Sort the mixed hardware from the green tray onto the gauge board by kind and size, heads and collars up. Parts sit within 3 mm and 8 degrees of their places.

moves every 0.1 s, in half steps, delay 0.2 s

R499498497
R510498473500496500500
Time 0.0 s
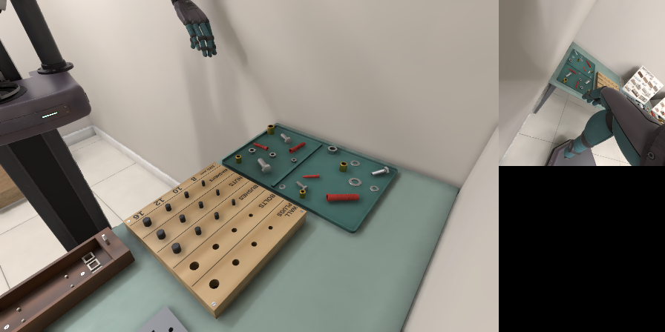C537 R459555477500600500563500423096t515488623i521606624m504606625r487607622l472604602e390463435

R530496434500492500500
R544494399500488500500
R545492384500486500500
R541494379500486500500
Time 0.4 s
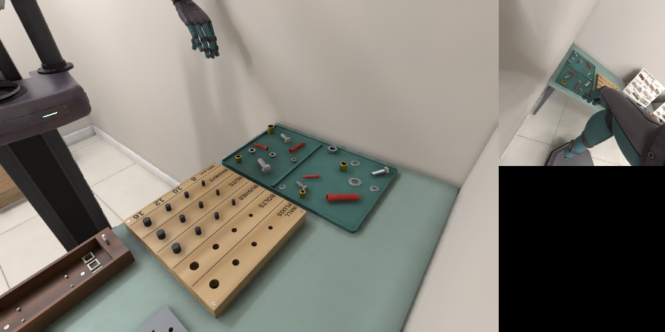C537 R463555471500600500566500425096t515488623i521606624m504606625r487607622l472604602e390461433

R536494381500486500500
R531492381500486500500
R527492381501486498500
R521492380501486498500
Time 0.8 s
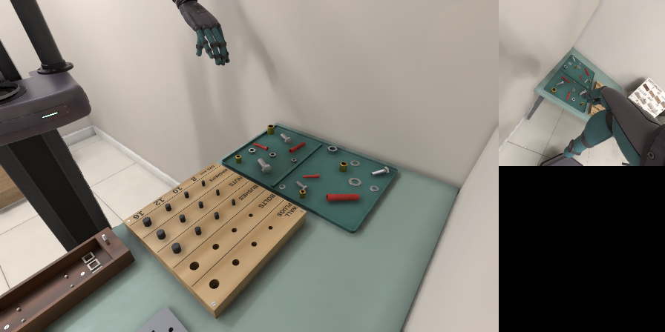C537 R470554449500600500572500431096t515488623i521606624m504606625r487607622l472604602e389456421

R514494379500486500500
R509494380500486500500
R504494380500486500500
R499492382498486499500
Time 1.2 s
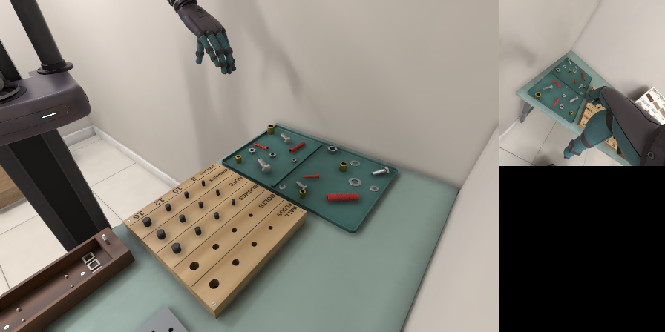C537 R474553427500600500578501438096t515488623i521606624m504606625r487607622l472604602e385451411

R495492382498486499500
R489492383500486500500
R484494385500486500500
R478494387501486498500
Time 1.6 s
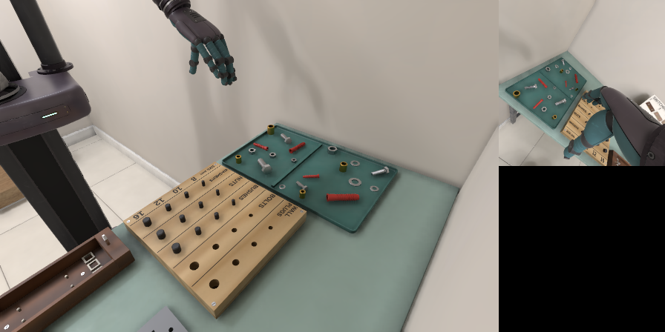C537 R474552405500600500584500445096t515488623i521606624m504606625r487607622l472604602e380448403

R473492388501486498500
R468492388500486500500
R465492391500486500500
R461492394498486499500
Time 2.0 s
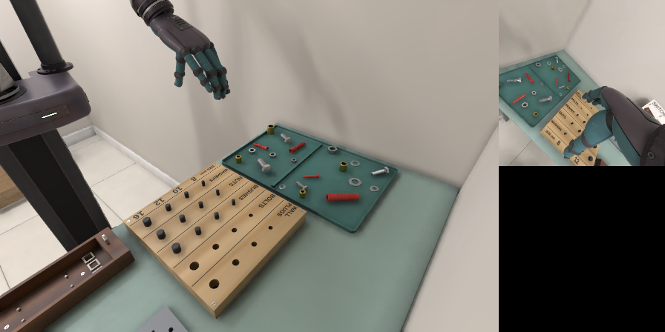C537 R470551385500600500588500453096t515488623i521606624m504606625r487607622l472604602e375446396

R457494398498486499500
R453494401500484500500
R448492405500484500500
R447492407500486500500e461498459
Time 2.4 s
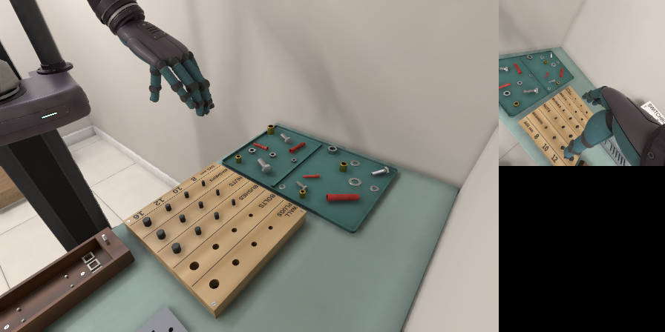C537 R464550366500600500592500461096t515488623i521606624m504606625r487607622l472604602e369445388

R443492411500486500500e462500464
R439494414500486500500
R434494415500486500500
R431494416498486499500
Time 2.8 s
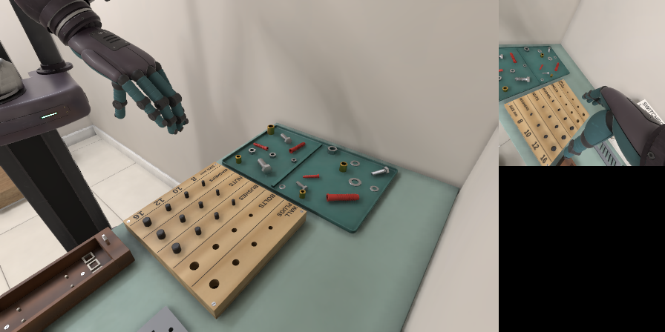C537 R454549349500600500595500470096t515488623i521606624m504606625r487607622l472604602e362444380

R428494419500484500500
R425494424500484500500
R421494427500486500500
R418492432498486499500
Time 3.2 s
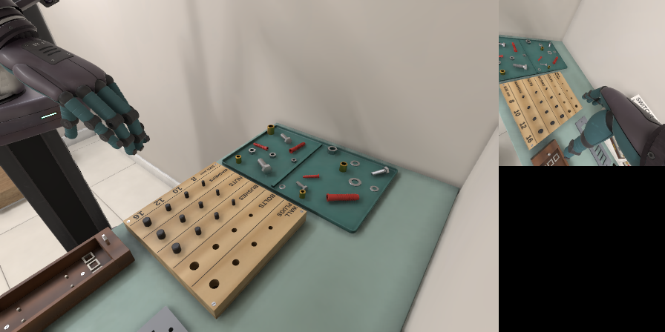C537 R442548334500600500598500479096t515488623i521606624m504606625r487607622l472604602e353445374

R418492436500486500500
R430494449500488500500
R457496470500492500500
hold
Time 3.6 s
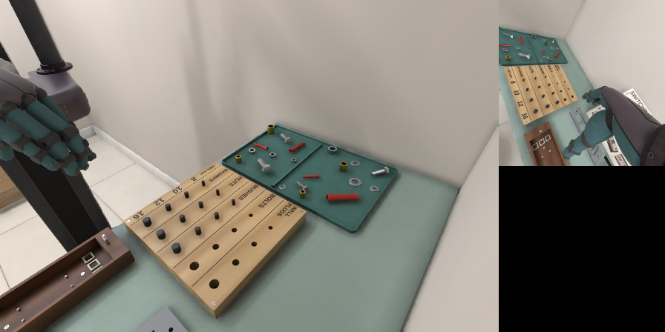C537 R428547322500600500599500487096t515488623i521606624m504606625r487607622l472604602e345446370

R496500500
hold
hold
hold
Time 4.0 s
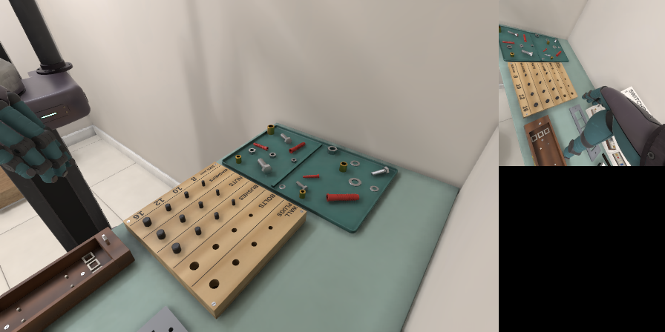C537 R424547319500600500600500490096t515488623i521606624m504606625r487607622l472604602e342447369

hold
R497498501
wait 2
B501502501
B503510504
B507522508
B511534512
R506500506 B514545516
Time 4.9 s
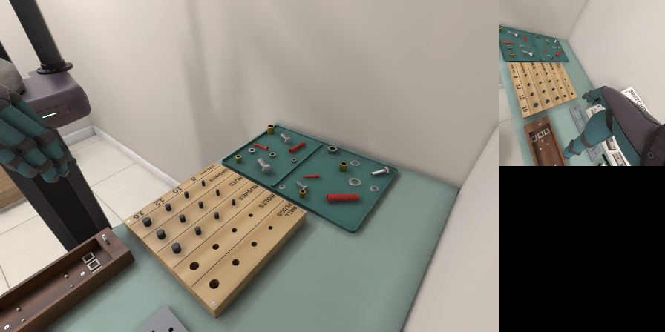C537 R425547320500600500600500490096t515488623i521606624m504606625r487607622l472604602e344447369

B515552519
B517557521
B518560521
B518560521
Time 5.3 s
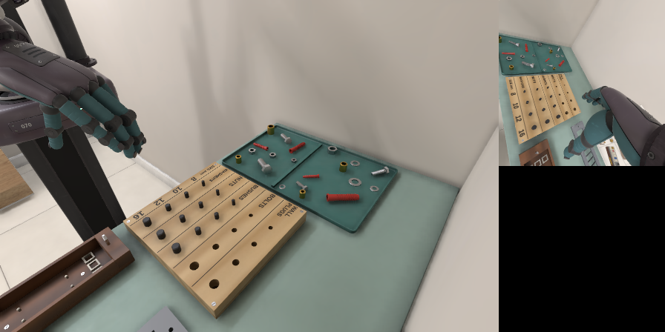C537 R448547332500600500600500495096t515488623i521606624m504606625r487607622l472604602e363447377

B516556521
B515551519
B513543516
B510533512
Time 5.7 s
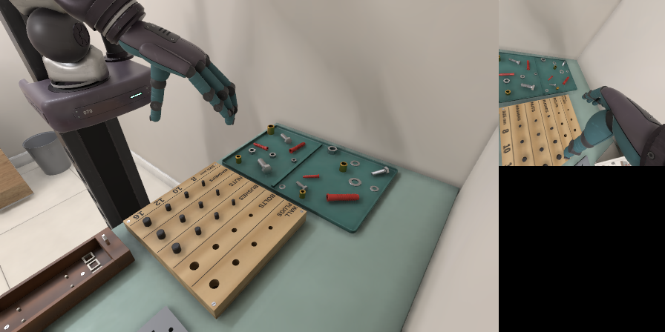C537 R478547350500600500600500502096t515488623i521606624m504606625r487607622l472604602e390447389

B507522508
B503510504
hold
hold
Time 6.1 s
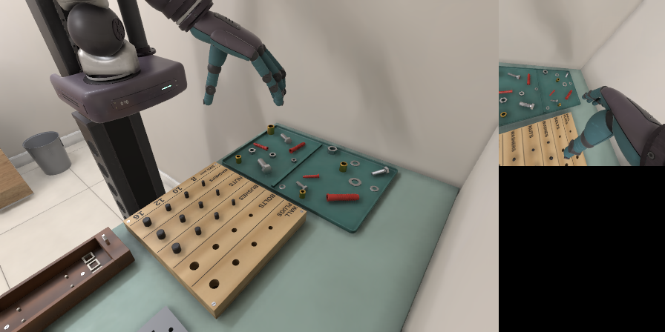C537 R494547362500600500600500505096t515488623i521606624m504606625r487607622l472604602e406447398

hold
hold
hold
hold
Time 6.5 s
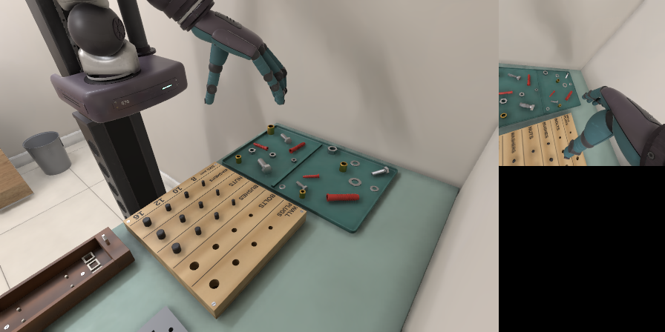C537 R494547362500600500600500506096t515488623i521606624m504606625r487607622l472604602e406447398

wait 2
Ri498500500m500487500r500495501
Ri496500500m500461491r500472499l501485506
Ri495500500m501444468r501440477l505454502
Rm502455454r502442452l507437477
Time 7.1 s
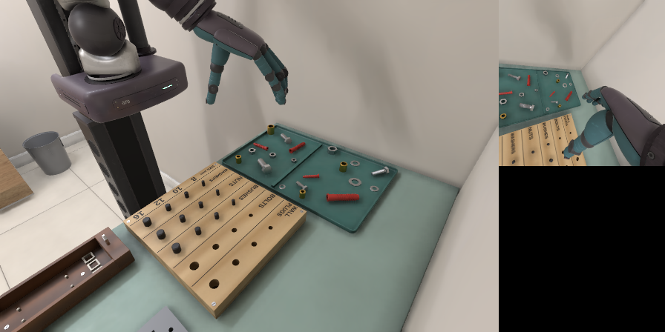C537 R495547362500600500600500506096t515488623i521606624m504603625r487606622l472604602e406447398

Ri498500500m502478461r505468448l506454454
Rr502494469l504483458
Rr500500490l501499481
Rm500500498r500500498l500502495
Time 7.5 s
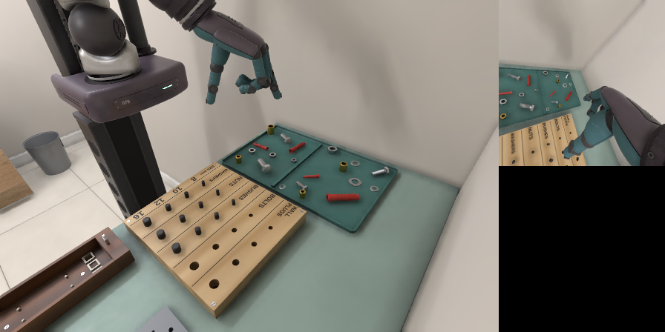C537 R495547362500600500600500506072t515488623i516604624m506544581r490540578l478539582e406447398

R497496501t500509501i500491501r500500498l501501497
R497486501t500512501i500489501
R504484502500502500500t500514501i500486501r500500499
R516500504500506500500t500512500i500487500
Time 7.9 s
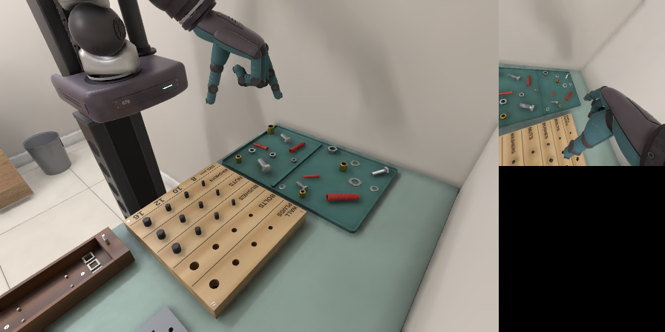C537 R495547362500600500600500506068t515490624i515603625m506544575r490540567l478539561e406447398

R531530505500512500500t500513500i500487500
R546562506500520500500t500513500i500488500
R557586508500524500500t500512500i500488500
R562596510498526499500t500510500i500488500
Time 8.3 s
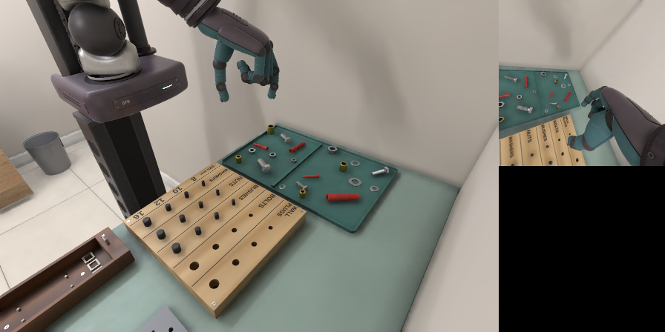C537 R497547362500600500600500502042t515507624i515584625m506544574r490540566l479539559e408447397

R562600510498528499500t500509500i500489500
R562602510498528499500t500509500i500496500
R561604509498528499500t500503500i500496500
R559604508498528499500t500504500
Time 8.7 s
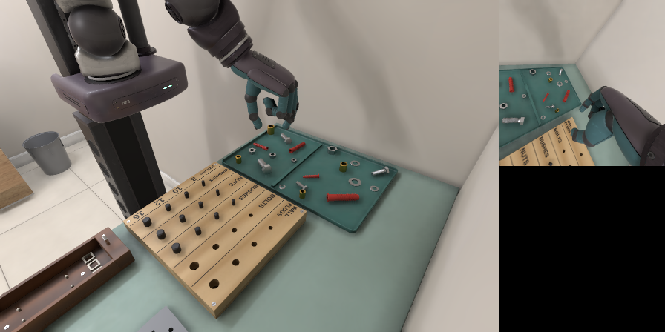C537 R508564363500600501599500486021t515521624i516570625m506543574r490540566l479539559e421452387

R553604507498528499500t500502499i500497499
R544604507498528499500t501514497i501487497m500500498r500500498l500500498
R534598504498526499500t500504499i500497499m500500499r499500500l499500500
R519580503498522499500t501511497i501490497m500500498r500500499l500500499
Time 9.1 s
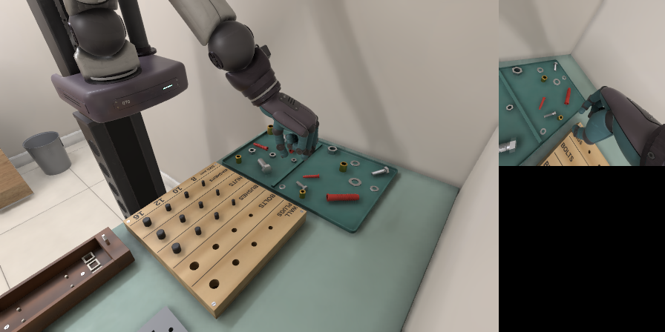C537 R520583365500600501595500469013t515526624i516566625m506543574r490540566l479539559e442460384

R506558501498516499500t499494502i499507502m500500501r500500501l500500501
R500538500t499494502r500500501
R498524499
R498512499
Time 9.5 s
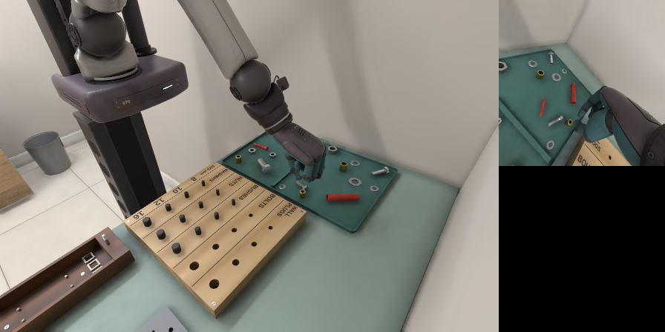C537 R524599365500600500590500456000t516535622i516558623m506543573r490540565l479539559e456470383

hold
hold
R497516501
R497532501
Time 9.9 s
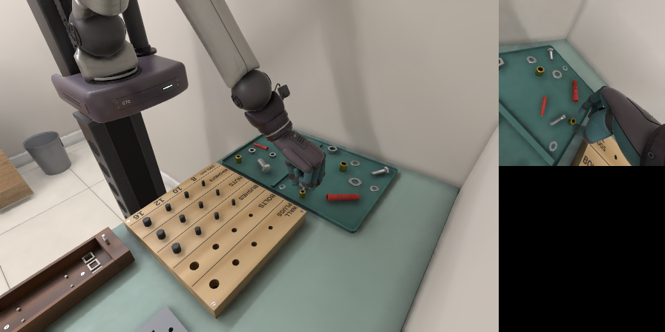C537 R525602365500600500589500455011t515528625i515565626m506544574r490540566l478539559e458472382

R497538501e513532475
R499530502t500506500i500495500e508526480
R497518501500500500500e506518485
R498510499t500506500i500494500e505512491
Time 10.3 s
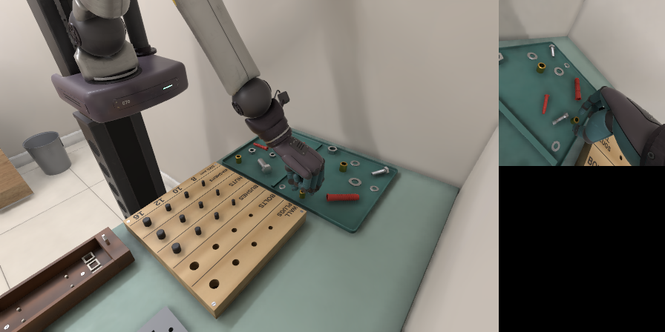C537 R525606365500600500589500455011t515528625i515565626m506544574r490540566l478539559e459476379

R498504499t500505500i501494500e503506495
Rt500503500i501494500e501504498
Rt501503499i501496499
Rt501508497i501493497m500500498r500501498l501500498
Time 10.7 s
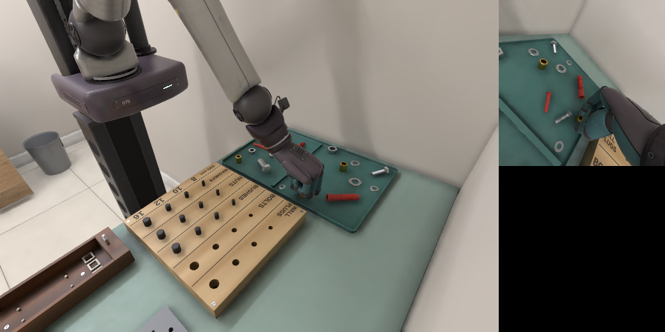C537 R525609365500600500589500455003t515534625i516560626m506544574r490540566l478539559e460478377

Rt501512496i501490496m500500497r500500497
R497498501t501511496m500500497r500500497l501500497
R497488501t501511497i502489497m500500497r500500497
R496474500500502500500m500500497r500500497l501500498
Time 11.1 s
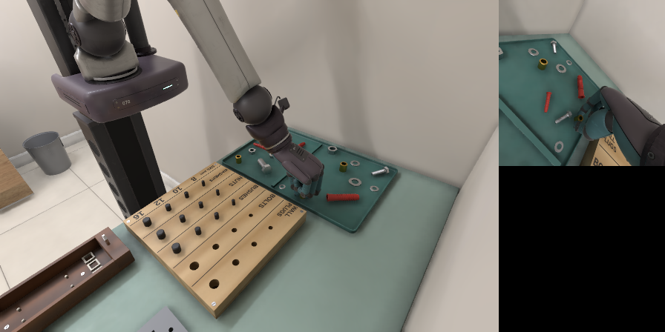C537 R525609365500600500589500455001t515535624i516558626m506544572r490540564l479539558e460478377

R490452497500506500500i502489496m500500497r500500497l500500498
R478436495500512500500
R448428486500514500500m500500497r500501497l500500498
R416432478500516500500
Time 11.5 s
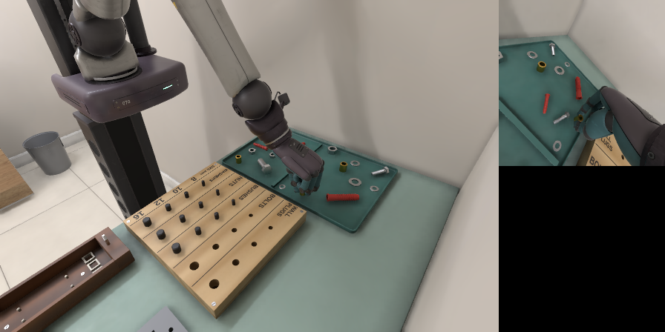C537 R524605365500600500589500454001t515535624i516558626m506544569r490540561l479539555e459475380

R387452470500518500500m500500497r500501498l500501498
R375474468500518500500
R371492466500518500500m500501497r500501498l500501498
R379500468500518500500
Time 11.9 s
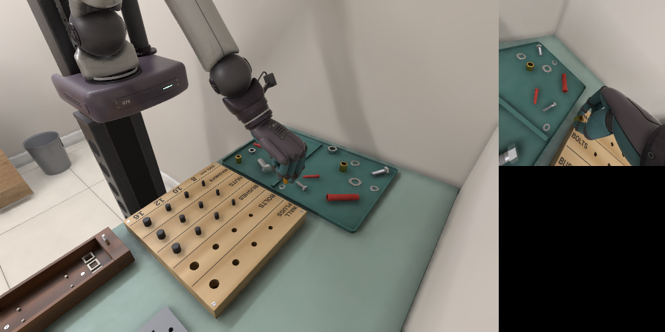C537 R511594362500600500584500445001t515535625i516558625m507544566r490541558l479540553e448463385

R402510475500516500500
R431520484500514500500i501490497r499502499l500501499
R462526491
R484524496e497520471
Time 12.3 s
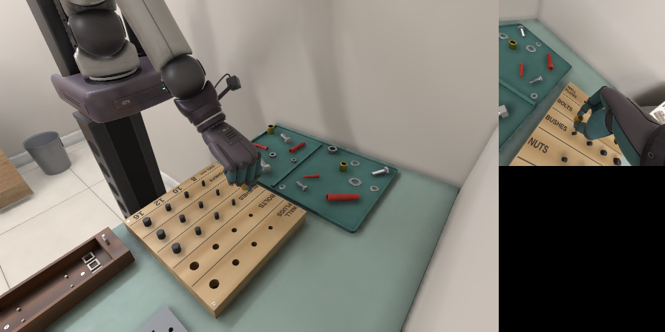C537 R490593356500600500577499436002t515535625i516558625m507545563r490542556l478541551e434460379

R496516500
hold
hold
hold
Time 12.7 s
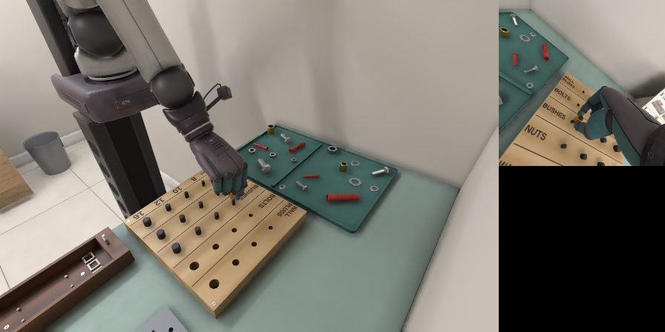C537 R485598355500600500574500433002t515535624i516559626m507545563r490543555l478542551e433463374

hold
R497502501
R496506503
R496508503
R497508501
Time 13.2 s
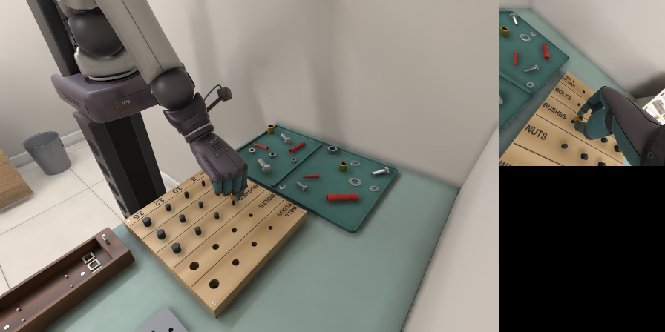C537 R485598355500600500575500433002t515535624i516559626m507545563r490543555l478542551e433463374

R497510501
R497512501
R497512501
R498512499
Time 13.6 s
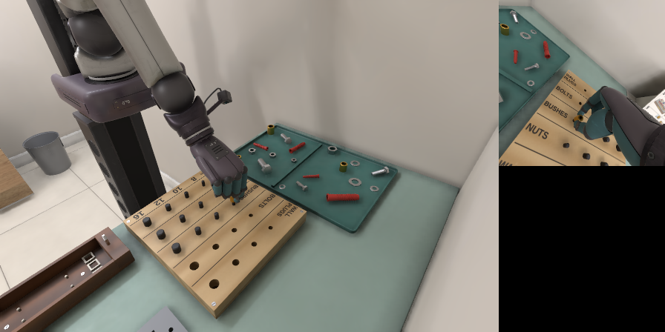C537 R485600355500600500574500433002t515535624i516559626m507545563r490543555l478542551e433465372

R497512501
R499512502
hold
hold
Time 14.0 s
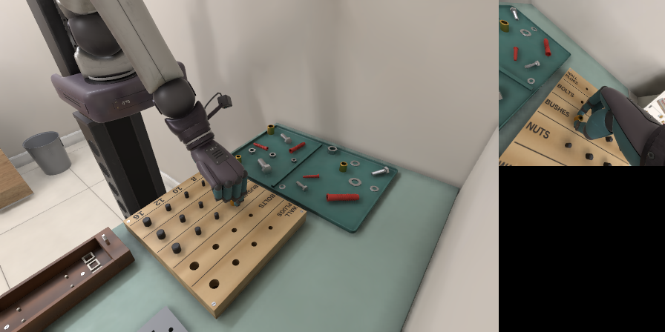C537 R485603355500600500575500433002t515535624i516559626m507545563r490543555l478542551e434467370

hold
Rt501505498i501495498
R497500501t501500500i500499500
R497498501t500498500i500502500
Rt500496500i499504500
R499488502t500494500i499507500m500500502r500499502l500499501
R502478501503502499500i499506500m500497504r501496504l501498505
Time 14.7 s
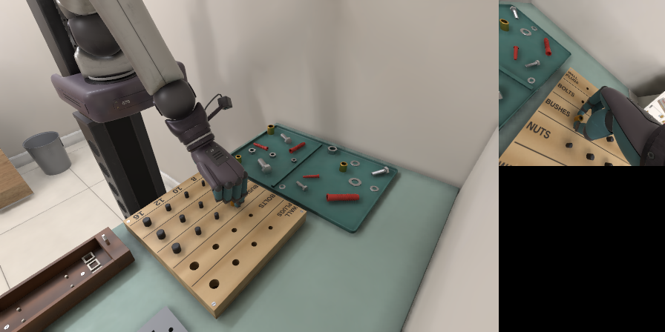C537 R485603355500600500575500433004t515533625i516560626m507545563r490543555l478542551e435468369

R517470502506512494500i500503500m500500505r500499505l501499504
R534472504510522489500t500497500i500502500m500498505r500499503l501498504
R555480507512530486500t500498500m500500507r500501505l500499504
R572490509515534485500l500499504
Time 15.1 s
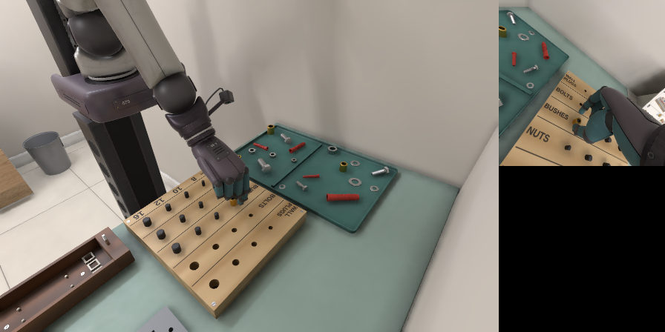C537 R487599355502600502572500430012t515528625i515566626m507544567r490541560l478540555e434465372

R583496510513536484500m499501504l500501503
R587498512512536481500r500500502l501500502
R587498512510536481500
R587498512510536481500r500499501
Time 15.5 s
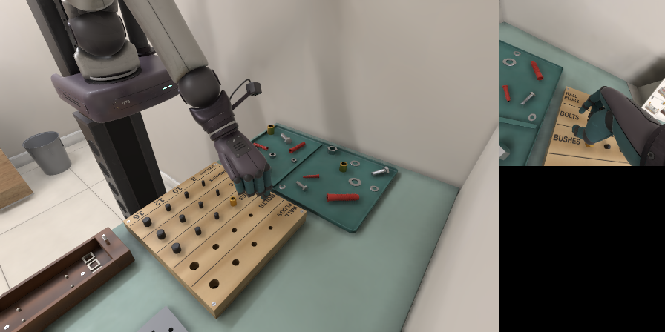C537 R501598357513599509555500417014t515526625i515568626m506543573r490541564l478539559e441465376

R587500512508536480500r500499501e549530506
R587500512508536480500e548534503
R587500512507536479500
R586500514505536478500
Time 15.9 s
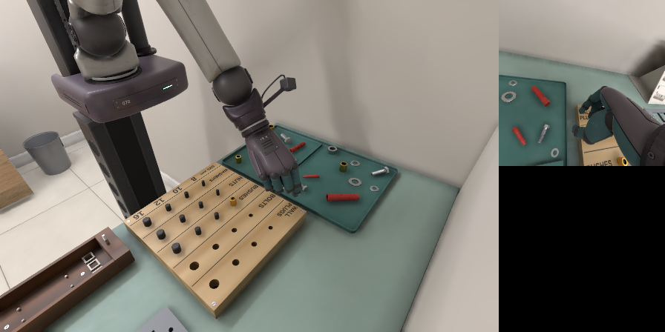C537 R518597359527596510535500406014t515526625i515568626m506543574r490540566l479539560e450470378

R581502513503536477500
R573504511502536479500
R556512509501530480500
R537522508501524485500
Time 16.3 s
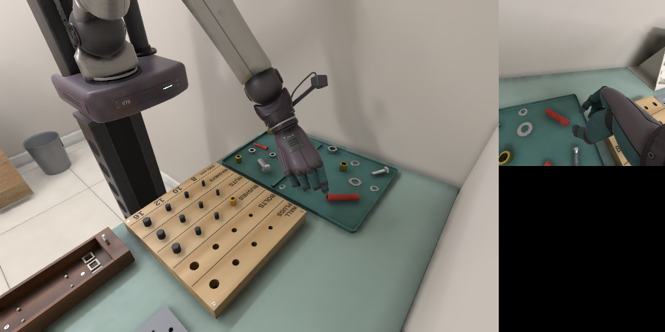C537 R534598361542591505512500401014t515526625i515568626m506543574r490540566l479539560e459476379

R516526504500514491500
R506522501
R500512500
hold
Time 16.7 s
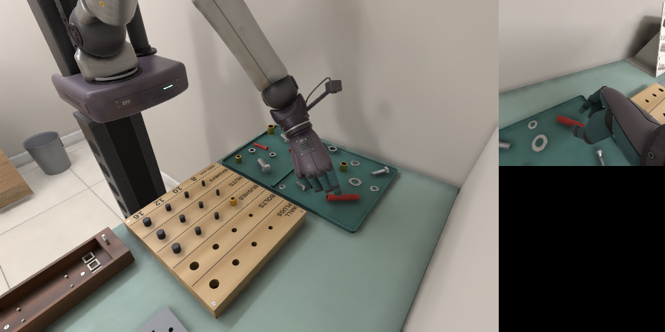C537 R541602362550587499499500400014t515526625i515568626m506543574r490540566l479539560e467484379

hold
hold
R496516500
R494530499
R494536499501502498500
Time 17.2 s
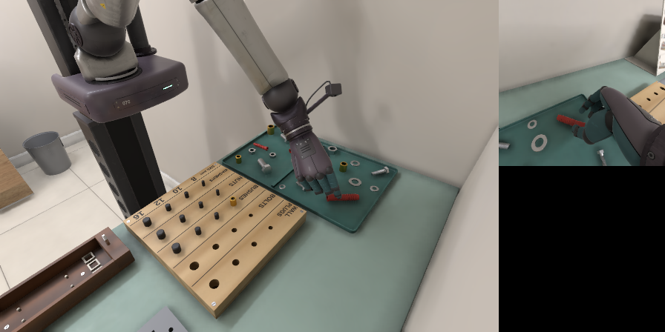C537 R541603362550587499499500400014t515526625i515568626m506543574r490540566l479539560e468485379

R496528498
R498518499
R498510499t500506500i500493500
hold
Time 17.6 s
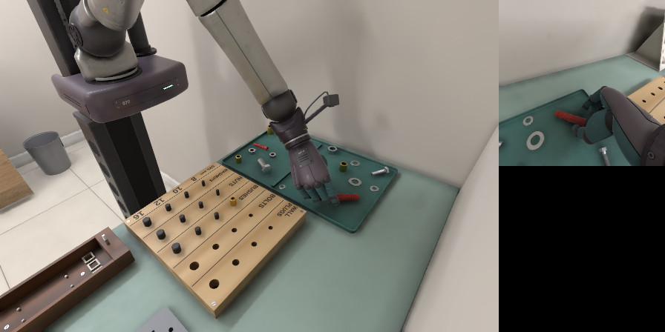C537 R541609362550586499498500400014t515526625i515568626m506543574r490540566l479539560e470490378

Ri501492500
R497504501t500505500i501492500
Rt500505500i501492500
Rt499502499i500496498
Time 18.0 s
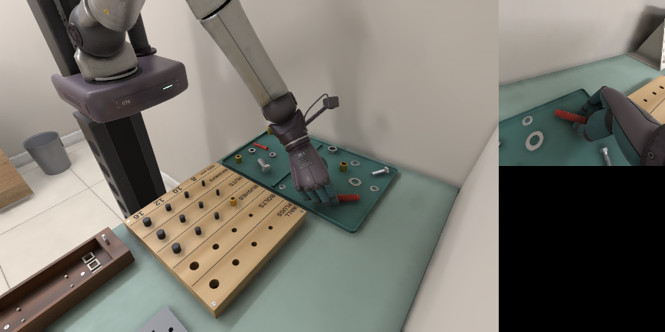C537 R541610361550586499498500400006t515531625i516561626m506543574r490540566l479539560e470491378

Rt500506498i501492497m500500499r500500499l500500499
Rt500511496i502489495m501500497r500500497l500500497
R496500503i502489496l501500497
R497490501499498502500i502489496m500500497r500500497
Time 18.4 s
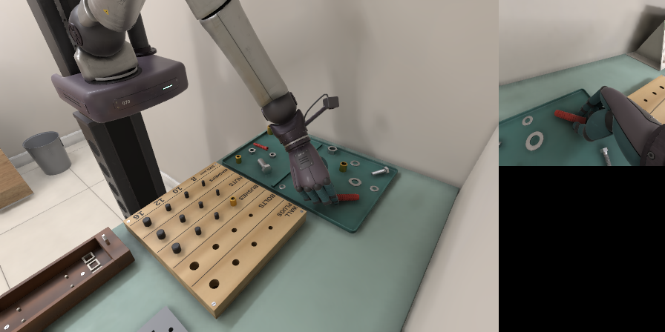C537 R541610361550586499498500400004t516532625i516558626m506544573r490540565l479539559e470491377

R496476500499498506500m500500497r500500497l501501497
R497450496498492517500t500508498i501492497m500500497
R497428494498488529500t501505499i501494499m500500497r500500497l500500498
R490410488498484538500t501506499m500500497r500501498l500501499e459428521
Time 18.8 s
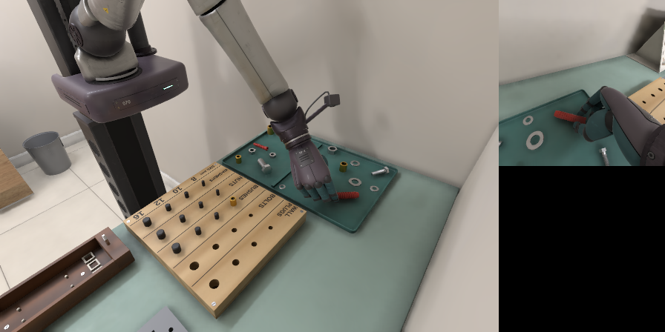C537 R541607362548588499499500400003t515533624i516558626m506544569r490540561l479539556e470489378

R481400481499484540500m500500499e448430513
R467398469498482542500i501493498l500501500e440436502
R454406458495482543500t501508498i501492497r499501500
R441420449495482543500t501509498i501491497m500500499r499501499l500500499
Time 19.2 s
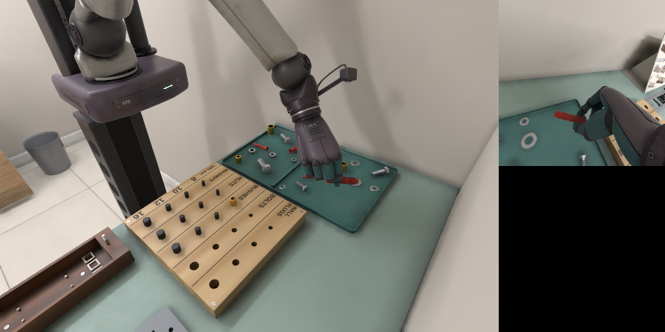C537 R538592359527596502508499400004t515532625i516558627m506544567r491541559l479540554e463477382

R432438441494482542500t501510497i501490497m500501498
R425454433492482541500t501509497i501492497r500501498l500501498
R419466430491482543500t501506498i501494498r500501499l500500499
R417478429489482542500m500499501r500500501l500500501
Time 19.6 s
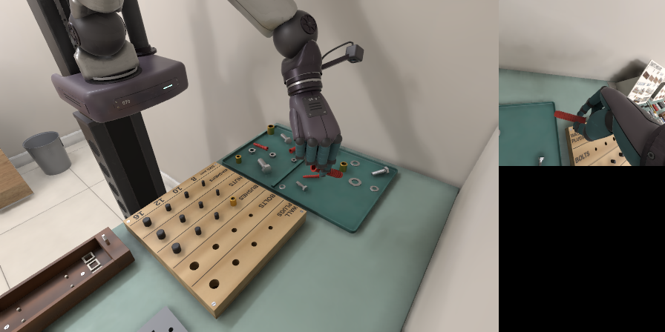C537 R527578349501600500519500402004t515533625i516558626m507544566r490542558l479541553e453468381

R416488428487482541500m500499502
R414496427486482540500r500499502
R414500427486482540500t501507498i501493498
R415502430486482540500t501508498i501492497
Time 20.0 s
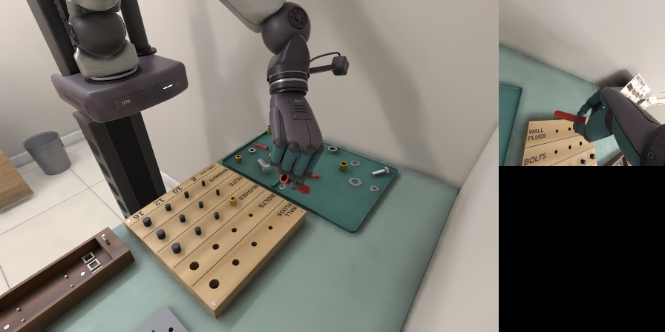C537 R511574336476597492530500405004t516532624i516558626m507544567r490542559l478541554e447466379

R415504430484482539500t501509498i501491497m500500499r500501499l501500499
R415510430482482538500t501510498i501490497m500501498r500501498
R417520431480482537500t501511497i502489497m500500497r500501497l500501498
R423540439480484537500i502488496m500500497
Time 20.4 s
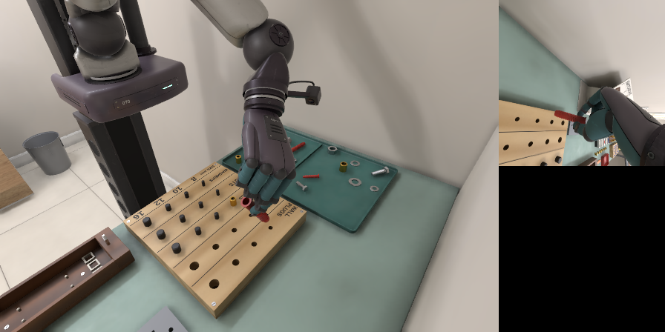C537 R495575323454586479541500409004t516532624i516558626m507544567r490542559l479541553e445466378

R436558450479484536500m500501498r500501498
R458566469480484533500l500500499
R479562484483486527500
R491548495489492517500
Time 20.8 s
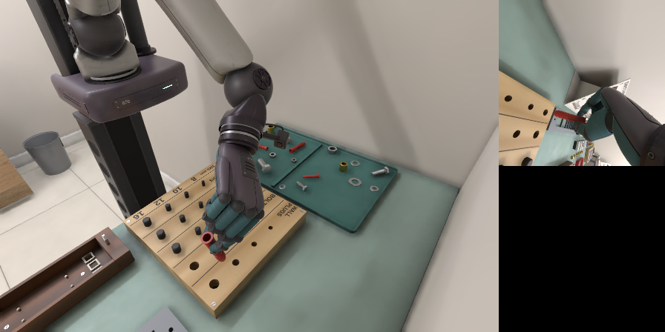C537 R481582311438570464550500414004t516532625i516557626m507545563r490543557l478542552e448471374

R497534501t501508498i501492498
R497518501t501505499i501495499m500499501r500499501l501500501
R497508501t501506498m500499503r500499502l501499502
Ri501494498r500499503l501499503
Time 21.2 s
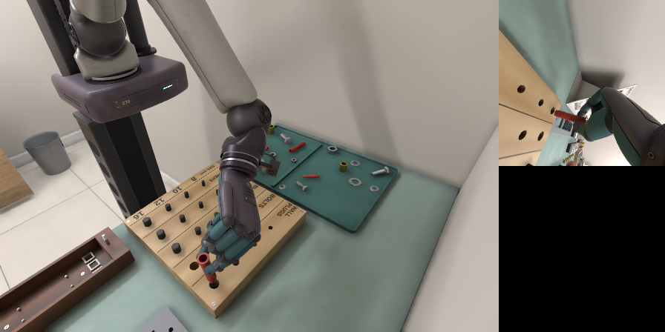C537 R479590310434561457554500416004t516532625i516558626m507545563r490543556l478542551e455479372

Rm500500503
hold
hold
R500500500
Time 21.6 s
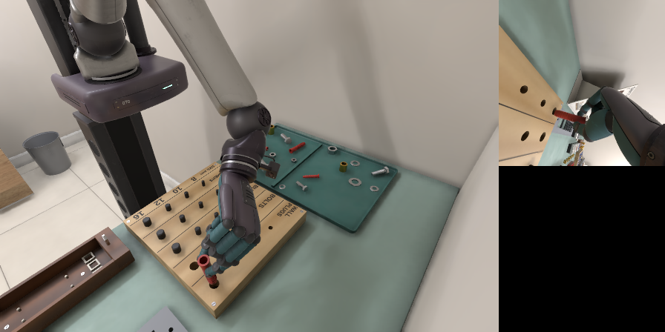C537 R479591310434561457554500416004t516532624i516558626m507544567r490542559l479541554e456480371

R502504496
R502508496
R501510498
R501510503
R502510505
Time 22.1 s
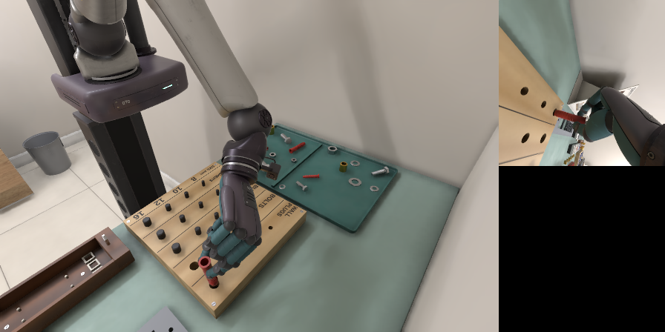C537 R479592309434561457554500416004t516532624i516558626m507544567r490542559l479541554e456481371

R501510507
R501510507
R500510504
R501510503t499506499r500500501
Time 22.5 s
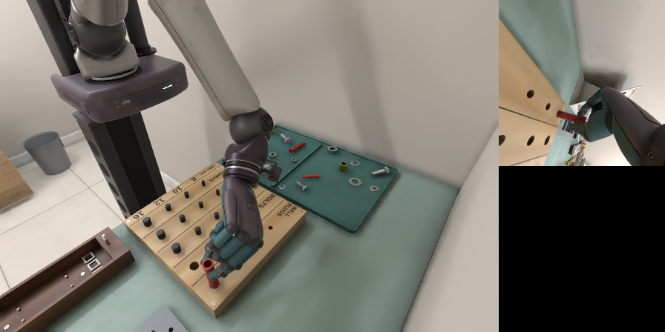C537 R480594310434561457554500416004t516532624i516558626m507544567r490542559l479541554e457482371

R499510502
R497510501
R497510501
R497510501
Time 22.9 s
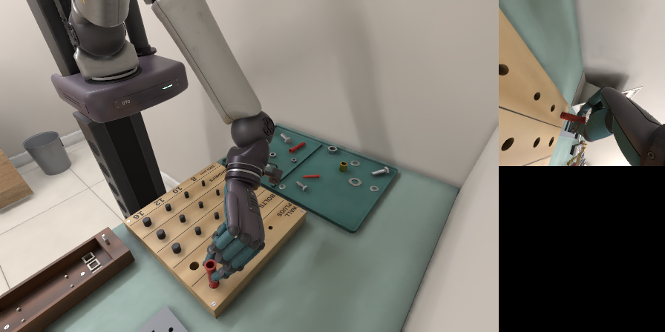C537 R481596310434561457554500416004t516532625i516558626m507544567r490542560l479541554e458484370

hold
hold
hold
Rt500503499i500497499
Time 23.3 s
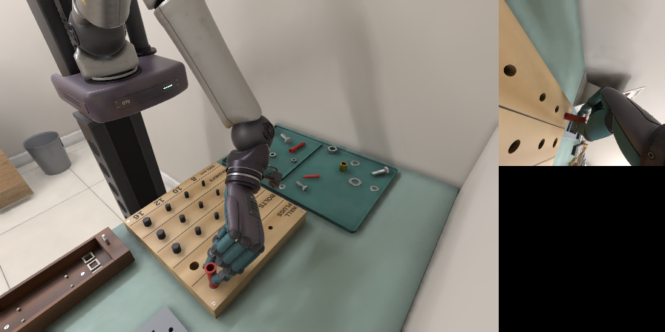C537 R480598310434561457554500416004t515532625i516558626m507544567r490542560l479541554e459485370

R497498501t501500500i500499500
Rt500498500i500502500
Rt500496500i500504500
Rt499492500i499510499m500500502r500499501l500499501
R498496499t500495500i499508499m500499503r500500502l500499503
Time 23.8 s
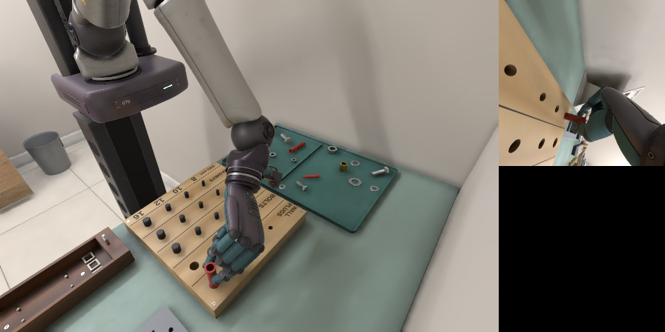C537 R480598311434562457554500416007t515531625i516560626m507545567r490542560l479541554e459485370

R498484499501498498500t500499500i499504500m500498504r500500502l500499504
R497470501502494496500m500499504r500500502
R497450505507486490500t500502500i500499500r500500502
R497434510514478482500l500500501
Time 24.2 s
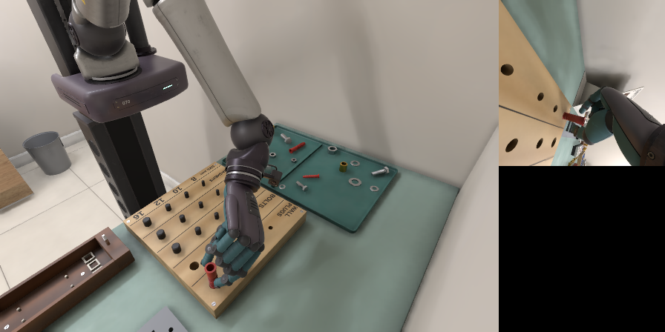C537 R480596310434562457555500416015t515526625i515568626m507543571r490542562l478539558e458484370

R500418525518472478500m499501502r500500502l500500501
R504410540519468476500t500499500
R508414558521468477500r500499501
R515424571523468478500r500499501
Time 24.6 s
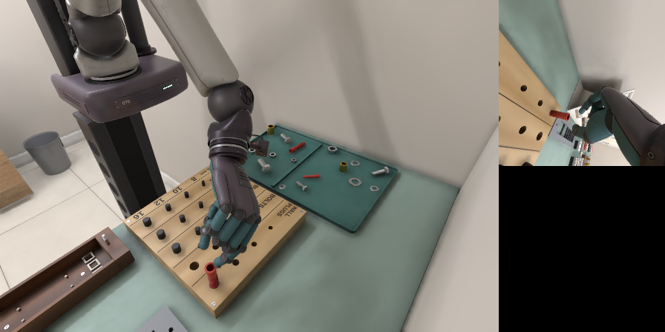C537 R481584313448572454566500425013t515527625i515567626m506543574r490541565l478539559e448471374

R518440582525468479500
R520454590525466482500e432448557
R522466595527466483500e442460551
R523474598529466484500e451468546
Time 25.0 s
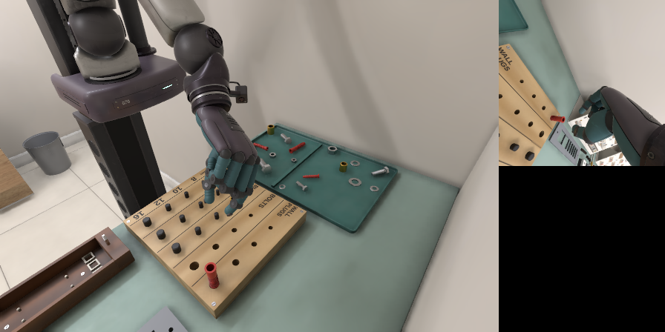C537 R485572326468584456580500440014t515526625i515567626m506544574r490540566l478539559e434456385

R525482599530468486500
R525490599530468486500
R526496597531468489500
R523502598531468489500
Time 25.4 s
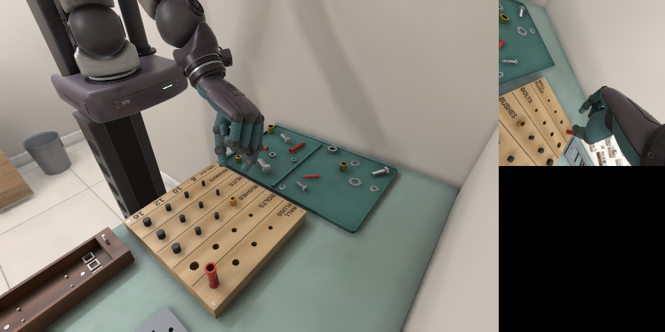C537 R490568344484593466591500459014t515526625i515567626m506544574r490540566l478539559e424449395

R526508597531468492500
R524516596533468493500
R527524594532466494500
R525532590532466494500
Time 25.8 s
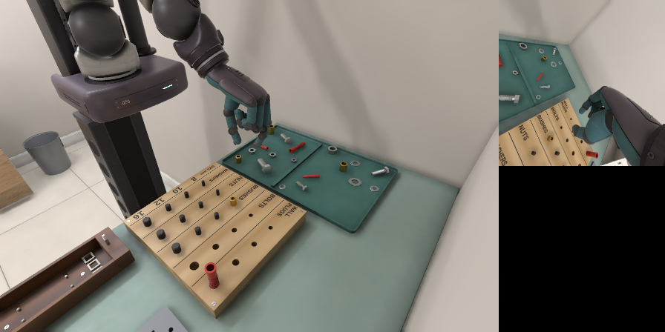C537 R496569363496598482598501478014t515526625i515567626m506544574r490540566l478539559e420448397

R525544586533466497500
R522556577532468499500
R519570567531468501500e548562412
R517582554533468502500e558574411
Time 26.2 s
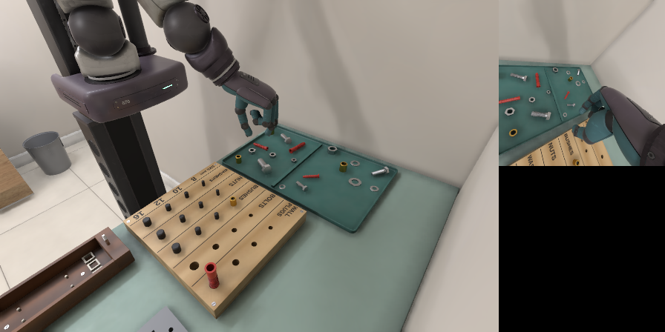C537 R501575380500600502600500500014t515526625i515567626m506544574r490540566l478539559e421452388

R513588536532468503500e570584419
R510590523531468505500e573588430
R505580512528470508500
R500566504523474508500
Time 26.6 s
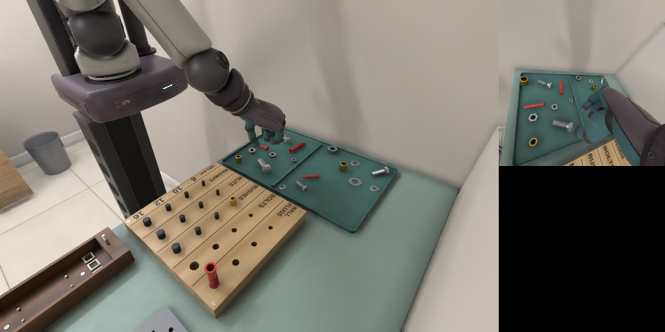C537 R504590390495597522598500520014t515526625i515567626m506544574r490540566l478539559e432464372

R497546501513482505500
R497532501506492501500
R497516501
hold
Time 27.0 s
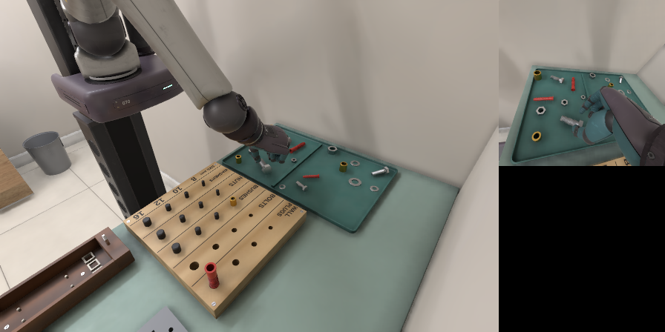C537 R505602391487594533594500535014t515526625i515567626m506544574r490540566l478539559e443477364

hold
hold
R499512502
R497524501
R497530501
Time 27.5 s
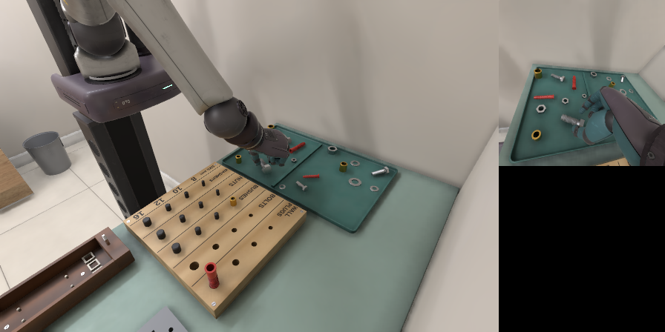C537 R504603391488593533594500535014t515526625i515567626m506544574r490540566l478539559e443479363

R498526499t500506500i500494500
R499518502
R499512502t500506500i501494500
Rt500506500i501493500
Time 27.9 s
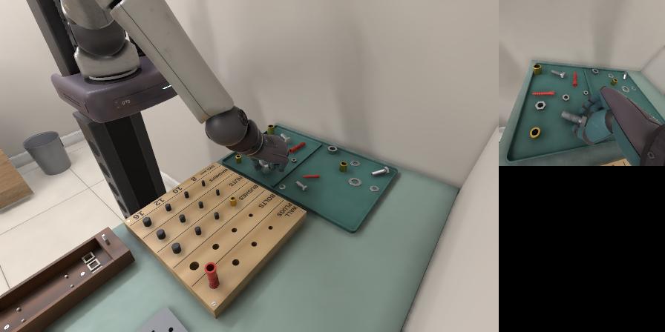C537 R504608391488593533594500535013t515527625i515566626m506544574r490540566l478539559e444484360

Rt500506500i501494500
R498500499500500500500t499503499i500497499
Rt500508497i501493497m500500499
Rt500513495i502487495m500500497r500500497l501500498
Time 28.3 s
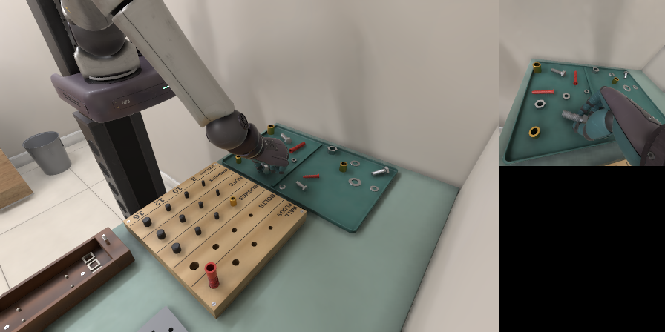C537 R504609391488593533594500535005t516532626i516560627m506544574r490540566l478539559e444485359

Rt500514495i502486495
Rt500509497i501491497m500500497r500500497l501501497
Rt500507498i501493498m500500497r500500497
R497488501m500500497l500500498
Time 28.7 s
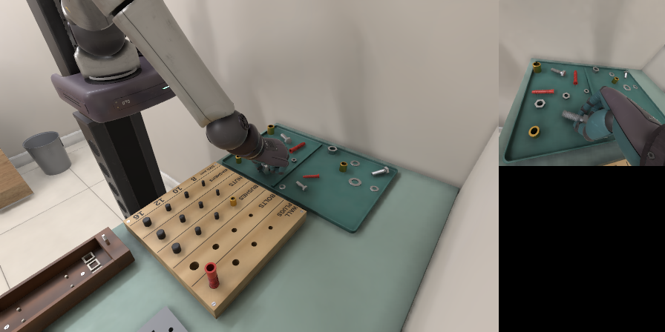C537 R504610391487593534594500535003t516534624i516559626m506544572r490540564l479539558e444485359

R497474501496500498500m500500497r500500497l500500498
R496456498487502495500m500500497l500500498
R492442494475502491500
R481430476466502487500t501508498i502491497m500500497r499501499l500501498
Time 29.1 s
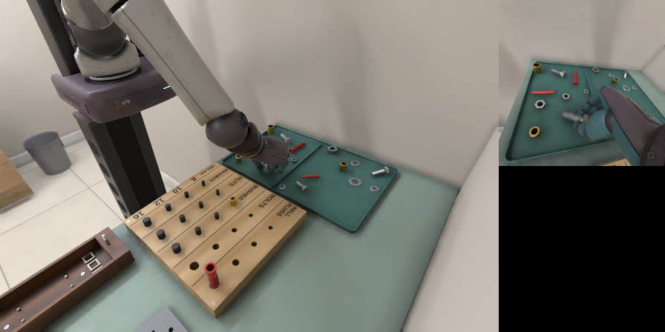C537 R504608391488594533594500535004t515533624i516559626m506544569r491540560l479540555e444483360

R470426455461500484500t501509498i502490497r499501499
R460436434458500485500t501511497i502489496m500500497r500501498
R453454421458500485500t501513496i501488496r500501498l500501499
R451472413458502485500t502514496i502486495m500500498l500501499
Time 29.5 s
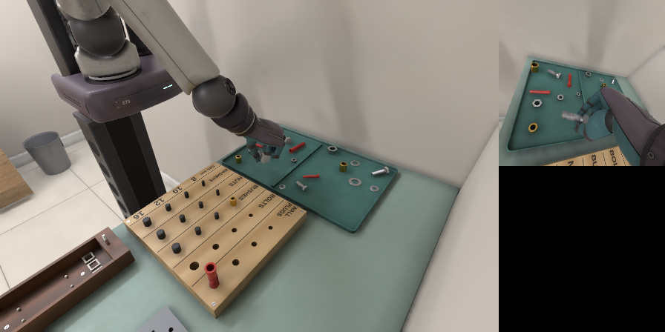C537 R502597386495599515594500534004t515533624i516559626m506545566r490541559l479541553e433471365

R449484408458502485500t502515495i502485495r500501499
R449494408458502485500r500501499l500500499
R449498408457500487500
R449500408456500486500
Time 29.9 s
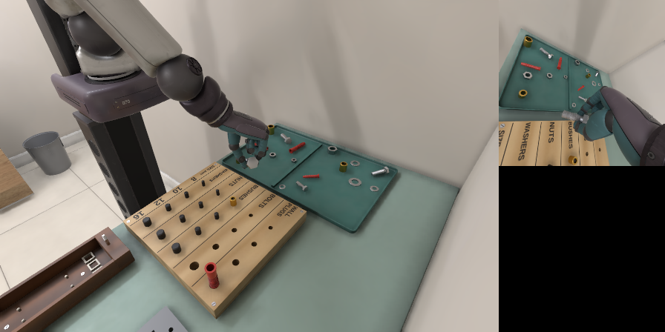C537 R494590370504599488594500533003t515534624i516558626m506545563r490542557l478542552e415468364

R449500408457500484500e361586463
R449500408457502484500e362598470
R449500408458502485500e371602484
R452502407458502485500e380604496
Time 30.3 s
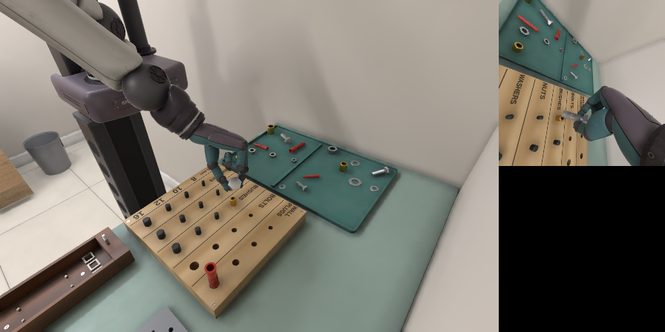C537 R485590352513591462594500533003t516534624i516558626m506545563r490543556l478542551e391479356

R452504407456502486500e386608506
R451504409456502486500e399608515
R454508417457502487500e410610520
R464516436462500487500e426606520
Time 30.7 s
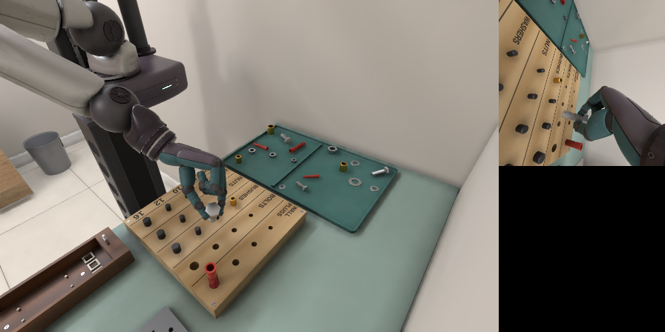C537 R477590333520577439595500532003t516534624i516558626m506545563r490543556l478542551e368498355

R476524456470500489500e446600517
R487526477480500494500
R495526493
R499516502
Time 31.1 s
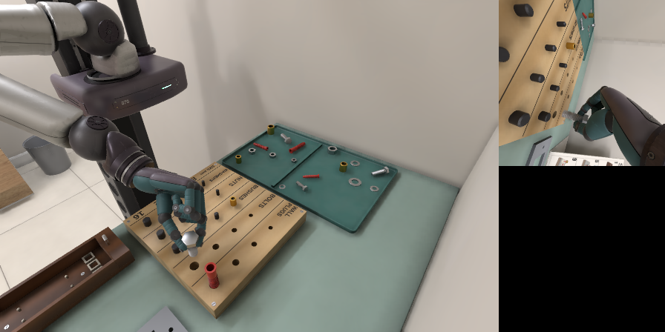C537 R470592320526558423595500531003t516534624i516558626m506545563r490543556l478542551e354517358

hold
hold
hold
hold
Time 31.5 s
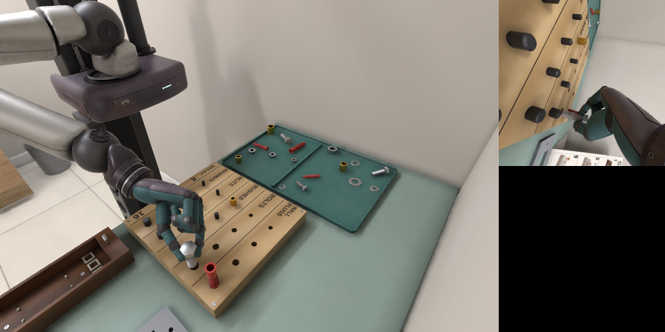C537 R469595318526555420595501531003t516534624i516558626m506545563r490543556l478542551e353523359

hold
R501498503
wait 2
R501500503
R503502504
R503506504
R501510503
R498512504e503512499
R498510504e501504498
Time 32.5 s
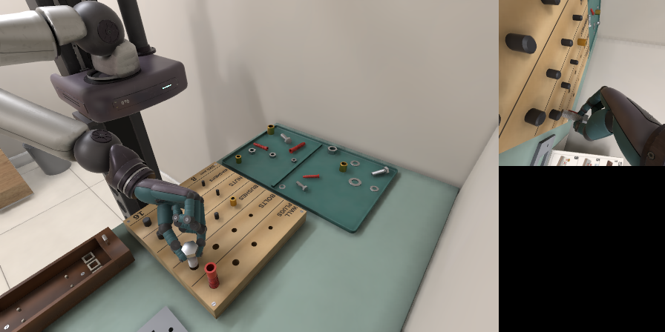C537 R470596319526555420595500531003t516534624i516558626m506545563r490543556l478542551e353523358

R497510505e500506500
R497510505e500508500
R497510505e500508500
R498508504t500514496i503484494e500508500
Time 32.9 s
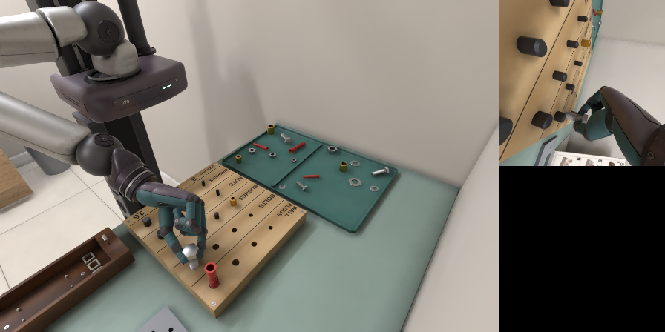C537 R469598319526555420595501531003t516534624i516559626m506545563r490543556l478542551e353525358

R499510502e500512500
R499510502e500512500
R499510502e500512500
R498510504e500510500
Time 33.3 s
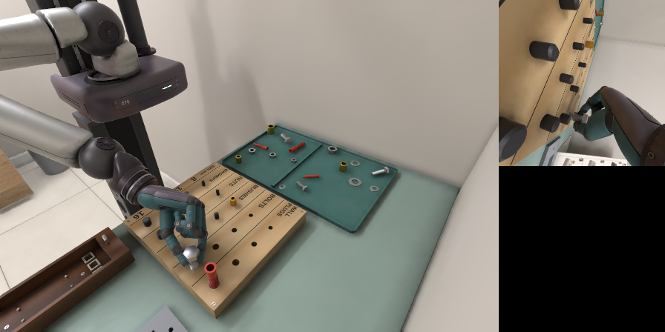C537 R469600319526555420595500531003t516534624i516559626m506545563r490543556l478542551e353527358

R498508504e500506500
Re498506499
Re499504502
R499498502500500500500
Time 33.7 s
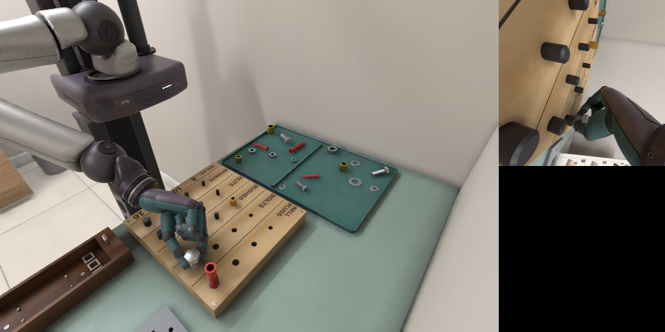C537 R469602319526554420595500531003t515534624i516559626m506545563r490543556l478542551e353529358

hold
hold
hold
hold
hold
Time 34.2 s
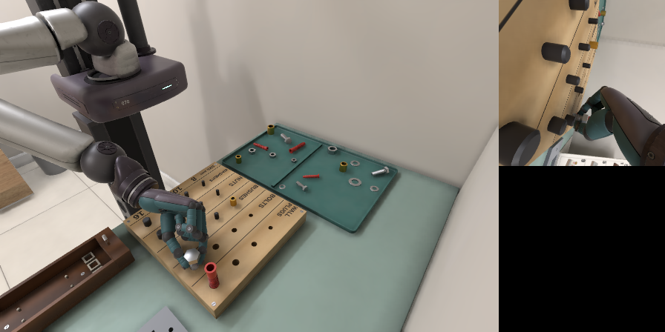C537 R469602319526554420595500531003t515534624i516559626m506545563r490543556l478542551e353530359

Rt501508498i501491497
R499498502t500501500i500499500
Rt500498500i500502500
Rt500496500i500504500
Rt500491499i500509499m500500502r500499502l500499501
Rt499488499i499511499r500499504l500498504
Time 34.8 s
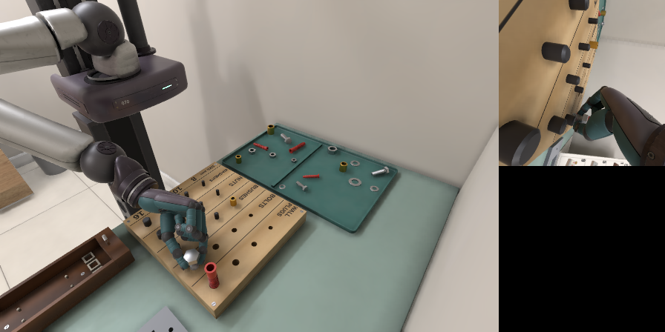C537 R469602319526554420595500531006t516532625i516561626m506545563r490543556l478542551e353529359

R501498503t499493500i499508500m500499507r500499503l501497504
R501496503t500498500m500500506r500499506l501499505
R501486503m500500506
R499470502i500499500m500500502r500499505l500500503
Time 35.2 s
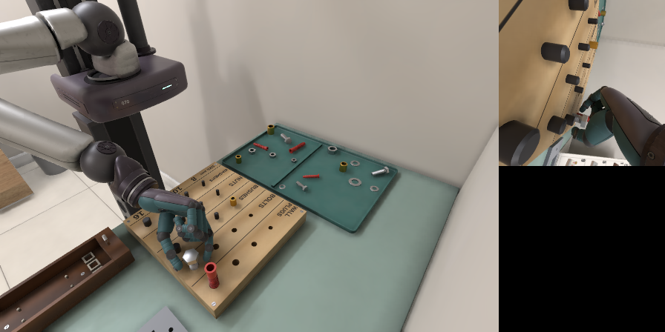C537 R469602319526554420595500531021t515521624i515571626m506544568r490541560l478539555e353529358

R499448502m500500502r500500502
R506432506502498501500i500498499m500500503r500500502l500500502
R534440529510492503500t500505500i500494499m500500502
R568462556519484508500t500503500i500497500m500500502
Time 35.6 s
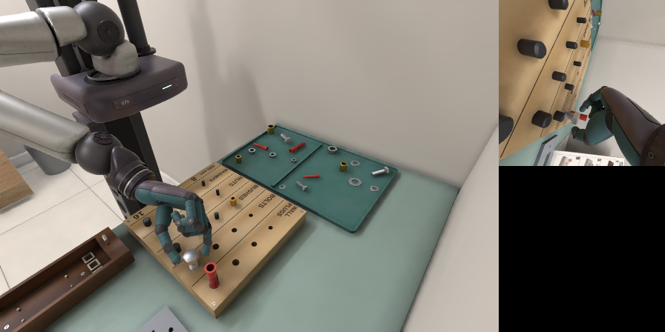C537 R469596319526555420595500531020t515523624i515571626m506544572r490540565l478539558e353524358

R591482575525478509500t500503500i500496500
R601494583527476512500t500499500i500501500e622418458
R601496583528474515500t500505499i500495499m500500499r500500499e633422466
R601496583530474516500t499500500i500501500m500500501r499500500e643422478
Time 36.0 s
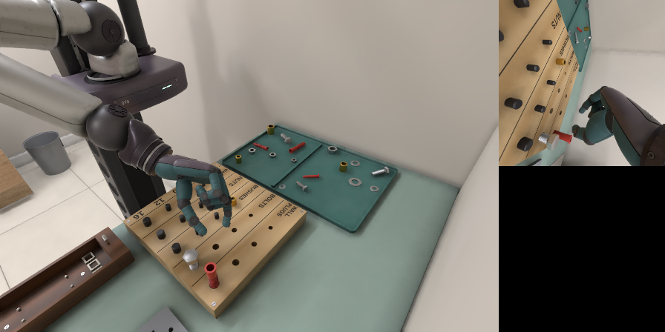C537 R481590329531565430591500541015t515526624i515567625m506544574r490540566l478539559e365506353

R601496583529474518500t500500501i500501500
R601498583529474518500t500498501m500500501
R603498584526474518500
R603498584526474520500r501500500
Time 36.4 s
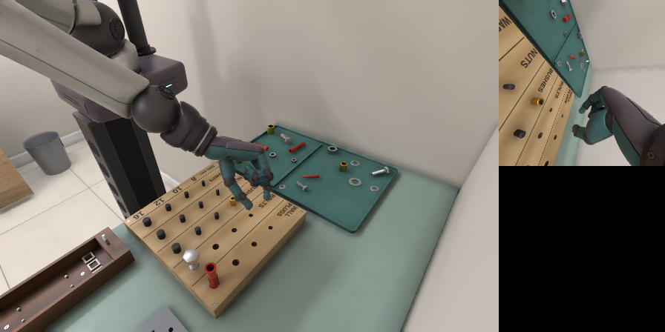C537 R500590345533579449583500555014t515526624i515568625m506544575r490540566l478539559e391492349

R604496582526474520500
R604496582525474522500
R604498582524474524500
R603498584521474525500e648496567
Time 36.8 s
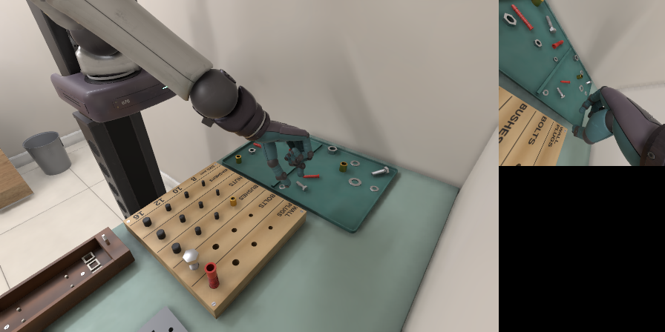C537 R520591360529590468573500568015t515526625i515568625m506544575r490540566l478539559e420481353

R603498584521474525500e639514567
R603502584521474525500e632534563
R600516580520474526500
R591530573517474527500
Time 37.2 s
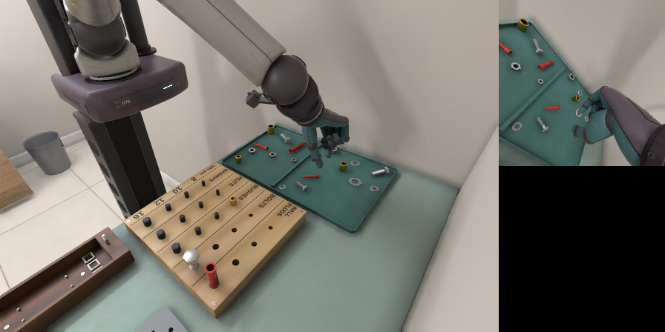C537 R539591376518597486561500579015t515526625i515568625m506544575r490540566l478539559e447480365

R565544552515478524500
R537550529510482519500
R513546509505488512500
R503534504
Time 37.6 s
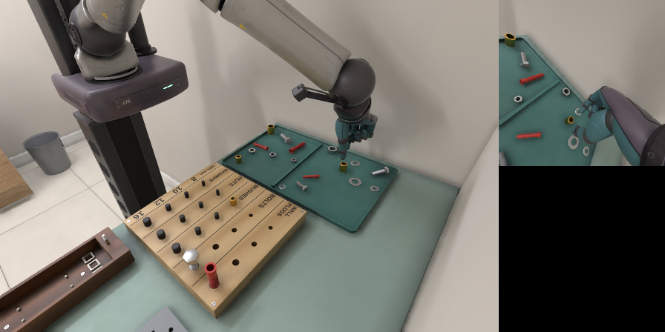C537 R554597388503600498548500588015t515526625i515568625m506544575r490540566l478539559e469493374

hold
R497506501
hold
hold
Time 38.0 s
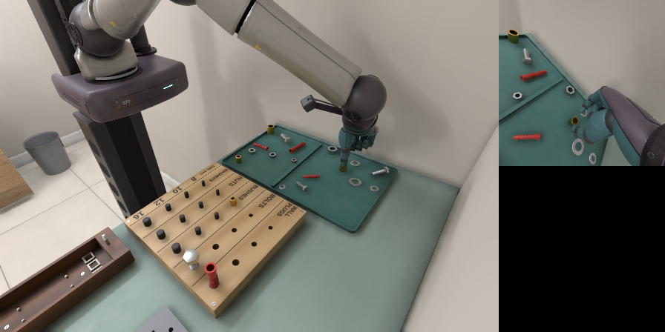C537 R555603389500600500544500590015t515526625i515568625m506544575r490540566l478539559e474501375

hold
hold
hold
R496498498
R495496497
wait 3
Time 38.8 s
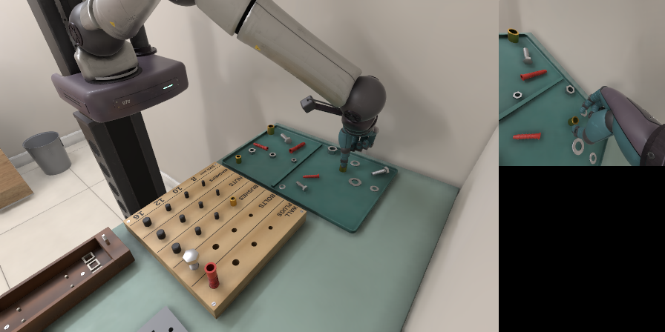C537 R555603389500600500544500590015t515526625i515568625m506544575r490540566l478539559e474501375

R497508501
R496518500503502499500
R496524500
R496522498t500506500i500497501
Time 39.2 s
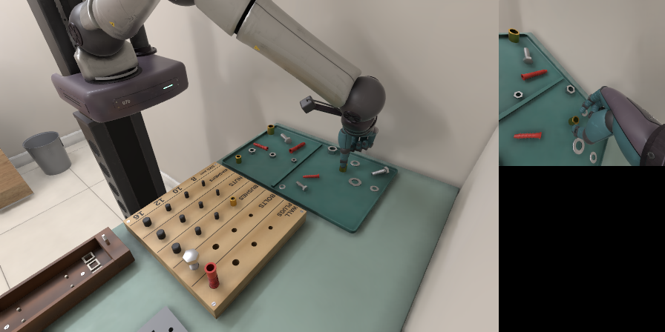C537 R554604389500600500545500590015t515526625i515568625m506544575r490540566l478539559e474501374

R497518501
R497512501t500506500i500495500
Rt500505500i500493500
Rt500505500i500493500
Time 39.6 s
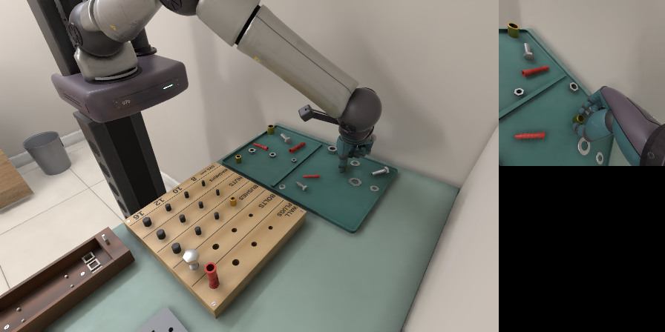C537 R554608389500600501545499589009t515531625i515566626m506543575r490540566l478539559e474505373

Rt500501499i500498499
Rt500506498i501494498m500500499r500500499
Rt501510496i502491496m500500497r500500497l501500497
R498496499t501511497i502490497
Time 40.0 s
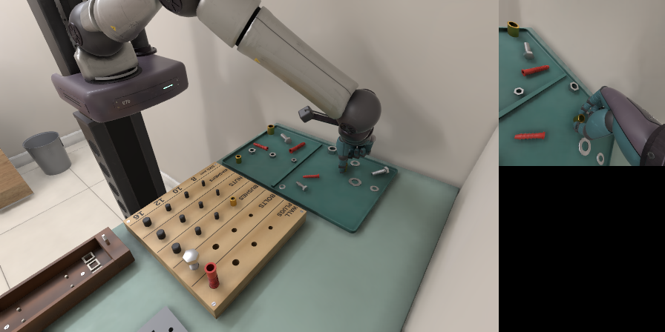C537 R554608389500600501545499589005t515532625i515562626m506544575r490540566l478539559e474505373

R498486499t501511497m500500497r500500497
R496474498i501490497m500500497r500500497l501500498
R490454497m500500497l501500498
R479438489m500500497r499500497l500500498
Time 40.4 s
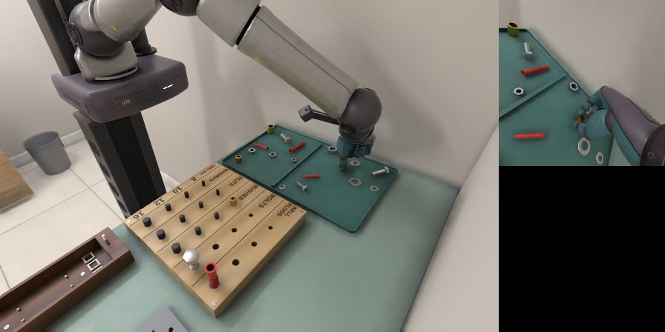C537 R554607389500600501545499589003t515534624i516561625m506544571r491540562l479539556e474505373

R453430473m500500497r499500497l500500498
R425434454
R402450441m500500497r500501498l500501498
R390470435
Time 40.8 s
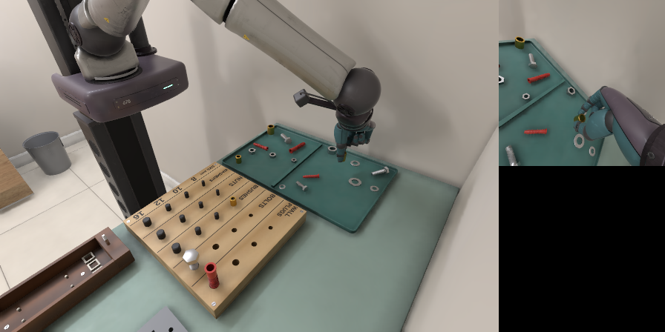C537 R549597386500600501545499589003t515534624i516561625m507544567r490540559l479540554e470497372

R386486433m500500497r500501498l500501498
R387494431499498502500e432466471
R387498431e433470473
R387498431m500501499r500502499l500501499e432474475
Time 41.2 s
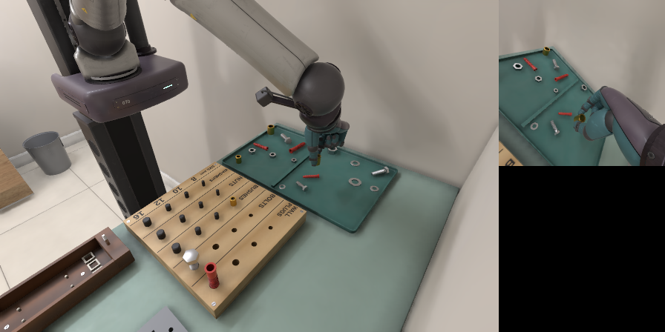C537 R530592374501600501545499589003t515534624i516561625m507544564r490541557l478541552e455486366

R385500430e430480474
R385498430e430482479
R385500430e433486481
R387500431
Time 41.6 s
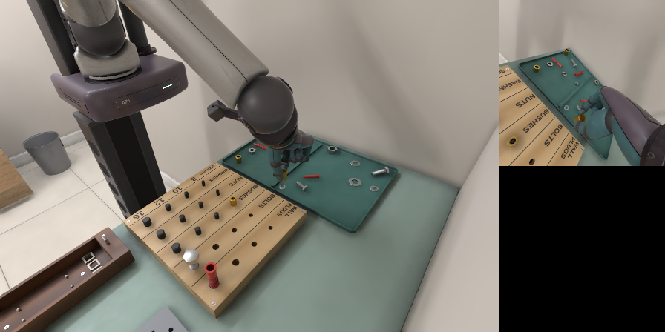C537 R509592361500600500545500589004t515534624i515561625m507545563r490543556l478542551e442481361

R387498431
R386500433
R388500434
R395502438
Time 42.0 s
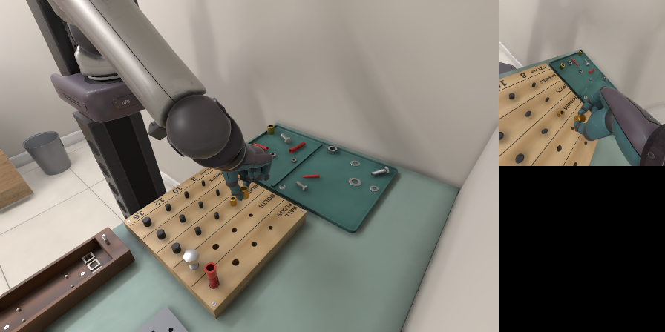C537 R489592349500600500545500589004t515534624i515561625m507545563r490543556l478542550e430478358

R416510449
R442520465
R470526484
R487524495
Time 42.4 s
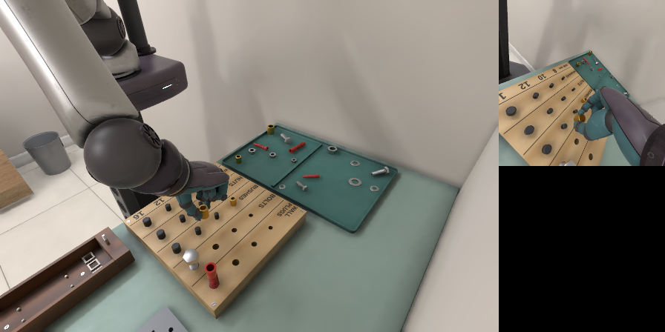C537 R471593338500600500545500589004t515534624i515561625m507545563r490543556l478542550e419478355

R497514501
R499506502
hold
hold
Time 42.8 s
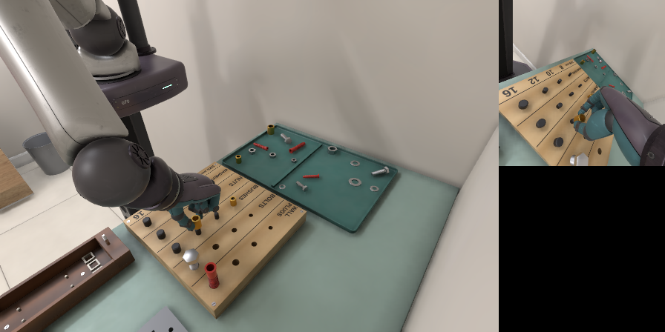C537 R468597336500600500545500590004t515534624i515561625m507545563r490543556l478542550e418481353

hold
hold
hold
R501500503
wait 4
R499500502
R496504503
R496506503
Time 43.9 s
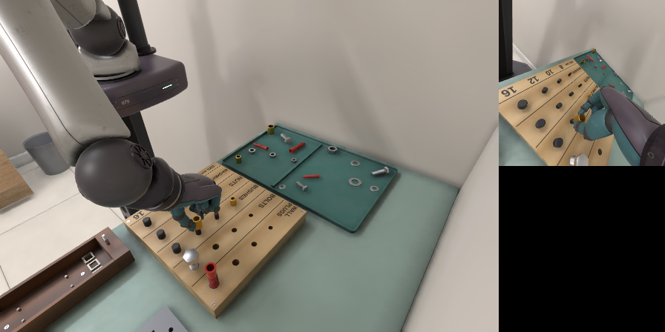C537 R469597337500600500545500589004t515534624i515561625m507545563r490543556l478542550e418481353

R497508501
R497510501
R499512502
R499512502
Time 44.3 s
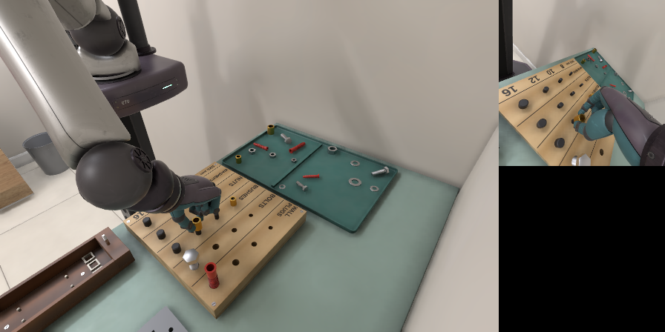C537 R468599337500600500545500589004t515534624i515561625m507545563r490543556l478542550e418482353

R499512502
R499512502
R499510502
R499506502
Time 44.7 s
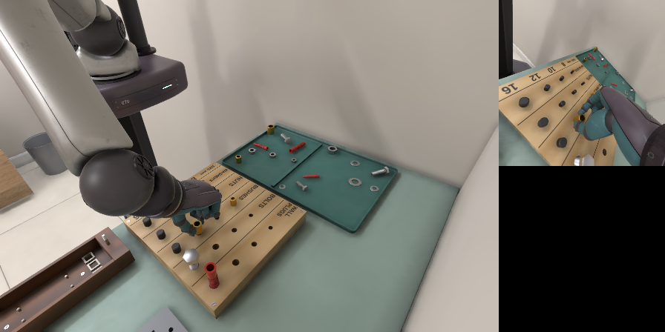C537 R468601337500600500545500589004t515534624i515561625m507545563r490543556l478542550e418484352

hold
hold
hold
Rt501505499i501495499
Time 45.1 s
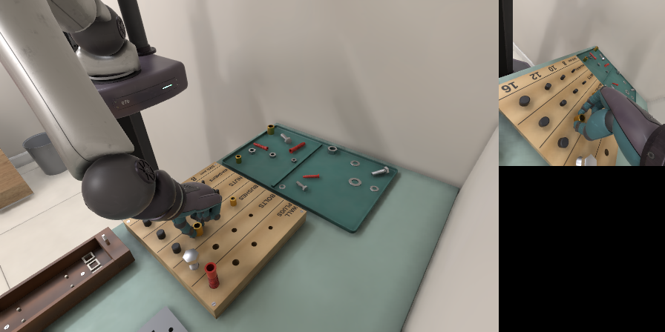C537 R468602337500600500545500589004t515534624i515561625m507545563r490543556l478542550e418485351

R499498502t501500500i500499500
Rt500498500i500502500
R499496502t500496500i500504500
R499486502t500494500i500506500m500500502r500499502l500499501
R502474505500502500500m500500504r500497503l501498505
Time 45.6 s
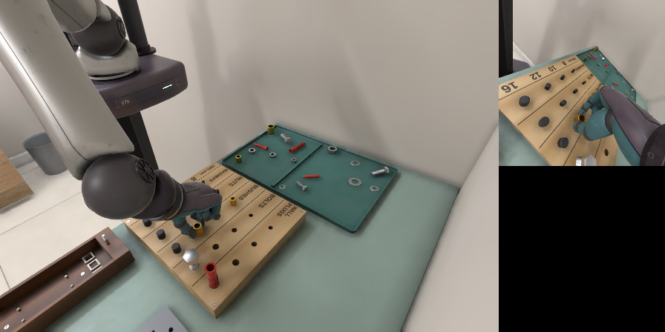C537 R468602337500600500545500589006t515532625i515562626m507545563r490543556l478542550e418485351

R510464519501506503500i500502500m500500506r500498506l500499504
R522462539503510506500t500501500i500498500m500500506r500499504l501498504
R542472570506516510500l501499504e532466530
R557486593507522513500r500500502l501499504
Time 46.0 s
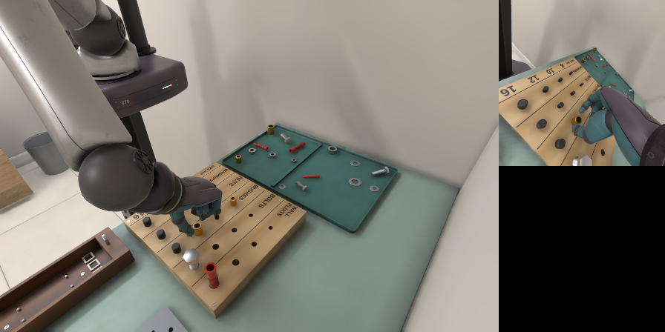C537 R469598337499600500546500589015t515527625i516568626m507545567r490540559l478540554e418482353

R567496608509526514500m499500502r500500502
R567498612510526515500r500500502
R567498612513526514500m500500502r500500502l500500501
R567498612511528513500r500500502
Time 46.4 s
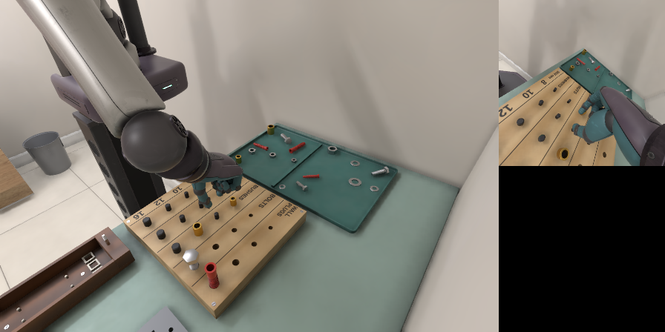C537 R478595352492600505557500582012t515528625i516566626m507545571r490540563l479539558e424476358

R567498612511528513500r500500502
R567500612512526511500m500499501
R567500612514526512500e553500524
R566500610514528512500m500499501e555504524
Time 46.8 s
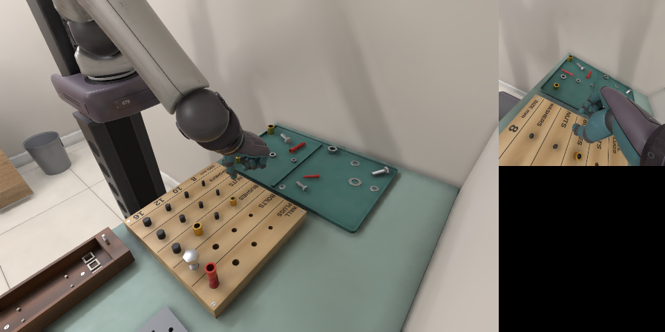C537 R491595373485598514570500572012t515528625i516566626m507545573r490540565l479539559e433474362

R566500611515528510500e553506524
R566500610514526507500e548512516
R564500611516526508500e548516516
R565500609516526508500
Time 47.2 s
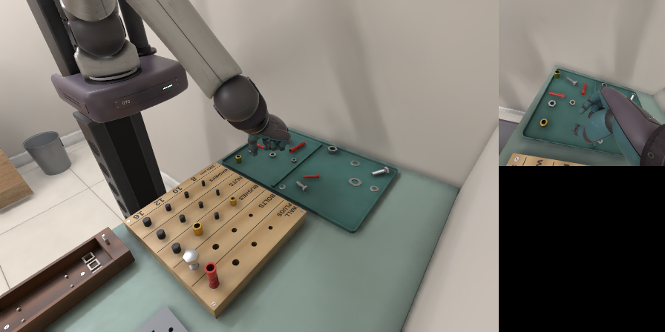C537 R503595394481595526581500559011t515528625i516566626m507543574r490540566l479539559e443475367

R563504608516528508500
R560512602515526506500
R543526577513524505500
R526536545512518504500
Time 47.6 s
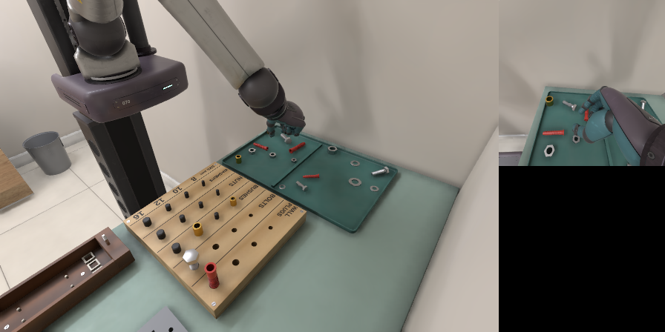C537 R516595414481590538590500545011t515528625i516566626m507543574r490540566l479539559e452478370

R510536519506512501500
R501528507503506499500
R497516501
hold
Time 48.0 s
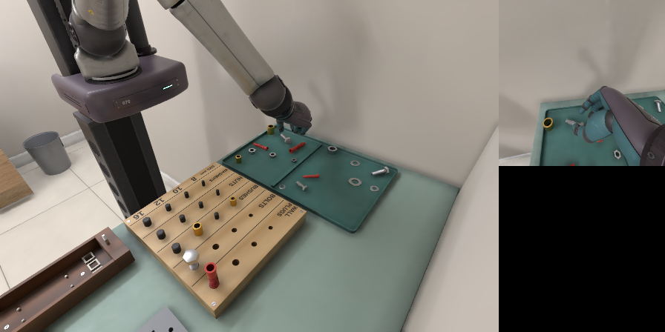C537 R522601425483587547594501534011t515528625i516566626m507543574r490540566l479539559e458487367

R498500499
hold
hold
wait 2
R496498498
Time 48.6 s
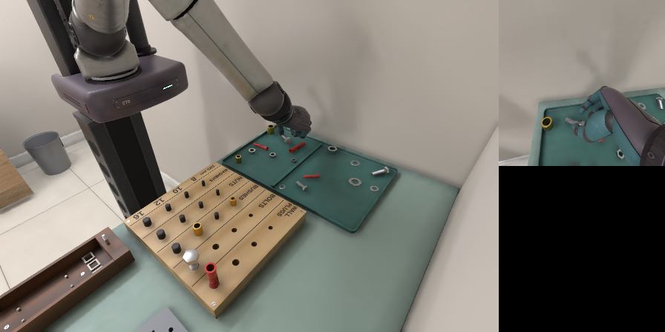C537 R522603425484587547595500533011t515528625i516566626m507543574r490540566l479539559e458490366

hold
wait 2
R497514501
R497528501
R497532501
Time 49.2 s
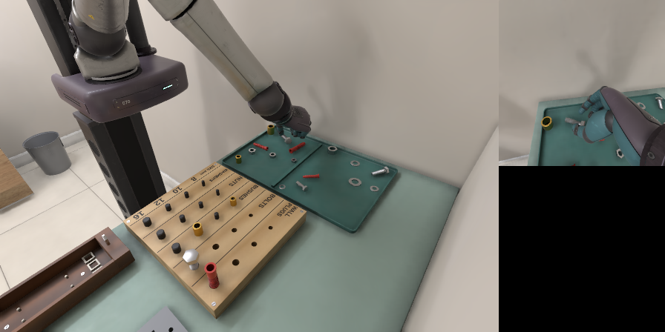C537 R522603425484587547595500533011t515528625i516566626m507543574r490540566l479539559e458490365

R498526499
R496518500
R496510500t500506500i500494500
R497504501
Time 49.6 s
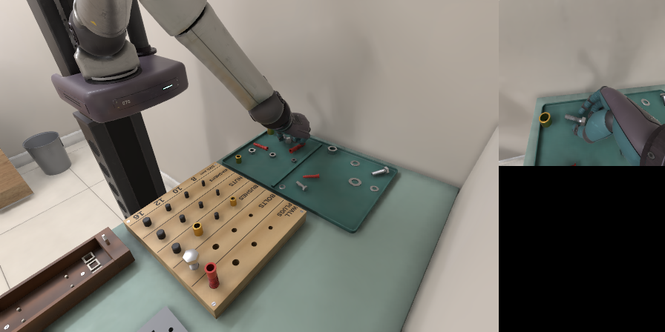C537 R522609425484587547595500533011t515528625i516566626m507543574r490540566l479539559e459495363

R498502499t499506500i500494500
Rt499506500i501493500
R497502501t499506500i501494500
Rt498503499i500497499
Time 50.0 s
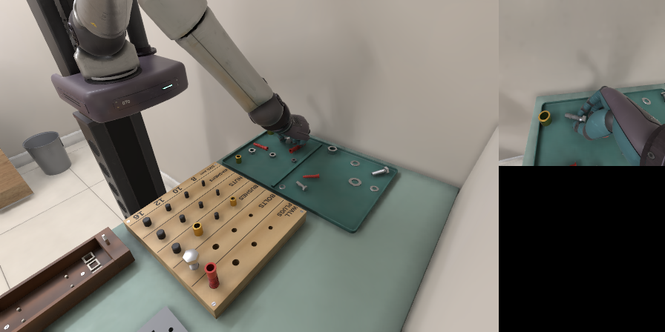C537 R522610425484587547595500533003t516533625i516560626m507543574r490540566l479539559e459496363

Rt499507497i501493497
Rt499511496i501489496m500500497r500500497l500501498
R497500501t500514495i502487495l501500497
R497492501i502488496m500500497r500500497l501500497
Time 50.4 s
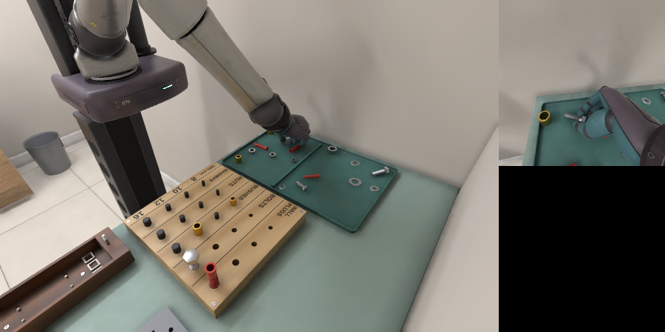C537 R522610425484587547595500533001t517534625i516557626m507543574r490540566l479539559e459496363

R497478501498498499500m500500497r500500497l501501497
R495456497489496494500t500509497i502491497m500500497l501500498
R490436488480496492500t500506498i501494498m500500497r500500497l500500498
R479424466470494489500m500500497r500501498l500501498
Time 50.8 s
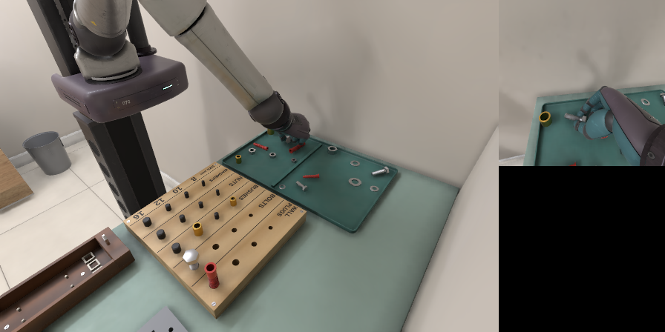C537 R522608425484587546594500533000t516536624i516557626m507544570r490540562l479540555e459495363

R466422439465494486500t501507498e443390544
R454436415463492485500t501509498i501492498r499501499l500501499e430404533
R448456400463492485500t501510497i501491497m500501498r499501499
R444476391463492485500t502511497i502490497m500501498r499501498l500501499
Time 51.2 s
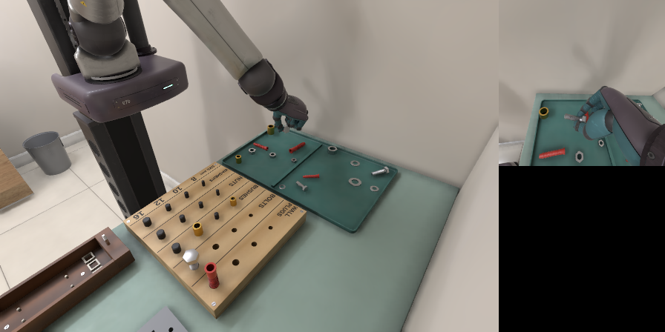C537 R518595417489595528593499536001t515535624i516557626m507544567r491541559l479541553e452478369

R442488390463492485500t502512496i502488496m500501498r500501498l500501498
R442494390463492485500t502513496m500500498r500501498
R442498390464492483500t501512496
R443500389464492483500t501508498i501492498r500501499
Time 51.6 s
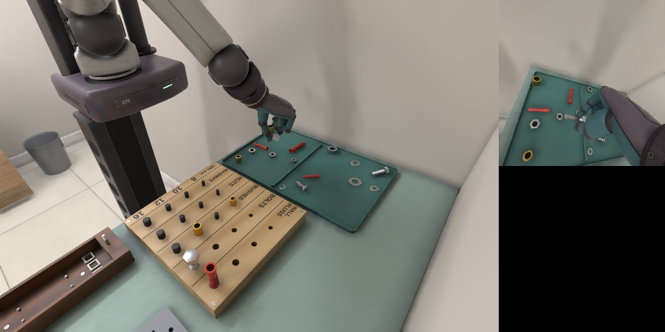C537 R509591396498600505591500541001t516535625i516557626m507545564r490542557l478542552e437469369

R442500390465492481500t501506498i501494498m500500501r500500501l500499501
R443500389463492480500m500500502
R442500390463494480500r500499502l501499502
R443500389463494480500m500499502
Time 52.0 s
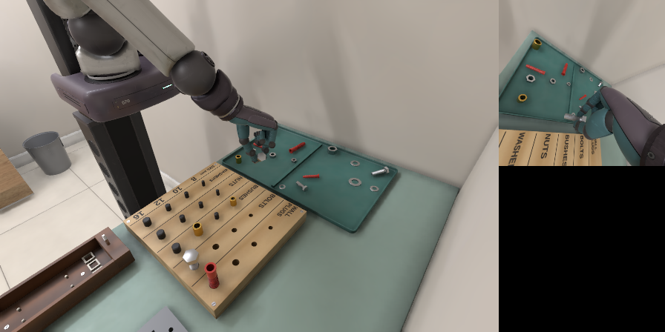C537 R499591375510598482589500546001t516535625i516557626m507545564r490542557l478541552e419470362

R442502390465492481500
R443502389466492480500
R443502389466492480500
R444504391464494479500
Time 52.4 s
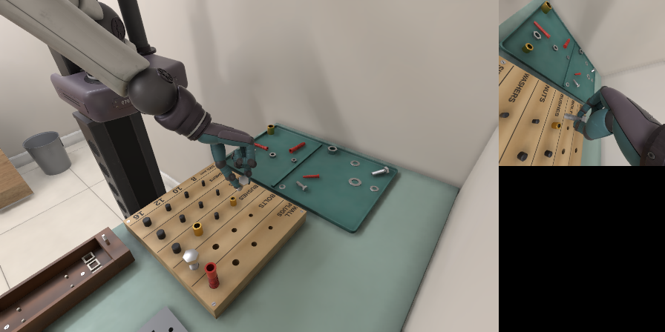C537 R489591354522589461587500550001t516535624i516557626m507544566r490542559l479541553e396479355

R446506397466494480500
R458516421469494481500
R472524447476496485500
R485526476487498491500
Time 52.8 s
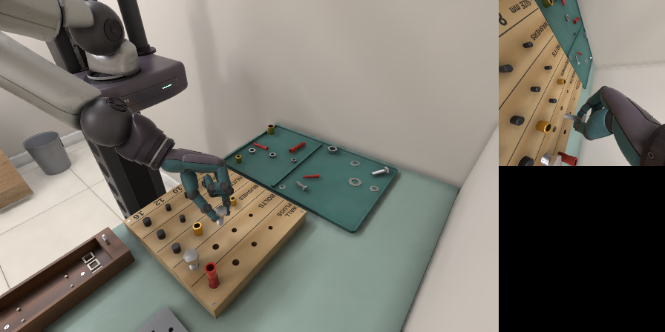C537 R480591334535575445584500554001t516535624i516557626m507544566r490542559l479541553e373494354

R494524490
R499516502498500499500
hold
R501500503
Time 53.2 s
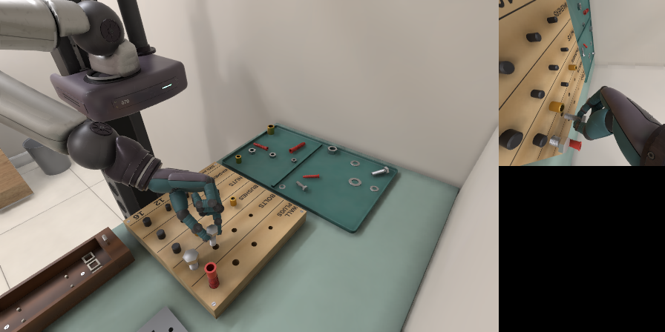C537 R477596328540569439584500555001t516535624i516557626m507544566r490542559l479541553e362509354

R499498502
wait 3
R501498503
hold
hold
R503500504
R504504505
R504508505
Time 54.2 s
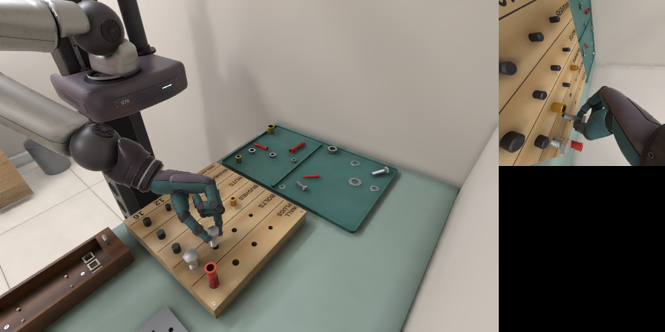C537 R478596329540568439584500555001t516535624i516557626m507544566r490542559l479541553e362510354

R501510503
R498510504
R497510505
R497510505
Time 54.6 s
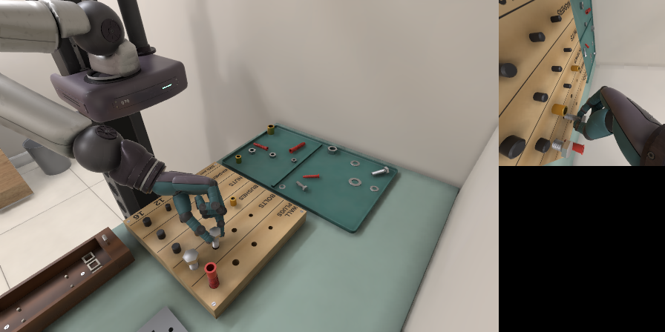C537 R478598329540568439584500555001t516535624i516557626m507544566r490542559l479541553e363511353

R495508504
R495508504
R498510504
R498510504
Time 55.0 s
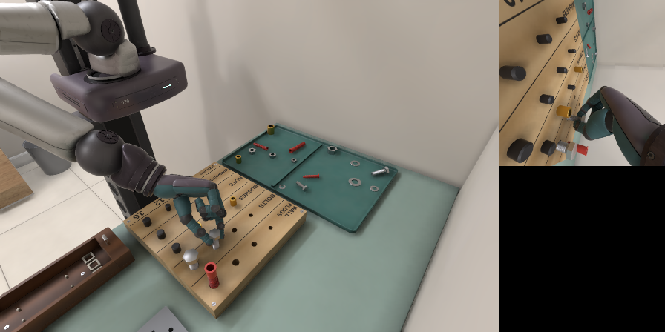C537 R478600329540568439584500555001t516535624i516557626m507544566r490542559l479541553e362513353

R499510502
R499510502
R499510502
R501508503
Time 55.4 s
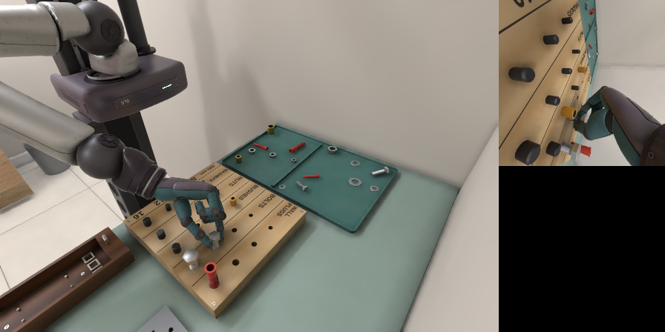C537 R477601330540568439584500555001t516535624i516557626m507544566r490542559l479541553e362515353

hold
hold
hold
Rt501503499i500497499
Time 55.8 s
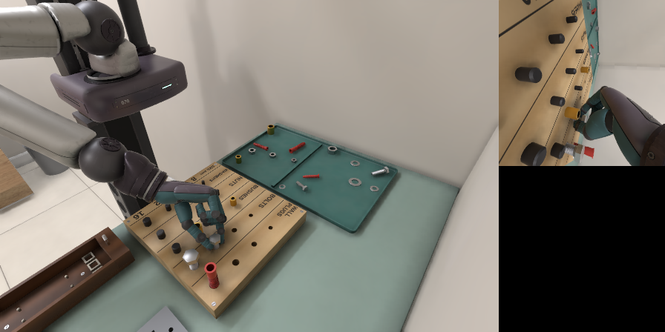C537 R478603330540568439584500555001t516535624i516557626m507544566r490542559l479541553e362517353

R499498502t501500500i501500500
Rt500498500i500502500
Rt500496500i499504500
Rt500490500i499511500m500500502r500500502l500500502
Rt499493500i499509500m500499503r500500503l500500503
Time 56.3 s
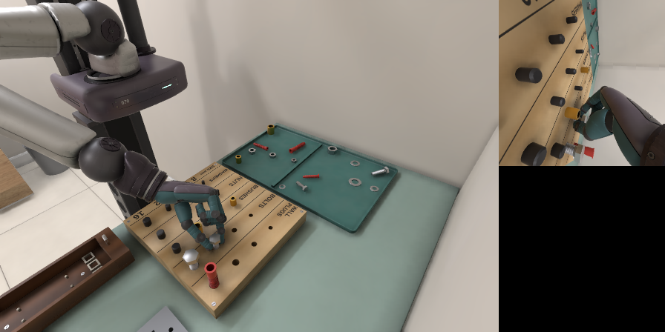C537 R477603330540568439584500555003t516533625i516559626m507544566r490542559l479541553e362517353

Rm500498504r500500504l500500503
R499496502m500499504
R499486502r500500502l500500502
R500472504i500499500r500500502
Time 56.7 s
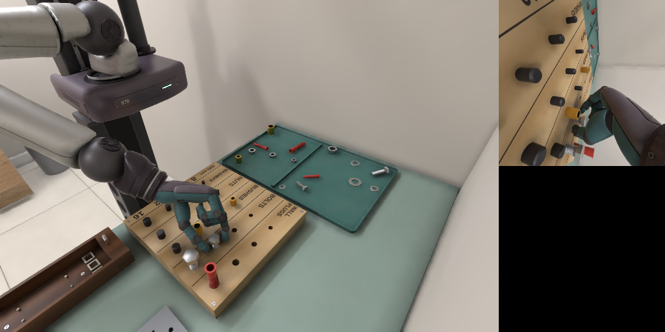C537 R477603330540568439584500555015t515526625i515568626m507543569r490542562l479540556e362517353

R505452507500496500500m499501502
R512440515502492501500t500498500i500502500l500499501
R531446535504480505500r500499501
R551464558510468507500t500498500m500501501e559440486
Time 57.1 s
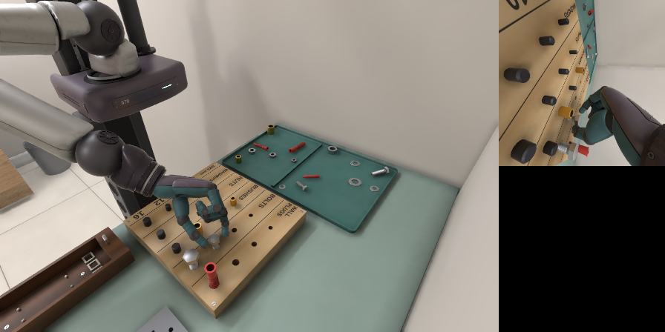C537 R478599330540568439583500555015t515525625i515568626m507542572r490542564l478540558e362512354

R566482571511460510500r500499501l501500501e581452475
R571492576511456510500l501500501e592462472
R571496576511456510500e598468473
R571498576510456512500e601474476
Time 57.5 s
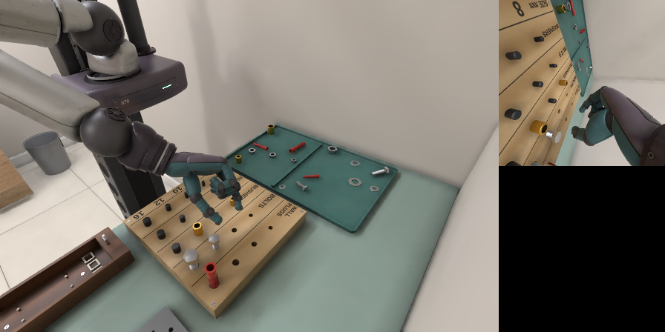C537 R486592339547573450573500569019t515523625i515570626m506544574r490541565l478539559e371501352

R571498576508458511500e607478482
R570498578507458513500e611480486
R570496578507458513500e613484492
R570496578506456514500e616490495
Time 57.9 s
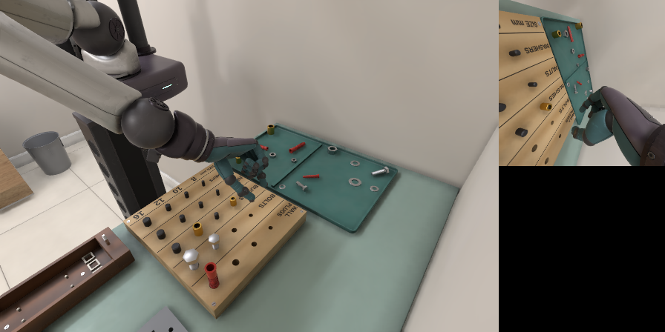C537 R499592353553579469551500586019t515523624i515571626m506544574r490540566l479539560e390496347

R573496577504458514500
R573496577503458515500
R573498577501458514500
R573498577501456514500
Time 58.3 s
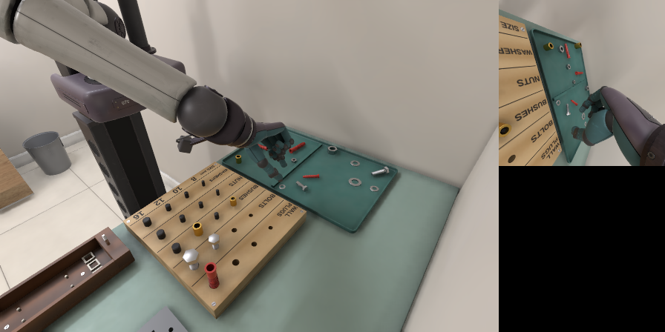C537 R513591368552584486526500597019t515523624i515571626m506544574r490540566l479539560e411494346

R573498579501456514500
R573498579499458515500
R573498579497458514500
R573498577497458514500
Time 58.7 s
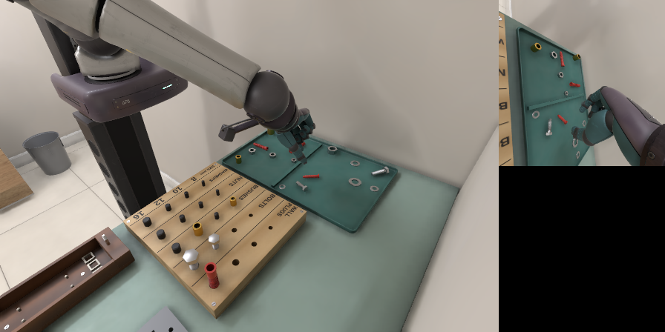C537 R526591382546589501499500600019t515523624i515571626m506544574r490540566l479539560e433495349

R573500577497458514500
R572504579495458513500
R567516574493458512500
R560530566493458512500
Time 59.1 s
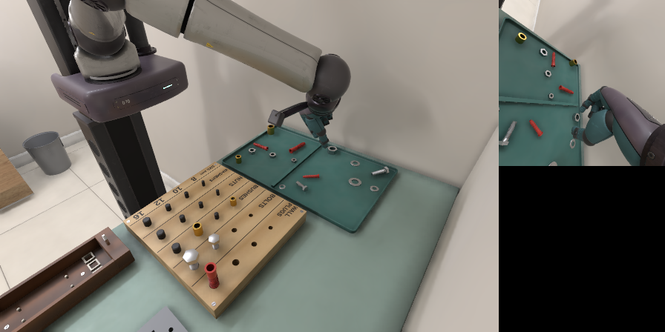C537 R540592396535593511472500596019t515523624i515571626m506544574r490540566l479539560e455500358

R542542545493464512500
R523546526495470509500
R507540508495482504500
R499530502
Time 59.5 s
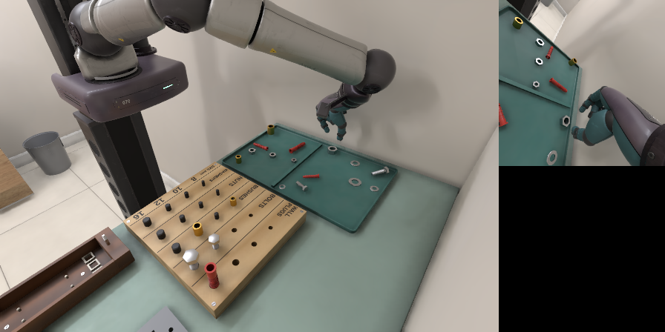C537 R551597409524596515448499586019t515523624i515571626m506544574r490540566l479539560e475511372

R497516501
hold
hold
hold
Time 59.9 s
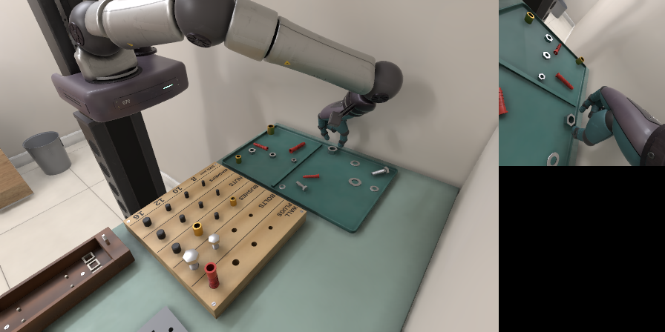C537 R552603410521597515442500581019t515523624i515571626m506544574r490540566l479539560e480517377

hold
hold
R496498498
R495496497
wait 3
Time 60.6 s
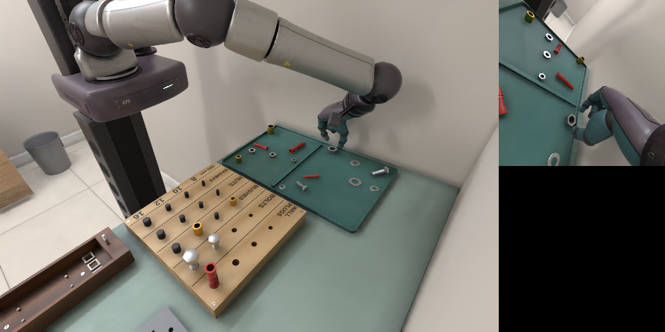C537 R552603410521597515442500581019t515523624i515571626m506544574r490540566l479539560e480517376

R498514499
R496530498
R496534498
R496526498
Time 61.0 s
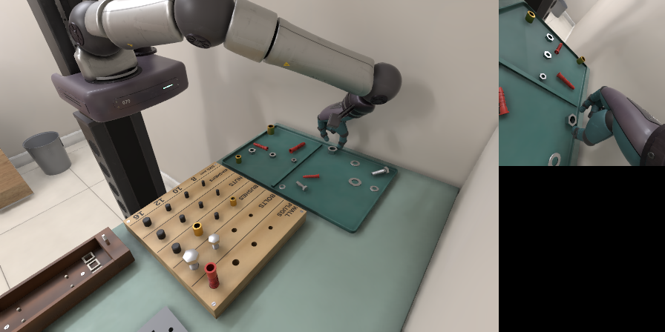C537 R552604409521597515442500581019t515523624i515571626m506544574r490540566l479539560e480517376

R496516500
R497510501t500506500i500493500
R497504501
Ri500492500
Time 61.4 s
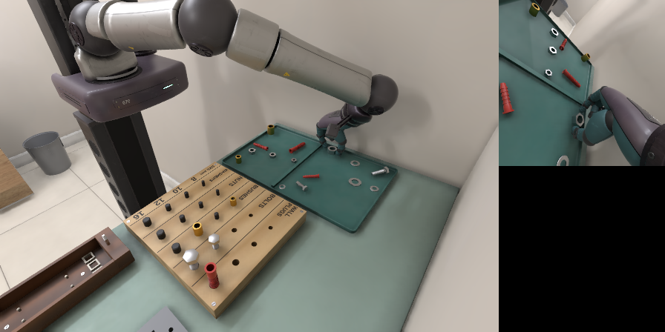C537 R552609409521597515442500581019t515523624i515570626m506544574r490540566l479539560e480521377

Rt500505500i501491499
Rt500502500i501491499
Rt500503499i501493498
Rt501508498i502490497m500500498r500500498l500500498
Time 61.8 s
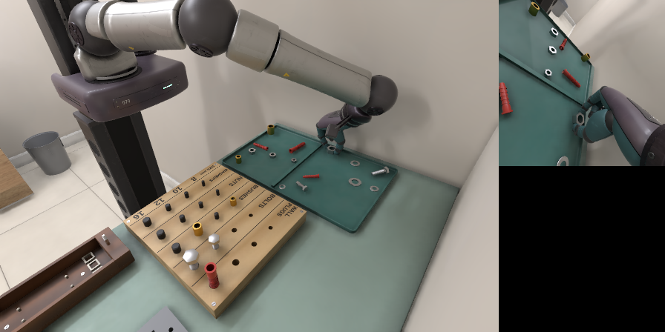C537 R552609409521597515442500581011t515529625i515565627m506544574r490540566l479539560e481521377

Rt501513496i502486495m500500497r500500497
Ri502487496m500500497l501500497
R496492498t501514496i502487496m500500497r500500497
R495478497500502500500t501512497m500500497r500500497l501500498
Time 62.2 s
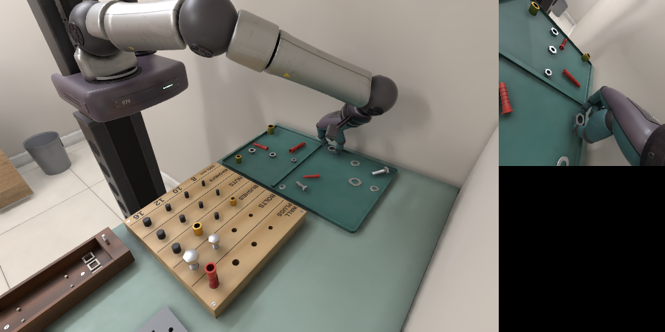C537 R552609409521597515442500581010t515529624i515563626m506544572r490540564l479539558e481521377

R489454494500512500500t501511497i502489497m500500497r500500497l500500498
R480436487500522500500t501507498i501492498m500500497r500500497l500500498
R455428469500530500500t501506499i501494499m500500497r500501498l500500498
R429430451500534500500t501507499l500501499
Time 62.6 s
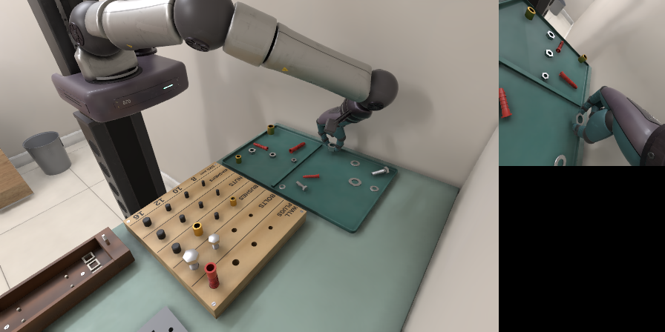C537 R551605409521597514445500584010t515529624i515563626m506544568r490540560l479540555e479518375

R406448434500536500500i501493498r499502500
R394468426500536500500t501509498i501491498r499501499
R391486424502536501500t501508498i501492498l500501499
R392492422502538501500
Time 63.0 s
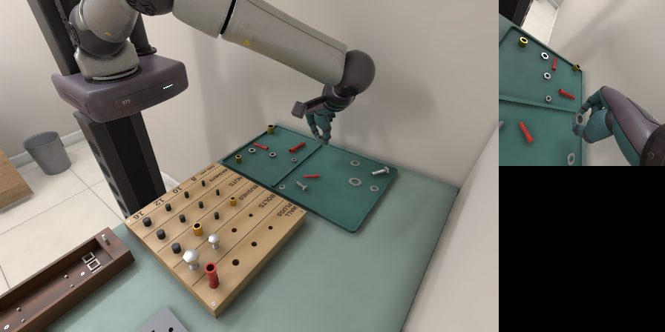C537 R538594399524597509464500593010t515528625i515563626m506544566r490541559l479540554e465502364

R392496422500538500500t501507498i501493498r500500501l501500500
R392498422500536500500m500500501
R391500424500536500500t501508498i501492498l500499501
R391500424502536501500t501510498i501491498m500500499r500501499
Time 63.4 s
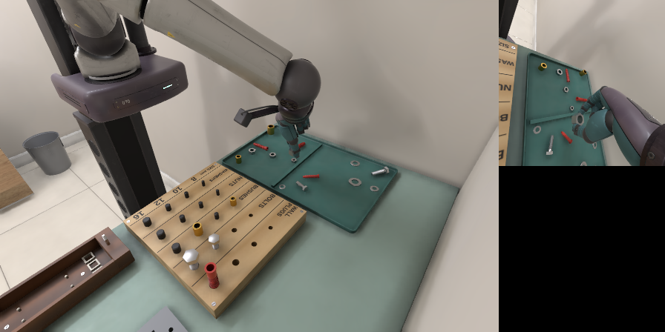C537 R519593385526597503487500599010t515528625i515563626m506544566r490541559l479541553e443492354

R391498424500536500500t501508498i501492498l500500499e390468494
R392498422500536500500t500509498i501491497e394470500
R392498422500536500500t501510498i502489497m500500499r500501499l500501498
R392500422500538500500t501512497i502488496m500501498r500501498
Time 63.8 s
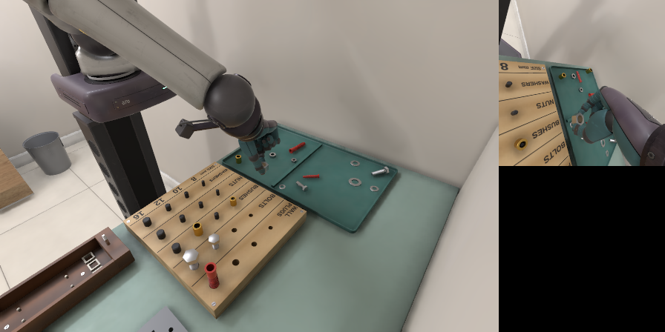C537 R499593371526597497510500599010t516529624i515563626m507544565r490542558l478541553e422486351

R392500425499538502500t501513496i502487496
R392500425499536502500
R392498425499536502500m500500499
R392500425500536500500t501511498i502489497
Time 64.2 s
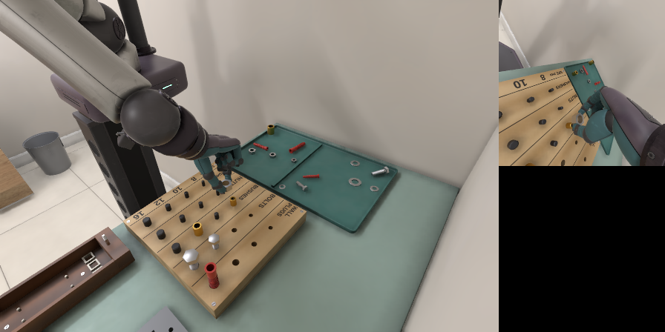C537 R479593356524597491534500594010t515529624i515563626m507545564r490543556l478541551e402482353

R395500424500536500500t501509498i501490497
R400502427500536500500t500506499i500494499m500500501
R422510443500532500500t501507498m500499502r500499501l501500501
R444520464500526500500m500499503r500499502l501499502
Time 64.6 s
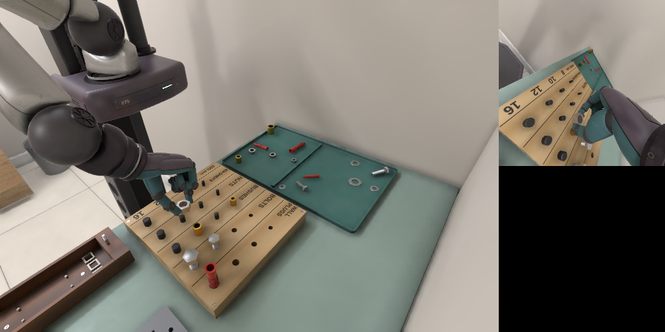C537 R460593342522597486554500584011t515528625i515563626m507545563r490543556l478541551e385480357

R471526482499516502500i501493498
R488524493
R498516499
R501506503500500500500
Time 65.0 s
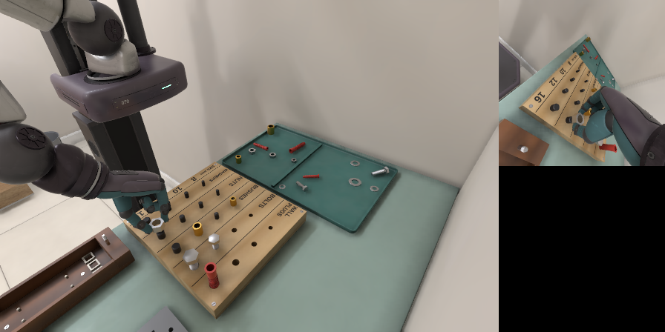C537 R450596335519597483566500575010t516529624i515564626m507544566r490542558l479540553e377482359

hold
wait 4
R503500504
hold
Rt499506499i501492498m500500501r500500501l500500501
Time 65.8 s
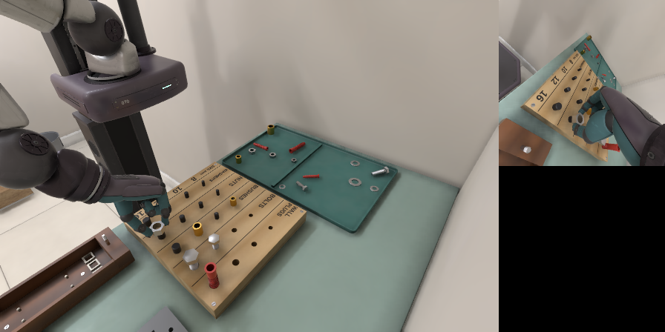C537 R450598335519597483566500575010t516529624i515563626m507544566r490542558l479540553e377483358

hold
hold
hold
R499502502
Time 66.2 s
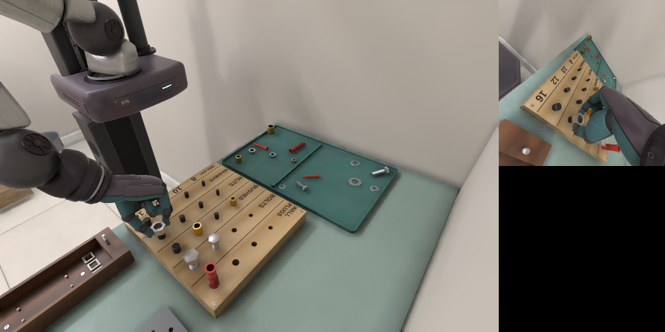C537 R450598335519597483566500575010t515528624i515563626m507544566r490542559l478540554e377483358

R500504504
R500506504
R501508503
R499510502
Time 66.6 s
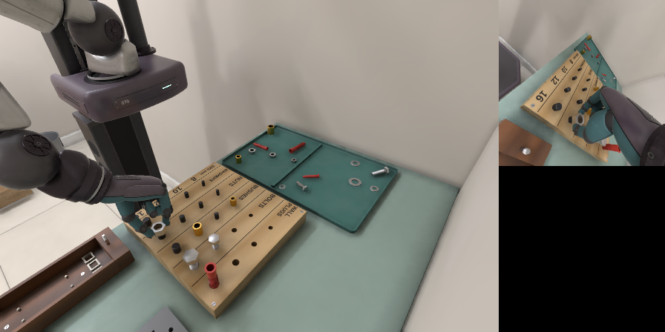C537 R450599335519597483566500575010t515528624i515563626m507544566r490542560l478540554e377484358

R499512502
R499512502t501507498i501493498
R499512502
R499512502
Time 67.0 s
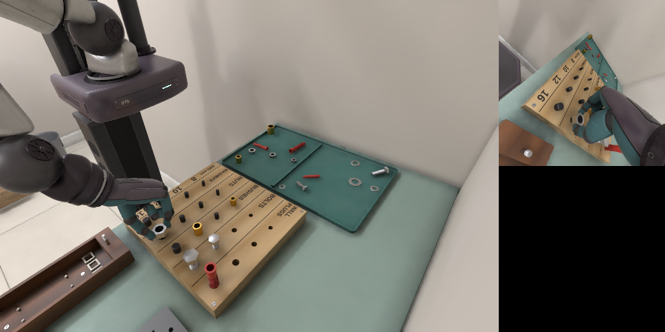C537 R450601336519597483566500575010t515528624i515563626m507544566r490542560l478540554e377485357

R499510502
hold
R499498502
Rt501508498i501492498
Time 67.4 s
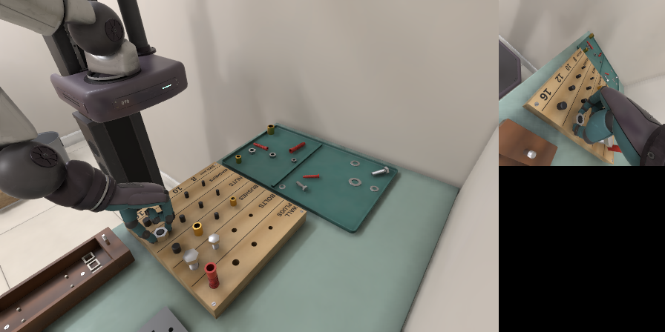C537 R450603336519597483566500575010t515528624i515563626m507544567r490542560l478540554e377487356

Rm500500499r500500499l500500499
hold
hold
hold
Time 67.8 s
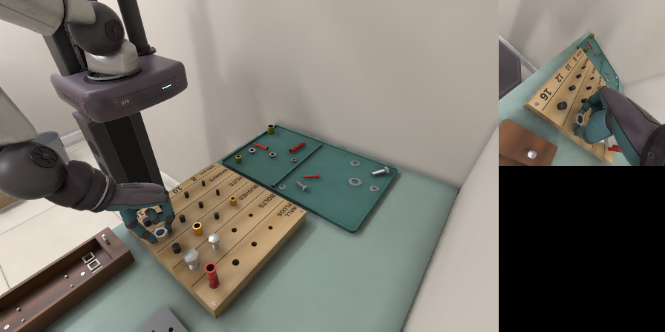C537 R450603336519597483566500575010t515528624i515563626m507544566r490542559l478540554e377487356

Ri501493498
Rt500503499i500497499
R501496503t500499500i500501500
Rt500497500i500502500
R501486503t500496500i500504500
R500478504t500494500i500508499m500500502r500500502l500500502
R507470517500496500500t500497500i500506499m500498504r500498503
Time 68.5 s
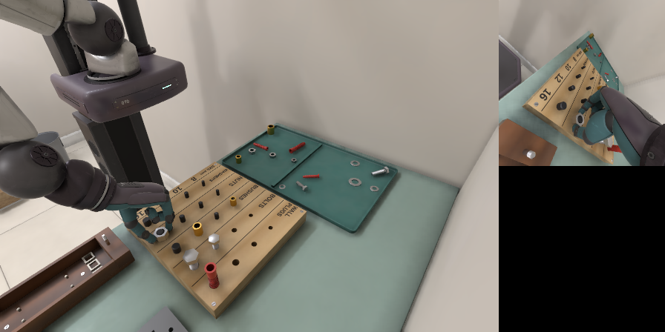C537 R450602336519597483566500575013t515526624i515565626m507544566r490542559l478540553e377487356

R518472539502492501500t500503500i500499500m500498504r500498504
R534480568504486505500m499500506r500498503l500500502
R549490591507482508500i500496500r500499503
R558496605506478510500r500500502
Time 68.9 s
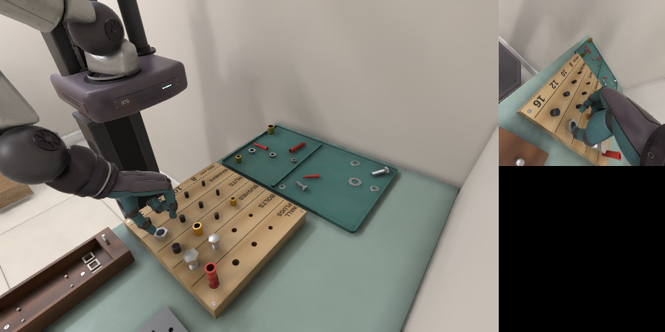C537 R452598340519597484564500577016t515524624i515569626m507542570r490540562l478540555e378483358

R559500610506476510500r500500502l501500502
R558500612506476510500l501499503
R557500611506476510500r500501501
R557500611506476510500m500500501
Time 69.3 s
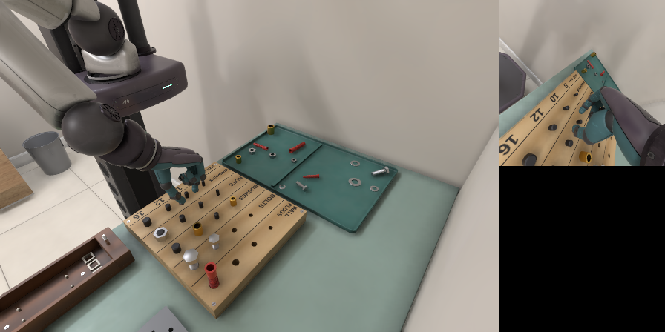C537 R463597358515598491553500585014t515527624i515567625m506543573r490540565l478540558e388479357

R557500611504476509500
R558498612504476509500e603492502
R558498612504476509500
R557500607503476511500
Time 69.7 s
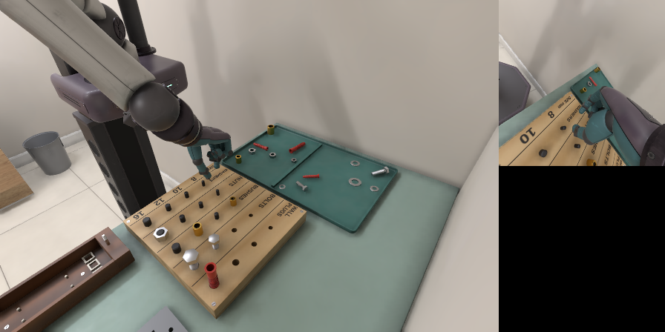C537 R474598379509599496539500592013t515527624i515567625m506543574r490540566l479539559e404478355

R553504600503478511500
R540514578503482508500
R527522552503486506500
R511524526
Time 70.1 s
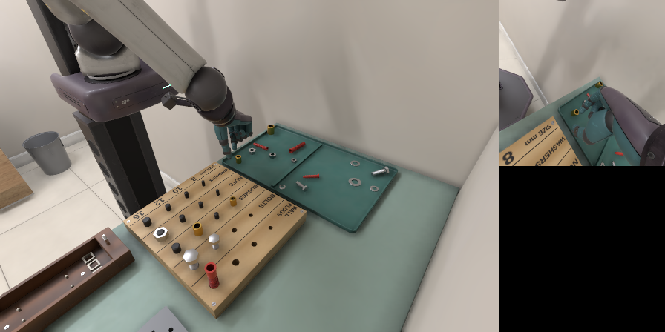C537 R484598398503600499525501597013t515527624i515567625m506543574r490540566l479539559e424477357

R503522511502496501500
R499514502
hold
hold
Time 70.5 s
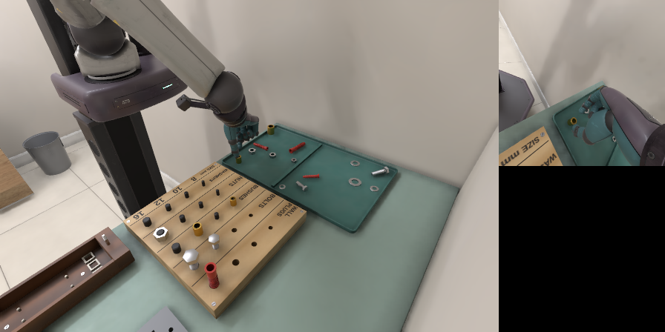C537 R486602403500600500520500598013t515527624i515567625m506543574r490540566l479539559e433481357

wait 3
R496498500
hold
hold
R498500499
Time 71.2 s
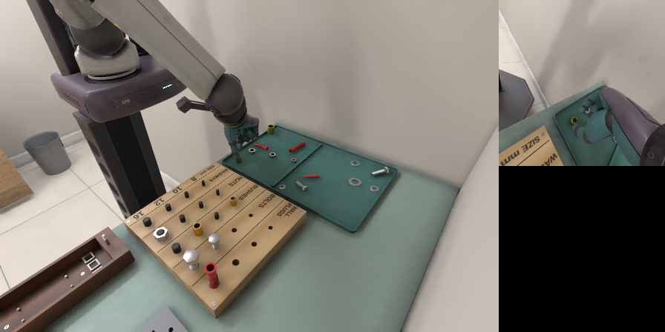C537 R486603402500600500520500598013t515527624i515567625m506543574r490540566l479539559e433482356

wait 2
R499510502
R499522502499500502500
R499528502
R497524501t500504500i500495500
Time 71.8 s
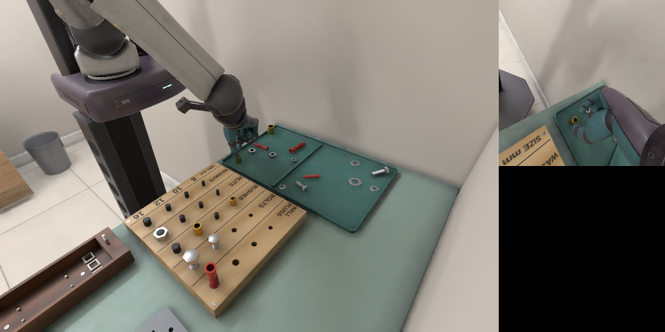C537 R486603402500600500520500598013t515527624i515567625m506543574r490540566l479539559e433482356

R497518501
R497512501t500504500i500495500
Rt500504500i500495500
Ri501495500
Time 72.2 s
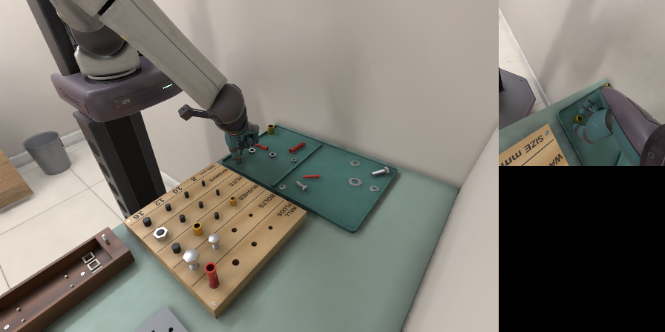C537 R486608402499600500520500598009t515529624i515564626m506543574r490540566l479539559e436486355

Rt500504500i501495500
Rt500501499i500497499
Rt500506498i500494497m500500498r500500499l500500499
R498498499t501510497i502490496m500500497r500500497l501500497
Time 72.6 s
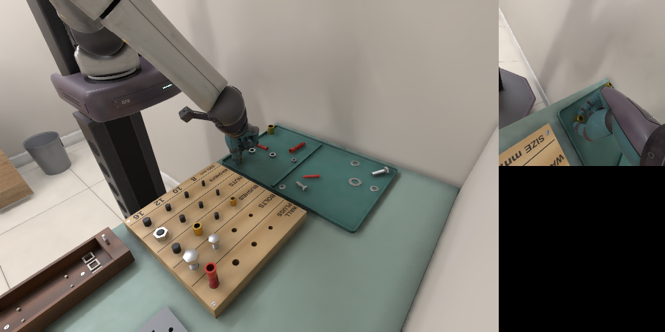C537 R486609402500600500520500598004t515532624i516560626m506543574r490540566l479539559e436486355

R498488499i502491497m500500497
R498476499i501492498m500500497r500500497l501500497
R497460496500510500500m500500497r500500497l500500498
R496446486500522500500i501491497m500500497l500500498
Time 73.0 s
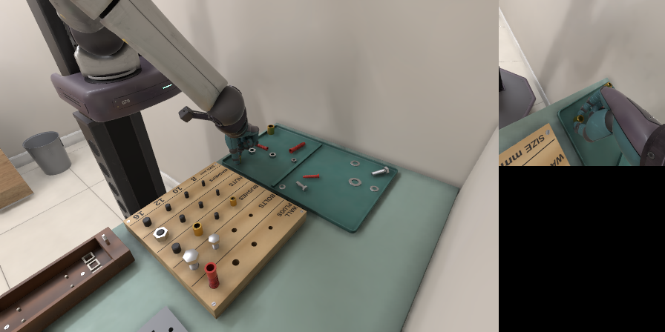C537 R486608402500600500520500598003t515533624i517558625m506543572r490540563l479539557e436486355

R491436457500532500500m500500497r500500497l500500498
R485434429501536498500
R483448403501538498500m500500497r500501497l500501498
R482466389500538500500e428476507
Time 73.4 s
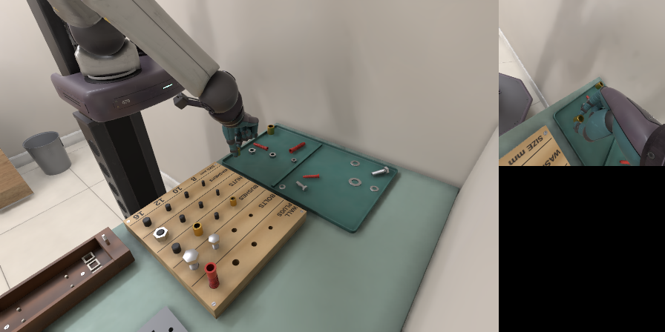C537 R486600399499600500531501595003t515533624i516558625m506544568r491540560l479539554e429479357

R481484381500540500500m500500497l500501498e440490502
R480492379500540500500r499501499
R479498378500540500500
R478498380498538499500m500501498r499501499l500501499
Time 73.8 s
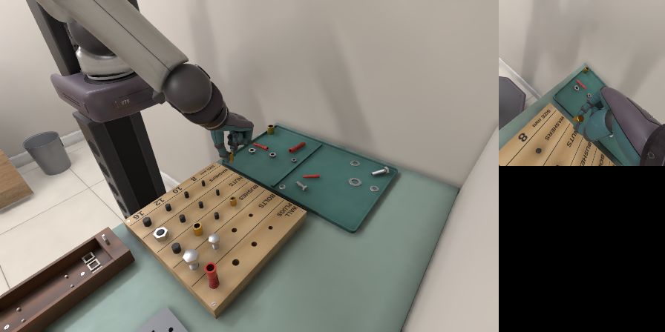C537 R483592380500600500553500585003t515533624i516558625m506544565r491541557l479540552e414474359

R480502383498538499500
R482504393500538500500
R485512417500534500500
R490520445500526500500
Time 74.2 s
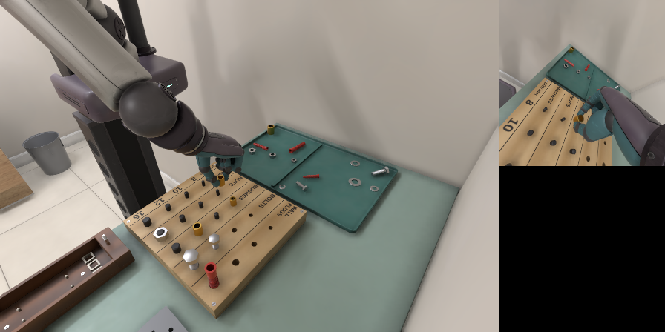C537 R479592358500600500572500569004t515533624i516558625m506545563r490542556l478541551e406475357

R495524475497514501500
R497522492
R500514500
R499506502
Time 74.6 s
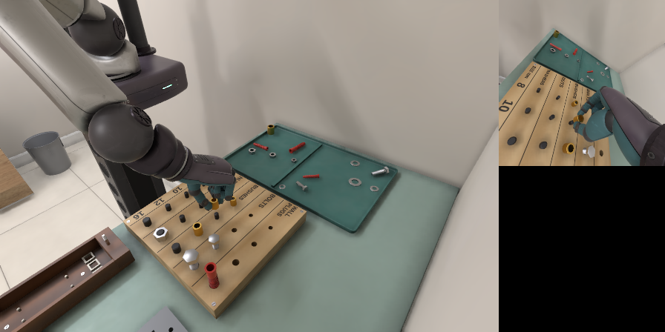C537 R477595346500600500583500555004t515533624i516558625m506545562r490542556l478542551e403479355

hold
hold
hold
hold
hold
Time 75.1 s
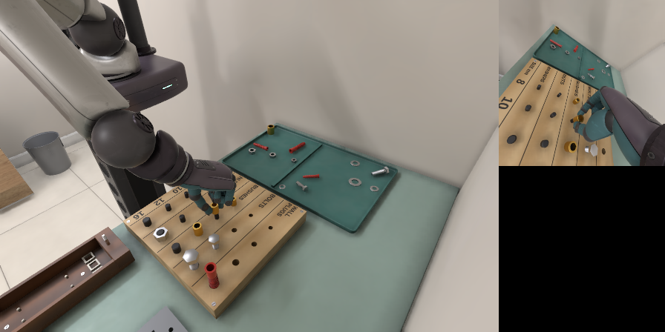C537 R477597346500600499583500555004t515533624i516558625m506545562r490542556l478542551e404480354

R501498503
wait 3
R499500502
R498502504
R498506504
R498508504
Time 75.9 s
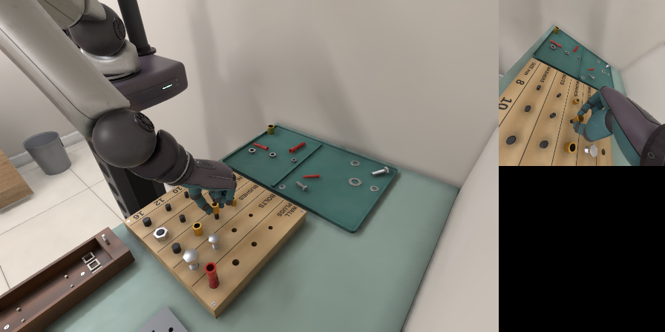C537 R477597346500600499583500555004t515533624i516558625m506545562r490542556l478542551e404480354

R498508504
R499510502t502509497i501492497r500501499
R499510502
R499512502
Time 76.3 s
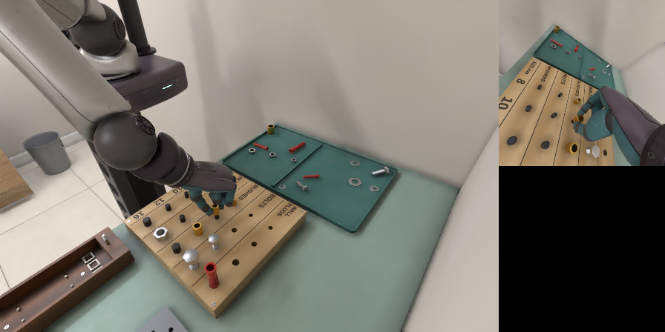C537 R477599346500600499583501555004t515533624i516558625m506545562r490542556l478542551e404481353

R499512502
R499512502
R499512502
hold
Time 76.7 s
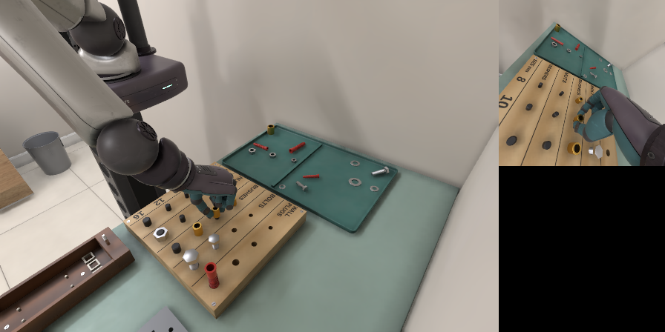C537 R477601346500600499583500555004t516533624i516559625m506545562r490543556l478542551e404482352

hold
hold
Rt501507498i501494498
R499498502t500502499i500498499
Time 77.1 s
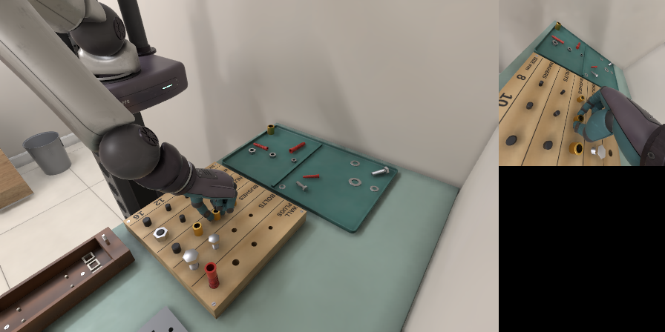C537 R477603346500600499583500555005t516532624i516559625m506545562r490543556l478542551e404484351

Rt500499500i500501500
R499496502t500497500i500503500
R499486502t500496500i499504500
R500476504
R505464521500498500500t500499500i500503500m500500502r500499502l500499501
R513460543500496500500t500496500i500506500m500499507r500498506l501498506
R526468575500492500500m500499505r500499505l500499504
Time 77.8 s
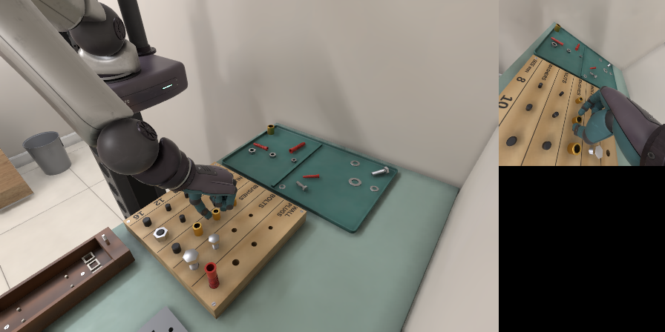C537 R477600346500600499583500555011t516528624i515563625m506545562r490543556l478542551e404482352

R535480600500492500500m500499507r500499503l500499503
R540490616500492500500t499498500m500500505r500500502l500500502
R540496621501492498500i500501500m500500505r500500502
R540498621501490498500r500500502
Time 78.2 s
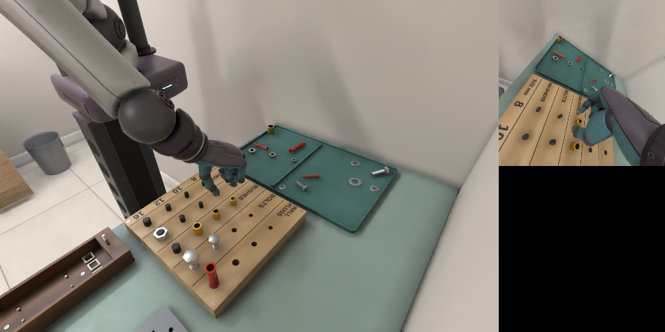C537 R482595360500600499581501559016t516525624i515569625m506543570r490541561l478540555e406477356

R540498621500490500500r500500502l501500502
R541498619500492500500r500500502e569490516
R542498622500492500500m500500501r500500502
R541498619501492498500l500500501
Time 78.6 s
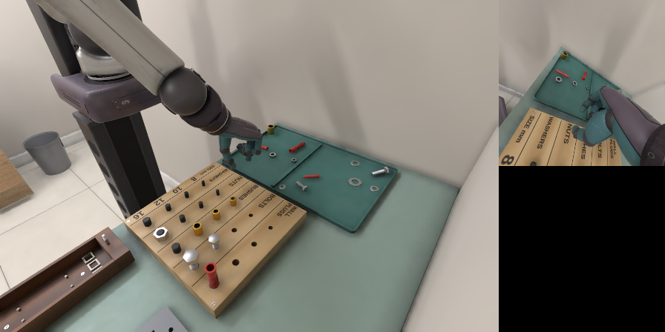C537 R490595382500600499577500563017t515524624i515570625m506543573r490541564l478540558e415474358

R540498621501490498500r500499501
R539498620501490498500l500499501
R540498621500492500500
R540500621500492500500
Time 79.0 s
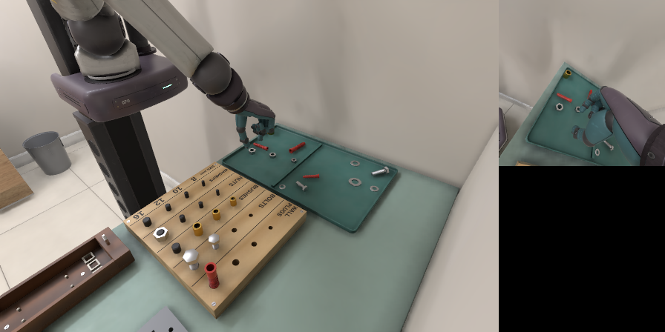C537 R498595404500600500574500568017t515524624i515570625m506543574r490540566l478540559e429473362

R541500619500492500500
R539506615501492498500
R536512607501492498500
R524526578501492498500
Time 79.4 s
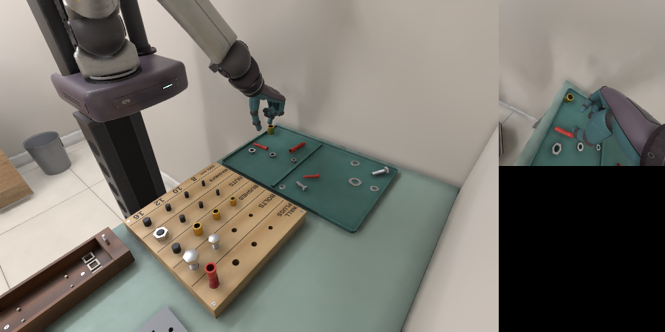C537 R506595426500600500570501571017t515524624i515570625m506543574r490540566l478539560e445473370

R513536548
R503536520
R501526507
R497514501498498499500
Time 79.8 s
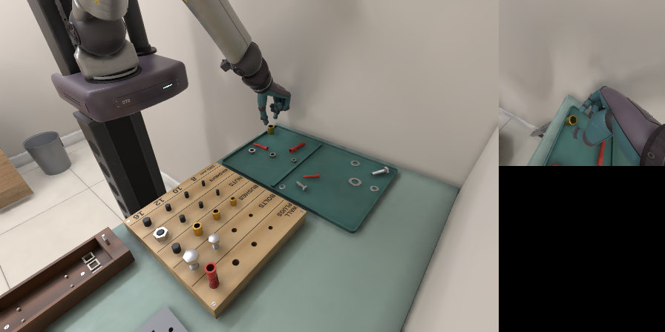C537 R511600439500600500567500574017t515524624i515570625m506543574r490540566l478539560e459477376

hold
hold
R498500499
hold
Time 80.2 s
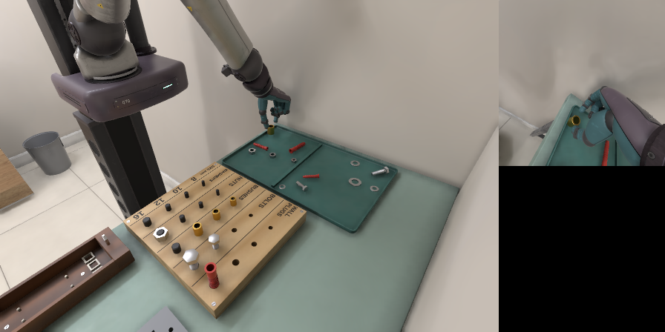C537 R511603439500600499566501575017t515524624i515570625m506543574r490540566l478539560e461481376

R498502499
R496512498503500499500
R496524498t500503500i500496500
R496524498
R498516499i500496500
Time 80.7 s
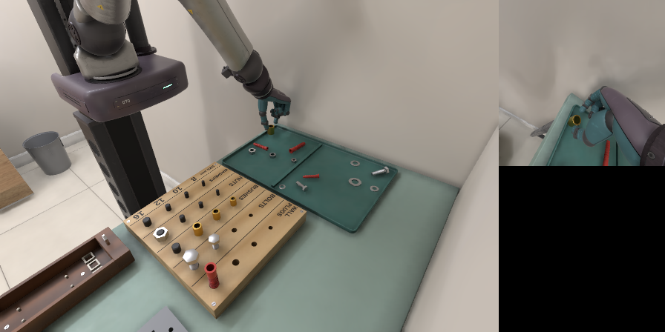C537 R511604439500600500566500575017t515524624i515570625m506543574r490540566l478539560e462482375

R498506499500500500500t500503500i500496500
Ri500496500
Rt500503500i500496500
Ri500496500
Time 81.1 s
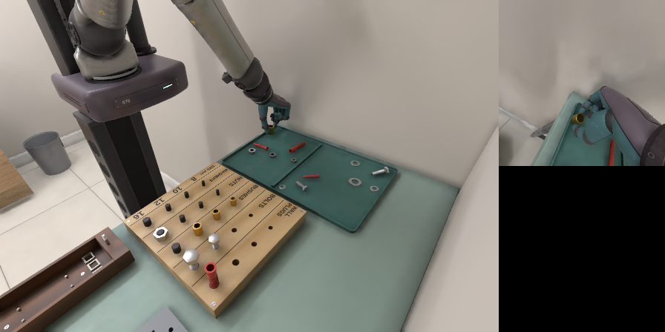C537 R511607439500600500566500575011t515528624i516565625m506543574r490540566l478539560e463486373

Rt500498501i500499500
Rt500503500i500496499m500500499l501500499
R497488501t501508498i501492497m500500497r500500497l501500497
R496476498
R495454493500502500500t501509498i502491498m500500497r500500497l501500497
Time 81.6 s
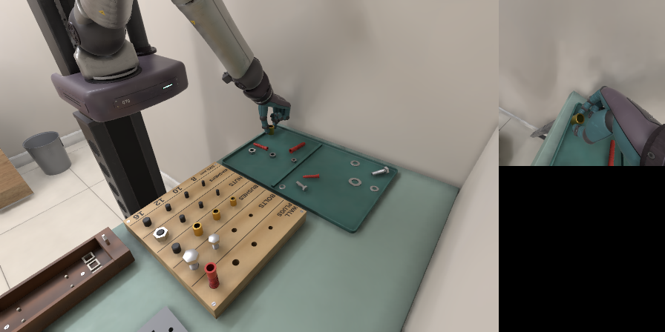C537 R511607439500600500566500575010t515528624i515562625m506543574r490540566l479539559e463486373

R490440481500506500500i501491498m500500497r500500497l501501497
R477430454500508500500m500500497
R463434424500506500500m500500497r500500497l500500498
R452450398500506500500t500510497m500500497r500501497l500500498
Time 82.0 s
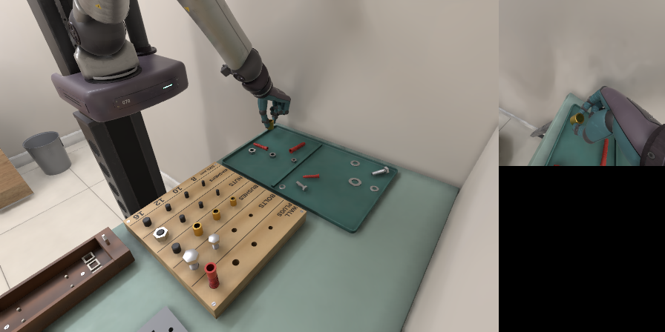C537 R511601438500600500567500574008t515529624i516561625m506543570r490540562l479539556e459479374

R447470386500506500500m500500497l500500498e393472462
R444486382500508500500m500500497r500501498l500501498
R444494382500508500500t501509498i502490497m500500497r500501498
R444498382500508500500
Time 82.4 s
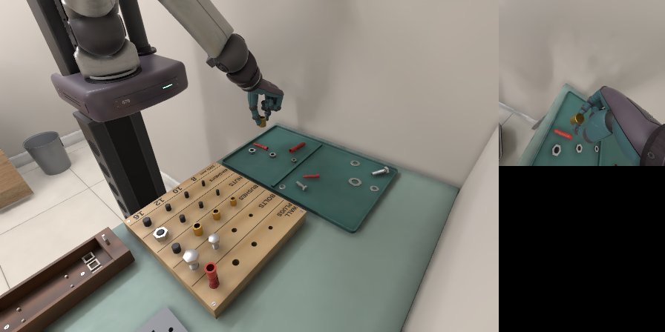C537 R503591421500600500570500571007t515530624i515561625m507544566r490540558l479540553e440470369

R445500381499506502500
R445500381499506502500i501491497m500501499r499501499l500501499
R445500381499506502500
R445500381500508500500e432502491
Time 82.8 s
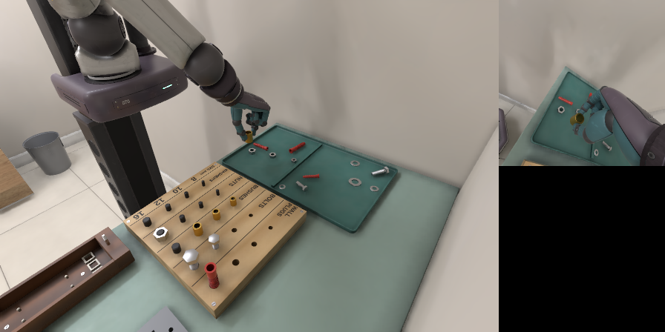C537 R493590400501600500574499567008t515529624i516561625m507544564r490541557l479540552e422470363

R444500382500508500500
R444498382500508500500
R444498382499506502500
R445498381499506502500
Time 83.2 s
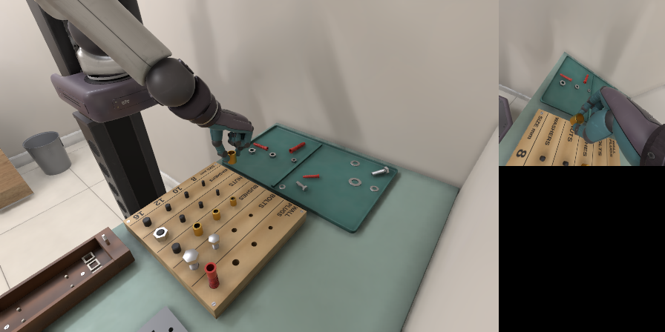C537 R483591378501600500577499564008t515529624i516560625m507545563r490542556l478541551e409471361

R447500382499508502500
R447500382500508500500
R446500383498508499500
R446500383498506499500
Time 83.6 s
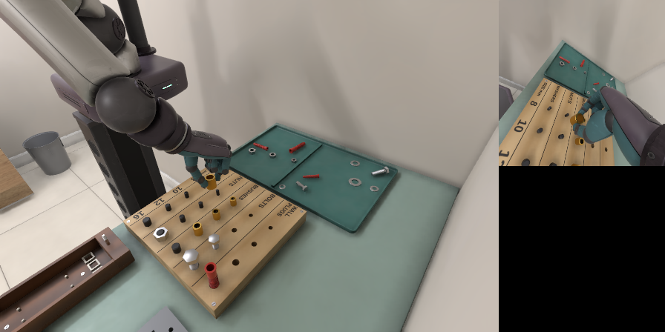C537 R473590356500600500580500561008t515529624i516560625m507545563r490542556l478541551e400473359

R449502392499506502500
R460510413499506502500
R472520442
R485526472500504500500
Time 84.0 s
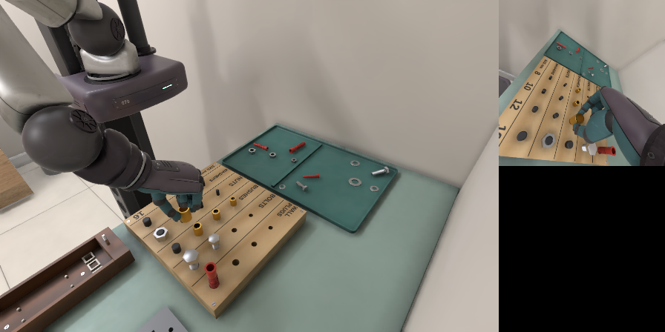C537 R464591335501600500582499557008t515529624i516560625m507545563r490542556l478541551e394478356

R494524490
hold
R501506503
R501500503
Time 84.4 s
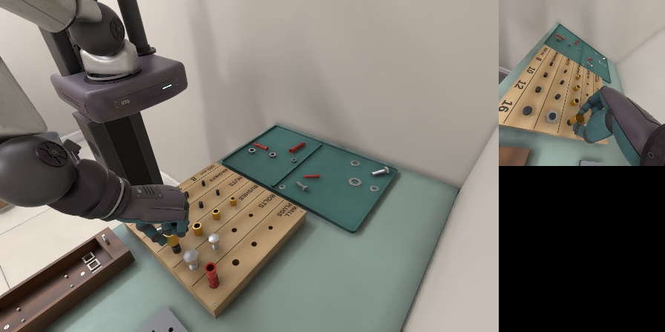C537 R460595327500600500584500555008t515529624i516560625m507545563r490542556l478541551e393483353

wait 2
R501500503
R501502503
R503506504
R501506503
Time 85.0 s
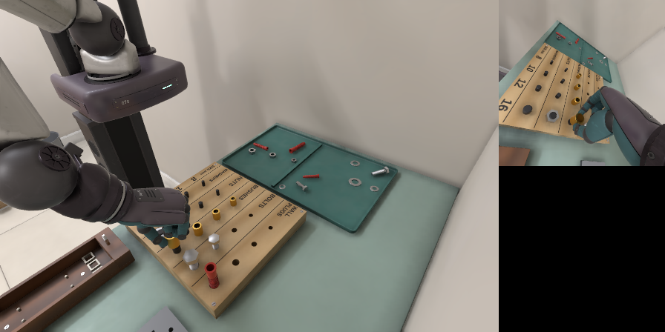C537 R460596327500600500584500555008t515529624i516560625m507545563r490542556l478541551e393483353

R501508503
R499510502
R499512502
R499512502
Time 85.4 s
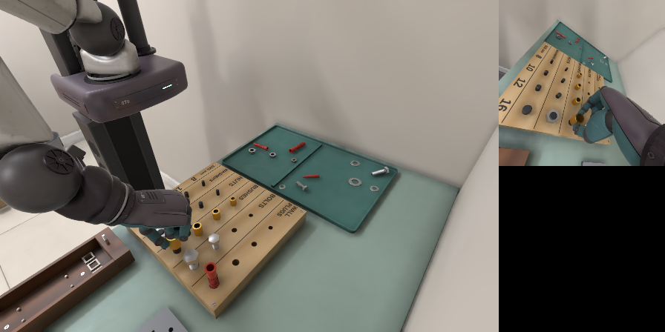C537 R460597327500600500584500555008t515529624i516560625m507545563r490542556l478541551e394484352

R499512502
R499512502
R501508503
R501504503
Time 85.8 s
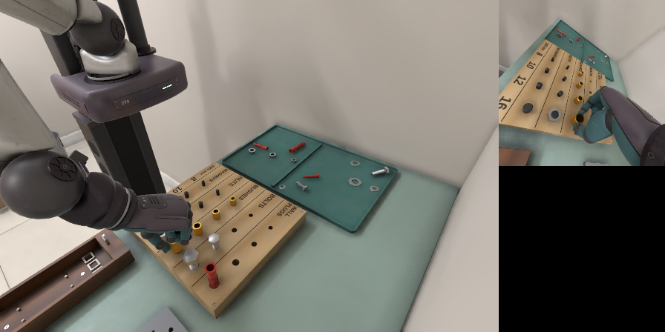C537 R460600327500600500584500555008t515529624i516560625m507545563r490542556l478541551e394486351

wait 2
R498498504t501505499i501496499
Rt501500500i500500501
Rt500498500i500502500
R499496502t500496500i500504500
R499486502t500495500i499507499m500500502r500499502l500499501
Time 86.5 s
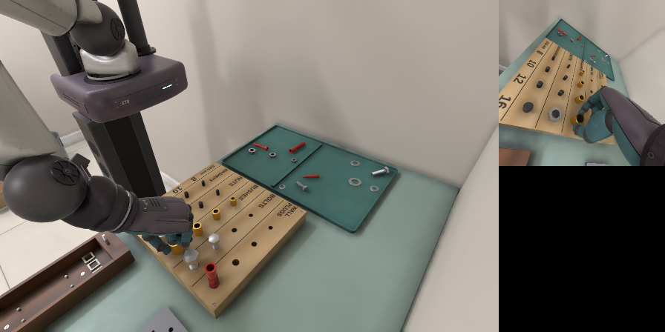C537 R460601327500600500584500555009t515529624i516561626m507545563r490542556l478541551e394487351

R501474503m500497504r501497503l501498505
R507460508498496499500t500499500m500499507r500499506
R517452516496492498500t500507500i500496500m499500509r500500508l501499507
R532464530495480497500t500507500i500496500
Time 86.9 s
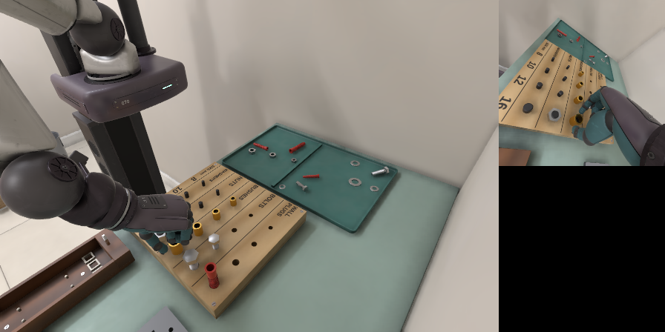C537 R460599327500600500584500555017t515524624i515568625m507544565r490540558l478540552e394485352

R546482542494468494500i500496500
R555496550492460494500t500504500i500496500l500500501
R555500550493458492500i500496500m500500501e540504492
R556500552493456492500t501502499e541506490
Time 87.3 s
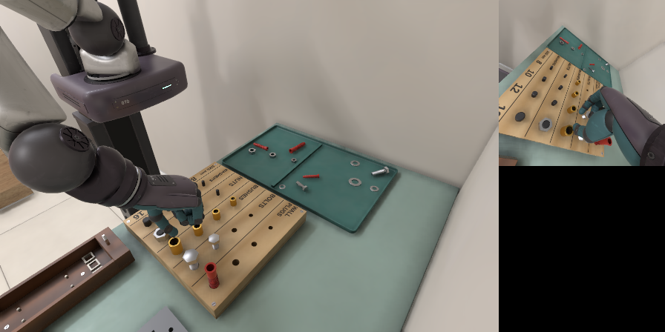C537 R466593331502600497577500564010t515530624i515565625m506543573r490540565l479539559e396481354

R554500551493456492500t501507498i501493498m500500498r500500498l500500498e541510490
R554502551494456490500t500502500i500498500m500501500r500499500l501500500e540514489
R555502550494458490500t500505499i500496499m500500499r500500499l500500499e540516489
R555500550497458489500t500506498i501494498m500500497r500500497l501500497e542518488
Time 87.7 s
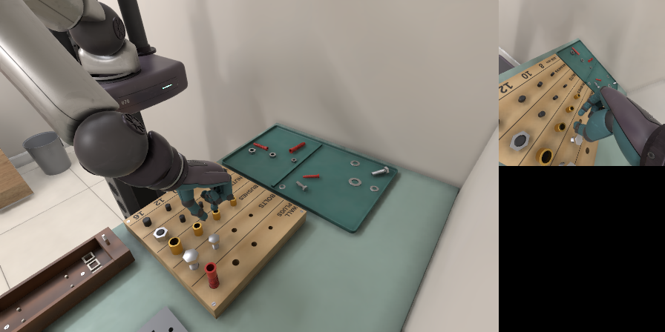C537 R476593340508599494557500582003t515534624i516560625m506543574r490540565l479539559e403483352

R555500550497458489500t500497501i500502501m500500501r500500501l500500501e544520489
R555500550497456489500
R555502550497458489500r500500502l500500502
R554502549498458490500r500500501
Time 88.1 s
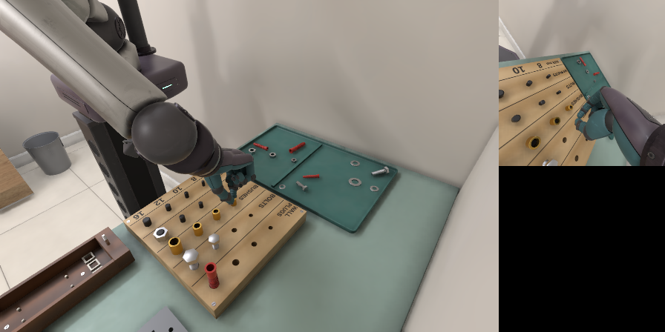C537 R487593349516598494533500595000t515539623i516555624m506543572r490540563l479539557e411485350

R554502547499458488500
R554502547499456488500
R556502548499458488500
R556504548501458489500
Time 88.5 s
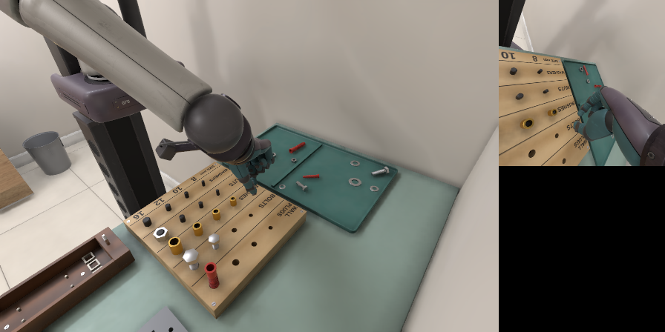C537 R498594357524597499506500600004t515533625i516561626m506544574r490540566l479539559e419490348

R554506547503458490500
R550512542504456488500
R542520536504458488500
R528528524503464490500
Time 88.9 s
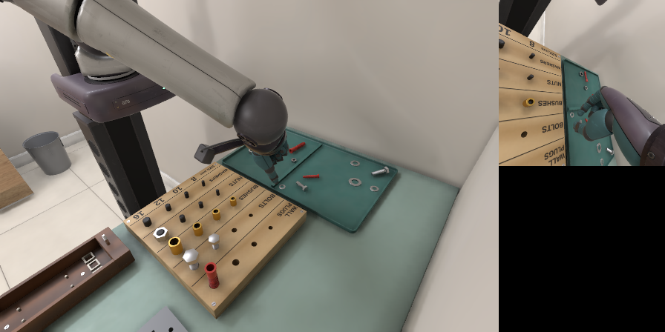C537 R508595366530595507479500598004t515533625i516561626m506544574r490540566l479539559e430496348

R516534513502470492500
R506532506502480496500
R501526503
R497516501500498500500
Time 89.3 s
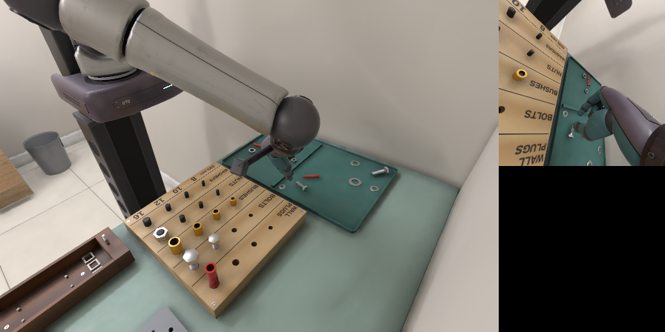C537 R515599371533593516456500590004t515533625i516561626m506544574r490540566l479539559e439504348

hold
hold
hold
hold
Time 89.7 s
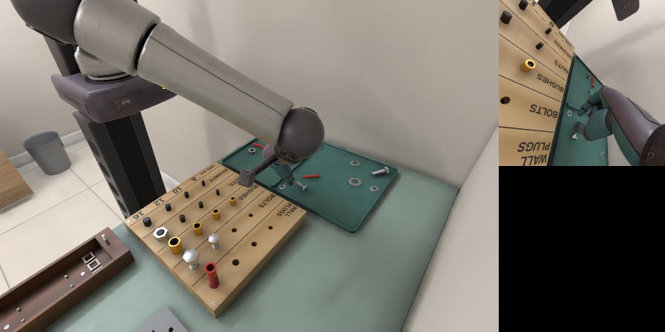C537 R515603372533593518452500588004t515533625i516561626m506544574r490540566l479539559e441507348

R499498502
R497506501
R497520501
R496530500
R497530501
R497522501
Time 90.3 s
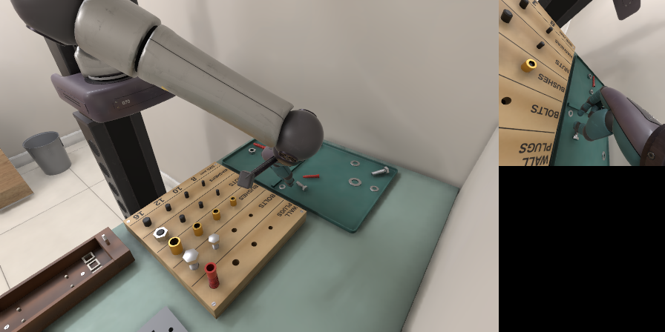C537 R515604372533593518452500588004t515533625i516561626m506544574r490540566l479539559e441508347

R499512502
R500506500
hold
R500502500
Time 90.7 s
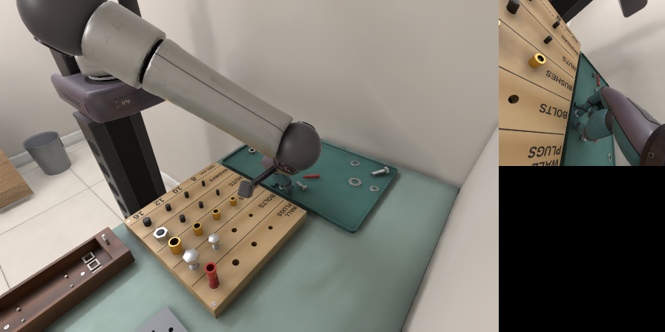C537 R515609372533593518452500588004t515533625i516561626m506544574r490540566l479539559e442511347

R501502498
R506502492
R514502487
R521502482
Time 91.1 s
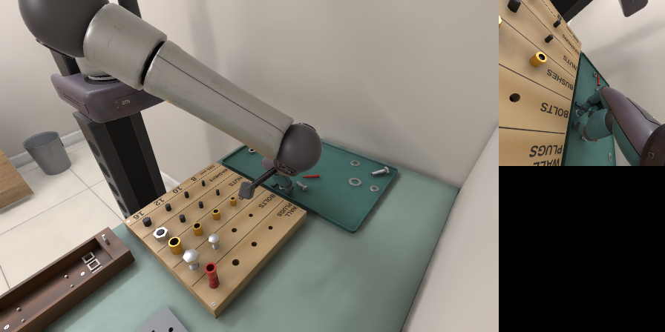C537 R515609371533593518452500588004t515533625i516561626m506544574r490540566l479539559e442511347

R526502477i500499499
R531502471
R535500469
R537500468i499500500
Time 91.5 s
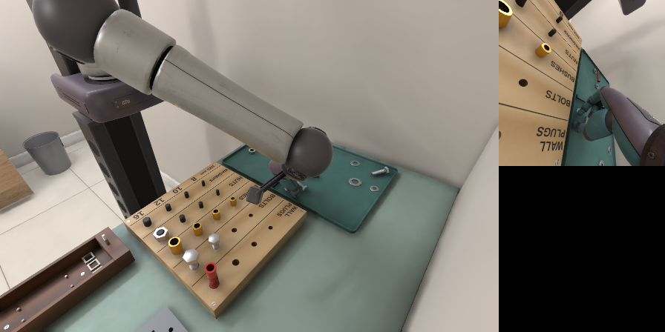C537 R519609368533593518452500588004t515534624i516561625m506544574r490540566l479539559e445513348

R537500468t500498500
R536500467
R534500470i500501500
R530500473
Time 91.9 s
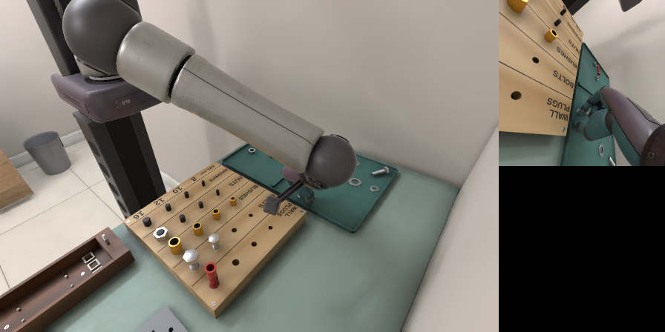C537 R526610362533593518452500588003t515534624i516560625m506544574r490540566l479539559e450518350

R526500477
R521500482t501500500
R514500487t501505499i501496499m500500499r500501499l500500499
Rt501509498i501491498m500500497r500500497l501500497
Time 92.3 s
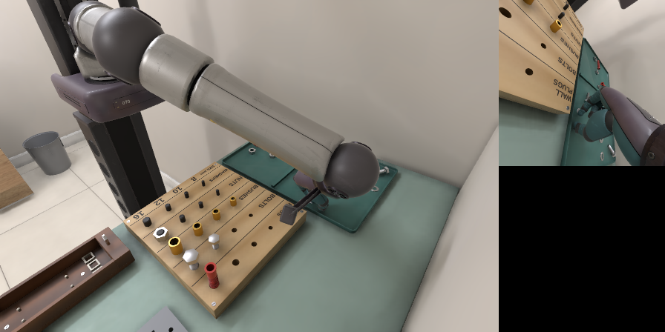C537 R532610357533593518452500588005t515533624i516561625m506544574r490540566l479539559e456523353

R502498496t501509498
R498494499m500500497r500500497l501501497
R497486501t499493502i499507502m500500502r500500502l500500502
R497472501r500500502
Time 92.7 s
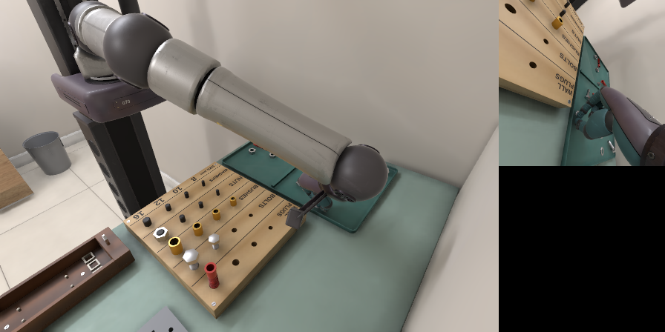C537 R533610355533593518452500588000t516541622i517554623m506544571r490540563l479539557e458525354

R497456501l500500503
R497456501m500500501r500500501
R497472501r500500501
hold
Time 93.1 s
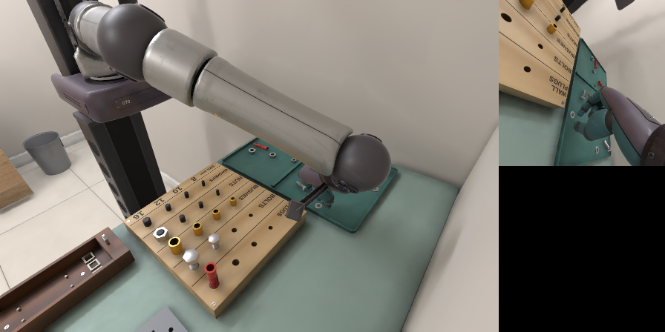C537 R533604355533593518453500588003t515534624i516560625m506544574r490540565l479539559e457522354

hold
hold
R499488502
R499472502
R497448501
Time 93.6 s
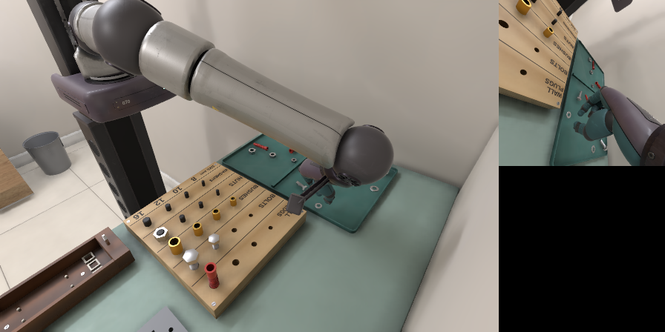C537 R533602355533593518452500588004t515533625i516560625m506544574r490540566l479539559e457520353

R497434501
R498438499
R497456501
R497476501
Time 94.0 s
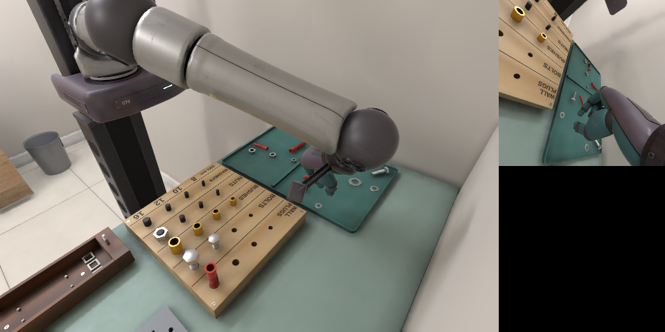C537 R533595355533593518453500588004t515533625i516560625m506544574r490540566l479539559e456515353

hold
hold
hold
hold
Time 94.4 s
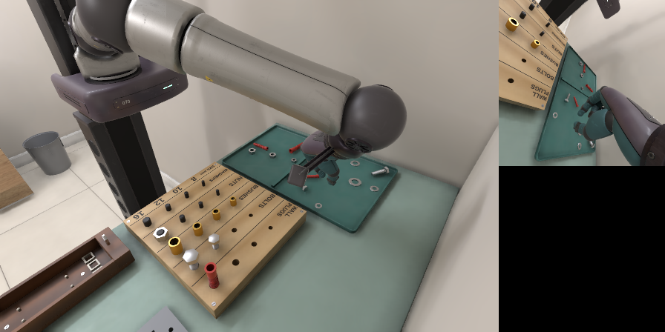C537 R533589355533593518452500588004t515533625i516560625m506544574r490540566l479539559e455512354

hold
hold
R496500498
hold
hold
R497498501
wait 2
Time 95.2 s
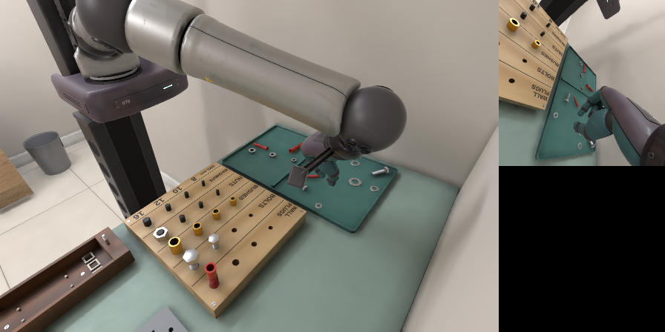C537 R533589355533593518452500588004t515533625i516560625m506544574r490540566l479539559e455512354

Rt500498500i499503501
Rt500489502i499513502
Rt500473502i499522502
Rt500466500i498535499
Rt501467497i500532497
hold
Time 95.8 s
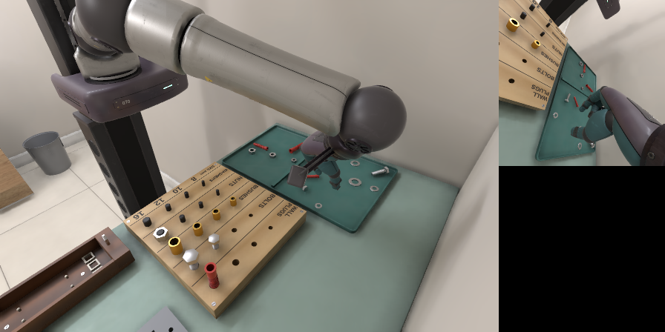C537 R533589355533593518452500588031t515515627i515578628m506544574r490540566l479539559e455512354

Rt500489497i501508497
Ri501504499
hold
hold
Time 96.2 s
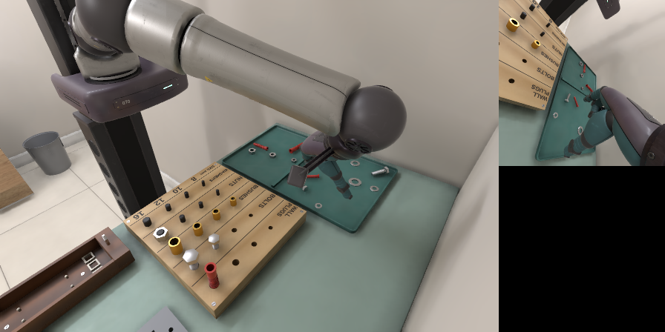C537 R533589355533593518452500588069t515489623i515602625m506544574r490540566l479539559e455512354

hold
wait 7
R497486501t500504502i500498501
R497476505500502500500t500516501i499489501
R500474522496508507500t500516500i499489501
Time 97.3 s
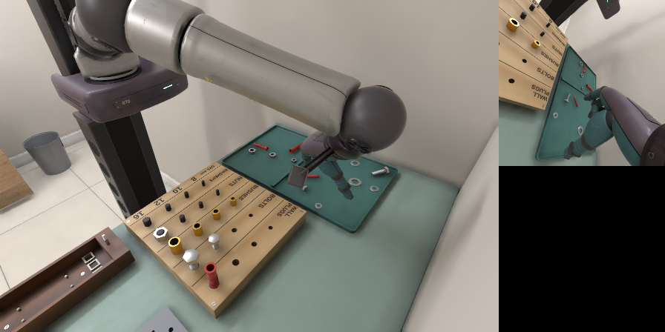C537 R533589355533593518452500588072t515488623i515605624m506544574r490540566l479539559e455512354

R503484542493516514500t501512500i500487496
R507496565488522523500i501488489
R507504576488526527500i501486483
R506512582489528530500t500499497i501489487
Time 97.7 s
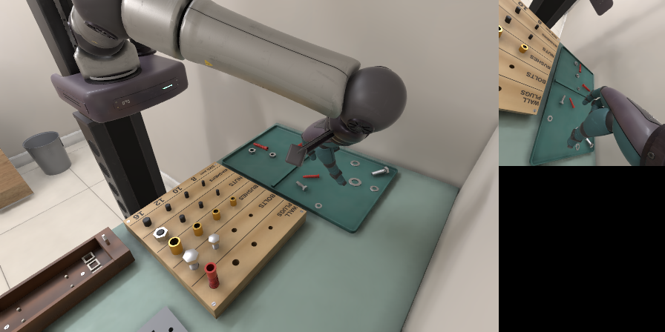C537 R533586360529595513458500591047t515505627i515589623m506544574r490540566l479539559e454508354

R506520582490530531500t500505493i501490493
R507534576492530532500t500510486i501490499
R508546565492530532500t500510484i501489500
R506558548495530531500t500509488i500495500
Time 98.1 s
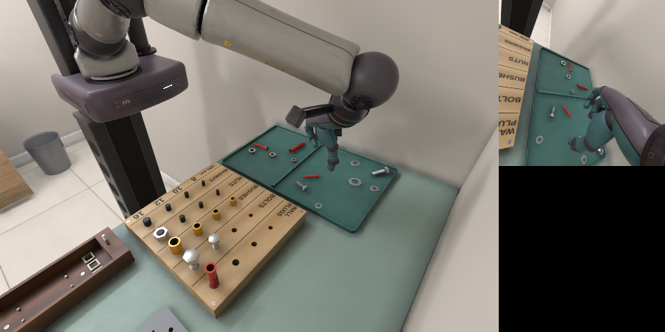C537 R535589374511599503475500597035t516508621i516573608m506544574r490540566l479539559e459502360

R504564531495530531500t501509495i501496500
R502560517497528528500t501511499
R502552510499524524500t501510500
R501540503499514515500t500500499i500497499
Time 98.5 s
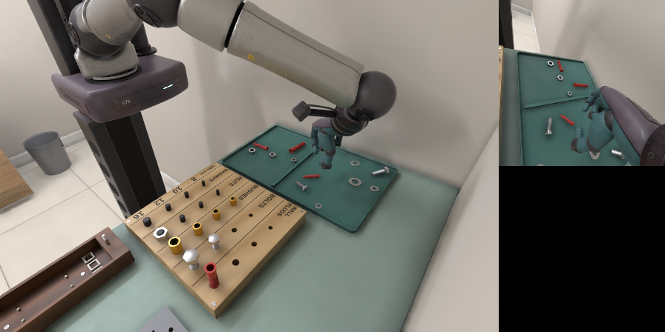C537 R535600382490600499494500600019t516521607i518565608m506544574r490540566l479539559e467507365

R497530501501506507500t500499498i500496498m500500498r500501498l500500499
Rt501501500i499500500m500499500r500500501l500499500
R496506498i500501501m500500501r500500501
Rt501504501l500500501
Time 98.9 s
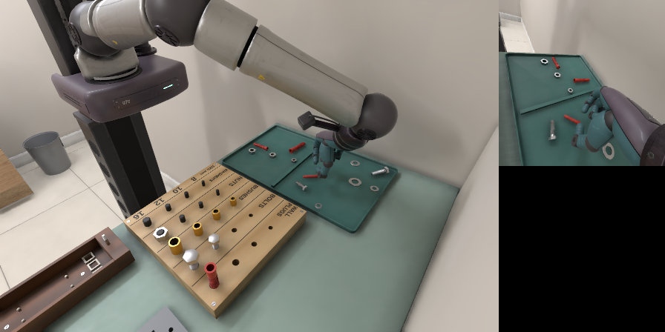C537 R535607383481598500502500600013t517525606i518562607m506544573r490540565l479539559e472514367

Rt500501500i500499500l500501500
R497498501t500502500i500501500
R497500501
R498514499i500501500
R496530498
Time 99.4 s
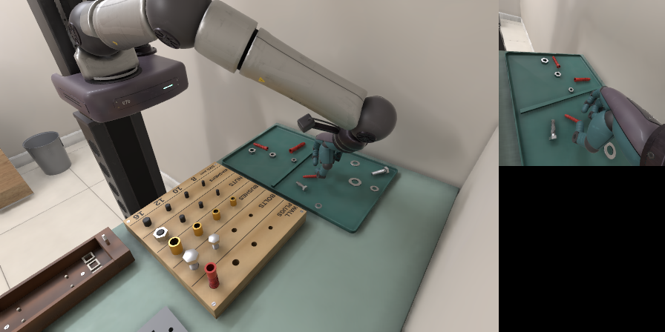C537 R535607383481598500502500600009t518530607i518563608m506544574r490540566l479539559e472515367

R496536498
R497530501
R497518501
R497508501t500505500i501495500
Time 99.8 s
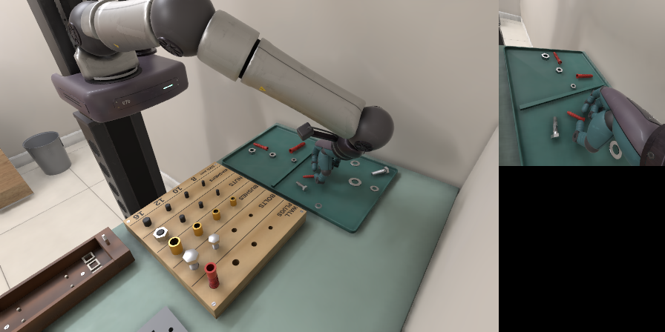C537 R535613383481598501503500600008t518531607i518564608m506544574r490540566l479539559e473518367

R497504501
Ri500495500
R497502501i500495500
Ri500495500
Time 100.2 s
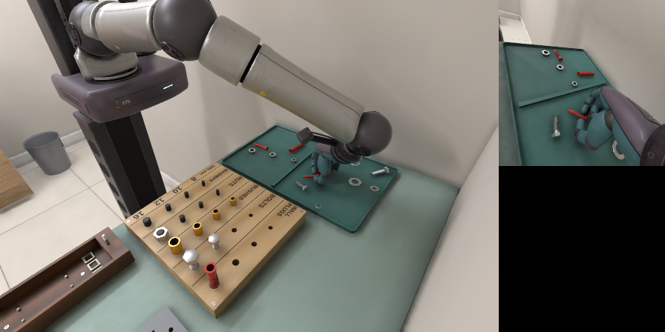C537 R535614383481598500503500600002t518534606i519560608m506544574r490540566l479539559e473520367

Rt500501500i501495500
Rt500498500i500499500
Rt500500499i500498499m500500498r500500498l500500499
Rt500501499m500500497r500500497l500500497
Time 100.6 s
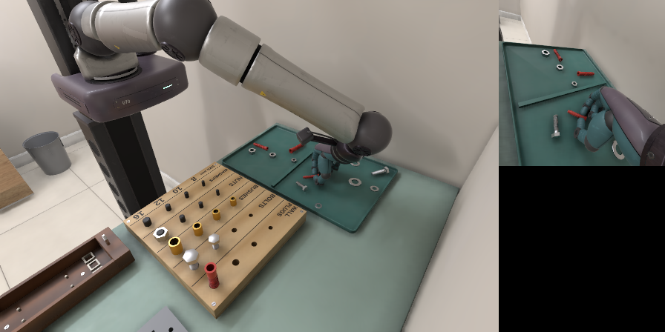C537 R536614383481598500502500600000t518535606i519555608m506544574r490540566l479539559e473520368

Rt500503499i500498499m500500497
R498498499m500500497r500500497l501500498
R496488498498502499500m500500497r500500497l501501498
R496478500499506497500
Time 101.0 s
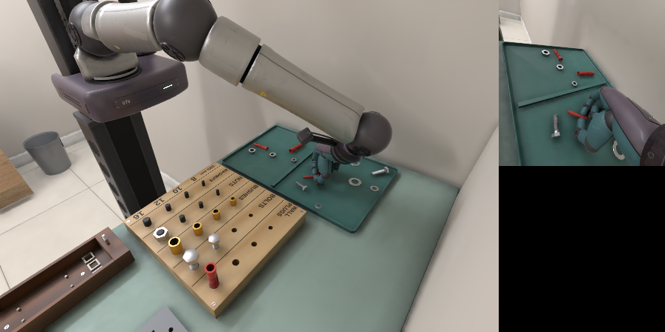C537 R536615383481598500502500600000t518535606i519554607m506544571r490540563l478539557e473520368

R494464499499516488500i500498499m500500497r500501498l500501498
R493458496499528481500
R489456492497536476500
R485456490495538475500
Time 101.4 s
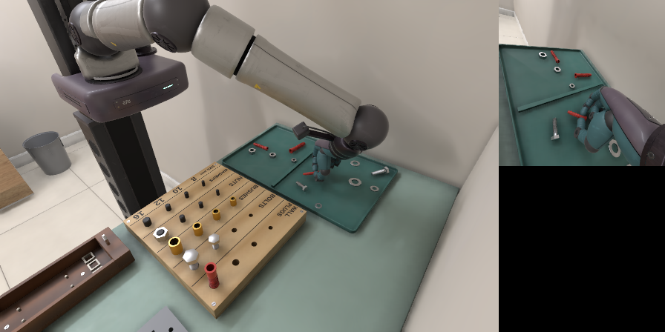C537 R535611383485599501509501600000t518536606i519555607m507544568r490541560l479541554e471516366

R483454484495536475500
R480454478492536476500
R475458471492536476500
R472462467490538477500
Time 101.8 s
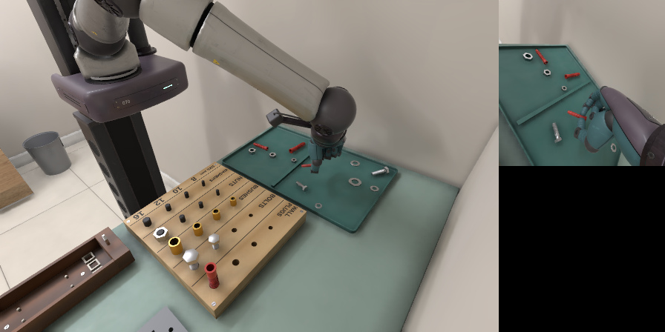C537 R534603380500600499531501595000t518536606i519554607m507544567r490541560l479541554e458502359

R469470464490538477500
R469474464487536477500
R467480460486536479500
R467484460483536480500
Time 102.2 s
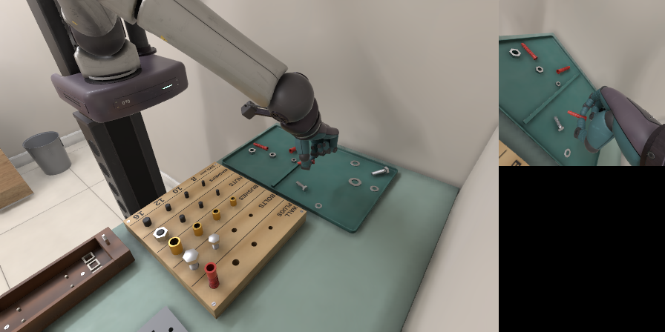C537 R530596374514599491553500585000t518536606i519554607m507544567r490541560l479541554e443491355

R467490460483536480500
R468492458483536482500
R468494458482538483500
R468496458481538485500
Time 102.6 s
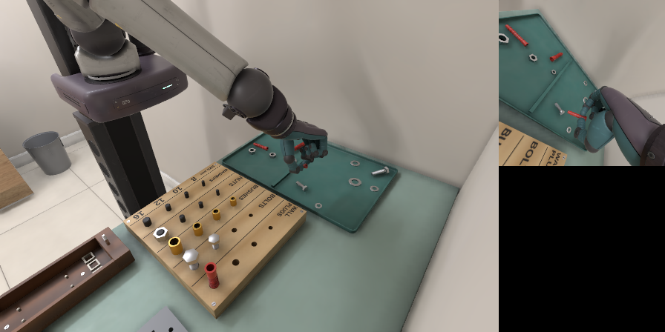C537 R524594366522595477571500570000t518536606i519554607m507544567r490541560l479541554e431485354

R470498459479536484500
R470500459478536486500
R470502459477536488500
R470502459476536490500
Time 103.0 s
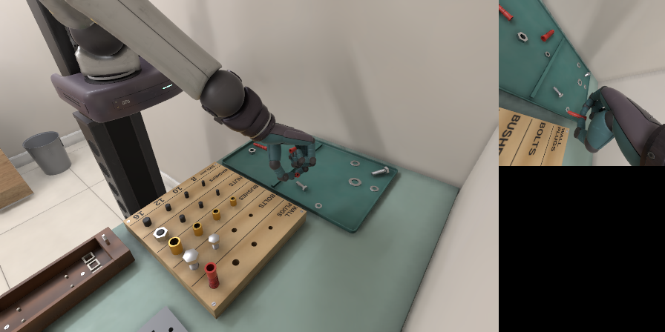C537 R519593357524588460586500552000t518536606i519554607m507544567r490541560l479541554e425481355

R471500460476538490500
R471500460475538491500
R472500458474538493500
R472502458473536495500
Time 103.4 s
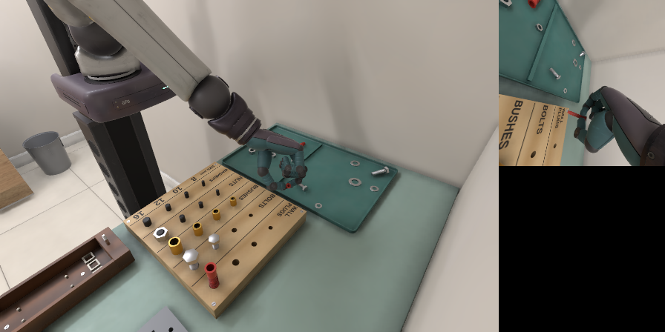C537 R514593349518580443595500530000t518536606i519554607m507544567r490541560l479541554e427479357

R472502458474536498500e545512508
R474504459473538499500e549518506
R478504464473538499500
R482508470475536500500
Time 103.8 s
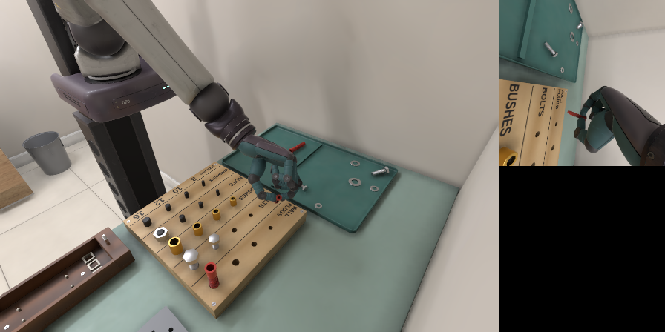C537 R508593340505569428600500507000t518536606i519554607m507544567r490541560l479541554e434479359

R487514477477532501500
R491522484480528503500
R494524490487518502500
R496522495
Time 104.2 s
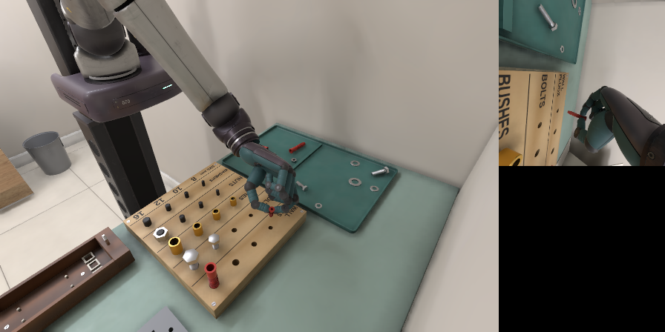C537 R504595335488558419599500485000t518536606i519554607m507544567r490541560l479541554e444484360

R496514498
hold
hold
hold
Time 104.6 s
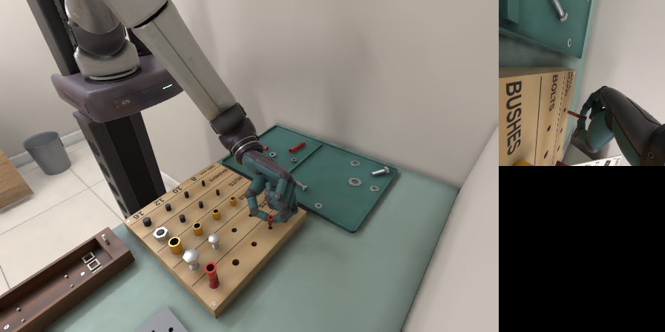C537 R504599334483554418598500480000t518536606i519554607m507544567r490541560l479541554e449489359

R499500502
R501502503
R502506501
R502510501
R499512502
R497510505
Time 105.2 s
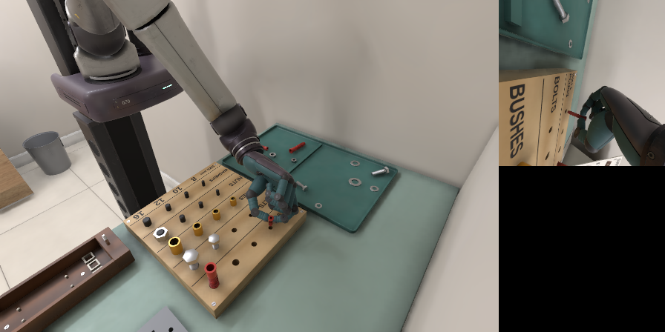C537 R504599334483554418598500480000t518536606i519554607m507544567r490541560l479541554e450490359

R497506510
R498504512
R498506512
R499508511i500498500
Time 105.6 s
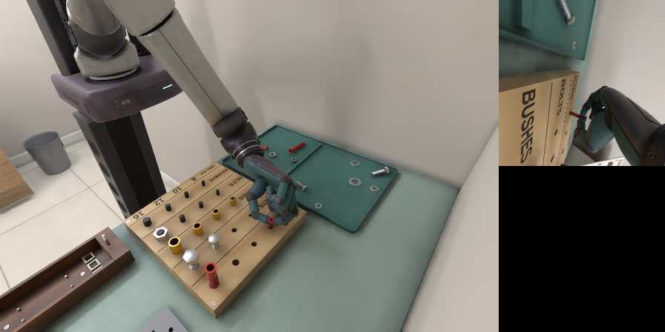C537 R504601334483554418598500480000t518536606i519554607m507544567r490541560l479541554e451492359

R499508506
R499510502m500500501e503514495
R497510501e501516494
R497510501t501502499l500499501e503514495
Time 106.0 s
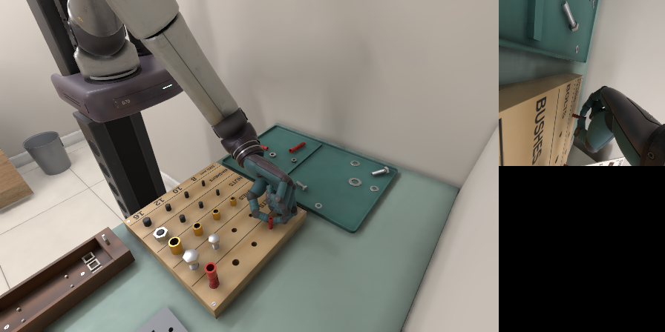C537 R504603336483554418598500480000t518536606i519554608m507544567r490541560l479541554e452493359

R497510501e505512498
R497508501e504510497
hold
hold
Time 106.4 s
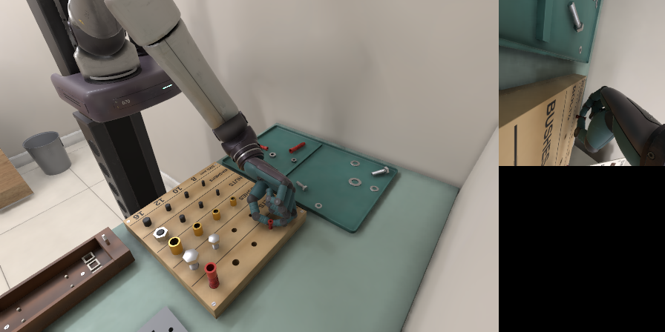C537 R504605336483554418598500480000t518536606i519554608m507544568r490541560l478540555e453495358

hold
Rt500501500i500499499
R498498499t500501500i500499500
Rt500498500i500502500
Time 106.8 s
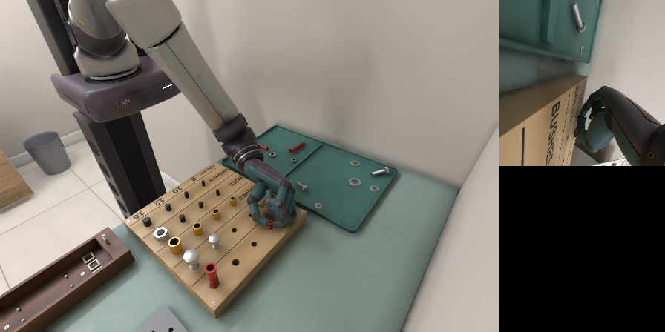C537 R504605336483554418598500480000t518536606i519554608m507544568r490541560l478540555e453496358

R498496499t500496500i499504500
R499488502t500493500i499509499m500500501r500500501l500500501
R501478507502502501500t500496501i499507500m500500502r500500502l500500502
R504476522513508498500t500499501r500500503
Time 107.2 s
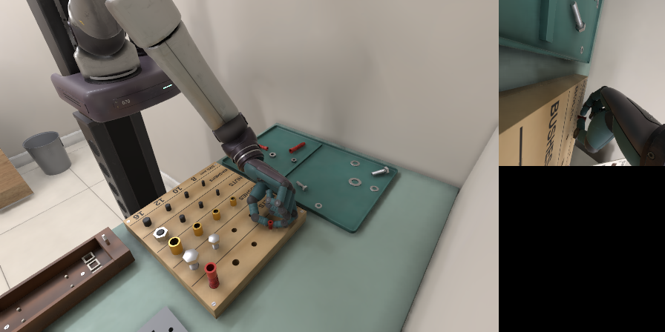C537 R504605336483554418598500480002t518533606i518557608m507544568r490541560l478540555e453496358

R511480540523514494500t500499500i500502500m500500505r499500503l500500502
R516486556532518490500t499499500e486482501
R520490569537518490500r500500502l500500502
R521494576538518488500r500500502
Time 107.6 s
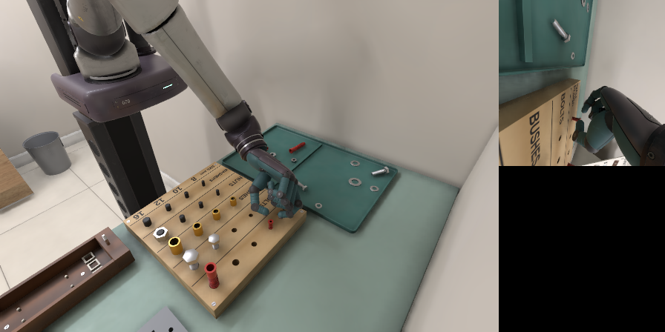C537 R506602341480562424597500474008t518530606i518563608m507544572r490541563l478540557e452492360

R522494579539518487500l501500501
R522494579537520486500r500499501
R520494578537520486500l501499501e496504495
R519496580536520483500m500500501e496510491
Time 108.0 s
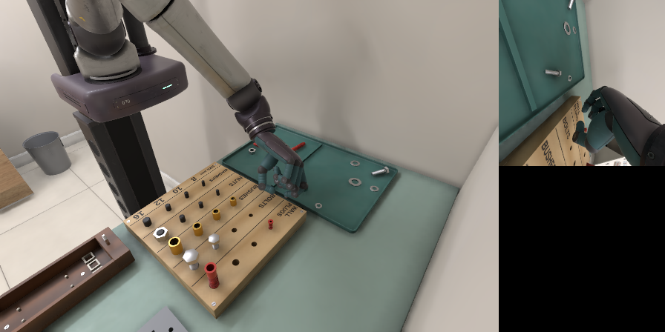C537 R510602356478580444593500463009t517530606i518564608m507544574r490541565l478540559e450489360

R519496580536520483500e495514488
R519496580534518482500
R519496580535518480500
R519498580534518479500
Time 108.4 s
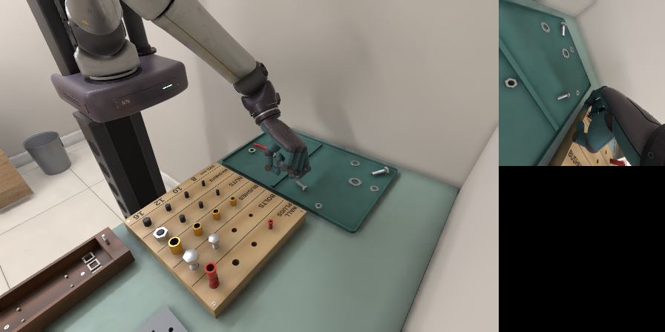C537 R514601371481592466588500452009t517530606i518564608m507544574r490540566l479539560e450490359

R517498579534520477500
R517498579533520477500e504534484
R517498579533520477500e505542482
R517498579531520476500
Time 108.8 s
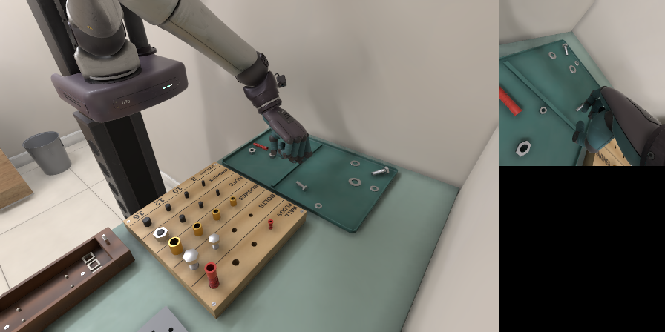C537 R518601387491599488581500442009t517530606i518564608m507544574r490540566l479539560e450493358

R517500579529518475500
R514502577530518473500
R513506570528518472500
R509514552525516475500e511566488
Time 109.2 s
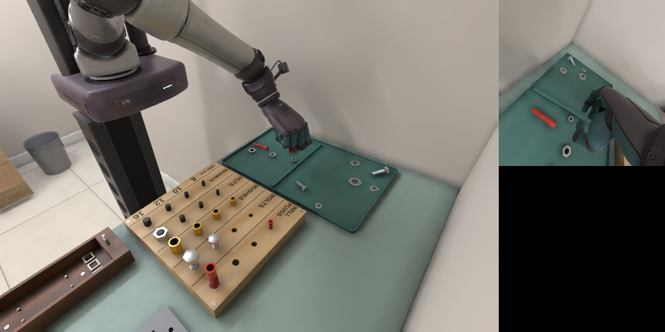C537 R522601402507599507574500432009t517530606i518564608m507544574r490540566l479539560e452501355

R504524536520514479500
R500528518
R499524506506504494500
R499514502
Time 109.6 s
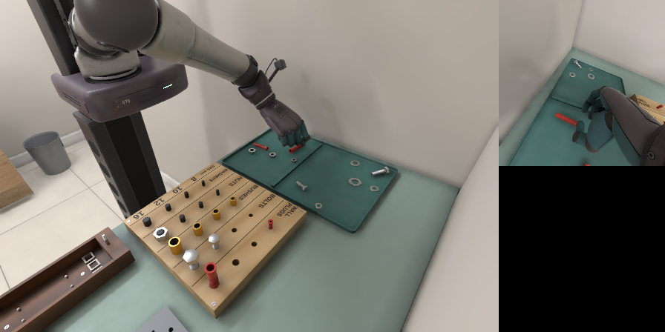C537 R525605411522595521566500425009t517530606i518564608m507544574r490540566l479539560e454512353

hold
hold
hold
R496516498
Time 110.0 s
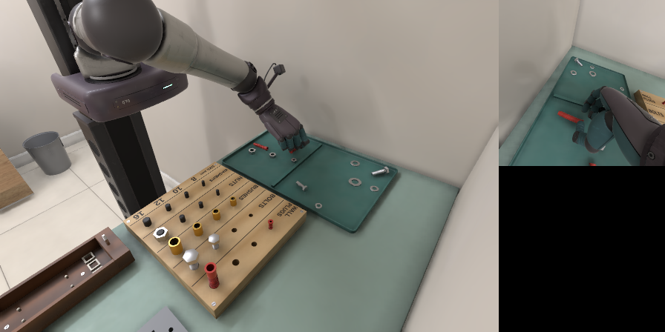C537 R525607412524595522566500425009t517530606i518564608m507544574r490540566l479539560e455516353

R496532498
R498538499
R498530499
R498518499
R497510501t500505500i500495500
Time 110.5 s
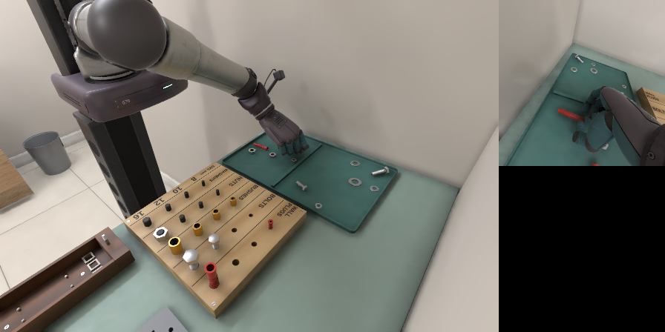C537 R525612412524595522566500425009t517530606i518564608m507544574r490540566l479539560e456519353

R497504501
Ri500495500
Ri501495500
R498502499i501495500
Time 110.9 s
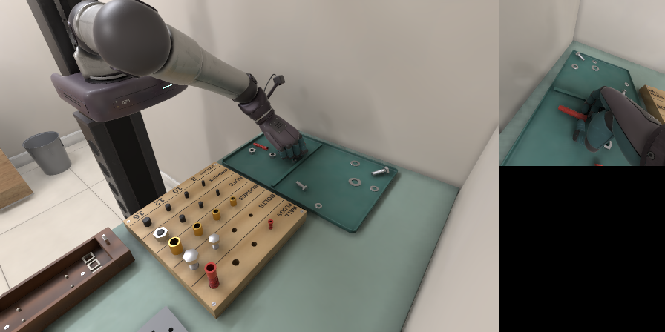C537 R525614412524595522566500425004t518533606i518560608m507544574r490540566l479539560e457521353

Rt500498499i500499499
Rt500501498i500498498m500500498r500501498l500500498
Rt500504498i500497498m500500497r500500497
Rm500500497r500500497l501500497e496508495
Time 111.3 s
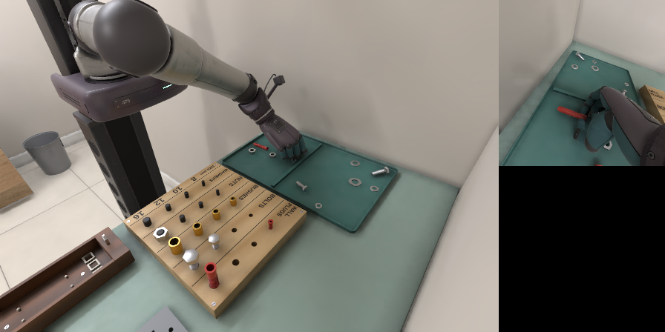C537 R525614412524595521566500425002t518533606i519557608m507544574r490540566l479539560e457521353

R496490500t501505499i501495499m500500497r500500497
R496476500i501495498m500500497r500500497l501501497
R498454499494496506500i501495498m500500497r500500497
R498434495487488511500t500503499i500497499m500500497r500500497l500500498
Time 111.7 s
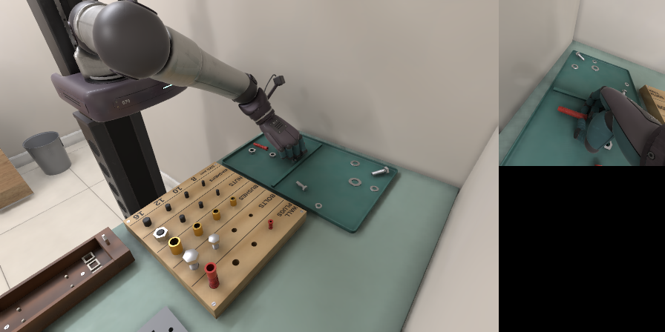C537 R525614412524595521566500425001t518534605i519557607m507544571r490540563l479539557e456521353

R493418478481482519500t500502499i500498499m500500497r500501498l500500498e484398514
R486410459477478522500l500501499e464386513
R477418436474476524500t500503499r500502499e447386510
R470432419472474524500i501497499e437400508
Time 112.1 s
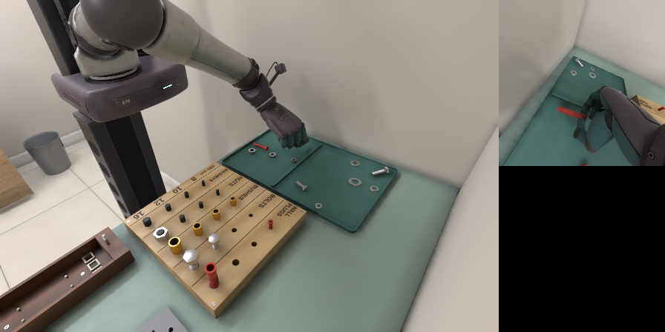C537 R525604410517597516570500429001t518534606i518557608m507544567r490540559l479539554e455509355

R467452408472474524500t500502499r499501500e435418507
R464466402470474523500m500500501e438434506
R461480398469474520500e444448507
R459488397467474519500e450458505
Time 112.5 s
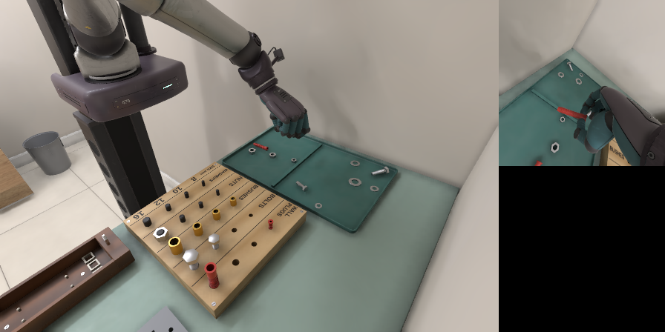C537 R519591396501600501580500441001t518534606i519557608m507544566r490542559l479541553e445490356

R460496395467474519500
R460500395467474516500t500503499i500496498
R460500395466474514500m500500499e462478503
R458500396464476513500t501504498i501495497m500501498r500501499l500501499e462484498
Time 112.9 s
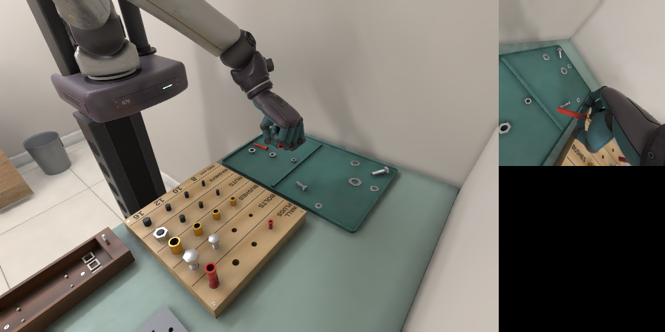C537 R512589376489597480589500455001t518534606i519557608m507544567r490542559l479541554e435482357

R457500398465476511500t501505498m500500497r500501498l500501498e463490497
R457502398465476511500i501494497m500501497e463494494
R457502398464474508500t501506498r500501498e460500490
R458502396462474507500t501505498i501495497l500500499e457508484
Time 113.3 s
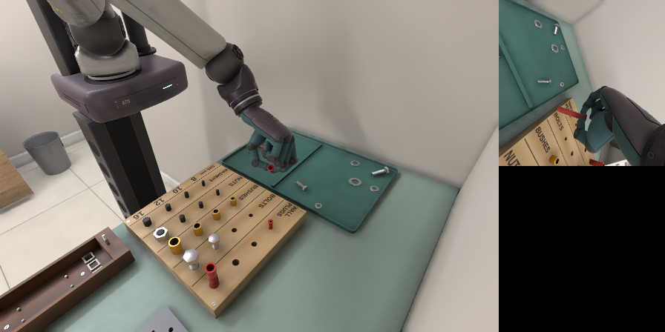C537 R505589356486589457595500469001t518534606i519556608m507545565r490543558l478541553e428478358

R456504395463474505500e450516478
R455504397463474505500t500506498i501494497e446524474
R456504400462474503500e440532473
R458504403463476501500e438538472
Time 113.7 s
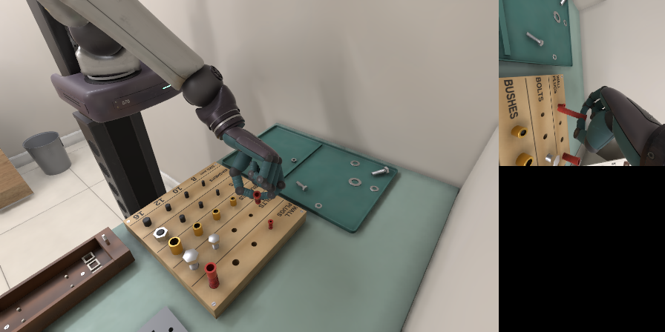C537 R497589336490576436599500485001t518535606i519556608m507545563r490543556l478542551e420479355

R466512423467478498500
R476518447473482499500
R487524473
R494524490491496500500t501503499i501496498
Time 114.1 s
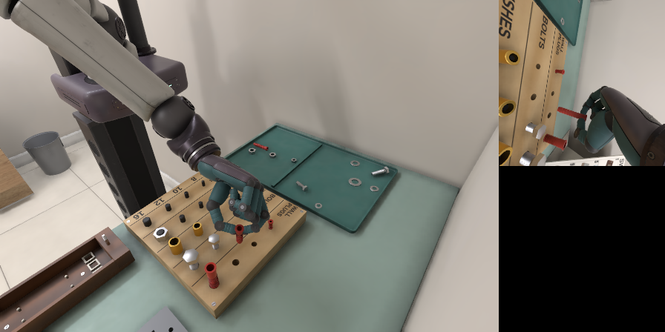C537 R490590318500560420600500501001t517535606i519556608m507545563r490543556l478542551e410485350

R498516499496498498500t501502499i500498498m500499501r500499501l501500501
Rm500499502r500499502
Rm500499503l501499502
Rr500499502
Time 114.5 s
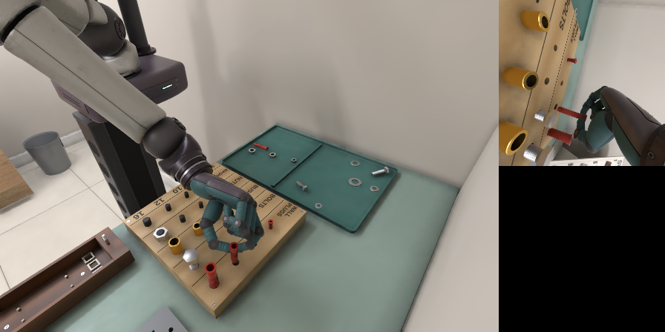C537 R489594314504554416600500505001t518534606i519556608m507545563r490543556l478542551e407491347

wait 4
R501498503
hold
hold
hold
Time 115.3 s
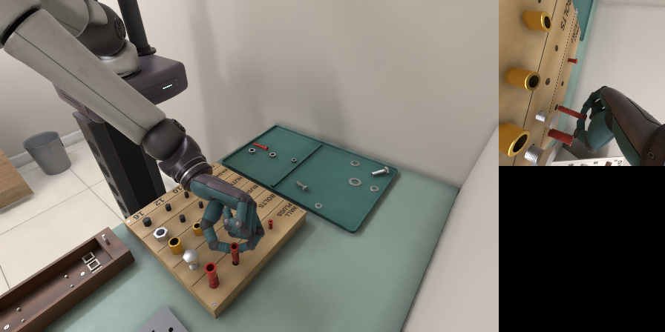C537 R489594314505554416600500506001t518534606i519557607m507544566r490542559l479541553e407492347

hold
R496500503
R495504504
R495508504
R498510504
R497510505
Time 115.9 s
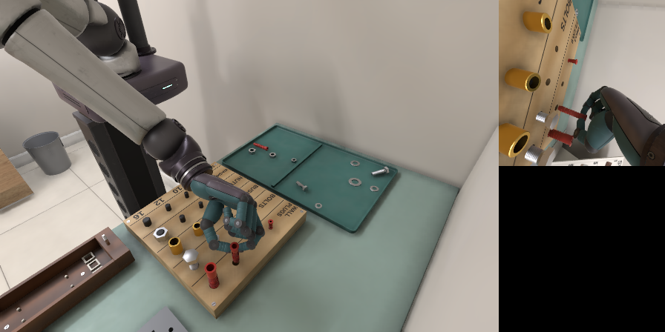C537 R489594315505554416600500506001t518534606i519557607m507544566r490542559l479541553e407492347

R497508510
R496508512e498510495
R498508512e498510495
R497508510e500510496
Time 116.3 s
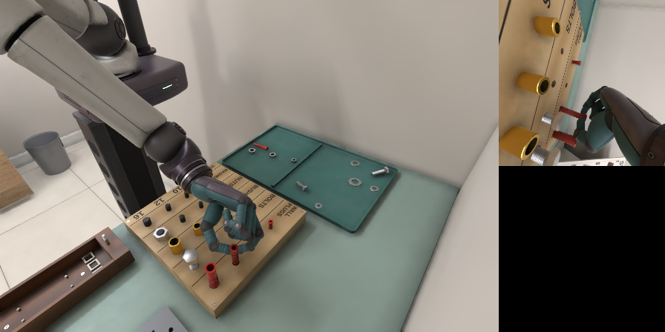C537 R488596315505554416600500506001t518534606i519557607m507544566r490542559l479541553e408493346

R498508508e502508496
R498510504e505510496
R499510502e503510495
R499510502e503510495
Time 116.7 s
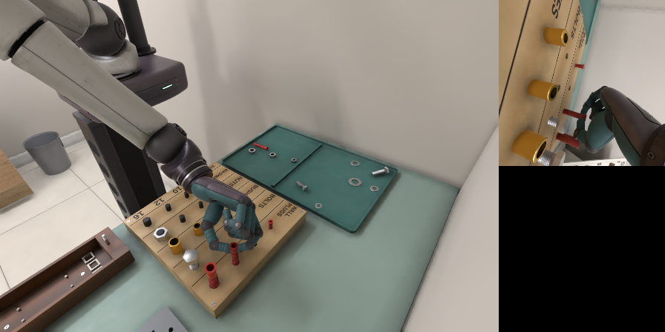C537 R488598317505554416600500506001t518534606i519557607m507544566r490542559l479541553e408495345

R499510502e500512496
R499508502e502510496
Re499506497
hold
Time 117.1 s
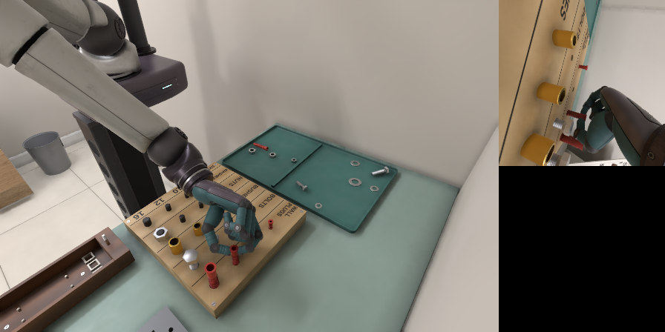C537 R488600317505554416600500506001t518534606i519557607m507544566r490542559l479541553e408497344

hold
Rt500502499i500498499m500500501l500500501
R499498502t500501500i500499500l500500501
Rt500499500i500501500m500500499l500500499
R499496502t500497500i499503500m500500499l500500499
R499486502502500501500t500495500i499505500
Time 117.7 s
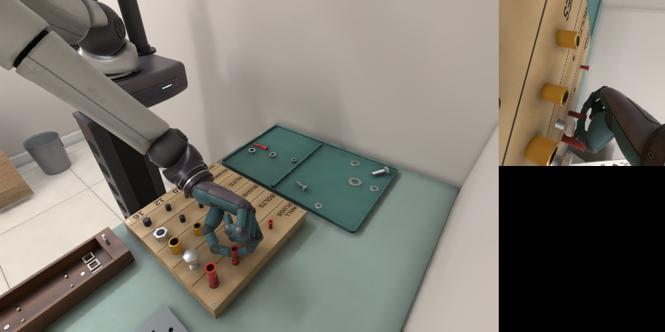C537 R488600317505554416600500506001t518534606i518557608m507544567r490542559l478540554e408498344

R500476504504498500500t500495500i499506500m500500503r500500502l500500502
R507466513515496501500t500498500m500500506l500500503
R515466524528492503500t500501500i500501500m499500506l500500503
R526470541537488503500m499500505r500500502l500500503
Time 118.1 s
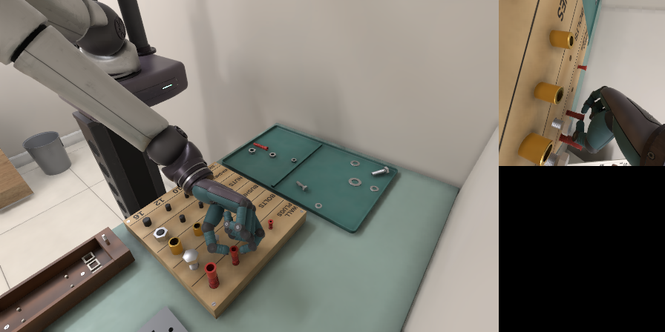C537 R488598317505555417600500506009t518529606i518562608m507544566r490541559l478540553e408495345

R535478554540486505500e499450527
R540486562542486506500m500500502r500500502
R543490564544486507500r500500502l501500501
R543492564544486507500r500500502
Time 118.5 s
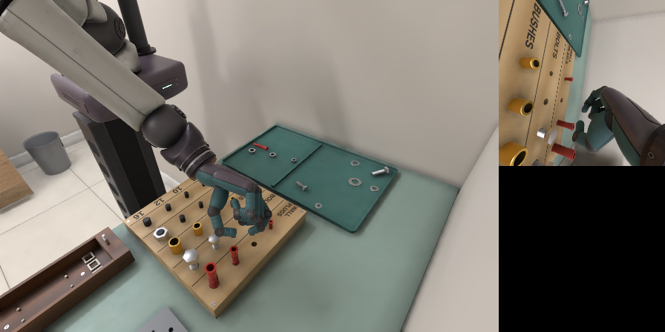C537 R492594324508570430599500512009t518530606i518564608m506544573r490541562l478540557e407485350

R543494564543486509500
R543496564543486509500r500499501l500499501
R545496565542486511500r500499501
R543496564542486511500
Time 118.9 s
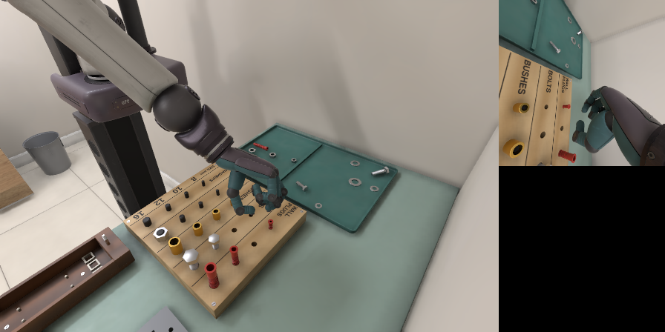C537 R501594336510587452598501521008t518530606i518564608m506543574r490541564l479540558e413479354

R546494563541486513500r500500501
R544496562541486513500r500500501
R546498563540486514500
R545500565540486514500
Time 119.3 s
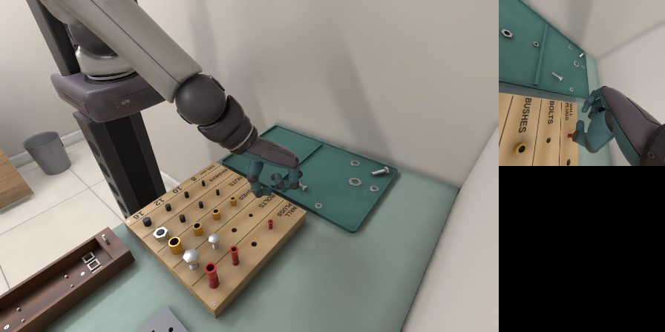C537 R509594349507597477595501530008t518530606i518564608m506543574r490540565l478539559e423476358

R545504565539486516500
R544510562541486517500e572536504
R543518559540486519500e574548501
R538530552538486518500
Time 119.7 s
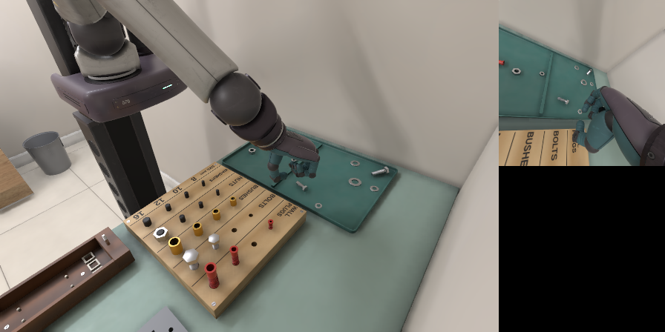C537 R517594361498600502592501539008t518530606i518564608m506543574r490540566l478539559e435478359

R530542541537486520500
R521548525534488518500
R510548512528490515500
R503538504
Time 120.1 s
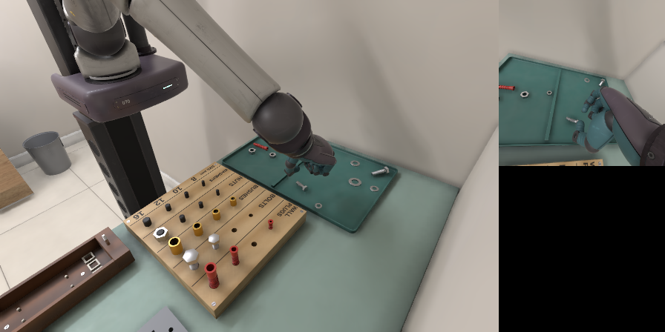C537 R525599372485595526588501547008t518530606i518564608m506543574r490540566l478539559e448489359

R499528502507498504500
R497516501
hold
hold
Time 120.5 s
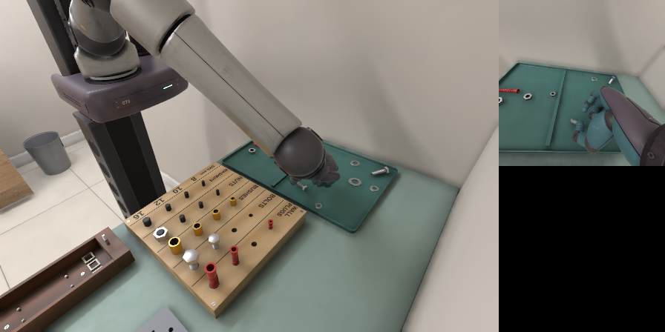C537 R526606373478590537586500551008t518530606i518564608m506543574r490540566l478539559e454501356

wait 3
R498498499
hold
R498498499
hold
hold
R498514499
R498530499501500498500
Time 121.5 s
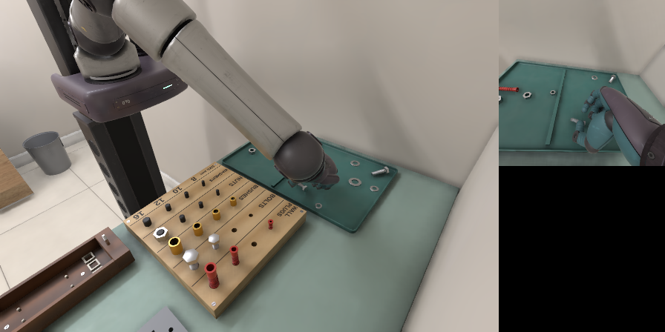C537 R526607373477590537586501551008t518530606i518564608m506543574r490540566l478539559e454502356

R498536499
R498530499
R497518501
R499510502t500505500i501495500
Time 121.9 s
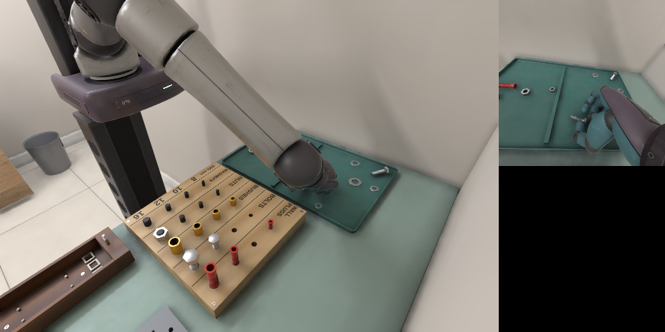C537 R526611373478590538586500551008t518530606i518564608m506543574r490540566l478539559e454505355

R499504502
R498502499i501495500
Ri500495500
Ri500495500
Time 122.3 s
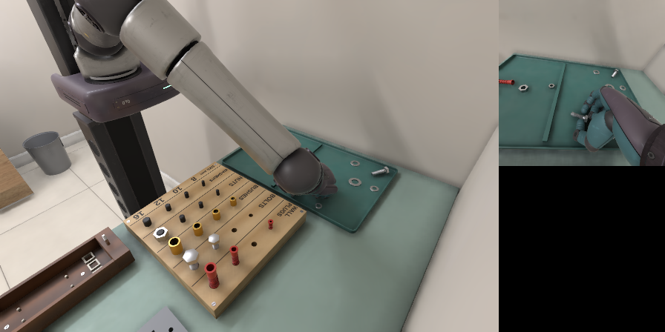C537 R526614373478590538586500551003t518534606i519560608m506543574r490540566l478539559e455507355

Rt499501500i500495500
Rt500498500i500499500
R497500501t500501499i500499499m500500498r500500498l501500499
Rm500500497r500500497l501500497
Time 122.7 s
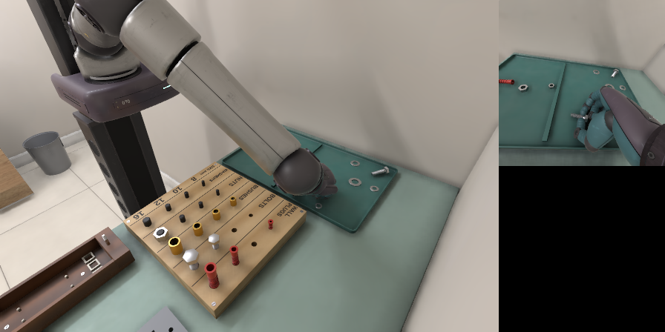C537 R526614373478590538586500551000t518535606i519555608m506544574r490540566l478539559e455507355

Rt500503499i500497499m500500497
R497498501m500500497r500500497l500500498
R497488501m500500497r500500497l500501498
R497476501496502498500r500501498
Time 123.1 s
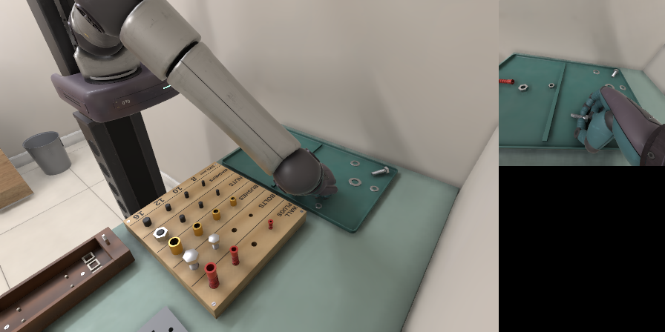C537 R526614373478590538586500551000t518535606i519555608m506544571r490540563l479539557e455507355

R496464503486504493500
R494456503474504484500
R488450501466506480500
R482448495461506479500
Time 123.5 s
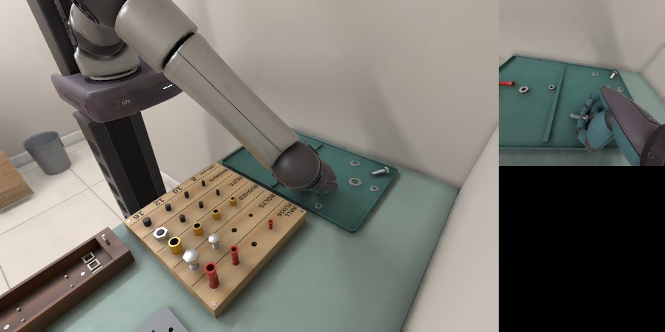C537 R526611373480591535587500550000t518535606i519554608m506544569r490541561l479540555e453503355

R473448486461506479500
R467450480461506479500
R460458472461506479500
R456466468460506481500
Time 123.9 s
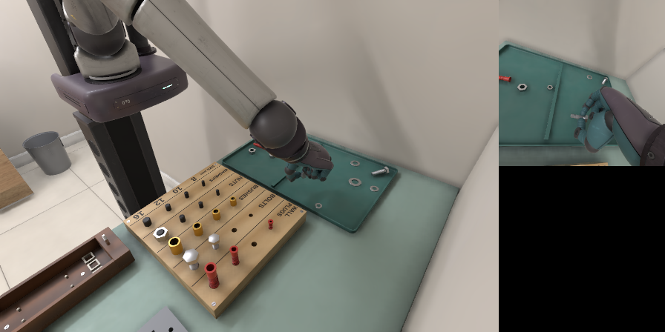C537 R524602371493599514588500547000t518535606i519554608m506544569r490541561l479540555e445488358

R453476464460506481500
R452486463460506481500
R450494462460506481500
R451498460460508481500
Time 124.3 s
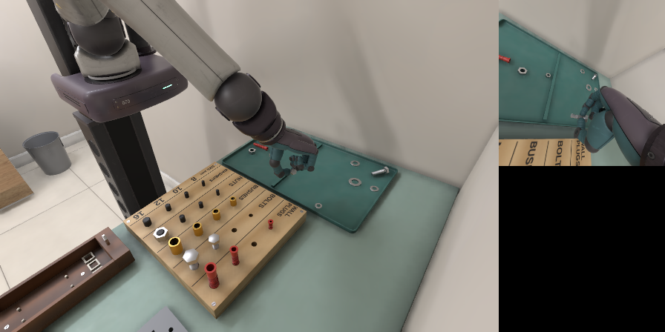C537 R517596365505599489590500543000t518535606i519554608m506544569r490541561l479540555e433478359

R451500460459508483500
R451502460459508483500
R450502462459506483500e437538469
R452502463459506483500e440544468
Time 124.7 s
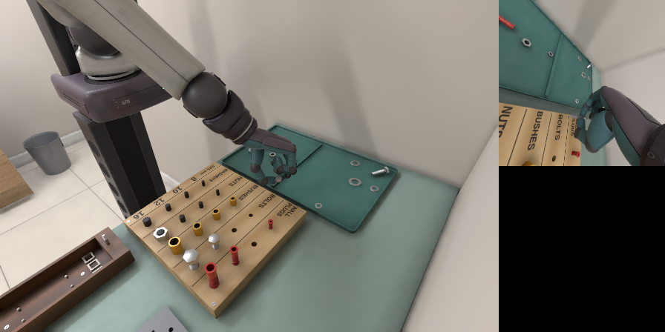C537 R509595356515592464592500539000t518535606i519554608m506544569r490541561l479540555e420479355

R455506465458506485500e453550469
R463508471458506485500
R471516478462506487500
R479522484468506488500
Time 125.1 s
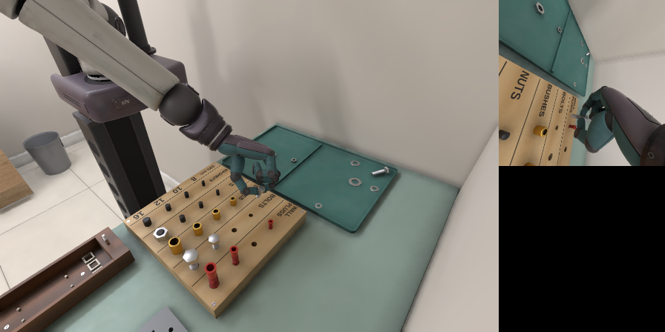C537 R500595349522578441594500535000t518535606i519554608m506544569r490541561l479540555e409486350

R488526493
R494524499490502497500
R497516501
hold
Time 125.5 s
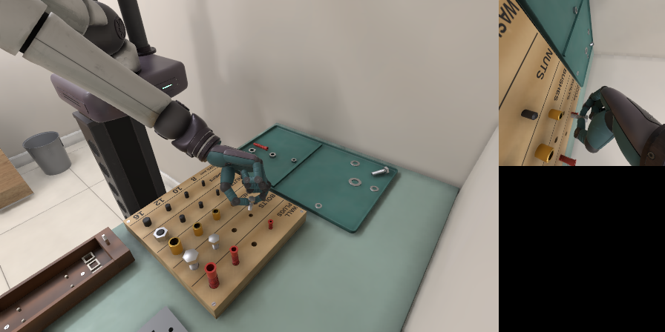C537 R496598345525563426595500532000t518535606i519554608m506544569r490541561l479540555e407496345

hold
hold
hold
R499502502501500494500
R499506502503500490500
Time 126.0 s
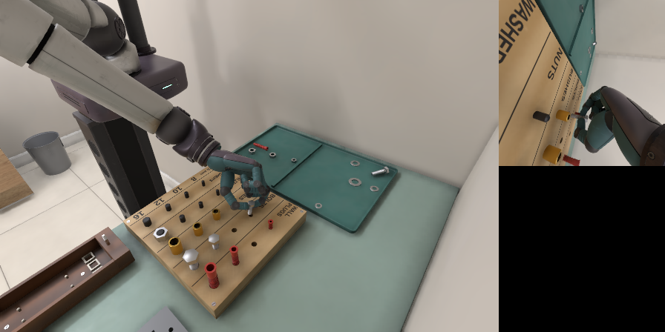C537 R496601344524561425595500531000t518535606i519554608m506544569r490541561l479540555e408499344

R499510502
R499512502
R498512504501500498500
R498510504
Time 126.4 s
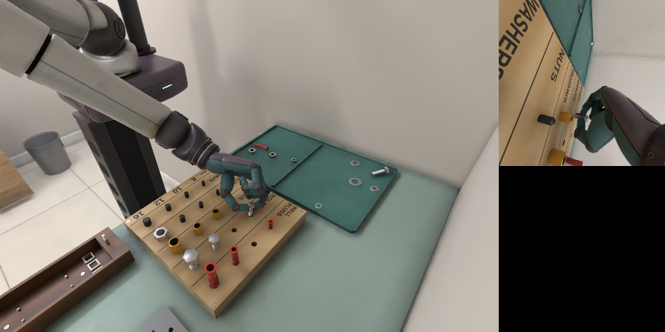C537 R496602345527561426595496531000t518535606i519554608m506544569r490541561l479540555e406502343

R495508504e493516496
R496508503
R496508503
R499510502
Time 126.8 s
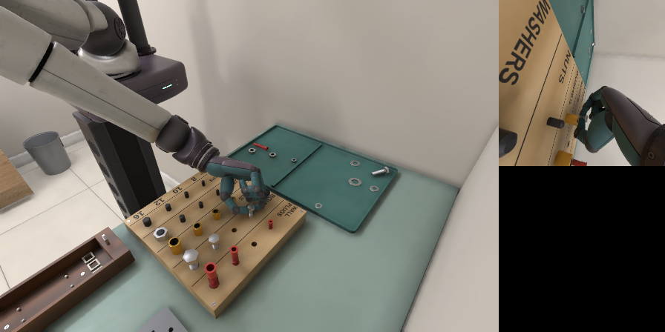C537 R496604345527561426595495531000t518535606i519554608m506544569r490541561l479540555e406505342

R499510502
R499508502
R497504501
hold
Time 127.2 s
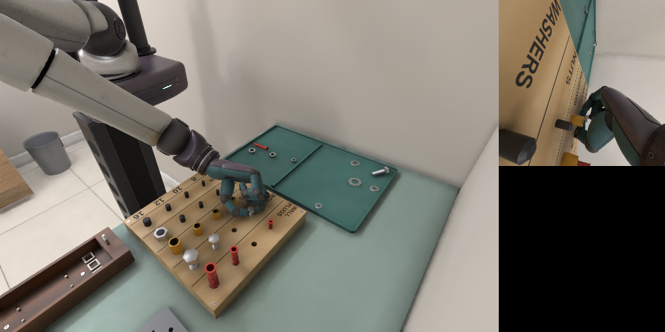C537 R496606345527561426595495531000t518535606i519554608m506544569r490541561l479540555e406507341

R499498502
hold
hold
hold
hold
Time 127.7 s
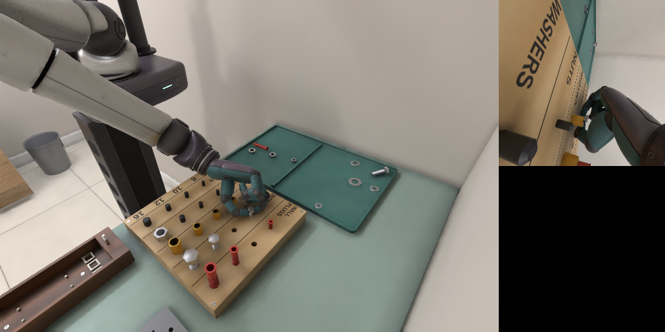C537 R496606345527561426595495531000t518536606i519554608m506544569r490541561l479540555e406507341

hold
R497498501t501501500i500499499
hold
Rt500499500i500501500
Rt500496501i500503500
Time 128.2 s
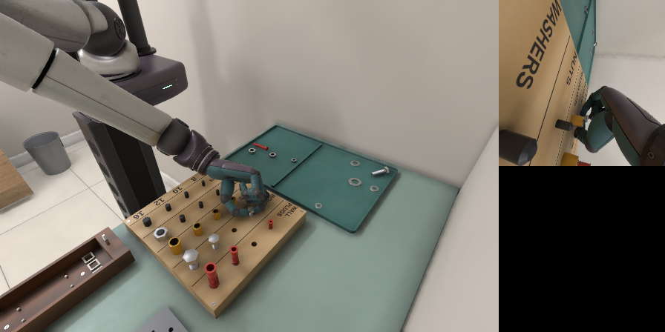C537 R496606345527561426595495531000t518535606i519554608m506544569r490541561l479540555e406507341

Rt500494501i500505500
R499496502t500491501i499510500m500500502r500500502l500500502
R499486502t500492501i499507500r500499503l500499503
R500476504t499495500m500500504r500499503
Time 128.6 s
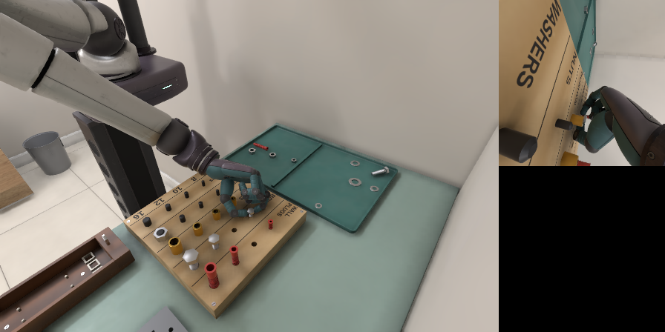C537 R496606345527561426595495531005t518531607i519559608m506544569r490541561l479540555e406507341

R509470518507496504500t500502500m500500504l500499503
R517470536515490506500t500502499i500502500r500500502
R530480559526484511500
R538490574531480514500e534454518
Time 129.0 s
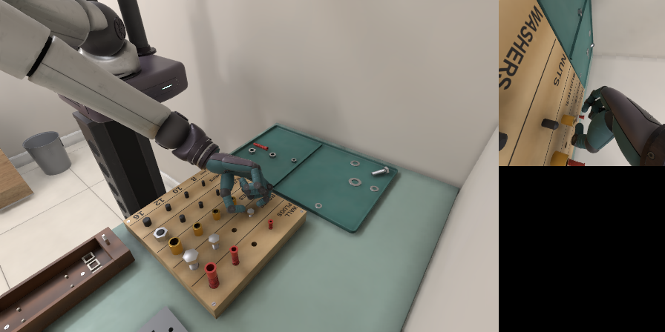C537 R497602347528563428594496532013t517526607i518565608m506543573r490540564l478539559e406503342

R545494582534476518500e544458519
R544496584535476519500e550460522
R544498584534476520500e559460525
R546500585534476522500e569464527
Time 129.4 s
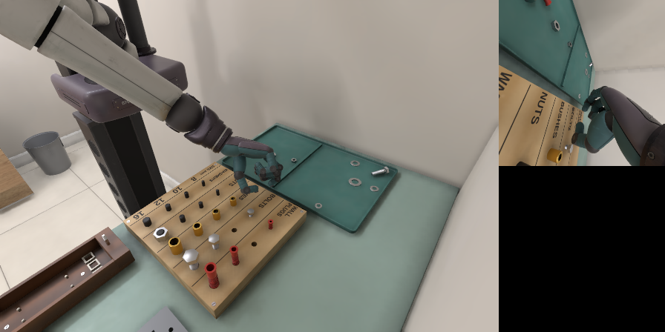C537 R504601360529578445590497544013t518527606i518566608m506544574r490540566l478539560e412494346

R546498583533476524500
R546498583533476524500
R546498585533476524500
R546498585530476525500
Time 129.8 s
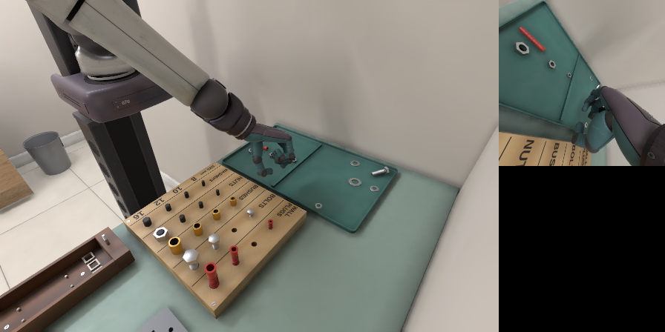C537 R512601376524591467583499556013t518527606i518566608m506544574r490540566l478539560e424487351

R546500581529476527500
R544504575526478527500
R534512559523480526500
R523520542520482522500
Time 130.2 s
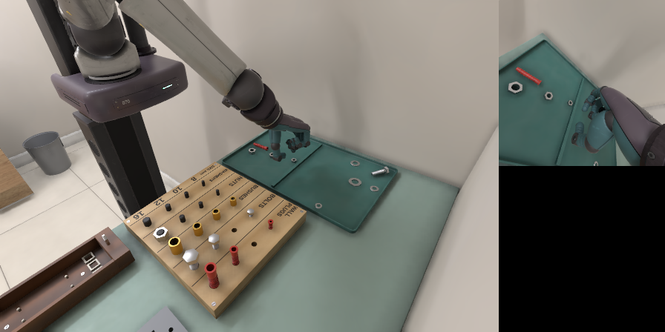C537 R521602392512599488573500568013t518527606i518566608m506544574r490540566l478539560e440483358

R511526522
R503524508
R498516504502500501500
hold
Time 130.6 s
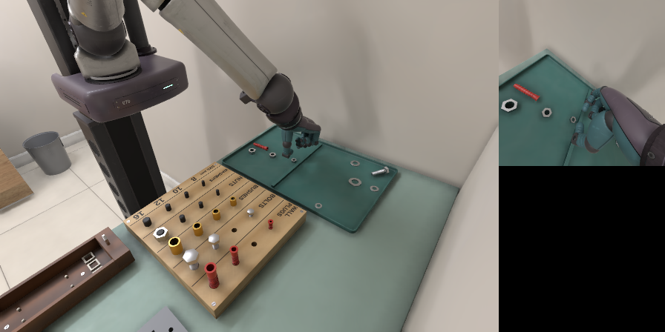C537 R525606400500600499566500575013t518527606i518566608m506544574r490540566l478539560e452487363

hold
hold
R496516498
R496530498
R496536498
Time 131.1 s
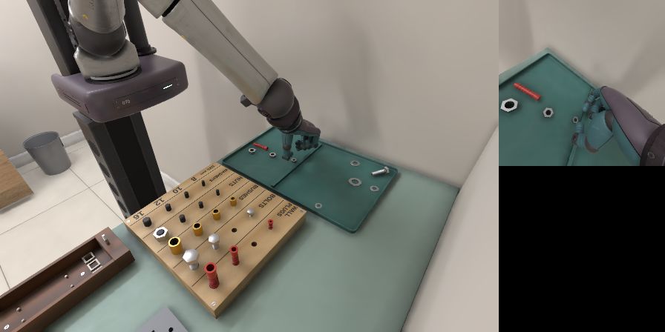C537 R525607400500600500566500575013t518527606i518566608m506544574r490540566l478539560e453489362

R498528499
R497518501
R497510501t500505500i500495500
R497504501
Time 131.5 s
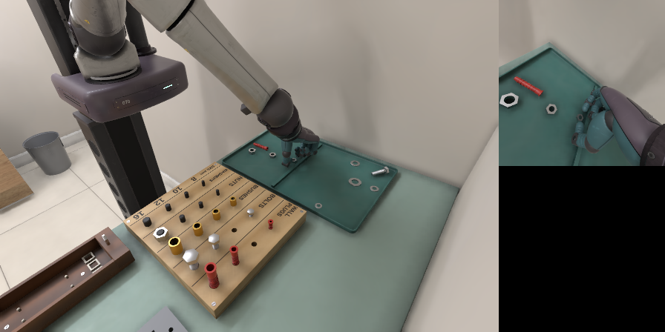C537 R525613400500600500567500575013t518527606i518566608m506544574r490540566l478539560e455493361

R498502499i500495500
Rt500502500i501495500
hold
Rt500502500i500496500
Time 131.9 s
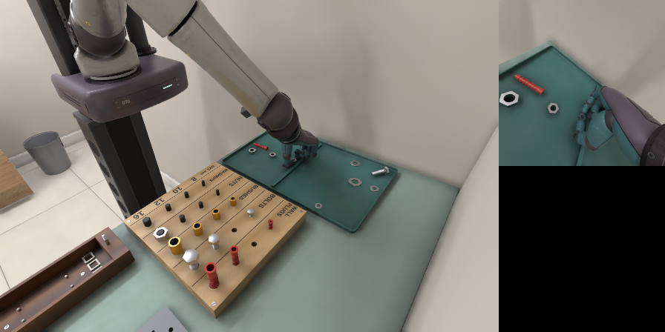C537 R525614400500600500566500575006t518532606i518562607m506544574r490540566l478539560e455495360

Rt500499500i499500500
Rt500502499i500498499m500500498r500500499l501500499
Rt500502498m500500497r500500497l501500497
Rt500504498i500496499m500500497
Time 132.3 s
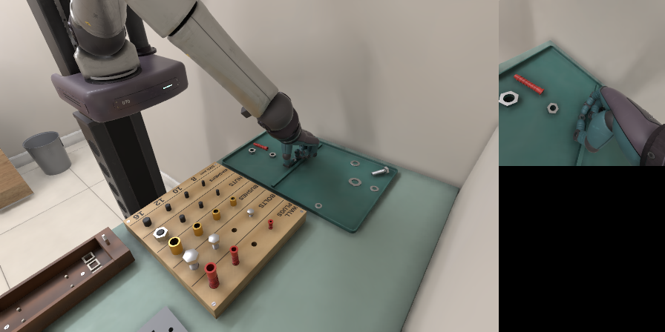C537 R525614400500600500566500575004t517532607i518558607m506544574r490540566l478539560e455495360

Rm500500497r500500497l501500497
R497490501500498500500m500500497r500500497l500500498
R496478500500496500500i501496499m500500497l500500498e499480511
R493460496500486500500i501496498m500500497r500500497l500500498
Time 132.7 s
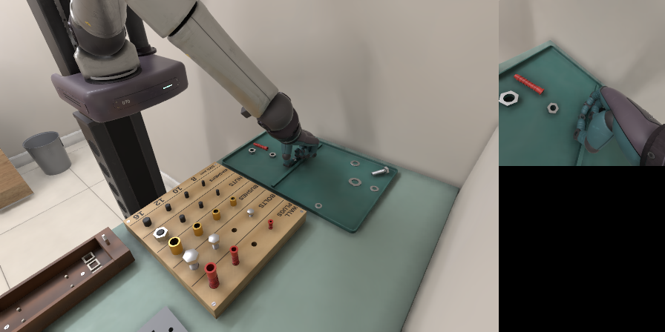C537 R525614400500600500566500575002t518534605i518558607m506544570r491540562l479539556e455495360

R486446493500474500500m500500497r499501498l500501498
R468438479500464500500
R450436462500458500500
R432448448500456500500m500501499r500501499l500501499
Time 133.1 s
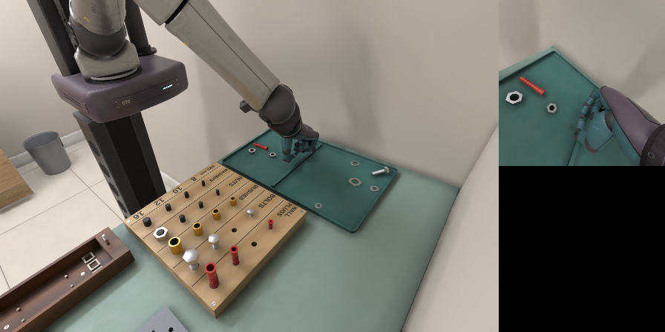C537 R524609399500600500560500580002t518534606i519558608m506544566r490540559l479539554e454490362

R421462440502456501500
R414478436502456501500
R413488434500456500500
R410496435499456502500
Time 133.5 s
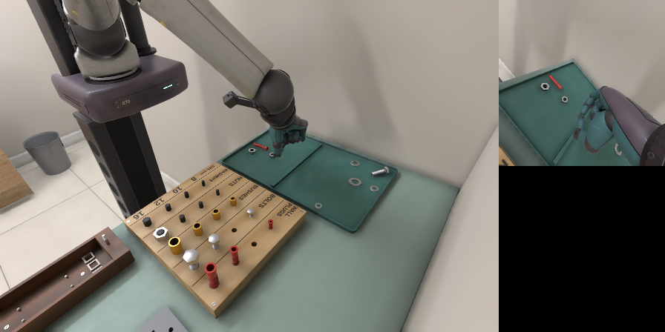C537 R513599392501600500537500593002t518534606i519558608m506544565r490541558l478541553e445484360

R410498435499456502500
R410500435501456503500e468500488
R410500435502456501500e472500490
R414502436500454500500t500501500r500501499e473500490
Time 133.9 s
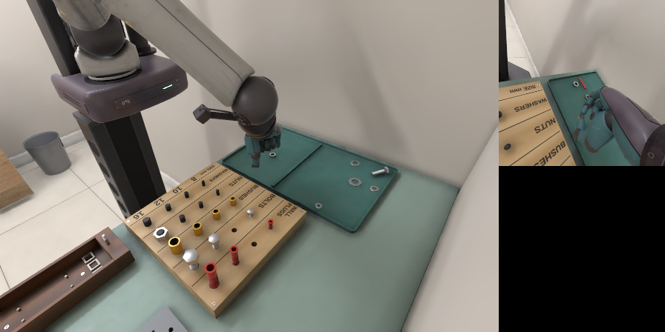C537 R497597380501600500510500599002t518534606i519558608m506545565r490541558l478541552e436483356

R420504442499456502500
R437512453499462502500
R456522468499470502500t500503499i501495497
R477528483500480500500
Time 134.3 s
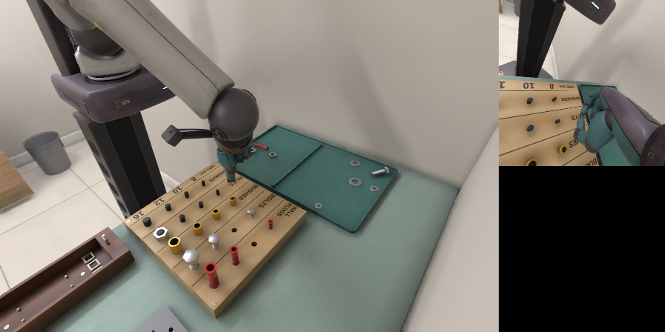C537 R482598368501600500482500598003t518534606i519558608m506545565r490542557l478541552e430483355

R489524494
R497516501
hold
hold
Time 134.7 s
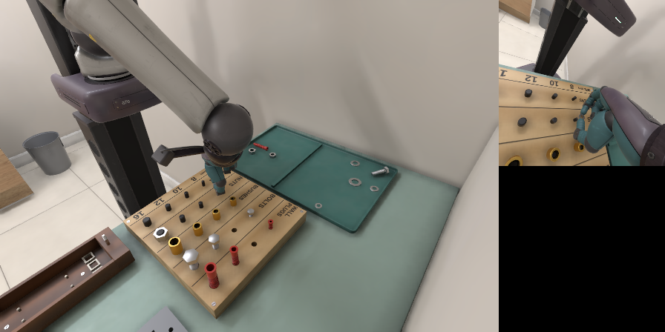C537 R476602364501600501468500595003t518534606i519558608m506545565r490542557l478541552e430486353

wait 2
R500500500
R500502500
R500506500
R499508502
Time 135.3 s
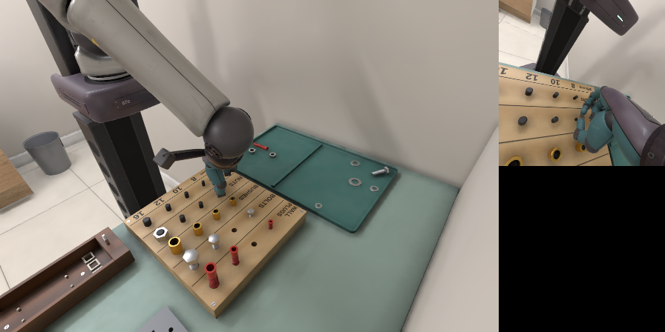C537 R476603364501600500468500595003t518534606i519558608m506545565r490542557l478541552e431487352

R499510502
R499510502
R499512502
R499514502
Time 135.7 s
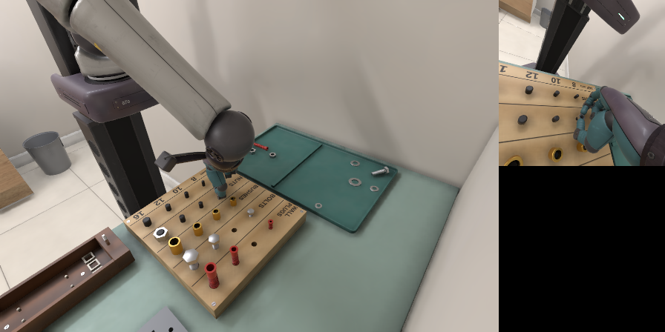C537 R476605364500600500468500595003t518534606i519558607m506545565r490542557l478541552e431488352

R499514502
R497512501
hold
hold
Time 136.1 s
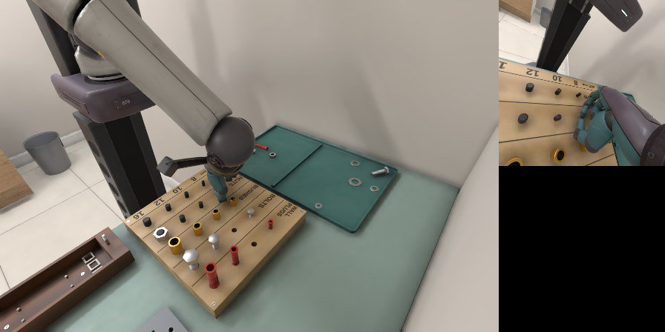C537 R476607364500600500468500595003t518534606i519558607m506545565r490542557l478541552e432490351

hold
Rt500501500i500497499
R500498500t500501500i500499500
Rt500498500i500502500
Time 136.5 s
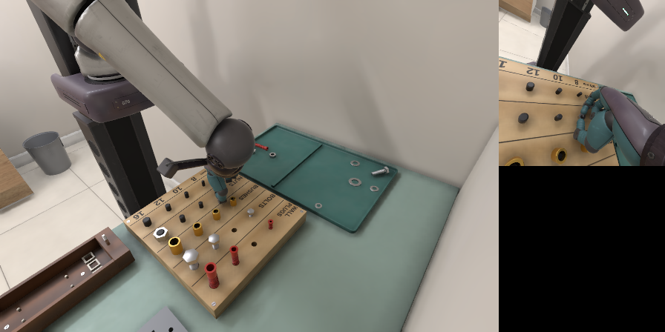C537 R476608364500600500468500595003t518534606i519558607m506545565r490542557l478541552e432490351

R499496502t500496500i500504500
R499488502t499494500i499507500m500499502r500500502l500500502
R500478504499502502500t500496500i499506500m500499505l500500503
R506472514497512505500t500499500m500500506r500498506l500500503
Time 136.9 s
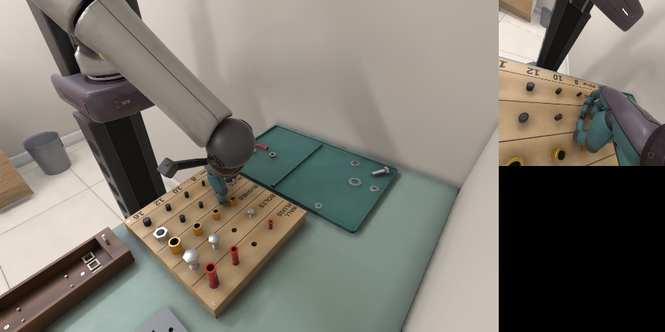C537 R476607364500600500468500595007t518530607i519561608m506545565r490542557l478541552e432490351

R515472531497524510500t500502500i499500500m500500506l500500503
R526480550497532514500i500499500m500500504r500500503l501498503
R533488562498536517500m500500503r500500502l501498503
R539494572498538517500r500500502l501499503
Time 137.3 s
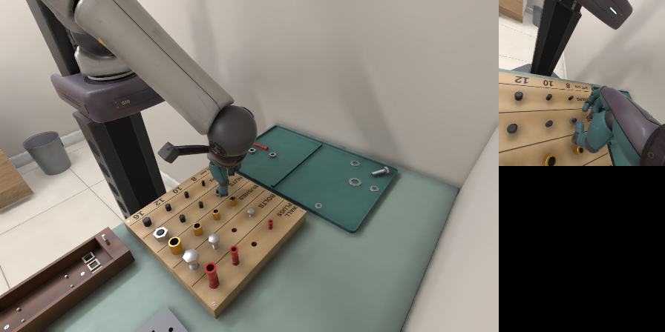C537 R478603367496600499477500597011t518529607i517565608m506544572r490540563l478541556e432487353

R540498575499538515500
R540498578499538515500r500500502
R540498578501538516500
R541498576503538515500
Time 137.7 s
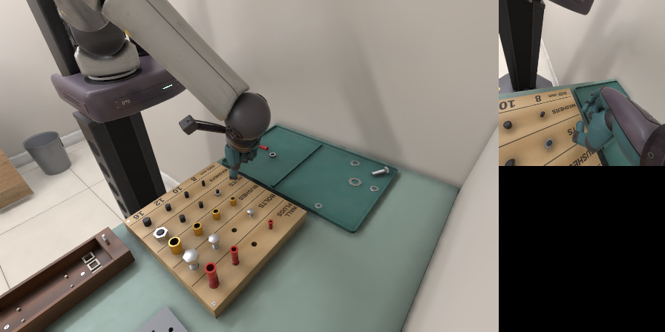C537 R485602380485599500500500600010t517530607i518565608m506544574r490541565l479539560e438485357

R540500575503538515500
R540500575503540515500
R540500575506540514500
R540500575506538514500
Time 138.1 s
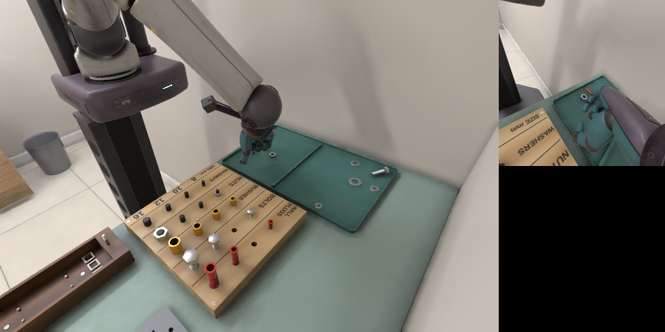C537 R492602394475597506524500597010t517530607i518565608m506544574r490540566l479539560e445485360

R538500574509538514500
R535502571509538514500
R531504562509538514500
R521512545508532511500
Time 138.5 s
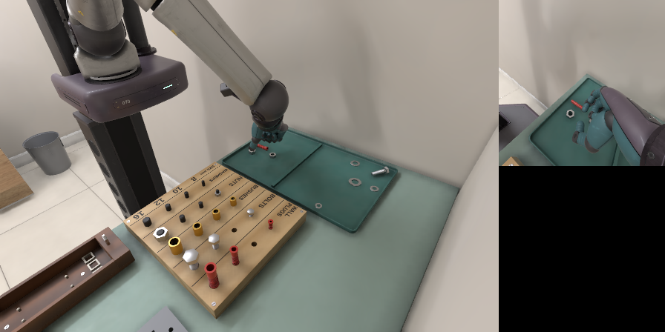C537 R500602408469593517548500588010t517530607i518565608m506544574r490540566l479539560e451486363

R514520530507524508500
R506526514504514505500
R502524505
hold
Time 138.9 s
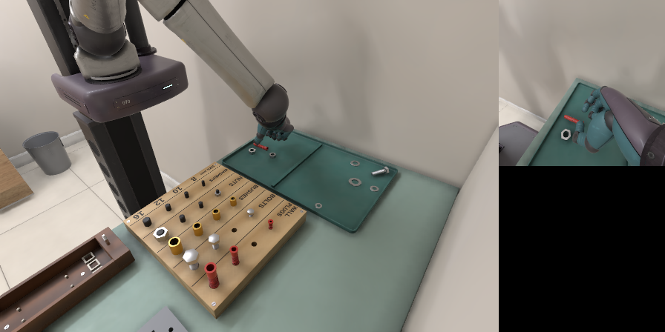C537 R504605417466590527563500578010t517530607i518565608m506544574r490540566l479539560e455489363

hold
hold
hold
R498516499501502498500
R496532498
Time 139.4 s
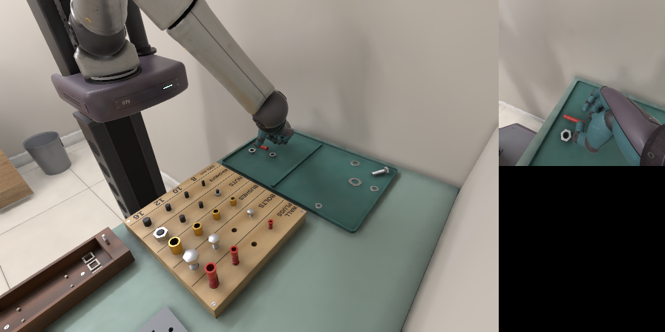C537 R504607417466590528564500577010t517530607i518565608m506544574r490540566l479539560e456492362

R496538498
R497530501
R497518501498500499500
R497508501t500505500i500495500
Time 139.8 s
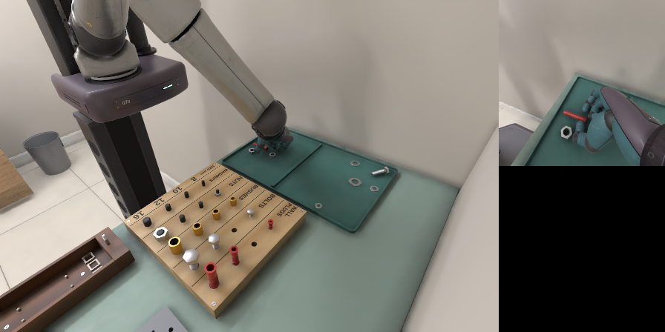C537 R504612417467590529565499576010t517530607i518565608m506544574r490540566l479539560e457496361

R498504499e506500506
Ri501495500
Ri501495500
Ri500495500
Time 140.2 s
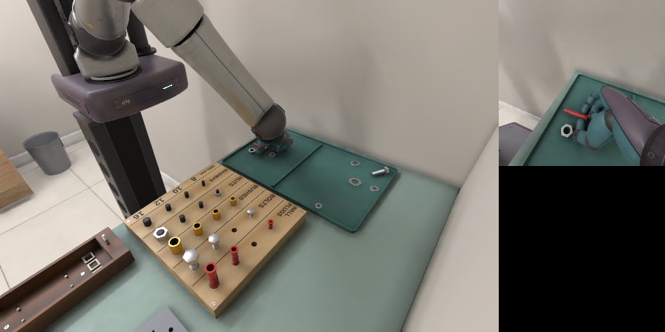C537 R504614417467590528565500576004t518534606i518561608m506544574r490540566l479539560e458498361

R497502501t499501500i500495500
Rt499498500i500499500
Rt499500499i500499499m500500498r500500498l500500498
Rt500501499m500500497r500500497
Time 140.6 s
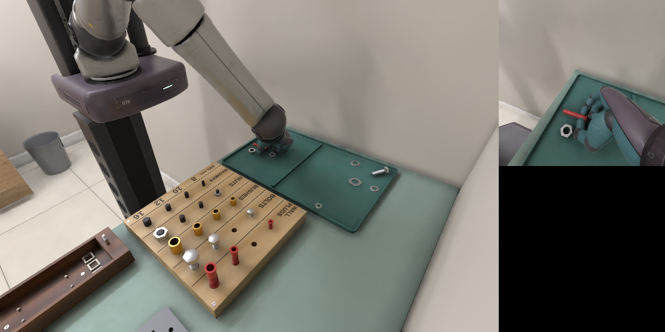C537 R504614417467590528565500576000t518534606i519556608m507544574r490540566l479539560e458498361

Rt500503499i500498499m500500497l500500497
R498498499m500500497r500500497
R497490501m500500497r500500497l501500498
R497476501497504496500m500500497l500501498
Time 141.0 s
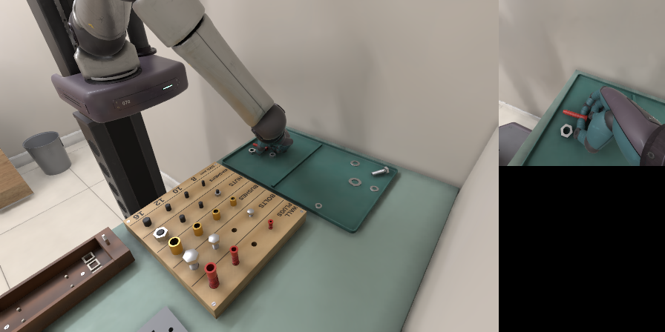C537 R504614417467590528565500576000t518535605i519556607m507544571r490540563l479539557e458498361

R496458498491510491500i500498500r500501498
R495444493484516483500
R492432480480522478500
R488426467476526476500i500497499
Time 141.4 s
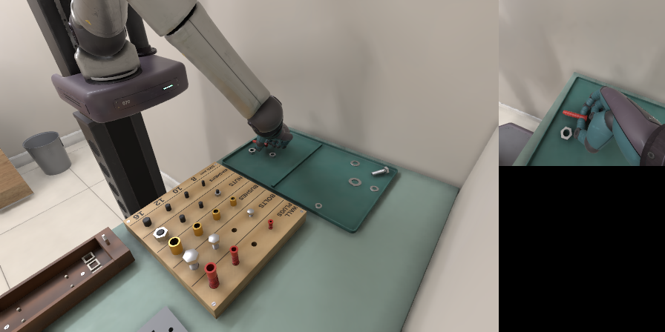C537 R505610417471592526568500574000t518535606i519556608m507544568r490541560l478540555e456494361

R486430450474526477500
R486440436471526478500
R487454425471526478500
R487464418470526480500
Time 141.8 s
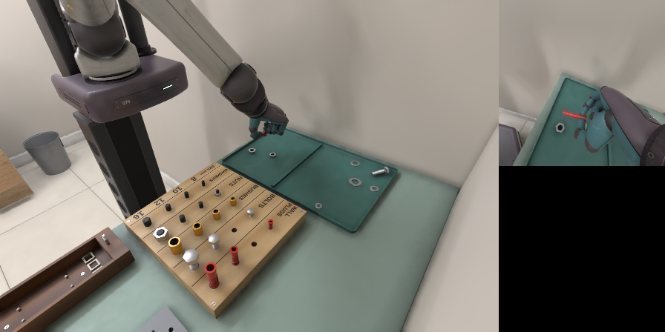C537 R504597409488598515578500562000t518535606i519555608m507544567r490541560l478540555e442479362

R487476414469526481500
R488484412468526483500
R488492412468526483500
R489496410467526485500
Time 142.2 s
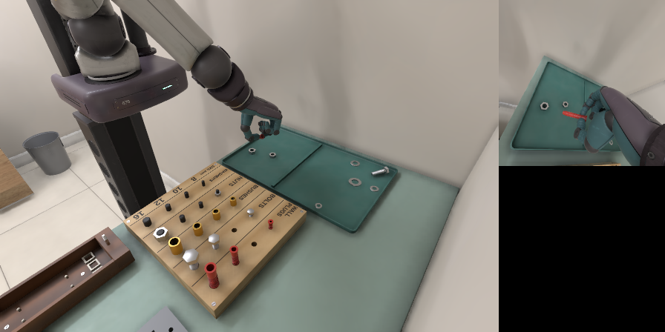C537 R502591394502600496588500548000t518535606i519555608m507544567r490541560l478540555e428470364

R489498410466526487500
R489500413465526489500e481506490
R489500413464526488500e490510488
R489502413464526490500e499512488
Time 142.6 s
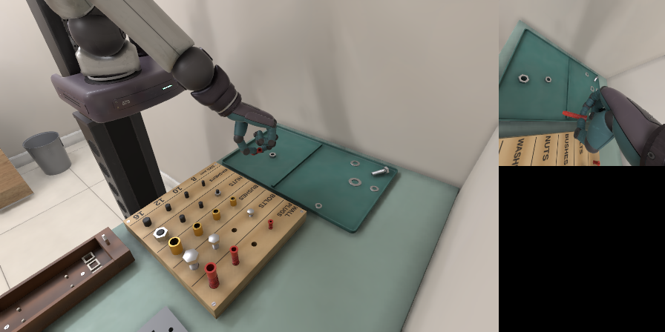C537 R500591376508596475594500533000t518535606i519555608m507544567r490541560l478540555e420469363

R492502412463526492500e513510493
R492502412463528494500e522514493
R492500412462528496500i501497498e529516493
R492502412463526497500t501502500e534518491
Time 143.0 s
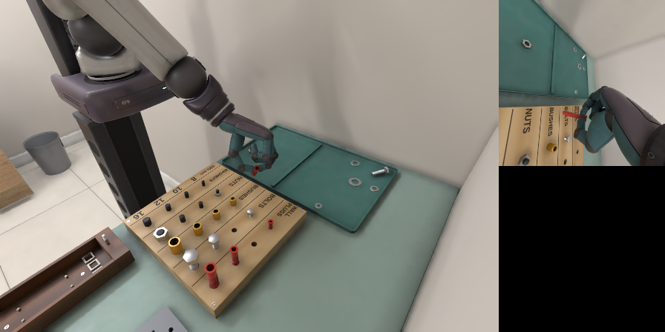C537 R499591359508588453599500516000t518535606i519555608m507544567r490541560l478540555e419471361

R493502410464526499500e540522489
R495504411464526499500l500500499
R495504416463526501500
R495508423462526503500
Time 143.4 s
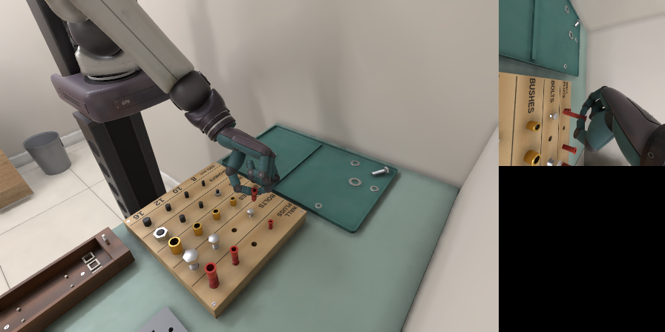C537 R497591342499575434600500499000t518534607i519555608m507544567r490541560l478540555e424474360

R496514439466524505500
R497522458473520504500
R498526478483512502500
R499526493e521536486
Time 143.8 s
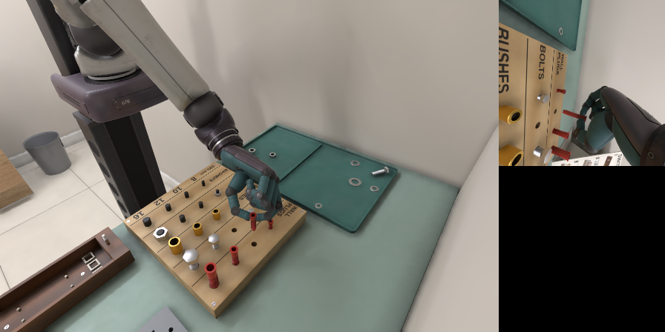C537 R496592328487559420599500484000t518534607i519555607m507544567r490541560l478540554e434481357

R498516499e507524490
hold
hold
hold
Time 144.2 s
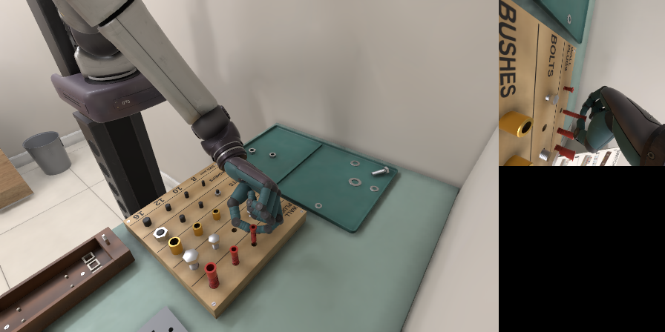C537 R496596326483554418598500480000t518534607i519555607m507544567r490541560l478540554e439487355

R499500502
R499504502
R499508502
R498510504i500498500m500500501l501500501
R498510504
R498510504
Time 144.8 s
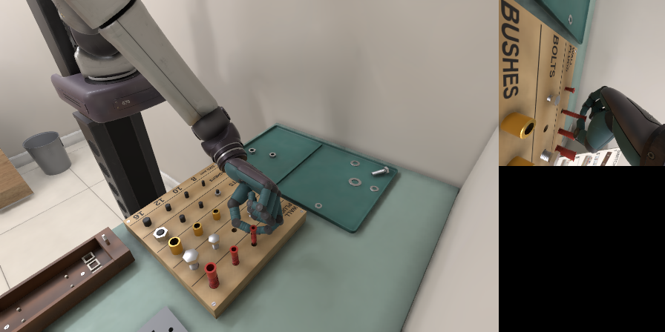C537 R496597326483554418598500480000t518534607i519555607m507544567r490541560l478540554e439488355

R498510504
R498510504
R498510504
R498510504
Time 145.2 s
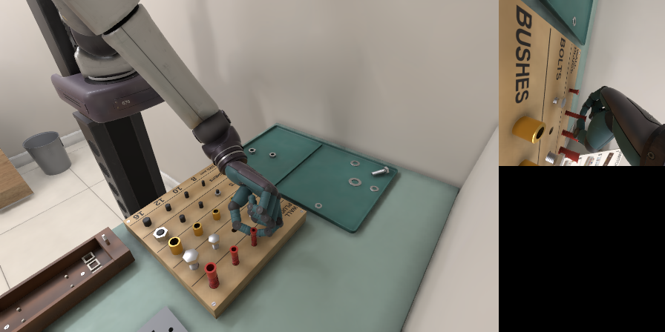C537 R496599326483554418598500480000t518534607i519555608m507544568r490541560l479540555e440490354

R496510503
R497510501
R497510501
R500510500
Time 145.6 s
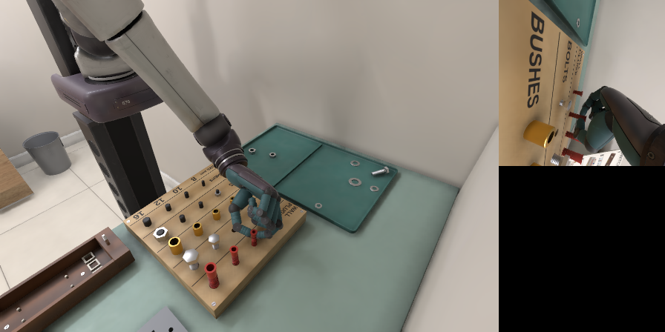C537 R496601327483554418598500480000t518534607i519555608m507544568r490541560l479540555e441492354

R499508502
hold
hold
hold
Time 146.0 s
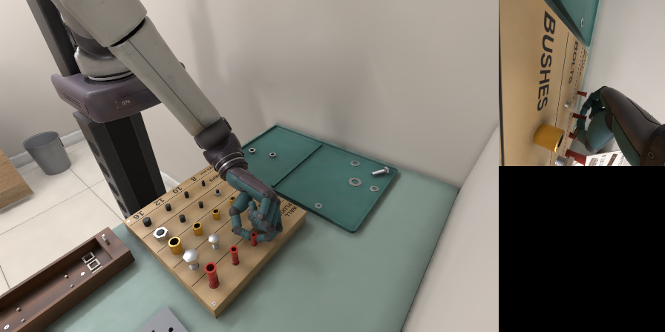C537 R496603327483554418598500480000t518534607i519555608m507544568r490541560l479540555e442494353

Ri500498499
R497498501t500501500i500499500
Rt500499500i500501500
R497496501t500496501i500503500
R499486502t500494501i499505500
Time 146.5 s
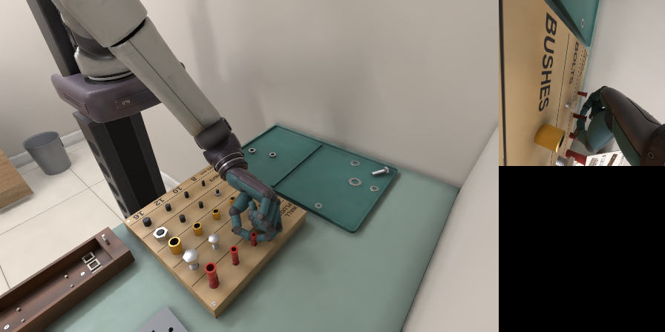C537 R496603327483554418598500480000t518534607i519555609m507544568r490541560l479540555e442494353

R500472500503502499500t500494500i499508500m500500502r500500502l500500502e486478504
R505456503515508497500t500499499i499506499m500500504r500500503l500499503e473456513
R511446508526514493500t500500499i500504499m500500505r499500503e466438521
R531442523534518491500l500499502e474434532
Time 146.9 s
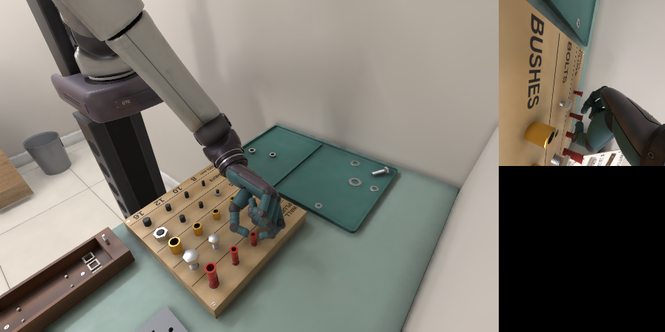C537 R496600327483555419598500479010t518528607i518562608m507544569r490541561l479540556e441492354

R547444539537520490500i500501500r500500502l500500502e489444535
R562454549538522488500e502460530
R568468556539522487500e511478522
R571482558538522484500r500499501e519494512
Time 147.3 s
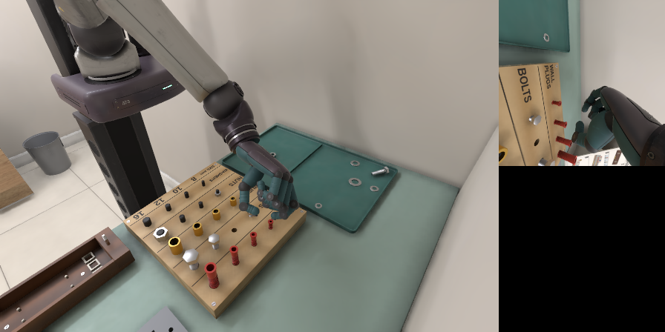C537 R502591332478572434595500468011t518529606i518565608m507544574r490541564l478539559e436481358

R569490557538520484500e520506504
R569498557537520481500r500499501e522518496
R568506556535522480500e523528490
R563518556535522480500
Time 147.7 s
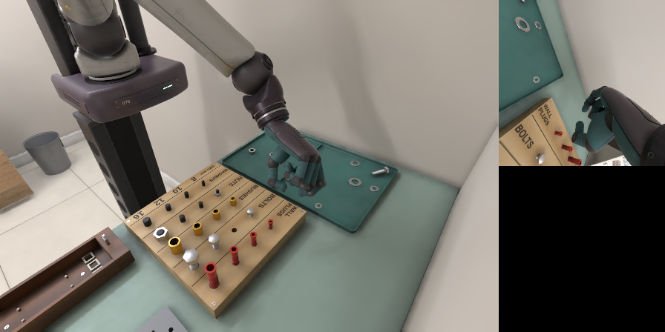C537 R515588343478587456590500456011t518529606i518565608m507544574r490540566l478539559e439479361

R561530552534520477500
R548548541534520477500
R534560529533520477500
R518562517530520477500
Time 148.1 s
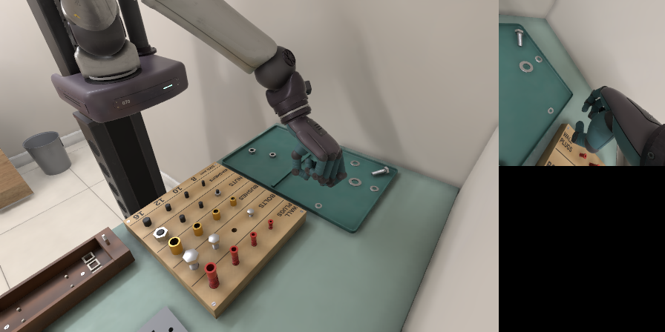C537 R528593354486597480583500444011t518529606i518565608m507544574r490540566l479539559e444484359

R506556506525518479500e490564463
R500544500515512485500e490550472
R498532499
R499516502
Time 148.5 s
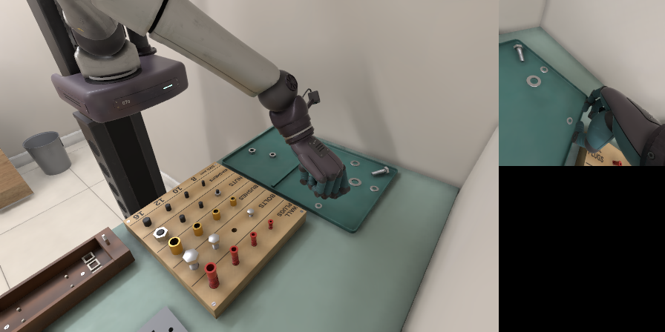C537 R532604357498600498575501434011t518529606i518565608m507544574r490540566l479539559e445495354

hold
R497500501
hold
hold
R498518499498500495500
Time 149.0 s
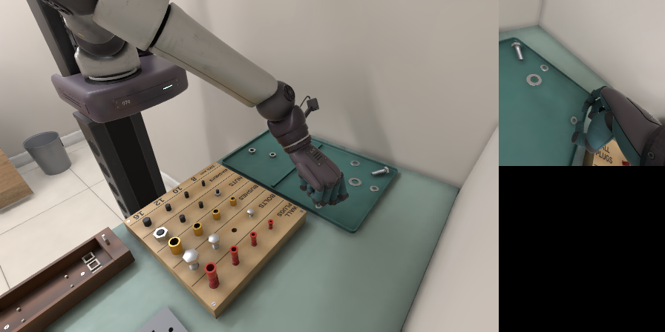C537 R532607357500600499575500434011t518529606i518565608m507544574r490540566l479539559e444500352

R498534499496500491500
R496540500
R497530501497500496500
R497518501
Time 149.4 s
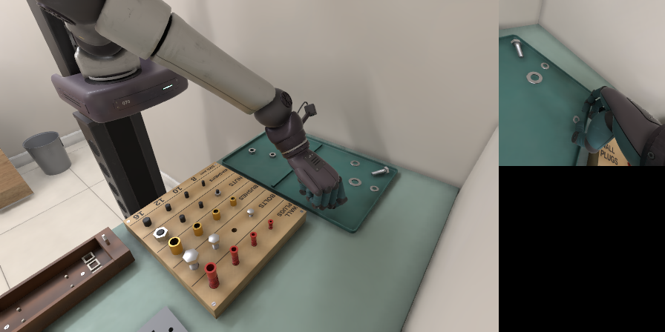C537 R532611357503600498575497434011t518529606i518565608m507544574r490540566l479539559e445502351

Rt499505500i500495500
R497504501
Ri501495500
Ri500495500
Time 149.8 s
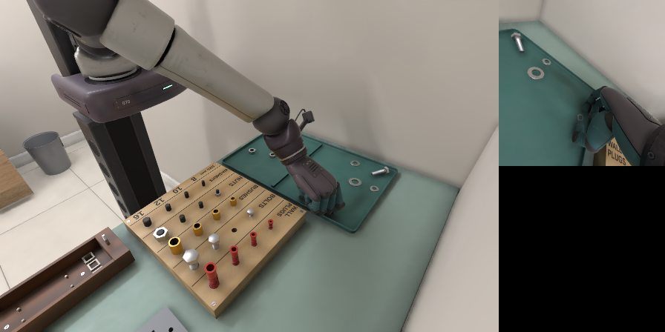C537 R532614357504600497575495434007t518531606i518563608m507544574r490540566l479539559e445506350

Ri500495500
Rt500499501i500499500
R497504501t501500499i501498499r500500499
Rt501502498i501497498m500500497r500500497l500500497
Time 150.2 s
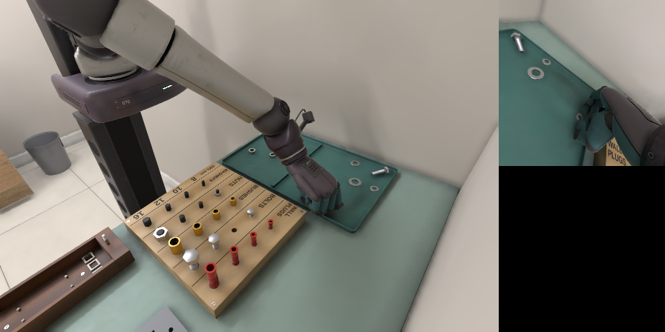C537 R532614357504600497575495434003t517533606i518558608m507544574r490540566l479539559e445506350

Rl501500497
R496496503t500503499i500496498m500500497r500500497
R496486503500498500500m500500497r500500497l501501498
R495470502500490500500e483480498
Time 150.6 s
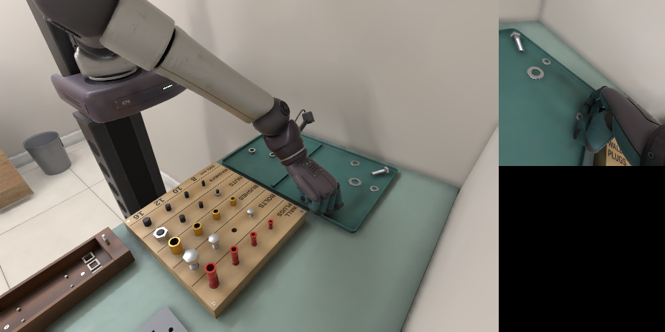C537 R532614357504600497575495434003t518534605i519559608m507544571r490540563l479539557e445506350

R490454502500480500500m500500497r500500497l500500498
R470438505500470500500t500502499i501496499m500500497l500500498
R447430510502462501500t500501499i501497499r500501498
R418438518501458503500r499502500
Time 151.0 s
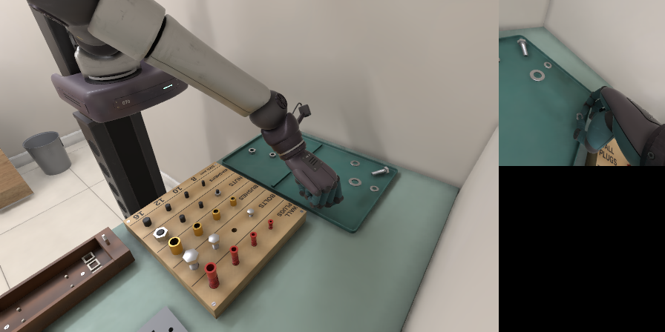C537 R531609357504600497580495440003t518534606i518558608m507544568r490540560l479540555e443502350

R398454521501456503500m500500501l500500501e404432506
R386472523501456503500
R380486525502456501500t500502499
R378494526502456501500i500496498
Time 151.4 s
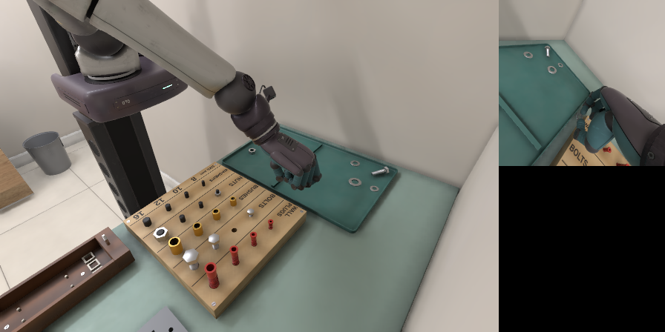C537 R517599360503600498593497463003t518534606i519558608m507544567r490542560l478540554e429488351

R378498526501456503500t500503499i501495498m500500499r500500499l500500499
R380500527501456503500m500500498r500501498l500501498
R380500527501454503500t500504498i501495498
R380502525503454504500
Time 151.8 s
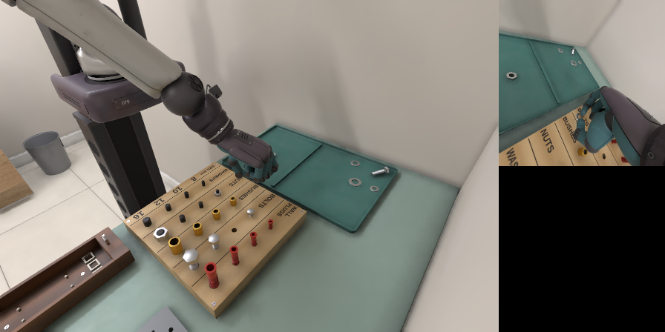C537 R495597365503600499599497489003t518533607i519558608m507544567r490542559l478540554e410482352

R386502523501456503500r500500499
R405508522500458504500
R428514516501462503500e481486515
R459520510501474503500
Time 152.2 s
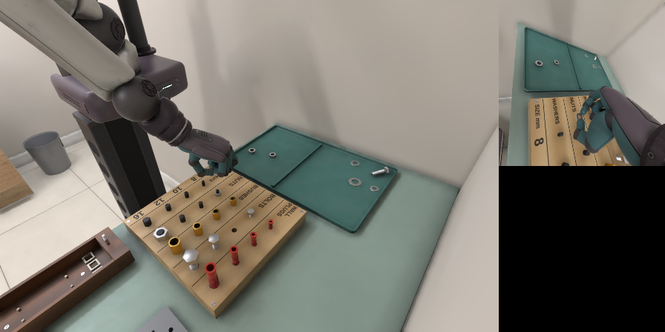C537 R474598369501600499598499517003t518533607i519558608m507544565r490542558l478541553e395477357

R483522502
R496520503
R499514502
R499508502
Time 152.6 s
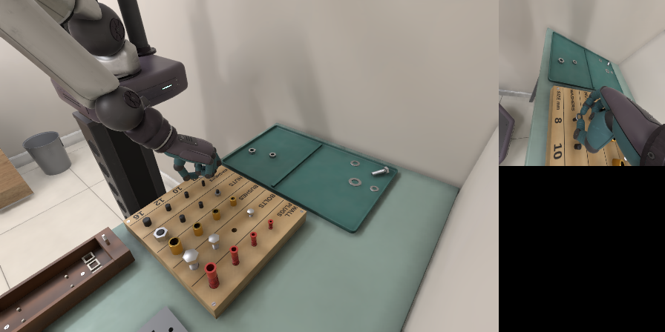C537 R467601371500600500595500532003t518533607i519558608m507544565r490542557l478541552e392476358

hold
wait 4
R503500499
R505502496
R505504496
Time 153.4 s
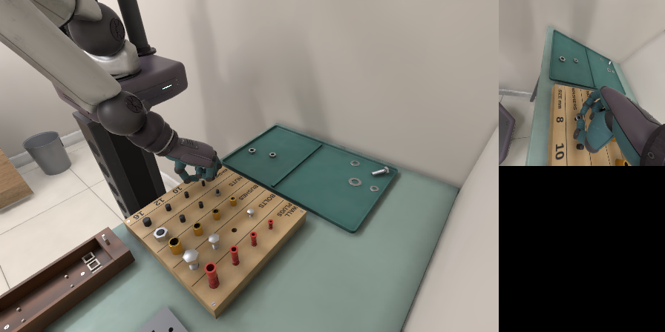C537 R467603371500600500595500532003t518533607i519558608m507544565r490542557l478541552e392478357

R501506498
R499506502
hold
R499504502
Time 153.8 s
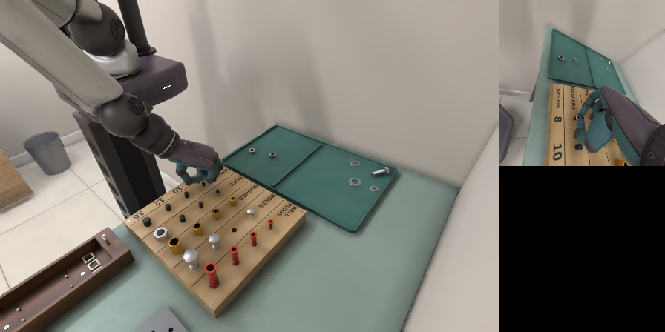C537 R467604370500600500595500532003t518533607i519558608m507544565r490542557l478541552e393479356

R499504502
R499508502
R499510502
R499510502
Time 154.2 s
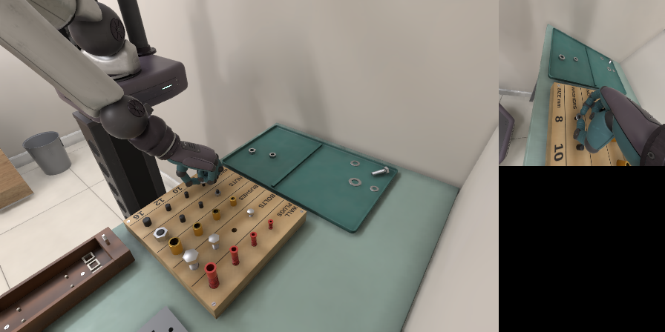C537 R467605370500600500595500532003t518533607i519558608m507544565r490542557l478541552e393480355

R499510502
R499510502
R499510502
hold
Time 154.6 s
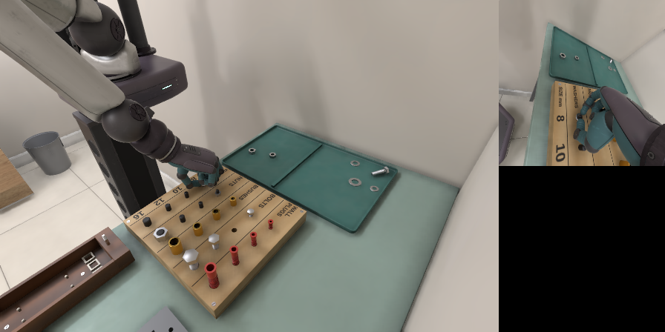C537 R467607370500600500595500532003t518533607i519558608m507544565r490542557l478541552e393482354

hold
hold
Rt500502499i500498499
Rt500500499i500499500
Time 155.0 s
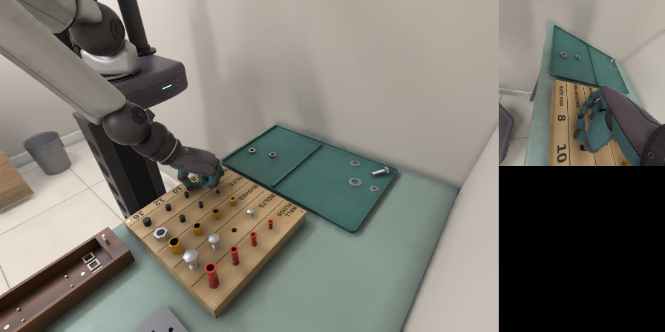C537 R467608371500600500595500532003t518533607i519558608m507544565r490542557l478541552e393484353

R498500499t500498500i500502500
R498498499t500495500i500505500
R499488502t500496500
R502474505500496500500t500499500
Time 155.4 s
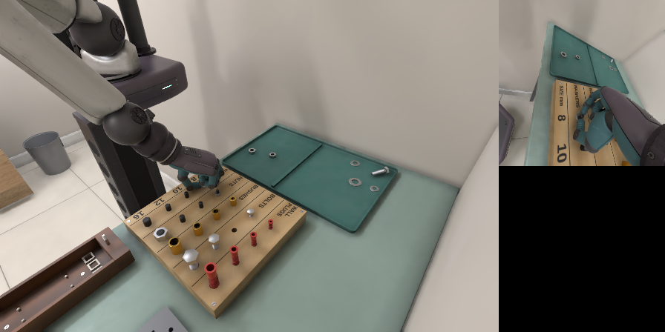C537 R467608370500600500595500532004t518532606i519558608m507544565r490542557l478541552e393484353

R513462514500484500500i499502500m500499504r500498503l500500502
R527458526500470500500t500497500i499505500m500500506r500497504l501498505
R551464545500460500500m499500506r500499506
R568476561500456500500m499500505l500500503
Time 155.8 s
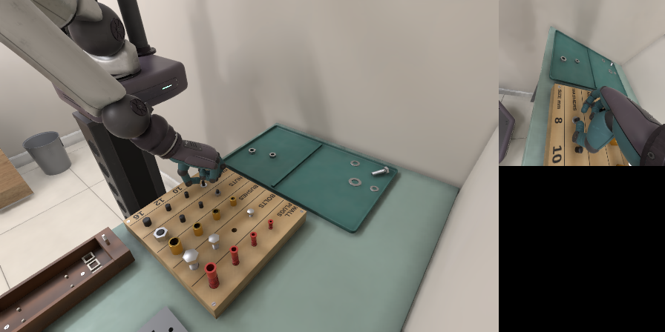C537 R469603372500600500593500537009t518530607i518563608m507543567r490541559l478541554e394479355

R580488572500456500500r500501503l500500502
R582494575500456500500m500500502r500500502
R582498575500454500500r500500502
R581498574500454500500l501500501
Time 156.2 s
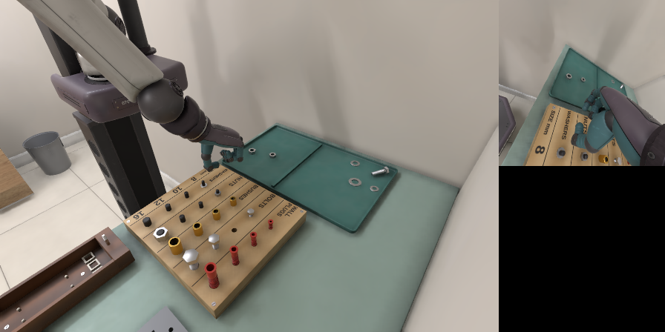C537 R481599382500600500579500561014t518526606i518567608m506543573r490541564l478540558e410475358

R581500574501454498500e610510522
R582500572501456498500e608514527
R580506572501456498500e605522528
R574512566500456500500l500499500e597532526
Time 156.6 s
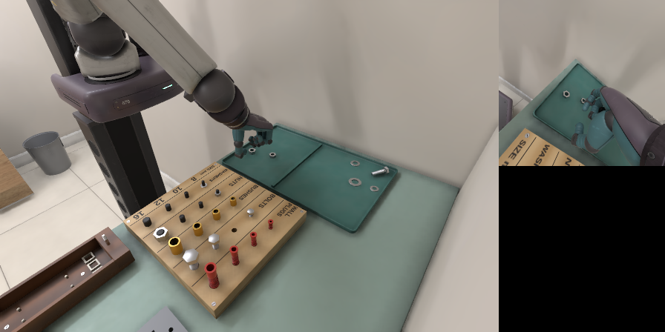C537 R497599395500600500558500581015t518526606i518567608m506543574r490540566l479540559e430476360

R554526549500460500500e581540518
R533536531498468499500e562544508
R513536514499480497500e538538497
R504528505
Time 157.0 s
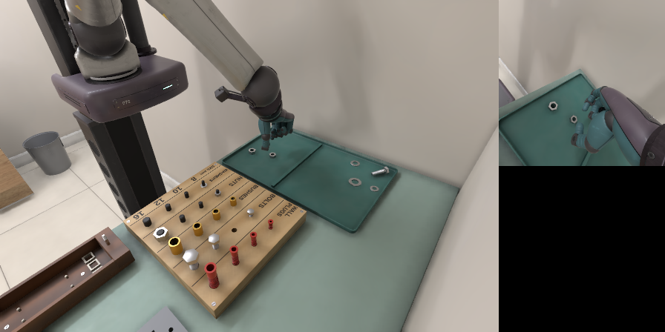C537 R509603406500600500535500594015t518526606i518567608m506543574r490540566l479539559e448481365

hold
R498506499500500500500
hold
hold
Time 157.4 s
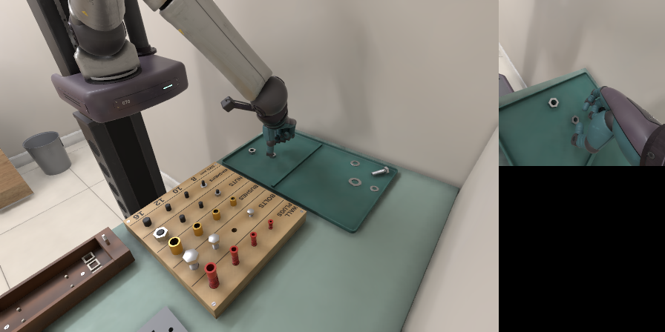C537 R511607407501600500529500596015t518526606i518567608m506543574r490540566l479539559e454486364

hold
R496514500
R496530500
R496536498
R498528499
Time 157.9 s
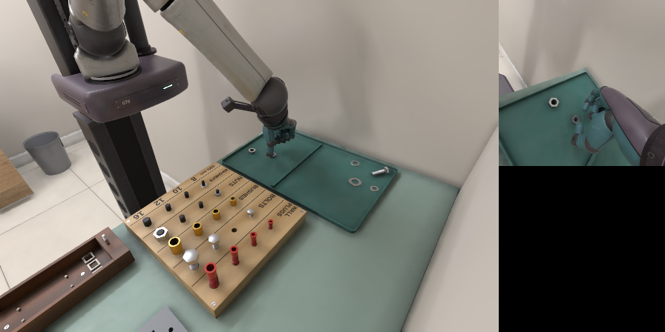C537 R511608407500600500529500596015t518526606i518567608m506543574r490540566l479539559e454487364

R498518499500500500500
R497510501t500505500i500495500
hold
R497502501i500495500
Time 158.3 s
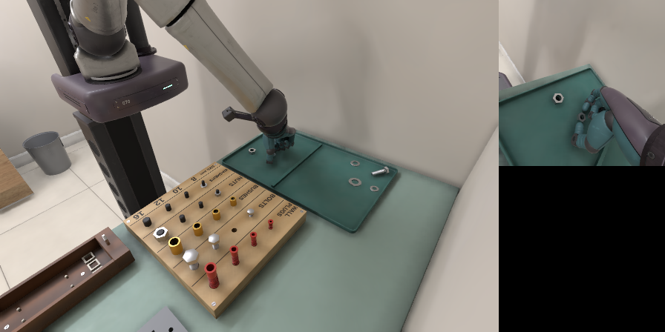C537 R510614407500600500529500596015t518526606i518567608m506543574r490540566l479539559e456492363

Rt500502500i501495500
Ri501495500
Rt500502500i500498500
Rt500500499
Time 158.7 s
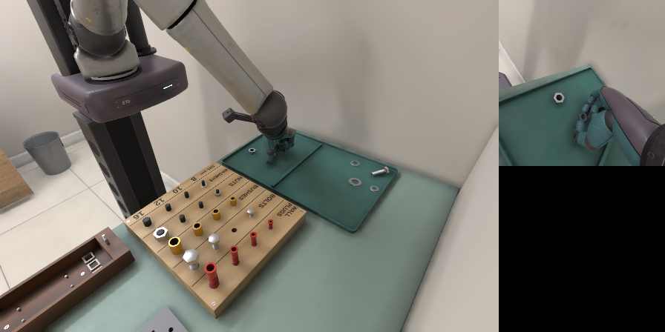C537 R510614407500600500529500596007t518531607i518562608m506543574r490540566l479539559e456492362

Rt500502498i500498498m500500497r500500497l500501498
Rl501500497
Rt500503499i500496499m500500497r500500497l501500497
R498498499m500500497r500500497l501501498
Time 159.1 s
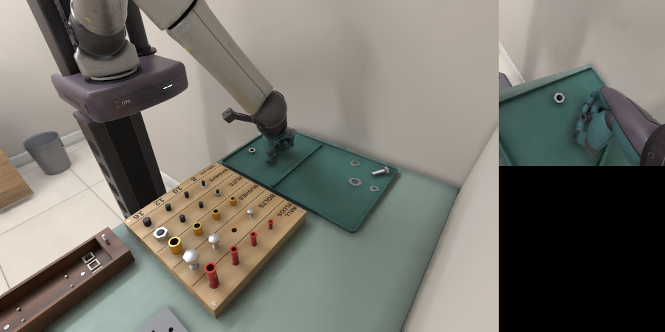C537 R510614407500600500529500596006t518531606i518560607m506543572r490540564l479539558e456492362

R498490499m500500497l500500498
R498480499i501496499m500500497r500500497l500500498
R495460497500494500500m500500497l500500498
R488446489500486500500
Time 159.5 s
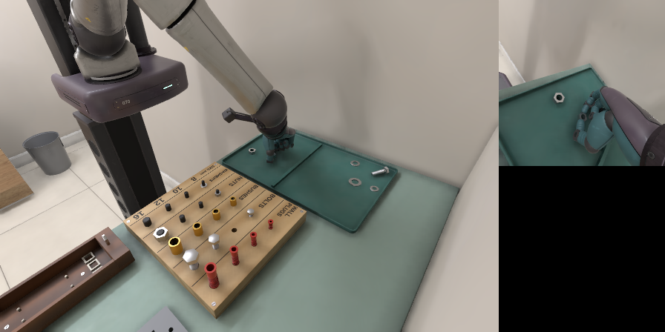C537 R510614407500600500529500596005t518532606i518560608m506543568r490540561l479539555e456492362

R472434467500478500500m500501498r500501498l500501499
R455434444500474500500
R438446424500474500500
R428464414502474501500
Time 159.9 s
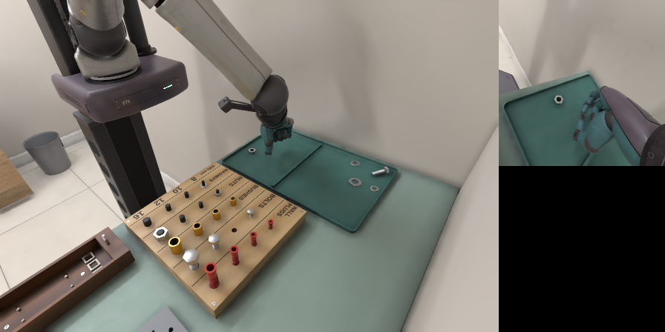C537 R508604404500600500520500598005t518532606i519560608m506544566r490541559l478540553e452485364

R422480407502474501500m500500499r500501499l500501499e449486482
R422492404500472500500e453494482
R422496404499472502500
R422500404499472502500
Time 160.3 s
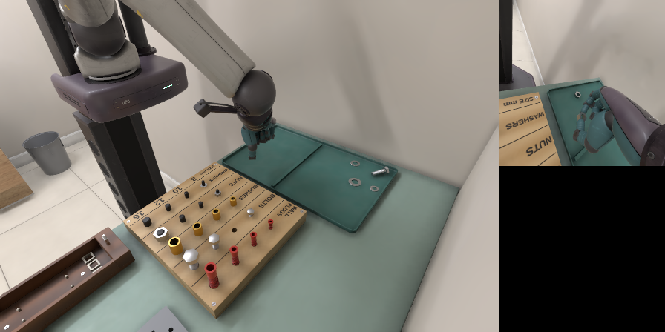C537 R495598388501600500503500600005t518532606i519560608m506544565r490542558l478541552e441480361

R422500404499474502500
R422502404500474500500
R424502408500474500500
R429504415499474502500
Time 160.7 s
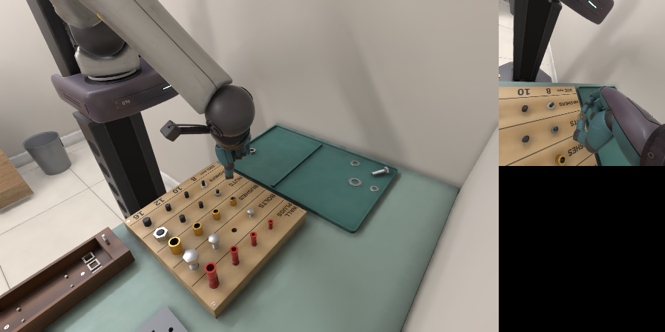C537 R481598370501600500486500599005t518532606i519560608m506544564r490542557l478541552e432480358

R446512435499478502500
R465522459499482502500
R483526482
R494522494
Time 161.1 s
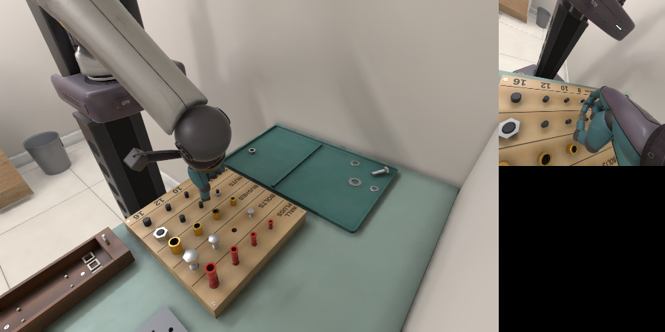C537 R469599356501600501471500596005t518532606i519560608m506544564r490542557l478541552e426482355

R498514499
hold
hold
hold
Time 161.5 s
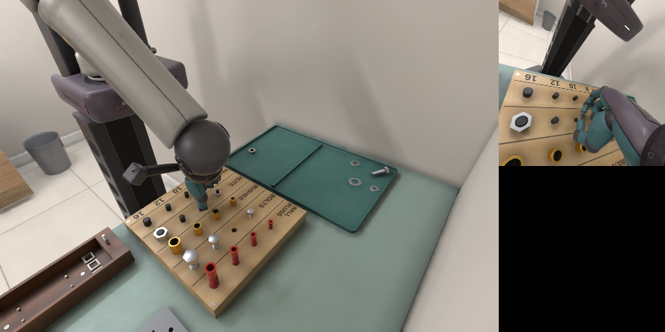C537 R468603355500600500468500595005t518532606i518560608m506544564r490542557l478541552e427485353

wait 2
R499500502
R499502502
R499504502
R499506502
R499510502
R499512502
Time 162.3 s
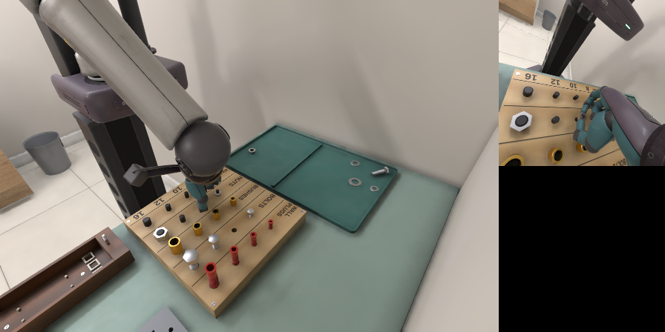C537 R468603355500600500469500595005t518532606i519560608m506544564r490542557l478541552e427486352

R499512502
R499512502
R499512502t501501499i501495497
R497512501
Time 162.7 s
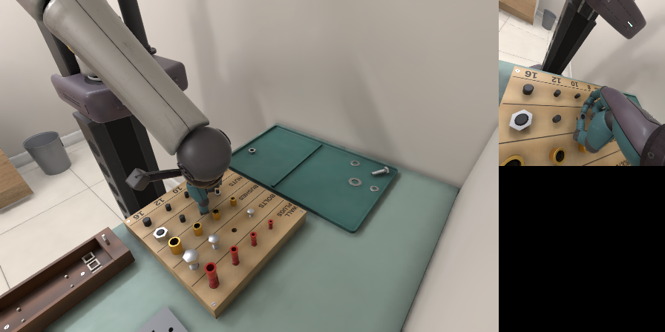C537 R468606355500600500469500595005t518532606i519560608m506544564r490542557l478541552e428487352

R497510501
hold
hold
hold
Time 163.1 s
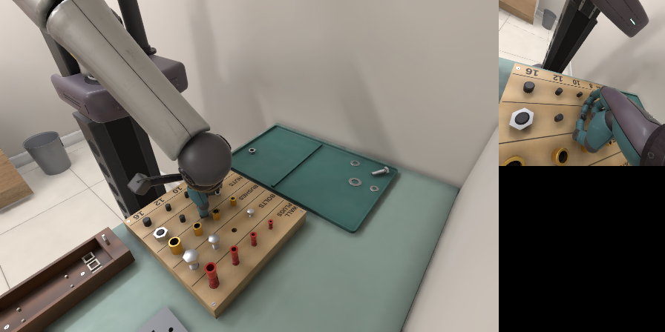C537 R468608355500600500469500595005t519532606i519560607m506544564r490542557l478541552e429489351

R500498500t500501500i500498499
Rt500501500i500499500
Rt500498500i500502500
R499496502t500495501i500504500
R499486502t500495500i500505500
R503474504500502500500m500500502r500500501l500499501
R520462508500510500500t499499499i499503500m500499505r500498503l500499504
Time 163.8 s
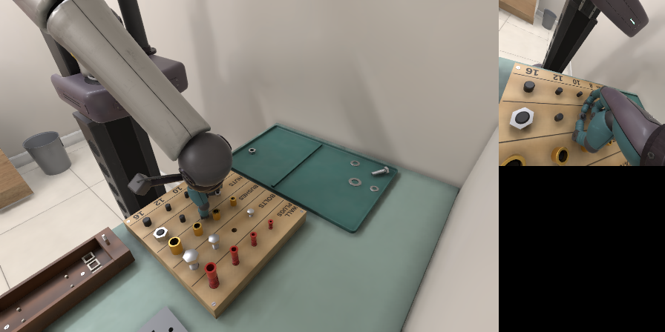C537 R468608354500600500469500595009t519530607i519562608m506544564r490542557l478541552e429489351

R545456513500520500500t498495500i498506500m500499507r500499506
R580464520500528500500m500500506r500499505l500500503
R606476526500532500500m500500504r500500504
R624490531501534498500m500500503l500500502
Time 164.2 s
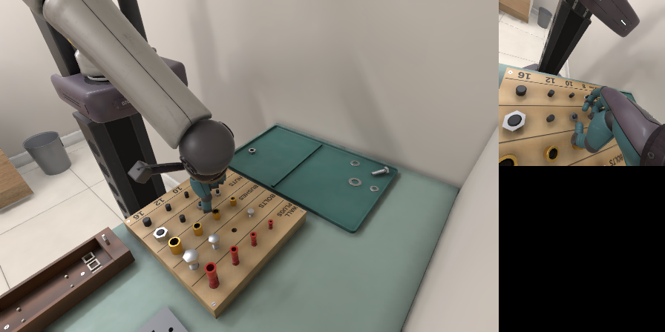C537 R472602355500600500474500597015t518526606i518568608m506543569r490540561l478540555e428485353

R629496534501534498500r500500502
R628498536499534497500
R627498533498534499500l501499502
R627498533498534499500
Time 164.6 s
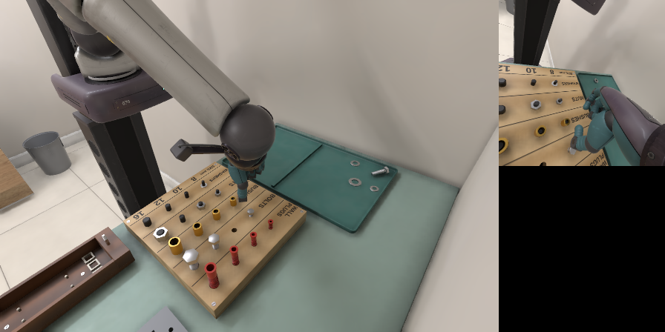C537 R493599360500600501494499600021t517522607i517571608m506543574r490540565l478540558e437488354

R627500533500534500500e569530523
R627500533501534498500e569530527
R627500533499534497500
R626498530499534497500
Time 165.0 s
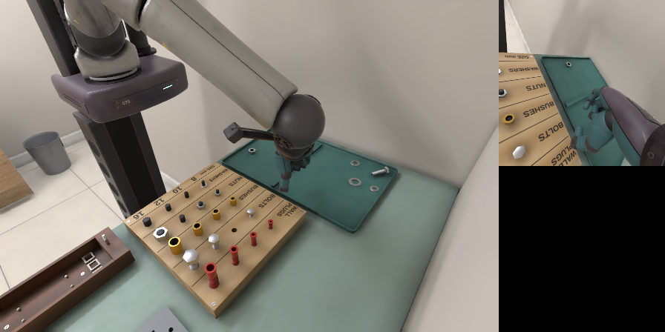C537 R516599366499600500516500599021t517522607i517571608m506543574r490540566l479539559e449493357

R625500532499534497500
R626504530499534497500
R617512530498534499500
R588526522498530499500
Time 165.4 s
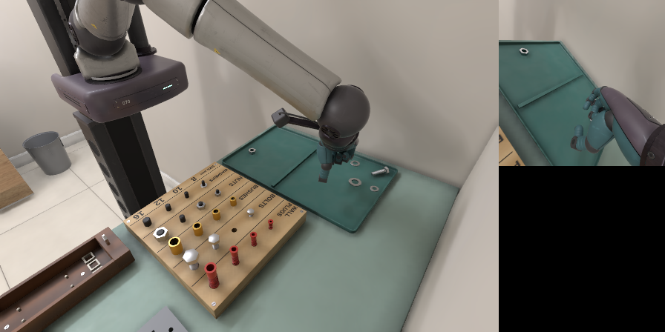C537 R540599372500600500536500593021t517522607i517571608m506543574r490540566l479539559e462500363

R554536513498524499500
R525536504499516497500
R508528502
R498518499
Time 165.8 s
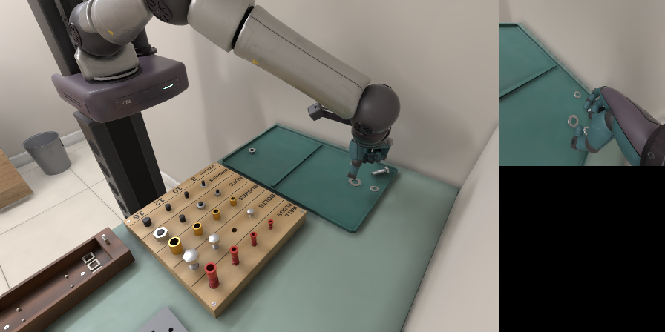C537 R558603376499600500553501585021t517522607i517571608m506543574r490540566l479539560e472508369

hold
hold
R497498501
hold
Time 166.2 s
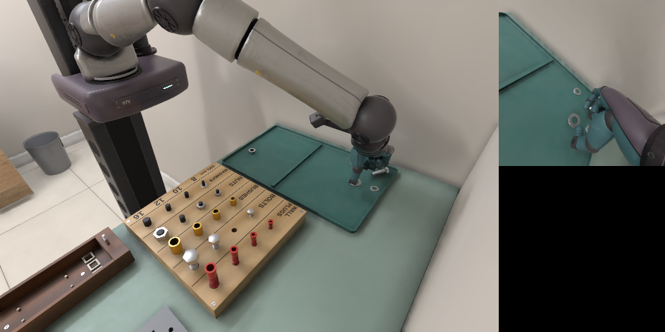C537 R559607376500600500556500583021t517522607i517571608m506543574r490540566l479539560e473511369

R497500501
R496516498506498497500
R496530498510498494500
R496536498
R498528499
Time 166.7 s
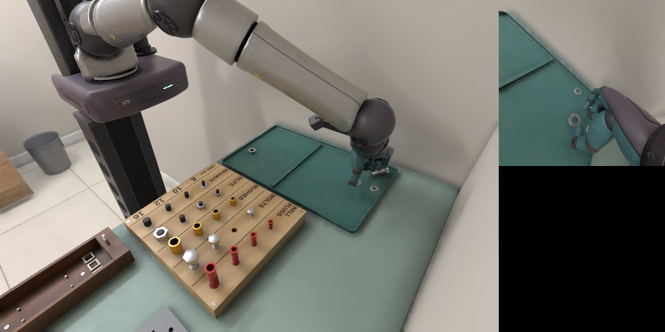C537 R559609376501600502556498583021t517522607i517571608m506543574r490540566l479539560e473512369

R497518501
R497510501t500505500i500495500
hold
R497504501i500495500
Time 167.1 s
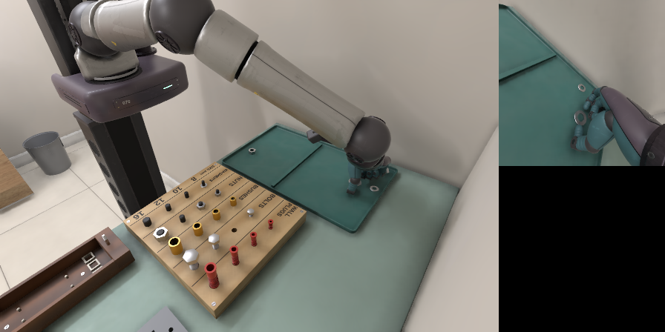C537 R559614376503600504555495583020t517522607i517571608m506543574r490540566l479539560e472517367

R497504501i501495500
Ri501495500
Rt500499500i500499499
Rt500500499i500498499m500500499l500500499
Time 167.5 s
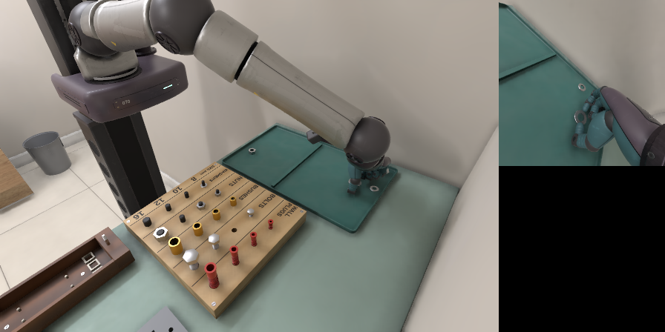C537 R559614376503600504556495583013t517526606i518565608m506543574r490540566l479539560e473518367

Rt500502499i500497498m500500497r500500497l500500497
hold
R497494501t500503500i501496499m500500497r500500497l501500497
R496486503m500500497r500500497l501501498
R493468501500498500500m500500497l501501498
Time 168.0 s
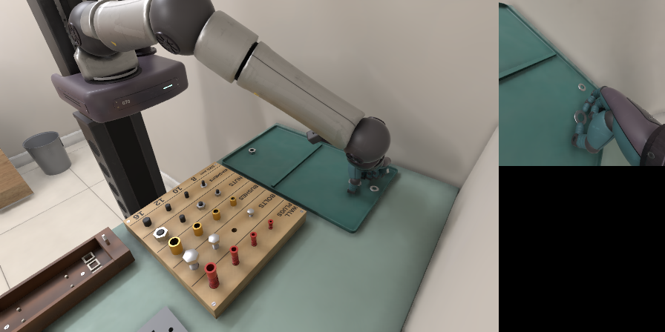C537 R559614376503600504555495583013t517526606i517565608m506543571r490540563l479539557e473518367

R486450497500494500500m500500497r500500497l500500498
R464434490500490500500
R437426483500488500500m500500497r500501498l500501498
R408436474500486500500
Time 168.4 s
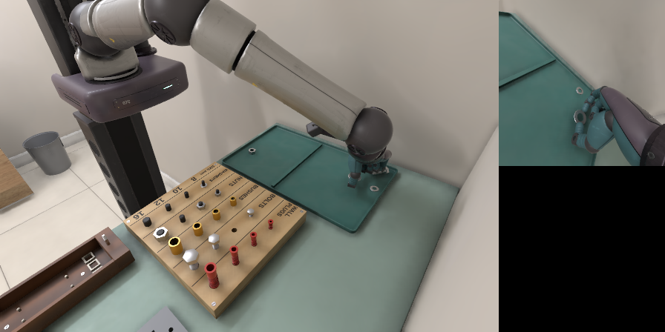C537 R558608376503600504554495584013t517527607i518565608m506544568r490540560l479540554e472514367

R388454468499486502500
R376476464499486502500m500501499r499501499
R374488465499486502500
R372496464499486502500
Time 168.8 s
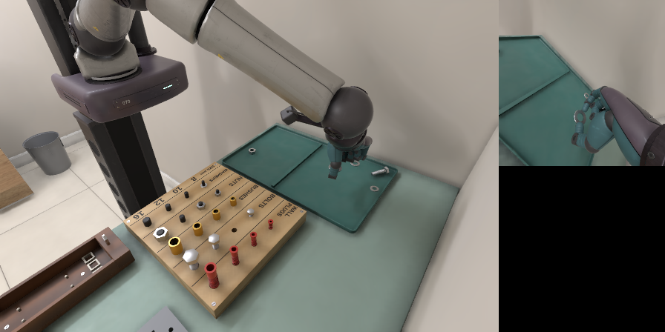C537 R541598371502600503546496589013t518527607i518565608m506544565r490541558l479541553e461501362

R372498464499484502500
R372500464499484502500
R371500466499486502500
R371500466499486502500
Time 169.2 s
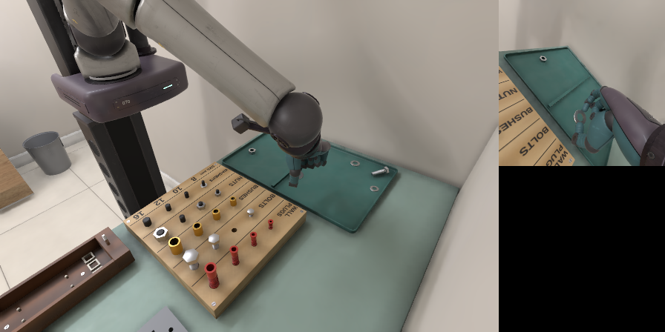C537 R518597365502600502538497592013t518527607i518565608m506544564r490542558l479541552e446492356

R372498464499486502500e432472491
R374498465499486502500e435474495
R374498465499486502500e436476498
R374500465499486502500e436480498
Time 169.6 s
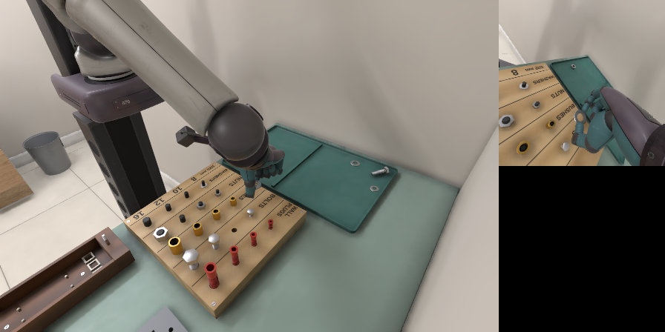C537 R495597358501600502530498595013t518527607i518565608m506544564r490542558l479541552e432487353

R374500465499486502500
R373500467499484502500
R373498467499484502500
R374500465499486502500
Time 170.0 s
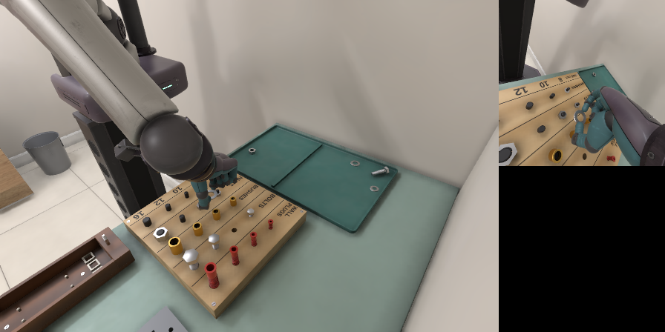C537 R472597352501600501521499598013t518527607i518565608m506544564r490542558l479541552e420482353

R379500468499486502500
R397506473500486500500
R422512481500488500500
R454520489499492502500
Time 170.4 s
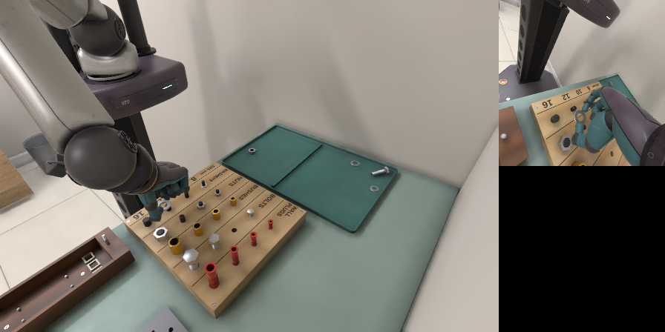C537 R450598346500600501512499599013t518527607i518565608m506544564r490542558l479541552e408479354

R480522496
R496520500
R499514502
hold
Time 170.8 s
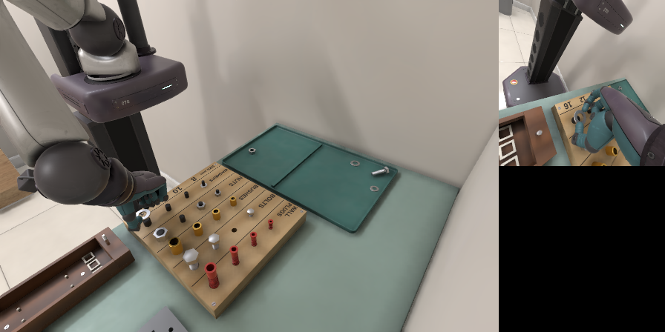C537 R442601343500600500507500600013t518527607i518565608m506544564r490542558l479541552e404481353

R499502502
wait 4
R501500503
hold
hold
R501500503
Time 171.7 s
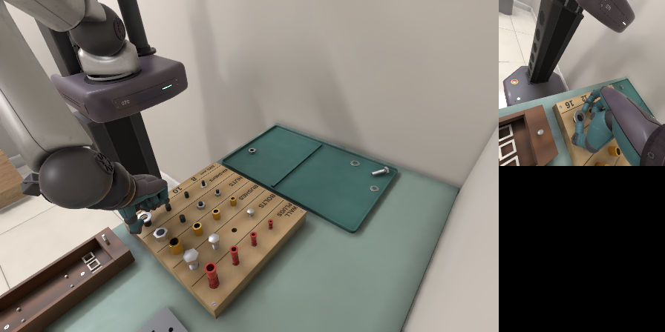C537 R442603344500600500507500600013t518527607i518565608m506544564r490542558l479541552e404482352

R504502502
R505504503
R504504502
R501504503
R499504502
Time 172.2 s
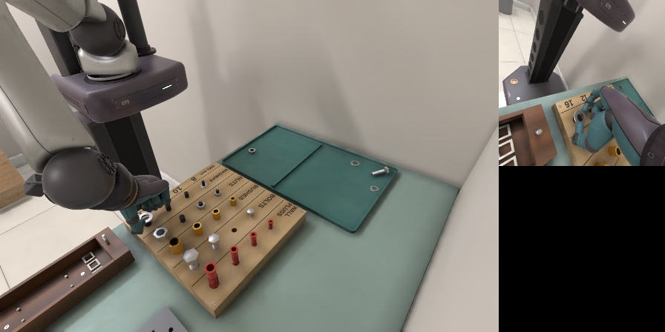C537 R442603344500600500507500600013t518527607i518565608m506544564r490542558l479541552e405483352

R499504502
R499504502
R499506502
R499508502
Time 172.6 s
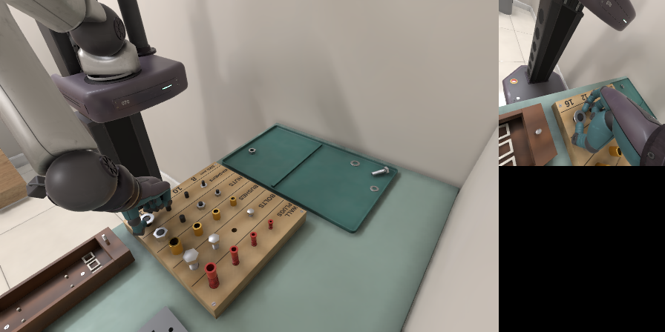C537 R442604344500600500507500600013t518527607i518565608m506544564r490542558l479541552e405483352

R499508502
R499510502
R499510502
R501510503
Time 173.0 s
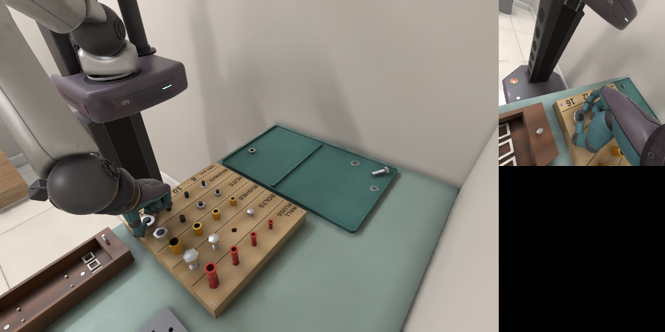C537 R442606344500600500507500600013t518527607i518565608m506544564r490542558l479541552e405484351

R501508503t499502498i500496499r500501499
hold
R499498502
hold
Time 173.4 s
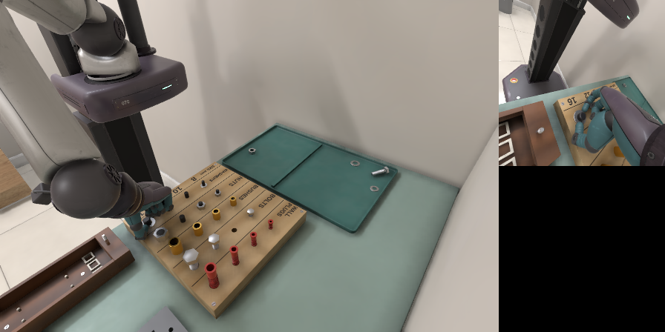C537 R442608344500600500507500600013t518527607i518565608m506544564r490542558l479541552e405486350

hold
hold
hold
hold
Ri501497499
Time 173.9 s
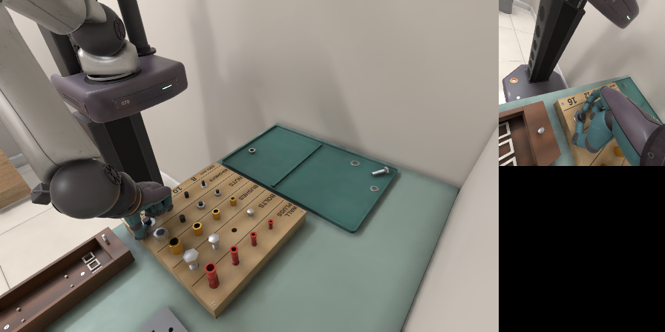C537 R442607344500600500507500600013t517527607i517565608m506544564r490542557l479541552e405485350

R501498503t500501499i500499499
Rt500499500i500501500
R501496503t499497500i499503500
R499486502t499495500i499505500
R501476503t500497500m500499504r500498502l500499502
R518470509498508499500t500499500m500500506r500499504l500498503
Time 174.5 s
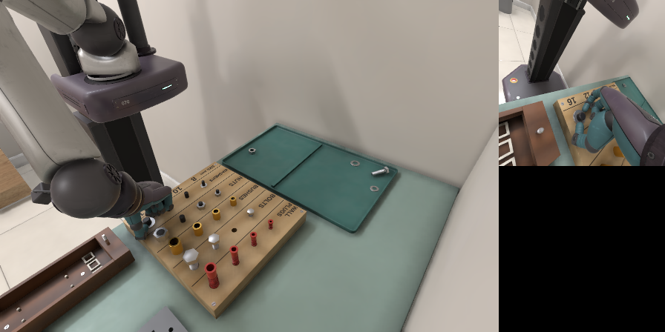C537 R443607344500600500507500600015t517526606i517566608m506544564r490542557l479541552e405485350

R540472519498516499500i500499499m500499509r500498508l500498507
R571482533500528500500t500503499i501496498m500500505r500499505l501499505
R595490543500538500500t500501500i500499500m500500504r500500504
R608498548501542498500t500503500i500498500m500500501r500500501
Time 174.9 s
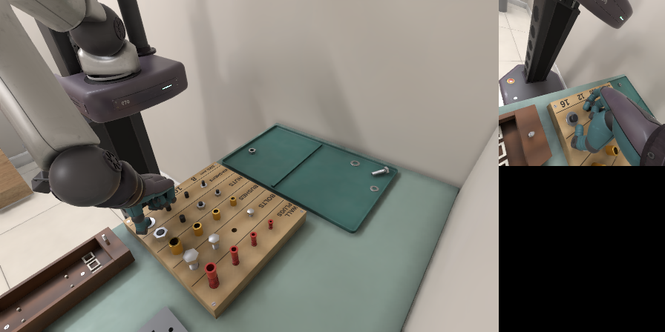C537 R446603345500600500511500599019t517523606i517570608m506544571r490541562l478539556e405482352

R612498550501544498500t500501501i500501501r500500501l500500501
R612500550501544498500
R612498550500546500500
R612500550498544499500
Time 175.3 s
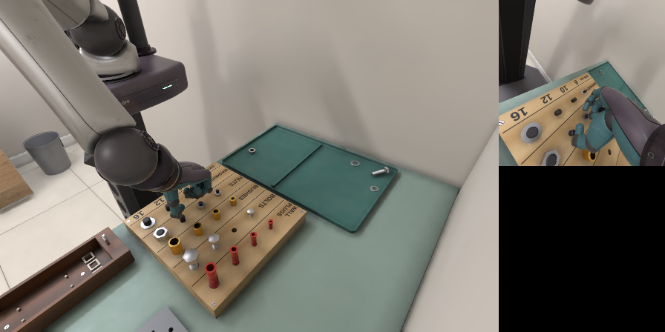C537 R464602353500600500535500594015t517525607i517568608m506543574r490540565l479539559e411481353

R613498551498544499500
R613500551499544497500
R612500550499546497500
R612500550499546497500
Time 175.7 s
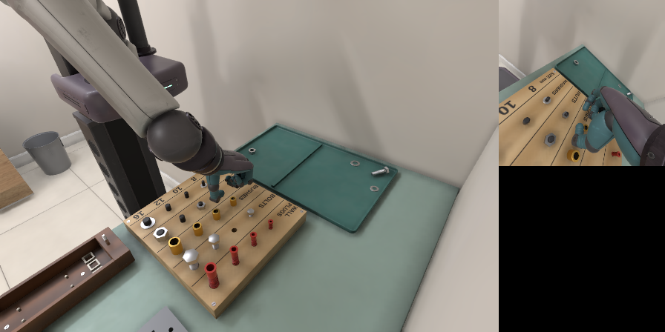C537 R485602361499600500560501580016t517526607i517569608m506543574r490540566l479539560e420481354

R612498550498546499500
R612498550498544499500
R613498548499544497500
R613500548499544497500
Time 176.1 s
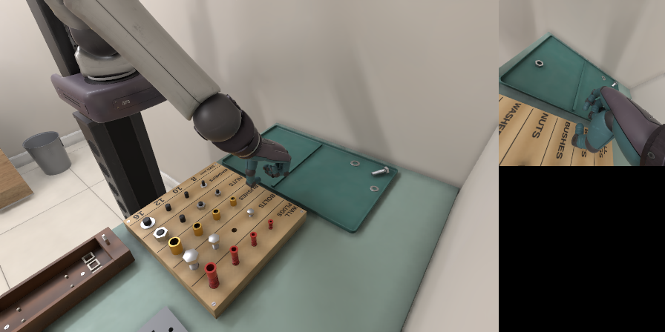C537 R506602370499600500580501560016t517526607i517569608m506543574r490540566l479539560e431481356

R613500548499546497500
R612500550498546499500
R613498548498544499500
R613498548498544499500
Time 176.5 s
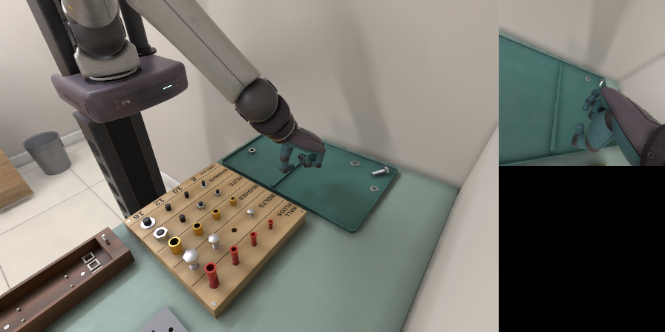C537 R527602379499600500593501536016t517526607i517569608m506543574r490540566l479539560e447482363

R611500547498544499500
R608500548498546499500
R603502545498544499500
R583506535498538499500
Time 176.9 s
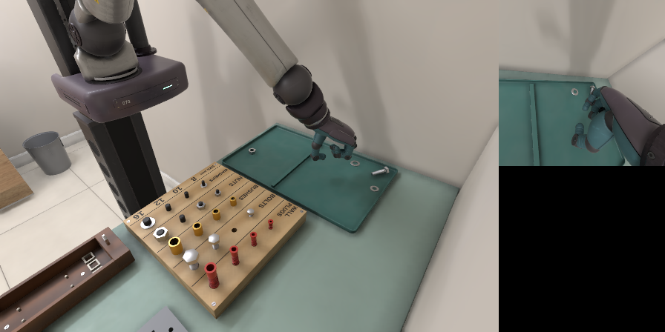C537 R547603387499600500600501508016t517526607i517569608m506543574r490540566l479539560e466481381

R558514524499530497500
R528520510497518496500
R510522503
R500514500498502499500
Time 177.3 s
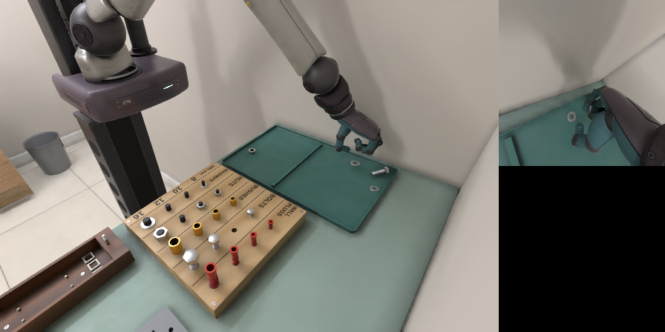C537 R563604394499600500599501484016t517526607i517569608m506543574r490540566l479539560e481484408

hold
hold
hold
hold
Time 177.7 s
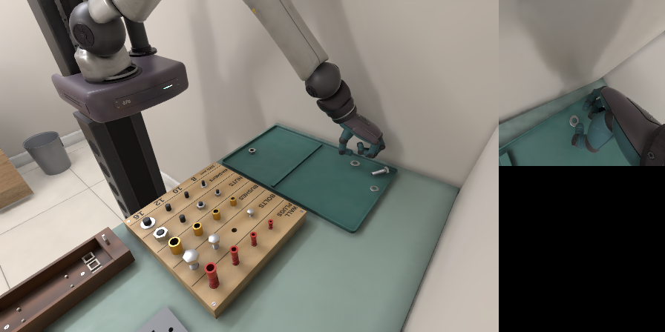C537 R565607394499600500598500480016t517526607i517569608m506543574r490540566l479539560e483487410

hold
hold
R496498498
hold
hold
R496498500
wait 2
R494518499498500495500
R495534497499500488500e489532401
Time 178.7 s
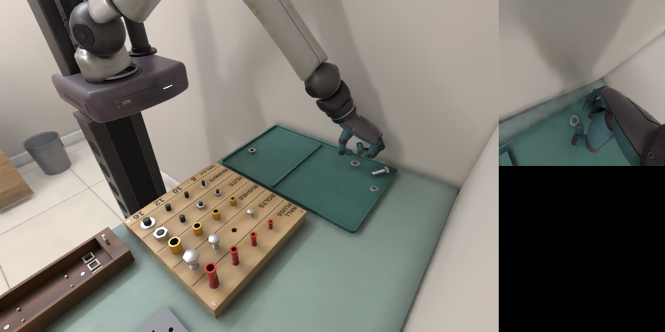C537 R564607394499600499598500480016t517526607i517569608m506543574r490540566l479539560e483486410

R496536495e488538399
R499524497e493532435
R499514502499500497500e501520473
Rt501505500i501495500e503512490
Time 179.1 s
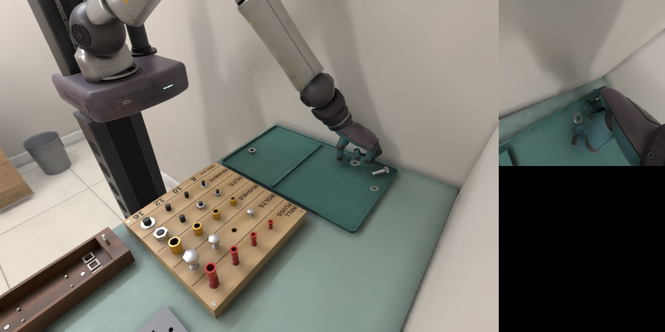C537 R564612394504600499598496480016t517525607i517569608m506543574r490540566l479539560e482491398

R498504499
Rt501504500i500495500
Ri500495500
Rt500501500i500495500
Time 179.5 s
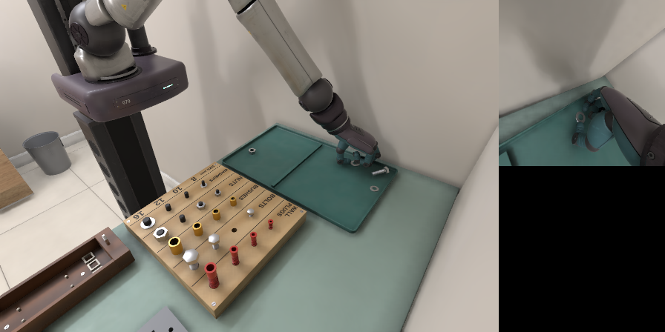C537 R564614394505600499598495480011t517529607i518565608m506543574r490540566l479539560e482493394

Rt500498500i500499499
R496504500t500501499i501497498m500500498r500500498l500500498
Rt500502499m500500497r500500497l501500497
R496502500t500503499i500496498m500500497r500500497
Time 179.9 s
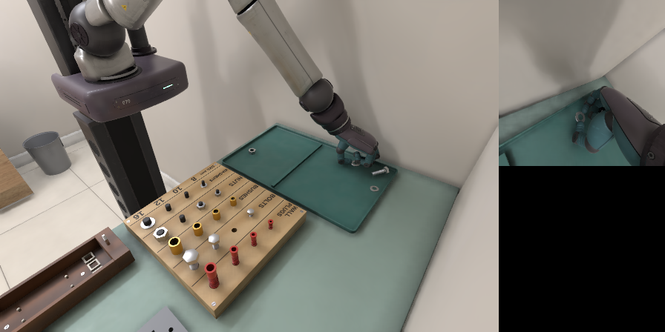C537 R565614394505600499598495480009t517529606i518562608m506543574r490540566l479539560e482493394

R496494500m500500497r500500497l501501497
R496486500i501495498m500500497r500500497
R494468499500498500500m500500497r500500497l500500498
R488450496500494500500m500500497r500501497l500500498
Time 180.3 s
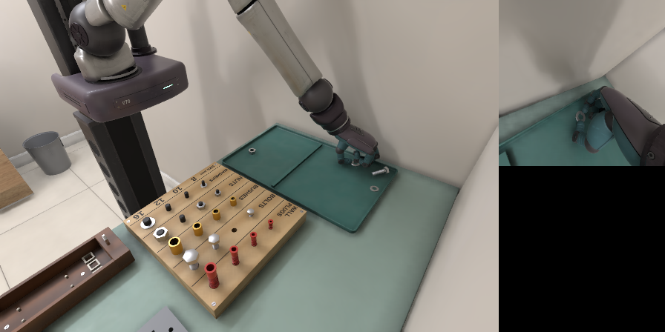C537 R564614394505600499598495480008t518530606i518563608m506543570r490540562l479540556e482493394

R465434489500490500500
R438428476502488501500m500501498l500501498
R409438466502486501500
R391456458501486503500m500501498r500501499l500501499
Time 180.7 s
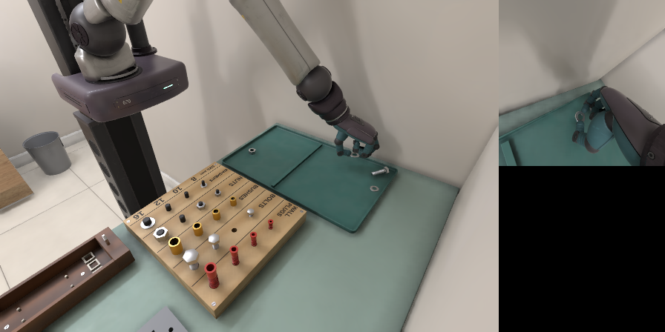C537 R561605393505600499599495484008t518530606i518563608m506543566r490541559l479540554e478486395

R380476457501486503500
R377488455501484503500
R377496455501484503500
R375498454502484501500
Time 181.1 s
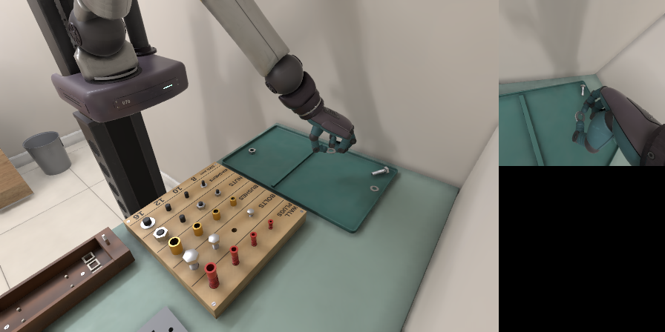C537 R542598386504600499600496493009t518530606i518563608m506545564r490542558l478541552e462477380

R375500454502486501500
R375500454502486501500
R377500455499486502500
R377500455499486502500
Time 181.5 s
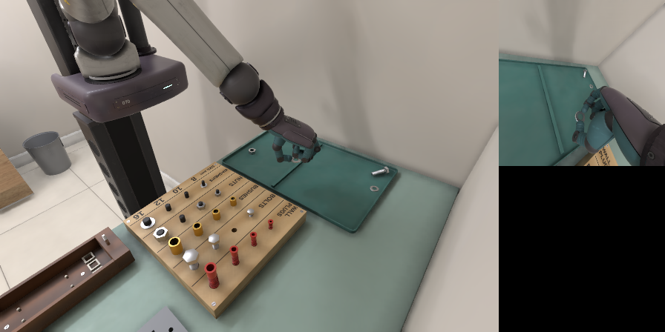C537 R519597377503600500600497502009t518530606i518563608m506545564r490542558l478541552e440476364

R376500457501486503500
R377500455501486503500
R377500455501486503500
R377500455501486503500
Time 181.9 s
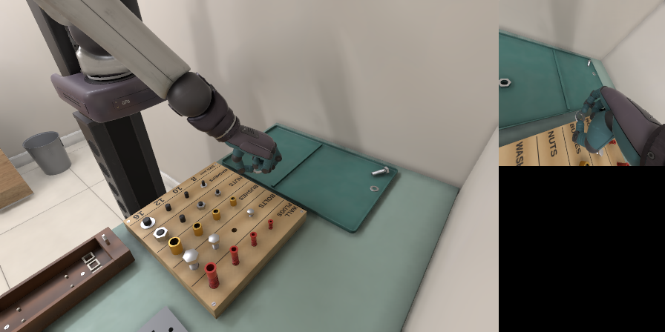C537 R497597369502600500599498511009t518530606i518563608m506545564r490542558l478541552e417477356

R377500455501484503500e381504516
R377498455499484502500e389502525
R378498456499486502500
R382500458499486502500
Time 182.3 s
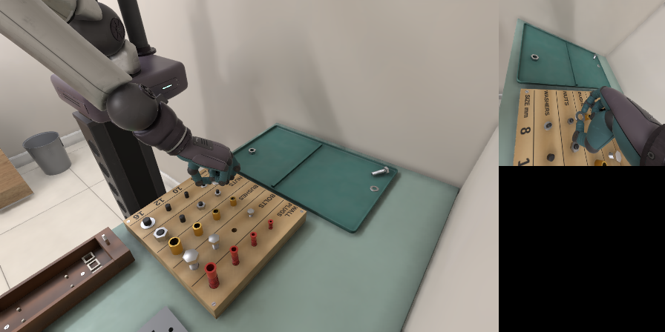C537 R474598361501600500598499521009t518530606i518563608m506545564r490542558l478541552e393478356

R401508466501486503500
R424514473501488503500
R456520486501492503500
R480522494
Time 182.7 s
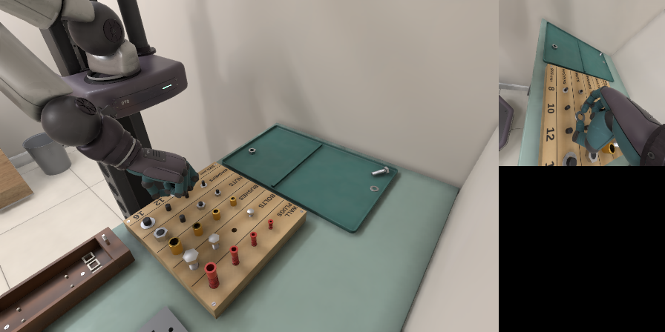C537 R454598354501600499596500529009t518530606i518563608m506545564r490542558l478541552e376479362

R497520501
R502514501
R500508500
R499502502
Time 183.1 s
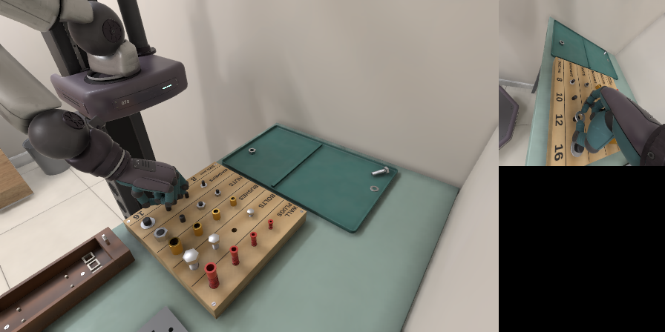C537 R450602352500600500595500532009t518530606i518563608m506545564r490542558l478541552e372483361

hold
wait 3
R503500504
hold
hold
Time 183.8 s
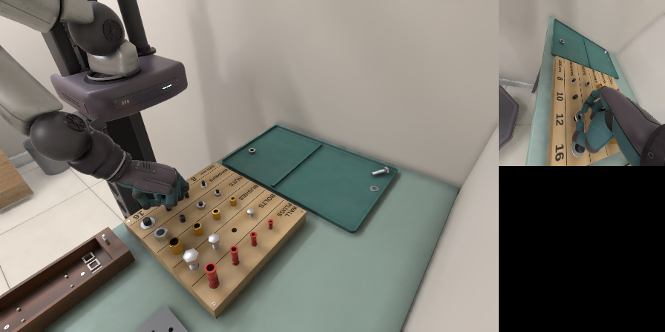C537 R450603352500600500595501531009t518530606i518563608m506545564r490542558l478541552e373483361

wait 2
R500500500
R501502498
R500504500
R500504500
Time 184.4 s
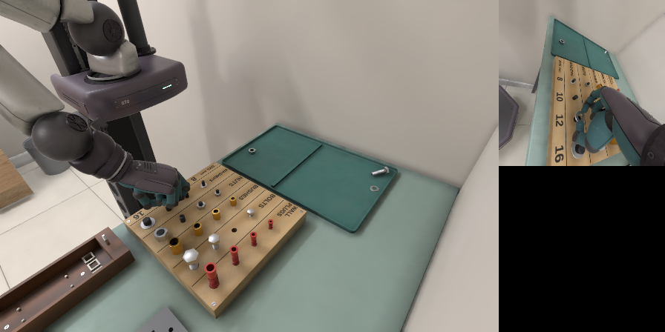C537 R450603352500600500595501531009t518530606i518563608m506545564r490542558l478541552e373483360

R499504502
R499504502
R499504502
R501504503
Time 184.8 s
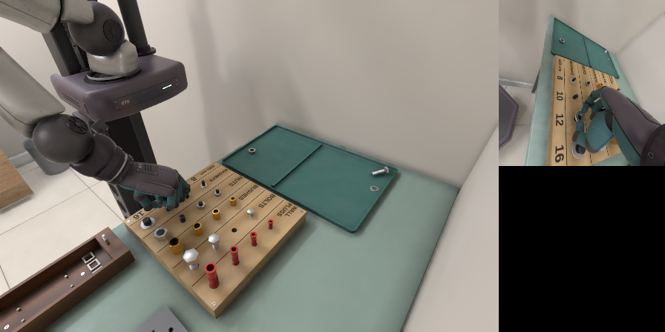C537 R450604352500600500595501531009t518530606i518563608m506545564r490542558l478541552e373484360

R502506501
R499510502
R499512502
R501512503
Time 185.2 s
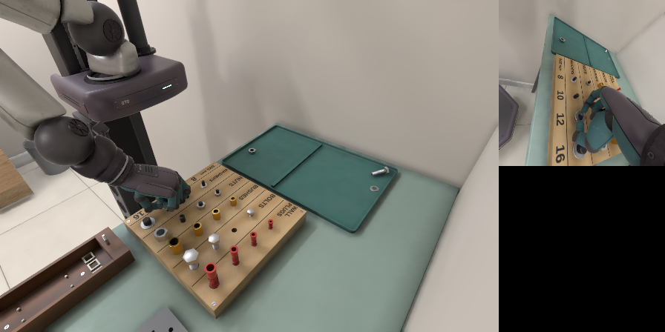C537 R450605352500600500595501531009t518530607i518563608m506545564r490542558l478541552e373485359

R501510503
R499510502
hold
hold
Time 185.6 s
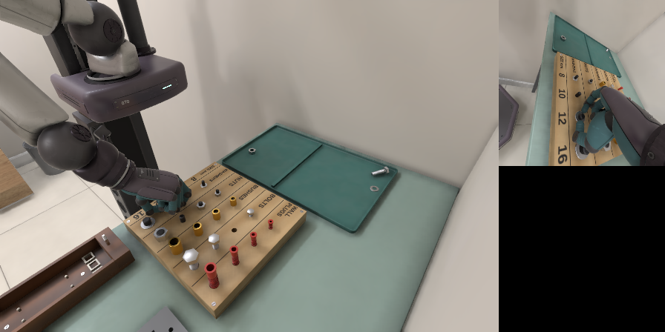C537 R450607352500600500595501531009t518530607i518563608m506545564r490542558l478541552e373487358

hold
Rt500501499i500498500
R501498503t500499500i500499500
Rt500498500i500502500
R501496503t500496500i500504500
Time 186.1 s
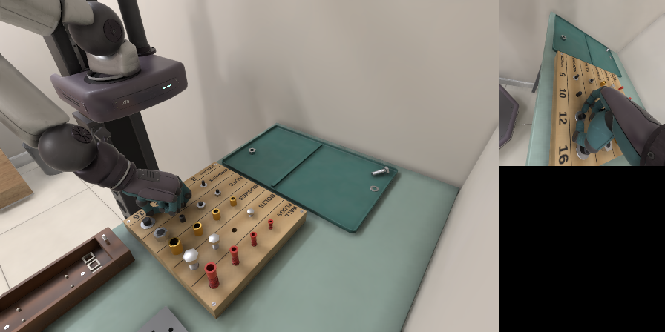C537 R450608352500600500595500531009t518530607i518563608m506545564r490542558l478541552e373487358

R499488502t500497500m500500502r500500501l500500501
R502476501i499503500m500499505r500498503l500500503
R516464504500496500500m500499507r500497504l500499503
R538458509500492500500t499501500m500500506r500499505l500500503
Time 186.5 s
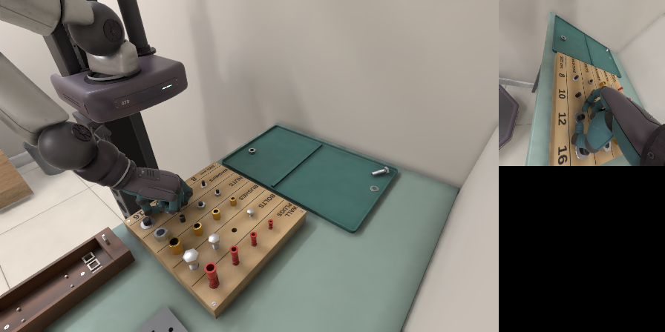C537 R451606352500600500595501531014t518526607i518566608m506545565r490542558l478541553e373487358

R572464513500488500500m500500504l500500502
R600476516500486500500t500501500m500500503r500501503
R617488519500484500500r500500503l501499503
R623496520500486500500l501498503
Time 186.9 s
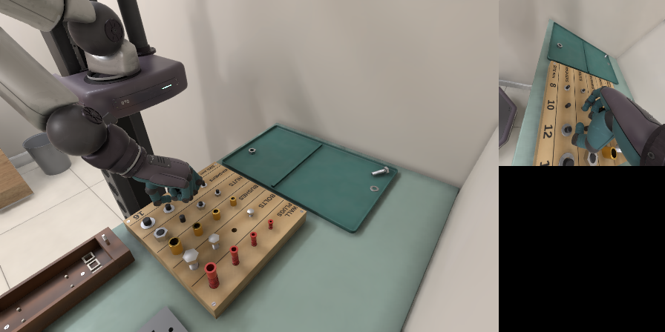C537 R459600354500600500593501536014t517527607i517567608m506544573r490540564l478541557e378482359

R622498521498486499500
R622498521499486497500
R622498521499486497500
R622500521501486498500
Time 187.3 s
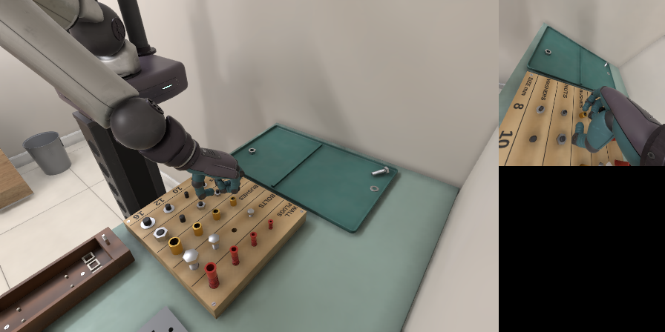C537 R482599357499600499589501545014t517527607i517567608m506544574r490540566l479539560e397483353

R622498521500486500500e612518498
R622498521500486500500e611520504
R621498523498486499500
R622498521498486499500
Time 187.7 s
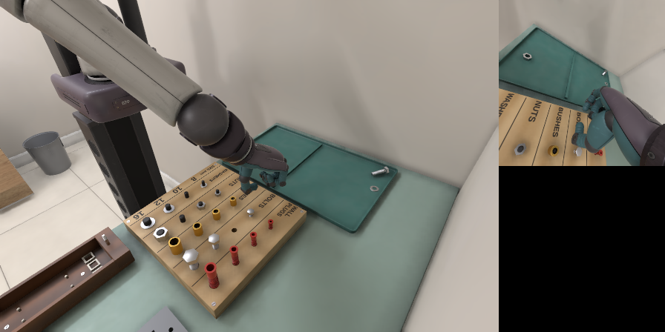C537 R504599360499600500585501553014t517527607i517567608m506544574r490540566l479539560e417487350

R620498521498486499500
R620498521501486498500
R620498521501486498500
R620498521501486498500
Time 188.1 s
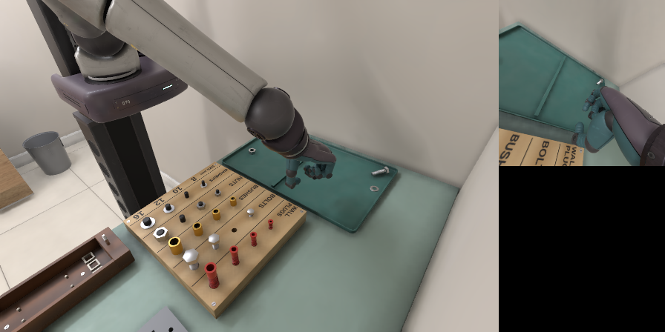C537 R527599364499600499580501561014t517527607i517567608m506544574r490540566l479539560e436492352

R622498521498484499500
R620500521498484499500
R617506519498486499500
R606514518499488497500
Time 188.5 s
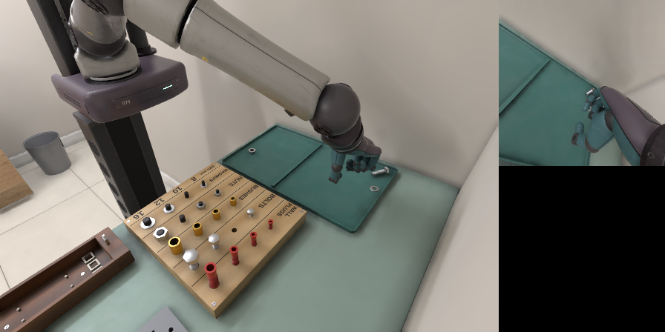C537 R550599367500600500573501568014t517527607i517567608m506544574r490540566l479539560e454501357

R577526513499488497500
R544536507
R517534502500494500500
R503526499500498500500
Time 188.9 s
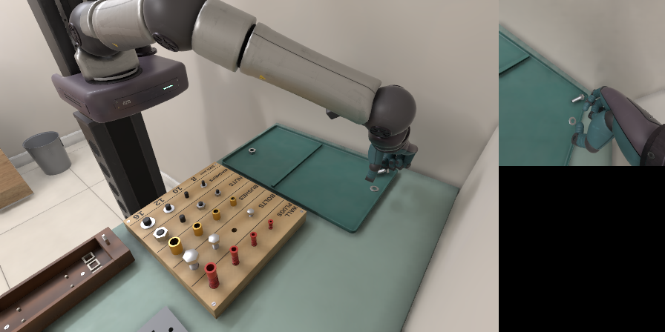C537 R568603370500600500567500574014t517527607i517567608m506544574r490540566l479539560e471516366

R500514500
hold
hold
hold
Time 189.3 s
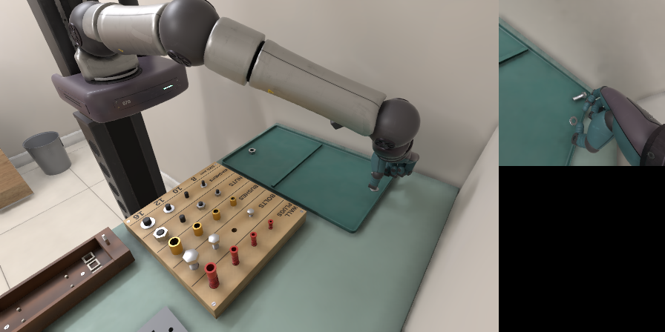C537 R569607370500600500566501575014t517527607i517567608m506544574r490540566l479539560e474522369

hold
hold
R494498499
R494496499
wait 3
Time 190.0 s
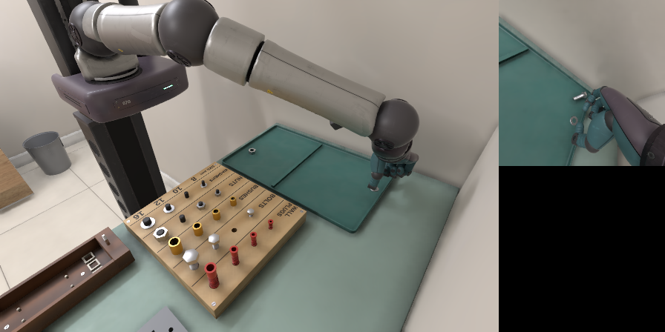C537 R569607370500600500566501575014t517527607i517567608m506544574r490540566l479539560e474522368

R496516498505500496500
R496532495509500491500
R496538495
R496530498
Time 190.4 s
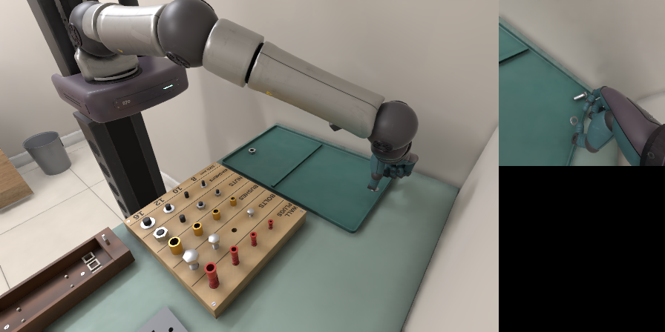C537 R569609370501600501566498575014t517527607i517567608m506544574r490540566l479539560e474523368

R499518502501500498500
Rt500505500i501495500
R497504501
Ri501495500
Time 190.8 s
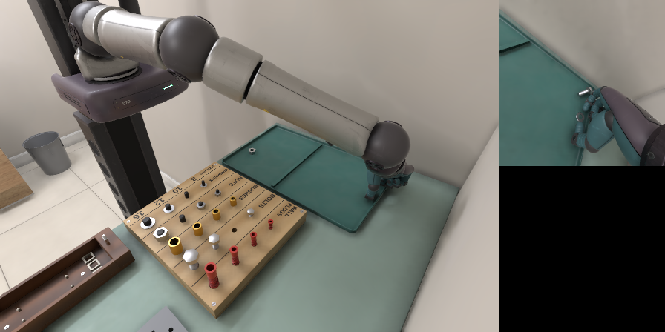C537 R569614369504600504566495575013t518527606i517567608m506544574r490540566l479539560e473529367

Ri500495500
Ri500495500
Rt500499501i500499500
Rt500500499i500498498m500500499r500501499l500500499
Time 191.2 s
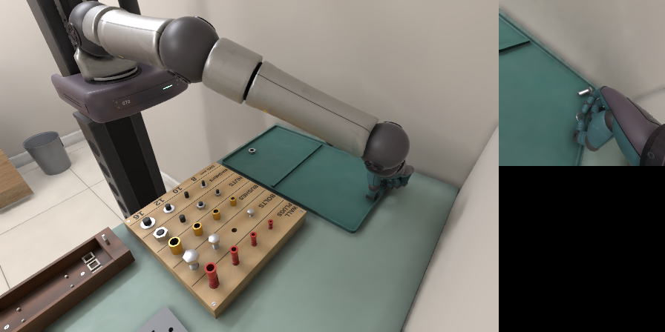C537 R569614369504600504566495575006t517532606i518561608m506544574r490540566l479539560e473529367

Rt501502499i501497498m500500497r500500497l500500497
Rl501500497
R496494503i501495499m500500497r500500497
R496484503t500502499m500500497r500500497l501501497
R497466501m500500497
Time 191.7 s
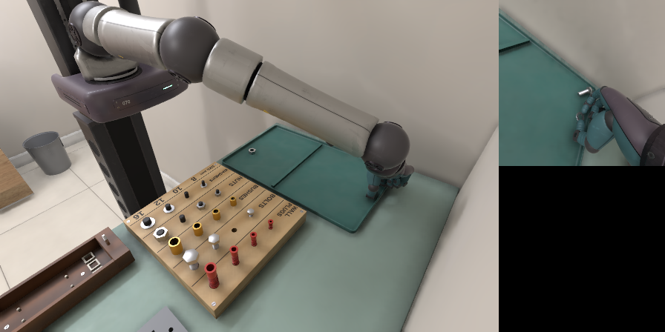C537 R569614369504600504566495575006t518532606i518561608m506544572r491540564l479539557e473529367

R494448499500498500500m500500497r499500497l500500498
R471430498500490500500m500500497l500501498
R443422497500480500500
R409434493500472500500i501495497m500501498r500501498l500501499
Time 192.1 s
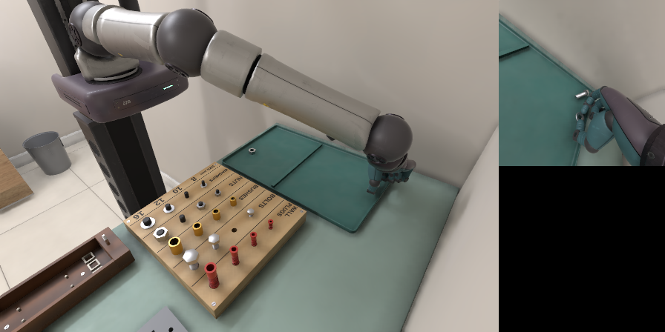C537 R569610370504600504566495575005t518532606i518560609m506544568r491540561l479540554e473525366

R385458491499468502500
R371480491499468502500
R366492493499466502500
R364498492499466502500m500500499r500502499l500501499
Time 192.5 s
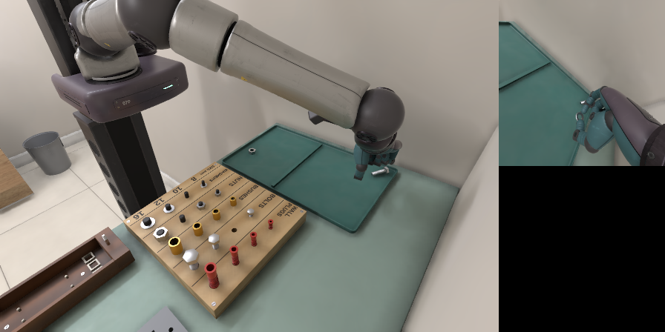C537 R555598369503600503554496584006t518532607i518560608m506545565r490540558l479541553e463512360

R362498491499466502500
R364498492499466502500
R364500492499464502500
R364500492499464502500
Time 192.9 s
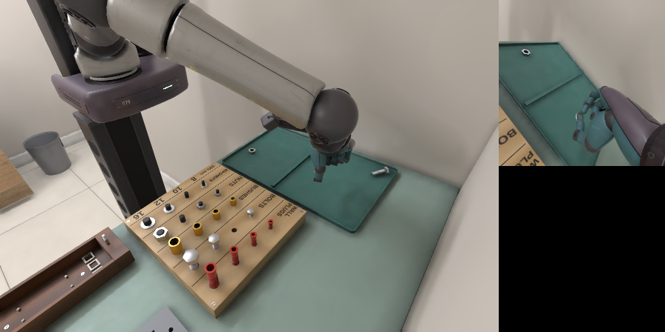C537 R531597367502600502536497593006t518532607i518560608m507545564r490542557l478541552e448503352

R364500492499466502500
R363500493499466502500
R364500492499466502500
R364500492499466502500
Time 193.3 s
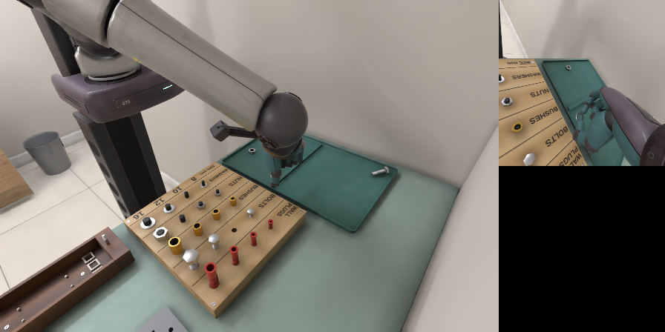C537 R506597366501600502515498599006t518532607i518560608m507545564r490542557l478542552e434496349

R366500493499466502500
R366500493499464502500
R369500492499464502500
R388506493497466501500
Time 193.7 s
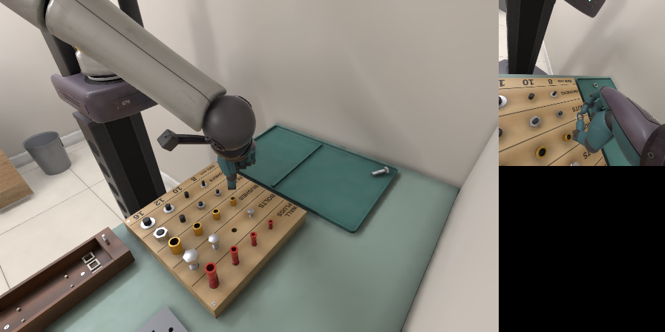C537 R482597364501600501494499600006t518532607i518560608m507545564r490542557l478542552e420490349

R412512496497470501500
R449520498500480500500
R476524499
R493522501
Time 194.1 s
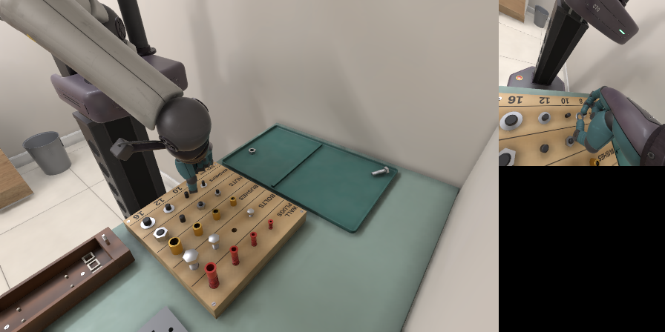C537 R461598363501600500473501596006t518532607i518560608m507545564r490542557l478542552e411486350

R497516501499498502500
hold
hold
hold
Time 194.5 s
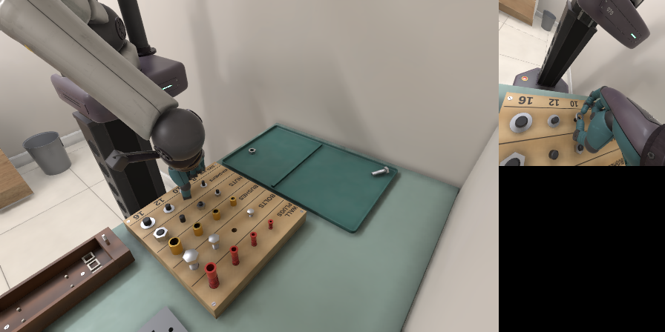C537 R458602363501600500468500595006t518532607i518560608m507545564r490542557l478542552e410488349

hold
hold
R501500503
hold
R501500503
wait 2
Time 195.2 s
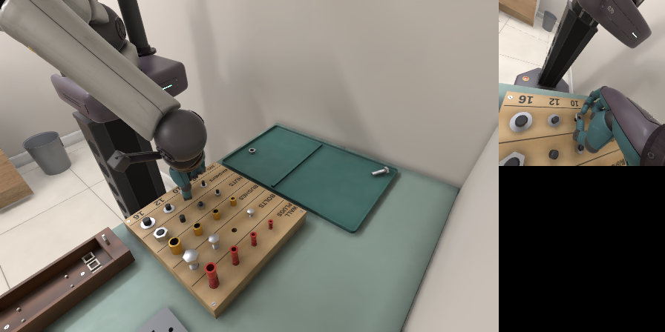C537 R459603363500600500468500595006t518532607i518560608m507545564r490542557l478542552e411488349

R501500503
R503502504
R504504505
hold
R501504503
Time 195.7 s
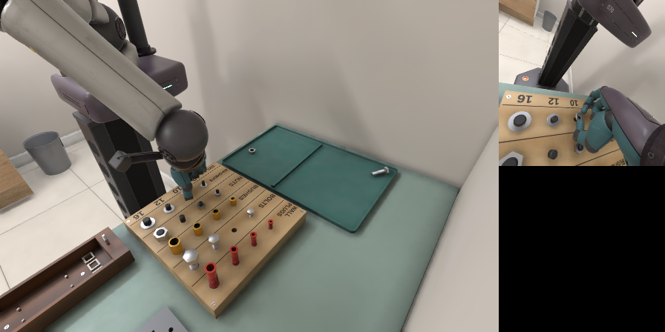C537 R459603363500600500468500595006t518532607i518560608m507545564r490542557l478542552e411488349

R499504502
R499504502
R498504499
R498506499
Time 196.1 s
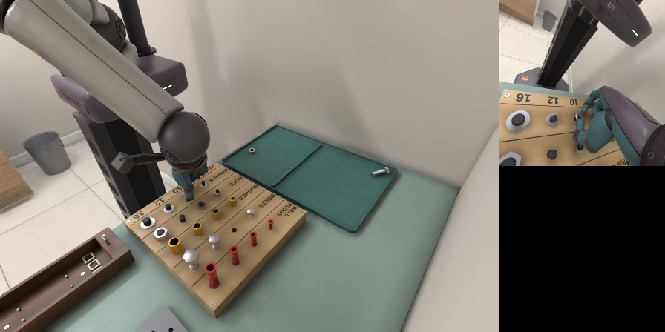C537 R459604363500600500468500595006t518532607i518560608m507545564r490542557l478542552e412489348

R499508502
R499510502
R499510502
R499512502
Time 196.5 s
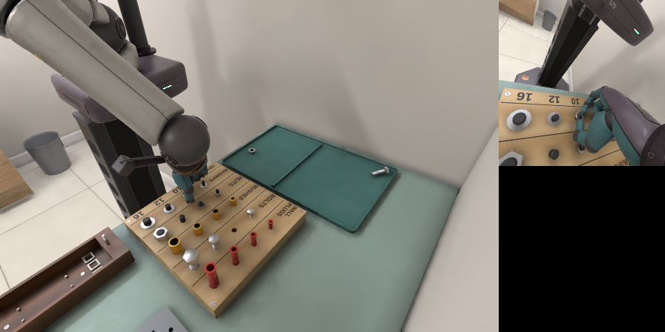C537 R459605363500600500468500595006t518532607i519560608m507545564r490542557l478542552e412490348

R499512502
R499508502
R499504502
hold
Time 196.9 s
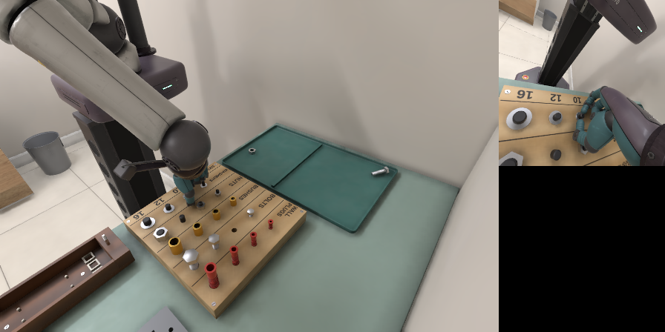C537 R459608363500600500468500595006t518532607i519560608m507545564r490542557l478542552e413491347

hold
R499500502t499501499i500498499
R499498502t500501500i500500501
Rt500498500i500502500
R499496502t500496500i500504500
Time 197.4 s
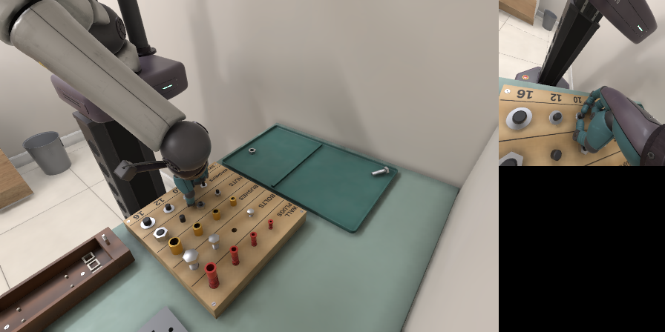C537 R459608363500600500468500595006t518532607i518560608m507545564r490542557l478542552e413492347

R499488502
R500478504500504500500t500498500i499503500m500499504r500499504l500500502
R509472516500514500500m500499507l500498505
R521474534500526500500t499497500i499504500m500499507l500499504
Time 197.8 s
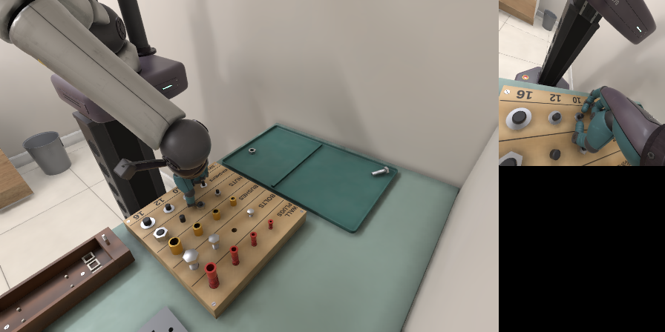C537 R459607363500600500468500595011t518528607i518564608m507545564r490542557l478542552e413491347

R537480554500534500500m500500505r500500502
R549488569501540498500m500500503r500500502l500500502
R558494578501542498500m500500502
R558496583500542500500r500500502
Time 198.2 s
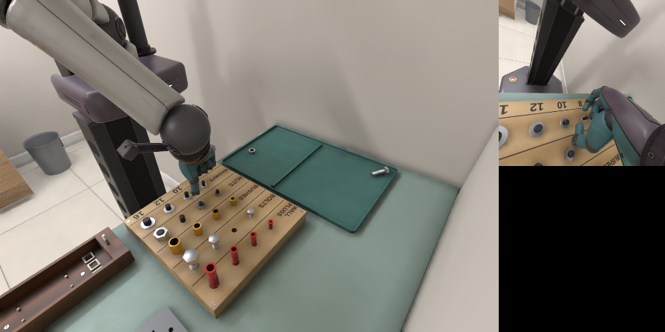C537 R464602370500600500484500599015t517525607i517568608m507543572r490541562l478540556e412487349

R559498585500542500500r500500502l501500501
R559498585501542498500m500500501
R558500583499542497500r500499502
R558500583499542497500l500499501
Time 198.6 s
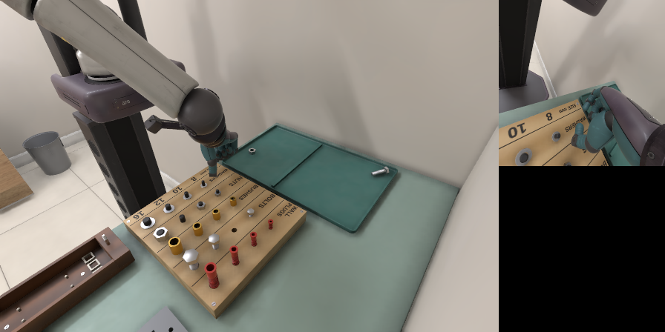C537 R475602385500600500511500599016t517525607i517568608m506543574r490541564l478540558e417486351

R558500583501542498500
R558498583501544498500
R556500579501544498500
R550504572498542499500
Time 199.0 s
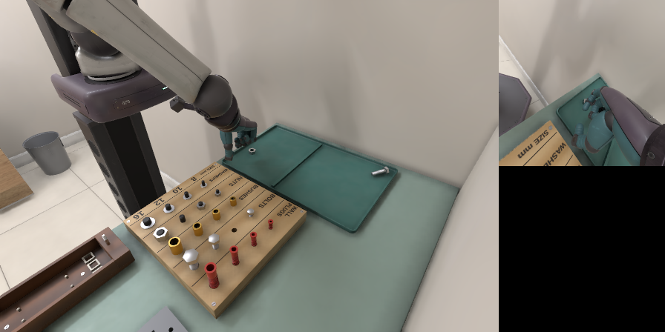C537 R486602400500600500536500593016t517525607i517568608m506543574r490540566l479539559e424484353

R539512555498536499500
R526520536501528498500
R512524520501516498500
R503522508
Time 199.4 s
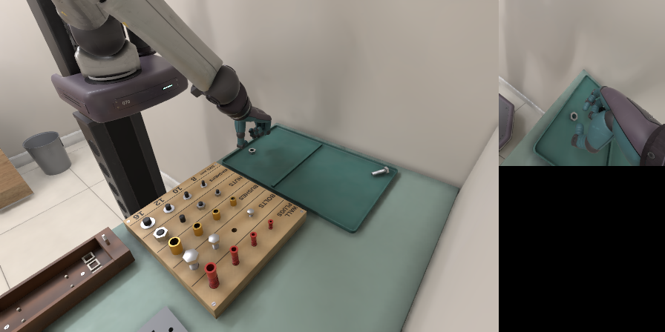C537 R495604411499600499558501581016t517525607i517568608m506543574r490540566l478539559e435482357

R499514502
hold
hold
R497500501
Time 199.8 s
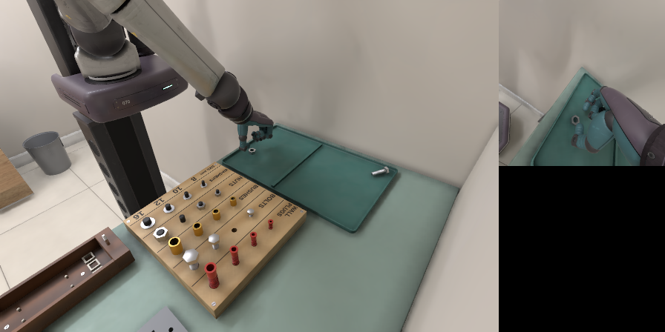C537 R496607413500600499562501578016t517525607i517568608m506543574r490540566l478539559e439486356

hold
R497502501
R498516499
R496530498
R496534498
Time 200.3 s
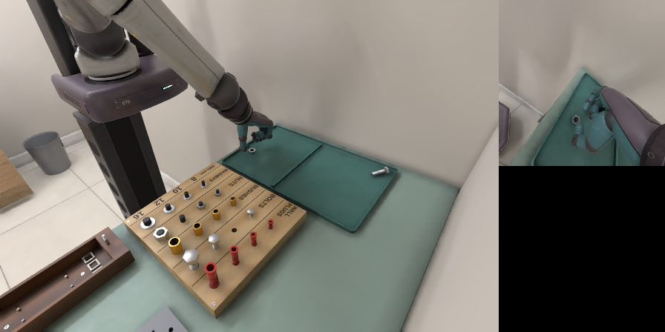C537 R496608413500600499562501578016t517525607i517568608m506543574r490540566l478539559e439486356

R496530500
R497518501
R499510502501500498500t500505500i500495500
R500504500
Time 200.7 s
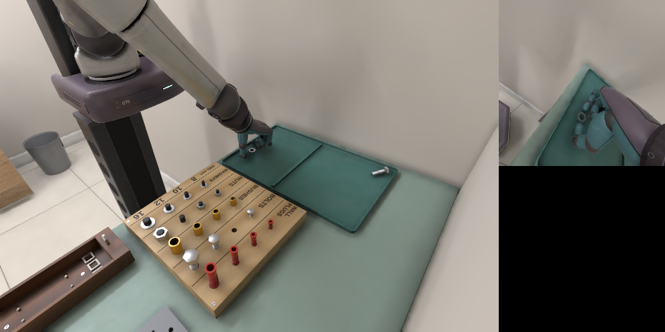C537 R496614413500600500562500578016t517525607i517568608m506543574r490540566l478539559e441491354

Ri501495500
R498502499i501495501
Rt500501500
Ri499500500
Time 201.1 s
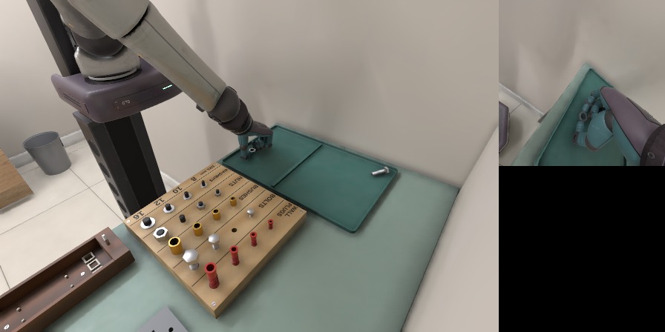C537 R496614413501600500562500578009t517530607i518563607m507543574r490540566l478539559e441493353

Rt500500499i500499499m500500499
Rt500503498i500497498m500500497r500500498l500500498
R498500499t501504498i501495498r500500497l501500497
R497490501m500500497
R496476498500498500500t501505498i501493498m500500497r500500497l501501497
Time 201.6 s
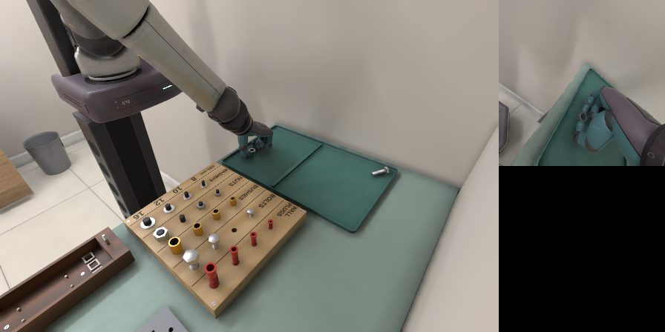C537 R496614413501600500562500578007t517530606i518561607m507543573r490540565l478539559e441493353

R494454494500486500500m500500497r500500497
R487438482500476500500t500505498m500500497l500500498
R472432454500466500500m500500497r500500497l500500498
R459434424500462500500
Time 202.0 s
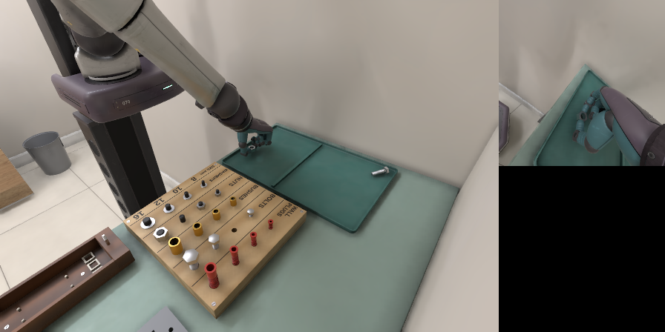C537 R496611412501600500560500580006t518531606i518561608m507543569r491540561l479540555e439490354

R446450401499458502500m500500497r500501497l500501498e415478489
R439468389499458502500e425492488
R436486385501458503500e438506485
R437496383502458501500m500501498r499501499l500501499
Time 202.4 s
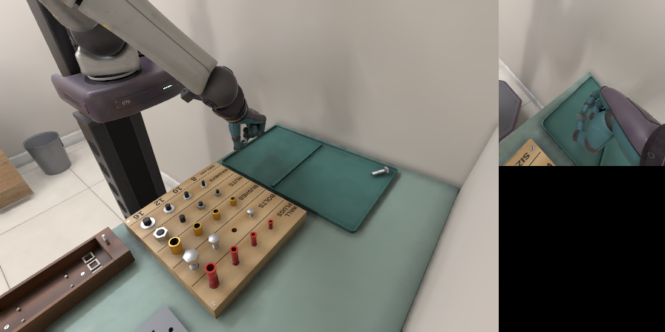C537 R490599401501600500540500592006t518531606i518561608m507544566r491540558l479540553e425483354

R437500383500458500500
R435500382500458500500
R435500384499456502500m500501499r500501499
R436500385499456502500
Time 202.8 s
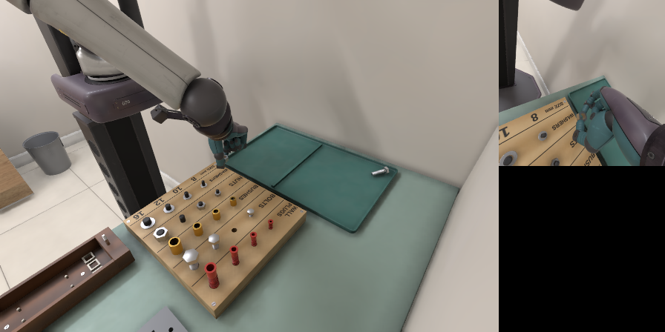C537 R478597380501600500515500599007t518531607i518561608m507544563r490541557l478541551e414485351

R438502386499458502500
R440504391499460502500
R451514413499464502500
R466522439499470502500
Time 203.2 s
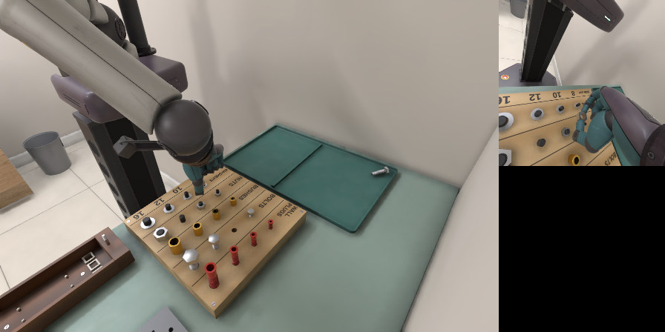C537 R467597358501600500488500599007t518531607i518561608m507545562r490542556l478542551e409489349

R482528470499480502500
R492526489
R498516499
hold
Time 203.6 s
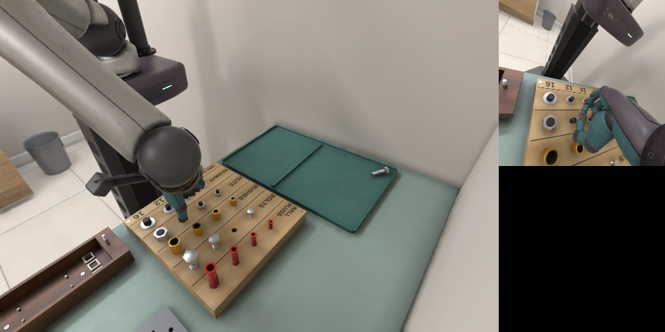C537 R460601346501600501469500595007t518531607i518561608m507545562r490542556l478542551e409493346

hold
R499500502
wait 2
R499502502
R500504500
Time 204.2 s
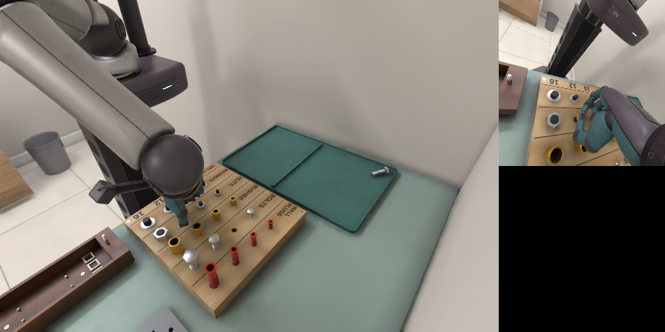C537 R460603345500600500468500595007t518531607i518561608m507545562r490542556l478542551e410495346

R500506500t499504497i502492496r500501500
R500508500
R499510502
R499510502
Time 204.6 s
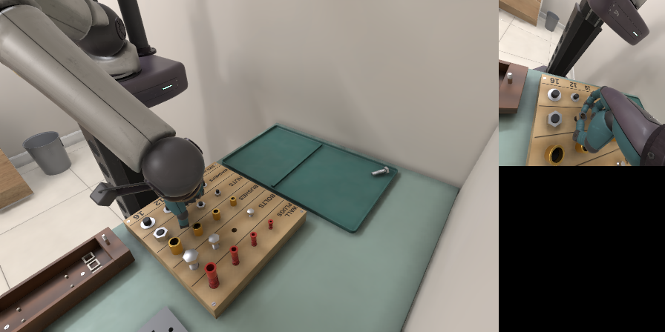C537 R460604345500600500468500595007t518531606i518561608m507545562r490543556l478542551e410495345

R499512502
R499512502
R499512502
R499510502
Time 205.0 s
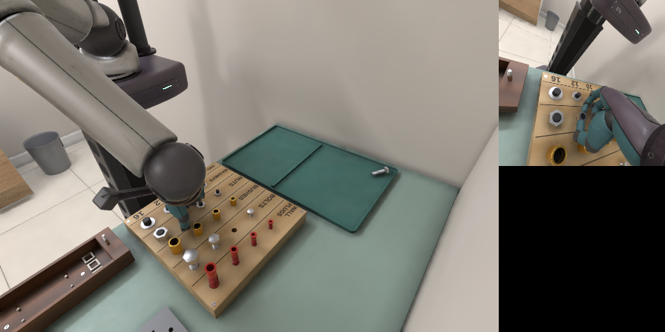C537 R460606345500600500468500595007t517531606i519561608m507545562r490543556l478542551e411496345

R499508502
hold
hold
R499500502t499503498i500494497
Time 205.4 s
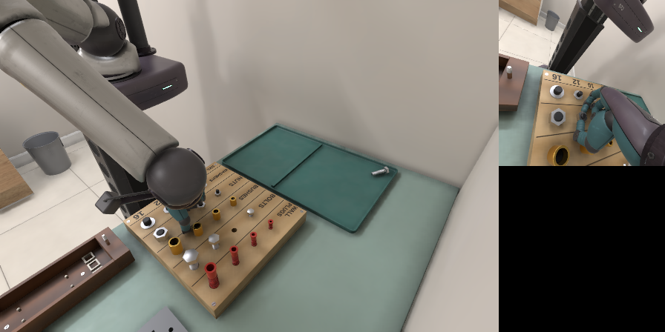C537 R460608345500600500468500595007t517531606i519561608m507545562r490543556l478542551e411498344

Rt500501499i500498499
R499498502t500499500i500501500
R499496502t500496500i500503500
R499488502t500494500i500505500
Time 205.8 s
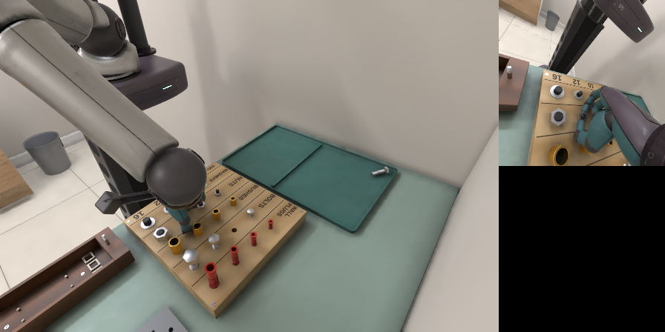C537 R460608345500600500468500595007t517531606i518562608m507545562r490543556l478542551e411498344

R499476502t499494501i499506500m500499505r500498503l500499501
R507460504t500498500i499504500m500498507r500497504l500498505
R520452508499500497500t500505500i499497500m500499511r500498509l501498508
R555462520502502492500t500503499i500496499m500500507
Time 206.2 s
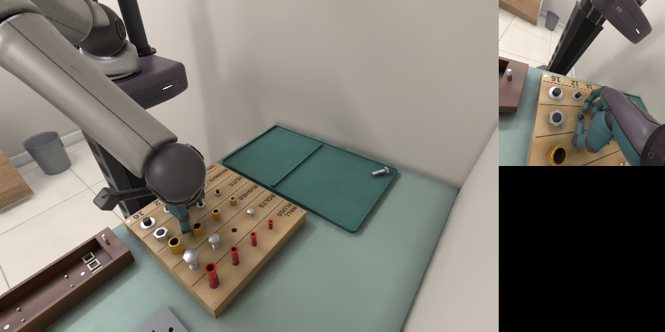C537 R460605345500600500468500595016t517525607i518567608m507544565r490542558l478541552e411497345

R587480532506502485500t500504500i500496500m500500504
R610496540508502481500t500501499i500499499l500500501
R615500543506502480500t501503499i501497499m500500498r500500498l500500499
R617500544506504480500t500498500i500499500m499500500r500500501l500500501
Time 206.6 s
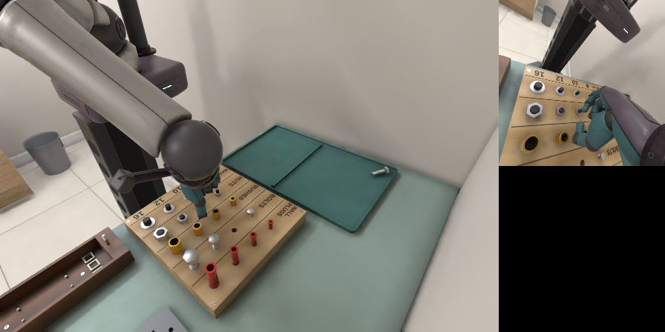C537 R471599349506600502469500595010t517529606i518564608m507544574r490540566l479539559e413494346

R615502543507504479500t500501500i500497500r500500499l500500499
R616502541507504479500t500500501i500500501m500500502r500500501l500500501
R616502541507502479500t500503499i500498499m500500499r500500499l500500499
R615500543505502478500t500501500i500501500m500500501r500500501l500500501
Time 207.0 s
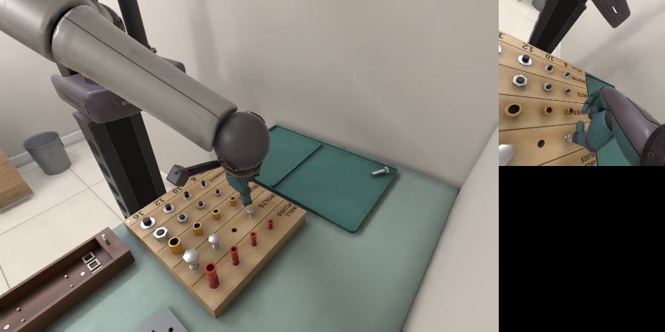C537 R494600357518598506471500596008t517530606i518562607m506543573r490540565l479539559e423500345

R615500543505502478500
R614500542504504480500t500499501
R615502543506504480500
R616502541507504479500
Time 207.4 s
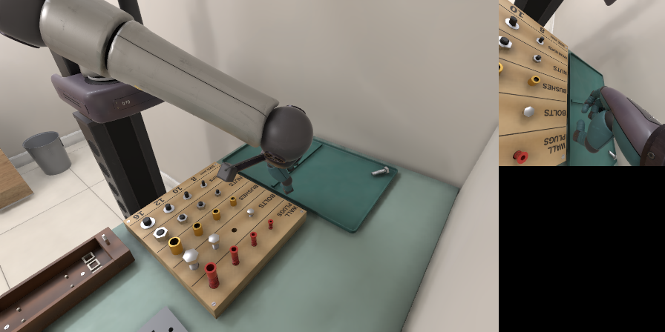C537 R516600364531595509472500596007t517531606i518563607m506543574r490540566l478539560e433507345

R615502540505502478500
R614502542505502478500
R615502543504504480500
R615502543504504480500
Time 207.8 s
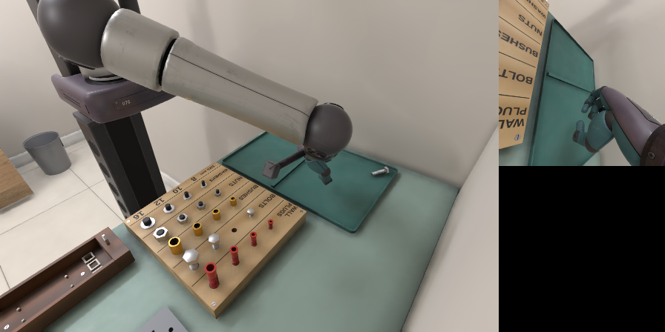C537 R538600371543590511474500597007t517531606i518563607m506543574r490540566l478539560e445515348

R614502542504504480500
R612502541505504478500
R605504537505504478500
R582514530503502481500
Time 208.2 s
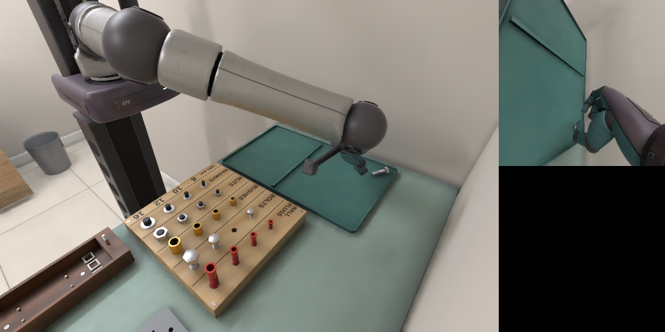C537 R560601379553583513476500597007t517531606i518563607m506543574r490540566l478539560e458524354

R553522519503502486500
R525526509
R507522504
R499514502499500497500
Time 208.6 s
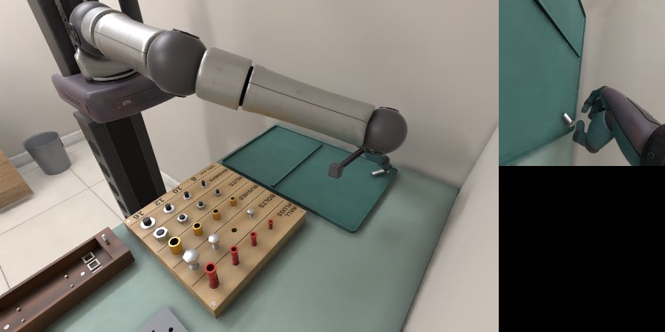C537 R574604384562577514478500597007t517531606i518563607m506543574r490540566l478539560e469533362

hold
hold
hold
hold
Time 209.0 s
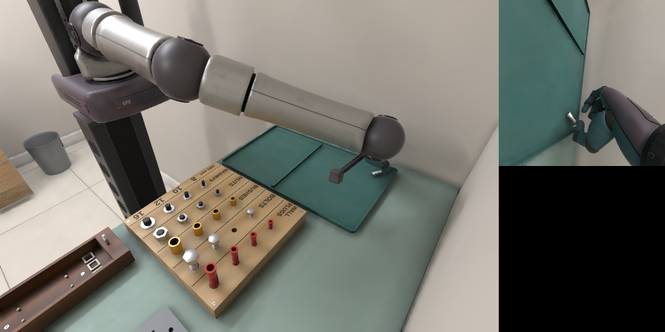C537 R575607384563576514478500597007t517531606i518563607m506543574r490540566l478539560e470535363

hold
R496496498
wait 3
R496512500
R494528499502500501500
R496534500
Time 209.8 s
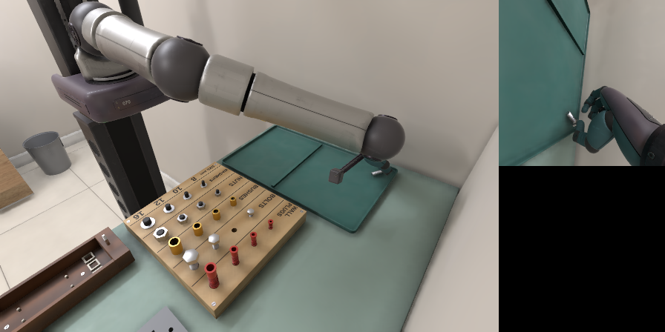C537 R575606384563576514478501597007t517531606i518563607m506543574r490540566l478539560e469535363

R496528500
R498516499
R496508500t500505500i500496501
R497504501
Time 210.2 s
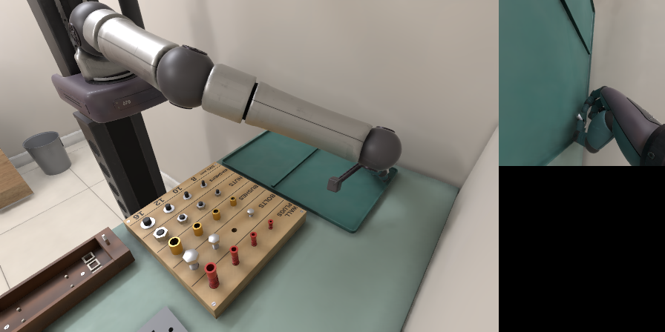C537 R575612384563577515478500597007t517531606i518563607m506543574r490540566l478539560e470539365

Ri500495500
Rt500502500i501494500
hold
Rt500498500i500499500
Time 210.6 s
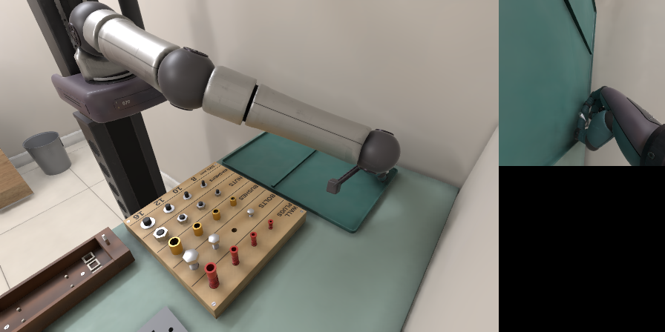C537 R575613384563577515478500597001t517535607i518559608m506543574r490540566l478539560e471540365

Rt500500498i500499498m500500499r500500499l501500499
Rm500500497r500500497l501500497
Rt501502499i501497499
R496488500m500500497r500500497l500500497
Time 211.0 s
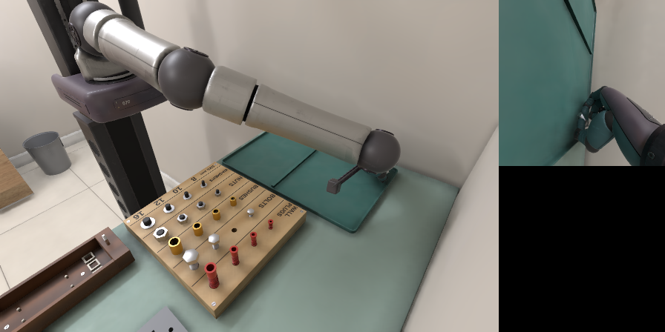C537 R575613384563577515478500598000t517535606i519557607m506543574r490540565l479539559e471540365

R496478500500504500500m500500497r500500497l500500498
R496468500500518500500m500500497l500501498
R493466501500532500500t500502499r500501498
R488466501499542497500e447452450
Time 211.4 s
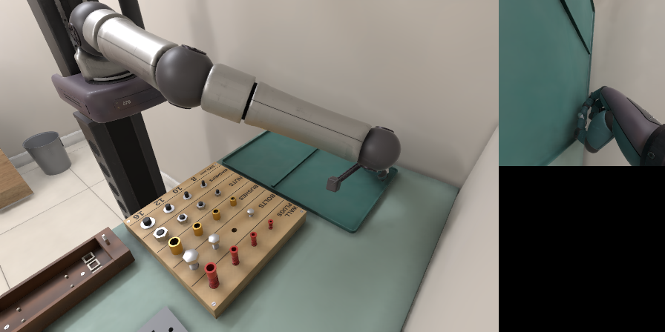C537 R575611384563577513479500598000t518535606i519556607m506543570r490540561l479539556e470539364

R484470501501544498500i500498500e446454453
R479472498501546498500t500501500m500501500
R475474496500544500500t500503501i500497501m500500506r500499506l500499505
R480482496500530500500t500504501m500500506
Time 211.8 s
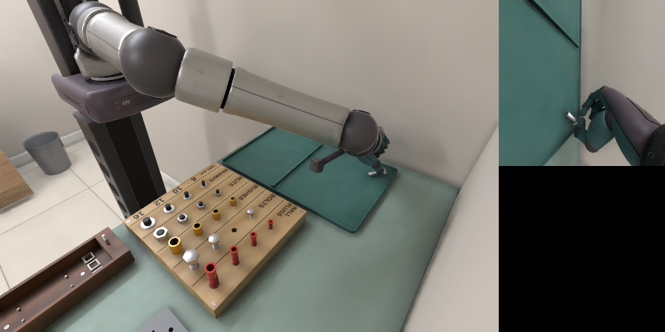C537 R573606383564577497505500600000t518536605i519554607m506543568r490541560l479540555e461530356

R488490498
Rt500504501
Rt500500499i500498499
Rt500501499i501496498m500500499r500500499l500500499
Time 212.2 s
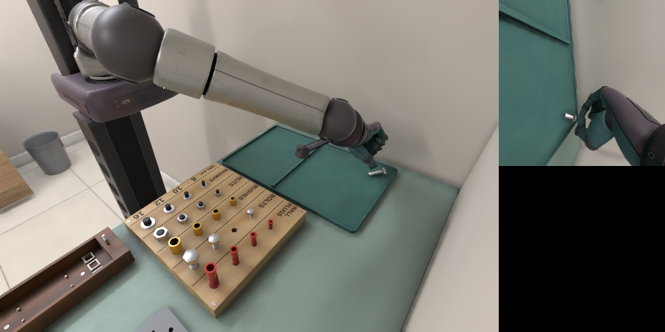C537 R570603382563577486522500598000t518540607i519552609m506543574r491540566l479539560e456522353

R497490501t500499498i500499498
R497480501t500496500i499506499
R504478502500488500500t500491501i499512500m500500501r500500501l500500501
R510484503500474500500t500491502i499512500
R512496502500464500500
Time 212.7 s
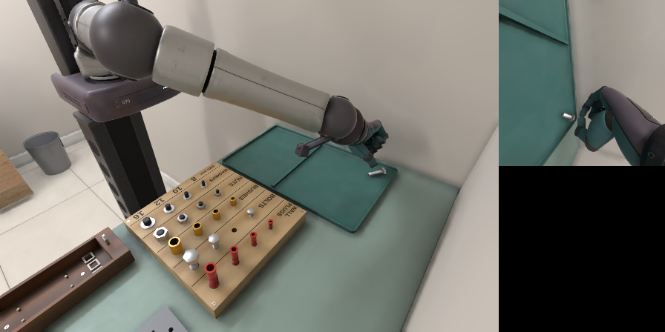C537 R570601382563577487521500598000t518537606i519555607m506543573r491540565l478539559e456521352

R509508500500460500500t500498499i499503500
R504516497500462500500t500499499
R501522498500468500500
R498524499500478500500
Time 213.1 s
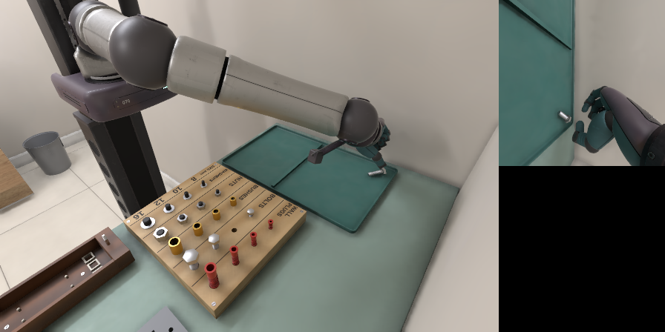C537 R573601383564577501499500600009t518530607i518564607m506543574r491540566l478539560e459526355

R497524501
R497516501
hold
R498500499
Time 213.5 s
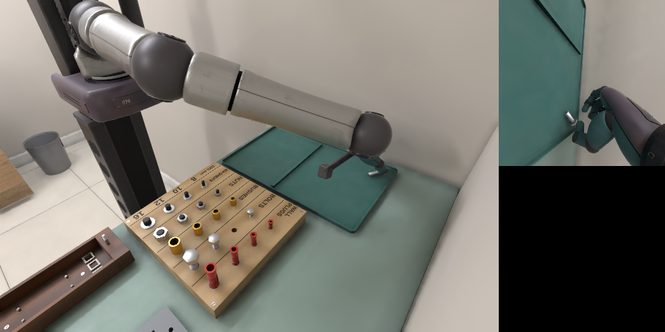C537 R573606383564577509487500599010t518529606i518565607m506543574r491540566l478539560e464533358

hold
hold
R496516498498498499500
R496530498
R496536500
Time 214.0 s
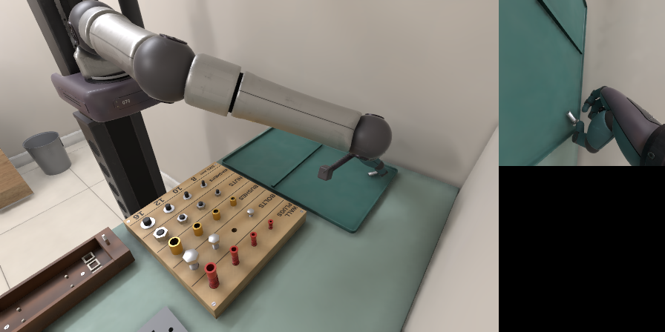C537 R573606383564577509487500599010t518529606i518565607m506543574r491540566l478539560e464533359

R498526499
R497518501
Rt500505500i501495500
R497504501
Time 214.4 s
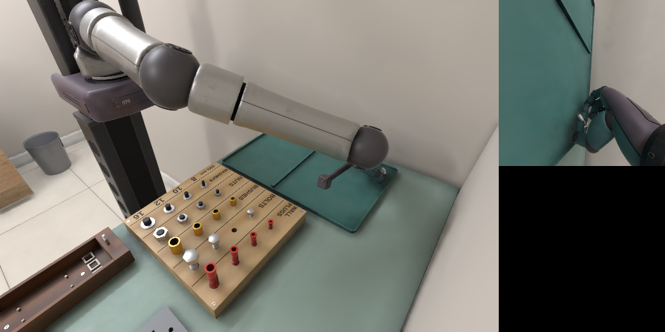C537 R573612383564577509486501599010t518529606i518565607m506543574r491540566l478539560e465537360

hold
Ri500496500
Rt500501500i500496501
Rt500502500i500496501
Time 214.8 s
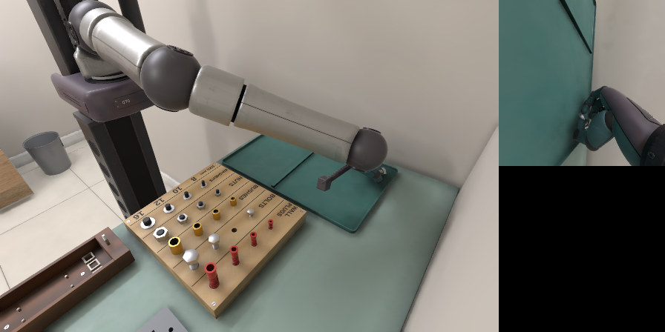C537 R573613383564577509486501599003t517534606i519560607m506543574r491540566l478539560e466538360

Rt500503500i500496500
Rt500499500i500499500
Rt500501499i500498499m500500499r500500499l501500499
Rm500500497r500500497l501500497
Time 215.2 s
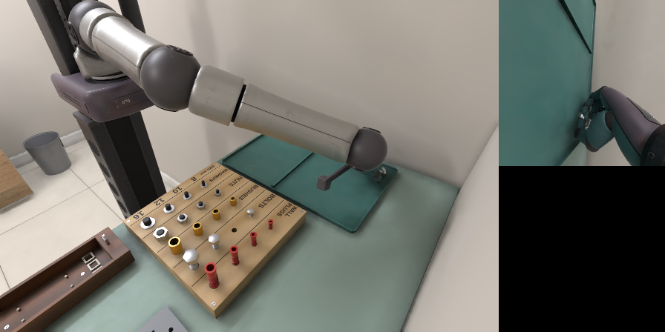C537 R573613383564577509486500599000t517535607i518557608m506543574r491540566l478539560e466538360

R498500499t501502499i501497499
R498490499501502498500m500500497r500500497l500500497
R496476498501506498500m500500497r500500497l500500498
R496458500500518500500t500502499m500500497l500501498
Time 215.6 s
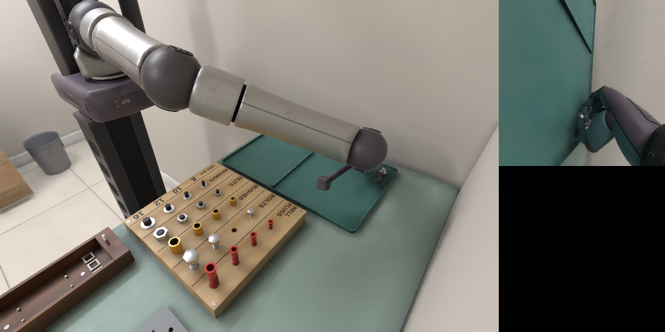C537 R573613383564577509486501599000t518535606i519556607m506543571r491540563l479539557e466538360

R493444501500530500500i500498499r499501498
R487434500500540500500
R477428497501544498500t500501500i500499500
R463428492500544500500t500503501i500497501m500500506r500500506l500499505
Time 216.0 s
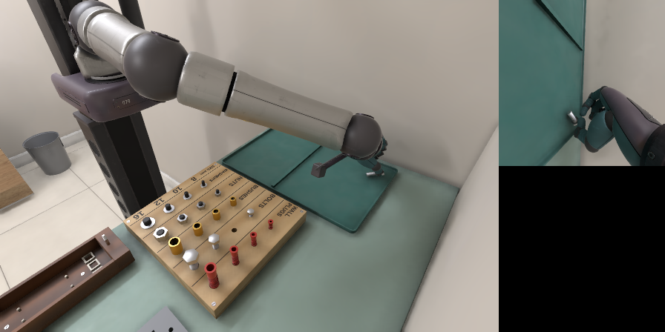C537 R572606383564577500499501600000t518536605i519554607m506543568r490541561l479540555e462532357

R463442489500538500500t500503501
R474466493t500504501
Rt500504500r500500501
Rt500501499i500498499
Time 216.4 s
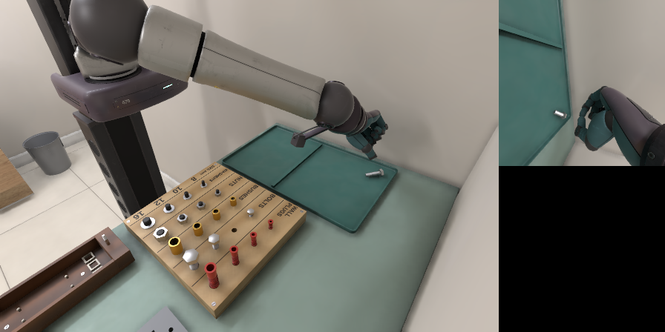C537 R567594381562577484525501597000t518539606i519552608m506543573r490540566l478539559e453515352

R498498499t500502498i500496498m500500498r500500498l501500498
R497498501t500501499i500497499
Rt500497505i498505508r500500498
Rt499483515i496525517m500501500l500500499
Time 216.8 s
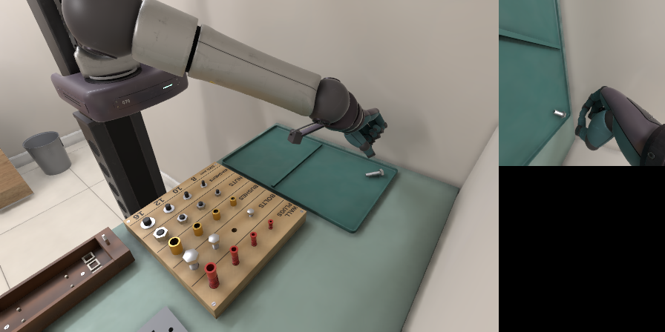C537 R567594380562577483526501597000t518540606i519551608m507543573r490540565l479539559e451513351

Rt498463518i496544516m500500502r500500501l500500501
Rt497456511i498542507r500500502
Rt500467502
Rt500483498i501512497l500500501
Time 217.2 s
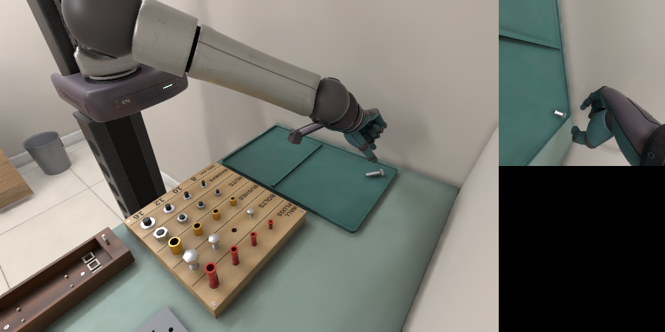C537 R566594380562577483526501597037t516513625i514587627m507543573r490540565l479539558e451513351

hold
Rt499498499
R497494501t500510501i500491501
R497486501t500515501i500489501
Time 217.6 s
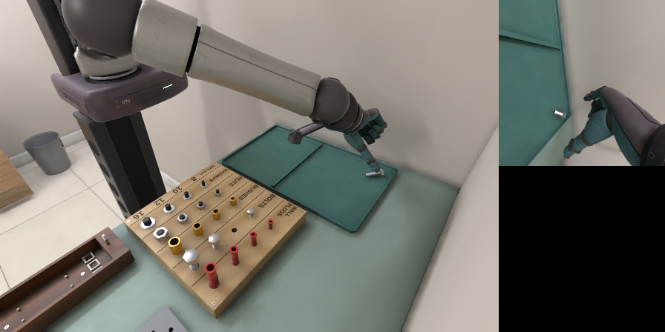C537 R566594380562577483526501597071t516488623i515605624m507543574r490540566l479539560e451513351

R502478501501498503500t500513501i500486501
R514480503503488511500t500507500i500487500
R524488506504480518500t500505500i500487500
R526508507505474525500t500506500i500488500
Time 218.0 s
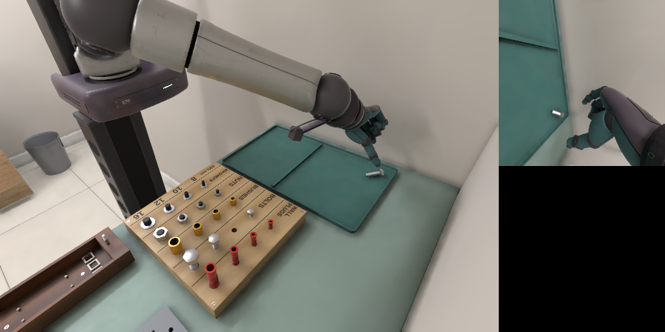C537 R567591381561577484525501597049t515503625i515591625m507543574r490540566l479539560e451512352

R520524504504470527500t500509500i500488500
R513532500501470528500t500510500i500488500
R507534499502472526500t500510500i500488500
R502534501501476523500t500509500i500495500
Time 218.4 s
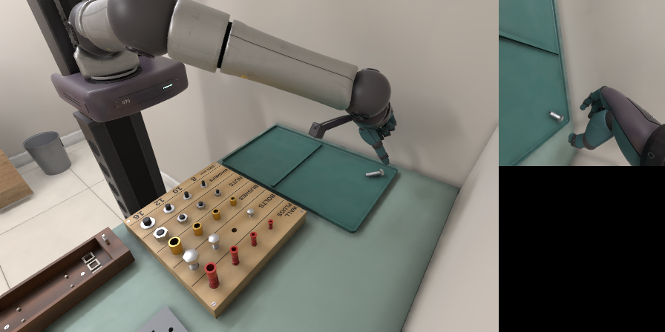C537 R571594382551586496508500600033t515511625i515575625m507543574r490540566l479539560e462515358

R500534500500480518500t500510500i500495500
R497528501499488511500t500511500
R497520501t500502499i500494499l500500499
Rt500501500i500499500l501500500
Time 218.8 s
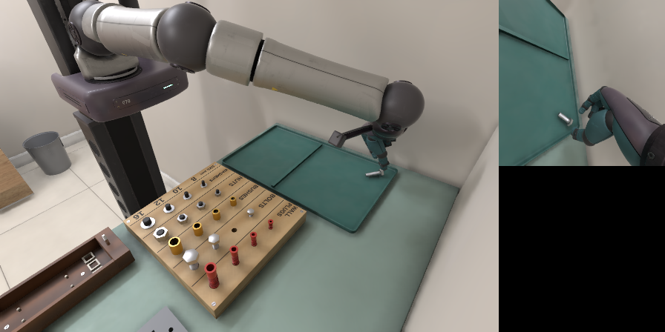C537 R572601382539592503493500600016t515523625i515566626m507543574r490540566l479539560e473524367

R497504501t500503499i500498499
R498500499t500507499i500496499m500500498r500500498l500500498
Rt500501500i500501500m500500501r500500501l500499500
Rt500503500i500498500m500500499r500500499l500500499
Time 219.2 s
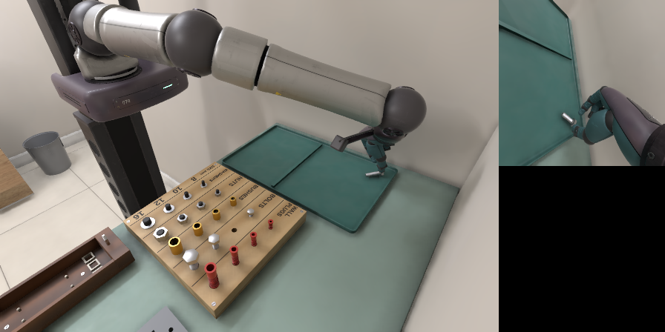C537 R572603382537593503492500600010t515528624i516562625m507543574r490540566l479539559e475527369

R496502500t500499501i500503501m499500501r500500501l500500501
R496516500500498500500
R496528500
R497532501
R498524499498498499500i499501500
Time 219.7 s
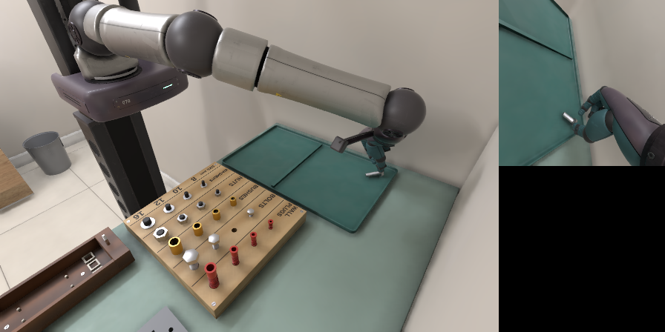C537 R572604382537593503492500600008t515530625i516563625m506543574r490540566l479539559e476528370

R496514498
R497508501t500506500i500495500
hold
R497502501t500506500i501494500
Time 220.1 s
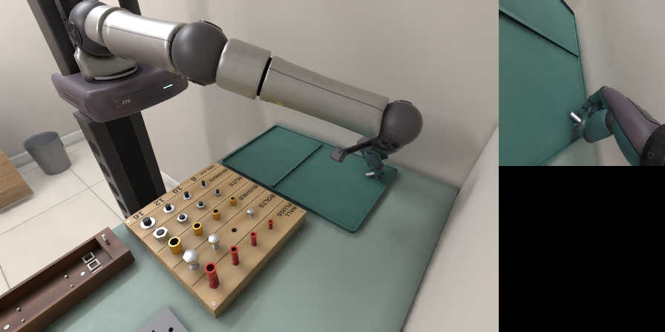C537 R572609382537593503491500600009t515529625i515564625m506543574r490540566l478539559e477532371

Rt500506500i501494500
Rt500506500i501494500
Rt500501500
Rt501505498i501494498m500500499r500500499
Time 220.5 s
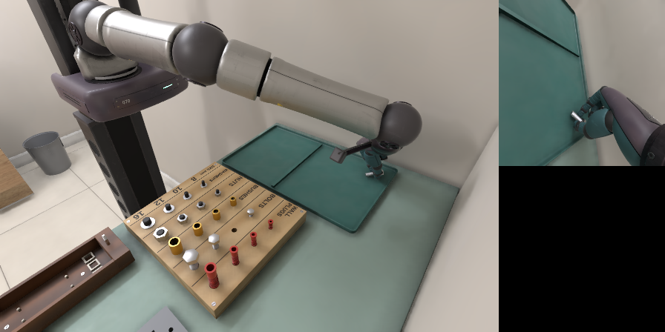C537 R572609382538593503491500600000t515536625i516559626m506543574r490540566l478539559e477532371

Rm501500497r500500497l501500498
R496502498500504500500t500509498i501492498
R496500498500518500500t500508498m500500497r500500497l501500497
R494500499500532500500m500500497
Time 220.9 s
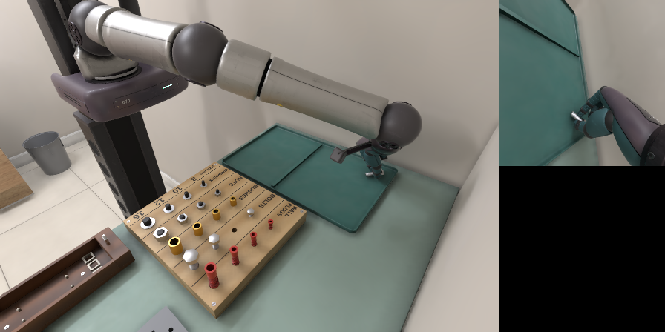C537 R572609382538593503491500600000t515537625i516557626m506543573r490540565l479539559e477532371

R488502496500540500500
R484502496500542500500t502507498r500501498l500501499
R479502493500542500500
R475502491500542500500
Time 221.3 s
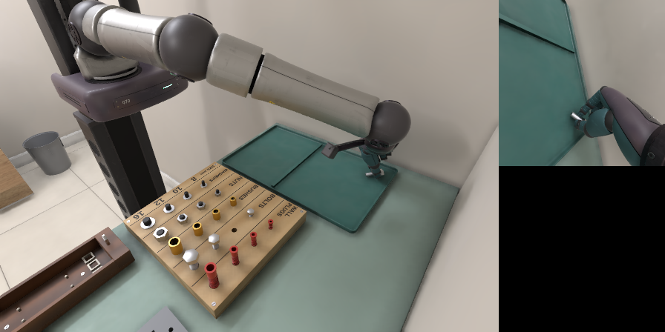C537 R571609382537593497506500600000t514538625i516557627m506543569r490540562l479539556e472527366

R472502490500542500500
R470502489500542500500
R466502487500542500500
R466502487500542500500
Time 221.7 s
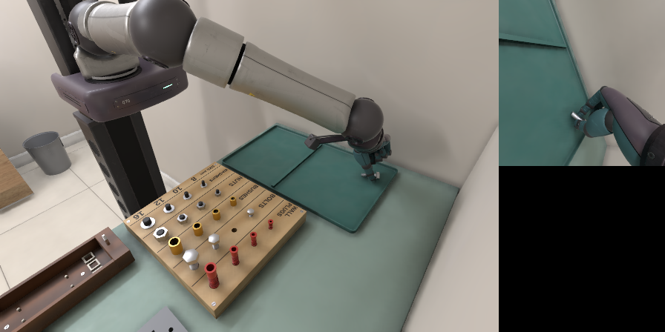C537 R568609380536593488532500595000t514538625i516557627m506543569r490541561l479540555e466519360

R465502486500542500500
R465502486500542500500
R463502485500542500500
R465502486500542500500
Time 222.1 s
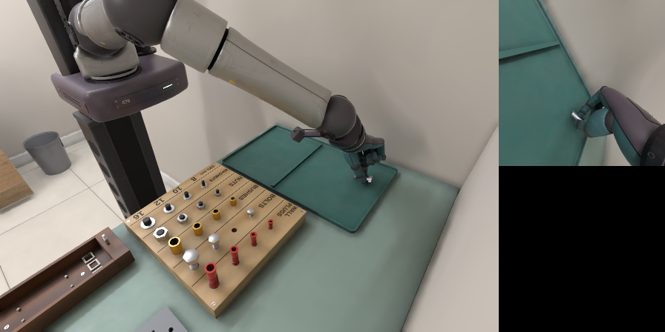C537 R563609378531593479556500583000t515538625i516557627m506543569r490541561l479540555e461510358

R466502487499542502500
R470502489501542503500
R473502488499542502500
R476502490500542500500
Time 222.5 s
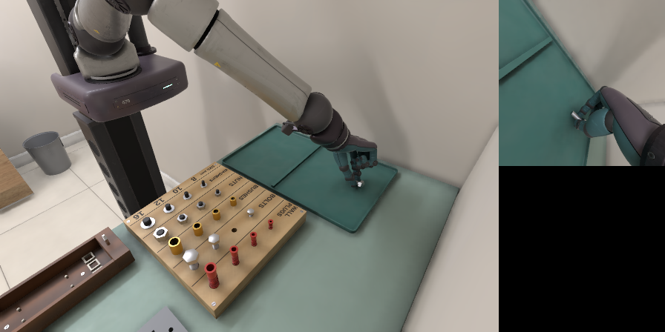C537 R557609375525593472575500566000t515538625i516558627m506543569r490541561l479540555e460500361

R480502492500542500500
R483502493500542500500
R487502495499542502500
R491502495499538502500
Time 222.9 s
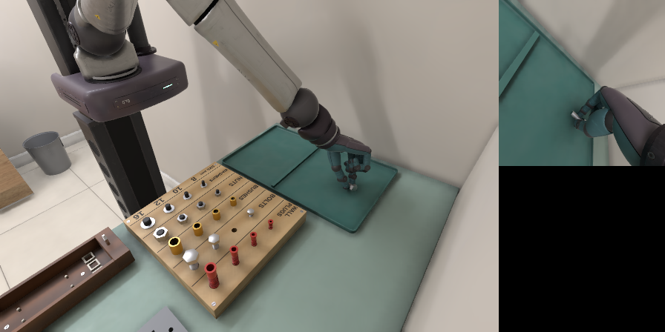C537 R553609373517593467590500544000t515538625i516558627m506543569r490541561l479540555e465492370

R493502496499526502500
hold
hold
Ri501491497
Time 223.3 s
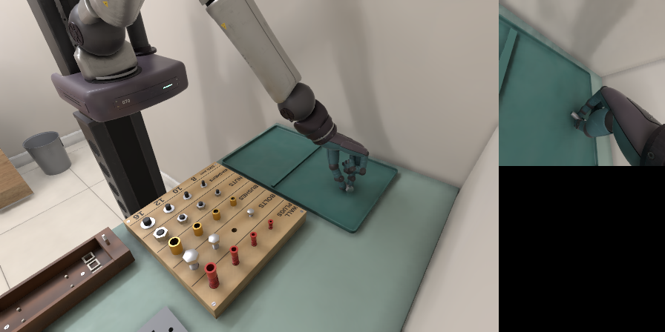C537 R551609372508593464597500523000t515538625i516557627m506543569r490541561l479540555e471487382

hold
Rt501504499i501494498
R496500500t500501500i500499500
Rt500499500i500502500
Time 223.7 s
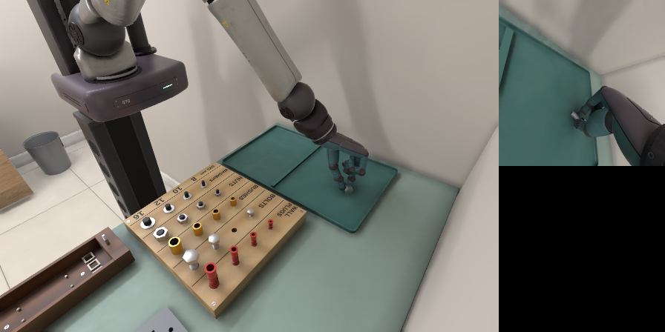C537 R551609372508593463598500521000t515537625i516557627m506543569r490541561l479540555e472486384

Rt500497500i500504500
R497500501t500494499i499507499m500500501r500500501
Rt500490499i499510499m500500502r500500502l500500502
Rt500494500i499510499m500499503r500499503
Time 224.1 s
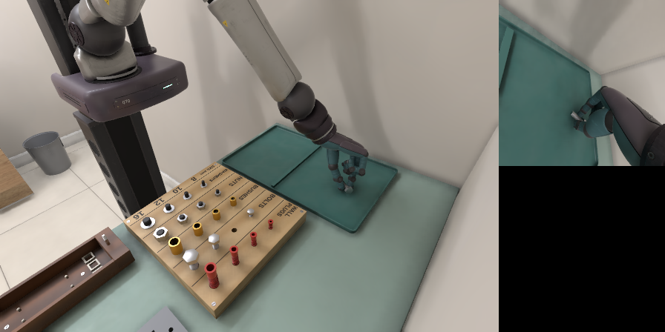C537 R551609372507593463598501521001t515535625i516559627m506543569r490541561l479540555e472486384

Rt500498500i499506499m500500502r500499503
R497494501i500501499m500500502r500500502l500500502
R498484499503500499500i500497500m500500502r500500502
R498474499509500500500i500496501m500500502
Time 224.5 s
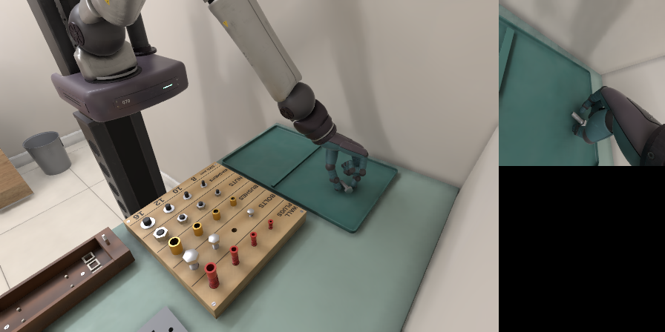C537 R551610372507593463598501521013t515528625i515569625m507543571r490540564l479540557e472486384

R497472496520500504500l500499501
R499472493530500507500
R500476491538500509500
R500478491541500508500
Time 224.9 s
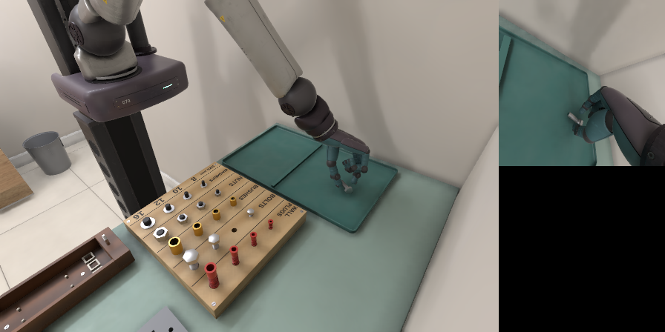C537 R551606372507595468598500521011t515529625i515566626m507543573r490540565l478540559e470484382

R499478493543500509500
R499478493543500509500
R499478493543500509500
R500478491541500508500
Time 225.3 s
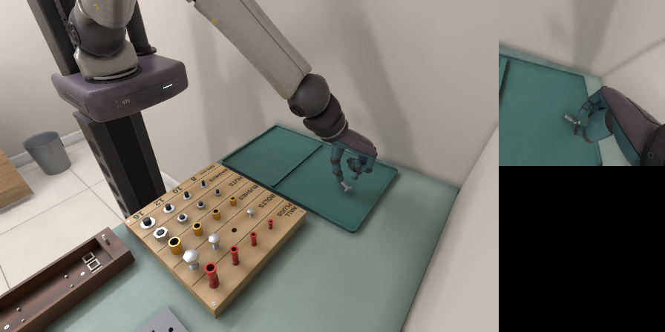C537 R551603372501600492598501521010t515529625i515565626m507543574r491540566l478539559e463487373

R501480489541500508500
R502484488543500509500
R503494486543500509500
R503504486541500508500
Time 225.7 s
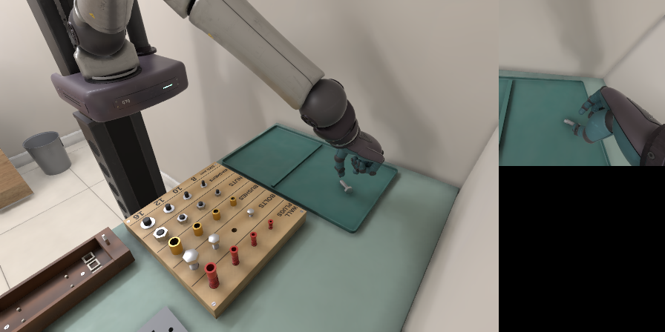C537 R551599371495598518598500522010t515529625i515565626m507543574r491540566l478539559e460492366

R499514488535500507500
R499522493527500505500
R499524497516500504500
R498522499
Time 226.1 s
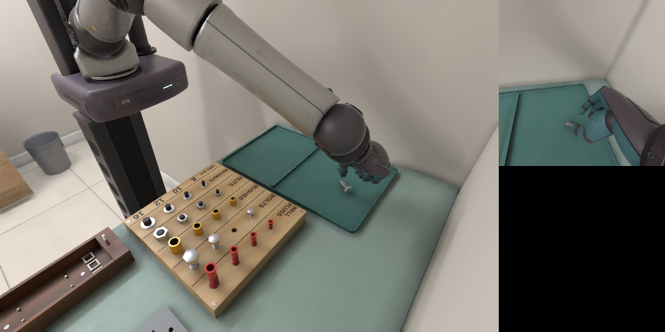C537 R552599369490590542598500522010t515529625i515565626m507543574r491540566l478539559e461503361

hold
hold
hold
R496514498
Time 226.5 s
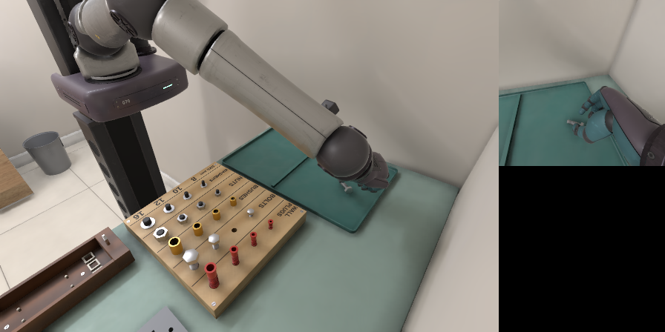C537 R552603369489587549598501522010t515529625i515565626m507543574r491540566l478539559e462510360

R495528497501498498500
R494534499
R496528500
R497516501
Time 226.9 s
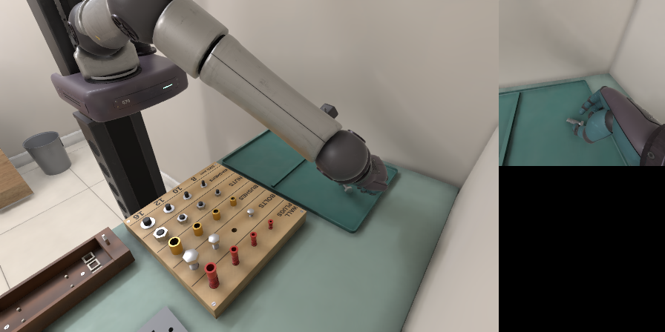C537 R552605369489587549598500522010t515529625i515565626m507543574r491540566l478539559e463512359

R497508501t500505500i501493500
R497504501
Rt500505500i501493500
Rt500505500i501493500
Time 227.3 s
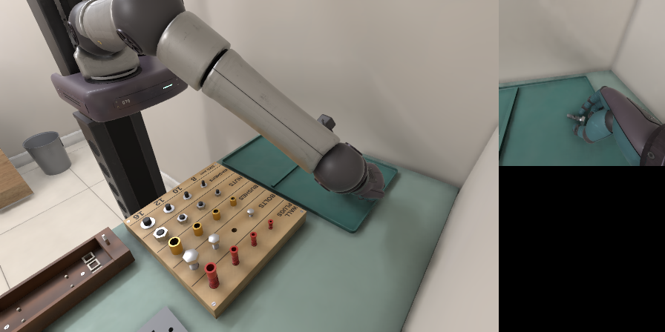C537 R551609369489586549597500523009t515530625i515564626m507543574r491540566l478539559e463515359

Rt500505500i501493500
Rt499506499
Rt499505498i501494497
Rt500509496i502490496m500501498r500501498l501500498
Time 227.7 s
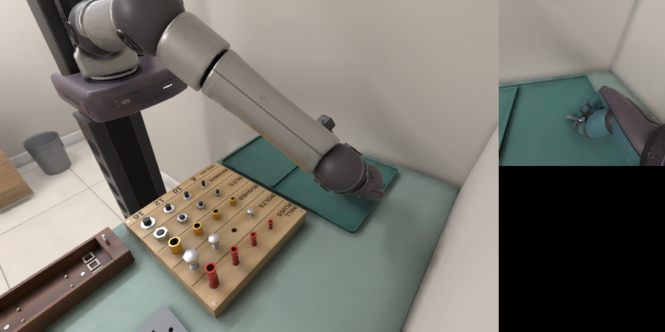C537 R551610369489586549597500523000t516534625i516556627m507543574r491540566l478539559e463515359

R497500501t500513495i502488495m500500497r500500497
R497490501498500499500i501490496m500500497l501501497
R496478500496498500500i501492496m500500497r499500497
R494460499486494497500t502512496i501494497m500500497l500500498
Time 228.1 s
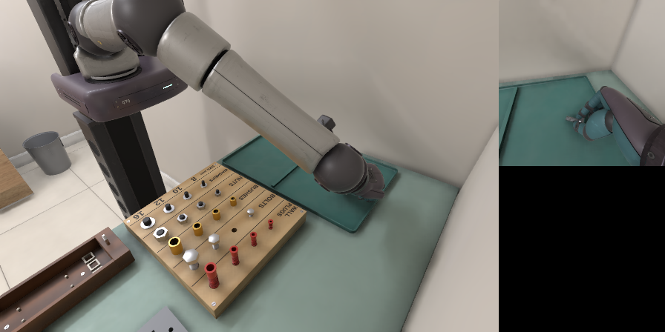C537 R551610369489586549597500523000t516533625i517552626m507544572r491540564l479539558e463515359

R488448501476488494500t502509498i501497499m500500497r500500497l500500498
R477438497469486490500t502508498i500498499m500500497l500500498e481412515
R461436488465482489500t501509498m500501498r500501498l500501498e467404514
R443444479462482487500t501510498
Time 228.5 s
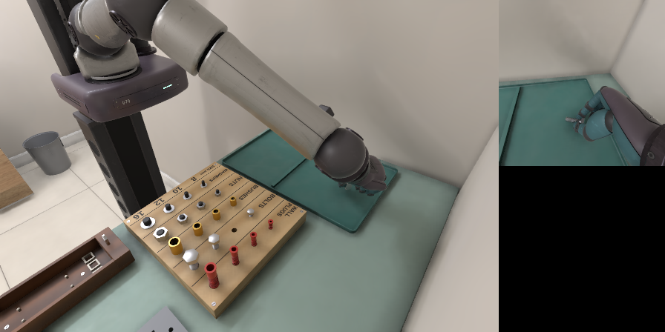C537 R551604369489590542597500526000t515533625i517551626m507543568r490540561l479540555e462508360

R429454472462482487500t502512497i501497498
R421468470463482485500t502513496i501496498m500500499r500501499
R417478470464480483500t502514496i501495498m500500498r500501498l500501499
R415488469464480483500t502514495i501494497l500501498
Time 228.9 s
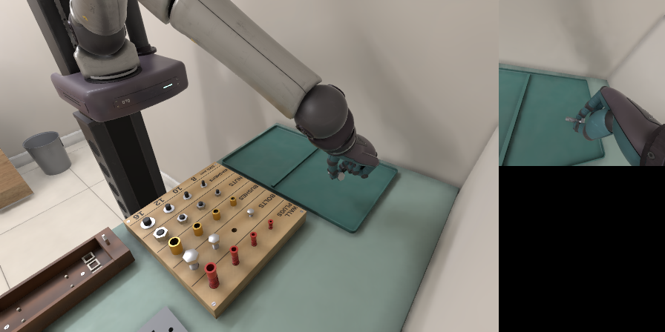C537 R542594365493598519593500536000t515533625i517552626m507544566r490541559l478541553e454491361

R413492468465482484500i501492497m500501498r500501498
R414496466466482482500t502513496i501494497
R414498466467482480500t502509497i500497498
R414502466466480478500t502508498i500499499m500500501r500500501l501500501
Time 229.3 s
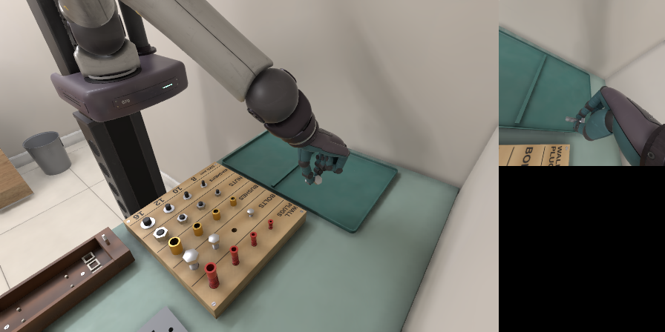C537 R527592358503600495588500547000t516533625i517552626m507545564r490542557l478542552e439481359

R412502465466482478500t502509498m500499502r500500502l501499502
R412502465467482476500m500499503
R411500467469482477500
R414502466470482475500
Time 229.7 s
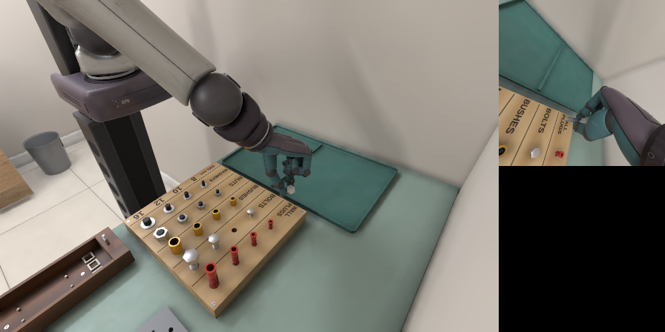C537 R512592351517595475582500557001t516533625i517552626m507545564r490542557l479541552e419480354

R414502466471482473500
R418504468471482473500r500499501l500500501
R424506469471482473500t501510497
R442514476475484475500t500509498
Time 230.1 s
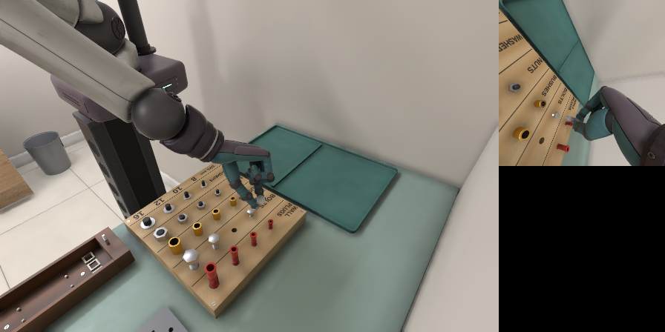C537 R497592344535585460575500566000t516533625i516552626m507544566r490542558l479541553e393490349

R458522485480486478500
R479526493t501509498
R490526497
R499518502498500499500
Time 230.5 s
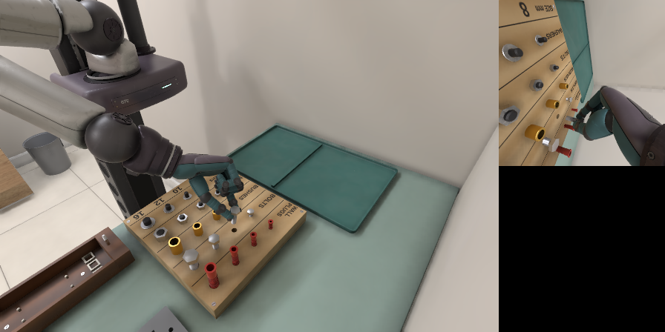C537 R486594339552571452568500574000t516533625i516552626m507544566r490541559l478541554e369508351

hold
hold
hold
hold
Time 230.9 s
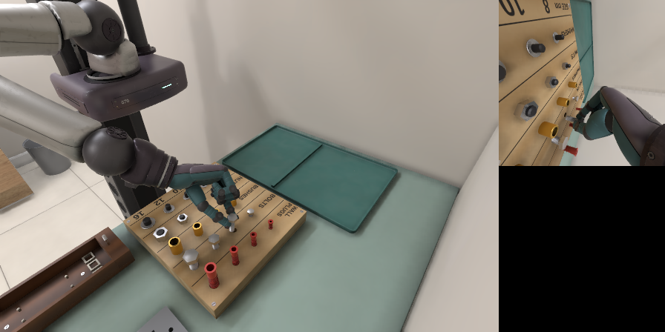C537 R485597338554568451567500574000t516533625i516553626m507544566r490541559l478541554e366514351

hold
R501498503
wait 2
R502500505
R505500507
R509502509
R505506507
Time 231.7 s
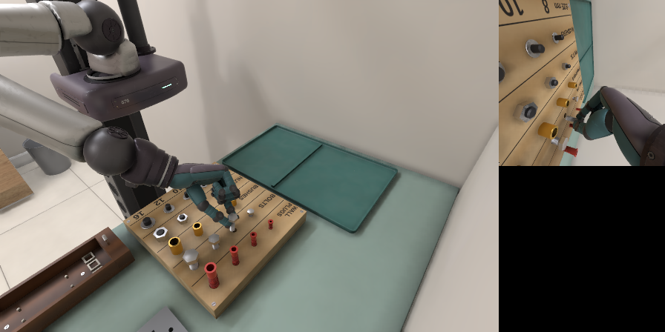C537 R485597338554568451567500574000t516533625i516553626m507544566r490541559l478541554e366514351

R502510505
R498512504
R496510503
R496510503
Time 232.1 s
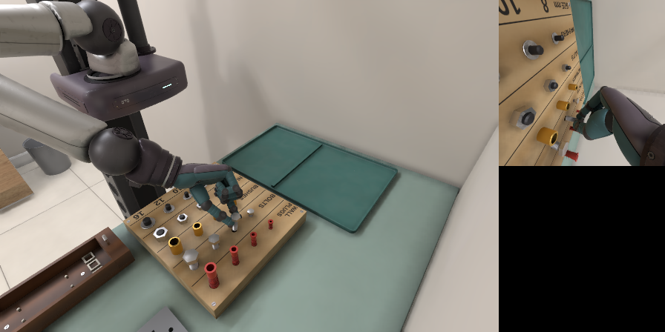C537 R487598339554568451567500574000t516533625i516553626m507544566r490541559l478541554e367515350

R495510504
R495510504
R496510503
R498512504
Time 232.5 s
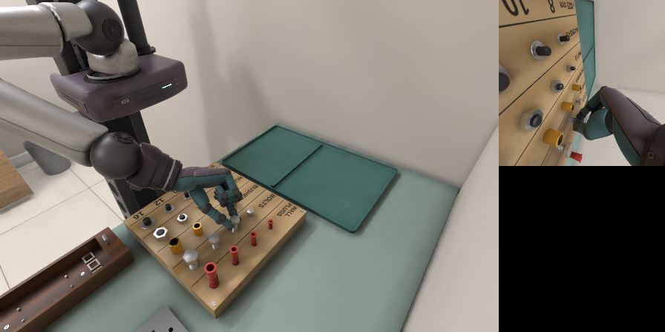C537 R486600340554568451567500574000t516533625i516553626m507544566r490541559l478541554e367517350

R499512502
R499510502
hold
hold
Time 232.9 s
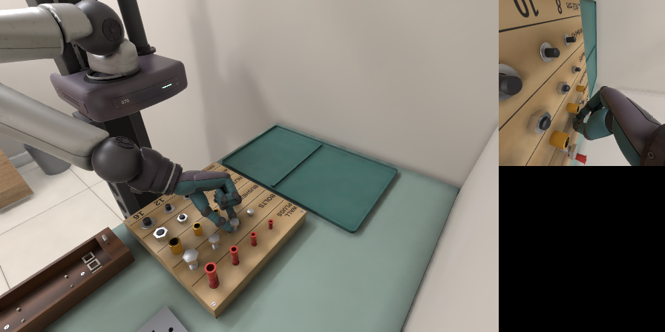C537 R486603340554568451567500574000t516533625i516553626m507544566r490541559l478541554e366519350

hold
Rt501505499i500499500
R501498503t500501500i500500501
Rt500498500i500502500
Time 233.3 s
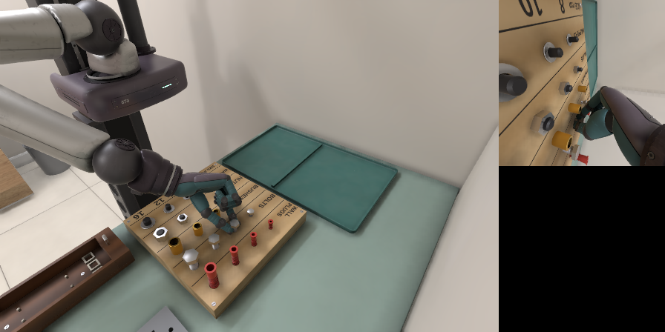C537 R486603340554568451567500574000t515533625i516553626m507544566r490541559l478541554e366519350

Rt500496500i499503501
Rt500493499i498511500m500500501r500500501l500500501
Rt500489499i498519499m500499504r500500502l500499502
Rt500493499m500500505r500500503l500499504
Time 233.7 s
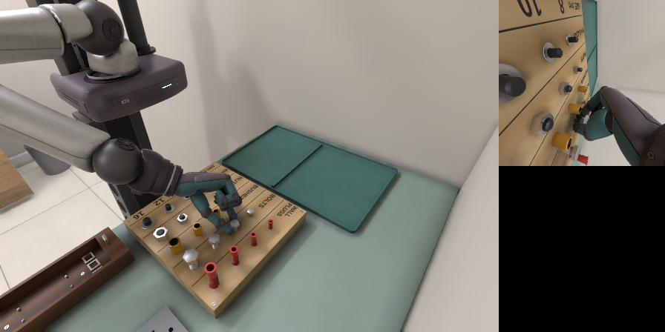C537 R486603340554568451567500574003t515530625i516553626m507544566r490541559l478541554e367519350

R499496502t500499500i500507499m500500502r499500503l501498503
R499488502t500505500i500499500m500500502l501499503
R501474503i500497500m499500502r500500502
R504452509506504506500r500500502
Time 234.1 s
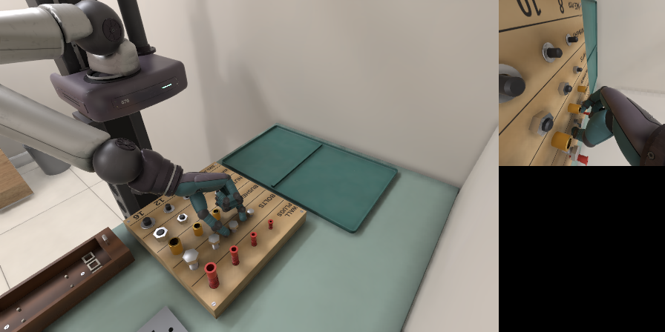C537 R486603340554568451567500574020t515522624i515570625m507544571r490541563l478539558e367519350

R511434522513508514500i500498500m500500502
R528428551520514522500m500500502r500499501
R545432578524516526500t500493500i500506500r500499501
R558446601527518526500t500483500i500517500
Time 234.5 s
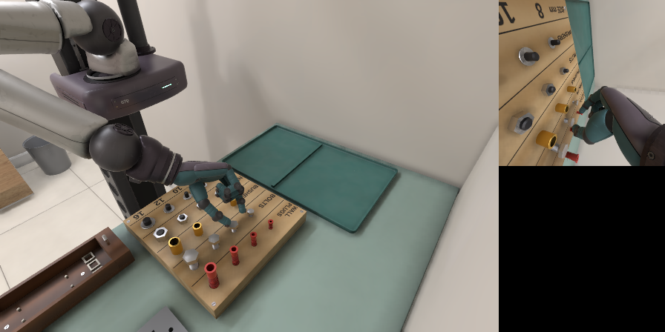C537 R486596341551572453568500573014t515527624i515568625m506543573r490541565l479539559e370509350

R560460609529520527500t500484500
R563470612530520525500
R563476612530518525500
R563478612531518523500
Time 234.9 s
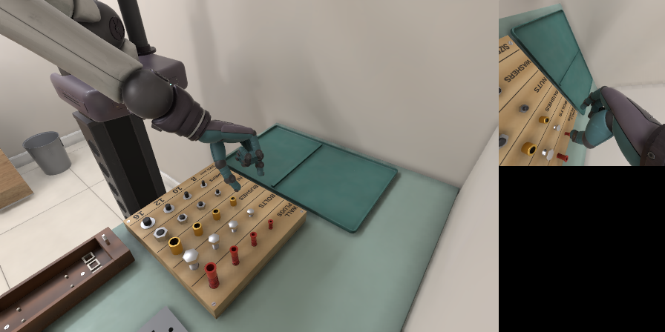C537 R495587357533586461576500565034t515513625i515581625m506543574r490540566l479539559e394481354

R561478611532518521500e624436577
R559478610534520522500e612448579
R559478606534520520500e600462576
R550486590533518520500
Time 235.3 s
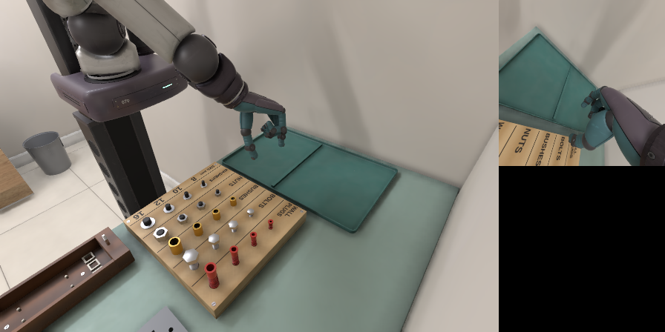C537 R506583378515596477583500555039t515509624i515584625m506544574r490540566l479539559e419466365

R539492568528516515500
R520498540518510509500
hold
hold
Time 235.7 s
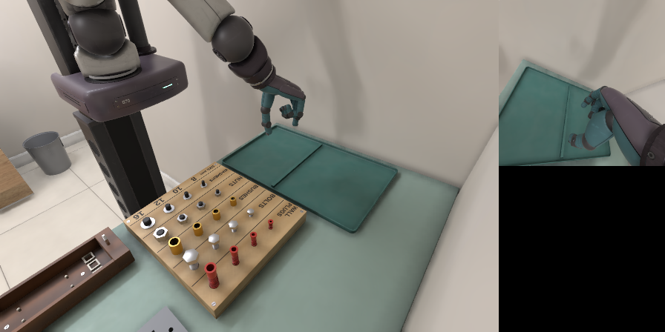C537 R516581396501600496589501545039t515509624i515584625m506544574r490540566l479539559e435461377

hold
hold
hold
R496498498
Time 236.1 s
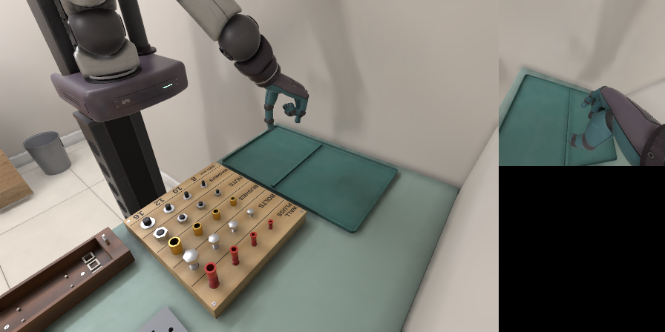C537 R517581398500600499590501544039t515509624i515584625m506544574r490540566l479539559e437461378

R496500498
R496500498
hold
hold
hold
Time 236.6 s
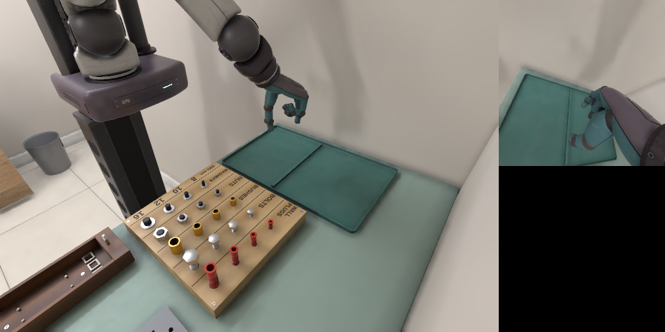C537 R517581398500600499590501544039t515509624i515584625m506544574r490540566l479539559e437462377

hold
hold
hold
hold
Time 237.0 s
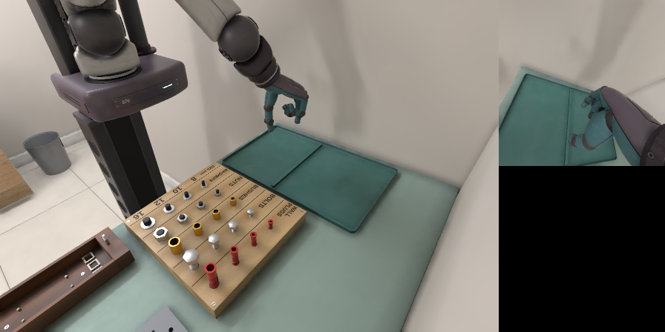C537 R517581397500600499590501544039t515509624i515584625m506544574r490540566l479539559e437462377

hold
hold
hold
hold
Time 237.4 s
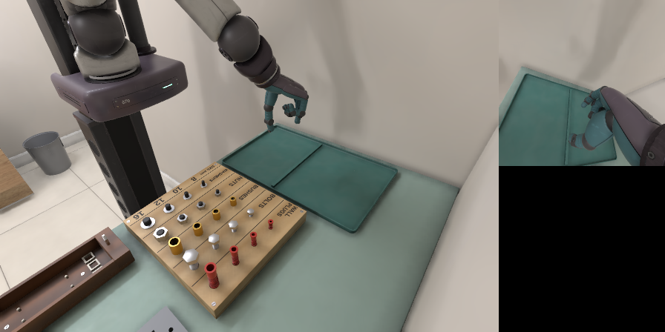C537 R517581397500600499590501544039t515509624i515584625m506544574r490540566l479539559e437462377

done
